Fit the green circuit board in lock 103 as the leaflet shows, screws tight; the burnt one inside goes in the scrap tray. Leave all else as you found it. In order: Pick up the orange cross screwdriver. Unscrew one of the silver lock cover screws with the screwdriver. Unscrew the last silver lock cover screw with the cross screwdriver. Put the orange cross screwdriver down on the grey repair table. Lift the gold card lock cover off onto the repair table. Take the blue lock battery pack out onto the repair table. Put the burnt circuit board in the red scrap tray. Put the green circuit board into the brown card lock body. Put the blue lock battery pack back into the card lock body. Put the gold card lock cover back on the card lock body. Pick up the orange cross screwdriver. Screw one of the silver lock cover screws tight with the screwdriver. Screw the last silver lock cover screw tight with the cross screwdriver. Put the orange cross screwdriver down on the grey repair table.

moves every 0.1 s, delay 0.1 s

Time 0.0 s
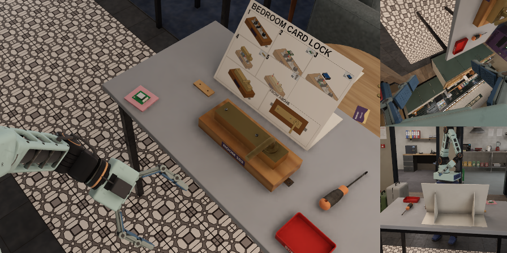C553 R495716350577560478549465580138e431605311

hold
B501501500
B502505500
B505510500
B508516500
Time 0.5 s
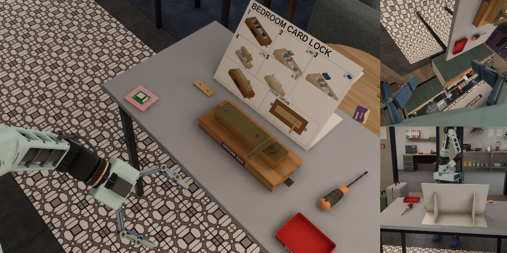C553 R495716351577560478549465580138e431605312

B510520500
B512524500
B513528500
B515531500
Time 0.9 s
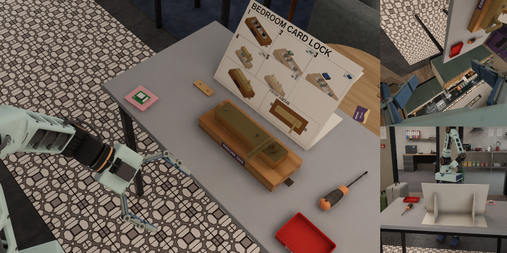C553 R497716362577560478549465580138e432605321

B517534500
B517535500
B518537500
B518538500
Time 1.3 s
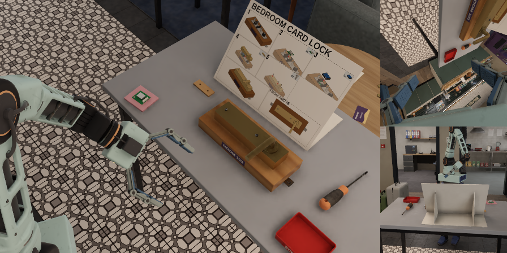C553 R499716378577560478549465580138e434605337

B518537500
B517535500
B516533500
B515530500
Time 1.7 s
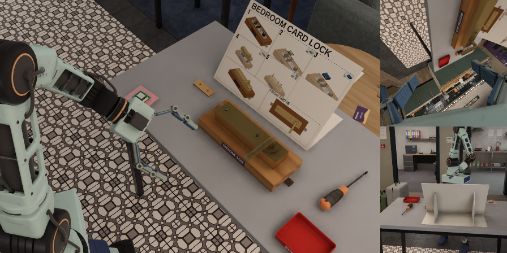C553 R501716396577560478549465580138e436605355

B513527500
B511523500
B510519500
B508515500
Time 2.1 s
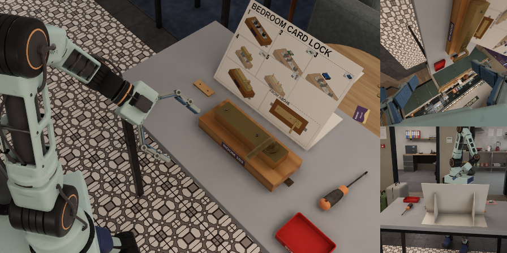C553 R502716408577560478549465580138e438605368

B505510500
hold
hold
hold
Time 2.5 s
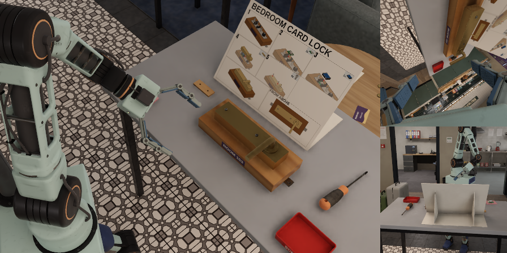C553 R503716412577560478550465580138e439605374

hold
hold
R505495498511506502500
R512489495521513504500
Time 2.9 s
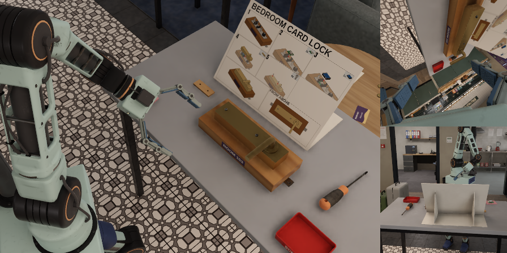C553 R503716412577560479550464579138e439605373

R522487489525515505500
R530489486525514505500
R539490483526515505500
R546490480526515505500
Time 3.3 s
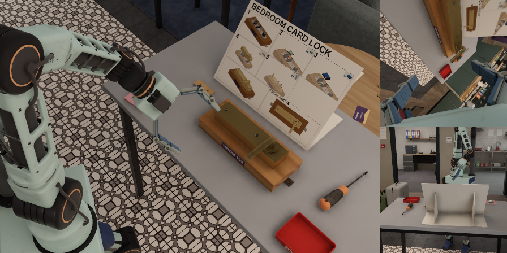C553 R514710407568573487568445548138e438602359

R552492478525514504500
R555494476524514504500
R554495477523513504500
R551497478521512504500
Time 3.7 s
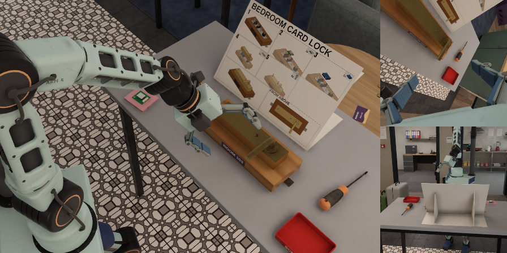C553 R537707398560580502579440509138e438601351

R547498480519511503500
R542499482516510502500
R537500484514509502500e522503506
R536501484515508502500
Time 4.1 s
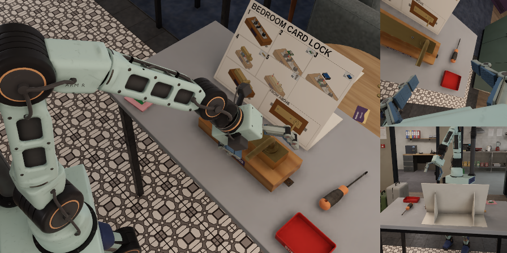C553 R556706390557581514582446480138e445602355

R539502483517509502500
R539503484517509502500
R538505485518510503500
R542507484521512504500
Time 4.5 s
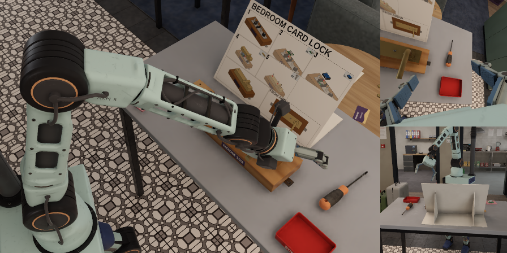C553 R572707383557579525579456457138e458605354

R543511483525514504500
R537513486526515504500
R526513490524514503500
R515512496520511502500
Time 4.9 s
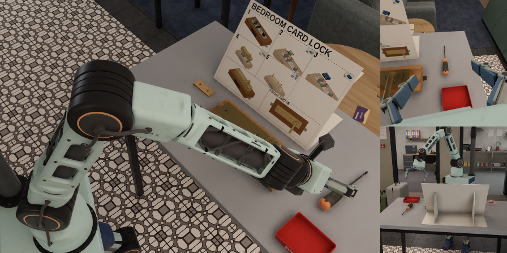C553 R589712376558571539569482430138e475611346

R508511498515508502500
R504508500510505501500
R502505501506503501500
hold
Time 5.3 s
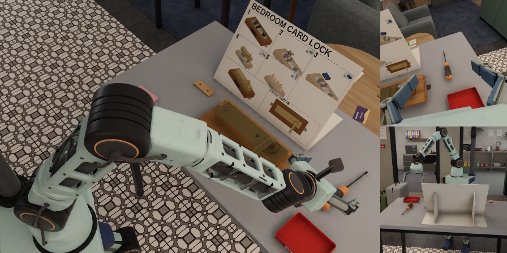C553 R593716375561565546561499421138e482615339

hold
R499500500
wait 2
R499501500
hold
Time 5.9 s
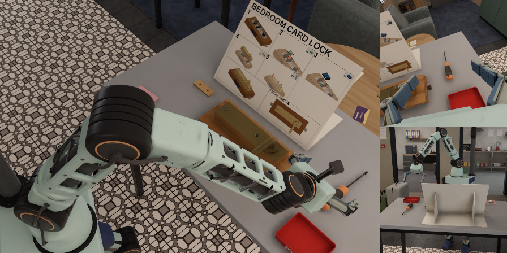C553 R593716375561564546561500420138e482616339

hold
hold
R503511502500500500460
R507523504500500500460
R511534506500500500460
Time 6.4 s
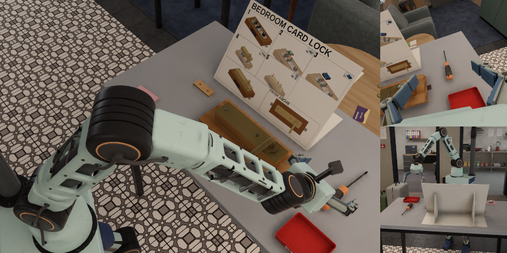C553 R593718376561564546561500421138e483616338

R512539507500500500460
R510535506500500499460
R508529505500500499460
R506518503500501500462
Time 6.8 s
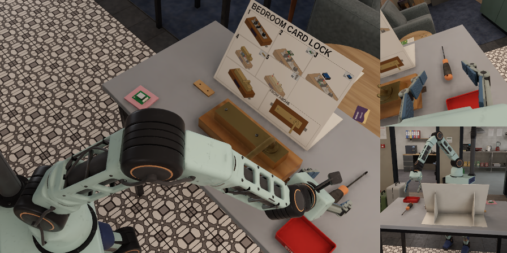C553 R598733378561564547561500421092e494625335

R503512502
R501505501
hold
hold
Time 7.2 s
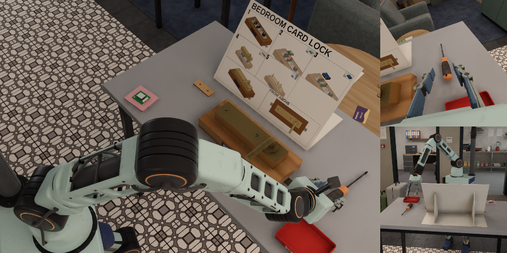C553 R599739379561564546560500420054e498629335

hold
hold
hold
R501499500
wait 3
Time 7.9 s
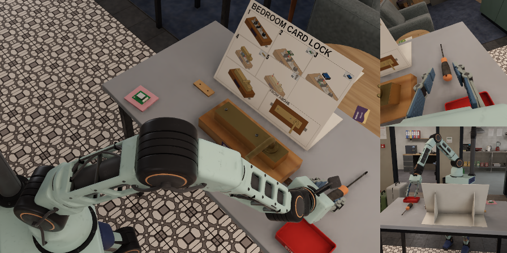C553 R599739379561564546560500420054e498629336

R504510502
R508520505
R511530508500499500500
R511533509500499499500
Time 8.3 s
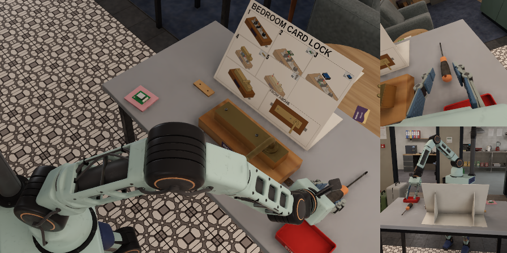C553 R602745381561564546560500420054e501632336

R509528507
R507518505
R505511503
R503509502
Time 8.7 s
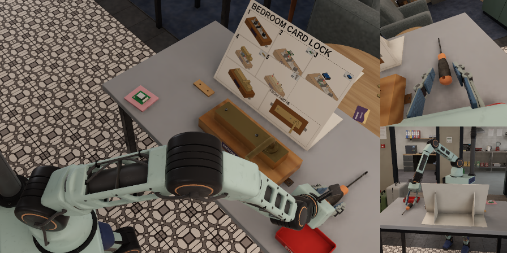C553 R606755384561564547561500421054e508641338

R502506502
hold
R500501500
hold
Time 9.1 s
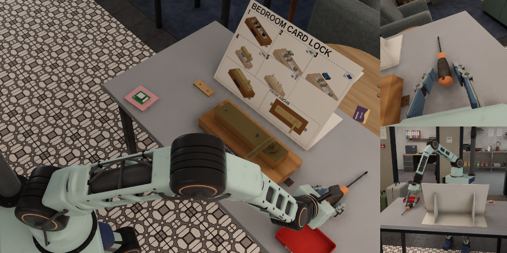C553 R606757384561564547561500421054e510644339

hold
R500500500500500500460
R500500500500500500460
R500500500500500500460
R500500500500500500460
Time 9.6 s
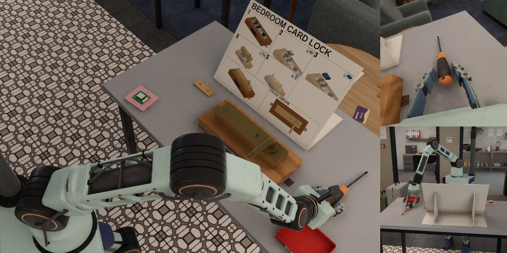C553 R606757384561564547561500421045e510644339

R500500500500500500467
hold
hold
hold
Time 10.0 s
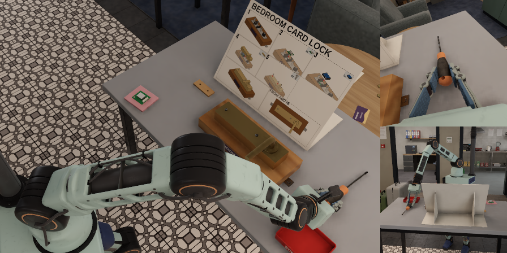C553 R606757384561564547561500421032e510644339

R500493500499500501500
R500486500499500502500
R501478497499498502500
R501473490498494502500
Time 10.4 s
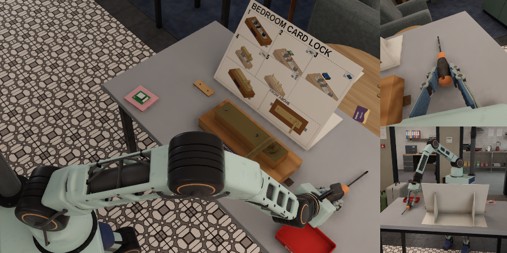C553 R606755384560565546561500421032e509642339

R501474477496486502500e493489503
R499477465495479503500
R497480458494475504500
R497480454494474504500
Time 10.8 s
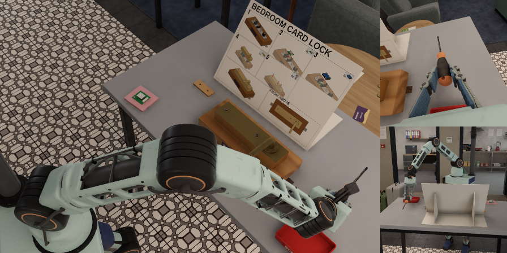C553 R607744375548570553575498434032e506638338

R498479453493473504500
R498479454494474504500
R496479461494475503500
R495479469495476502500
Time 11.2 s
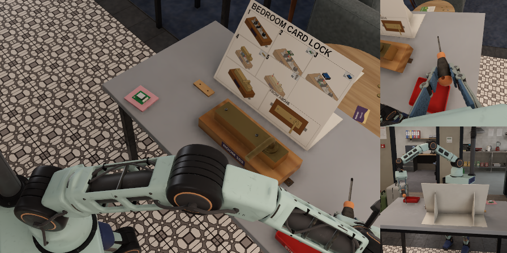C553 R606734356522578559595498468032e511647333

R493480482493478502500
R491479491487480500500
R489477504482482498500
R486475515479483496500
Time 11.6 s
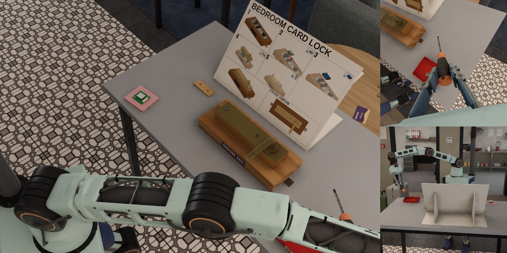C553 R603726346501586551600499500032e517659330

R485475521478483496500
R484474523478483496500
R485477525479482496500
R487485526482482497500
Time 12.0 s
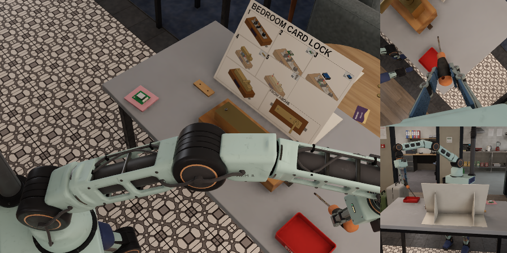C553 R597715353498598520597496525032e510643347

R491497526486481498500e487488534
R494510526493481499500e493496524
R497518525499482500500
R499518519501486500500
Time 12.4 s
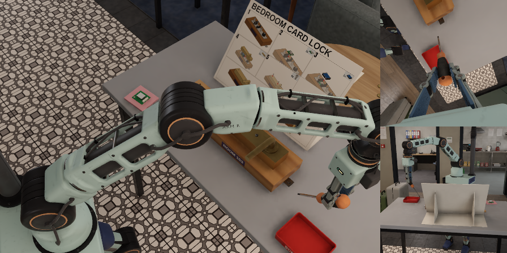C553 R592713364500600499586500551032e505637362

R499514514501490500500
R499509509501493500500
R500505505500496500500
hold
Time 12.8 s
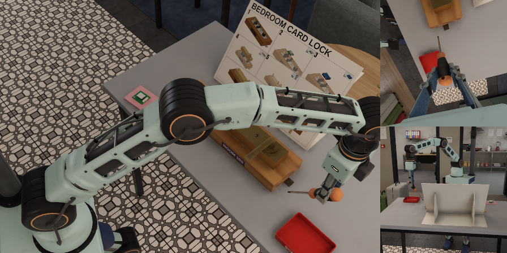C553 R592719371500600500576500565032e505638364

hold
hold
R496503509501499500506
R491506519
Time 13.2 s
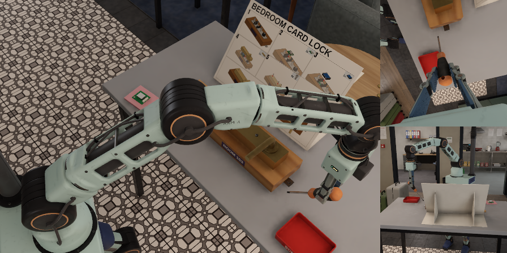C553 R592720371500600500575500566032e505638364

R489504521500499500500
R488499517
R488494514
R487490515
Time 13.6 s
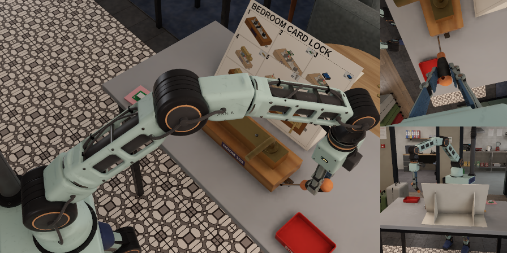C553 R587722379500600500574500567033e502635367

R486488517
R485489517
R484491517
R484493518
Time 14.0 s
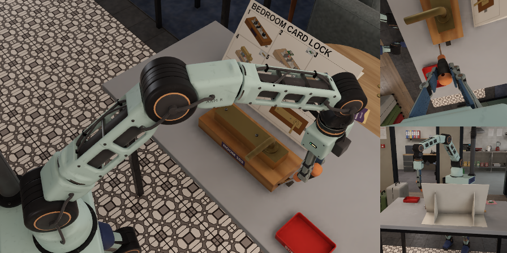C553 R581717385501600500575499567033e496630370

R485494517
R486496516
R488498514
R490499511
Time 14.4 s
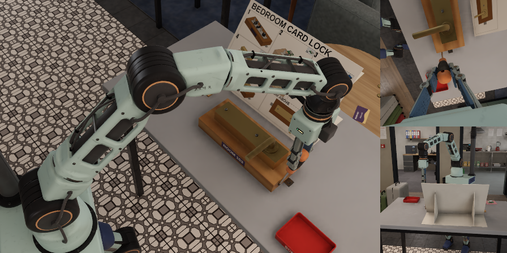C553 R575715392500600500574500567032e491626372

R494499507
R497499504
hold
hold
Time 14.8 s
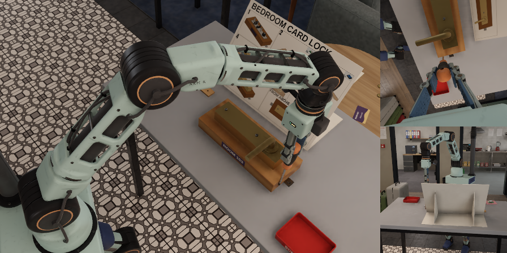C553 R572714396500600500574500567031e489625373

hold
R499500500501500501490
hold
R500500500500500500500
hold
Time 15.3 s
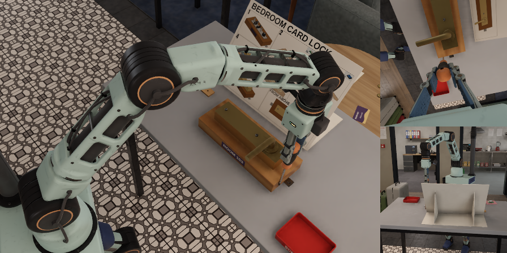C553 R572714396500600501574500567031e489625373

hold
hold
R501488499500513500500
R502474498500527500500e495498506
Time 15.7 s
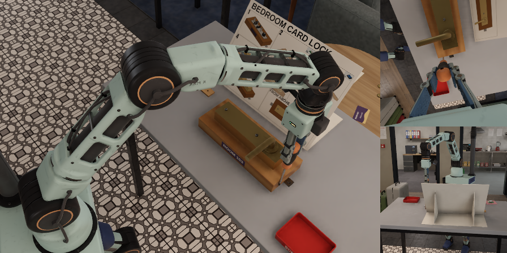C553 R572714396500600500574500567031e489625373

R504462498500539500500
R504457498499547500500
R503456499499551500500
R501458503500553500500
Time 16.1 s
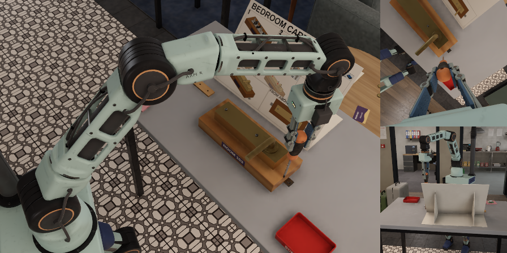C553 R573700395500600500598500519031e488624375

R497464510500553500500
R493473517500551500500
R487480527500552500500
R481486533500552501500
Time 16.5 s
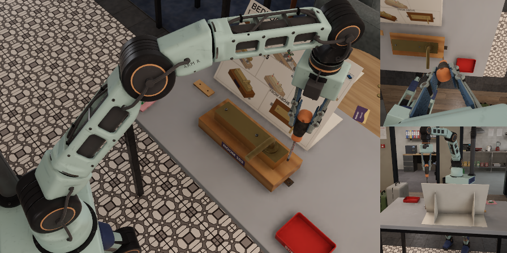C553 R572684399500600500583500444031e487625378

R478491538500552501500e485500522
R477495539500552500500e483500523
R475499539500552500500
R474502538500552500500
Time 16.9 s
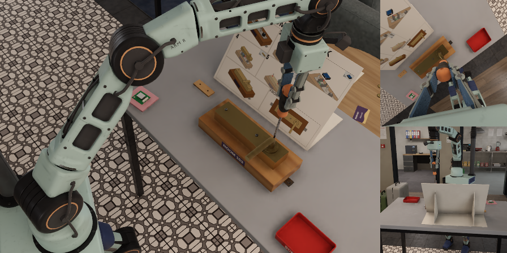C553 R563680415500600500519500402031e481625387

R474505537500552500500
R472509537500552500500
R472511537501551500500
R471511537501552500500
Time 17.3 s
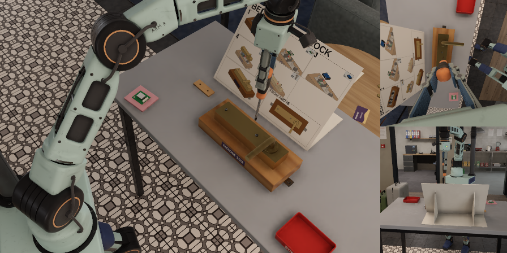C553 R551682431500600500445500417031e472624395

R471511537500553500500e478506523
R472512535500552500500e479509524
R477515529500548500500e482509520
R483517522500544500500
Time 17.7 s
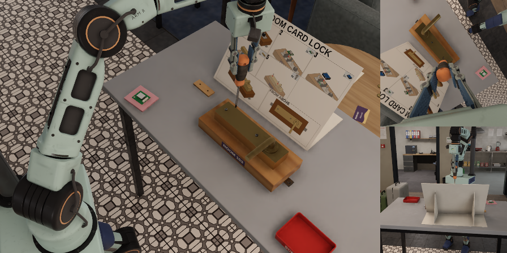C553 R538687447500600500402500479031e462626404

R492517512500533500500
R498515504500521500500
R500511500501513500500
R500506499500508500500
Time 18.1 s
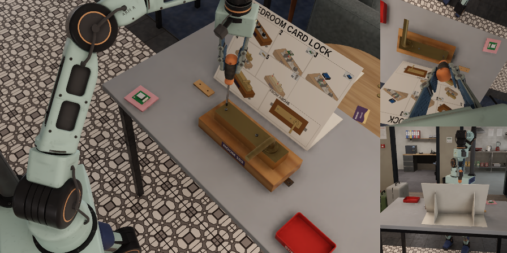C553 R534694453500600500404500530031e458629409

hold
R500501500
R500500500500500500500
hold
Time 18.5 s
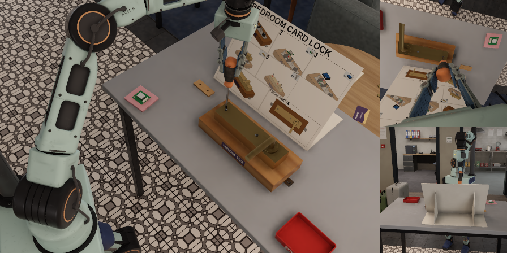C553 R534696452500600500407500537031e457630410

R500500500
R500503501
R500506501
R500508501
R500507501
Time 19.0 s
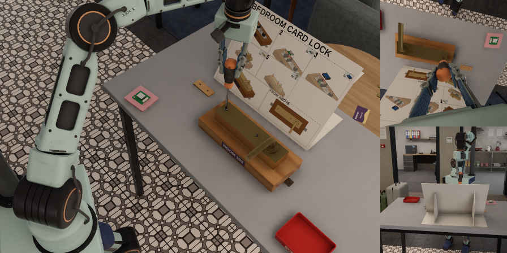C553 R534698453500600500407500537031e457630410

R500507500
R500506501
R500505501
R500504500500497501500
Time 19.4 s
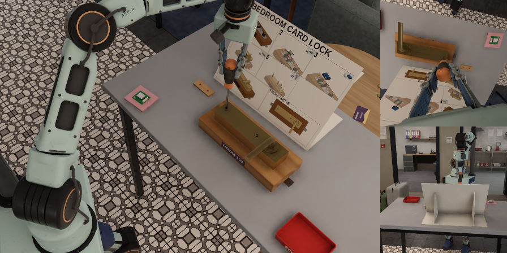C553 R534698453500600500407500537031e457630410

R500504500500481501500
R500504500500463501500
R500504500500455500500
R500504499500454501500
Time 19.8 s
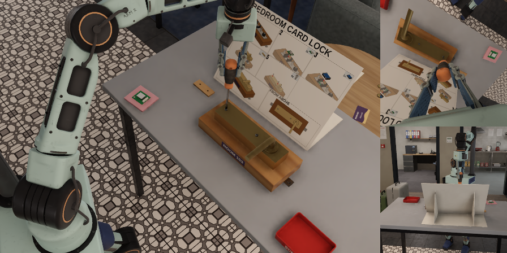C553 R534698453500600500400500501031e458629409

R501504499500454501500
R501504499500453501500
R501504499500453501500
R501504499499453501500
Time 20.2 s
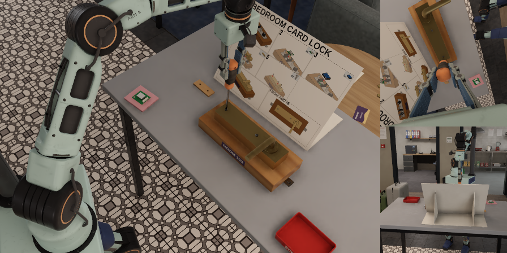C553 R534698452500600501422501437031e460626405

R501503500499454501500
R501503499500453500500
R501503499500454500500
R501504500499454501500
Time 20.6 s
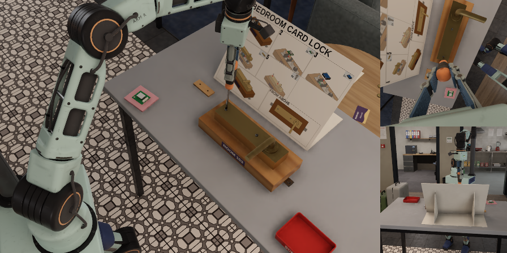C553 R534698452500600501481501402031e463624401

R501504500499454501500
R501504500499453500500
R501504500500453500500
R502504500499453501500
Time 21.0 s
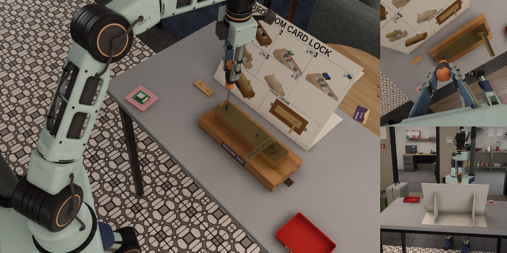C553 R534698452500600500548500412031e466623398

R502504500499453501500
R501504500500454500500
R501504500500454500500
R501504501499454500500
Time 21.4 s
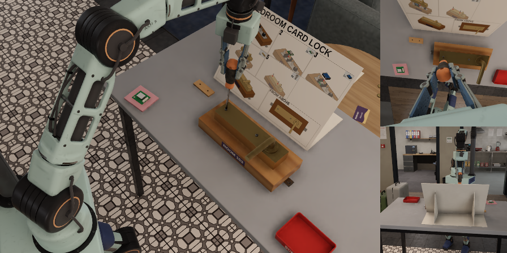C553 R535698453500600500593500462031e469623395

R501504501499453500500
R501504500500453500500
R501504500500454500500
R501504500500454500500
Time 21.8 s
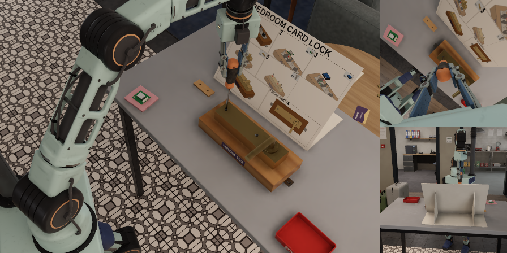C553 R535698453500600500595500531031e472623393

R500504501500454500500
R500504500500454500500
R500503500500453500500
R500503500500454500500
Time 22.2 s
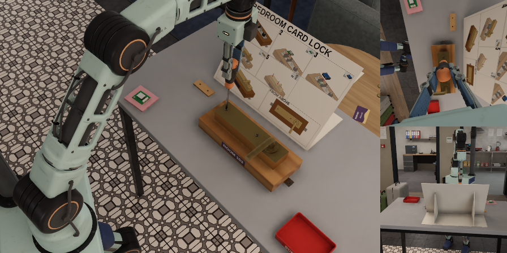C553 R534698453500600500554500584031e474622390

R500504500500458500500
R501504500500476500500
R501504500500492500500
hold
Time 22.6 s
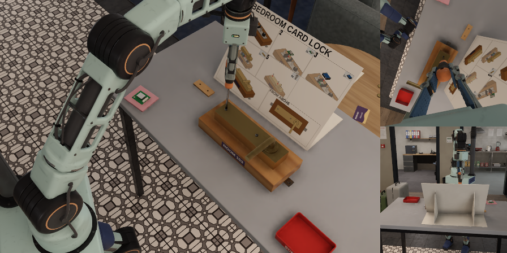C553 R534698453500600500510500600031e476622388

hold
R501498500
R501496500500504500500
R501496500500524500500
R500498500500546499500
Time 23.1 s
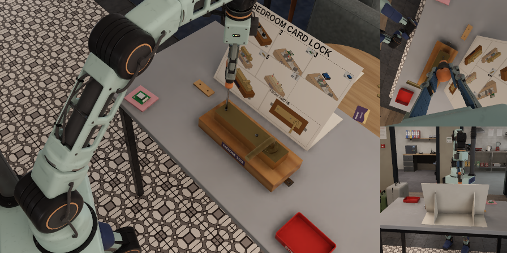C553 R535698453500600500512500599031e476622388

R500499500500556499500
R500499500500557500500
R501499499500557500500
R501500500500557500500
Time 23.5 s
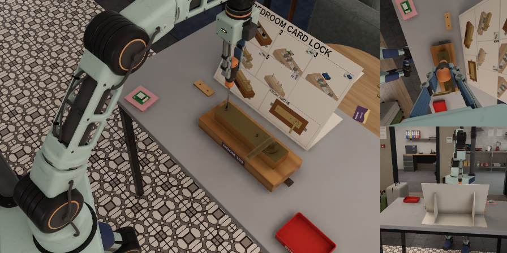C553 R535697453500600500578500563031e474622390

R500500500500558500500
R500500499500557500500
R500500499500558499500e491501509
R500500499500557500500
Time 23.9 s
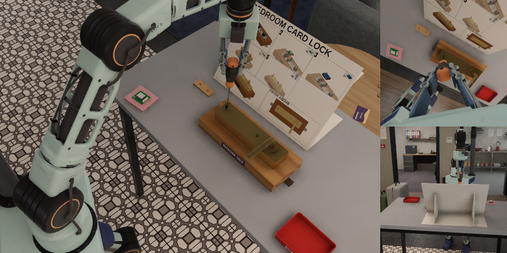C553 R535697453500600500598500481031e471622393

R499500500500557500500
R500500499500557500500
R499500499500557500500
R500500499500557500500
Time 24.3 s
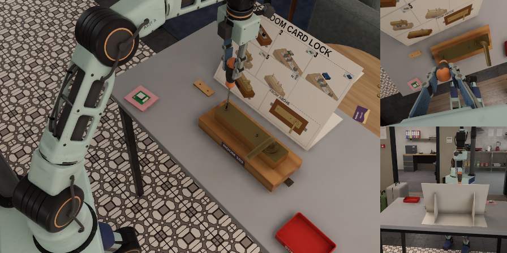C553 R535697453500600500549500413031e468623396

R499500500500557500500
R499500500500557500500e491503510
R499500500500559500500
R499500500500557500500
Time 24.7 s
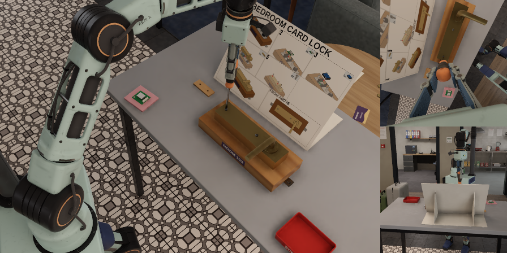C553 R535697452500600500466500406031e465624399

R499500500499557500500
R499499500500557500500
R499499501500558499500
R499501500500553499500
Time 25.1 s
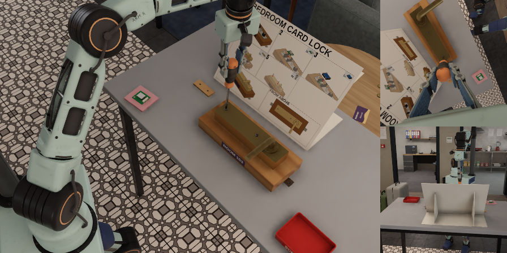C553 R534697453499600500406500466031e462626403

R500504501500534500500
R500506500500511500500
R500504500
R500503500500500500500
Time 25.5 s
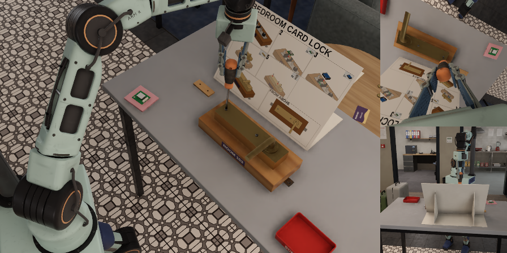C553 R534698453500600500401500516031e460627405

hold
hold
R500502500500476500500
R500502500499451500500e504497495
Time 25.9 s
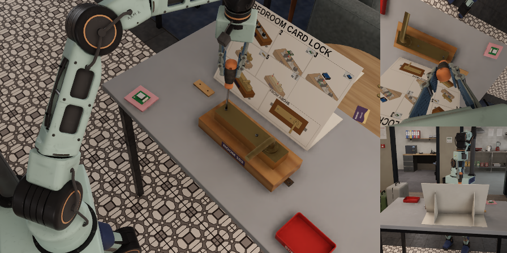C553 R534698453500600501401500517031e460627405

R501502499500442501500
R501502499500442501500
R501502499500441501500
R500502500500442500500
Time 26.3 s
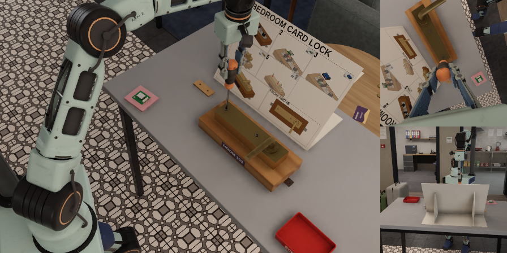C553 R534698453500600500418500442031e462625402

R501502500500442500500
R501502500499441501500
R501502500499441501500e507500495
R501502500500441501500
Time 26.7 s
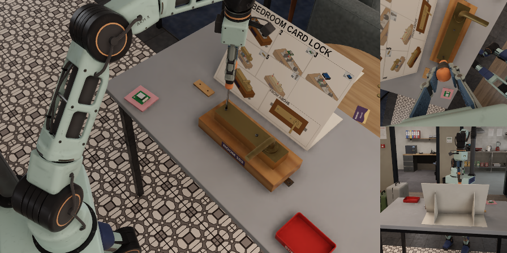C553 R534698453500600500491500400031e466623398

R500502500500441501500
R500502500500441501500
R500502500500441501500
R500502500500440501500
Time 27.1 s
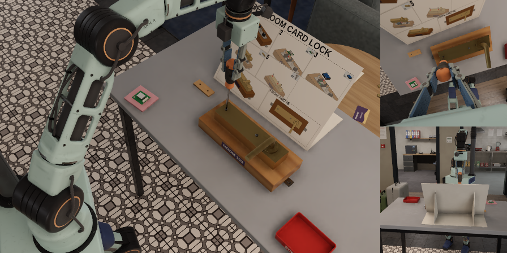C553 R535698453500600500570500428031e468623395

R500502501499442501500
R500502501499441501500
R500502500500441501500e505499495
R500502499500442501500
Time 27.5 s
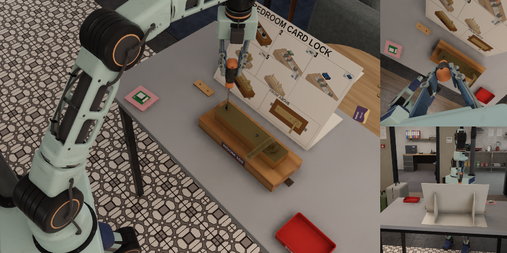C553 R535698453500600499600500509031e472622392

R499502500500440500500
R499502500499441500500
R500502500499442501500
R500502500500446501500
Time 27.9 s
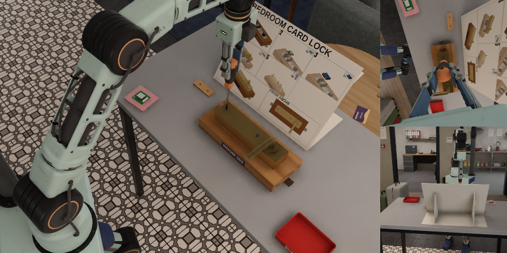C553 R534698453501600500558499582031e474622389

R500498499500466501500
R500495499500490500500
R500494500500521500500
R500496500500545500500
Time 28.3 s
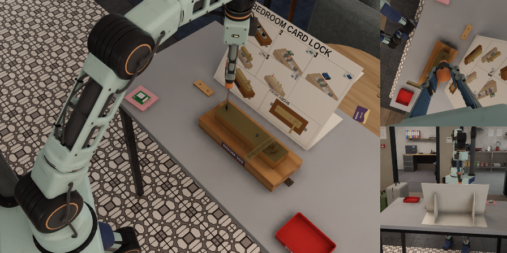C553 R534698453500600500512500599031e476622387

R500500500500556500500
R501500500500557500500
R501499500500558500500
R500500500500557500500e492501509
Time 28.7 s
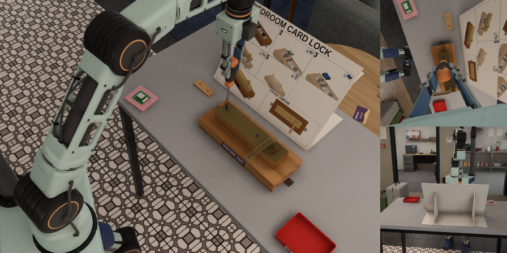C553 R534697453500600500577500564031e474622389

R500500499500559500500
R500500499500559499500
R500500499500558500500
R500500500500557500500
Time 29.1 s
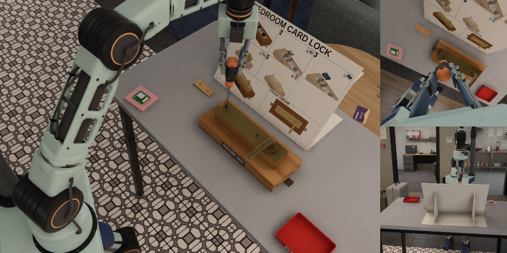C553 R535697453500600500598500481031e470622393

R500500500500557500500
R500500499500556500500
R500500499500557500500
R499500500500557500500e491503510
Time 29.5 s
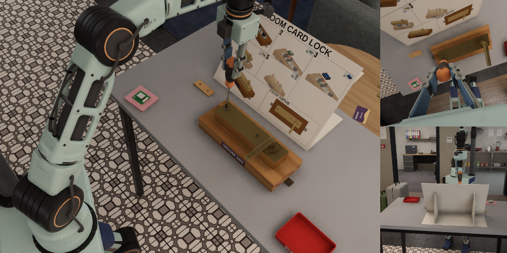C553 R535697453500600500550500413031e468622395

R499500500500558500500
R499499500500557500500
R499499499500558500500
R499500500500558500500
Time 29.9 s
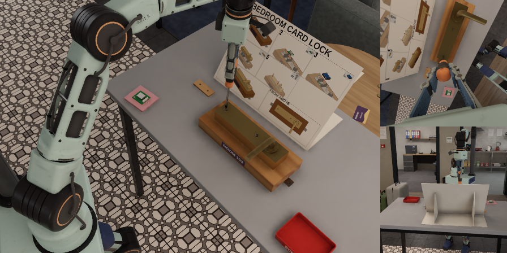C553 R534697453500600500466500406031e465624399

R500500501500557500500
R500500501499557499500
R500500500499558499500
R499501500500553500500e493506510
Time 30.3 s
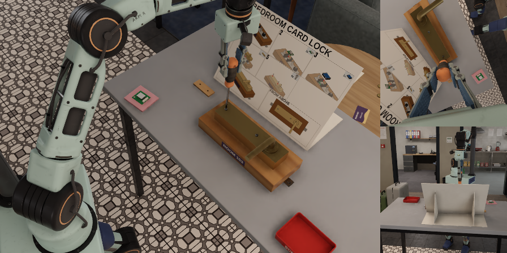C553 R534697453500600500406500466031e462625402

R500504500501533500500
R500506500500512500500
R500504500
R500502500
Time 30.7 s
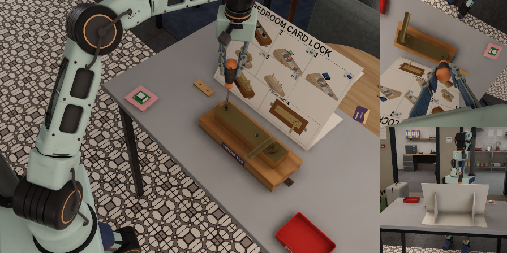C553 R534698453500600500401500516031e460627405

R500502500500500500500
hold
hold
R500502500500476500500
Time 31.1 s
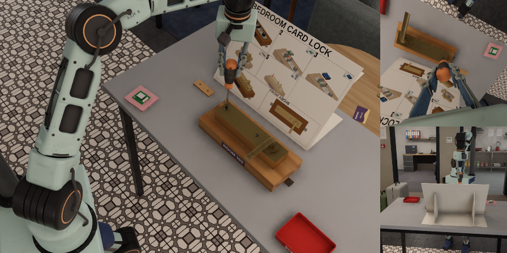C553 R534698453500600500401500516031e460627405

R500503500500452500500
R501503499500443501500
R501503499500440501500
R501503500500441501500
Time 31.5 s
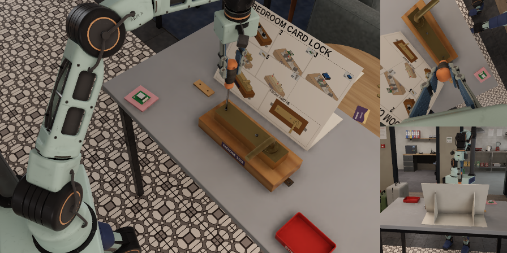C553 R534698453500600500412500452031e462625402

R500503500500441500500
R501503500499442501500
R501503500500441501500e507499495
R501503500500440501500
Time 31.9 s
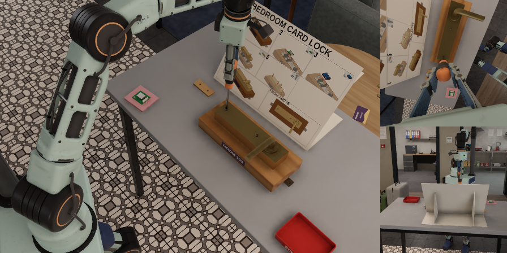C553 R534698453500600500481500402031e465623399

R500503500500442500500
R501503500499440501500
R501503500499441501500
R501503500500442501500
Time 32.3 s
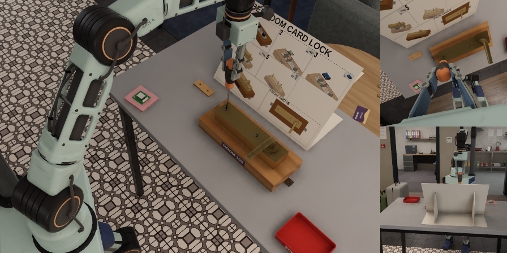C553 R535698453500600500562500422031e468623396

R500503500500441501500
R500503501499441501500
R500502501499441501500
R500502500500441501500
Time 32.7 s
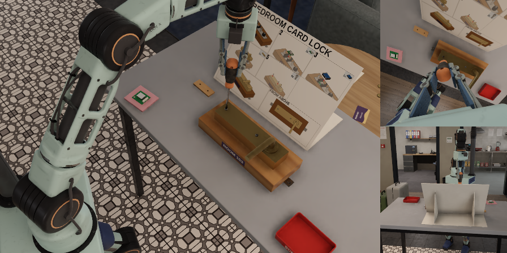C553 R535698453501600499600499497031e471622392

R500502499500440501500e505499494
R500502500500441501500
R499502500499442500500
R499502500500442500500
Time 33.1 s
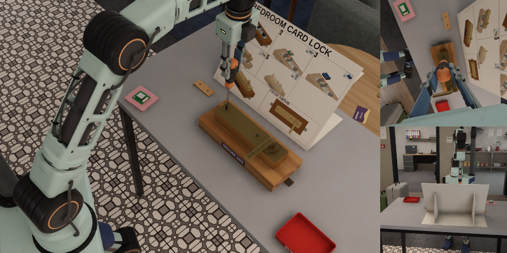C553 R534698453500600500567500575031e474622390

R500502499500445501500
R501499500500466501500
R501495500500491501500
R500495500500521500500
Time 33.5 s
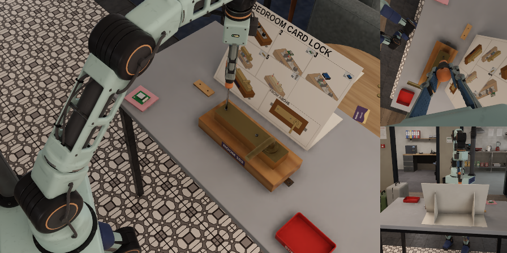C553 R534698453500600500512500599031e476622387

R500496500500545499500
R500499500500555499500
R501500499500556500500
R500500499500558500500
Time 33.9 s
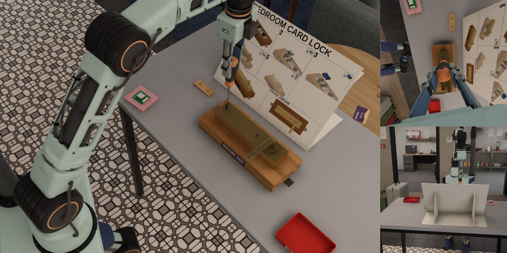C553 R534697453500600500570500572031e474622389

R500500500500557500500e492501509
R500499500500558500500
R500499500500557500500
R501500499500558500500
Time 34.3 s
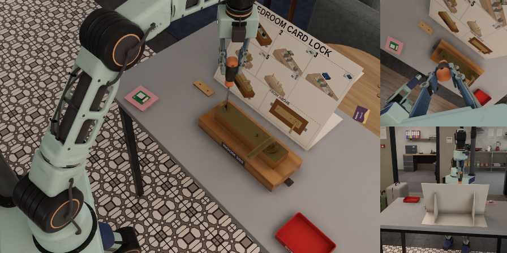C553 R535696453500600500600500493031e471622392

R500500499500558500500
R499500499500557500500
R499500499500557500500
R500500500500558500500
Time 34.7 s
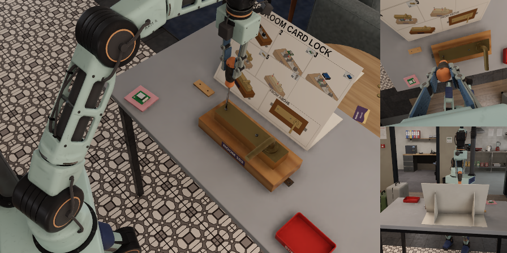C553 R534696453500600500560500420031e469622394

R500500500499559500500e491504510
R499500500499558500500
R499500500500557499500
R500499499500557499500
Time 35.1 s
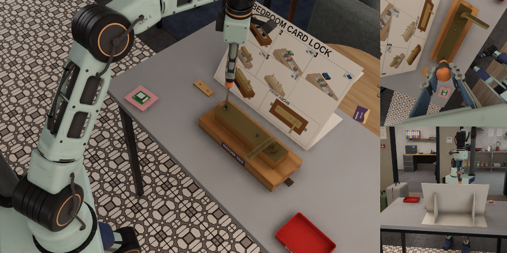C553 R534697453500600500476500403031e466624398

R500500500500557500500
R499500501500557500500
R499500501500557500500
R499499500500557499500e491505511
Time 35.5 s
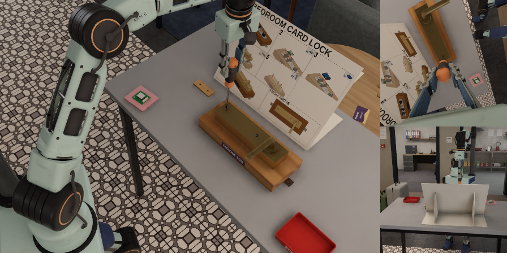C553 R534696453500600500410500456031e463625401

R500501500500553499500
R500504500500533500500
R501506500500512500500
R500505500
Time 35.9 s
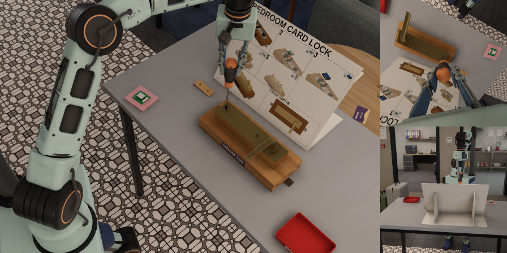C553 R534697453500600500401500516031e460626405

hold
hold
hold
R500502500500476501500
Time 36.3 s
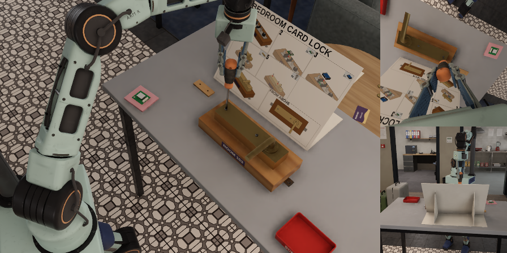C553 R534698453501600500401500517031e460626405

R500503500500451501500
R500503499500441501500
R501503499500441501500
R501503500500441501500
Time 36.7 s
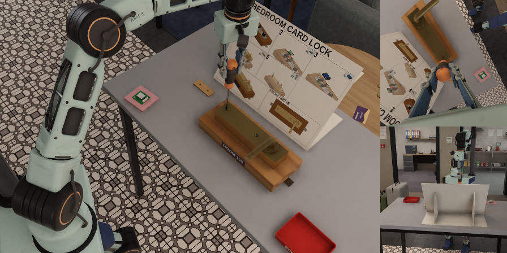C553 R534698453500600500412501452031e462625402

R501503500499442501500
R500503500500441500500
R500503499500441500500e505497494
R501503500500441501500
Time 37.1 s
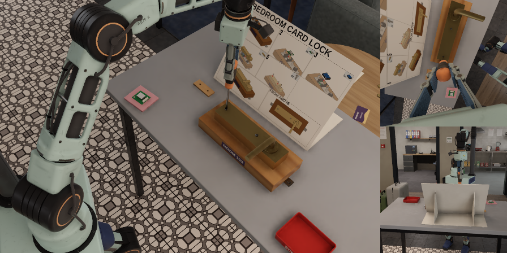C553 R534698452501600500480500402031e465623398

R501503501499440501500
R501503500499441501500
R500503500500440501500
R500503500500442501500
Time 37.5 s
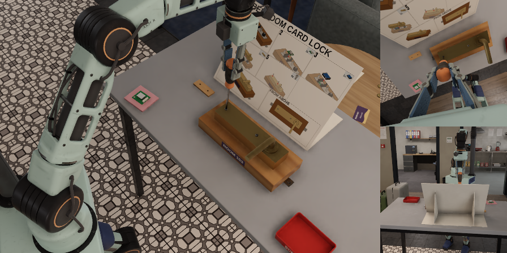C553 R534698453500600500562500421031e468623395

R500503500500441501500
R500503500499440501500
R500503500499440501500
R500503500500441501500e505500495
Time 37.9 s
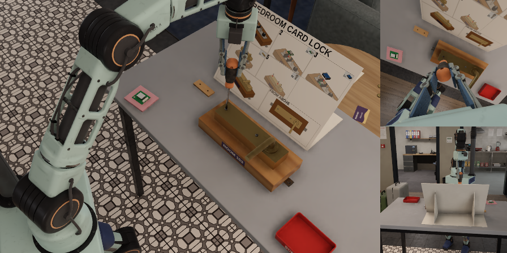C553 R535698453501600500600499497031e471622392

R500503500500442501500
R499503501499441500500
R499503500499441500500
R500503500500441501500
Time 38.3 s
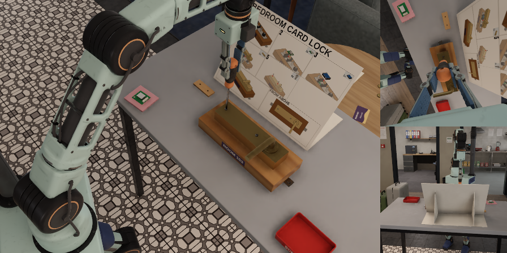C553 R534698453501600500566500575031e473622390

R500502499500446501500
R500499500500466501500
R500495500500491500500
R500495500500521500500
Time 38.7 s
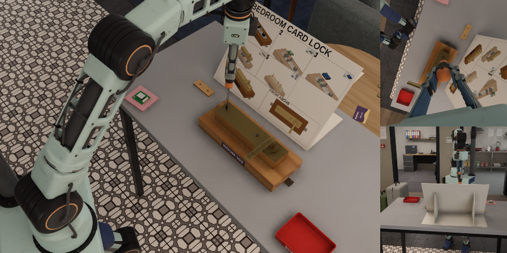C553 R534698453500600500511500599031e476622387

R500496499500545500500
R501499500500555500500
R501500500500557500500
R500500500500557500500
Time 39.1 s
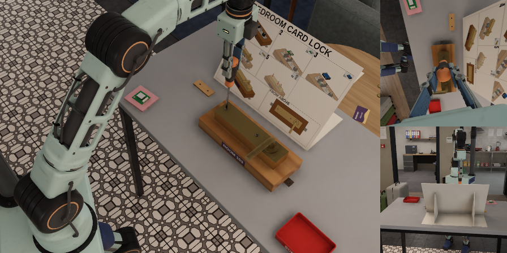C553 R535696453500600500570500572031e475622388

R500499499500558499500
R500499499500557499500e491500509
R500500500500558500500
R500500500500556500500
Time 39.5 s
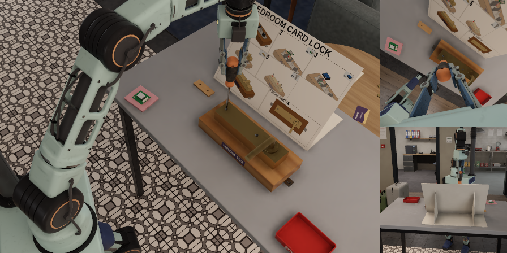C553 R534696453500600500600500492031e471622391

R500500499500557500500
R499500499500558500500
R500500500500557500500
R500500500500557500500
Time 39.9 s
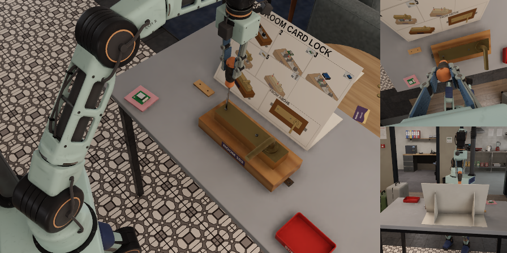C553 R534696453500600500559500419031e469622394

R499500500500558500500
R499500500500559500500e491502510
R499500500500558500500
R499500500500557499500
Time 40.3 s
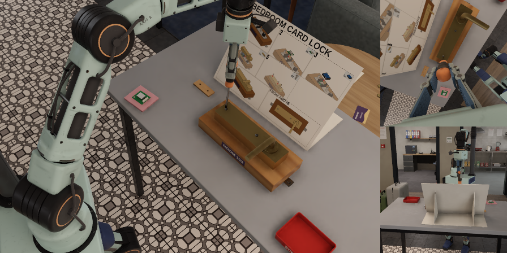C553 R534696453499600500475500403031e466623398

R500500500500557499500
R500499500500557500500
R500500500500557500500
R500500501500557500500
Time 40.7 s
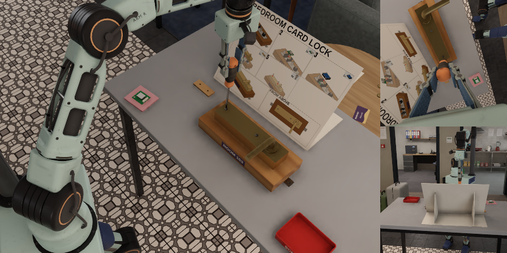C553 R534696453500600500410500456031e463624401

R499500500500553500500
R500504500500533500500
R500507500500513500500
R500505500
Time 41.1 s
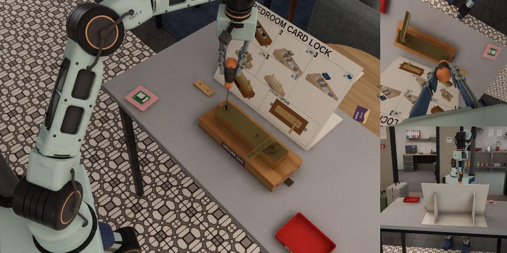C553 R534697453500600500401500516031e461626404

R500502500500500500500
R500502500
hold
R500502500500496500500
R500502500500475500500
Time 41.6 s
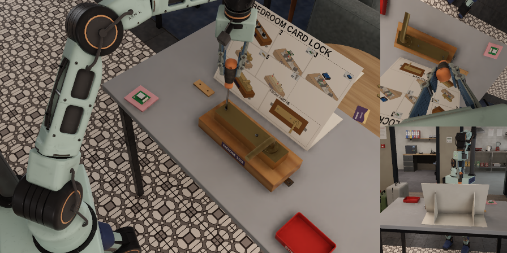C553 R534698453500600500401500517031e461626404

R500503500499453501500e505499496
R501503499500443501500
R501503499500441501500
R501503499500440501500
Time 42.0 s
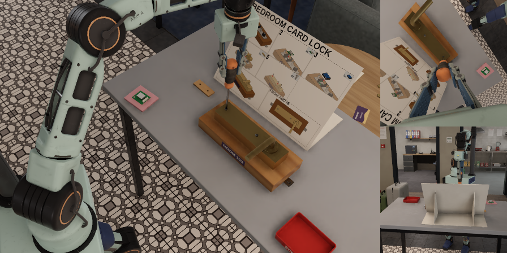C553 R534698453500600500407500462031e462625402

R501503500499441501500
R500503500499442500500
R500502500500442500500
R501502499500441501500
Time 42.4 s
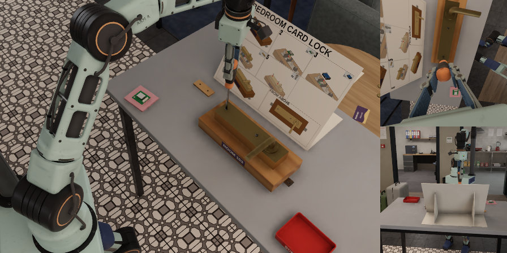C553 R534698453500600500470500405031e465623398

R502502500499441501500e507501495
R501502500499442501500
R500502500499440500500
R501502500500442501500
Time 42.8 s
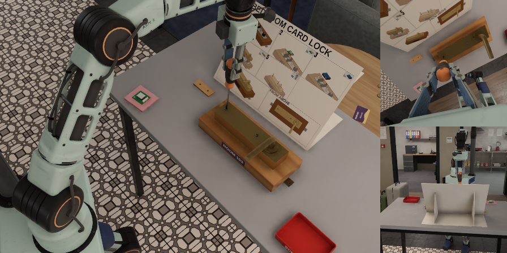C553 R534698453500600500554500416031e468623395

R501502500500441501500
R500502500499441501500
R500502500500441500500
R500502500500441501500
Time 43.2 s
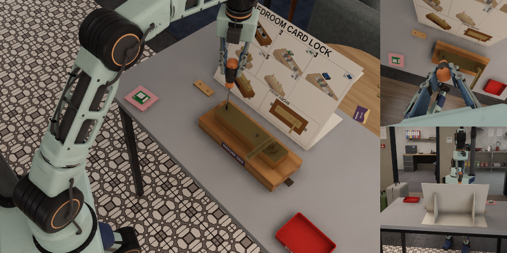C553 R535698453500600500599500486031e471622392

R500502500500440501500e506500496
R500502500499440500500
R499502500499440500500
R500502500500442501500
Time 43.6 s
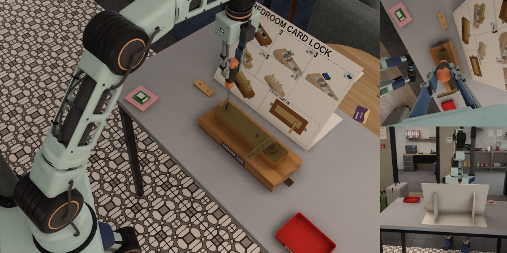C553 R534698453501600500574500567031e474622389

R500502499500445501500
R500499500500465500500
R500495500500490500500
R500495500500521500500
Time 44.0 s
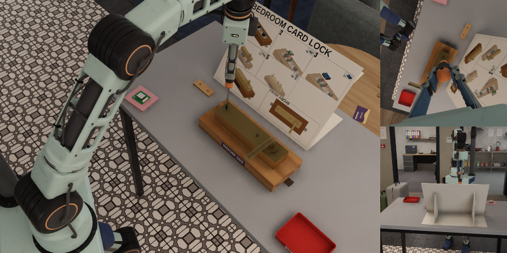C553 R534697453500600500512500599031e476622387

R500496499500545500500
R500499500500555500500
R501500500500558500500
R501500500500559500500
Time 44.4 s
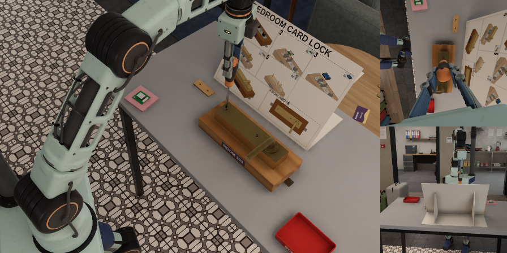C553 R534696453500600500561500579031e475622388

R500499500500558500500
R500499500500558500500
R500500499500557500500e491501509
R500500499500558500500
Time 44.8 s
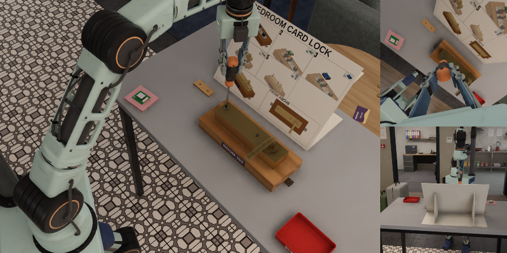C553 R535696453500600500600500504031e472622391

R499500500499558500500
R500500499499558500500
R500500499500558499500
R499500500500558499500
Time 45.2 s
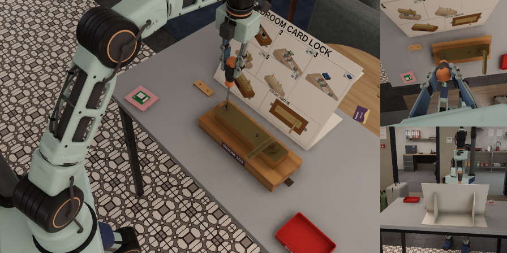C553 R535696453500600500567500426031e469623395

R499499500500558500500
R500500500500557500500
R500500500500557500500
R499500500500558500500
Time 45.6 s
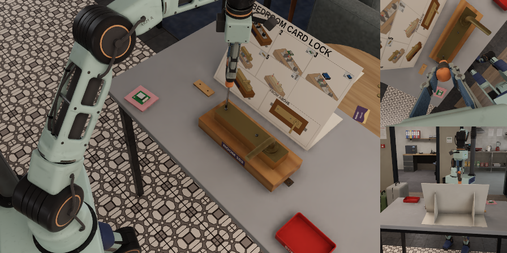C553 R534696452500600500487500401031e466623397

R500500500500557499500e491503509
R499500500500557499500
R499500501500558499500
R500499500500557500500
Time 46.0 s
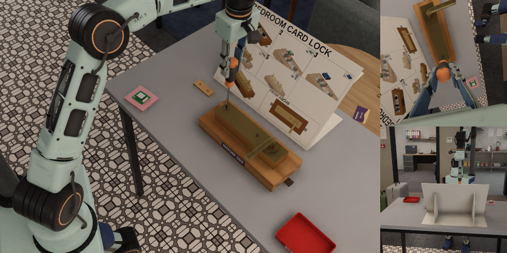C553 R534696453500600500416500446031e463624401

R500500500500554500500
R500504500500534500500
R499507500500513500500
R500505500
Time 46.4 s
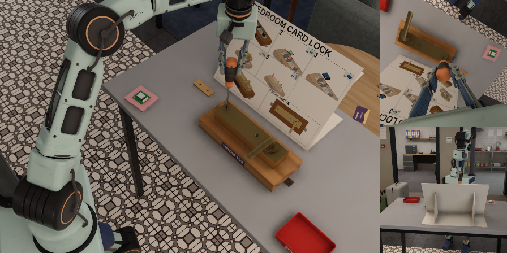C553 R534697453500600500401500515031e461626404

hold
hold
R500503500500481500500
R500503500500461500500
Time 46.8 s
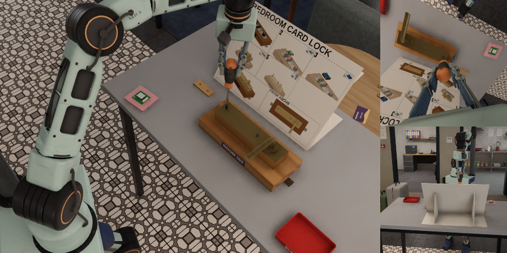C553 R534698453500600500401500516031e461626404

R500503500499453501500
R501503500499453501500e505499496
R500503499500453501500
R500503499500453501500
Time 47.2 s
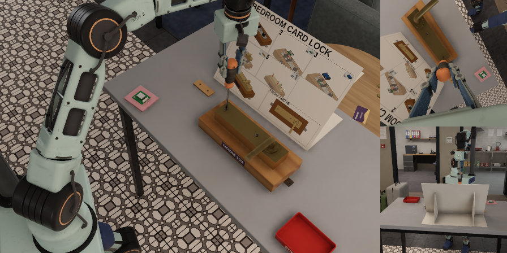C553 R534698453500600500411500455031e463625401

R500503500500452501500
R501502500499455501500
R500499500499473501500
R500496500500493500500
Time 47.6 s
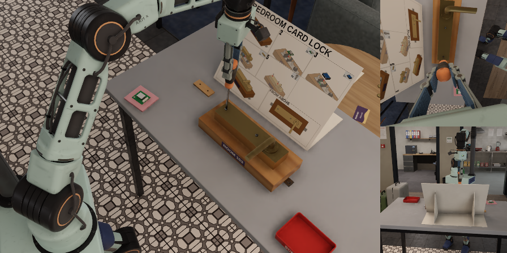C553 R534698453500600500458500409031e465623399

R499495499500520500500
R499495500500543500500
R500499501500553500500
R500500501500554500500e493505510
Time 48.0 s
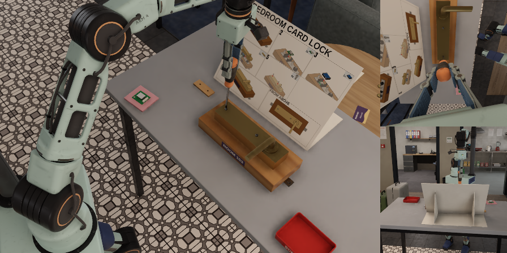C553 R534696452500600500437500422031e464624399

R500500500500555500500
R500500500500554499500
R500500500500554499500
R500501500500551500500
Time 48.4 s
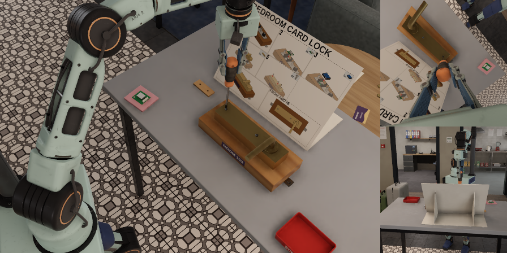C553 R534696453500600500400500492031e462625403

R500504501500532500500
R500506500
R499505500
hold
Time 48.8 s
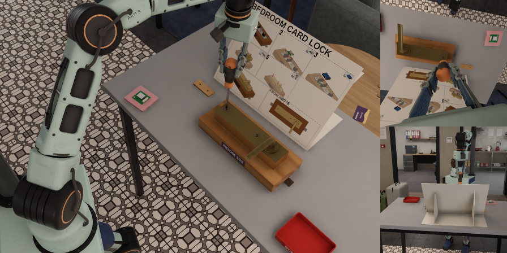C553 R534698453500600500408500540031e460627405

hold
hold
R500503499500477501500
R500503499500454501500
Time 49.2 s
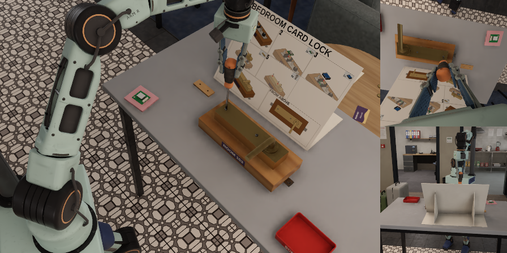C553 R534698453501600500408501540031e460627405

R500503499499445501500
R501503500499446501500e506498495
R501503499499444501500
R501503499500444501500
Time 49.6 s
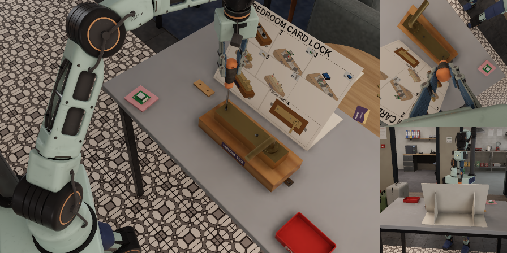C553 R534698453501600500405501469031e462625402

R500503499500445501500
R500503500499444501500
R501503500499443500500
R501503500500445501500
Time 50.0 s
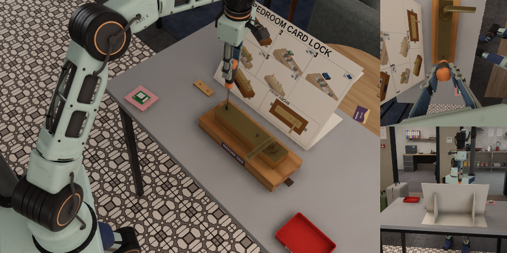C553 R534697453500600500459500409031e465623399

R501503499500444501500
R501503500500444501500
R500503500500445500500e505500497
R500502501499444500500
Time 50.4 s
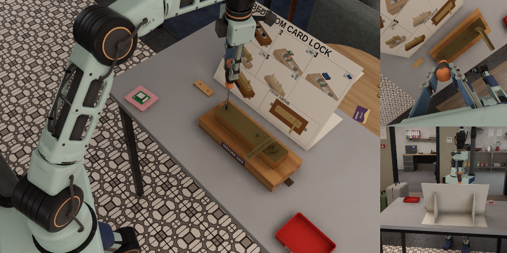C553 R534697452500600500538500407031e468622395

R500502501499443500500
R501502500500444501500
R501502499500443501500
R500502500500444501500
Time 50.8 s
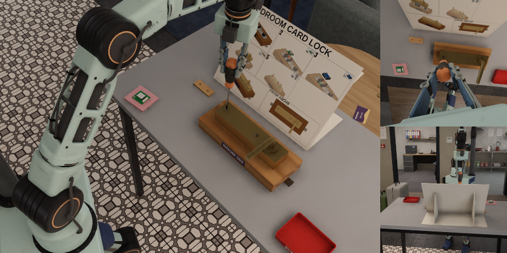C553 R535697453501600500594499465031e470622393

R499502501499445500500
R500502501499445501500
R500502500500444501500
R500502499500444501500
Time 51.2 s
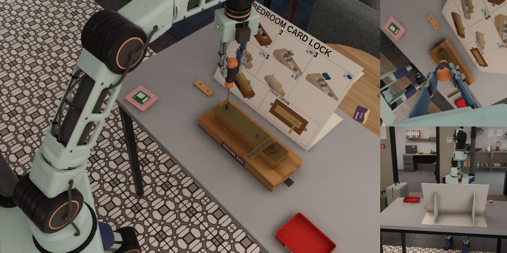C553 R534697453501600499590500545031e473622390

R499502500500445500500
R499502500500445501500
R500502500500445501500
R500502500500449501500e505501496
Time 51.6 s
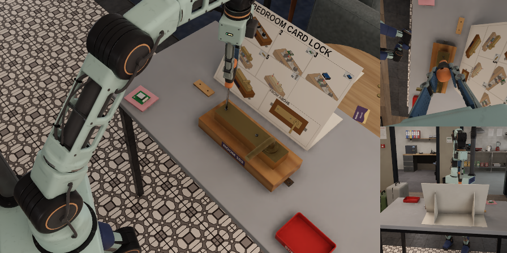C553 R534697453501600500528500596031e476622387

R500502500500466500500
hold
hold
hold
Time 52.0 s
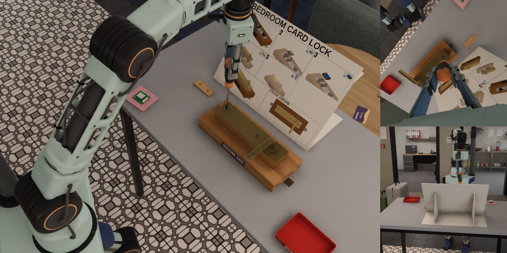C553 R534697453501600500480500598031e477622386

R500499500
R500496500
R500492500
R501490499500503500500
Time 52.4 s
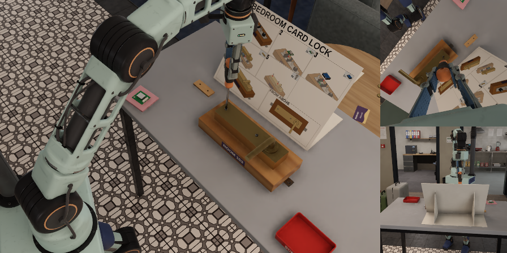C553 R534697453500600500480500598031e477622385

R504493496500522500500
R507496493500542500500
R508498492500550500500
R508498492500552500500
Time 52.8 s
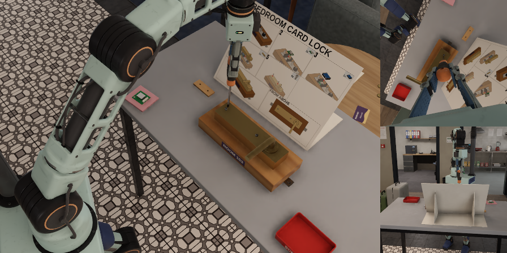C553 R536694451500600500511500599031e477622386

R508498492500552500500
R508497491500553500500
R508497491500553500500
R508497491499553500500
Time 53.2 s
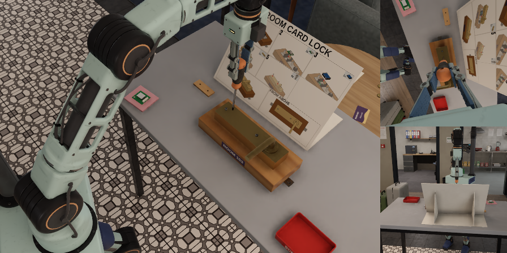C553 R539693448500600500578500562031e476622387

R507498492499552500500
R507498492500553499500
R507498491500552499500
R507498491500552500500e497501506
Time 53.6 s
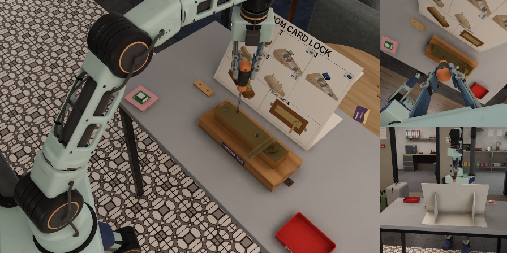C553 R543692444500600500599500487031e475622388

R508499491500553500500e497502507
R507500492500553500500
R507501491500552500500
R506502492500551499500
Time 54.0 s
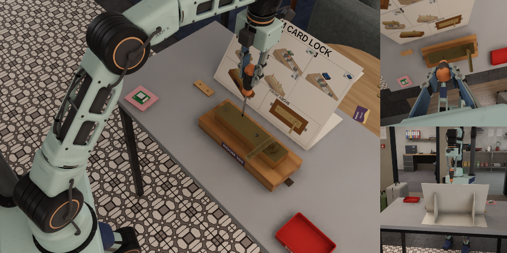C553 R546692440500600500560500420031e474622390

R506503492500553499500
R506503492500552500500
R506504493500552500500
R507504493500552500500
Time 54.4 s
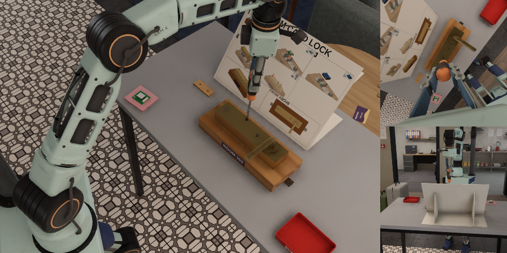C553 R549693437500600500486500401031e473623392

R506503492500553499500
R506503492500553499500
R506504493500553500500e499506509
R507504493500553500500e500508510
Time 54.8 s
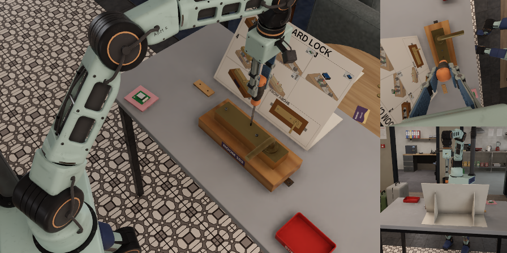C553 R551694434500600500420500440031e473624394

R507504493500553500500e500507509
R506503493500552499500
R506503494500543499500
R505502495500534500500
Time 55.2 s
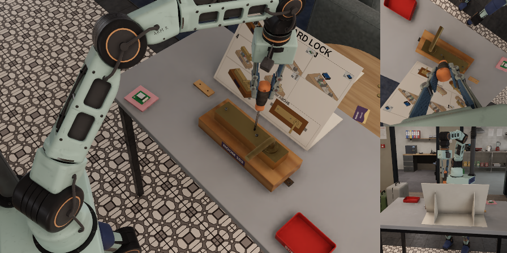C553 R554696431500600500401500515031e473627398

R503502496500524500500
R501501498500513500500
R500500499500506500500
hold
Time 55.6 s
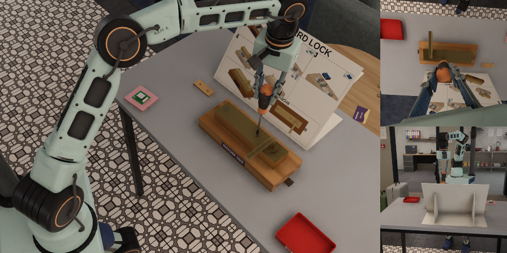C553 R556697429500600500414500550031e473628399

hold
hold
R500501500
R499504499499500500500
R499506499
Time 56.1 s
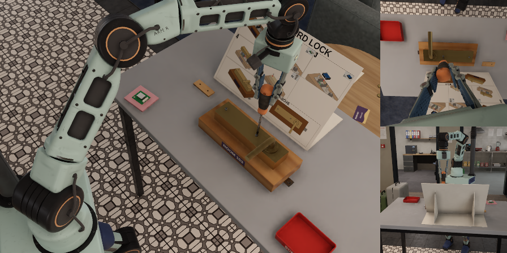C553 R556698429500600500414500552031e473628399

R499507500
R500507500
R500506500
R501505500
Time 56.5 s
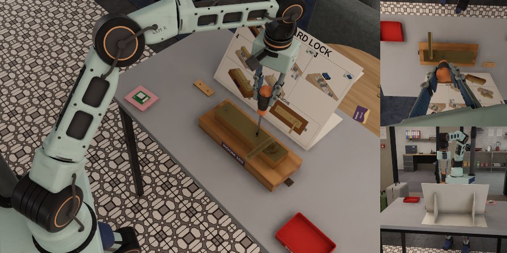C553 R556698429501600500414501552031e472628400

hold
R500504500500490501500
R500504500500472501500
R500504500500459501500
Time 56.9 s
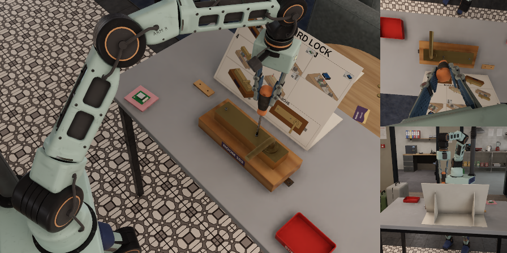C553 R556698429501600500409501542031e473628399

R500504499500454501500
R500504499500453501500
R500504499500453501500
R501504499499453501500
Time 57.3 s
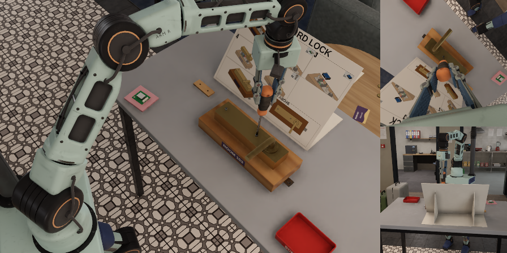C553 R556698429501600500403501475031e474626395

R501504499499454501500
R501504499500453501500
R501503499500453501500
R501503499500453500500
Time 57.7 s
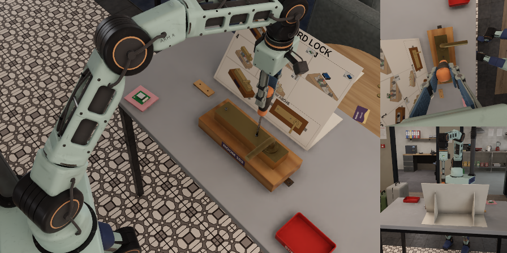C553 R556698428500600500441500419031e476625392

R501503499500454500500
R501504499500453500500
R501504500499454500500
R501504500499454500500
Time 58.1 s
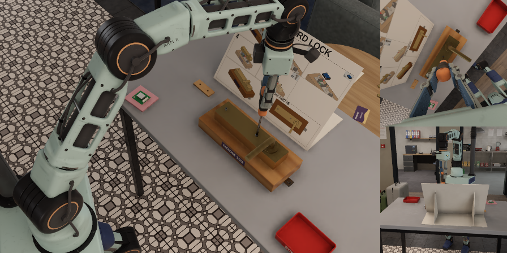C553 R556698428500600500506500400031e478624388

R502504500500453500500
R502504500500454501500
R502504500500453500500
R501505500500454500500
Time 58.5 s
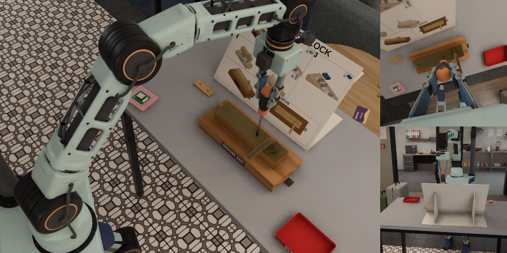C553 R556698428500600500568500427031e480623385

R501504500500453500500
R501504501500454500500
R501504501500453500500
R501504501500452500500
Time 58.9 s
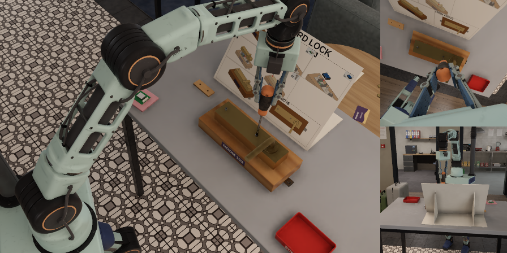C553 R556698428500600500599500488031e482623382

R501504501500454500500
R500505501500454500500
R500504500500453500500
R501504500500453501500
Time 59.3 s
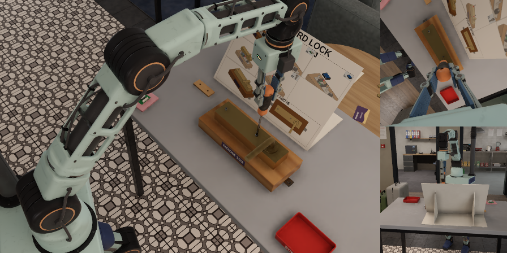C553 R556698429500600500584500553031e484623379

R501504500500453501500
R500504500500455501500
R500504500500467500500
R500504500500485500500
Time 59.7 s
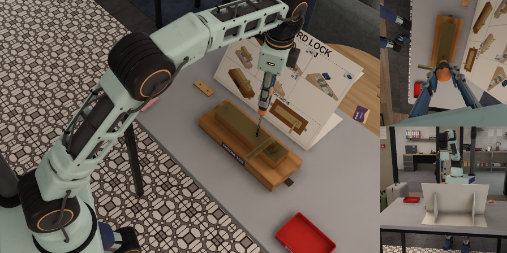C553 R556698429500600500533500594031e486623377

hold
hold
R501498500
R501497500500504501500
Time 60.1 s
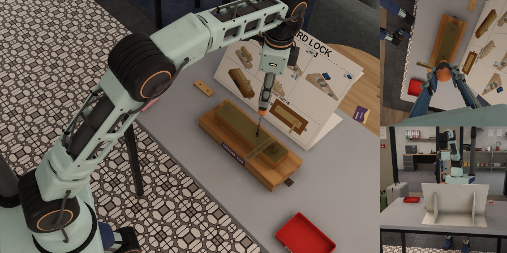C553 R556698429500600500526500596031e486623376

R501497500501524500500
R500498500501546500500
R500499500500556500500
R500500500500558500500
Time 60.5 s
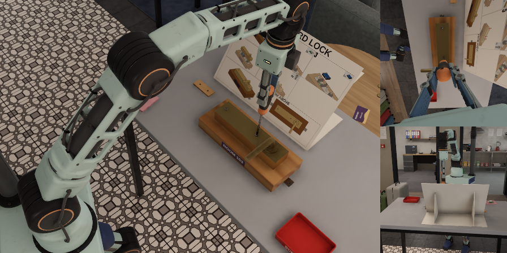C553 R556697429500600501567500575031e485623377

R500500499500558500500
R500499499500558500500
R500500500500558500500
R500500500499557500500
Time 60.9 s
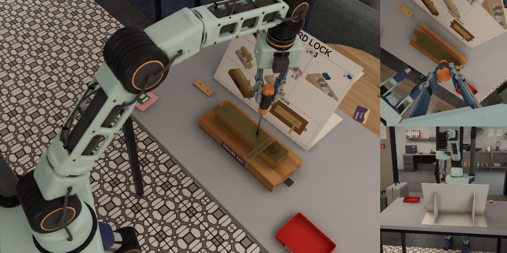C553 R556697429500600501600500498031e483623380

R500500499499558500500
R500500499500558500500
R500500499500558499500
R500500499500558499500
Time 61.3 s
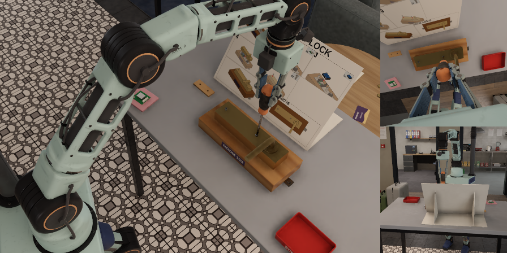C553 R556697428500600500563500422031e481623383

R499500500500559500500
R499500500500558500500e494502511
R499499500500558500500
R499499500500557499500
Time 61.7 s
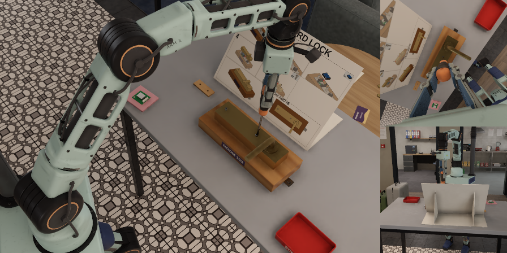C553 R556697428500600500481500402031e479624387

R499500500500558499500
R499500500500558500500
R500500501500558500500
R500500501500557500500
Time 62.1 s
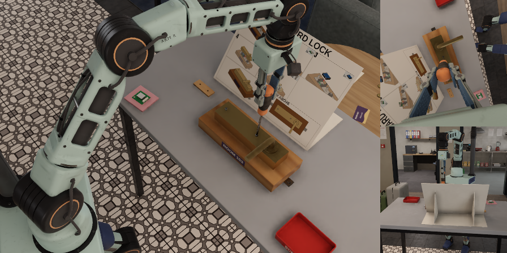C553 R556697428500600500412500452031e476624391

R500500501500557500500
R500500501500553499500
R500503500500535499500
R499506500500513500500
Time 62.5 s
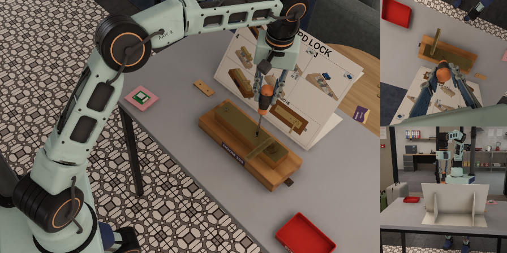C553 R556698429500600500404500529031e475626395

hold
R500503500
hold
hold
R500503500500475501500e501501500
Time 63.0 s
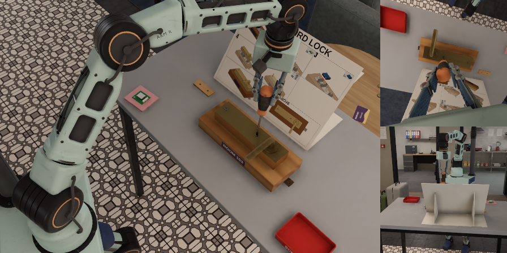C553 R556698429500600500406500534031e474626395

R500503500499451501500
R500503500499443500500
R501503499500441501500
R501503499500441501500
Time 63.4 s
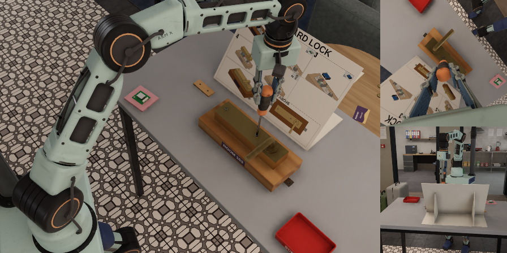C553 R556698429501600499405501468031e475625394

R501503499500440501500
R501503500500442500500
R501503500500442500500
R501503500500442501500
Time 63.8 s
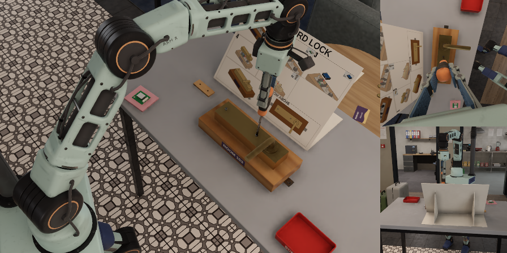C553 R556698428501600500464500407031e477624389

R501503500500441501500
R501503500500442500500
R501503500500441500500
R501503501500441500500
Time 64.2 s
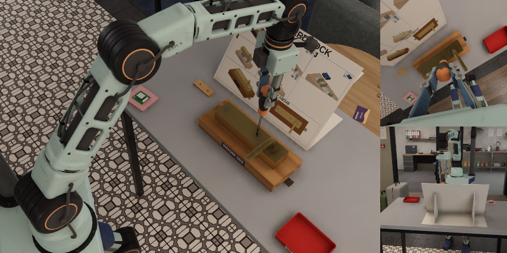C553 R556698428501600500547500412031e480623385

R501503501500441501500
R500503501500440500500
R500503500500441500500
R500503500500441501500
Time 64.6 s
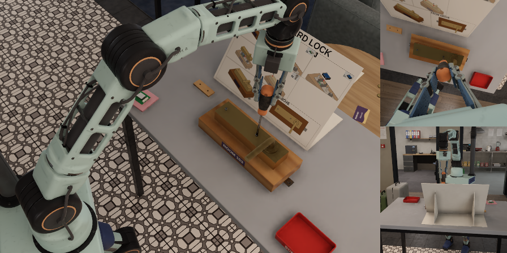C553 R556698429501600500598499480031e482623381

R501503500500442501500e505502494
R500503500500441501500
R500503500500441501500
R500503500500441501500
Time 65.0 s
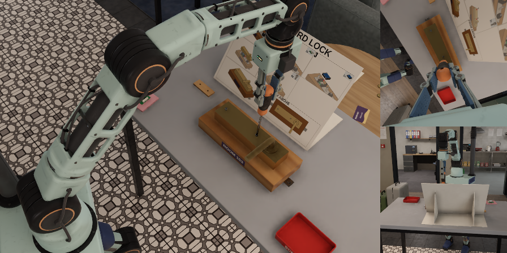C553 R556698429501600500579500562031e484623378

R500502500500444501500
R500499500500465501500
R500496500500491500500
R499495500500521500500
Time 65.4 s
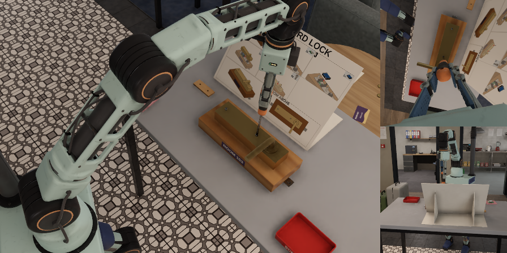C553 R556698429500600500528500596031e486624375

R499496500500545500500
R500500500500556500500
R501500500500557500500
R501499500500558499500
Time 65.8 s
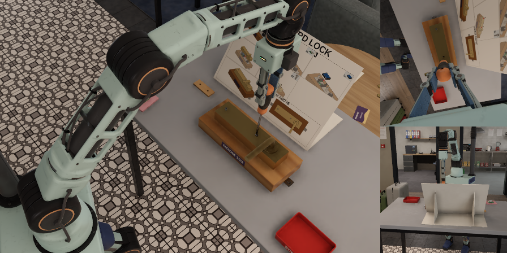C553 R556697429500600500581500559031e485623377

R500500500500557499500
R500500499500558500500
R500500499500558500500
R500500500500557500500
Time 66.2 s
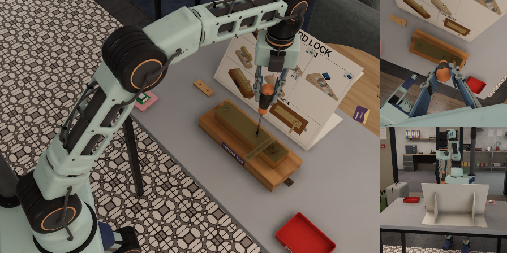C553 R556697429500600500597500475031e482623380

R500500500500557500500e494500511
R500499499500558500500
R500500500500558500500
R500500500500557499500
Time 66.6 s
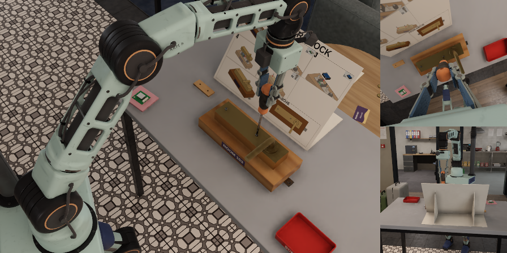C553 R556697428500600500544500410031e480623384

R500500500500558499500
R499499500500558500500
R499500500500558500500
R500500500500559500500
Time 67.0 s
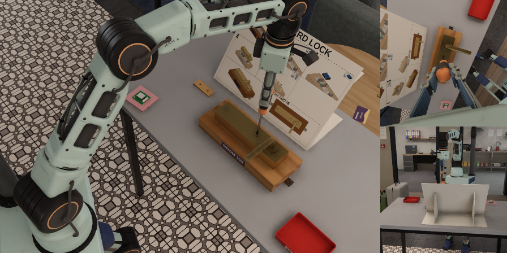C553 R556697428500600500461500408031e478623388

R499500500500558500500
R500500500500557500500
R500500500500558499500
R500499500500557499500e494505512
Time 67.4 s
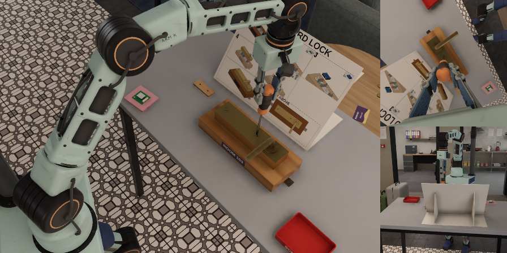C553 R556697429500600500404500471031e477625392

R499500500500554500500
R500504501500533500500
R500507500499511500500
R500505499
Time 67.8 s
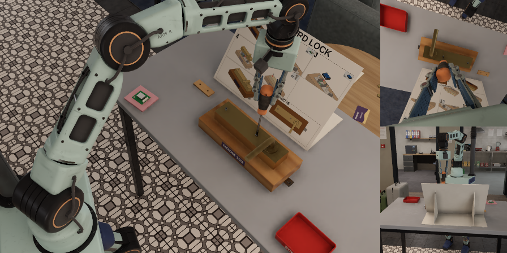C553 R556698429500600500405500533031e475627396

hold
hold
R500503500500476500500
R500503500500452500500
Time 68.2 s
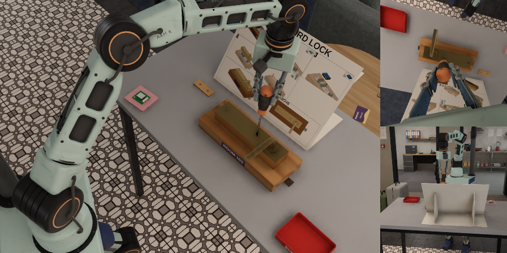C553 R556698429500600500405500530031e474627396

R500503500499441501500
R501503499499441501500
R501503499500440501500
R501503499500441501500
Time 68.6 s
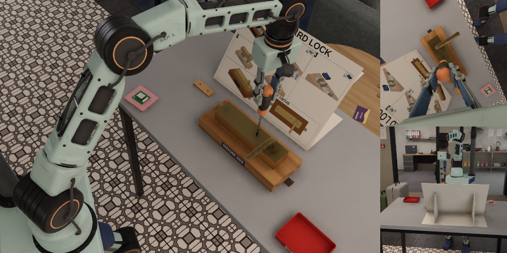C553 R556698429501600499414500448031e476625392

R501503499500441501500
R501503499500442500500
R501503499500441500500
R501503500500440500500
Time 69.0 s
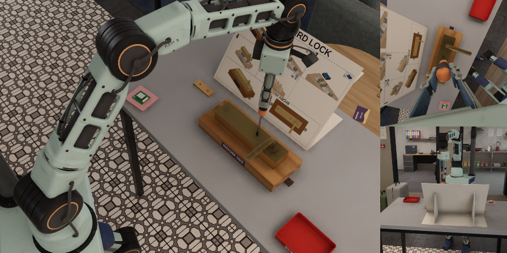C553 R556698428501600500484500401031e478624387

R501503500500441500500
R501503500500442500500
R501503501500441500500
R501503501500441501500
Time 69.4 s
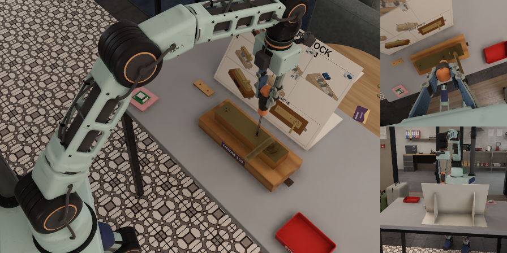C553 R556698428501600500565500424031e480623383

R501503501500441501500e505500495
R500503500500442500500
R500503500500440500500
R500503500500440501500
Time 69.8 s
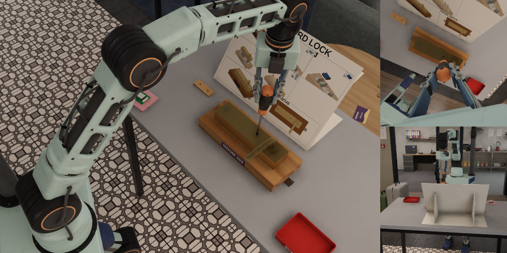C553 R556698429501600500600499501031e482622381

R501503500500441501500
R500503500500441501500
R500503500500442501500
R500502500500444501500
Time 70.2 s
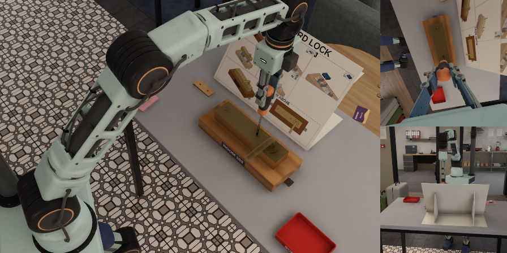C553 R556698429500600500564500577031e485623377

R500499500500464500500
R500496500500491500500
R500495500500521500500
R500496500500545500500
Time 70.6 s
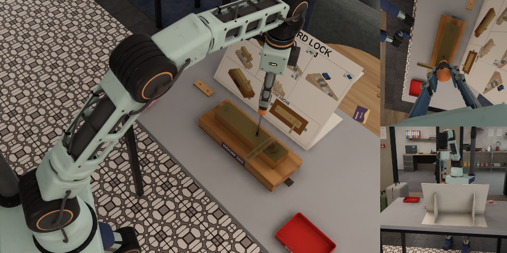C553 R556697429500600500533500594031e486623375

R500499500500556500500
R500500500500557500500
R500499500500557500500
R500500499500557500500
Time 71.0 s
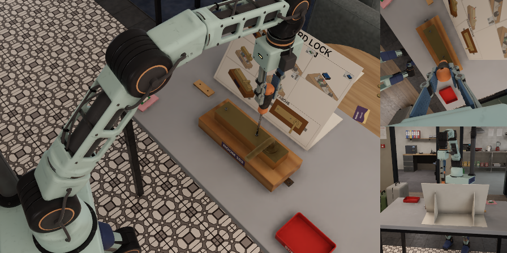C553 R556697429500600500592500539031e484623378

R500500499500557500500
R500500500500559500500
R500499500500558500500e493501511
R500500500500557500500
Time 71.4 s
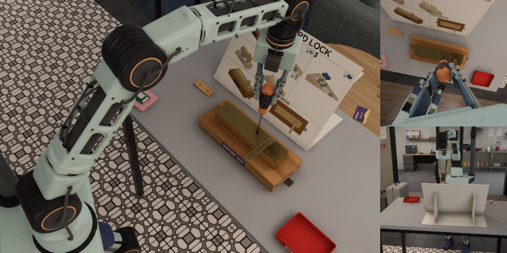C553 R556696428500600500589500455031e482622381

R499500500499558499500
R499500500499559500500
R500500500500558500500
R500500499500557500500
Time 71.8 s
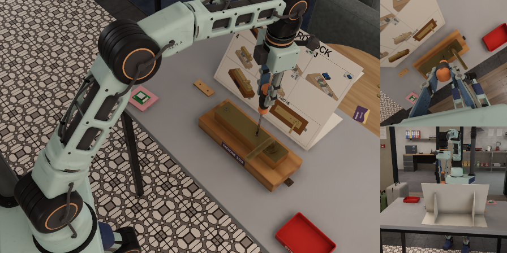C553 R556696429500600500523500403031e480623385

R499500500500557499500
R499499500500558499500
R500499500500557500500
R500500500500558500500
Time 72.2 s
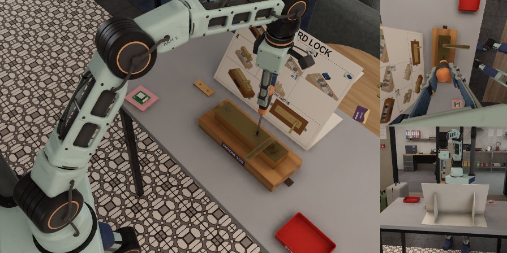C553 R556696428500600500441500419031e477624389

R500500501500558500500
R499500501500558499500
R500500500500557499500
R500500500500553500500
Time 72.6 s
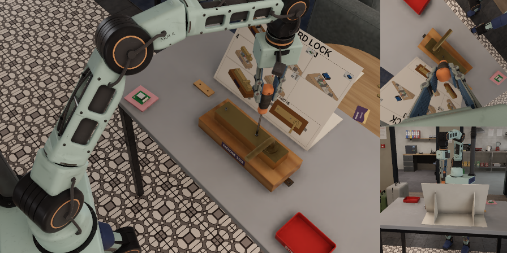C553 R556697429500600500400500493031e476625392

R500504500500533500500
R500507500e498504506
R500505500500502500500e498503504
R500503500
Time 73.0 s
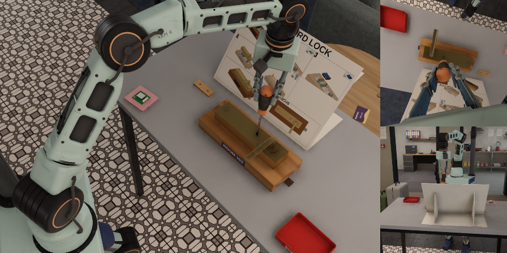C553 R556698429500600500406500533031e475626395

hold
hold
R500503500499475500500
R500502500499451500500
R500502499500442501500
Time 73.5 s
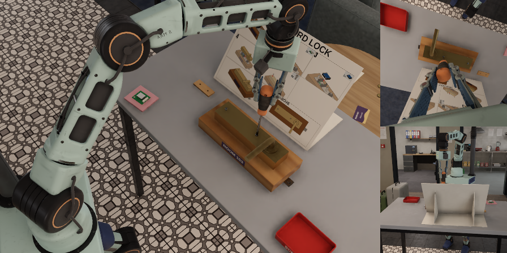C553 R556698429500600500402500521031e475626395

R501502499500442501500
R501502500500441501500
R501502500500440500500
R501502500500440500500
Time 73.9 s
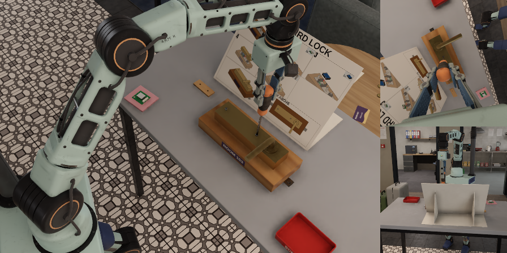C553 R556698429500600500420500440031e477625391

R501502500500440500500
R501502500500441501500
R501502500500441501500
R501502500500442500500
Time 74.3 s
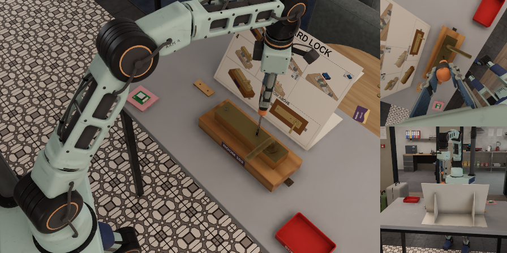C553 R556698429500600500496500400031e479623386

R500502500500441500500
R501502500500442501500
R501502500500440501500
R501502500500441501500e504500494
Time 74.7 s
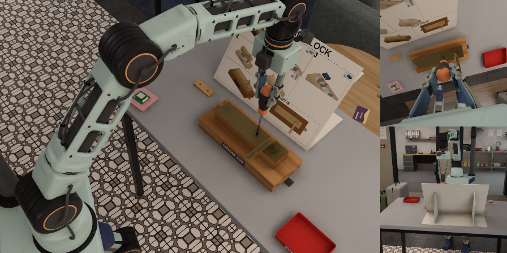C553 R556698429501600500573499432031e481623383

R500502501500441500500
R500502501500441500500
R500502501500440501500
R500502500500441501500
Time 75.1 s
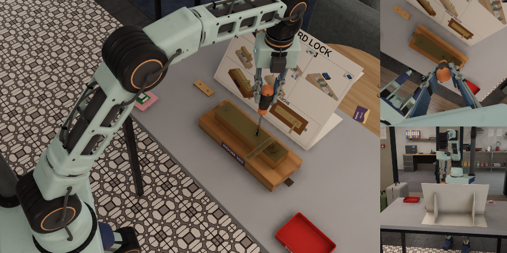C553 R556698429501600500599499512031e483623380

R500502500500440501500
R500502500500441501500
R500502500500445501500
R500498500500465501500
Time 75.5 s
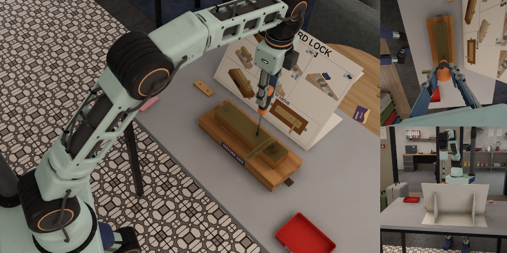C553 R556698429500600500555500584031e486623376

R500495500500491501500
R500494500500521500500
R500497499500545499500
R500499500500556499500
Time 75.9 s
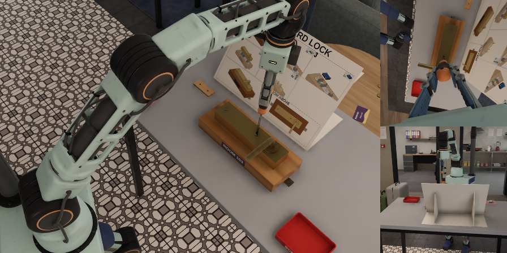C553 R556696429500600500541500591031e486623376

R500500500500558500500
R500500500500557500500
R500500500500558500500
R500499500500558500500
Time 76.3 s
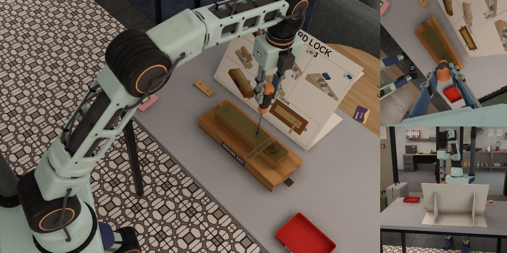C553 R556696429500600500595500530031e484623378

R500499500500557500500
R500500499500557499500
R500500499500557499500
R499500500500557500500e493501511
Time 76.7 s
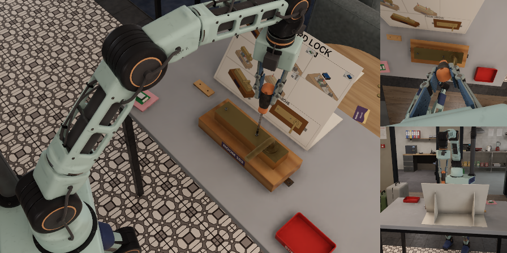C553 R556696429500600500584500446031e482623382

R500500500500558500500
R500500500500557500500
R500500499500557500500
R499500500500559500500
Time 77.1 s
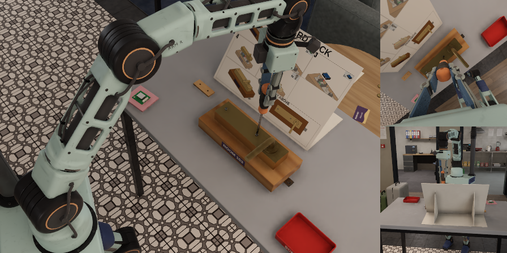C553 R556696429500600500514500401031e479623386

R500500500500558499500
R500499500500557499500
R500499500500557500500
R500500500500558500500
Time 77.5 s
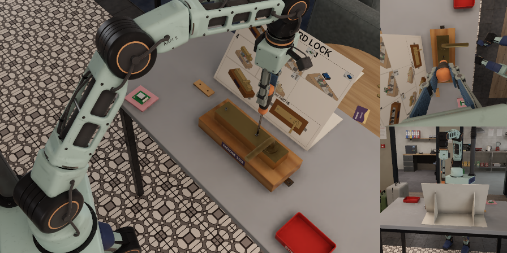C553 R556696428500600500433500426031e477624389

R500500501500558500500
R499500500500557500500
R500500500500553499500
R500504500500533500500
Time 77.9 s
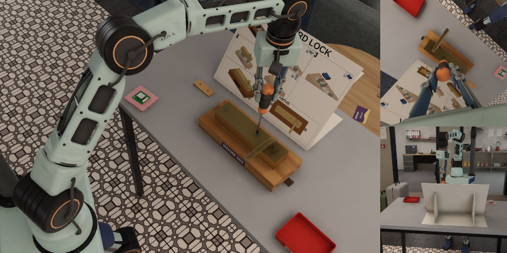C553 R556696429500600500400500504031e476625393

R499507500499513500500
R500506500
hold
hold
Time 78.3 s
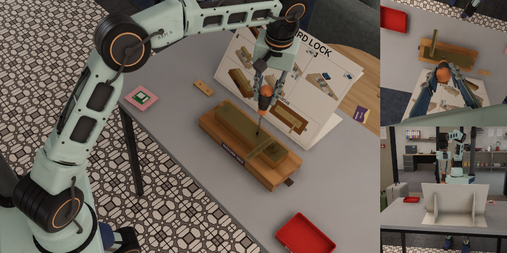C553 R556698429500600500406501533031e475626395

R501502500500475501500
R500502499500451501500
R500503499500443501500e503497493
R500502499500442500500
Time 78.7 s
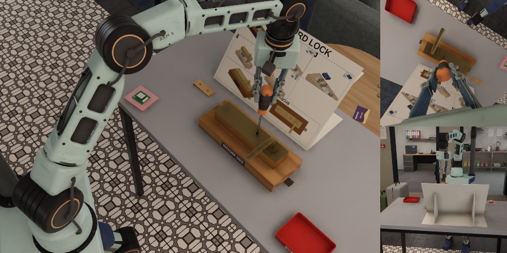C553 R556698429500600500400500499031e476625393

R501502500500441500500
R501502500500441501500
R502502500500441501500
R501502500500441500500
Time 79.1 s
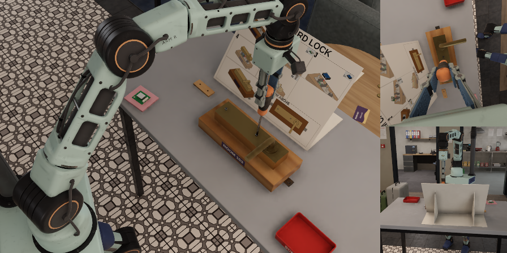C553 R556698428500600500436500423031e477624389

R501502500500441500500
R501502500500441500500
R501502500500442501500
R501502501500441501500
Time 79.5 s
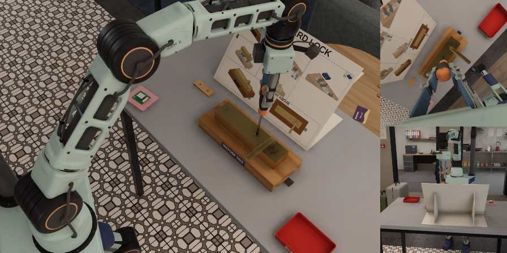C553 R556698428501600500517500401031e479623385

R501502501500441500500
R500502501500441500500
R500502500500441501500
R501502500500440501500
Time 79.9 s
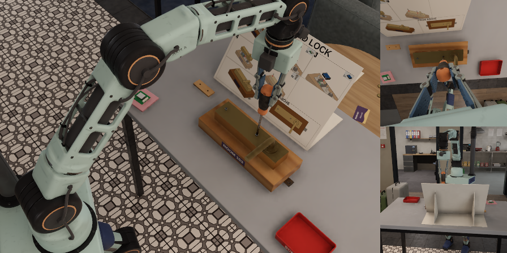C553 R556698429501600500586499449031e482623382

R500502500500441501500e504501494
R500502500500441501500
R500502501500441501500
R500502500500440501500
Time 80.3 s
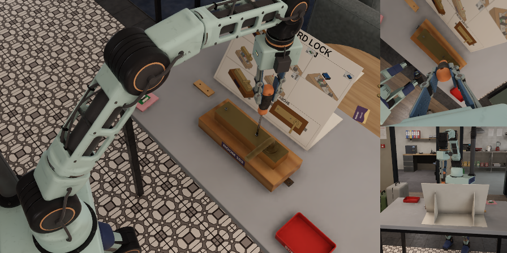C553 R556698429500600500595500533031e484623379

R500502500500442501500
R500502500500446501500
R500499500500465501500
R500495499501491500500
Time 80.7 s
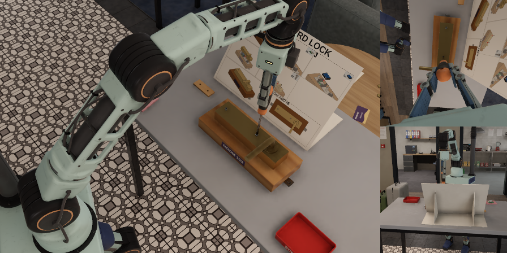C553 R556697429500600500537500593031e487624376

R499495499501521500500
R500495500500545500500
R501499501499556500500
R500500501500557500500
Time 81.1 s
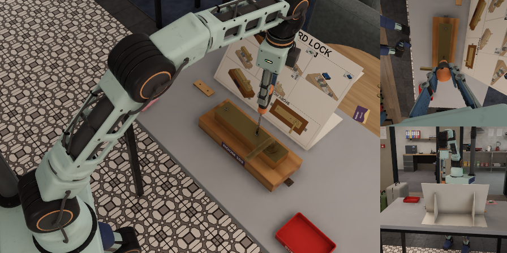C553 R556696429500600500558500581031e486623376

R500500500500558499500
R500500499500557499500
R500500500500558500500
R500499499500558500500
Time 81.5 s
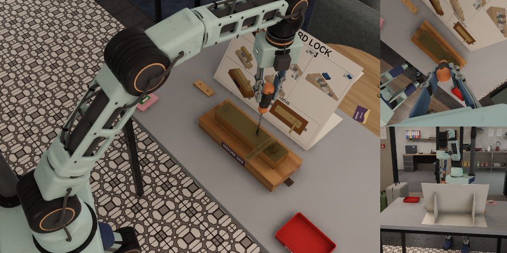C553 R556696429500600500600500508031e483623379

R501500499500558500500
R500500500500557500500
R500500500500558500500
R500500500500558500500e493501511
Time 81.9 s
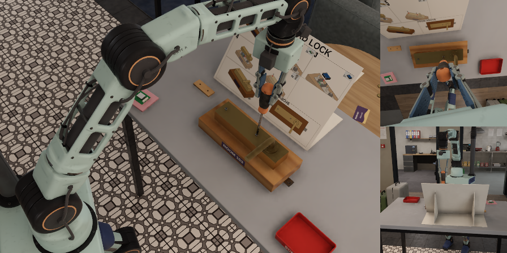C553 R556696429500600500571500429031e481623382

R500500499500557499500
R499500500500557499500
R499499499500558500500
R500499499500558500500
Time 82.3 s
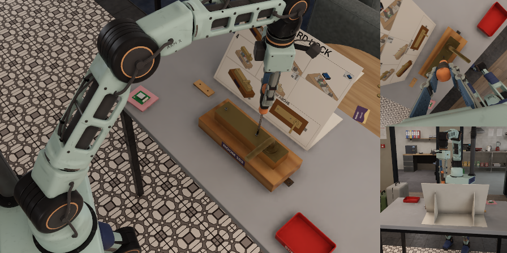C553 R556696429501600500492500400031e479623386

R500500500500557500500
R499500501500557500500
R500500500500557500500
R500500500500558499500
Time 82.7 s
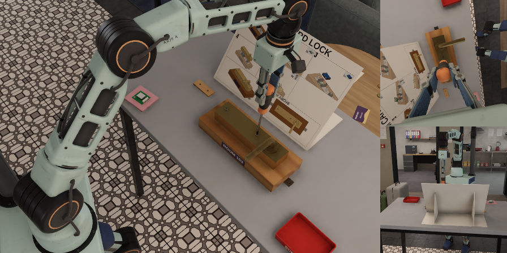C553 R556696428500600500418500442031e477624390

R500500500500557499500
R499500501500554500500
R500504500500535500500
R500507500
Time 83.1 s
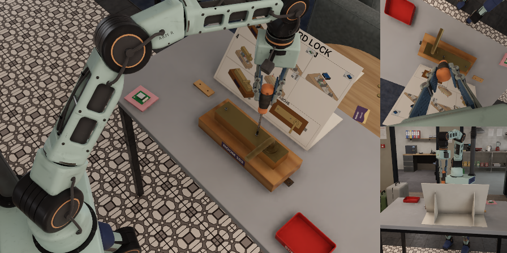C553 R556696429500600500403500523031e475625394

R499505500
R500502500500500500500
hold
hold
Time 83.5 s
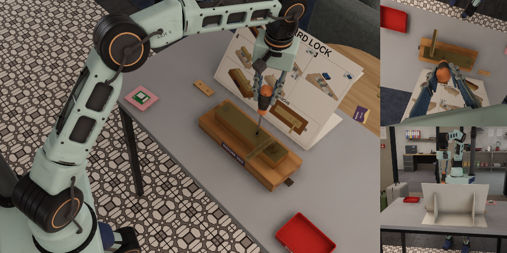C553 R556698429501600500406501533031e475625394

R500503500500480500500
R500503500499461500500
R501503500500453501500
R501503500500453501500
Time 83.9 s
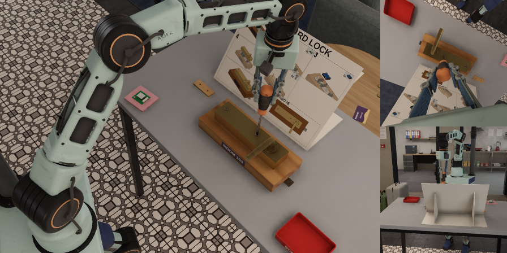C553 R556698429501600500400501506031e475625393

R501503500500453501500e503499495
R500503500500452500500
R501503500500453500500
R501502500500455500500
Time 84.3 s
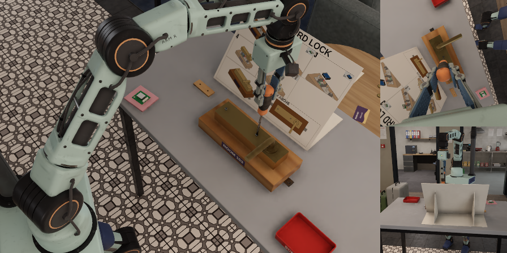C553 R556697429500600500419500441031e477624390

R501499500500472501500
R501496500500494500500
R500495500500520500500
R499495500500542499500
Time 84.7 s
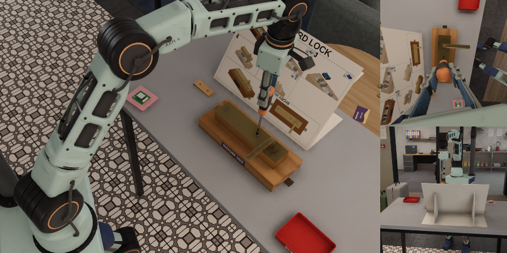C553 R556697429500600500449500414031e478624388

R499499500500553499500
R500500500500555500500
R500500500500554500500
R500500501500555500500
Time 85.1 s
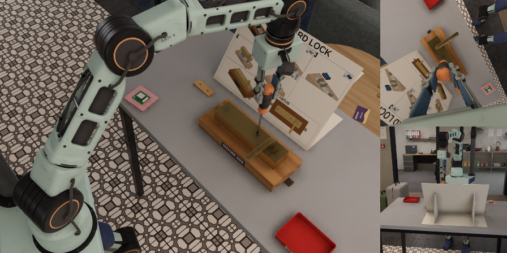C553 R556696428500600500405500469031e476624391

R499500500500554500500
R500501500500551500500
R500504500500532500500
R500506500500511500500
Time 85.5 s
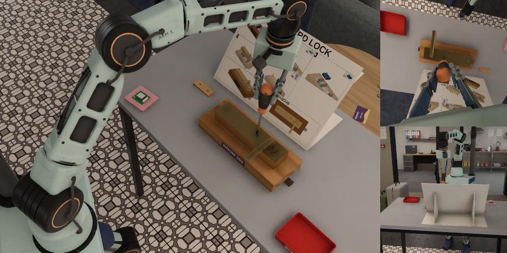C553 R556696429500600500411500546031e475626395

R500505500500502500500
hold
hold
R500503500500477500500e500501500
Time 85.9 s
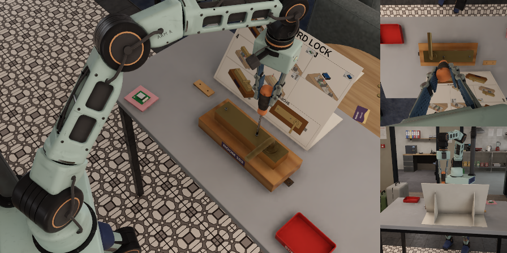C553 R556698429500600500417500555031e475626395

R500503500500454500500
R500503500500446500500
R501503500500445501500
R501503499500444501500
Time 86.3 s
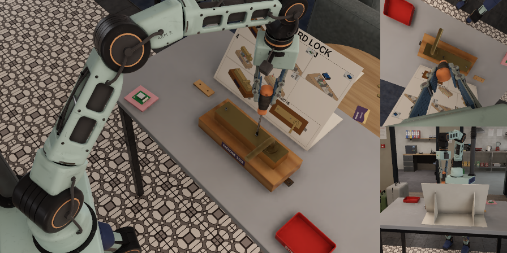C553 R556697429501600500400501506031e475625394

R501503500500444501500
R501503500500446500500
R501503500500445500500
R501503500500443500500
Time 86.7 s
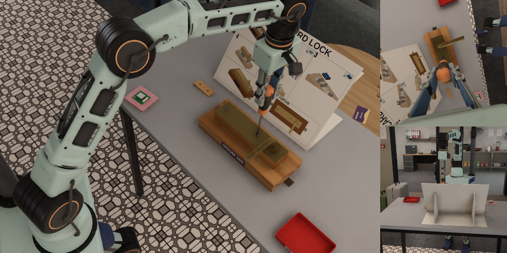C553 R556697429500600500427500432031e477624390

R501503500500444501500
R501502500500444501500
R501502500500445500500
R500502500500445500500
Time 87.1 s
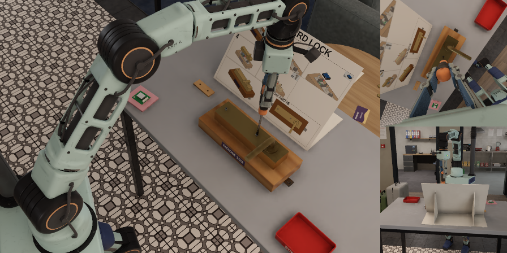C553 R556697428500600500502500400031e479623386

R501502500500444500500
R501502500500445501500
R501502501500445501500
R500502501500445500500
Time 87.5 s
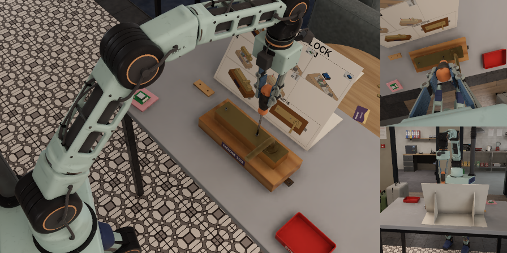C553 R556697428500600500574500433031e481623382

R500502501500444500500
R500502500500444501500
R500502500500444501500
R500502500500445501500
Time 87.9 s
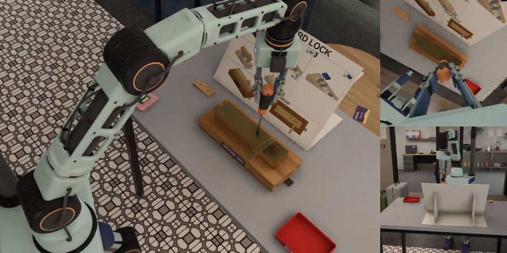C553 R556697429500600500600500509031e484623379

R500502500500445501500e504501495
R500502500500445501500
R499502500500444501500
R499502500500444501500
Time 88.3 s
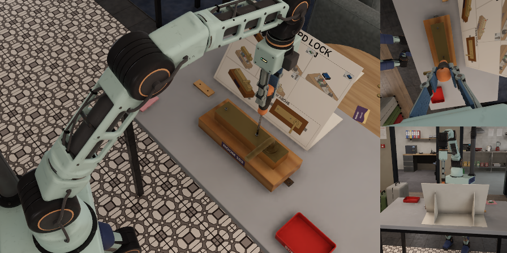C553 R556697429500600500562500578031e486623376

R500502500500449501500
R500502500500467501500
R500502500500488500500
hold
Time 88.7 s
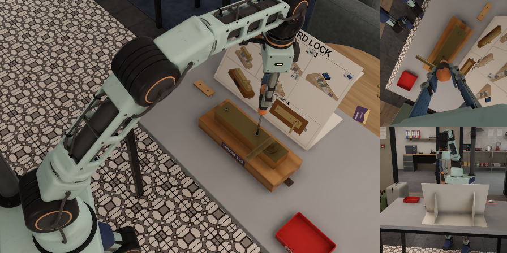C553 R556697429500600500499500600031e488624374

hold
R501499500
R501496500
R500491500
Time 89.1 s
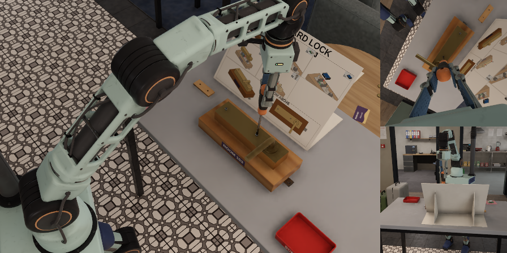C553 R556697429500600500497500600031e488624374

R500485498500502500500
R501468489500517500500
R503452477501532501500
R506451466503539502500
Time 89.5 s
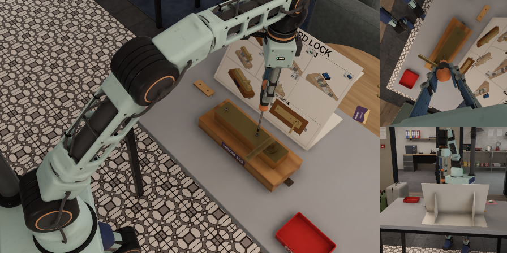C553 R556690427500600499508501600031e487623373

R511462458504539504500
R517483450507534507500
R522501445510529509500
R525509441512527509500
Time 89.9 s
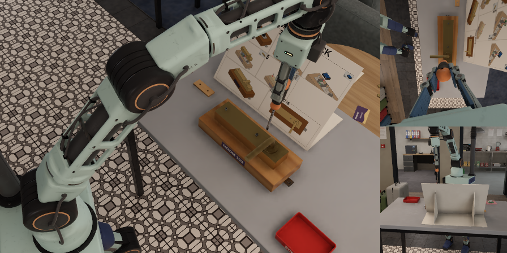C553 R561674410496600508559496580031e487620366

R525510442512526509500
R524509442512526509500
R525510444512526508500
R524515448512528507500
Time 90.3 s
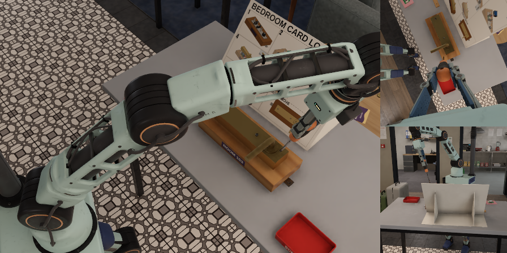C553 R572678384489595529587495549031e494624350

R523522456513530506500
R519530474512533502500
R515536493510534498500
R511542506509536496500
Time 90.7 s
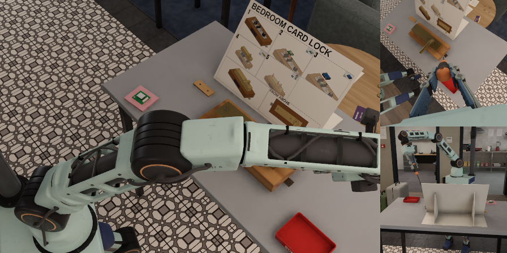C553 R582687366499586551600498506031e495626337

R511548510509539495500e471477507
R513554512510542495500
R514552513510542495500
R516547513509536496508
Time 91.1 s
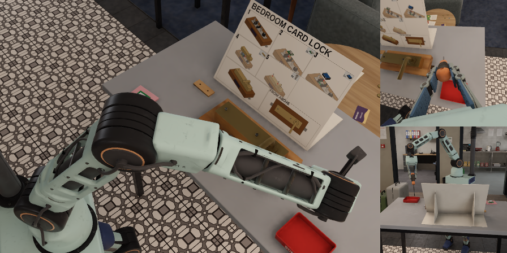C553 R588707370535576554586496449031e484617337

R517538514506523497500
R520526517503510498500
R523520520502503498500
R524514522501500497500
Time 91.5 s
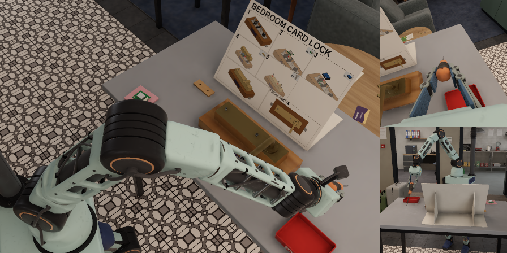C553 R596724375557569544561500421031e488621335

R524512522501499497500
R525512521501499497500
R526512521502499497500
R520513518502499497500
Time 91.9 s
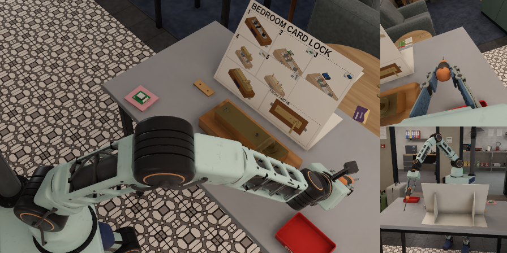C553 R607731383559567545560500420031e498629336

R510516512
R500520504500500498500e510519476
R492525497500500498500e507523463
R488527493e505521468
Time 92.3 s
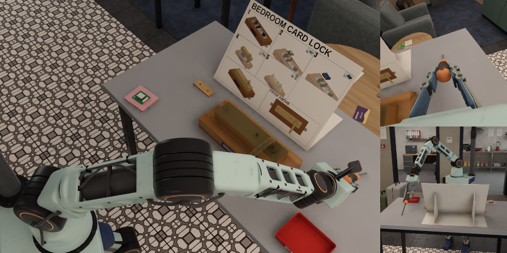C553 R612738388561564546560500420031e505638331

R488528493501499500500e506511494
R490528497e507505511
R494527498e508506514
R496523497e507506512
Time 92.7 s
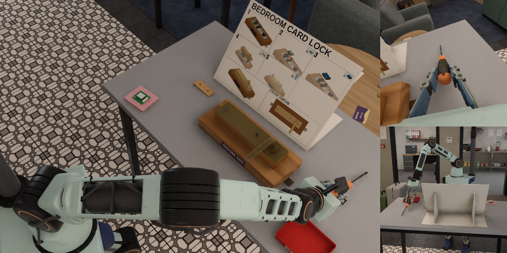C553 R608750385562563547561500421032e507644326

R498516498e506504511
R498511499e504502510
R499507499e502500509
R499505500499500501522e501500506
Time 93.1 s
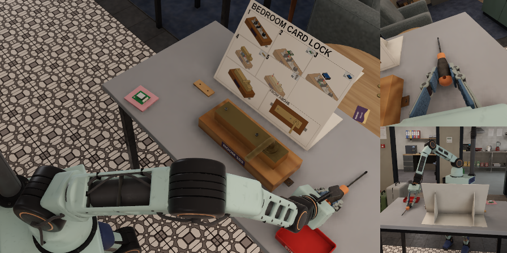C553 R606757384562563547561500421032e510646330

Re501501502
hold
hold
hold
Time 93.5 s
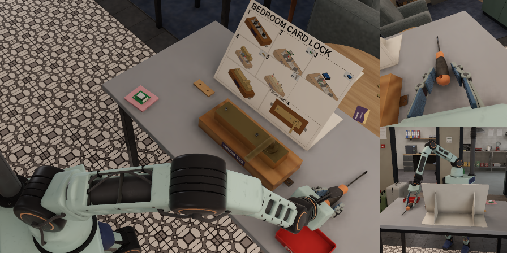C553 R606758384561563547561500421054e510646332

hold
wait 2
R497495499
R495488497
R493479494
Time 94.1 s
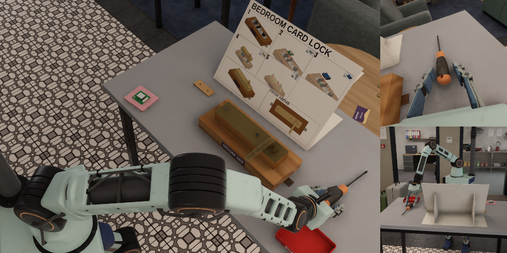C553 R605757384561564547561500421054e510645332

R491476494499499500500
R491478498497494500500e487485492
R492484503494488501500e491488502
R493487503492485501500e494487518
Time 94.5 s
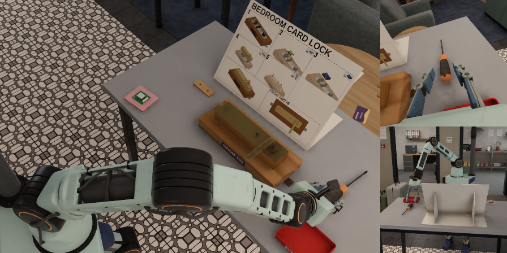C553 R602747382559565548565497424054e504638329

R487483509490482502530
R479473517488478502500
R473465525486476502500
R469462531485475502500
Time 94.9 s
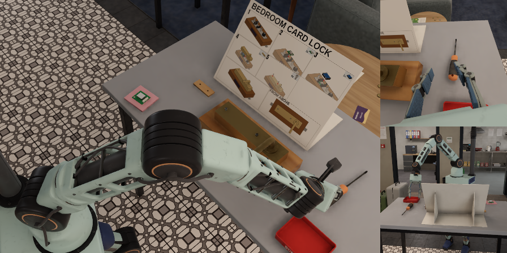C553 R595738387543574552584488448066e500630340

R465462536485474502500
R464464538485474502500
R463467541485474502500
R463472543486474502500
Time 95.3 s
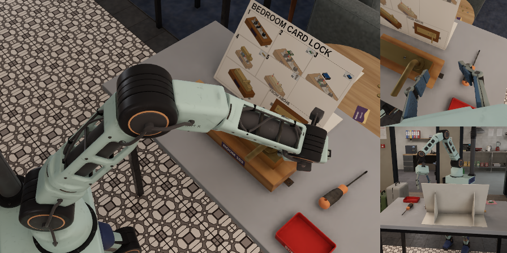C553 R580722402522586546597482486084e489621355

R464480542486474502500
R466490539485474502500
R470502535485473503500
R475515530486474503500
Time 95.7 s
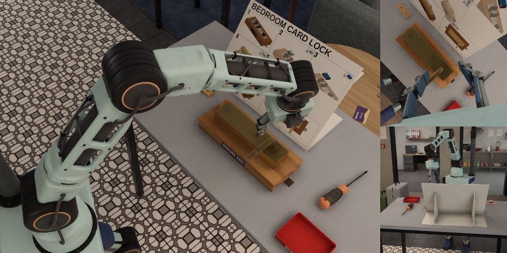C553 R564715419505595531595486528084e484619366

R481526523487476502500e510517529
R487532515489480501500
R492531509492484501500
R497525503495490501500
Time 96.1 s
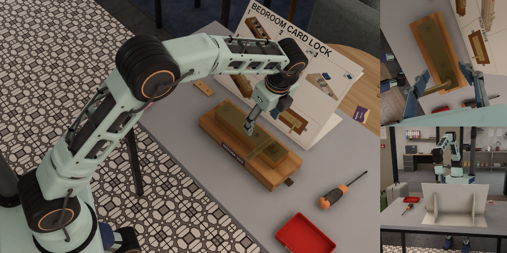C553 R557726428495599513580496559084e488625377

R499517501497494501500
R499510501498496500500
R499506500
hold
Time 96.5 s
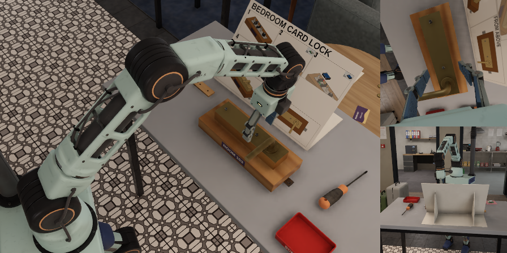C553 R556733428493600507575500567084e491630381

R500500500500500500500
hold
hold
R500506500
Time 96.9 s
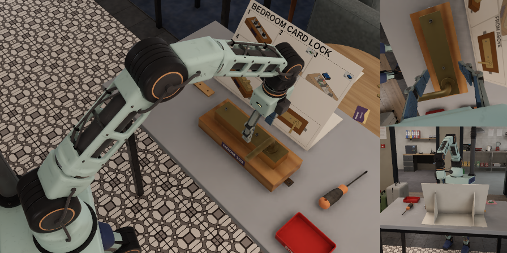C553 R556733428493600507574500567084e491630381

R500513500
R499519500
R499521500
R499518500
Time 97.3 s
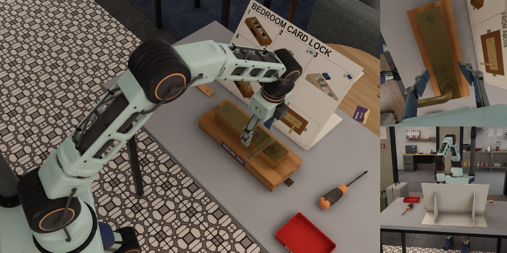C553 R556739428493600507575500567084e492632382

R500513500
R500509500
R500507500
R500505500
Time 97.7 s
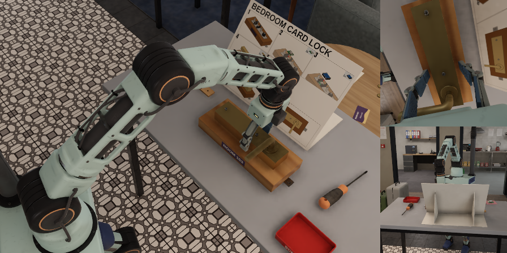C553 R556745428493600507575500567084e494634383

R500503500
hold
hold
R500500500500500500460
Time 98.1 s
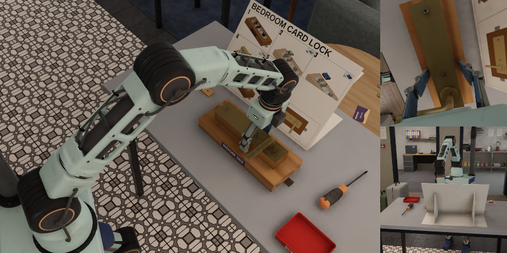C553 R556746428493600507575500567084e494634383

R500500500500500500460
R500500500500500500460
R500500500500500500460
R500500500500500500460
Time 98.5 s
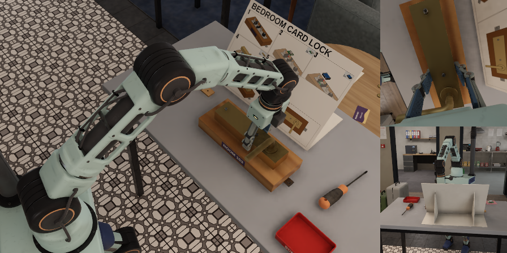C553 R556746428493600507575500567058e494634383

R500500500501500500490
R500500500501500500490
R500500500500500500490
hold
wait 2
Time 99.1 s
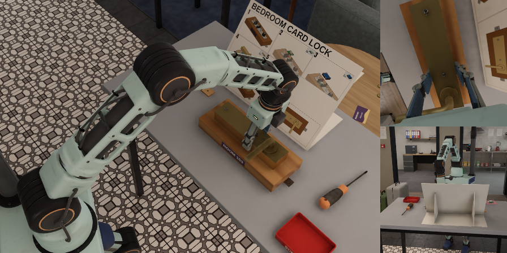C553 R556746428493599508575500567058e494634383

hold
R500499500
R500497500
R500494500
R500493500
R500493500
R500493500
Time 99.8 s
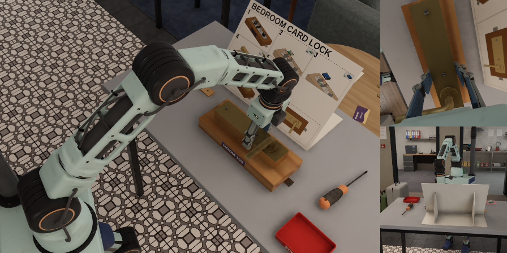C553 R556744428493599508575500567058e494634382

R500493500
hold
hold
hold
R500494500
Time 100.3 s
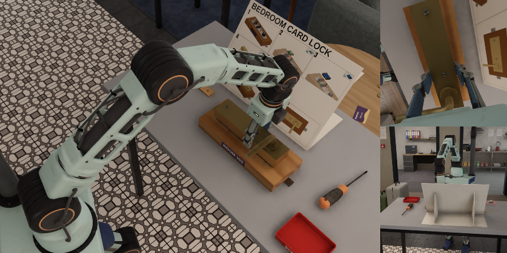C553 R556742428493600508575500567058e493633382

R500489500
R500484500
R500482500
R500481500
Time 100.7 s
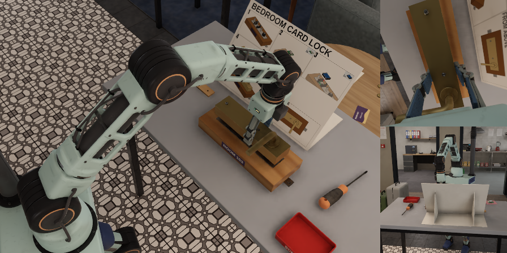C553 R556738429494600508575500567058e492632382

R499482498
R497485491
R493488482
R488493471
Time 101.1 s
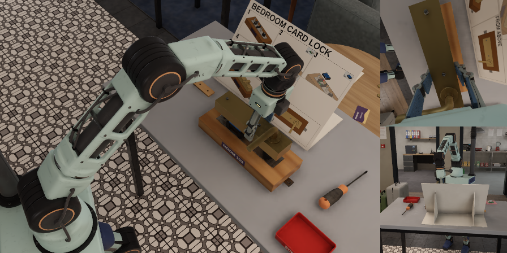C553 R555731426494600508575500567058e490628380

R484497462e484480483
R483502458
R483505458
R484510460
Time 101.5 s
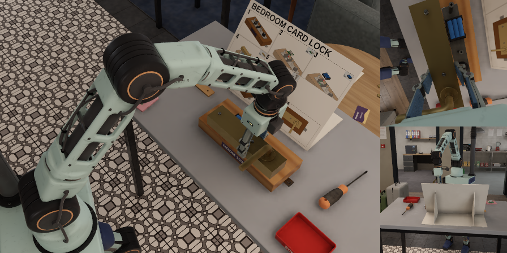C553 R549731410494599508575499567058e484620372

R485515462
R487521467
R490526476
R495530488
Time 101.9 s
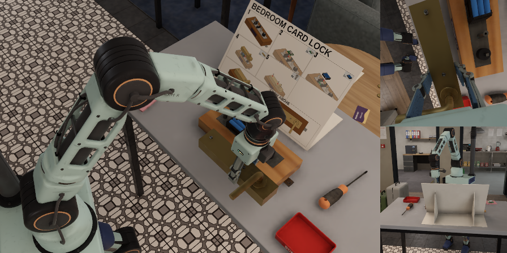C553 R543739394494599508575499567058e481616365

R499531496
R500528500
R499522500
R499514500500500500500
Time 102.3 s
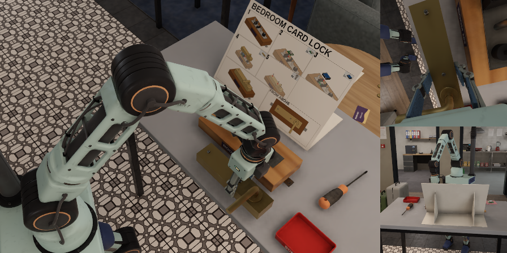C553 R542752392493600507575500567058e487621366

R500510500
R501505500
R500503500
hold
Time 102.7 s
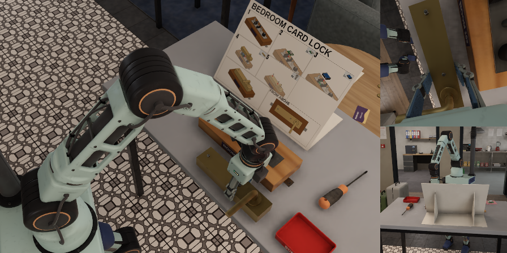C553 R542757392493599507575500567058e490623366

R499501500500500500526
hold
hold
hold
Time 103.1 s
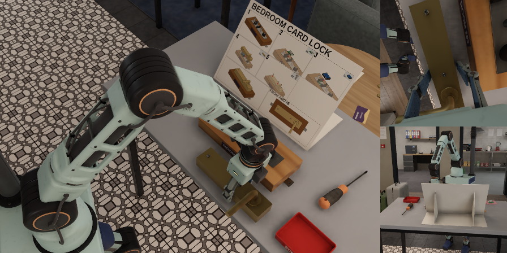C553 R542757392493599507575500567078e490623367

hold
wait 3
R500493500
R500485500
R500479500
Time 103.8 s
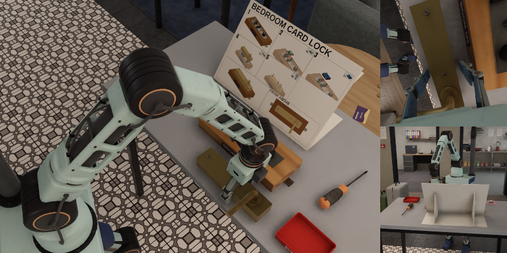C553 R542756392493599507575500567084e489623366

R501474503499500499500e484489502
R501469515495500496500e477488513
R502465531491500493478e473488523
R502469543490499492500e477494528
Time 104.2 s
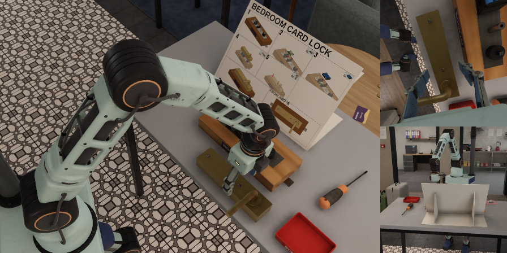C553 R542745395496600505575500567084e482618368

R503475550491499492500
R503479555492500493500
R503482558492500493500
R503489556492500493500
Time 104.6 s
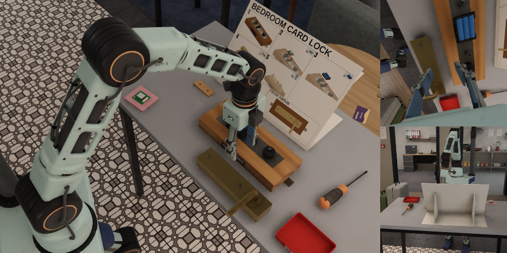C553 R543733416508599492574500567062e475618380

R503494554492500492500
R502501541492500493500
R502506528493500493500
R502507514496500495500
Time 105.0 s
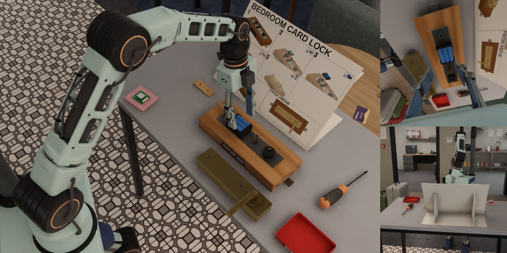C553 R544730438518596479574501567062e474627396

R501506505498499497500
hold
hold
hold
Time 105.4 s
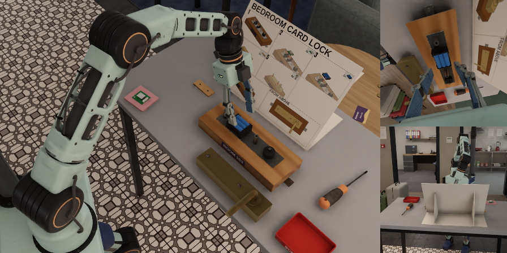C553 R544732442523594475574500567062e473630402

R499507500
R499514501500501500500
R499518501
R500516501
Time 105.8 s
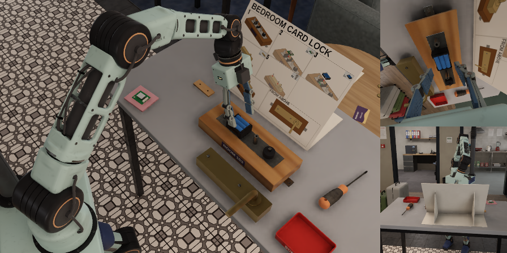C553 R544735442523594475574500567062e473631402

R499513500
R499509500
R500506500
R500503500
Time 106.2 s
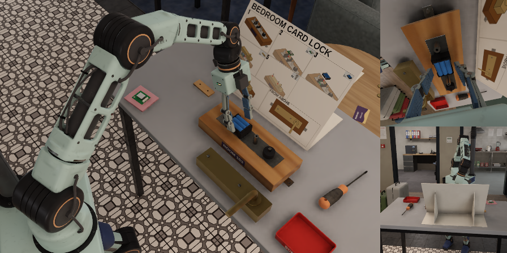C553 R544741442523594474575500567062e474633404

hold
R500500500
R500500500500500500460
R500500500500500500460
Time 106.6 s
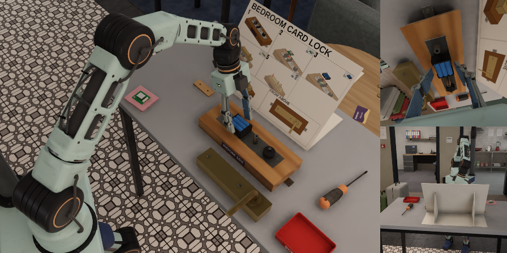C553 R544742442523594475574500567062e474634404

R500500500500500500460
R500500500500500500460
R500500500500500500490
R500500500500500500490
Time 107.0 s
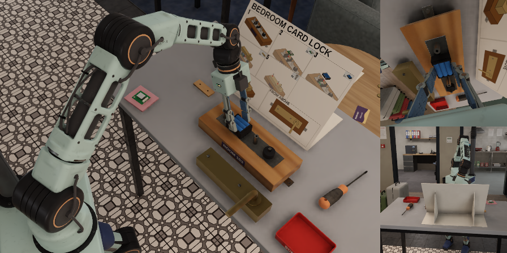C553 R544742442523594475574500567044e474634404

R500500500500500500490
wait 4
R500495500
R500490500
R500483500
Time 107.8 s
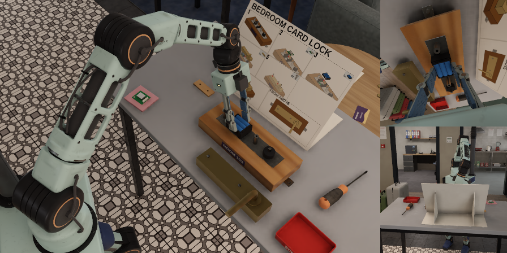C553 R544741442523594474574500567044e474633404

R497480499e492491496
R479484495
R459493491
R448505488
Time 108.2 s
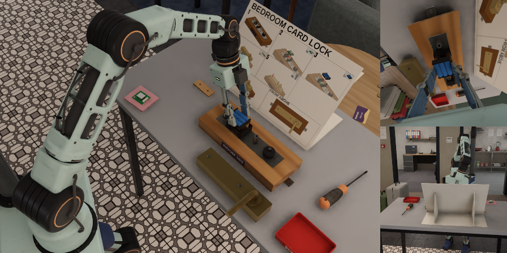C553 R540734441523594475575500567044e470628401

R446517487
R448526488
R450530488
R460531490
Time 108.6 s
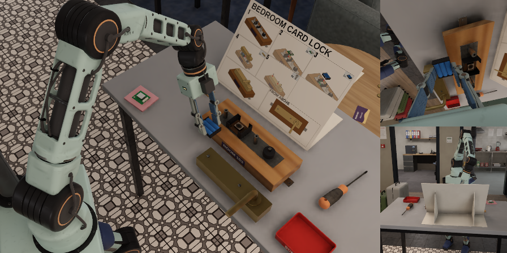C553 R518740436524594475574499567044e459620398

R472530493
R486524497
R496518499500500501500
R500513500
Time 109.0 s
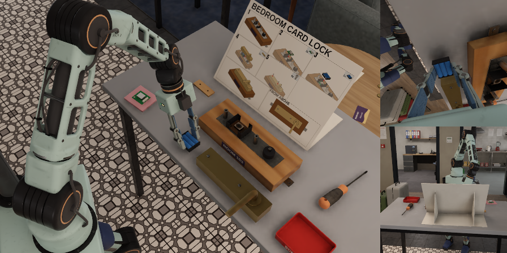C553 R505753432523594474574500567044e455622401

R500509500e499505506
R500506500
R500504500
hold
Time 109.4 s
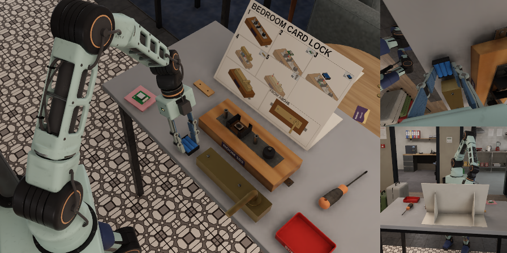C553 R505757432523594474574500567044e456624404

R500501500500500500518
hold
hold
hold
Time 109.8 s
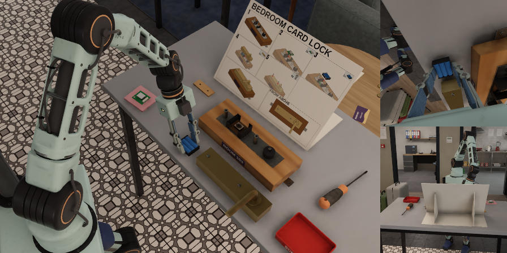C553 R505758432523594474574500567051e456624404

hold
hold
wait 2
R500488500
R503476501
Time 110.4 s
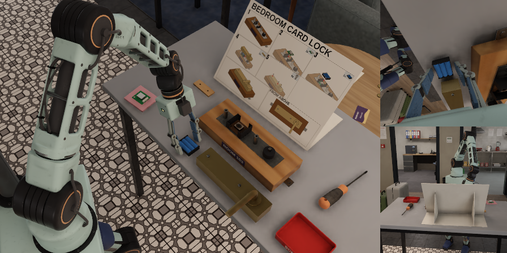C553 R505757432523594474574500567062e456624404

R516466504501500501500
R532464507502500502468
R545467510502500502500
R552472512502500502500
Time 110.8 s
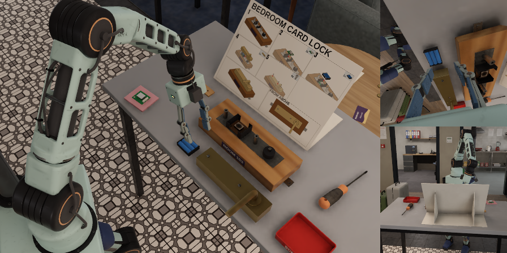C553 R514743435521595477574500567058e458620398

R558479513502500502500
R557485512502500502500
R546495510502500501500
R530503507502499501500
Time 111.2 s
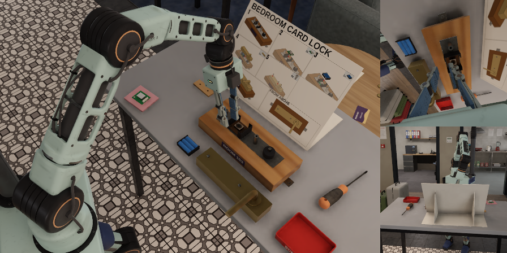C553 R538734440518596479574501567030e470626398

R516506504
R507506502
R501504501501500499500
hold
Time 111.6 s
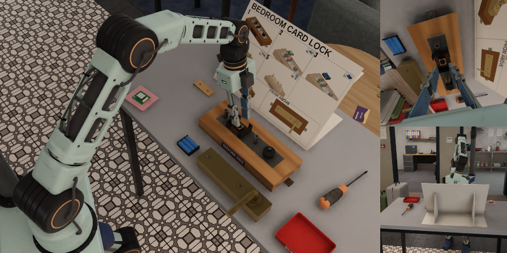C553 R544737442517597480574501567030e476631399

hold
hold
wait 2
R500505500
R500511500
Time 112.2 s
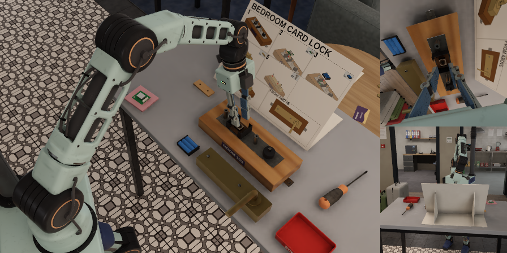C553 R544737442517597481574500567030e476630399

R500515500500501500500
R500514500e500506507
R500511500
R500507501
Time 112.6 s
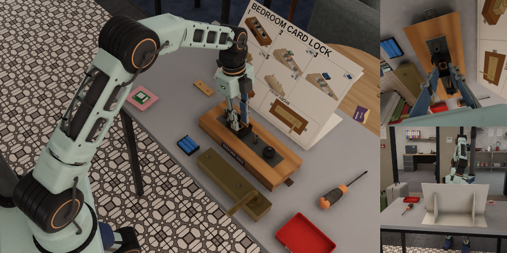C553 R544742442517597481575500567030e477633401

R500505500
R500503500
hold
hold
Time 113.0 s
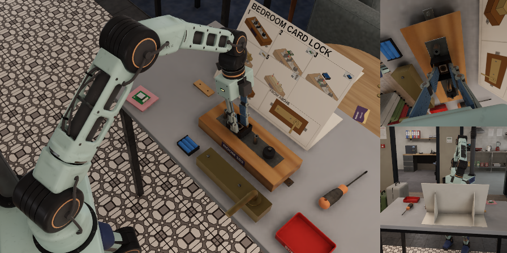C553 R544745442517597481575500567030e477634402

R500500500500500500479
hold
hold
hold
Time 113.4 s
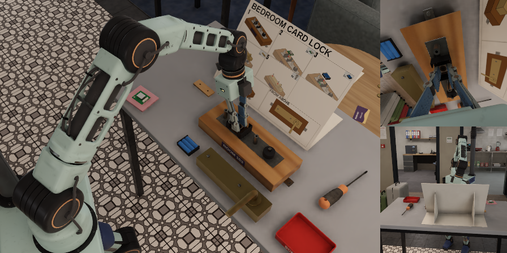C553 R544745442517597481575500567019e477634402

hold
hold
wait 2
R500495500
R500489500
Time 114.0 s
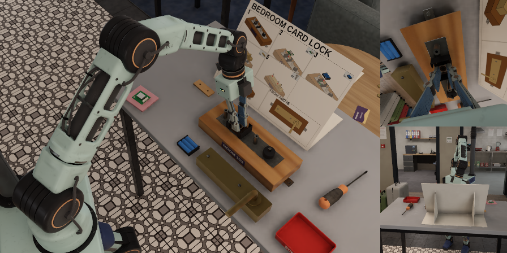C553 R544745442517597481575500567019e477634402

R500480500
R502475496
R509476480500502500500
R517482461500504500500
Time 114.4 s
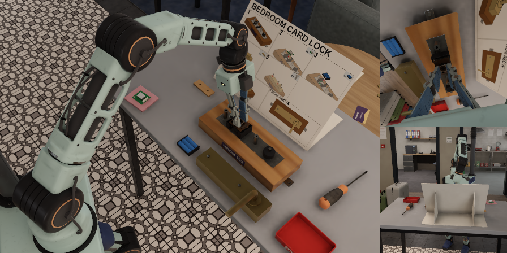C553 R544737441518597481574500567019e476630400

R523490448500504501500
R525497444500503501500
R525502442499502500500
R525504442499502499500
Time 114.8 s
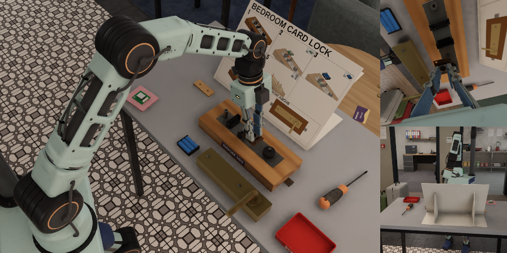C553 R554732421516597480578500563019e478625389

R525505442500503500500
R525506442e513500482
R525508443500502500500
R525510443499502499500
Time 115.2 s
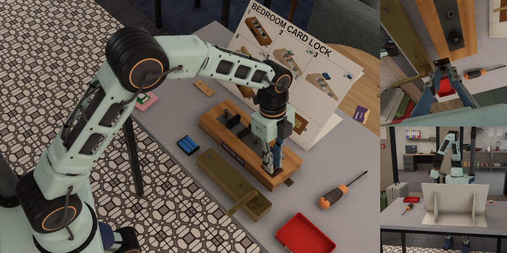C553 R565734396515597480580500560019e484624380

R525511443499502499500
R524512445500502499500
R522514449500503500500
R520515454500503500500
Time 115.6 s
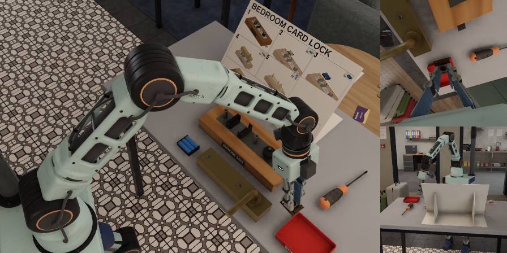C553 R576739371515597479582500558019e492626371

R515515466
R509513478499502499500
R505509489499502499500
R503506495
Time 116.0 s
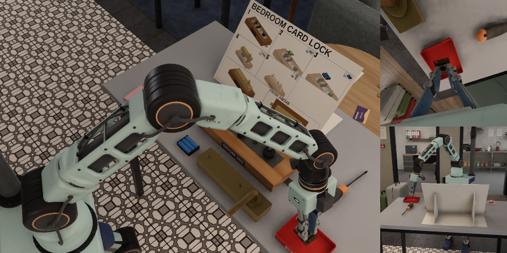C553 R583745356514597478584500555019e499631365

R501503498
hold
hold
hold
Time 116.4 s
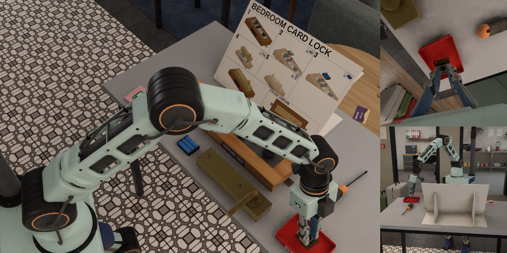C553 R584747354514597478584500554019e500632365

R500510500
R500520500
R500521500
R500514501
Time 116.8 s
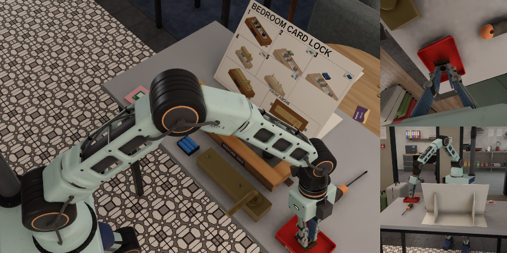C553 R584752354514597478584501554019e502635366

R500509501
R500506500
hold
R500501500500500500515
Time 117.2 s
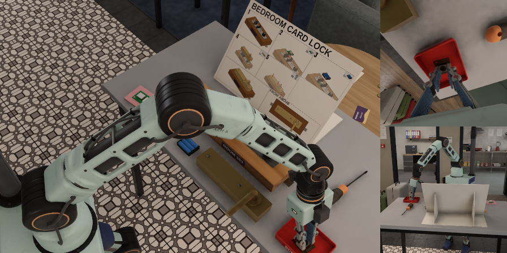C553 R584756354514597478584500554019e503637366

R500501500
R500501500
hold
hold
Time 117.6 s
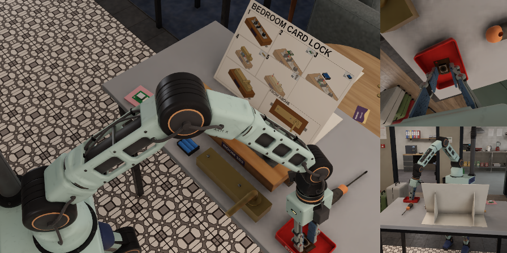C553 R584756354514597478584500554034e503637366

hold
R500495500
R500489500
R500483500
R499478501
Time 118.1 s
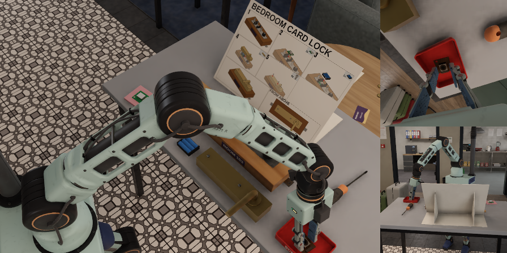C553 R584754354514597478584500554034e502636366

R493471507501499501500e485484500
R485464516503497502500e479478501
R476465526503496502500e474475503
R468471535502497502500
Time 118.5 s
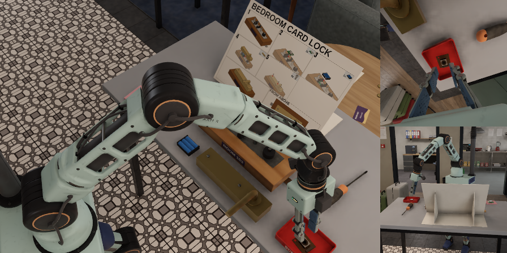C553 R581742358513597480583500556034e496629365

R463480541502497503500
R460484544502497503500
R458489545502498502500
R458492546502498502500
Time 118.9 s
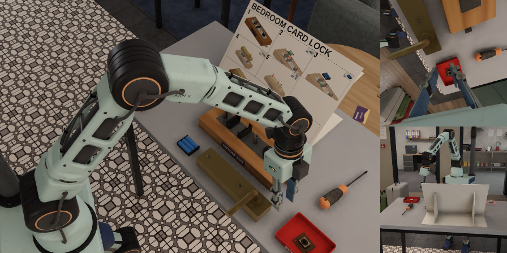C553 R565732374512598484580500560034e483619368

R458494545501498502500
R459496545501498502500
R459498545502498502500
R459499545502498502500
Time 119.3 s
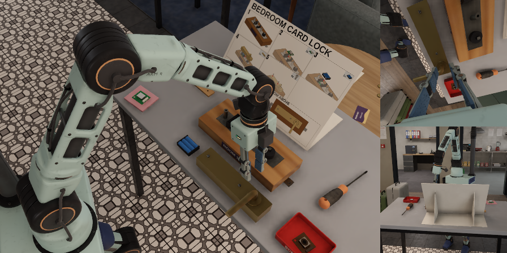C553 R546729394511598486578500562034e472613371

R458500546502498502500
R457502547502498502500
R458503547502498502500
R458503546501498502500
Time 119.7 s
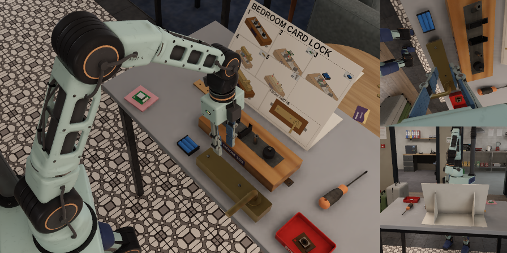C553 R528729413509599489576500565034e465611375

R458504546501498502500
R458505546502498502500e490504518
R458506546502498502500
R458507545502498502500
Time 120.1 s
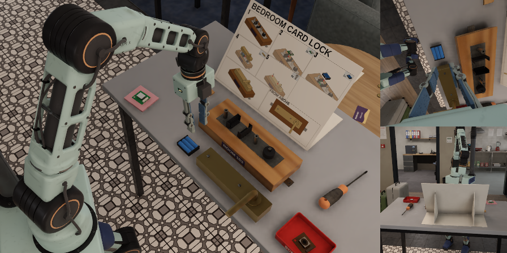C553 R509731433507599491574501567034e460612382

R459508545502498502500
R459509545502498502500
R460510545503497501500
R461511542503497501500
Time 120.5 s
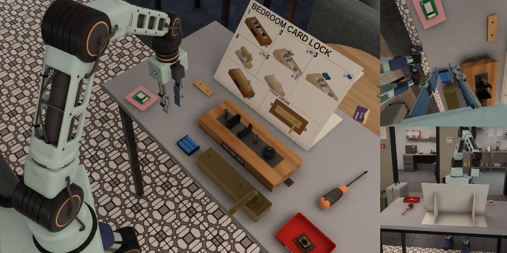C553 R491734453505600493572501569034e457616391

R463512540502497502500
R466514538502498502500
R469516534503498502500
R472516529503497502500
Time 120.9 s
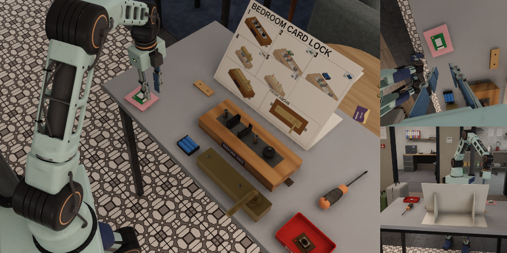C553 R475739470503600496570501572034e455622401

R480515521503497502500e495511515
R487514514503497502500
R493510508
R498506503
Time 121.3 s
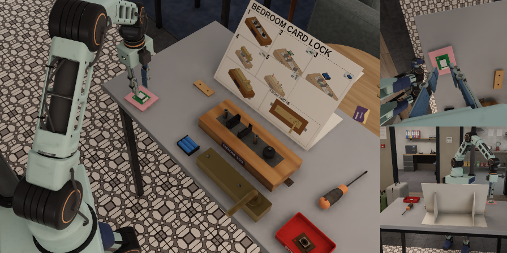C553 R465746480500600499566500575034e453627408

R500503502501499500500
R500501500
hold
hold
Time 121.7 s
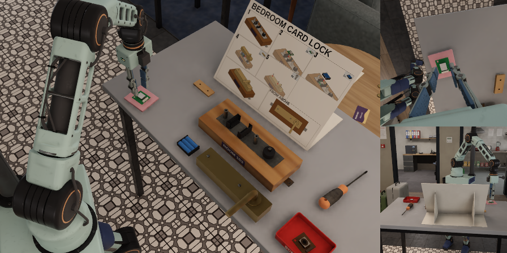C553 R464748481500600500566500576034e453628409

R501505499
R501511498
R502515498
R502515498
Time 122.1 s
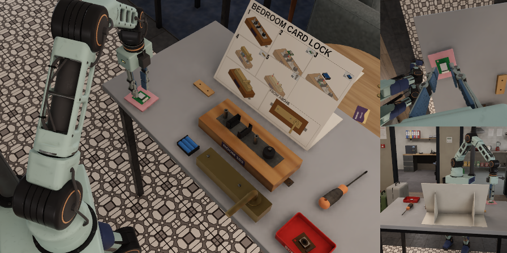C553 R464750480500600500565500576034e453628410

R501512498500499500500
R500508499
R500505500
R500503500
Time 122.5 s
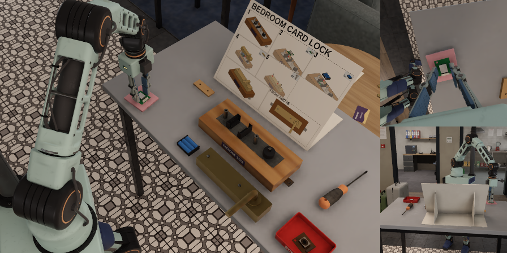C553 R465755480500600500565500576034e454630411

hold
R500500500500500500475
R500500500
hold
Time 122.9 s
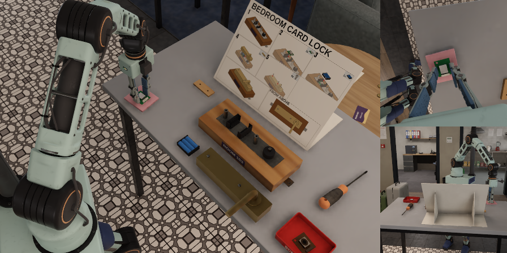C553 R465756480500600500565500576031e454631412

hold
hold
hold
hold
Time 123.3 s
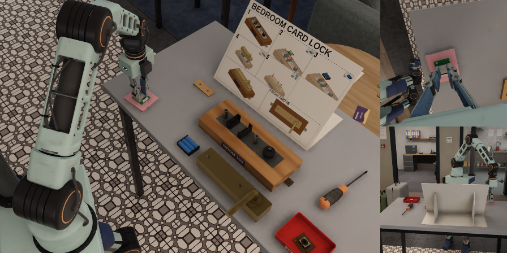C553 R465756480500600500565500576019e454631412

hold
R500493500
R502484499
R515477492500502501500
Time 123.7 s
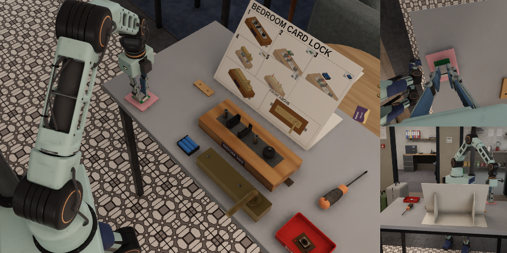C553 R465754480500600500565500576019e454630411

R531474484500503501500
R543476478500503501500
R548480476499502500500
R550484475499502500500
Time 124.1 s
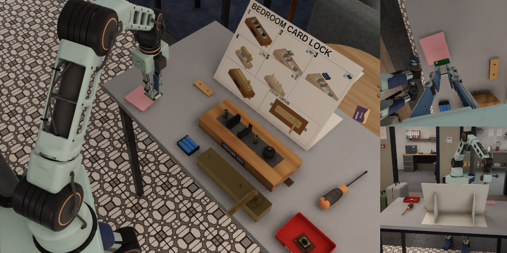C553 R479743473499600501568500574019e458625403

R551486475499502500500
R553488474500502500500
R552490474500502499500
R551491474500502499500
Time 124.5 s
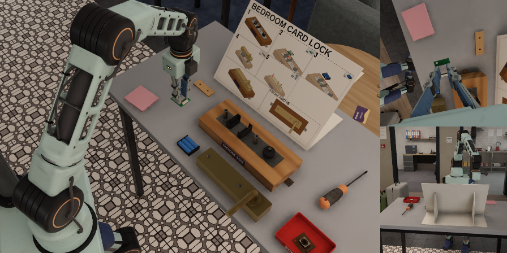C553 R502738462499600500570500572019e467622396

R553491474
R553493474499502500500e518505492
R553495473499502500500e519508494
R548499476500502500500
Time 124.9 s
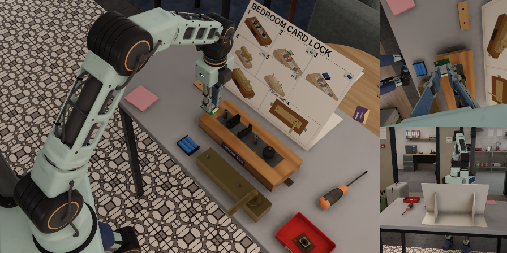C553 R525734451499600500572501570019e475623391

R544501478500502499500
R534505483500502499500
R522507489500502499500
R512506494
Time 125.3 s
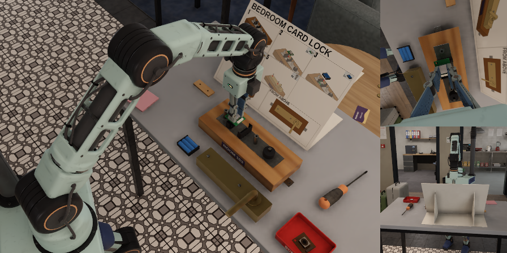C553 R542735442499600500574501568019e484628388

R505505498
R502503499500501500500
hold
hold
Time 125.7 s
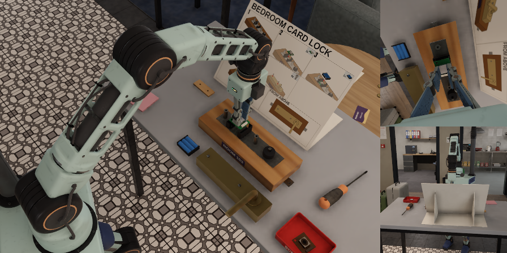C553 R545737441500600500575500567019e485629388

hold
hold
R500502500498500498500
R501505499496500496500
R500506500496500496500
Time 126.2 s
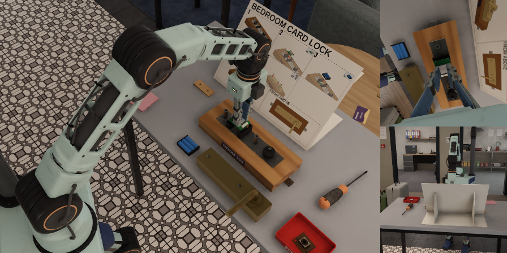C553 R545738441501600498575500567019e485629389

R500506501496500496500
R500505501495500496500
R499505501496500496500
R499505501
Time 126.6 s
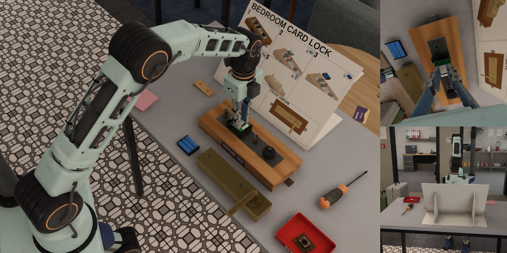C553 R545740441507599492575500566019e483630393

R500504500
hold
R499501501
R499501501500500501500
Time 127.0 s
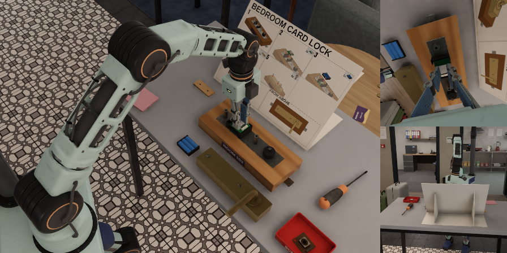C553 R545741442508599491575500566019e482631394

R499501500502500502500
R500502499504500504500
R501503498505500505500
R502504499506500505500
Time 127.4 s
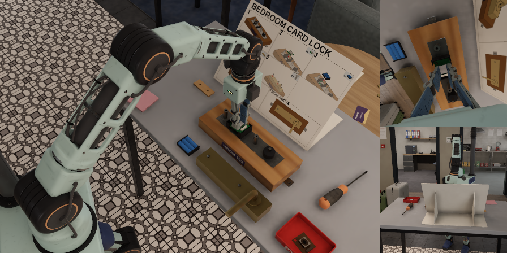C553 R544742441504600495575500566019e484631393

R502504499505500504500
R501503499
R500504500
R500504500
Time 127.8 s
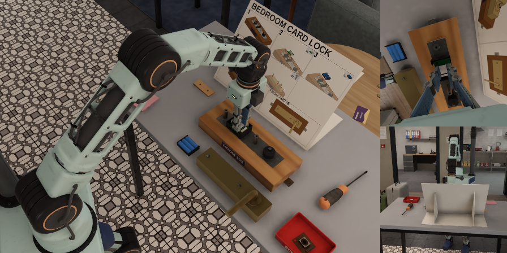C553 R545744441500600500575500566019e487632389

R500503500
hold
hold
R500500500500500500511
hold
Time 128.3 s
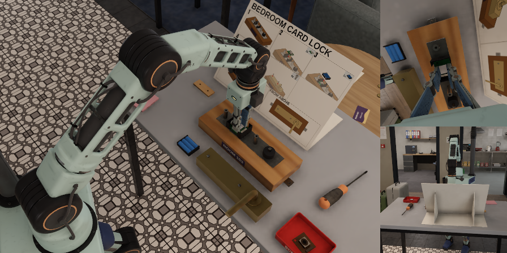C553 R545745441500600500575500566019e488632390

hold
hold
hold
R500495500
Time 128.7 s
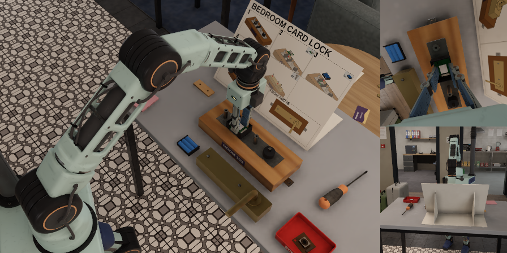C553 R545745441500600500575500566030e488632390

R500488500
R500480500
R498476499
R485479496496500496500
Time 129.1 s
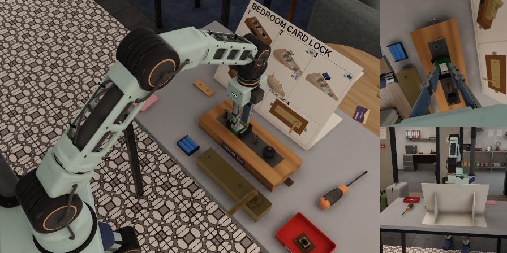C553 R545740441500600500575500566030e486630389

R470485494492499493532
R457495493491499492500
R453505491492500494500
R453512490493500495500
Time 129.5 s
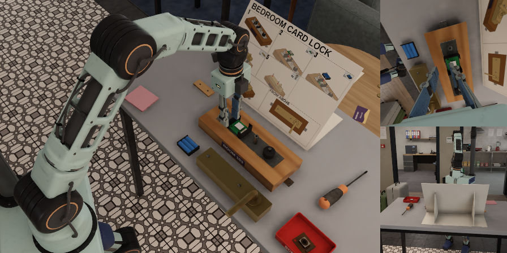C553 R533734439508599492574499567037e475622388

R454516491493500495500
R457520492493500495500e474496512
R461523492493500495500
R472520494494500495500
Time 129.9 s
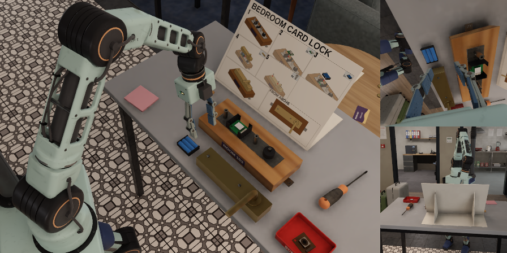C553 R514741434517597482574500567062e462617391

R483517496495500496500
R492512498497500498500
R497507500498500499500
R499503500
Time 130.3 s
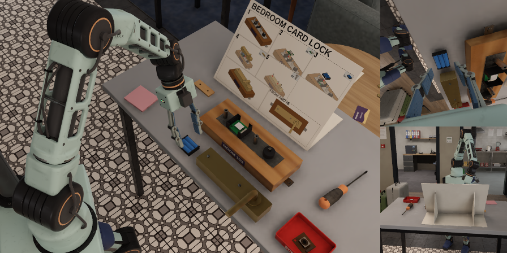C553 R505748432523594475574500567062e457619397

hold
hold
R500506500
R500513500
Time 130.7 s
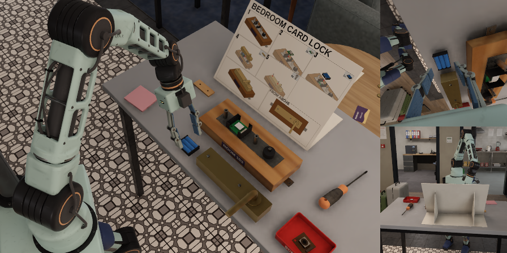C553 R505749432523594474574500567062e457620398

R500516499
R499516499
R499512500
R500508500
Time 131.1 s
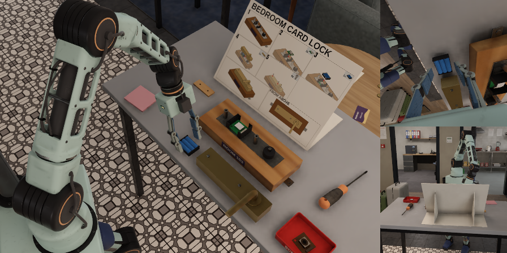C553 R505755432523594474574500567062e458623401

R500505500
R500503500
hold
hold
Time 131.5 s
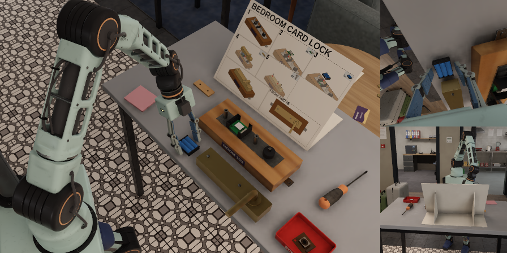C553 R505758432523594474574500567062e459624402

R500500500500500500460
R500500500500500500460
R500500500500500500460
R500500500500500500460
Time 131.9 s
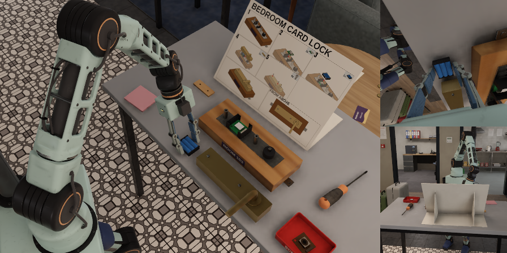C553 R505758432523594475574500567046e459624402

R500500500500500500490
R500500500500500500490
R500500500500500500490
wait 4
R500492500
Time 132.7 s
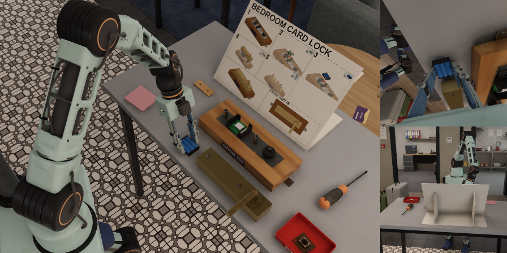C553 R505758432523594475574500567044e459624402

R502483500
R512472503
R523466506
R534464509
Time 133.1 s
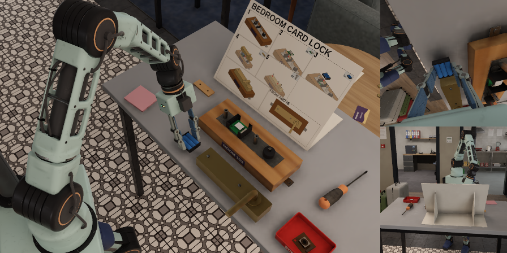C553 R507751433523594475574500567044e459621399

R541468510
R545473511
R548477511
R548485511
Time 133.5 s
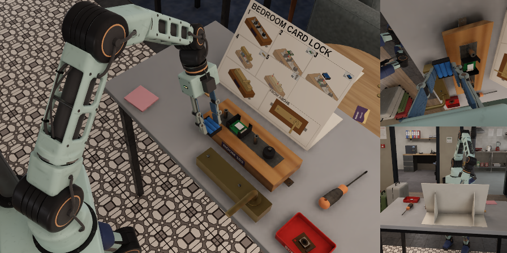C553 R523736437523594475574500567044e465622396

R546493511
R533504508
R518511504
R507511503
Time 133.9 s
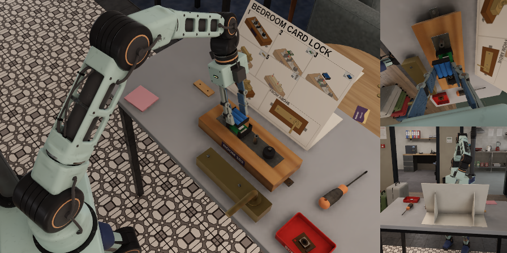C553 R542733442522594474574501567044e474629399

R503507501
hold
hold
hold
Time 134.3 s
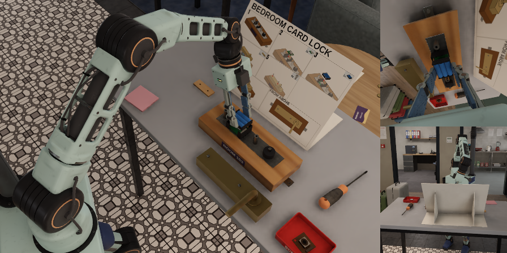C553 R544737442523594475574500567044e476632401

R499500500498501499500e496502506
R499502500496501497500e492505512
R498503501494500495500
R499504501493500494500
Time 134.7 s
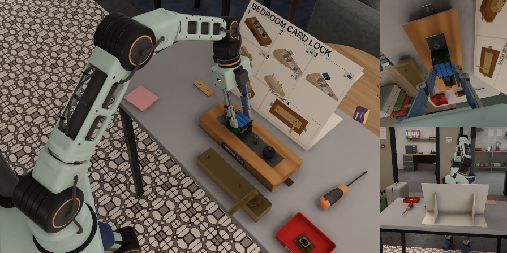C553 R544737442525593472575500567044e474632403

R499504501494500494500
R500505501
R500504501
R500503500
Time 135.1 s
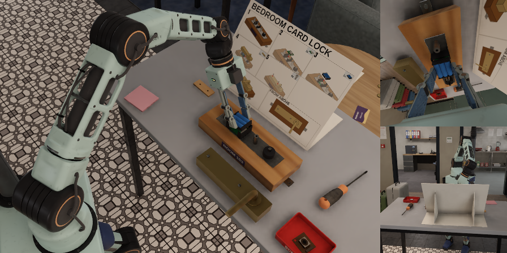C553 R543739443531588465575500567044e471635408

R499501501
hold
R500500500501500502500
R500502499504500504500
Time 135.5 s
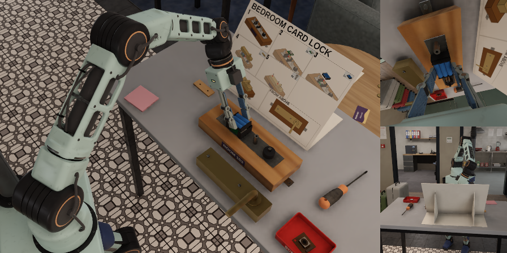C553 R543740443531588465575500567044e471636408

R501503499506500505500
R501503499506500505500
R501503499505500505500
R501503499503500503500
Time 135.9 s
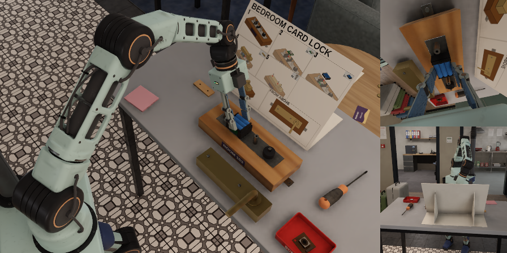C553 R543741442525592471575500567044e474634405

R500502499502500501500
R500501499
hold
hold
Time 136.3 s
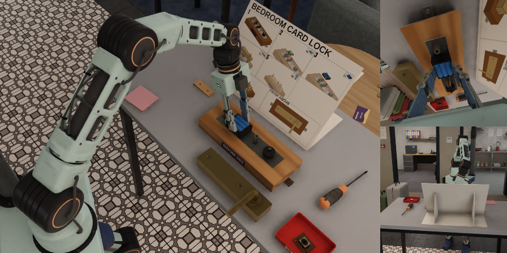C553 R544742442523594475575500567044e476633403

R500500500500500500516
hold
hold
hold
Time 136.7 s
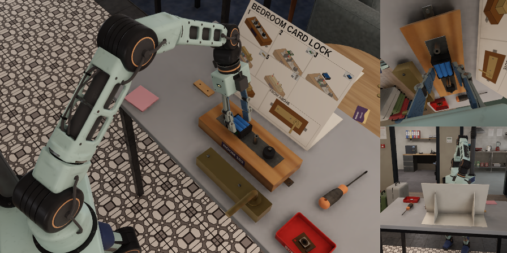C553 R544742442523594475575500567058e476633403

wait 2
R500499500
R500494500
R500488500
R500483500
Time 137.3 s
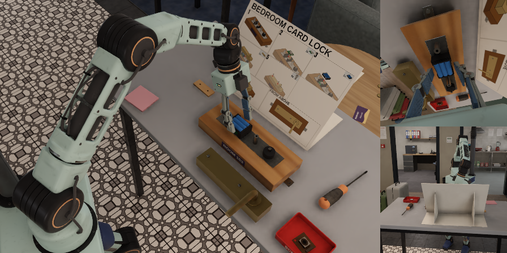C553 R544741442523594475575500567060e476633403

R500481493502500502500
R499480475506500506500
R498484457510500510524
R498492447511500510500
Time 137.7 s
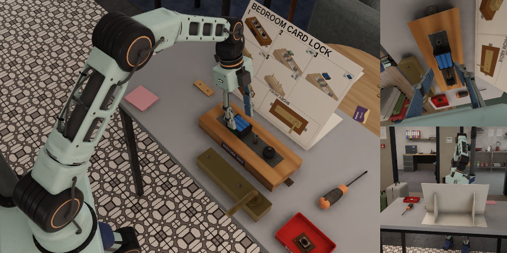C553 R544733438519596478574500567060e475627396

R497502443509500509500
R497509443508500508500
R497513442508500507500
R498517445508500507500
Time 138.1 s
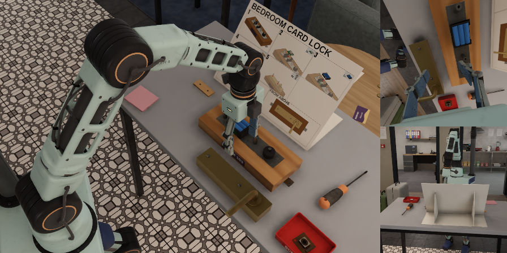C553 R543733414507599493574500567084e476617376

R498519454507500508500
R499518468506501507500
R499515482505500505500
R499510493503500503500
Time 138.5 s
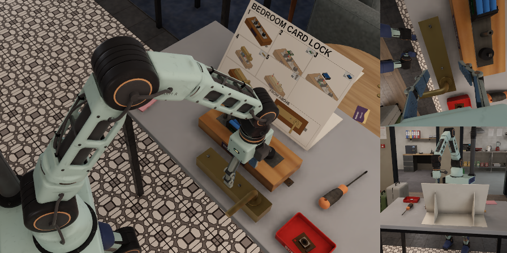C553 R542740394496600504574500567084e481616364

R500506498502500502500
R500503499
hold
hold
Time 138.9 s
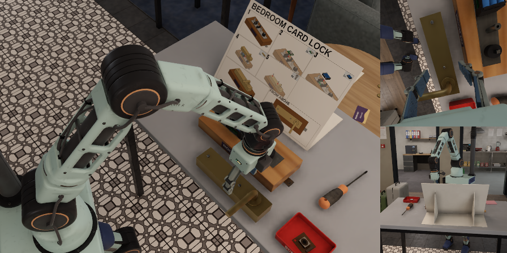C553 R542743392493599507574500567084e484618362

hold
R500506500
R500514501
R500520501
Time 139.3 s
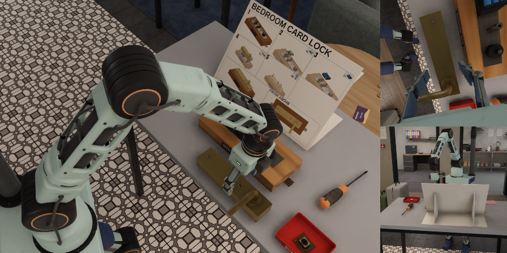C553 R542745392493599507574500567084e484618362

R500521500
R499519500
R500514500
R500510500
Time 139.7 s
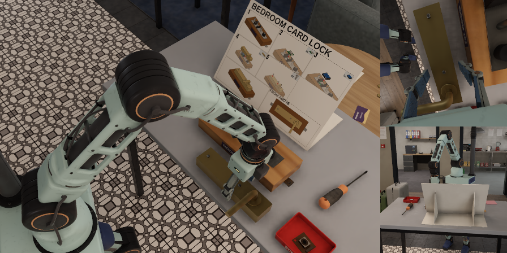C553 R542754392493599507574501567084e489622363

R500508500
R500505500
R500503500
hold
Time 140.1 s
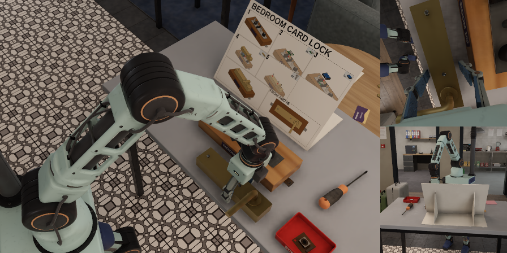C553 R542757392493599507574500567084e491623364

hold
R500500500500500500460
R500500500500500500460
R500500500500500500460
R500500500500500500460
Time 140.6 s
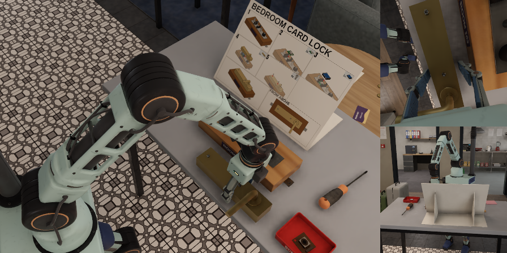C553 R542757392493599507574500567076e491624364

R500500500500500500460
R500500500500500500490
R500500500500500500490
R500500500500500500490
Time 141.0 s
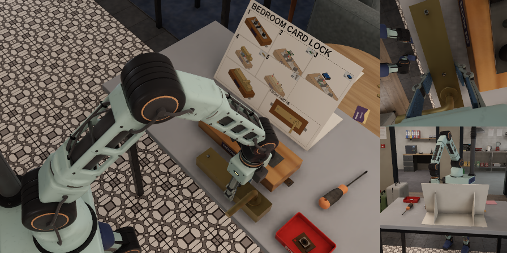C553 R542757392493599507574500567058e491624364

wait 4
R500497500
R500492500
R500486500
R500480500e489491501
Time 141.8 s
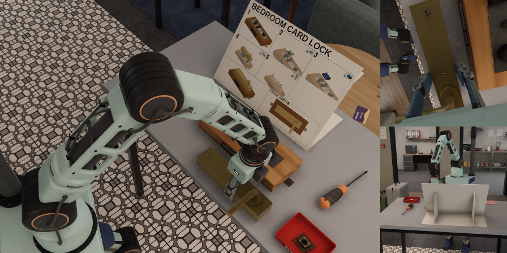C553 R542755392493599507574500567058e490623364

R500473500
R500467501
R502467503
R504469509
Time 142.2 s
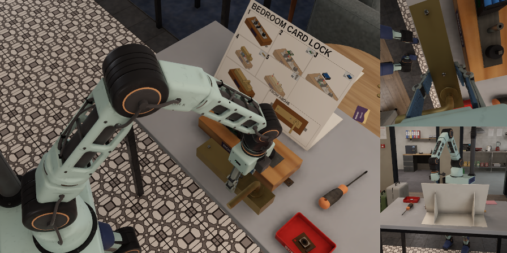C553 R542743393493600507574500567058e484618363

R507472518499500501500
R510476525
R513484532498500502500
R515489536498500502500
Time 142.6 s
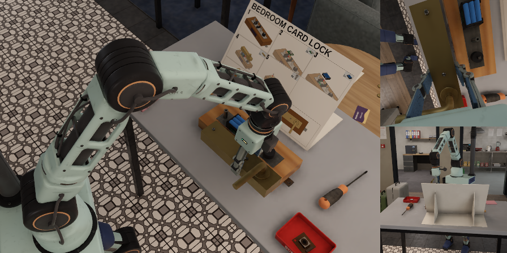C553 R546732401492600506574502567058e482617365

R515494535499500502500
R513496531499500502500
R512498529
R512500528499500501500
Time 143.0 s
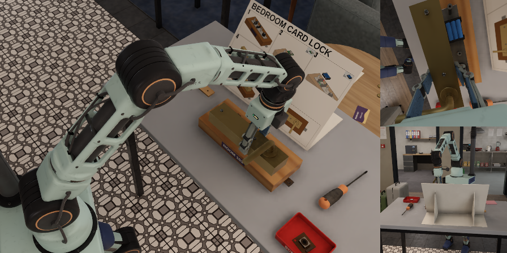C553 R551730416488599503574507567058e489624373

R510501526499500501500
R509502523499500501500
R507503518
R506505512
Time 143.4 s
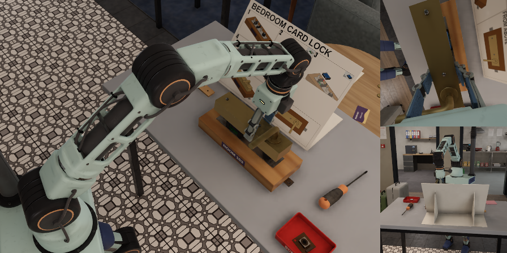C553 R556731427487599501574509567058e494632380

R503505506
R501504502
R500505500
R500506499
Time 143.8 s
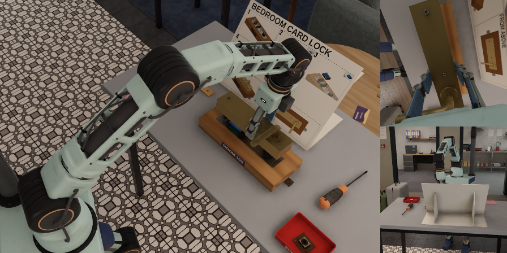C553 R557733429487599502574509567058e496636382

R500507499
R500505500
R500503500
R499501500
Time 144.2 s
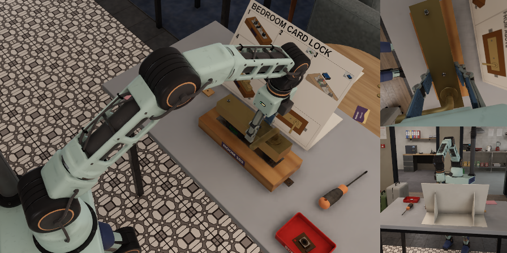C553 R557737429487599502574509567058e497637382

hold
R500499500
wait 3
R500500500
R500502501
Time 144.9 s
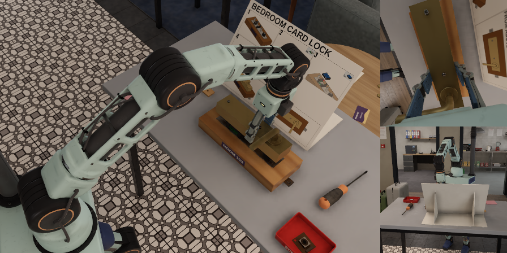C553 R557737429487599502574509567058e497637382

R500503501
R500503500
R499501499
R499500498
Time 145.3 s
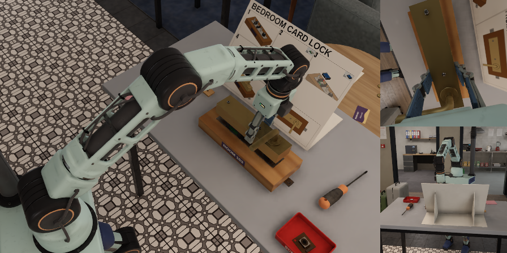C553 R557739429487599502574509567058e497638383

R499499499501501499500
R499499499503501497500
R499500499504500496500
R499502499504499496500
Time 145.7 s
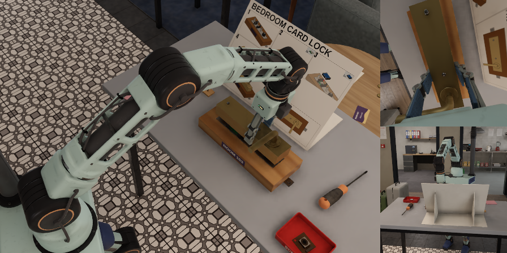C553 R556739429489599504575506566058e496635381

R499503500
R500503500501500499500
R500504500501501500500
R500504500
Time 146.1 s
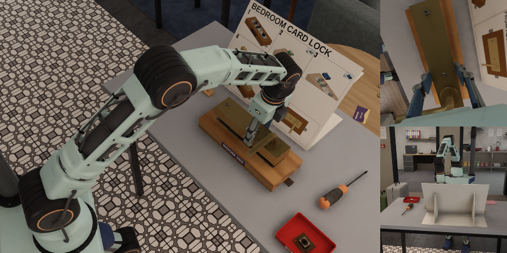C553 R556741429493599508574500567058e495633379

R500503500
R499503500
hold
hold
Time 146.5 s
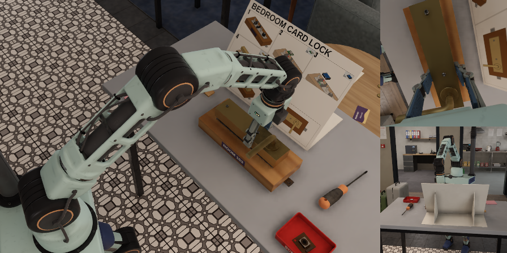C553 R556743429492599508575500566058e496634379

hold
R500499499
R499500499501499501500
hold
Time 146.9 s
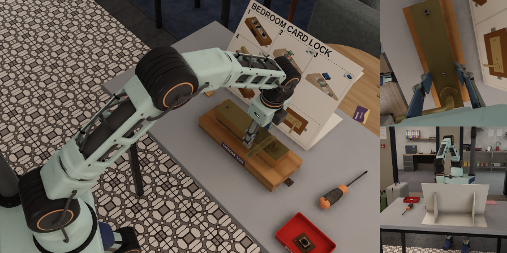C553 R556743428492599508575500566058e496634379

R499500500
R500501500
R500502500
R500502499
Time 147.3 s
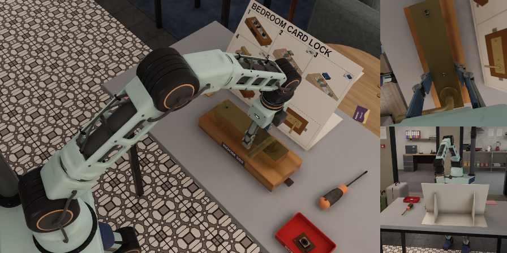C553 R556744428492599509574500567058e496634379

R500501500
R500501500
hold
hold
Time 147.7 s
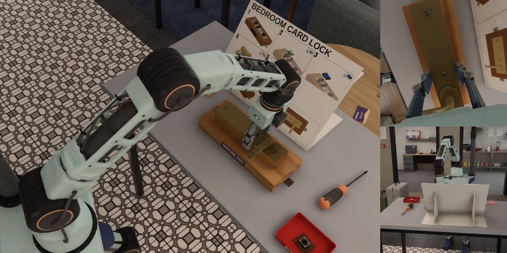C553 R556745428492599509574500567058e497634379

hold
R500499500499500499500
R501499500
R501499501499500499500
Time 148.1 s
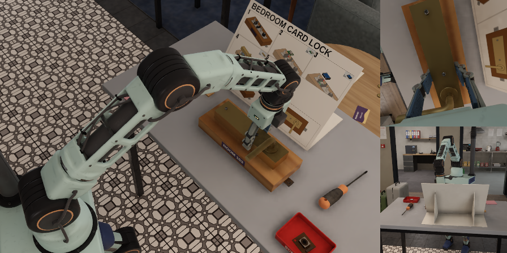C553 R556745428492599508574500567058e496634379

R500499500499500499500
R500500500
R500501500
hold
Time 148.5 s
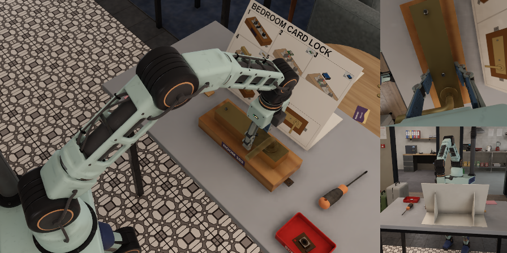C553 R556745429494600507574500567058e496634380

R500501499
hold
hold
R500501500499500500526
hold
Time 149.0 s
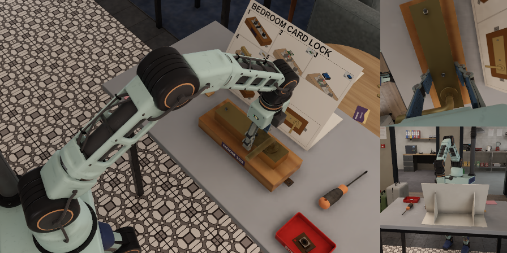C553 R556746429493599508574500567058e496635380

hold
hold
hold
hold
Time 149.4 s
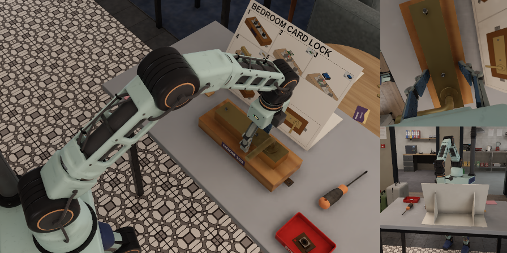C553 R556746429493600507574500567084e496635380

R500498500
R500493500
R500485500e493493500
R500479499e491491499
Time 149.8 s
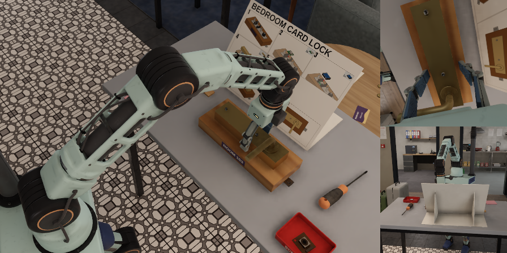C553 R556744429493600507574500567084e496634380

R500475500
R500474500500500500500
R500473500
R500474499
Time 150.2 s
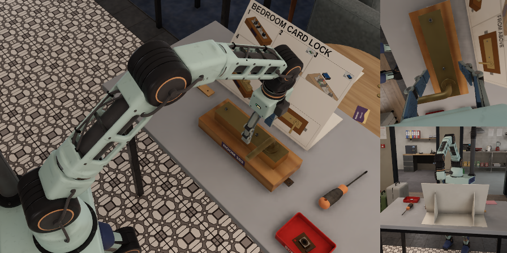C553 R556733428494600507574500567084e493631379

R500481499
R500492500
hold
hold
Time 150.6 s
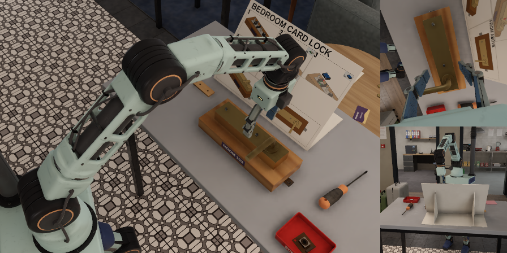C553 R556727428494600507574500567084e491628378

R500500500
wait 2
R500488500
R500474500500500500470
R500461500
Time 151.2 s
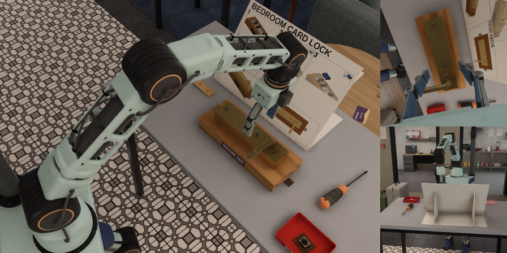C553 R556723428494600507574500567084e490628378

R500457500
R500461500
R500470500
R500481500
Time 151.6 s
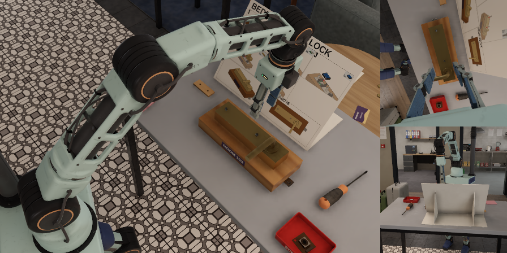C553 R556706428494600507574500567054e487624376

R500488500
R500494500
hold
hold
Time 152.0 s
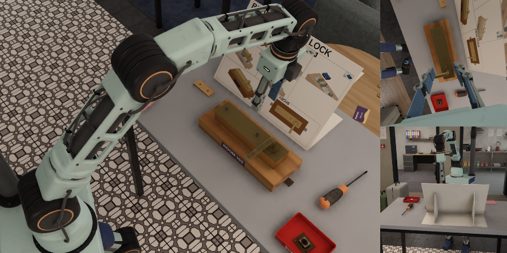C553 R556701428494600507574500567054e487624376

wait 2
R500502501501500500500
R500504503504501501500
R499508506507502503500e502501497
R500511508510503504500e503501496
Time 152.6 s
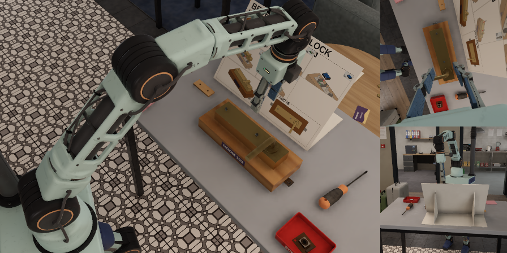C553 R556703429492599511575498566054e487624375

R501513511513505505500e505501493
R503514512516507505500e507501490
R506514513518510505500e507502487
R511513512520513505500e508502485
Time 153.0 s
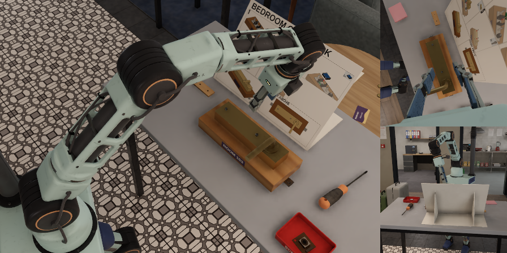C553 R557709434487594532581491558054e489625373

R518510509522517504500e508501483
R526509503522521503500e508501481
R534508496521524503500e508502480
R540509486519527502500e508503480
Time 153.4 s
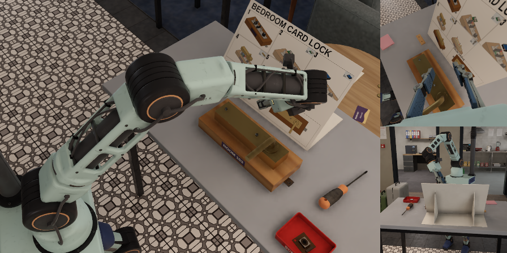C553 R566713437494578562594483531054e493625366

R545511474517530502500e507502479
R545513463514532502500e505502479
R545518452511534502500e505501478
R539522444508532503500e504502480
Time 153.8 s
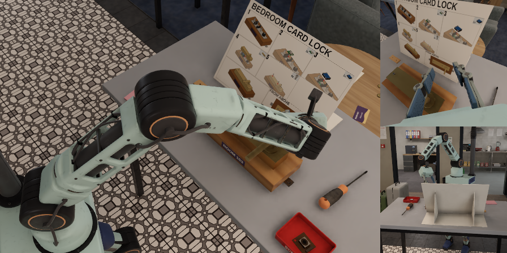C553 R585718425523562575597485482054e496627357

R532525439506531504500e503502481
R524527438503529505500
R516526441501527505500
R508525447501523505500
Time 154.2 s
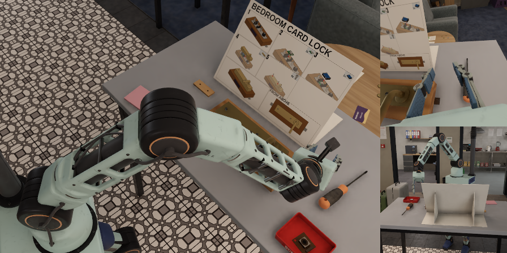C553 R598729399551560562580494441054e498628349

R503522454500519506500
R501517465499514505500
R499512478499509503500
R499507489
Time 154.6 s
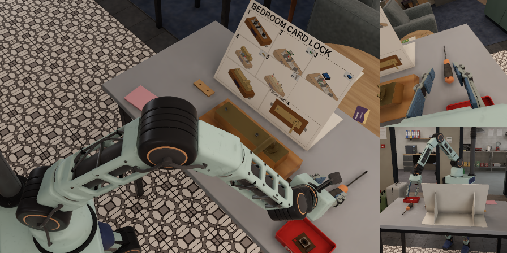C553 R600738381560564548563500422054e498628345

R500502495500502501500
hold
hold
R500500501
R501504502
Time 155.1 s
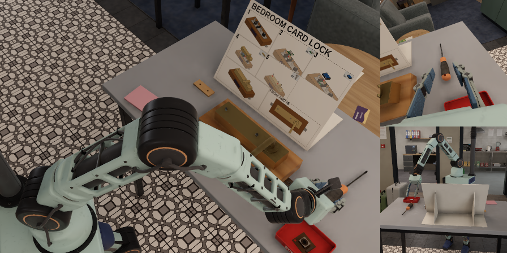C553 R599739379561564547561500420054e498628344

R504512505
R508522508
R511530511500501500500
R511532511e520524504
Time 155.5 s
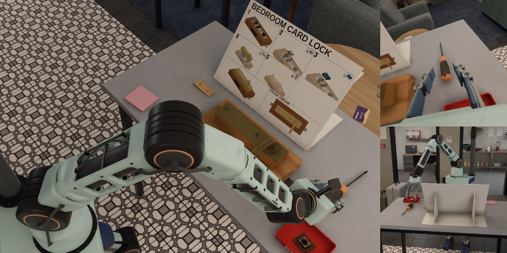C553 R601744381561564547561500421054e502632345

R509525508e515520503
R506516504e510513503
R504510503e506509503
R503508502e504506502
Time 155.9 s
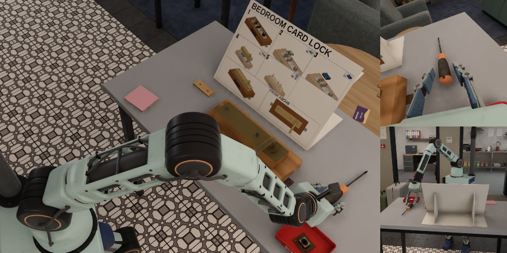C553 R605755384561565546560500420054e508640347

R502505502e502504501
R501502501e501502501
Re501501501
R500500500
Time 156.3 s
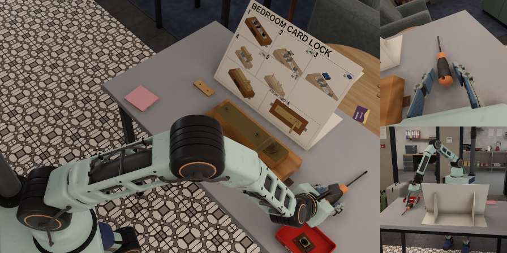C553 R606757385561564546560500420054e510643347

hold
R500500500500500500460
R500500500500500500460
R500500500500500500460
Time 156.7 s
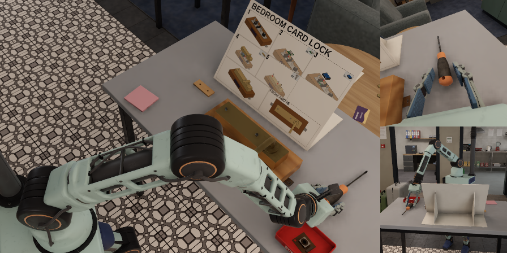C553 R606757385561564546560500420054e510643348

R500500500500500500460
R500500500500500500467
hold
hold
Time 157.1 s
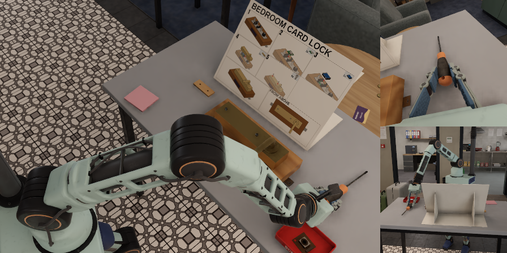C553 R606757385561564546560500420032e510643348

hold
R500493499499501500500
R500486499499500501500
R500478496498497502500
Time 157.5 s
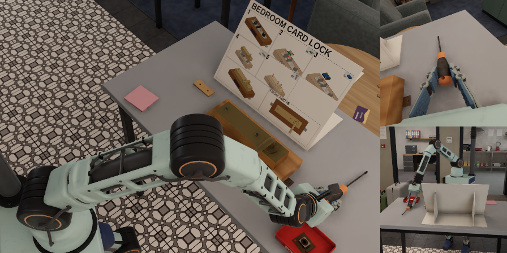C553 R606757385561565545560500420032e509642348

R501475488497493502500
R501477475496485502500e495494492
R499483462495479503500
R497486455494475504500
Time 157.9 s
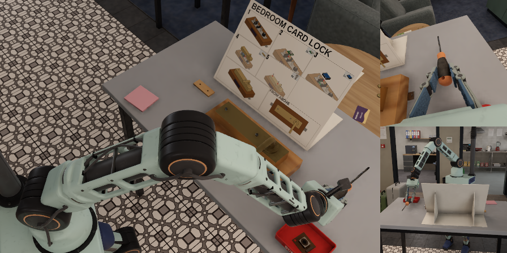C553 R606747380554568549568498427032e506637345

R497486453494474504500
R497485452493473504500
R497486453493474504500
R497485459494475503500
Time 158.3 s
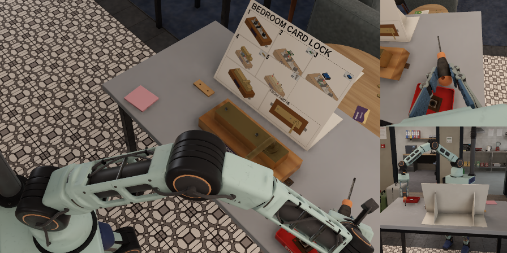C553 R605740360529576558591497459032e510645338

R496484466495475503500
R492483482490478502500
R489481499483481499500
R488476515479483497500
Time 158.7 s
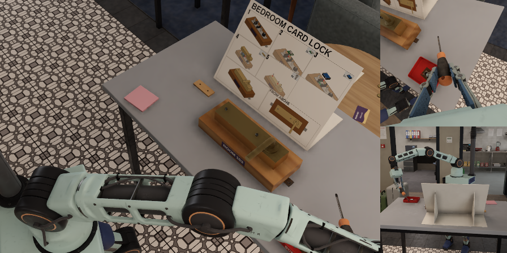C553 R603733345504584554600499493032e517660331

R487474520478483497500
R486475522478484497500
R486475523479484497500
R486479525481483497500e483477544
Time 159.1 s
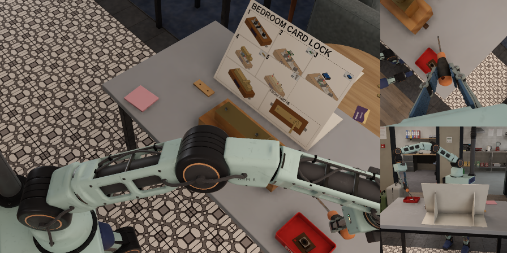C553 R598723352499597525598496519032e512646348

R488486527484482498506
R490496530489481498500
R493505531496481499500
R494511532500481500500
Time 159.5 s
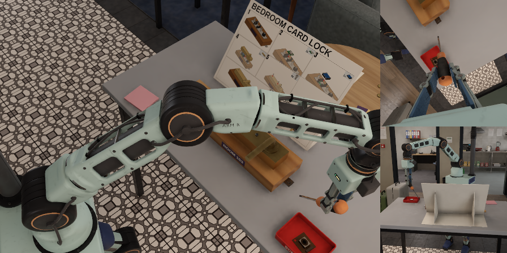C553 R592717363501600500590499544032e505638364

R495512531501482501500
R492508527501487500500
R490502521500494500500
R488494516
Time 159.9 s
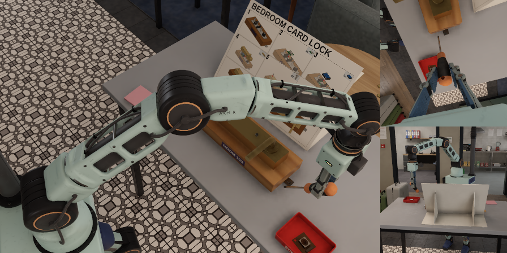C553 R589722376500600500575500566033e503637369

R487491515
R485489516501500501500
R486489516
R485491517
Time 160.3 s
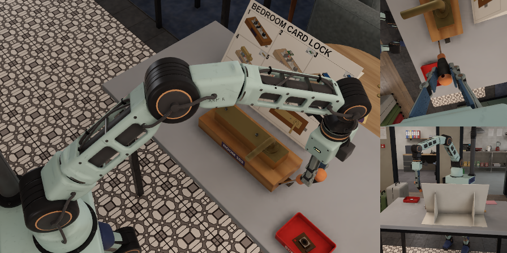C553 R584718383501600500575499567033e498632372

R484492518
R484493518
R485495517
R487497515e489494508
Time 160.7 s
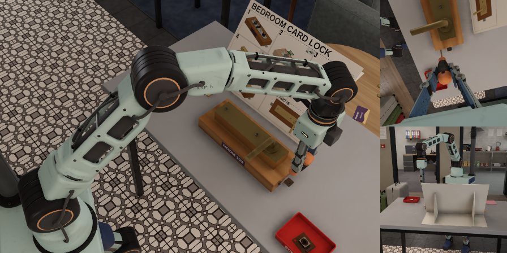C553 R577715390500600500575499567032e492628374

R490498512
R493499508
R496500504500500501490
R498500503
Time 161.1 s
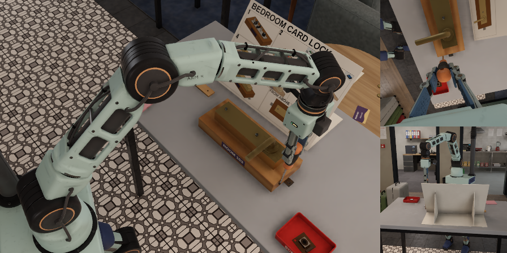C553 R573714396500600500575500567032e488626377

hold
hold
hold
hold
R501487500502497500500
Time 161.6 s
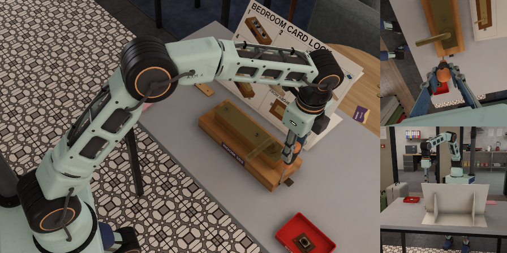C553 R572714396500600499575500567031e488626377

R502473499502494500500
R503460497501491501500
R504454497500489501500
R503452501500488500500
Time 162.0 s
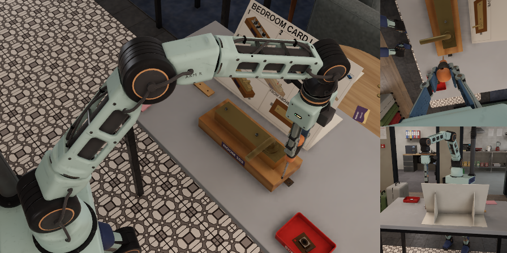C553 R573704396500600501569499573031e488625375

R498453508500487500500
R489462524500486500500
R481474538500486500500
R474483549500485500500
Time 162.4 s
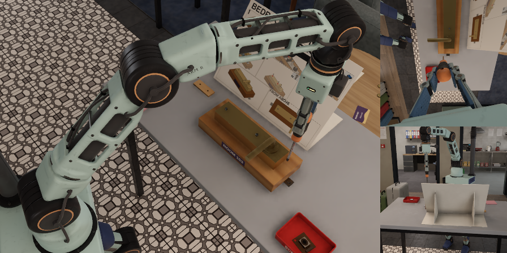C553 R572684400500600501553499585031e488624374

R472492549500486500500
R469499550501487501500e483496519
R468504548501488501500e482496518
R467509546500487500500e482496514
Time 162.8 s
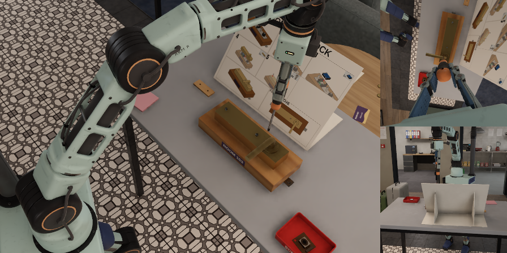C553 R559680421499600501534499594031e482623381

R465512546500486500500
R464513546500487500500
R467513543501487500500
R472516537501488500500
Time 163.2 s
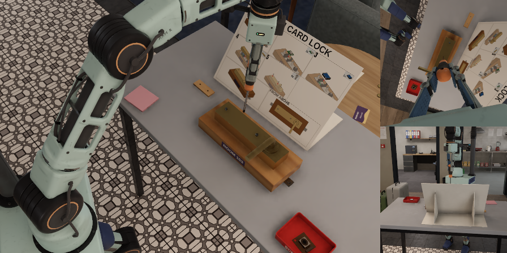C553 R544685441499600501515499599031e475621387

R479519527500490500500
R489519514500493501500
R497515505501495501500
R501510499501497500500
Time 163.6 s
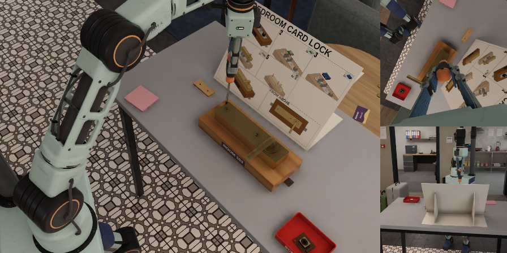C553 R535692453499600500500500600031e472622391

R500506499
hold
hold
hold
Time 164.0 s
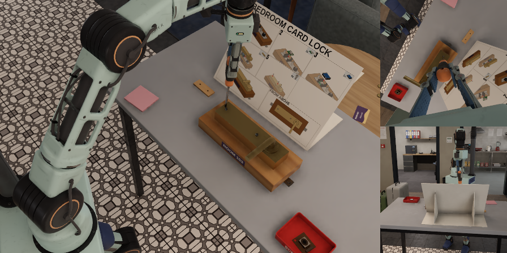C553 R535696453499600501497499600031e472622391

R500500500
R501503500500501500500
R501506501500502500500
R501507501499502499500
R500507501
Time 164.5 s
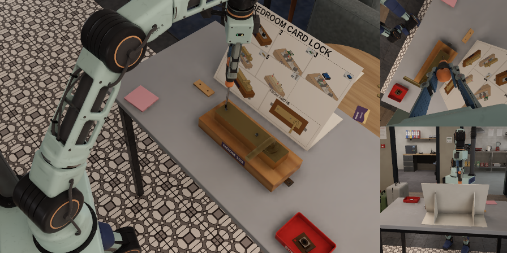C553 R535697453499600501499499600031e472622391

hold
R501506500
R501505500
R501504500499503500500
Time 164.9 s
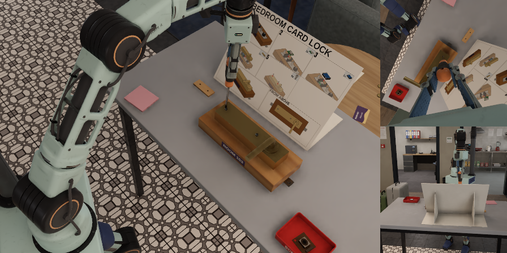C553 R535697453500600501499499600031e472622392

R501504499499519500500
R501504499500537500500
R500504499499545500500
R499502500499546500500
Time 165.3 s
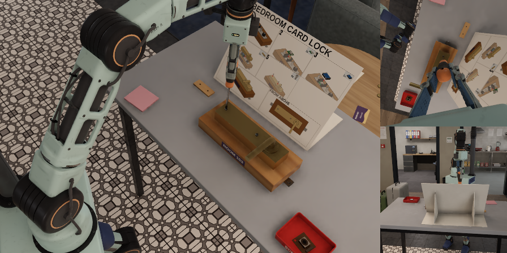C553 R535697453500600501527500596031e471622392

R499502500499546500500
R499503500500547500500
R499503500500546500500
R499504500500545500500
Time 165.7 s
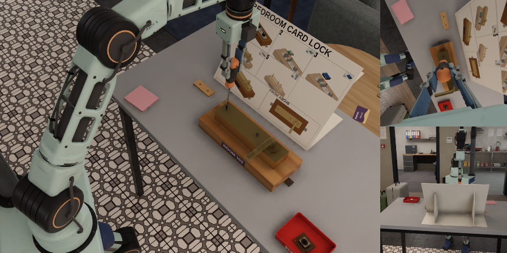C553 R535697453500600500583500556031e469623394

R499504500500546501500
R499504501500547501500
R498503501500546501500
R498504501500545500500
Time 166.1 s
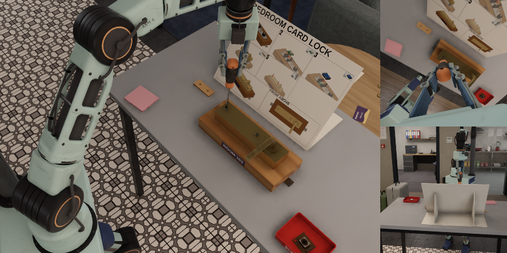C553 R535698452500600500600500491031e467623397

R498504501500546500500
R499504501501546501500
R499504502501546501500
R499504502500545501500
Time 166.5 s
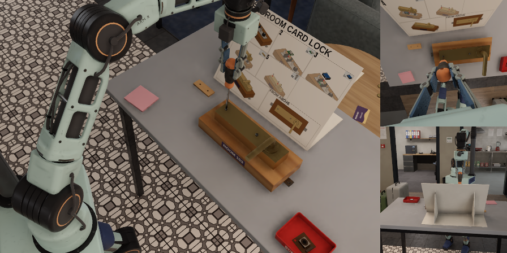C553 R534698452500600500571500430031e465624399

R499503502500545501500
R499504502501547500500
R499504502501546500500
R499504502501545500500
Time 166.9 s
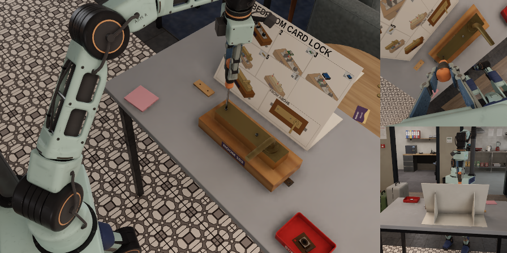C553 R534698453500600500510500401031e463625401

R500504502501546500500
R500504502501546500500
R500504503501546500500
R500504503501546500500
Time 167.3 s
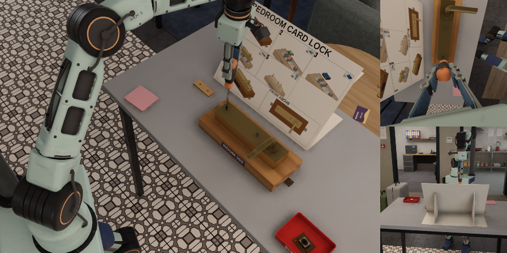C553 R534698453500600500445500416031e461626404

R501504502501545500500
R501504502501546500500
R501504502500547500500
R500503502500546500500
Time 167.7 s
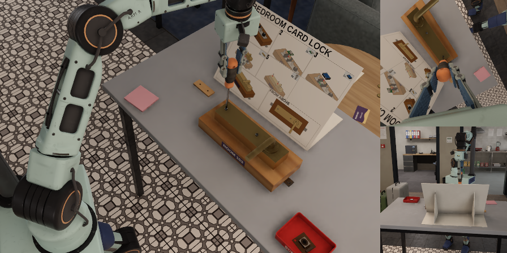C553 R534698453500600500404500471031e460628407

R500503501500541499500
R500503501500522499500
hold
R501503501501501500500
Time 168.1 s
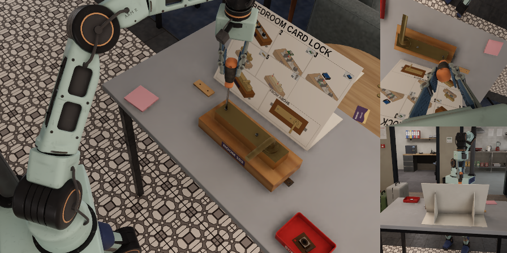C553 R534698453500600500403500524031e459630409

hold
hold
R500498501500500500500
R500496501500495500500
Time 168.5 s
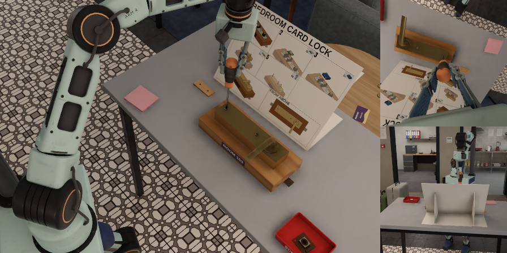C553 R534698453500600500403500525031e459630409

R500495501501475500500
R500497500501454500500
R500499499500445500500
R499500500500442500500
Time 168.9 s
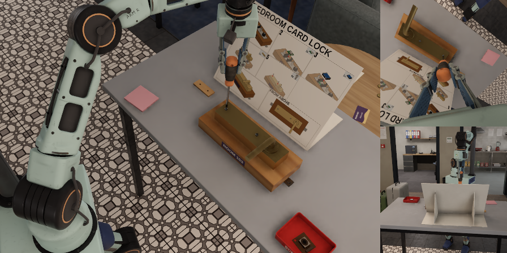C553 R534696454500600500400500490031e460628407

R499499499500443500500
R500500499500442500500e505496493
R500500500500443501500
R499500500500443501500
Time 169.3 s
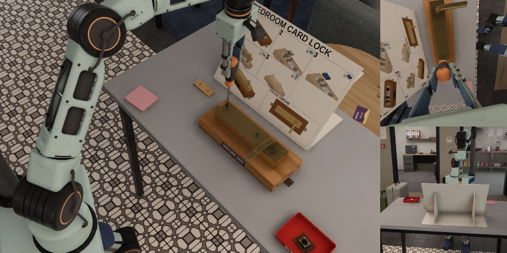C553 R534696453500600500444500417031e462626403

R500500499500443500500
R500499498500442500500
R500500499500442500500
R500500499500442500500
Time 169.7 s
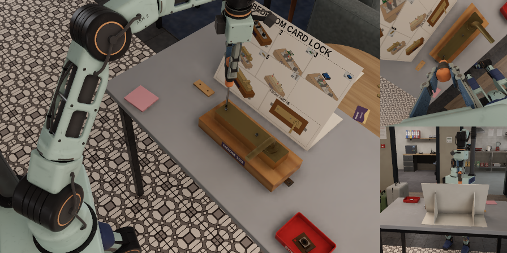C553 R534696453500600500526500403031e465624399

R500500499500443500500e505498495
R501499500500442501500
R501500500500442501500
R501500499500442500500
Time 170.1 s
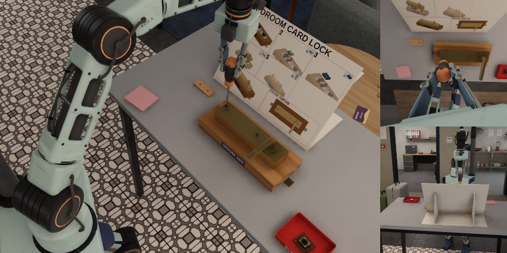C553 R534696453500600500590500457031e468623396

R500500500500442500500
R500500501500442500500
R501500501500443500500
R501499500500442500500e504499495
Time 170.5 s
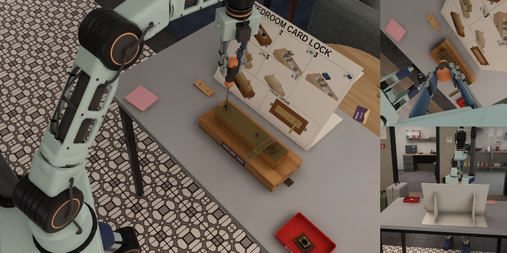C553 R534697453500600500591500542031e471622393

R500499500500442500500
R500500501500445500500
R501504500500467500500
R500507500501488500500
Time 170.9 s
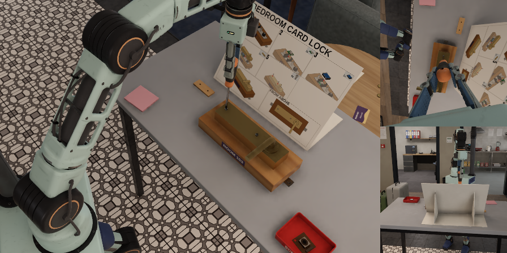C553 R535697453500600499529500596031e473622390

hold
R500504500500500500500
hold
hold
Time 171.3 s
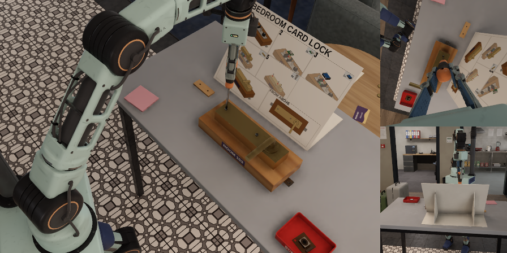C553 R535698453501600500518500598031e474622389

R500503499500525500500
R500503499500549500500
R500503499500557500500
R499503500500558500500
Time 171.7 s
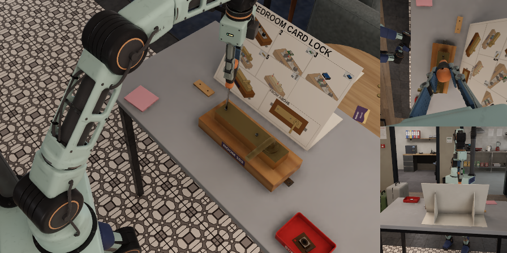C553 R535698453500600500551499586031e473622390

R499503500500560500500e491501510
R499503500500559500500
R499503500500558500500
R499503500500559500500
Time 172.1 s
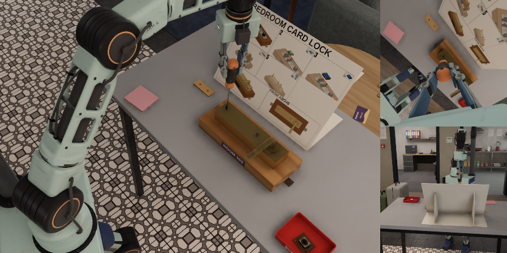C553 R535698452500600500598500518031e469622393

R499503500500560501500
R498503501500558501500
R498503501500558500500
R498503501500559500500e491504512
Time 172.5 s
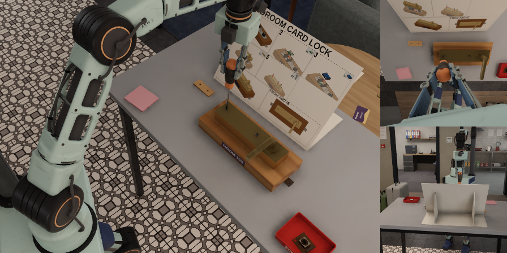C553 R534698452500600500577500436031e467623396

R499503502500560501500
R499503502500559500500
R499503502500559500500
R499503501500560500500
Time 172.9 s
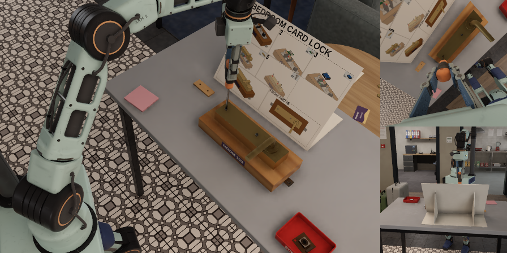C553 R534698453500600500501500400031e463624400

R500503502500559500500
R500503502500559500500
R500503502500558500500e492507512
R500503501500558500500
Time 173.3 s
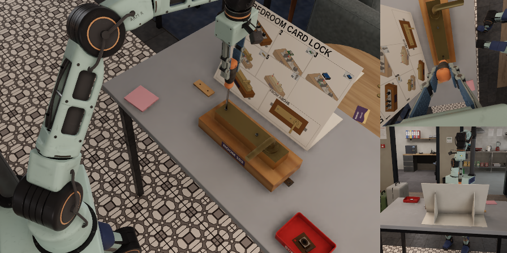C553 R534698453500600500424500435031e461626404

R500503501500559500500
R500503501500555500500
R500499501500534500500
R499496501499510500500
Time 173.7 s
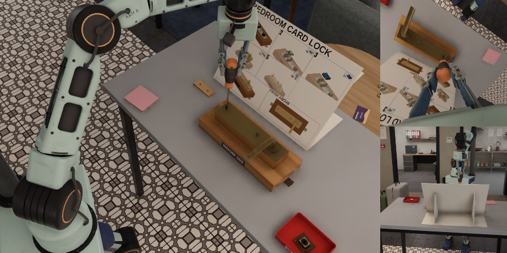C553 R534698453500600501401500513031e459629408

R499495500500479500500
R499497499501455500500e502494493
R500499499500444500500
R499500500500442500500
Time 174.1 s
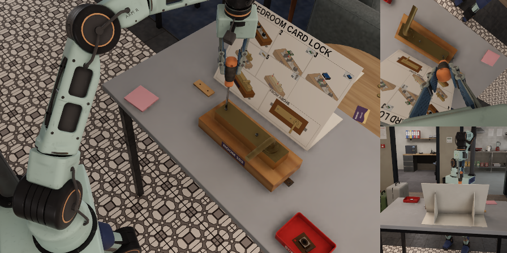C553 R534697453500600501401500490031e459628407

R499499500500441500500
R500500499500443500500
R500500499500443500500
R500500499500443501500
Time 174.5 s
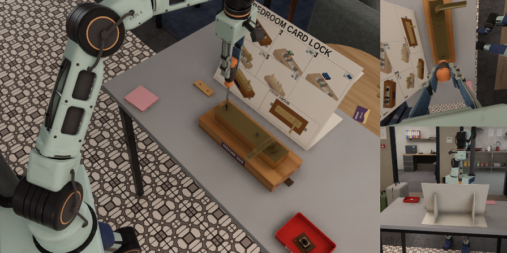C553 R534697453500600500443500417031e462625403

R500499499500443501500e505498494
R501500499500443500500
R500500499500442500500
R501500499500442500500
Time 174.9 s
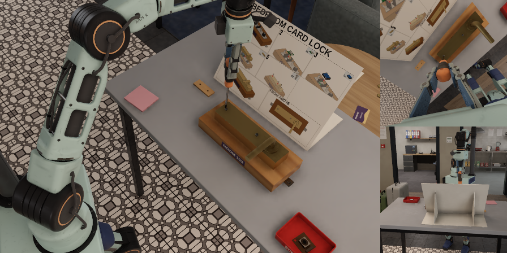C553 R534697453500600500526500403031e464624399

R501499499500442500500
R501499500500443500500
R501500500500442500500
R501501500500443500500
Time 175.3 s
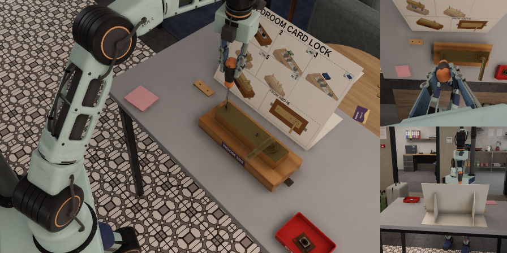C553 R534696452500600500591500458031e468622395

R501500500500441500500e505500495
R501499501500442500500
R500500501500442500500
R500500501500443500500
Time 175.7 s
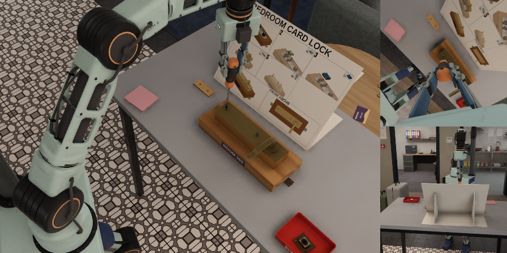C553 R535697453500600500591500542031e470622393

R500499501500443500500
R501500501500446500500
R500503500500466500500
R500506500500489500500
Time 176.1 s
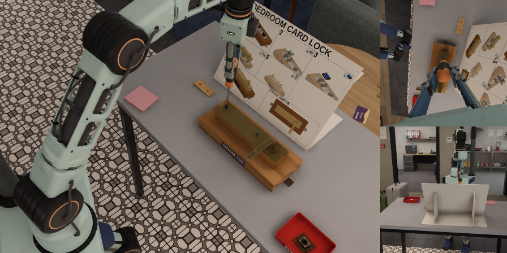C553 R535697453500600500528500596031e474622390

R500505500500498500500
hold
hold
R500503500500525500500
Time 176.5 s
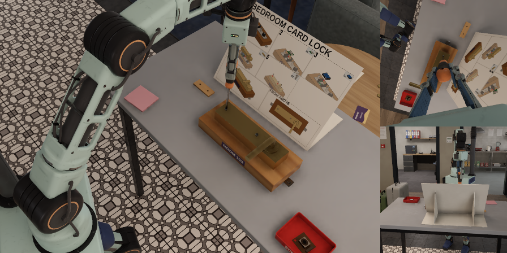C553 R535698453500600500518500598031e474622389

R500503499500549500500
R499503499500558500500e491500509
R499503499500559500500
R499503500499559500500
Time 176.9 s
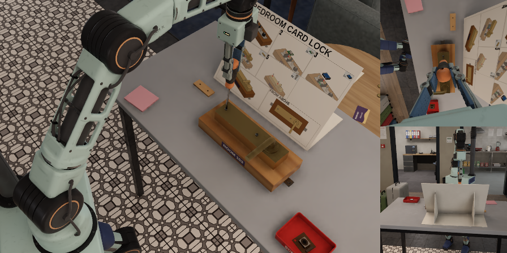C553 R535698453500600500568500574031e472622391

R499503500499558500500
R499503500500560500500
R498503500500558500500
R499503500500558501500e492502510
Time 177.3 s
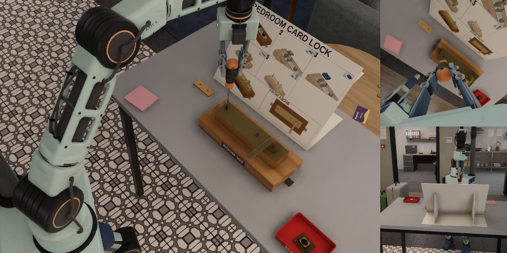C553 R534698452500600500600500495031e469622394

R499503501500559501500
R498503501500560500500
R498503501500560500500
R499503501500559500500
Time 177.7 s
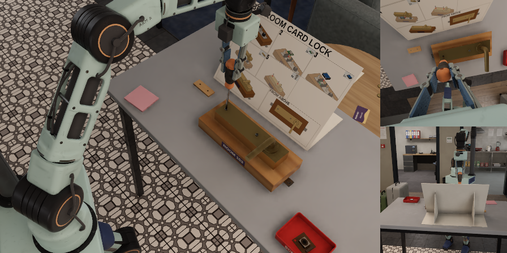C553 R534698452500600500561500421031e465623398

R499503502500559501500
R499503502500559500500
R499503502500560500500e491507512
R499503502500560500500
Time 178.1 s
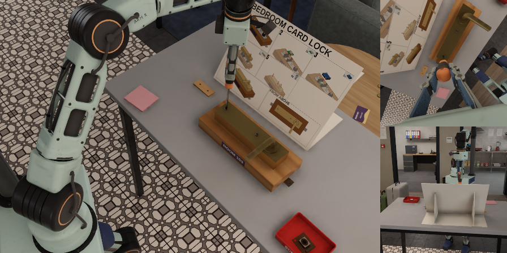C553 R534698453500600500480500402031e463624401

R500503502500559500500
R500503502500559500500
R500503501500560500500
R500503501500558500500
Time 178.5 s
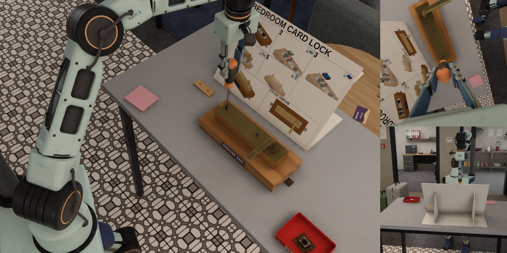C553 R534698453500600500412500453031e460627405

R500503501500555500500e493508512
R500499501500535500500
R499496501499509500500
R499495500500479500500
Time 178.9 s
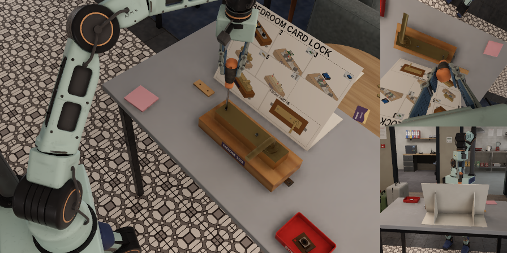C553 R534698453500600500403500523031e458630409

R499497500500454500500
R500499499500444500500
R499500499500443500500
R499500499500442501500
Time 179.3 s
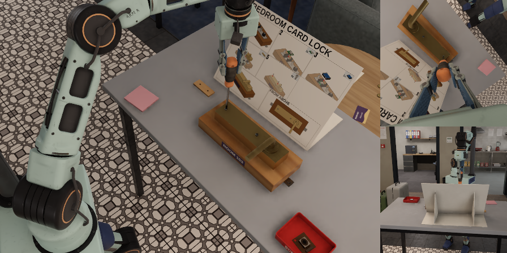C553 R534697453500600500405500469031e460627406

R500500499500441501500e505497493
R501500499500443500500
R499500499500443500500
R500499499500442500500
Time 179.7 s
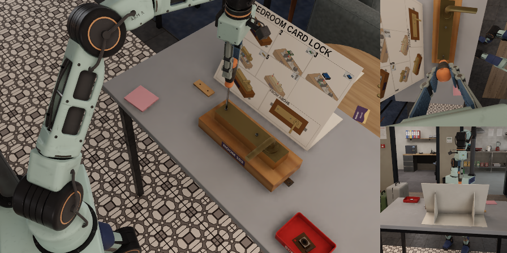C553 R534697453500600500462500407031e462625402

R501499500500442501500
R500500500500443501500
R500500499500442500500
R501499499500443500500
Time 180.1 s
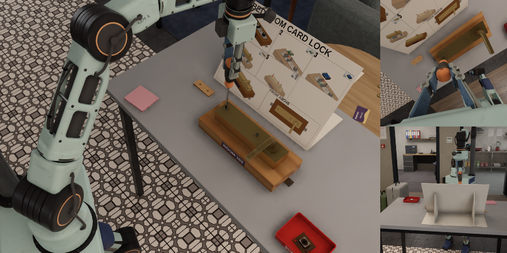C553 R534697453500600500547500412031e465623398

R501499500500443500500e506499495
R501501500500442501500
R500501500500442500500
R501500500500442500500
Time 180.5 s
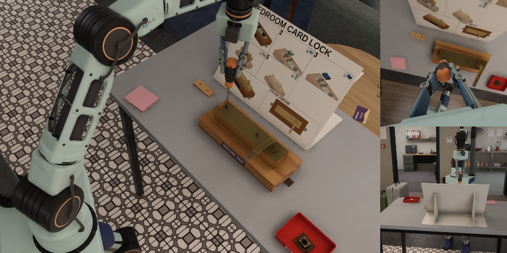C553 R534697453500600500598500478031e468623395

R501499501500443500500
R501499501500442500500
R501499501500442500500e505500495
R500500501500441500500
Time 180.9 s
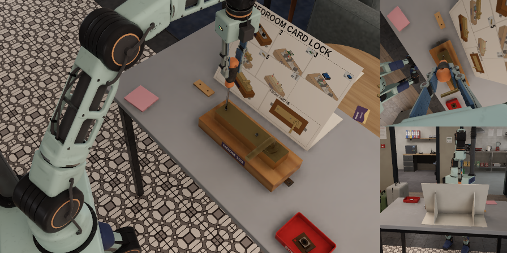C553 R535697453500600500580500560031e471622392

R500501501500446500500
R501503500500467500500
R500506500
R499505500
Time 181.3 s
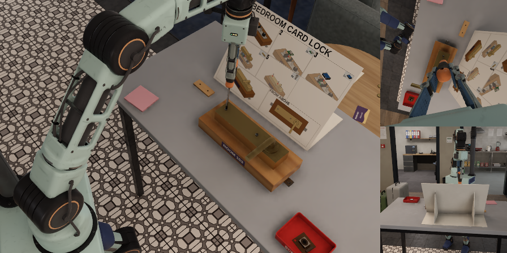C553 R535697453501600500520500598031e474622390

R500503500500500500500
R500503500
hold
R500503500500504500500
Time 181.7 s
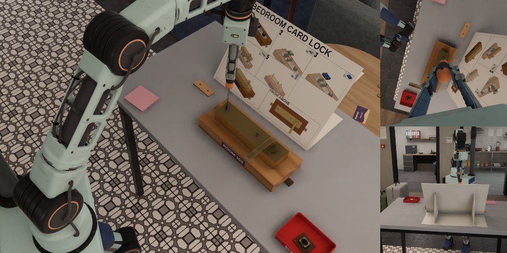C553 R535698453500600500518500598031e474622390

R500503499500524500500
R500503499500547500500
R499503499500557500500
R499503500500559500500e492501510
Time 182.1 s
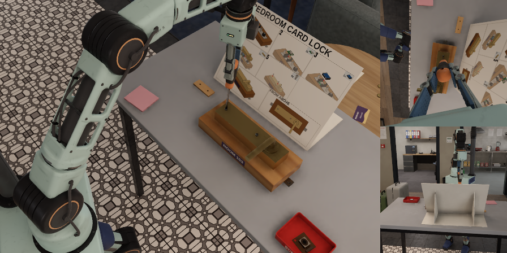C553 R535698453500600500550499587031e473622390

R499503500500559501500
R499503500500559501500
R498503500500559500500
R498503500500560500500
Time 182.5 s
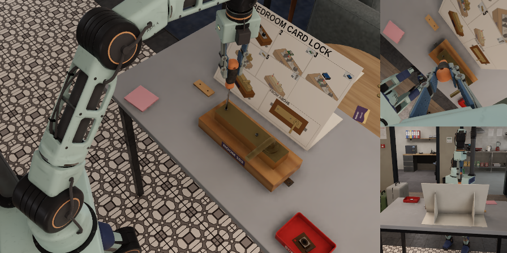C553 R535698452500600500598500518031e469622393

R498503501500560501500
R499503501500560501500e492504512
R498503501500558501500
R498503502500559500500
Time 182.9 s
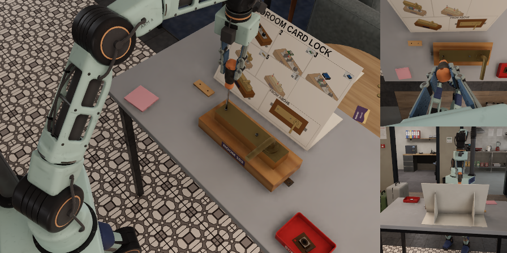C553 R534698452500600500577500437031e466623397

R498503502500559500500
R499503502500559500500
R499503502500560500500
R500504502501558500500
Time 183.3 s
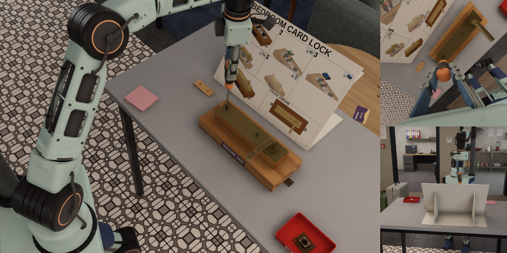C553 R534698453500600500500500400031e463624400

R500504501501559500500e492506512
R500504502500559500500
R500504503500559500500
R500504502500560500500
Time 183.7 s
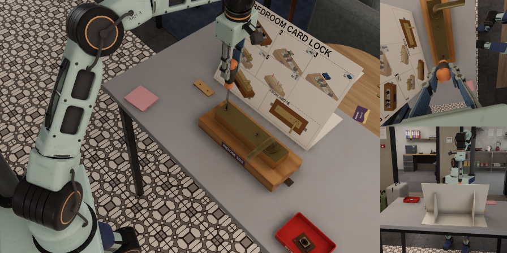C553 R534698453500600500425500434031e461627405

R500504501500559500500
R500503501500556500500
R500500501500536500500
R500496501500509500500
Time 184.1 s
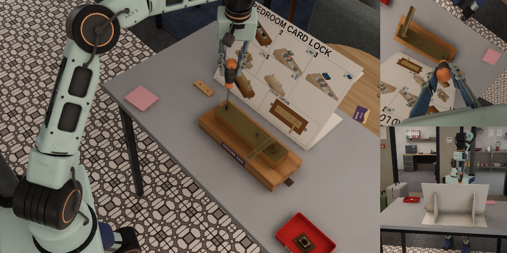C553 R534698453500600501401500514031e459629408

R499496501500479500500
R499496500500455500500e503495494
R499499499500444500500e503495493
R499500499500443500500
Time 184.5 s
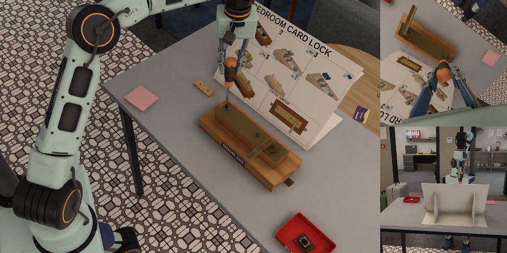C553 R534697453500600500401500490031e459628407

R499500499500442500500
R500499499500443500500
R500500499500443501500
R500500499500443501500
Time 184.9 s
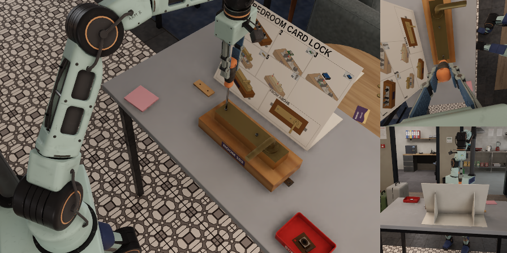C553 R534697453500600500444500417031e461625403

R501500499500443500500
R501499499500442500500e504496494
R500500499500442500500
R500500500500442500500
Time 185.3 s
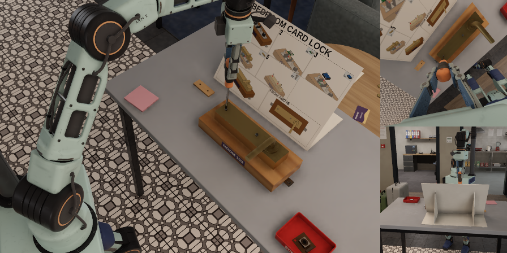C553 R534697452500600500526500403031e464624399

R501500499500442500500
R501499500500442500500
R501500500500443500500
R501500500500442500500
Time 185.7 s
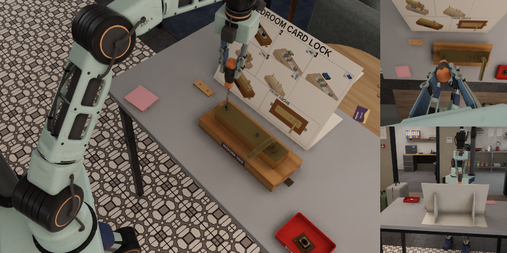C553 R534697452500600500591500458031e467622396

R501500500500442500500e506501495
R501499501500443500500
R500499501500443500500
R501499501500442500500
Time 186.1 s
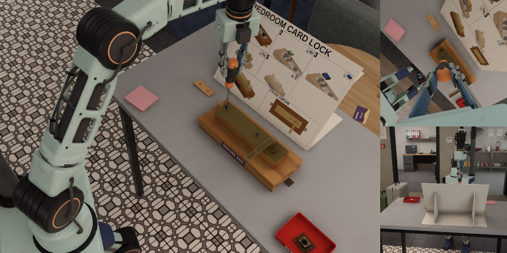C553 R535697453500600500591500542031e470622393

R501500501500442500500
R500501501500446500500
R500504500500467500500
R500506500500489500500
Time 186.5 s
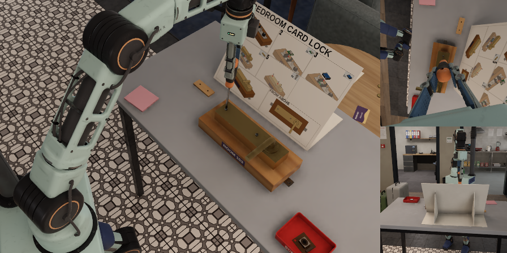C553 R535697453500600500528500596031e473622390

R499505500
hold
hold
hold
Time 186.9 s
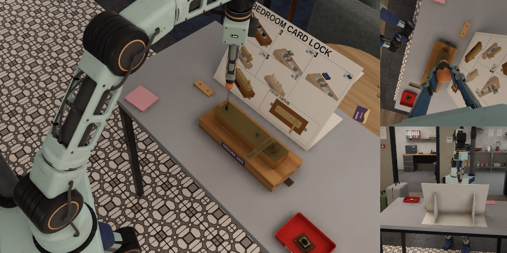C553 R535698453501600500518500598031e474622389

R500503500500524501500
R500503499500548501500e494501509
R500503499500559500500
R499503500499559500500
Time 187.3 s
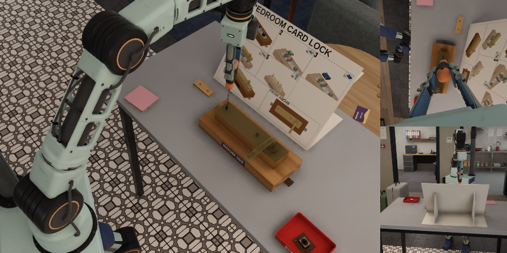C553 R535698453500600501550499587031e472622391

R499503500500558500500
R499503499500559500500
R498503500500560500500
R498503500500560501500
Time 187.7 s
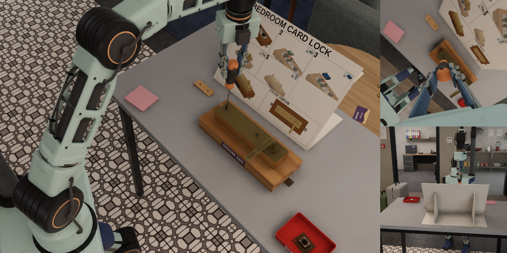C553 R535698452500600500598499518031e469622393

R498503501500558501500e492503511
R498504501500560501500
R498504502500559500500
R498504501500559500500
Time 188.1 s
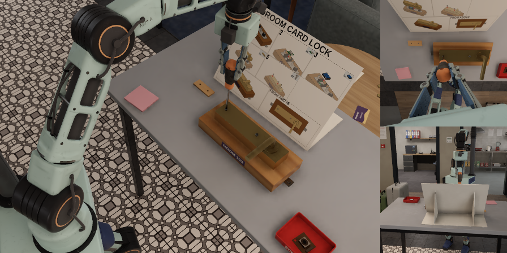C553 R534698452500600500577500436031e466623397

R499504502500559501500
R499504502500560501500
R499504502500559500500e492506512
R499504502500559500500e491506512
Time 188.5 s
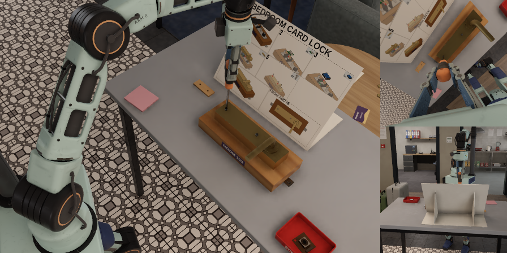C553 R534698453500600500501500400031e464624400

R500504502500559500500e493506511
R500504502500560500500e493507511
R500504502500558500500
R500504502500559500500
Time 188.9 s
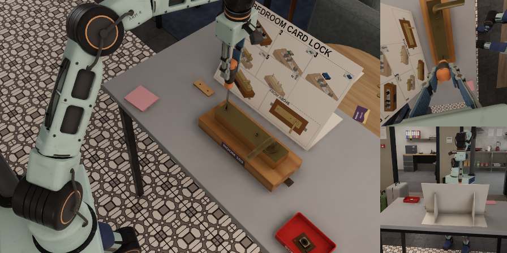C553 R534698453500600500424500435031e460627405

R500504502500558500500
R501503501500556500500
R500500501500536500500
R500496501500510500500
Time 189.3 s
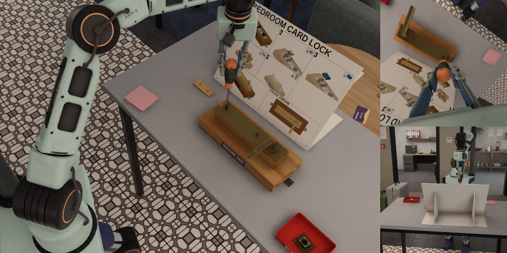C553 R534698453500600500401500513031e459629409

R499496500500479500500
R499496500500455500500e502495494
R499499499500444500500e503494493
R499500499500442500500
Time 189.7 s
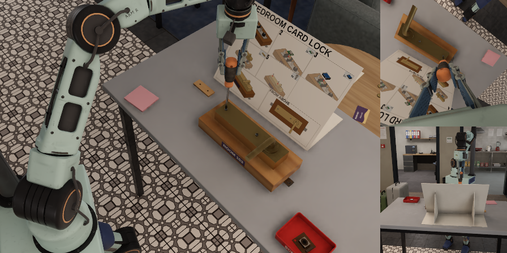C553 R534697453500600500400500490031e459629408

R499500499500442500500
R500499499500442501500
R500500499500442501500
R500500499500442500500
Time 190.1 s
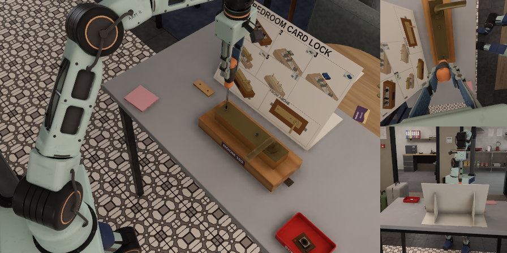C553 R534697453500600500443500418031e461626403

R500500499500443500500e504496493
R500499499500443500500
R500500499500442501500
R501500499500441501500
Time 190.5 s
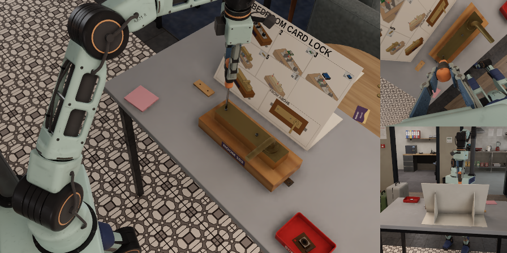C553 R534697453500600500526500403031e464624400

R501499500500443500500
R501499500500443500500
R501500500500443500500e505499494
R502500500500441500500
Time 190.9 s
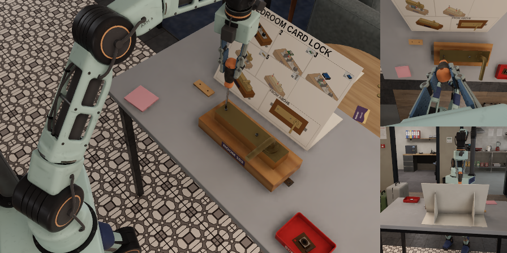C553 R534697452500600500590500457031e467623396

R501500500500441500500
R501500500500441500500
R501500501500444500500
R501500501500442500500
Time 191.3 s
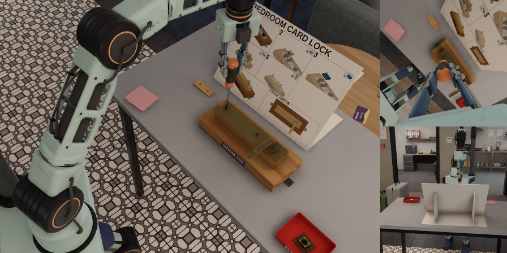C553 R535697452500600500591500542031e470622393

R500499501500443500500e505500496
R500500501500447500500
R500503501500466500500
R500506500
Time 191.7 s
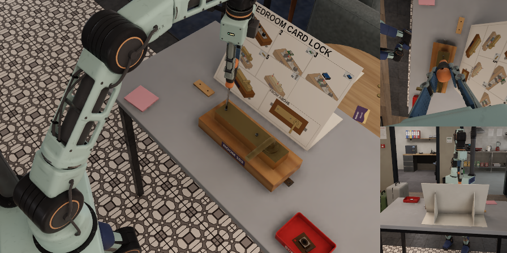C553 R535697453501600500529500596031e473622391

R499505500500498501500
hold
hold
R500504499500525500500
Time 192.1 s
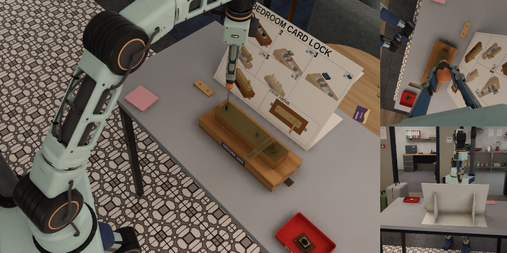C553 R535698453500600500518500598031e473622390

R500504499500549500500
R500504499500557500500
R499504500499558500500
R499504500500559500500e492501510
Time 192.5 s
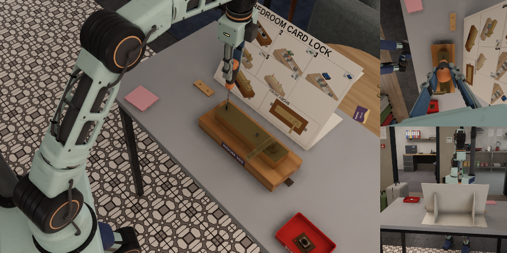C553 R535698453500600500567499574031e472622391

R499504500500560500500e491502510
R499504500500560500500e492502509
R499504500500559500500e493502509
R498504501500560500500e493502509
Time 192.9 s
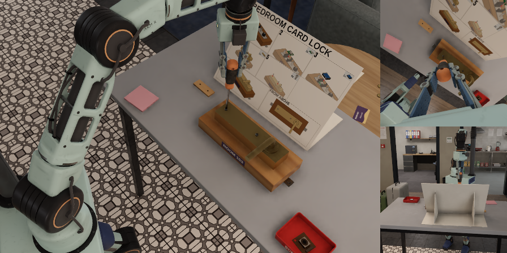C553 R535698452500600500600500497031e468623395

R498504501500560500500e493502509
R499504501500560500500e493503510
R499504501500558500500e493504510
R499504502500559500500e493504510
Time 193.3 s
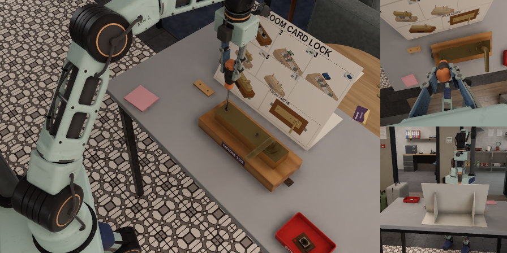C553 R534698452500600500562500421031e465623398

R499504502500560500500e493505510
R500504502500559500500e493505510
R500504502500559500500e493505510
R500504502500560500500e493506511
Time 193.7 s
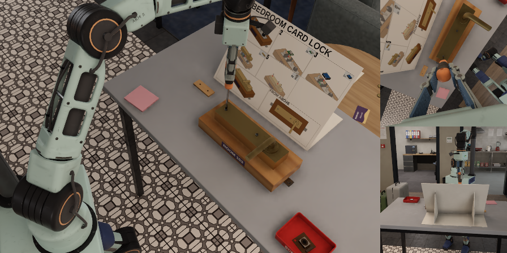C553 R534698453500600500480500402031e462625402

R500504502500558500500
R500500500500500500500
R500500500500478500500
hold
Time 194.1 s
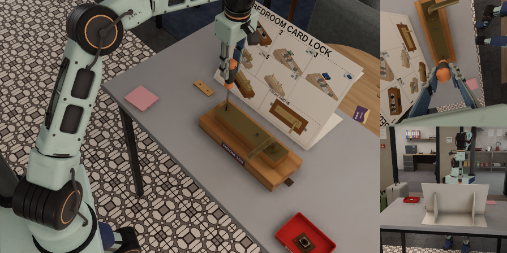C553 R534698453500600500433500426031e461626405

hold
hold
R500500500500501500500
R500501500500507500500
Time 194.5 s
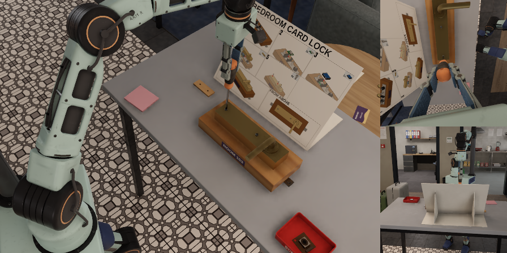C553 R534698453500600500440500420031e461626404

R500502500500513500500
R500503501500516500500
R501503501500517500500
R501503501500517500500
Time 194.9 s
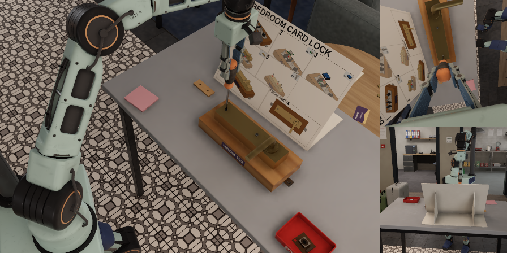C553 R534698453500600500428500431031e461627405

R500503500500517500500
R500503500500512500500
hold
hold
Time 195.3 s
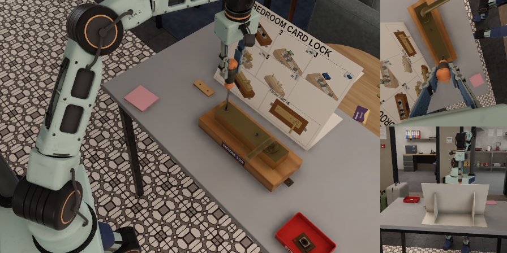C553 R534698453500600500415500447031e460627406

hold
Re501498497
Re505495492
Re507493488
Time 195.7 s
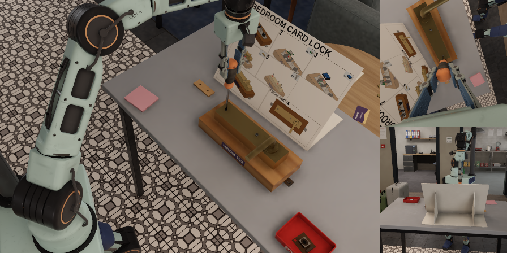C553 R534698453500600500415500447031e461627405

Re509494487
Re509495487
hold
Re504497495
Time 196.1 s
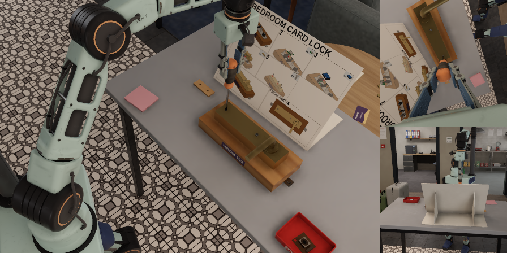C553 R534698453500600500415500447031e464624400

hold
hold
hold
R500502500500496500500
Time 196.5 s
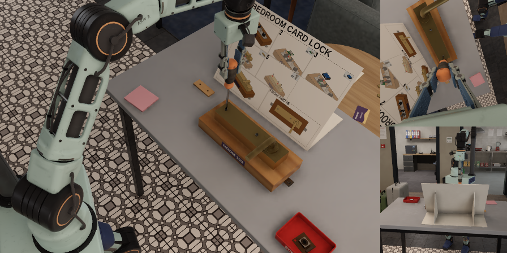C553 R534698453500600500415500447031e465624399

R500501500500492500500
R501499500500493500500
R501496500
R500492500
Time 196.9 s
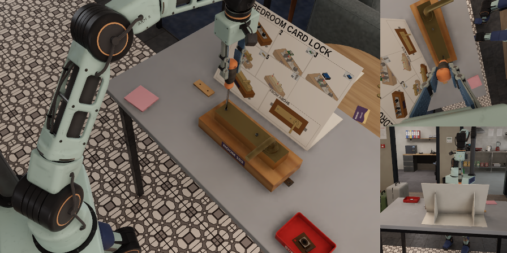C553 R534698453500600500420500440031e465623398

R500490499500496500500
R504492495500477500500
R509495490500457500500
R511495487500448500500
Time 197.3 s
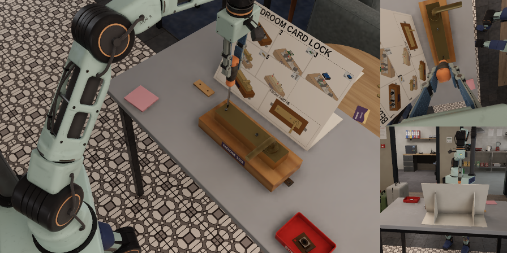C553 R535695452500600500436500423031e466623397

R510495487500446501500
R510496488500445501500
R511496488500446500500
R511495487500446500500
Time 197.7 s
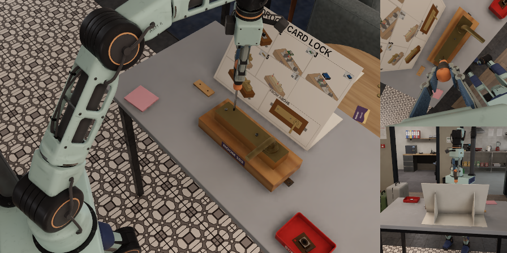C553 R540693446499600500511500401031e471622392

R510495488500446500500
R511497488500446500500
R511498488500446500500
R511500488500445500500
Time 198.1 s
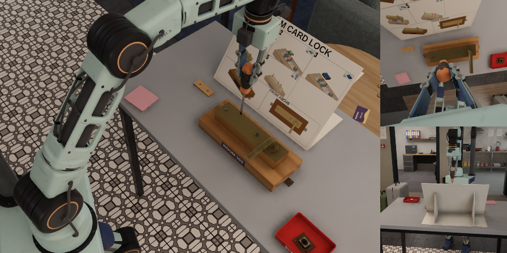C553 R545691441500600500580500440031e475621387

R511502489500446500500
R511504489500446500500
R510505489499446500500
R510505489499445500500e507503493
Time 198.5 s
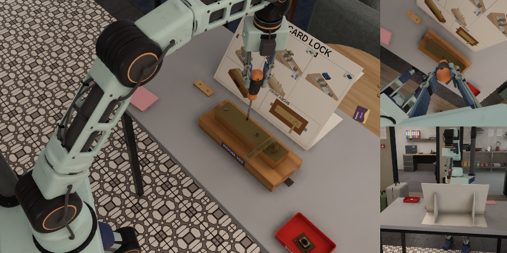C553 R550692436500600500599500517031e480622383

R510505490500445500500e508503493
R510505490500445500500e509502491
R510504489500447500500e509502490
R509504491500456500500e508502491
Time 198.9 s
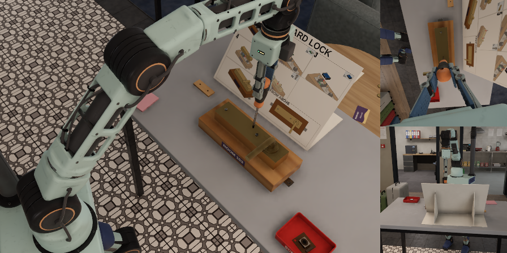C553 R554694432500600499555500584031e484623379

R507503493500464500500e507502493
R504502496500475500500e504501496
R502501498500485500500
R501500499500493500500
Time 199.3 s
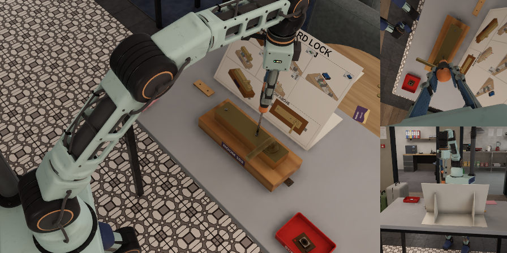C553 R557696429500600500510500599031e486624376

hold
hold
hold
R500501500500501500500
R500504499500502500500
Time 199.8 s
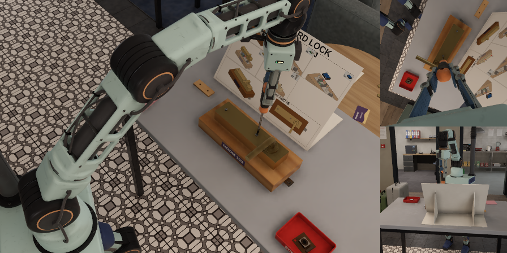C553 R557696429500600500507500600031e487624376

R499506499500502500500
R500507499
R500506499
R501504500
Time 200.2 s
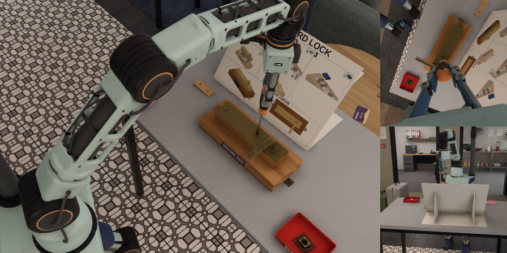C553 R557697429500600500509500600031e487624375

R501504500
hold
R500504500500511500500
R500504499500529500500
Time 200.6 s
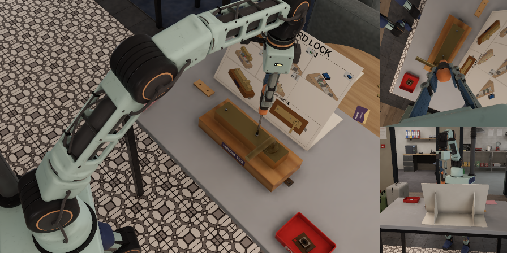C553 R557697429500600500511500599031e487624375

R500504499500541500500
R500504499500546500500
R500504500500547500500
R500503500500546500500
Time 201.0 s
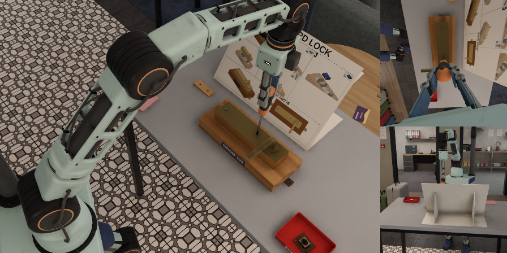C553 R557697428500600501565499576031e485623377

R500504500500546500500
R499504500500546500500
R499504500500547500500
R499504501500547500500
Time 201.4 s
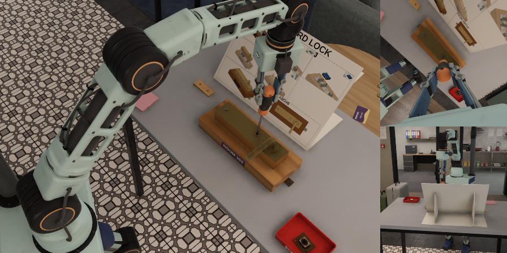C553 R556697428500600500598499518031e483623379

R500503501500547500500
R499503501500547500500
R499504501500547500500
R499504501500546500500
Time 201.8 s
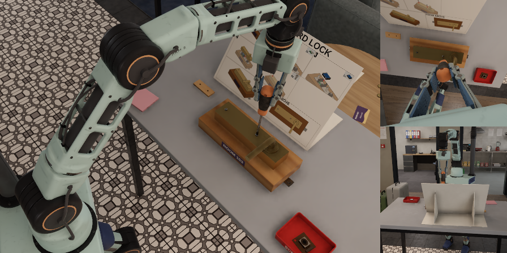C553 R556698428500600500587500451031e481623382

R500504501500547500500
R500504501500546500500
R500504501500546500500
R500504502500546500500
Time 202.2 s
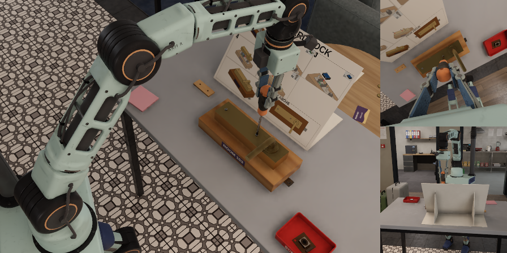C553 R556698428500600500536500407031e480623385

R500504502500546500500
R500504502500546500500
R500504501500546500500
R500504501500547500500
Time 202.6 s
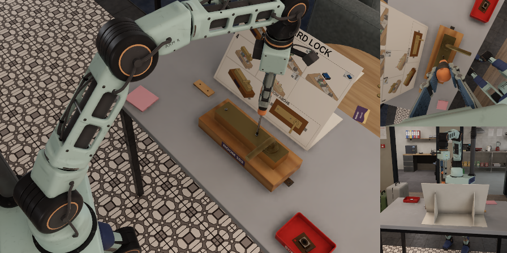C553 R556698429500600500468500405031e478624388

R500504501500546500500
R500505502500546500500
R501505502500547500500
R501504502500547500500
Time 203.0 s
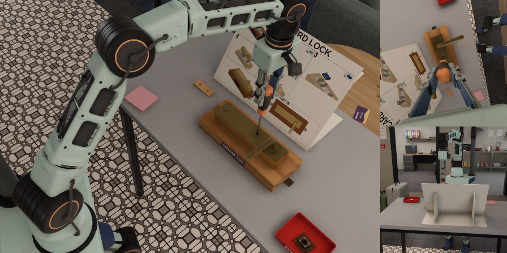C553 R556698429500600500415500447031e477624390

R501504501500547500500
R501504501500547500500
R501504501500545500500
R501504501499532500500
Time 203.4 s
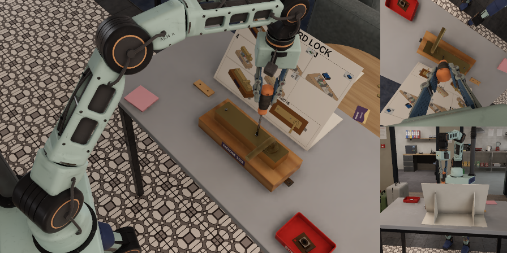C553 R556698429500600500401500513031e476626393

R500504501500515500500
hold
hold
R500498501
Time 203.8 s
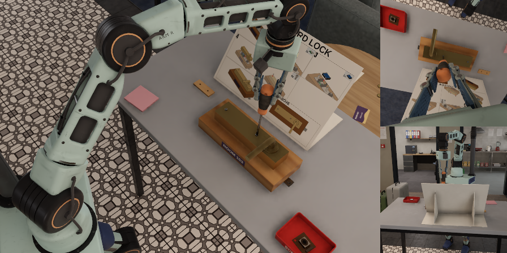C553 R556698429500600500406500534031e475627395

R500497501500496500500
R499497500500476500500
R499498499500455500500
R499499500500445500500
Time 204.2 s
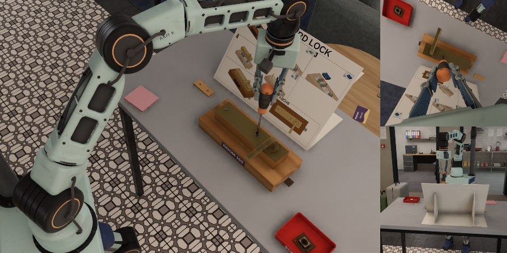C553 R556697429500600500400500510031e476626394

R499500500500442500500
R499500499500441500500
R500500499500443501500
R500500499500443501500
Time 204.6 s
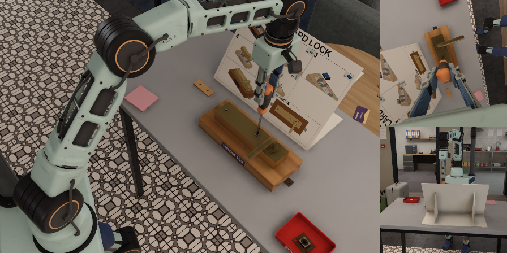C553 R556697429500600500428500431031e477624390

R500500499500441501500
R499499498500441500500
R500499499500442500500
R500500499500443500500
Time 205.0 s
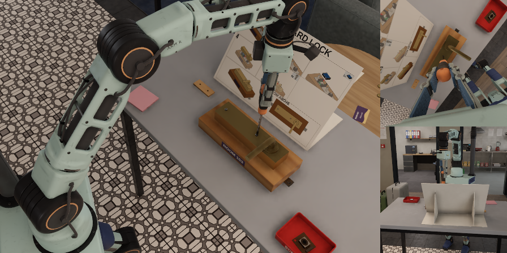C553 R555697429500600500507500400031e479623386

R501500499500442501500
R501500499500443501500
R501500500500442500500
R501500500500442500500
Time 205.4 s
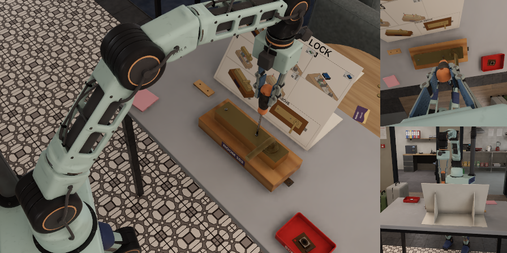C553 R556697428500600500581500441031e481623382

R501499500500443500500e504500495
R502500500500441500500
R501501500500443500500
R501500500500443500500
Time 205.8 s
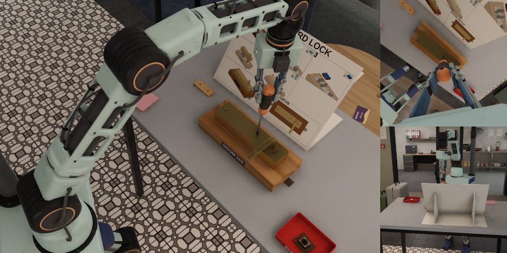C553 R556697428500600500597500523031e483623379

R501500501500443501500
R500500501500443501500
R500501501500446500500
R500503500500467500500
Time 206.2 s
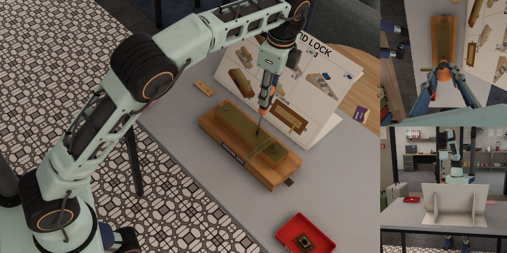C553 R557697429500600500546500589031e487624376

R500506500500487500500
R500505500
hold
hold
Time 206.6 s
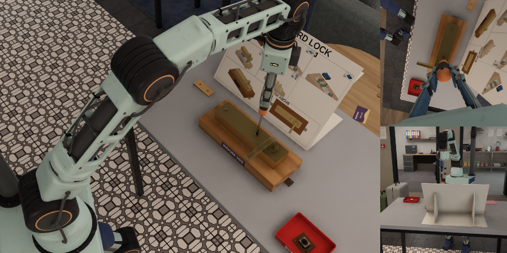C553 R557698429500600500527500596031e487624374

R500504500500525500500
R500504499500549500500
R500504499500557500500
R499504500500558500500
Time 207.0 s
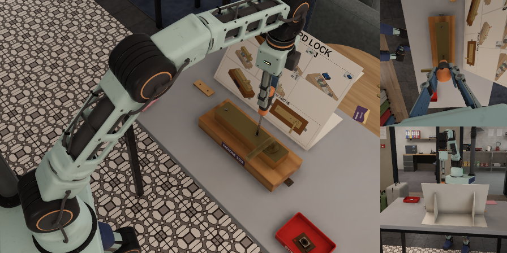C553 R557698428500600500566500575031e486623375

R499504500500559500500
R499504500500560500500
R499504500500559500500
R499504501500559500500
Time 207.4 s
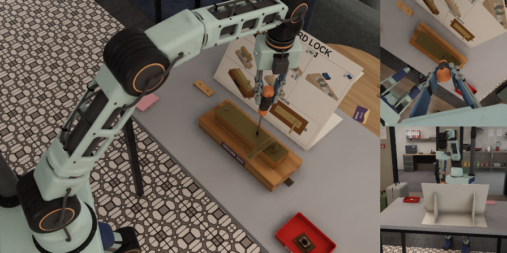C553 R556698428500600500600500498031e484622378

R499504501500559500500
R499504501500560500500e493501512
R499504501500559500500e493501512
R499504502500560500500e494502511
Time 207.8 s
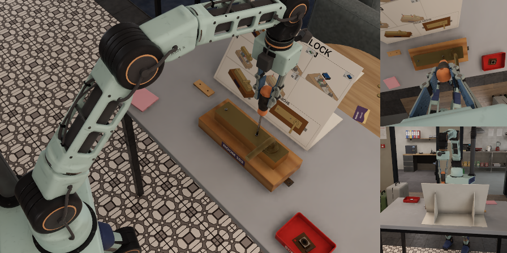C553 R556698428500600500563500423031e481622382

R499504502500560500500e495502511
R500504502500559500500
R500504502500559500500
R500504502500559500500
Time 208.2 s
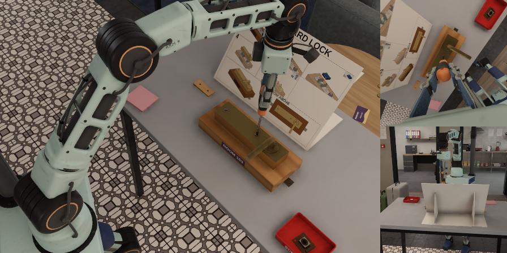C553 R555698428500600500481500402031e479623386

R500504502500560500500
R501504502500559500500
R501504502500559500500
R501504502500559500500
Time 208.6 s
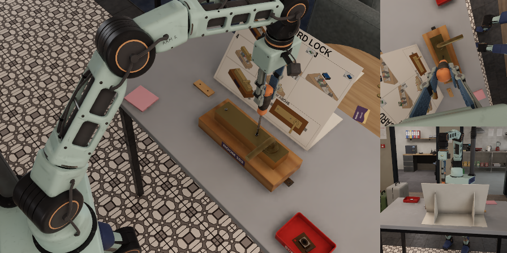C553 R556698429500600500412500452031e477624390

R501504501500558500500
R501504501500554500500
R500500501500535500500
R500497501500510500500
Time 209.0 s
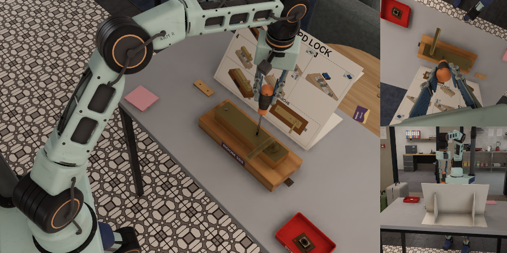C553 R556698429500600500404500528031e476626394

R499496501500479500500
R499497500500455500500
R499499499500444500500
R499500499500443500500
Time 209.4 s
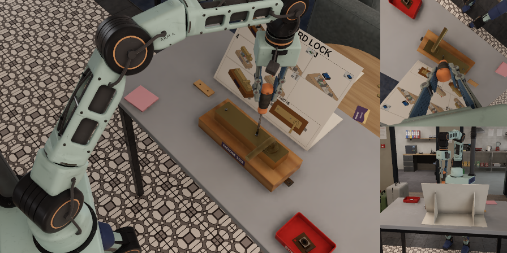C553 R556697429500600500401500488031e476626393

R499499499500443500500
R499500499500442501500e503498494
R500500499500443501500
R500500499500443501500
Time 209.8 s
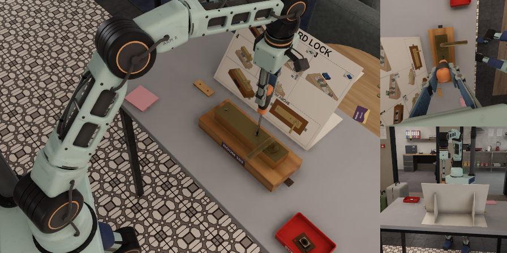C553 R555697429500600500444500417031e477624389

R500499499500442500500
R500499499500442500500
R500500499500443500500
R501500499500443501500
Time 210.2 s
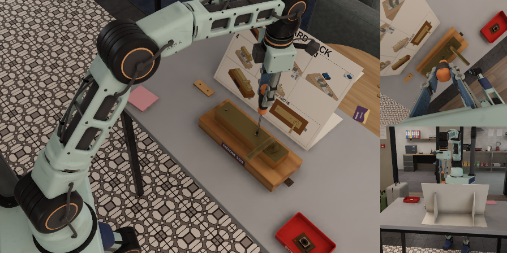C553 R555697428500600500528500404031e479623385

R501500499500442501500
R501500499500442500500
R501500499500442500500
R501499500500443500500
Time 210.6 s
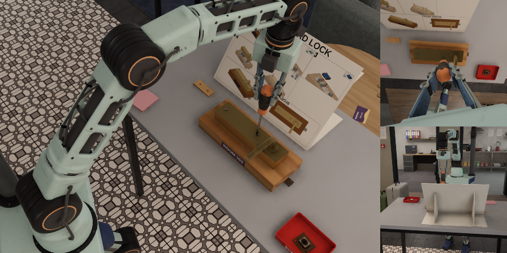C553 R556697428500600500591500459031e482622381

R502500501500442500500
R502500501500443500500
R501500500500443501500
R500500500500443501500
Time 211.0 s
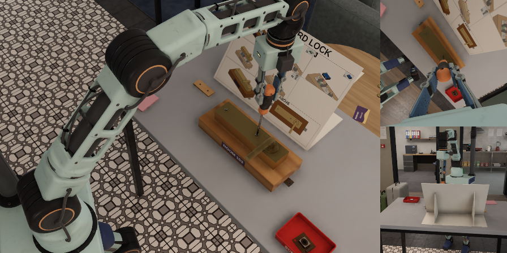C553 R557697428500600500590500544031e484623378

R500500501500442500500
R500500502500446500500
R500504501500467500500
R500507500
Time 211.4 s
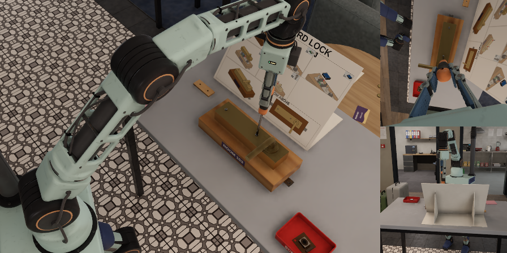C553 R557697429500600500531500595031e487624375

hold
hold
R501504500500500501500
hold
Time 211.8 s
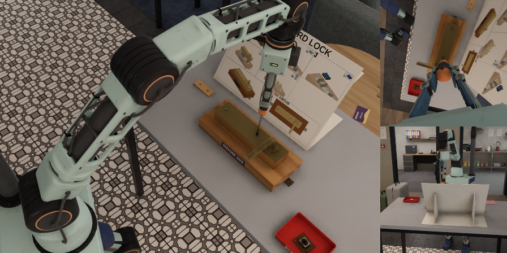C553 R557698429500600500527500596031e487623374

hold
R499504500500525500500
R499504500500549500500e492498509
R499504500500557500500
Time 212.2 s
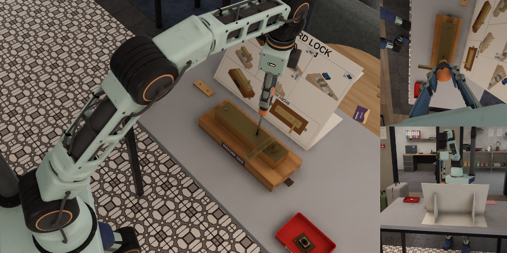C553 R557698428500600501549499587031e487623374

R499504500500559500500
R499504500500560500500
R499504500500560500500
R499504501500558501500
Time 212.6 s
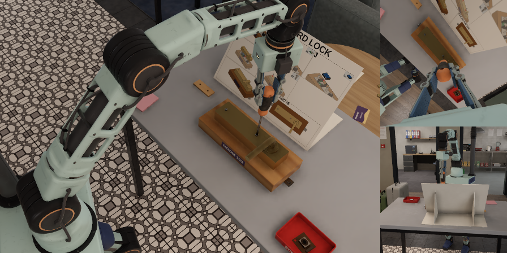C553 R556698428501600500598499520031e484623378

R499504501500560500500
R499504501500560500500
R499504501500560500500
R499504501500558500500
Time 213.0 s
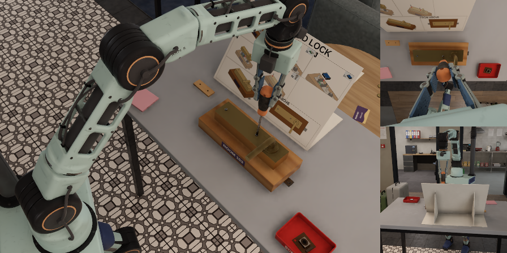C553 R556698428500600500578500437031e481623382

R499504502500559500500
R499504502500560500500
R500504502500558500500
R500504502500559500500
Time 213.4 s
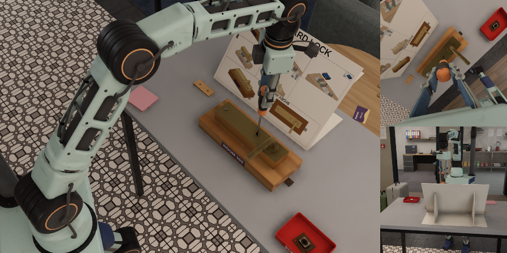C553 R555698428500600500503500400031e479623385

R500504502500560500500e494503513
R500504502500560500500
R500504502500559500500
R501504502500559500500
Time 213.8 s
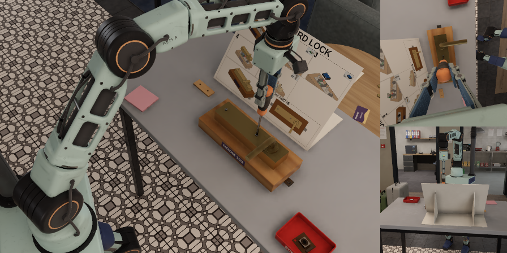C553 R556698429500600500425500434031e477624390

R501504501500558500500
R501504501500560500500
R501503501500555500500
R501500501500534500500
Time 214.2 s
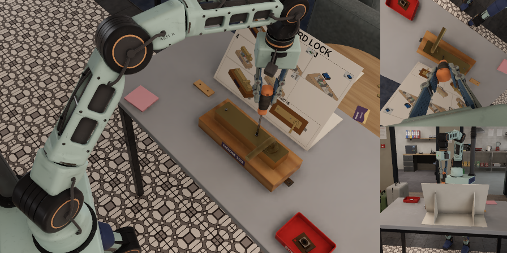C553 R556698429500600500401500514031e476626393

R500497501500509500500
R499496501500479500500
R498496500500455500500
R499499499500445500500
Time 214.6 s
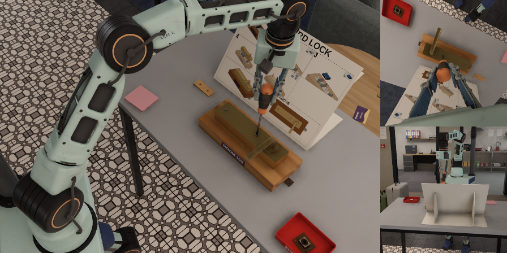C553 R556697429500600500400500509031e476626394

R499500499500443500500
R499500500500443500500
R499500499500442500500
R500500498500441501500
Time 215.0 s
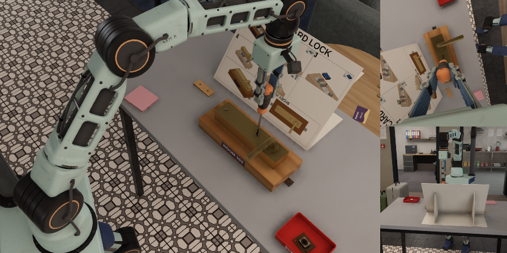C553 R555697429500600500428500431031e477624390

R500499498500443501500e504499494
R500499499500442500500
R500500499500442500500
R501500499500442500500
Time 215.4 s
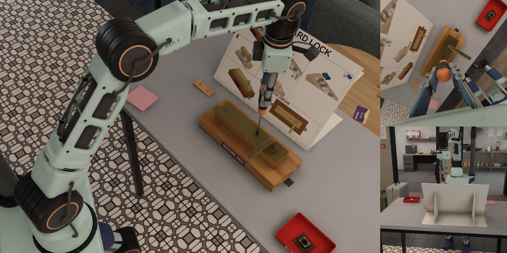C553 R555697429500600500506500400031e478623386

R501500499500442501500
R501500499500441501500
R501500499500442500500
R501500500500442500500
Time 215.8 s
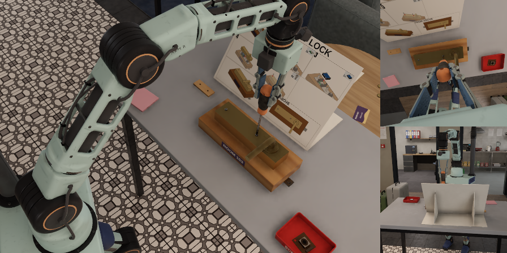C553 R556697428500600500580500440031e481623382

R501499500500442500500
R502500500500443500500
R501500500500443500500
R501500501500443500500
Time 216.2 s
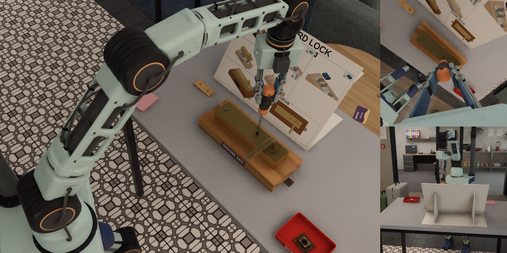C553 R556697428500600500597500522031e483623379

R501500501500441500500
R501500501500443501500
R500501501500446501500
R500504501500466500500
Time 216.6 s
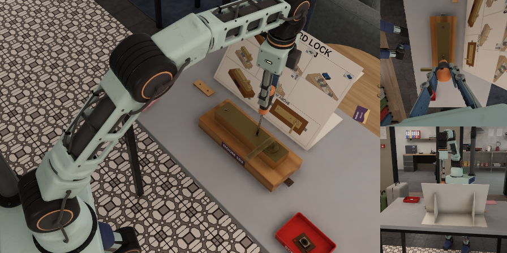C553 R557697428500600500546500589031e486623376

R500506500500488500500
R500504500500498500500
R500504500
hold
hold
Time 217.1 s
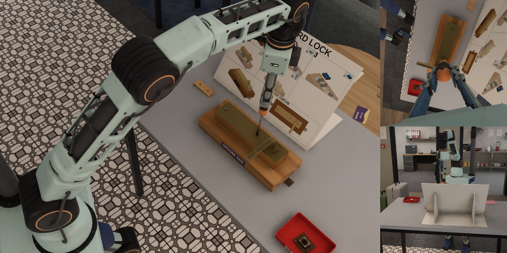C553 R557698429500600500527500596031e487624374

R500504500500525500500
R500504499500549500500
R499504499500559500500e491498510
R499504500500558500500
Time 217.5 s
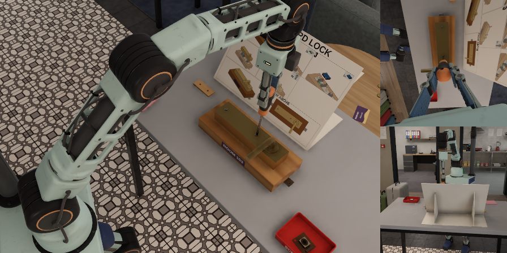C553 R557698428500600500567500574031e486623375

R499504500500558500500
R499504500500559500500
R499504500500559500500
R499504501500559500500
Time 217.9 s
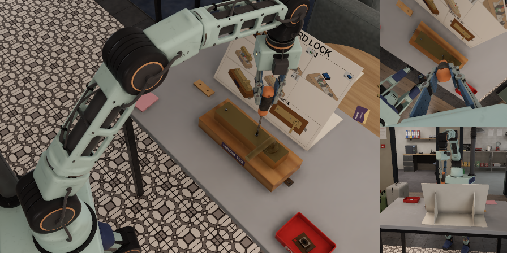C553 R556698428500600500600500498031e483623379

R499504501500560500500
R499504501500560500500
R499504502500560500500
R499504502500560500500
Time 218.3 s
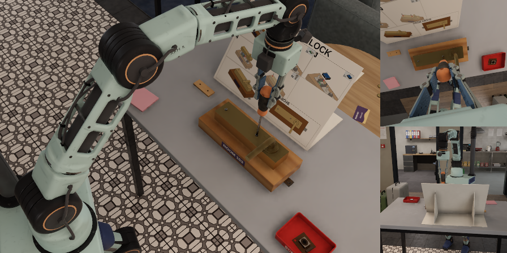C553 R556698428500600500563500422031e481623382

R499504502500558500500
R499504502500559500500
R500504502500559500500
R500504502500560500500
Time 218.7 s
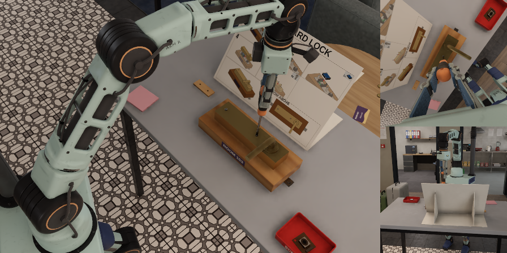C553 R555698429500600500481500402031e479623386

R500504502500559500500e494504513
R501504502500559500500
R501504502500559500500
R501504501500559500500
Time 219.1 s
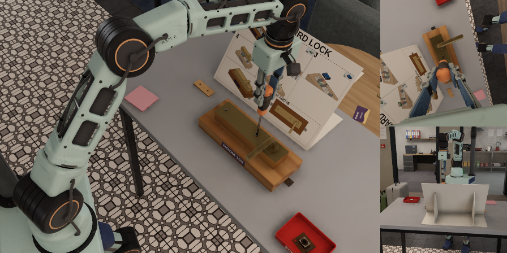C553 R556698429500600500412500452031e477625391

R501504501500559500500
R501503501500555500500
R501500501500535500500
R500497501500510500500
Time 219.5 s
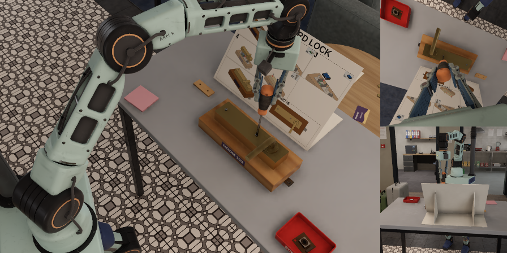C553 R556698429500600500404500529031e476627395

R499496501500479500500
R498496500500455500500
R499499499501445500500
R499500499500443500500
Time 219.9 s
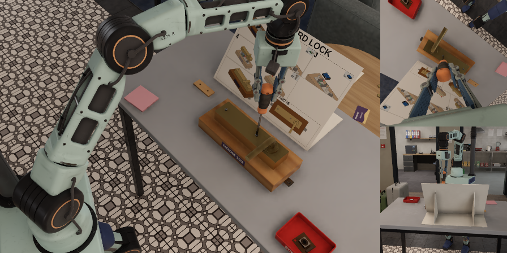C553 R556697429500600500401500488031e476626393

R499500499500443500500
R499499499500442500500
R500500498500441500500
R500500499500442501500
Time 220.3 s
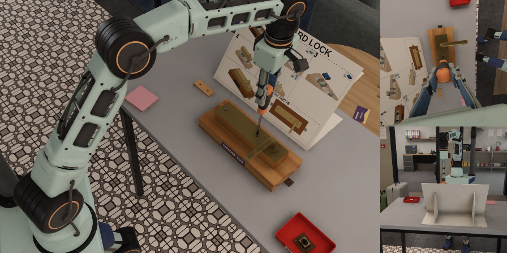C553 R555697429500600500444500417031e477624389

R500500499500442501500e503498494
R500500499500442500500
R500499499500442500500
R501499498500442500500
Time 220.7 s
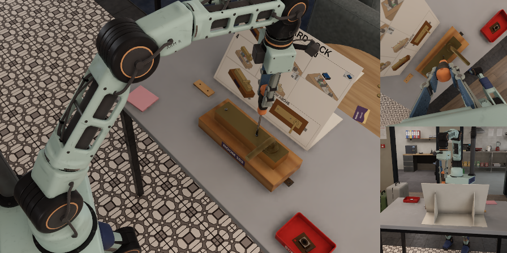C553 R555697428500600500528500404031e479623386

R501500499500443500500
R501500500500443500500
R501500500500441500500
R502500500500441501500
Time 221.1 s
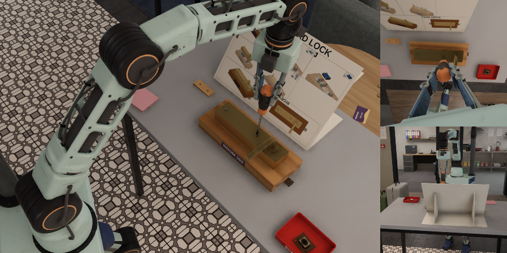C553 R556697428500600500591500459031e481622382

R501500500500443501500
R501500500500442500500
R501500500500443500500
R501500501500442500500
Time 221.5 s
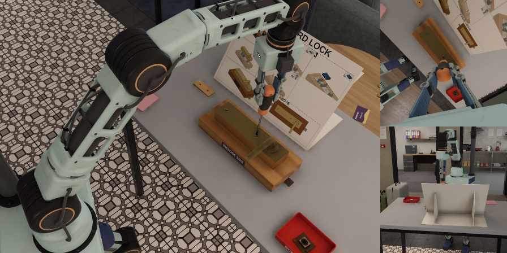C553 R556697428500600500590500543031e484623378

R501500502500442500500
R500500501500447500500
R500503500500467500500
R500507500501487500500
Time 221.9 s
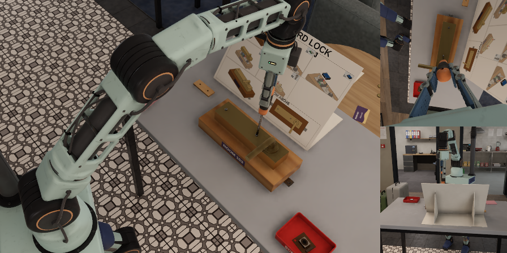C553 R557697429500600500532500595031e487623375

hold
R500504501500500500500
hold
hold
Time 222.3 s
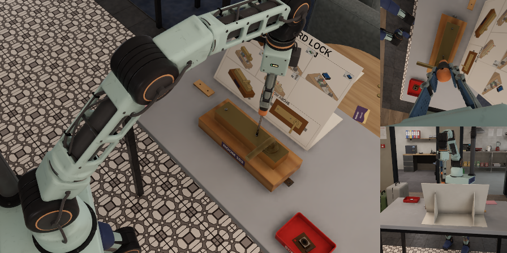C553 R557698429500600500527500596031e487623374

R500504500500525500500
R500503499500549500500
R499503499500558500500e492499510
R499503499500558500500
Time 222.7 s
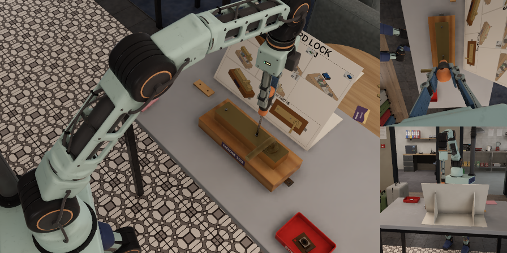C553 R557698428500600500567500575031e486623376

R499503500500559500500
R499503500500559500500
R498503501500560500500
R498503501500559500500
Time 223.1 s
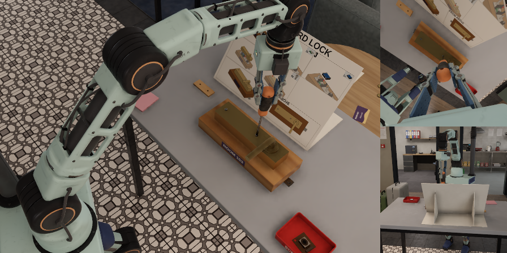C553 R556698428500600500600500498031e483623379

R499503501500559500500
R499503501500559500500
R499503501500560500500
R499504502500559500500
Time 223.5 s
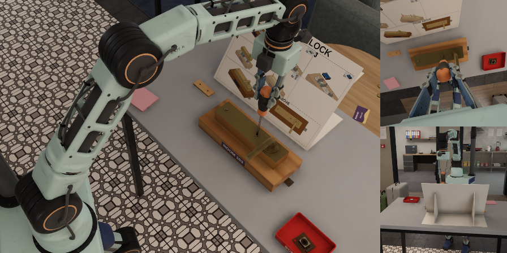C553 R556698428500600500563500422031e481623383

R499504502500559500500
R499504502500559500500
R500504502500559500500
R500504502500558500500e494503513
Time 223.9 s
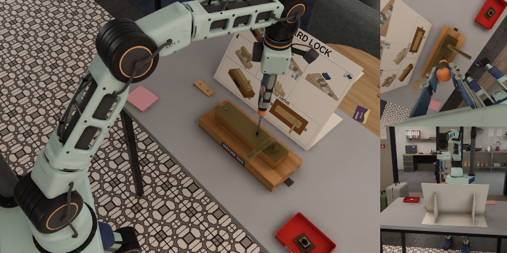C553 R555698428500600500480500402031e478623386

R500504502500559500500e494504513
R500504502500560500500e495504512
R501504502500559500500
R501504502500558500500
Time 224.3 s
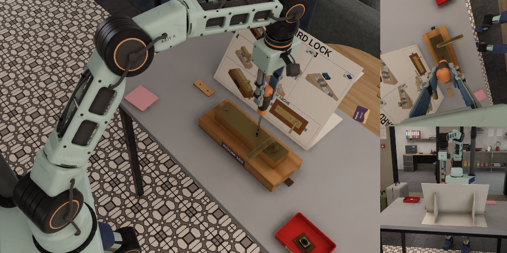C553 R556698429500600500413500451031e476625391

R501504501500559500500
R501503501500555500500
R501500501500536500500
R500496501500510500500
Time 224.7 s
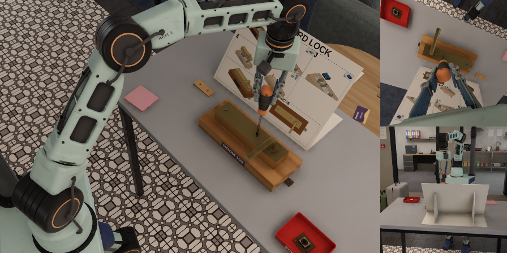C553 R556698429500600500404500529031e475626395

R499496501500479500500
R498496500500455500500
R499499499500444500500
R499500499500442500500
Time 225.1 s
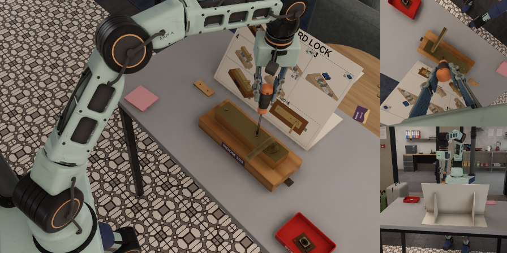C553 R556697429500600500401500489031e476626394

R499500499500442500500
R499499499500443501500
R499499499500442501500
R500500499500442501500
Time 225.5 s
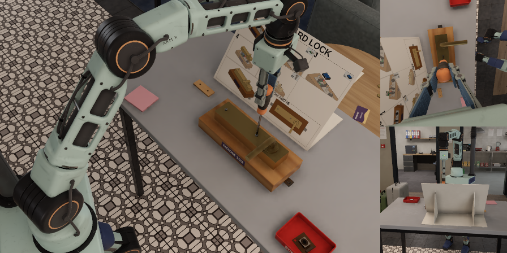C553 R555697429500600500445500417031e477624389

R500500499500443500500e502498494
R501500499500444500500
R500499499500442500500
R501500498500442500500
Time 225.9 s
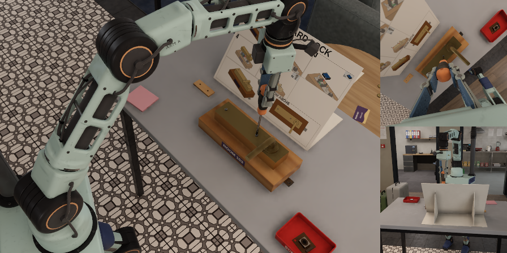C553 R555697429500600500527500404031e479623386

R501500499500441501500
R501500499500441501500
R502500500500443500500
R501500500500443500500
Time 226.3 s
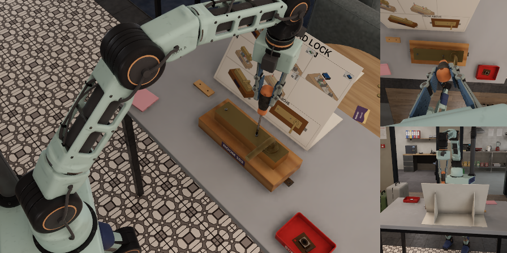C553 R556697428500600500592500460031e481623382

R501499500500443500500
R502500500500443500500
R501500501500442500500
R501500501500442500500
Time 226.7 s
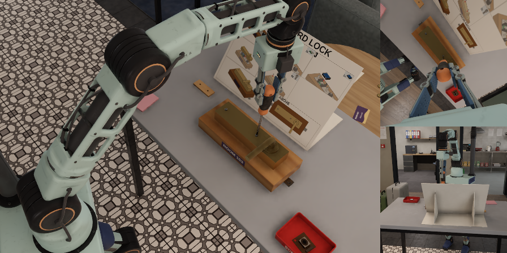C553 R557697428500600500590500543031e484623378

R501500501500442501500
R500501501500446501500
R500504501500466500500
R500506500
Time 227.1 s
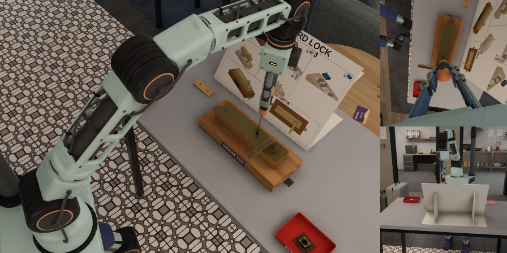C553 R557698429500600500531500595031e487624375

hold
R500504500500500500500
hold
hold
R500503500500524500500
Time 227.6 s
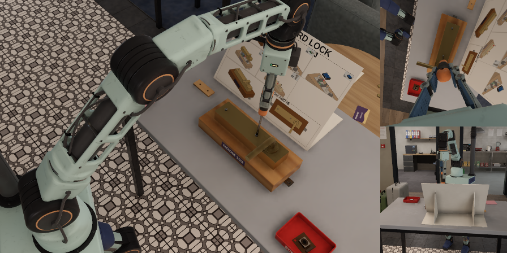C553 R557698429500600500527500596031e487624375

R500503499500549500500
R500503499500558500500e492499511
R499503500500558500500
R499503500500559500500
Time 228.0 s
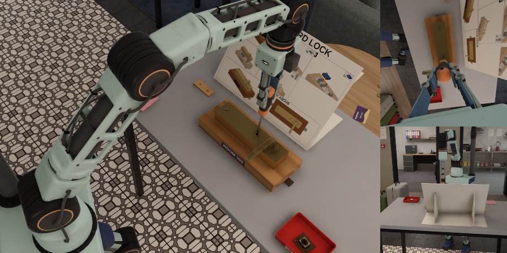C553 R557698428500600500574500567031e485623377

R498503500500559500500
R498503500500560500500
R498503501500558500500
R499503501500559500500
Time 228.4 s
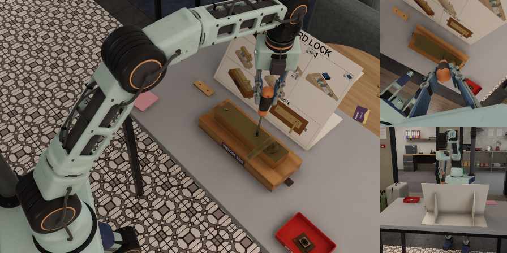C553 R556698428501600500599499486031e482622380

R499503501500559500500
R499503501500560500500
R499503502500558500500
R501500500500485500500
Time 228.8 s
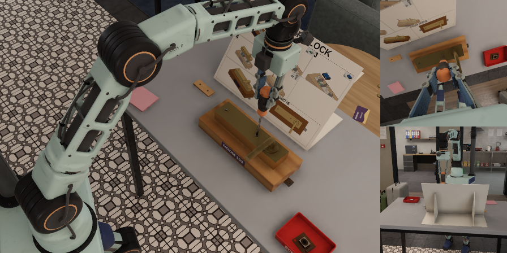C553 R555698428500600500554500416031e480623384

hold
hold
R500500500
hold
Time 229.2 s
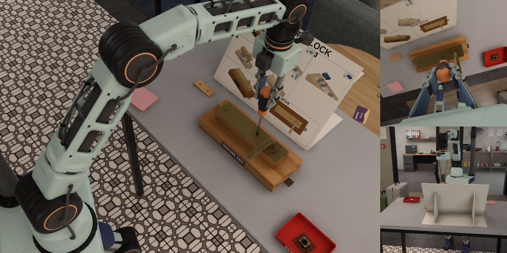C553 R556698428500600500565500424031e480623383

R500500500500502500500
R500501500500508500500
R500502500500514500500
R499502501500517500500
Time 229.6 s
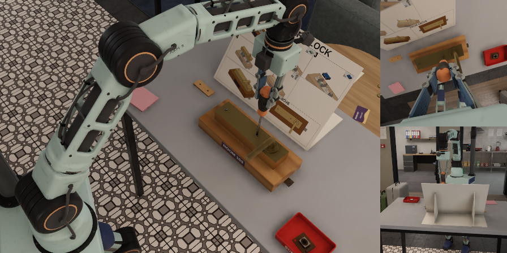C553 R556698428500600500561500420031e480623383

R500502501500517500500
R500502501500517500500
R500502500500516500500
R500502500500510500500
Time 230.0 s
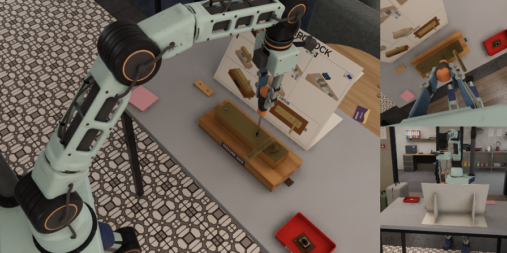C553 R555698428500600500540500408031e480623384

hold
hold
R500502500500497500500
R500501500500492500500
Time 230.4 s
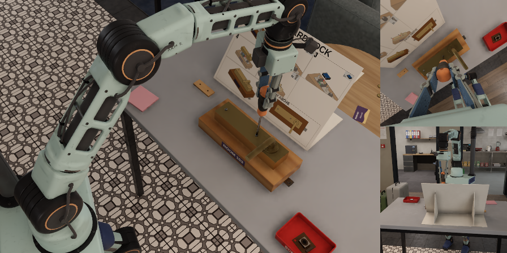C553 R555698428500600500533500406031e479623385

R500499500500493500500
R500495500
R500491500
R500485498
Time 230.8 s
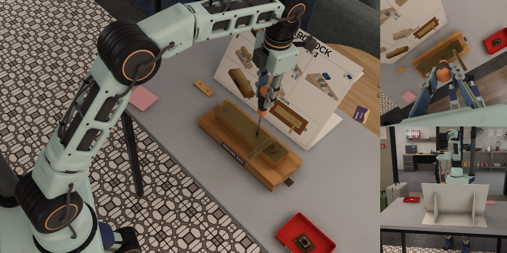C553 R555698428500600500541499409031e479623384

R501469490500499500500
R501453480500498500500
R503449470501497499500
R505456463501497498500
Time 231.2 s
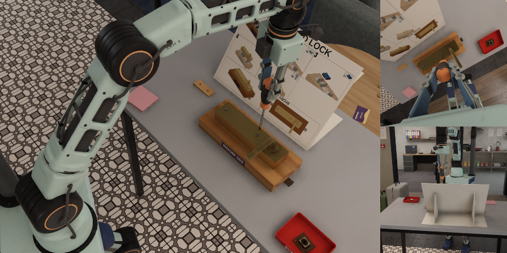C553 R556685424501600500542500409031e479621381

R509475453502497495500
R513494446504497492500
R514504442505498491500
R515507441505498490500
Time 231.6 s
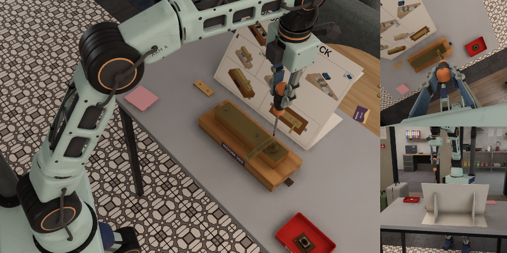C553 R560673405508600504546500411031e473613370

R517513444505497489500
R519521451506497488500
R521533468507497487500
R523542484507498486500
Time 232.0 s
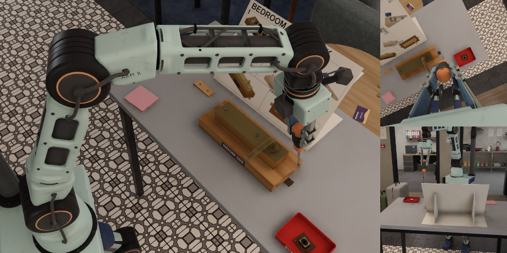C553 R568679381523596514550501413031e464607358

R524548493508498485500
R524548497509498485500
R523548497509498486500
R524549498508498486500
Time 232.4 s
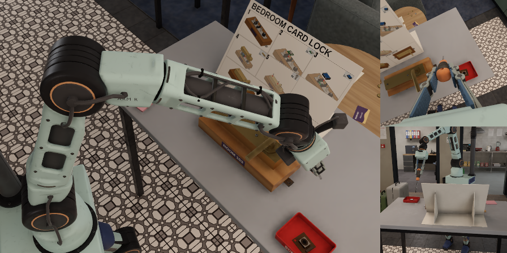C553 R578698376542587527553500415031e466607354

R524543500507498487500e530513481
R523537502507498488500e532517474
R523532505506498491508
R523524509504498494500
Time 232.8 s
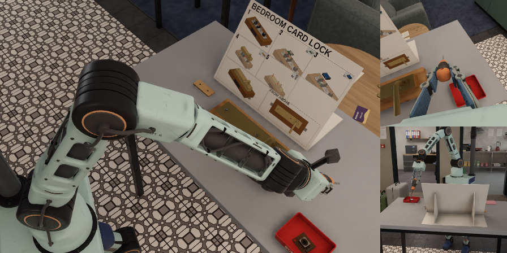C553 R588717375557574537556499417031e478613346

R525517515
R526514519502499498500
R526513520502498497500
R526512519502498497500
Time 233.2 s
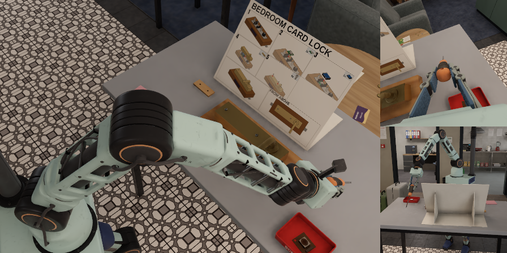C553 R598727380560569541557499418031e490621341

R526511518503498497500
R526511520
R521513516502499498500
R509516509502499498500
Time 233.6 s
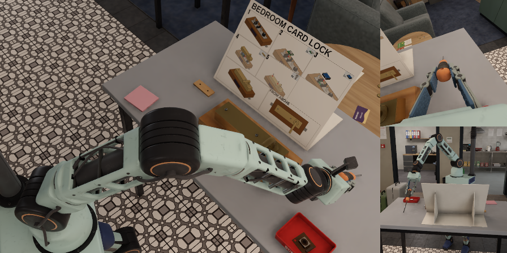C553 R609732387561566544559499419031e500630341

R499519501
R492523495e507512484
R490527494e507511492
R491527495e507510498
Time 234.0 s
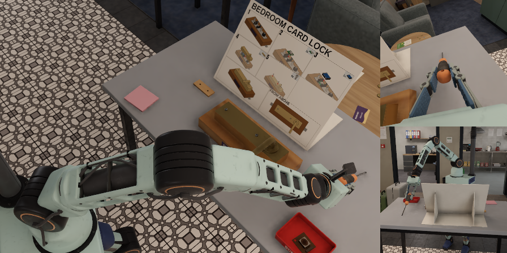C553 R610741388562564545559500420032e505637335

R492527496e508510503
R494524497e508509505
R496520498e507509505
R498515498e505508504
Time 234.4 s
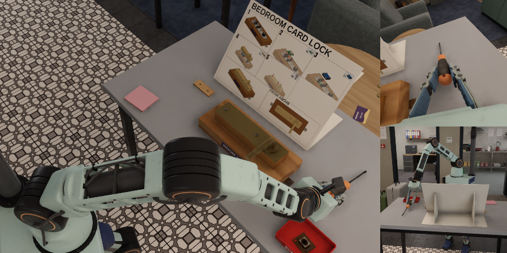C553 R607752386562564546560500420032e508641336

R498511499e504506503
R499507500
R500504501500500500522
hold
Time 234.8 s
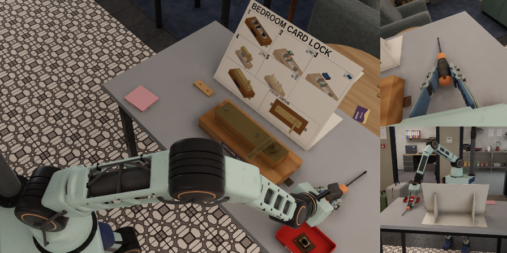C553 R606757385562564546560500420032e510644337

hold
hold
hold
hold
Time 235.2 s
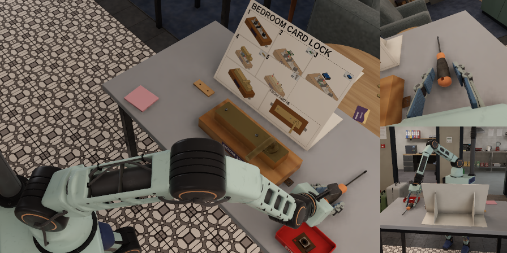C553 R606758386562564546560500420054e510644337

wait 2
R497493498
R494486496
R492480495
R492477494499500501500
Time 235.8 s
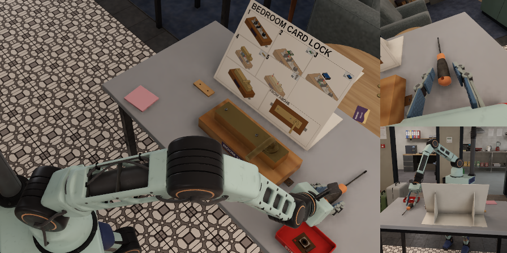C553 R605755385562564546560500420054e508642337

R492475495498499503500
R493474495496500506500e483481495
R494475495495500507500e483477517
R493473496494500508500e482475540
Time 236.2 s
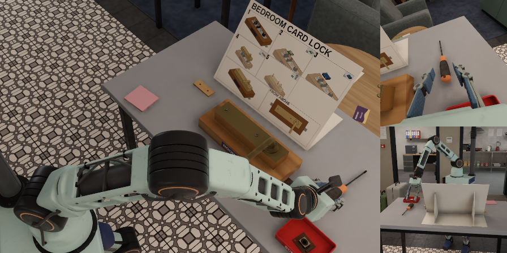C553 R601744382559568544560500420054e501633334

R492470496493500510500e481477550
R492466494493500511500e480481547
R492468494493500510500
R493471494493501509500
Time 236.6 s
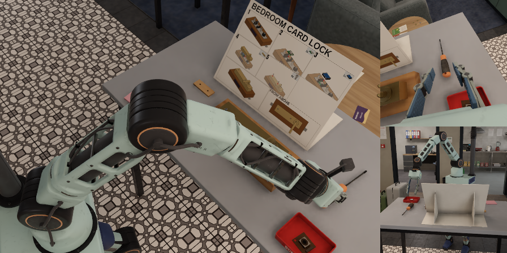C553 R598731380549579537560500420054e493624352

R495478495494501507500
R497486497496500505500
R498494499
hold
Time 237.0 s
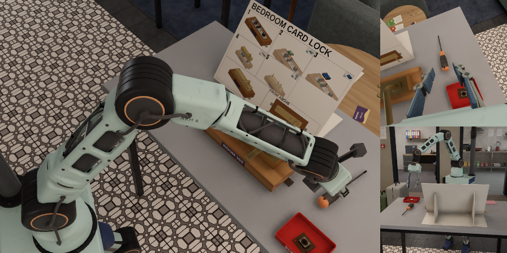C553 R596721378541586530560499420054e489621360

hold
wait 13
R500500501
hold
hold
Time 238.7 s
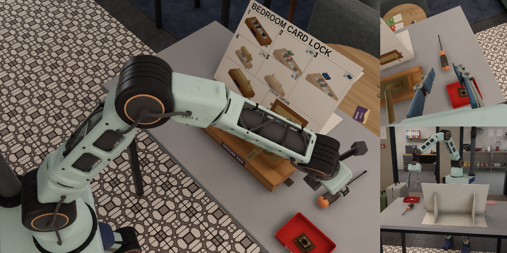C553 R596721378540587530560500420054e489621360

hold
hold
hold
hold
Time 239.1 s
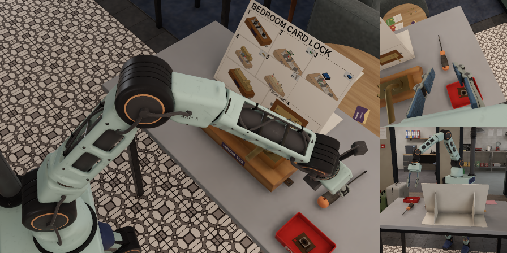C553 R596721378540587530560500420054e489621360

done
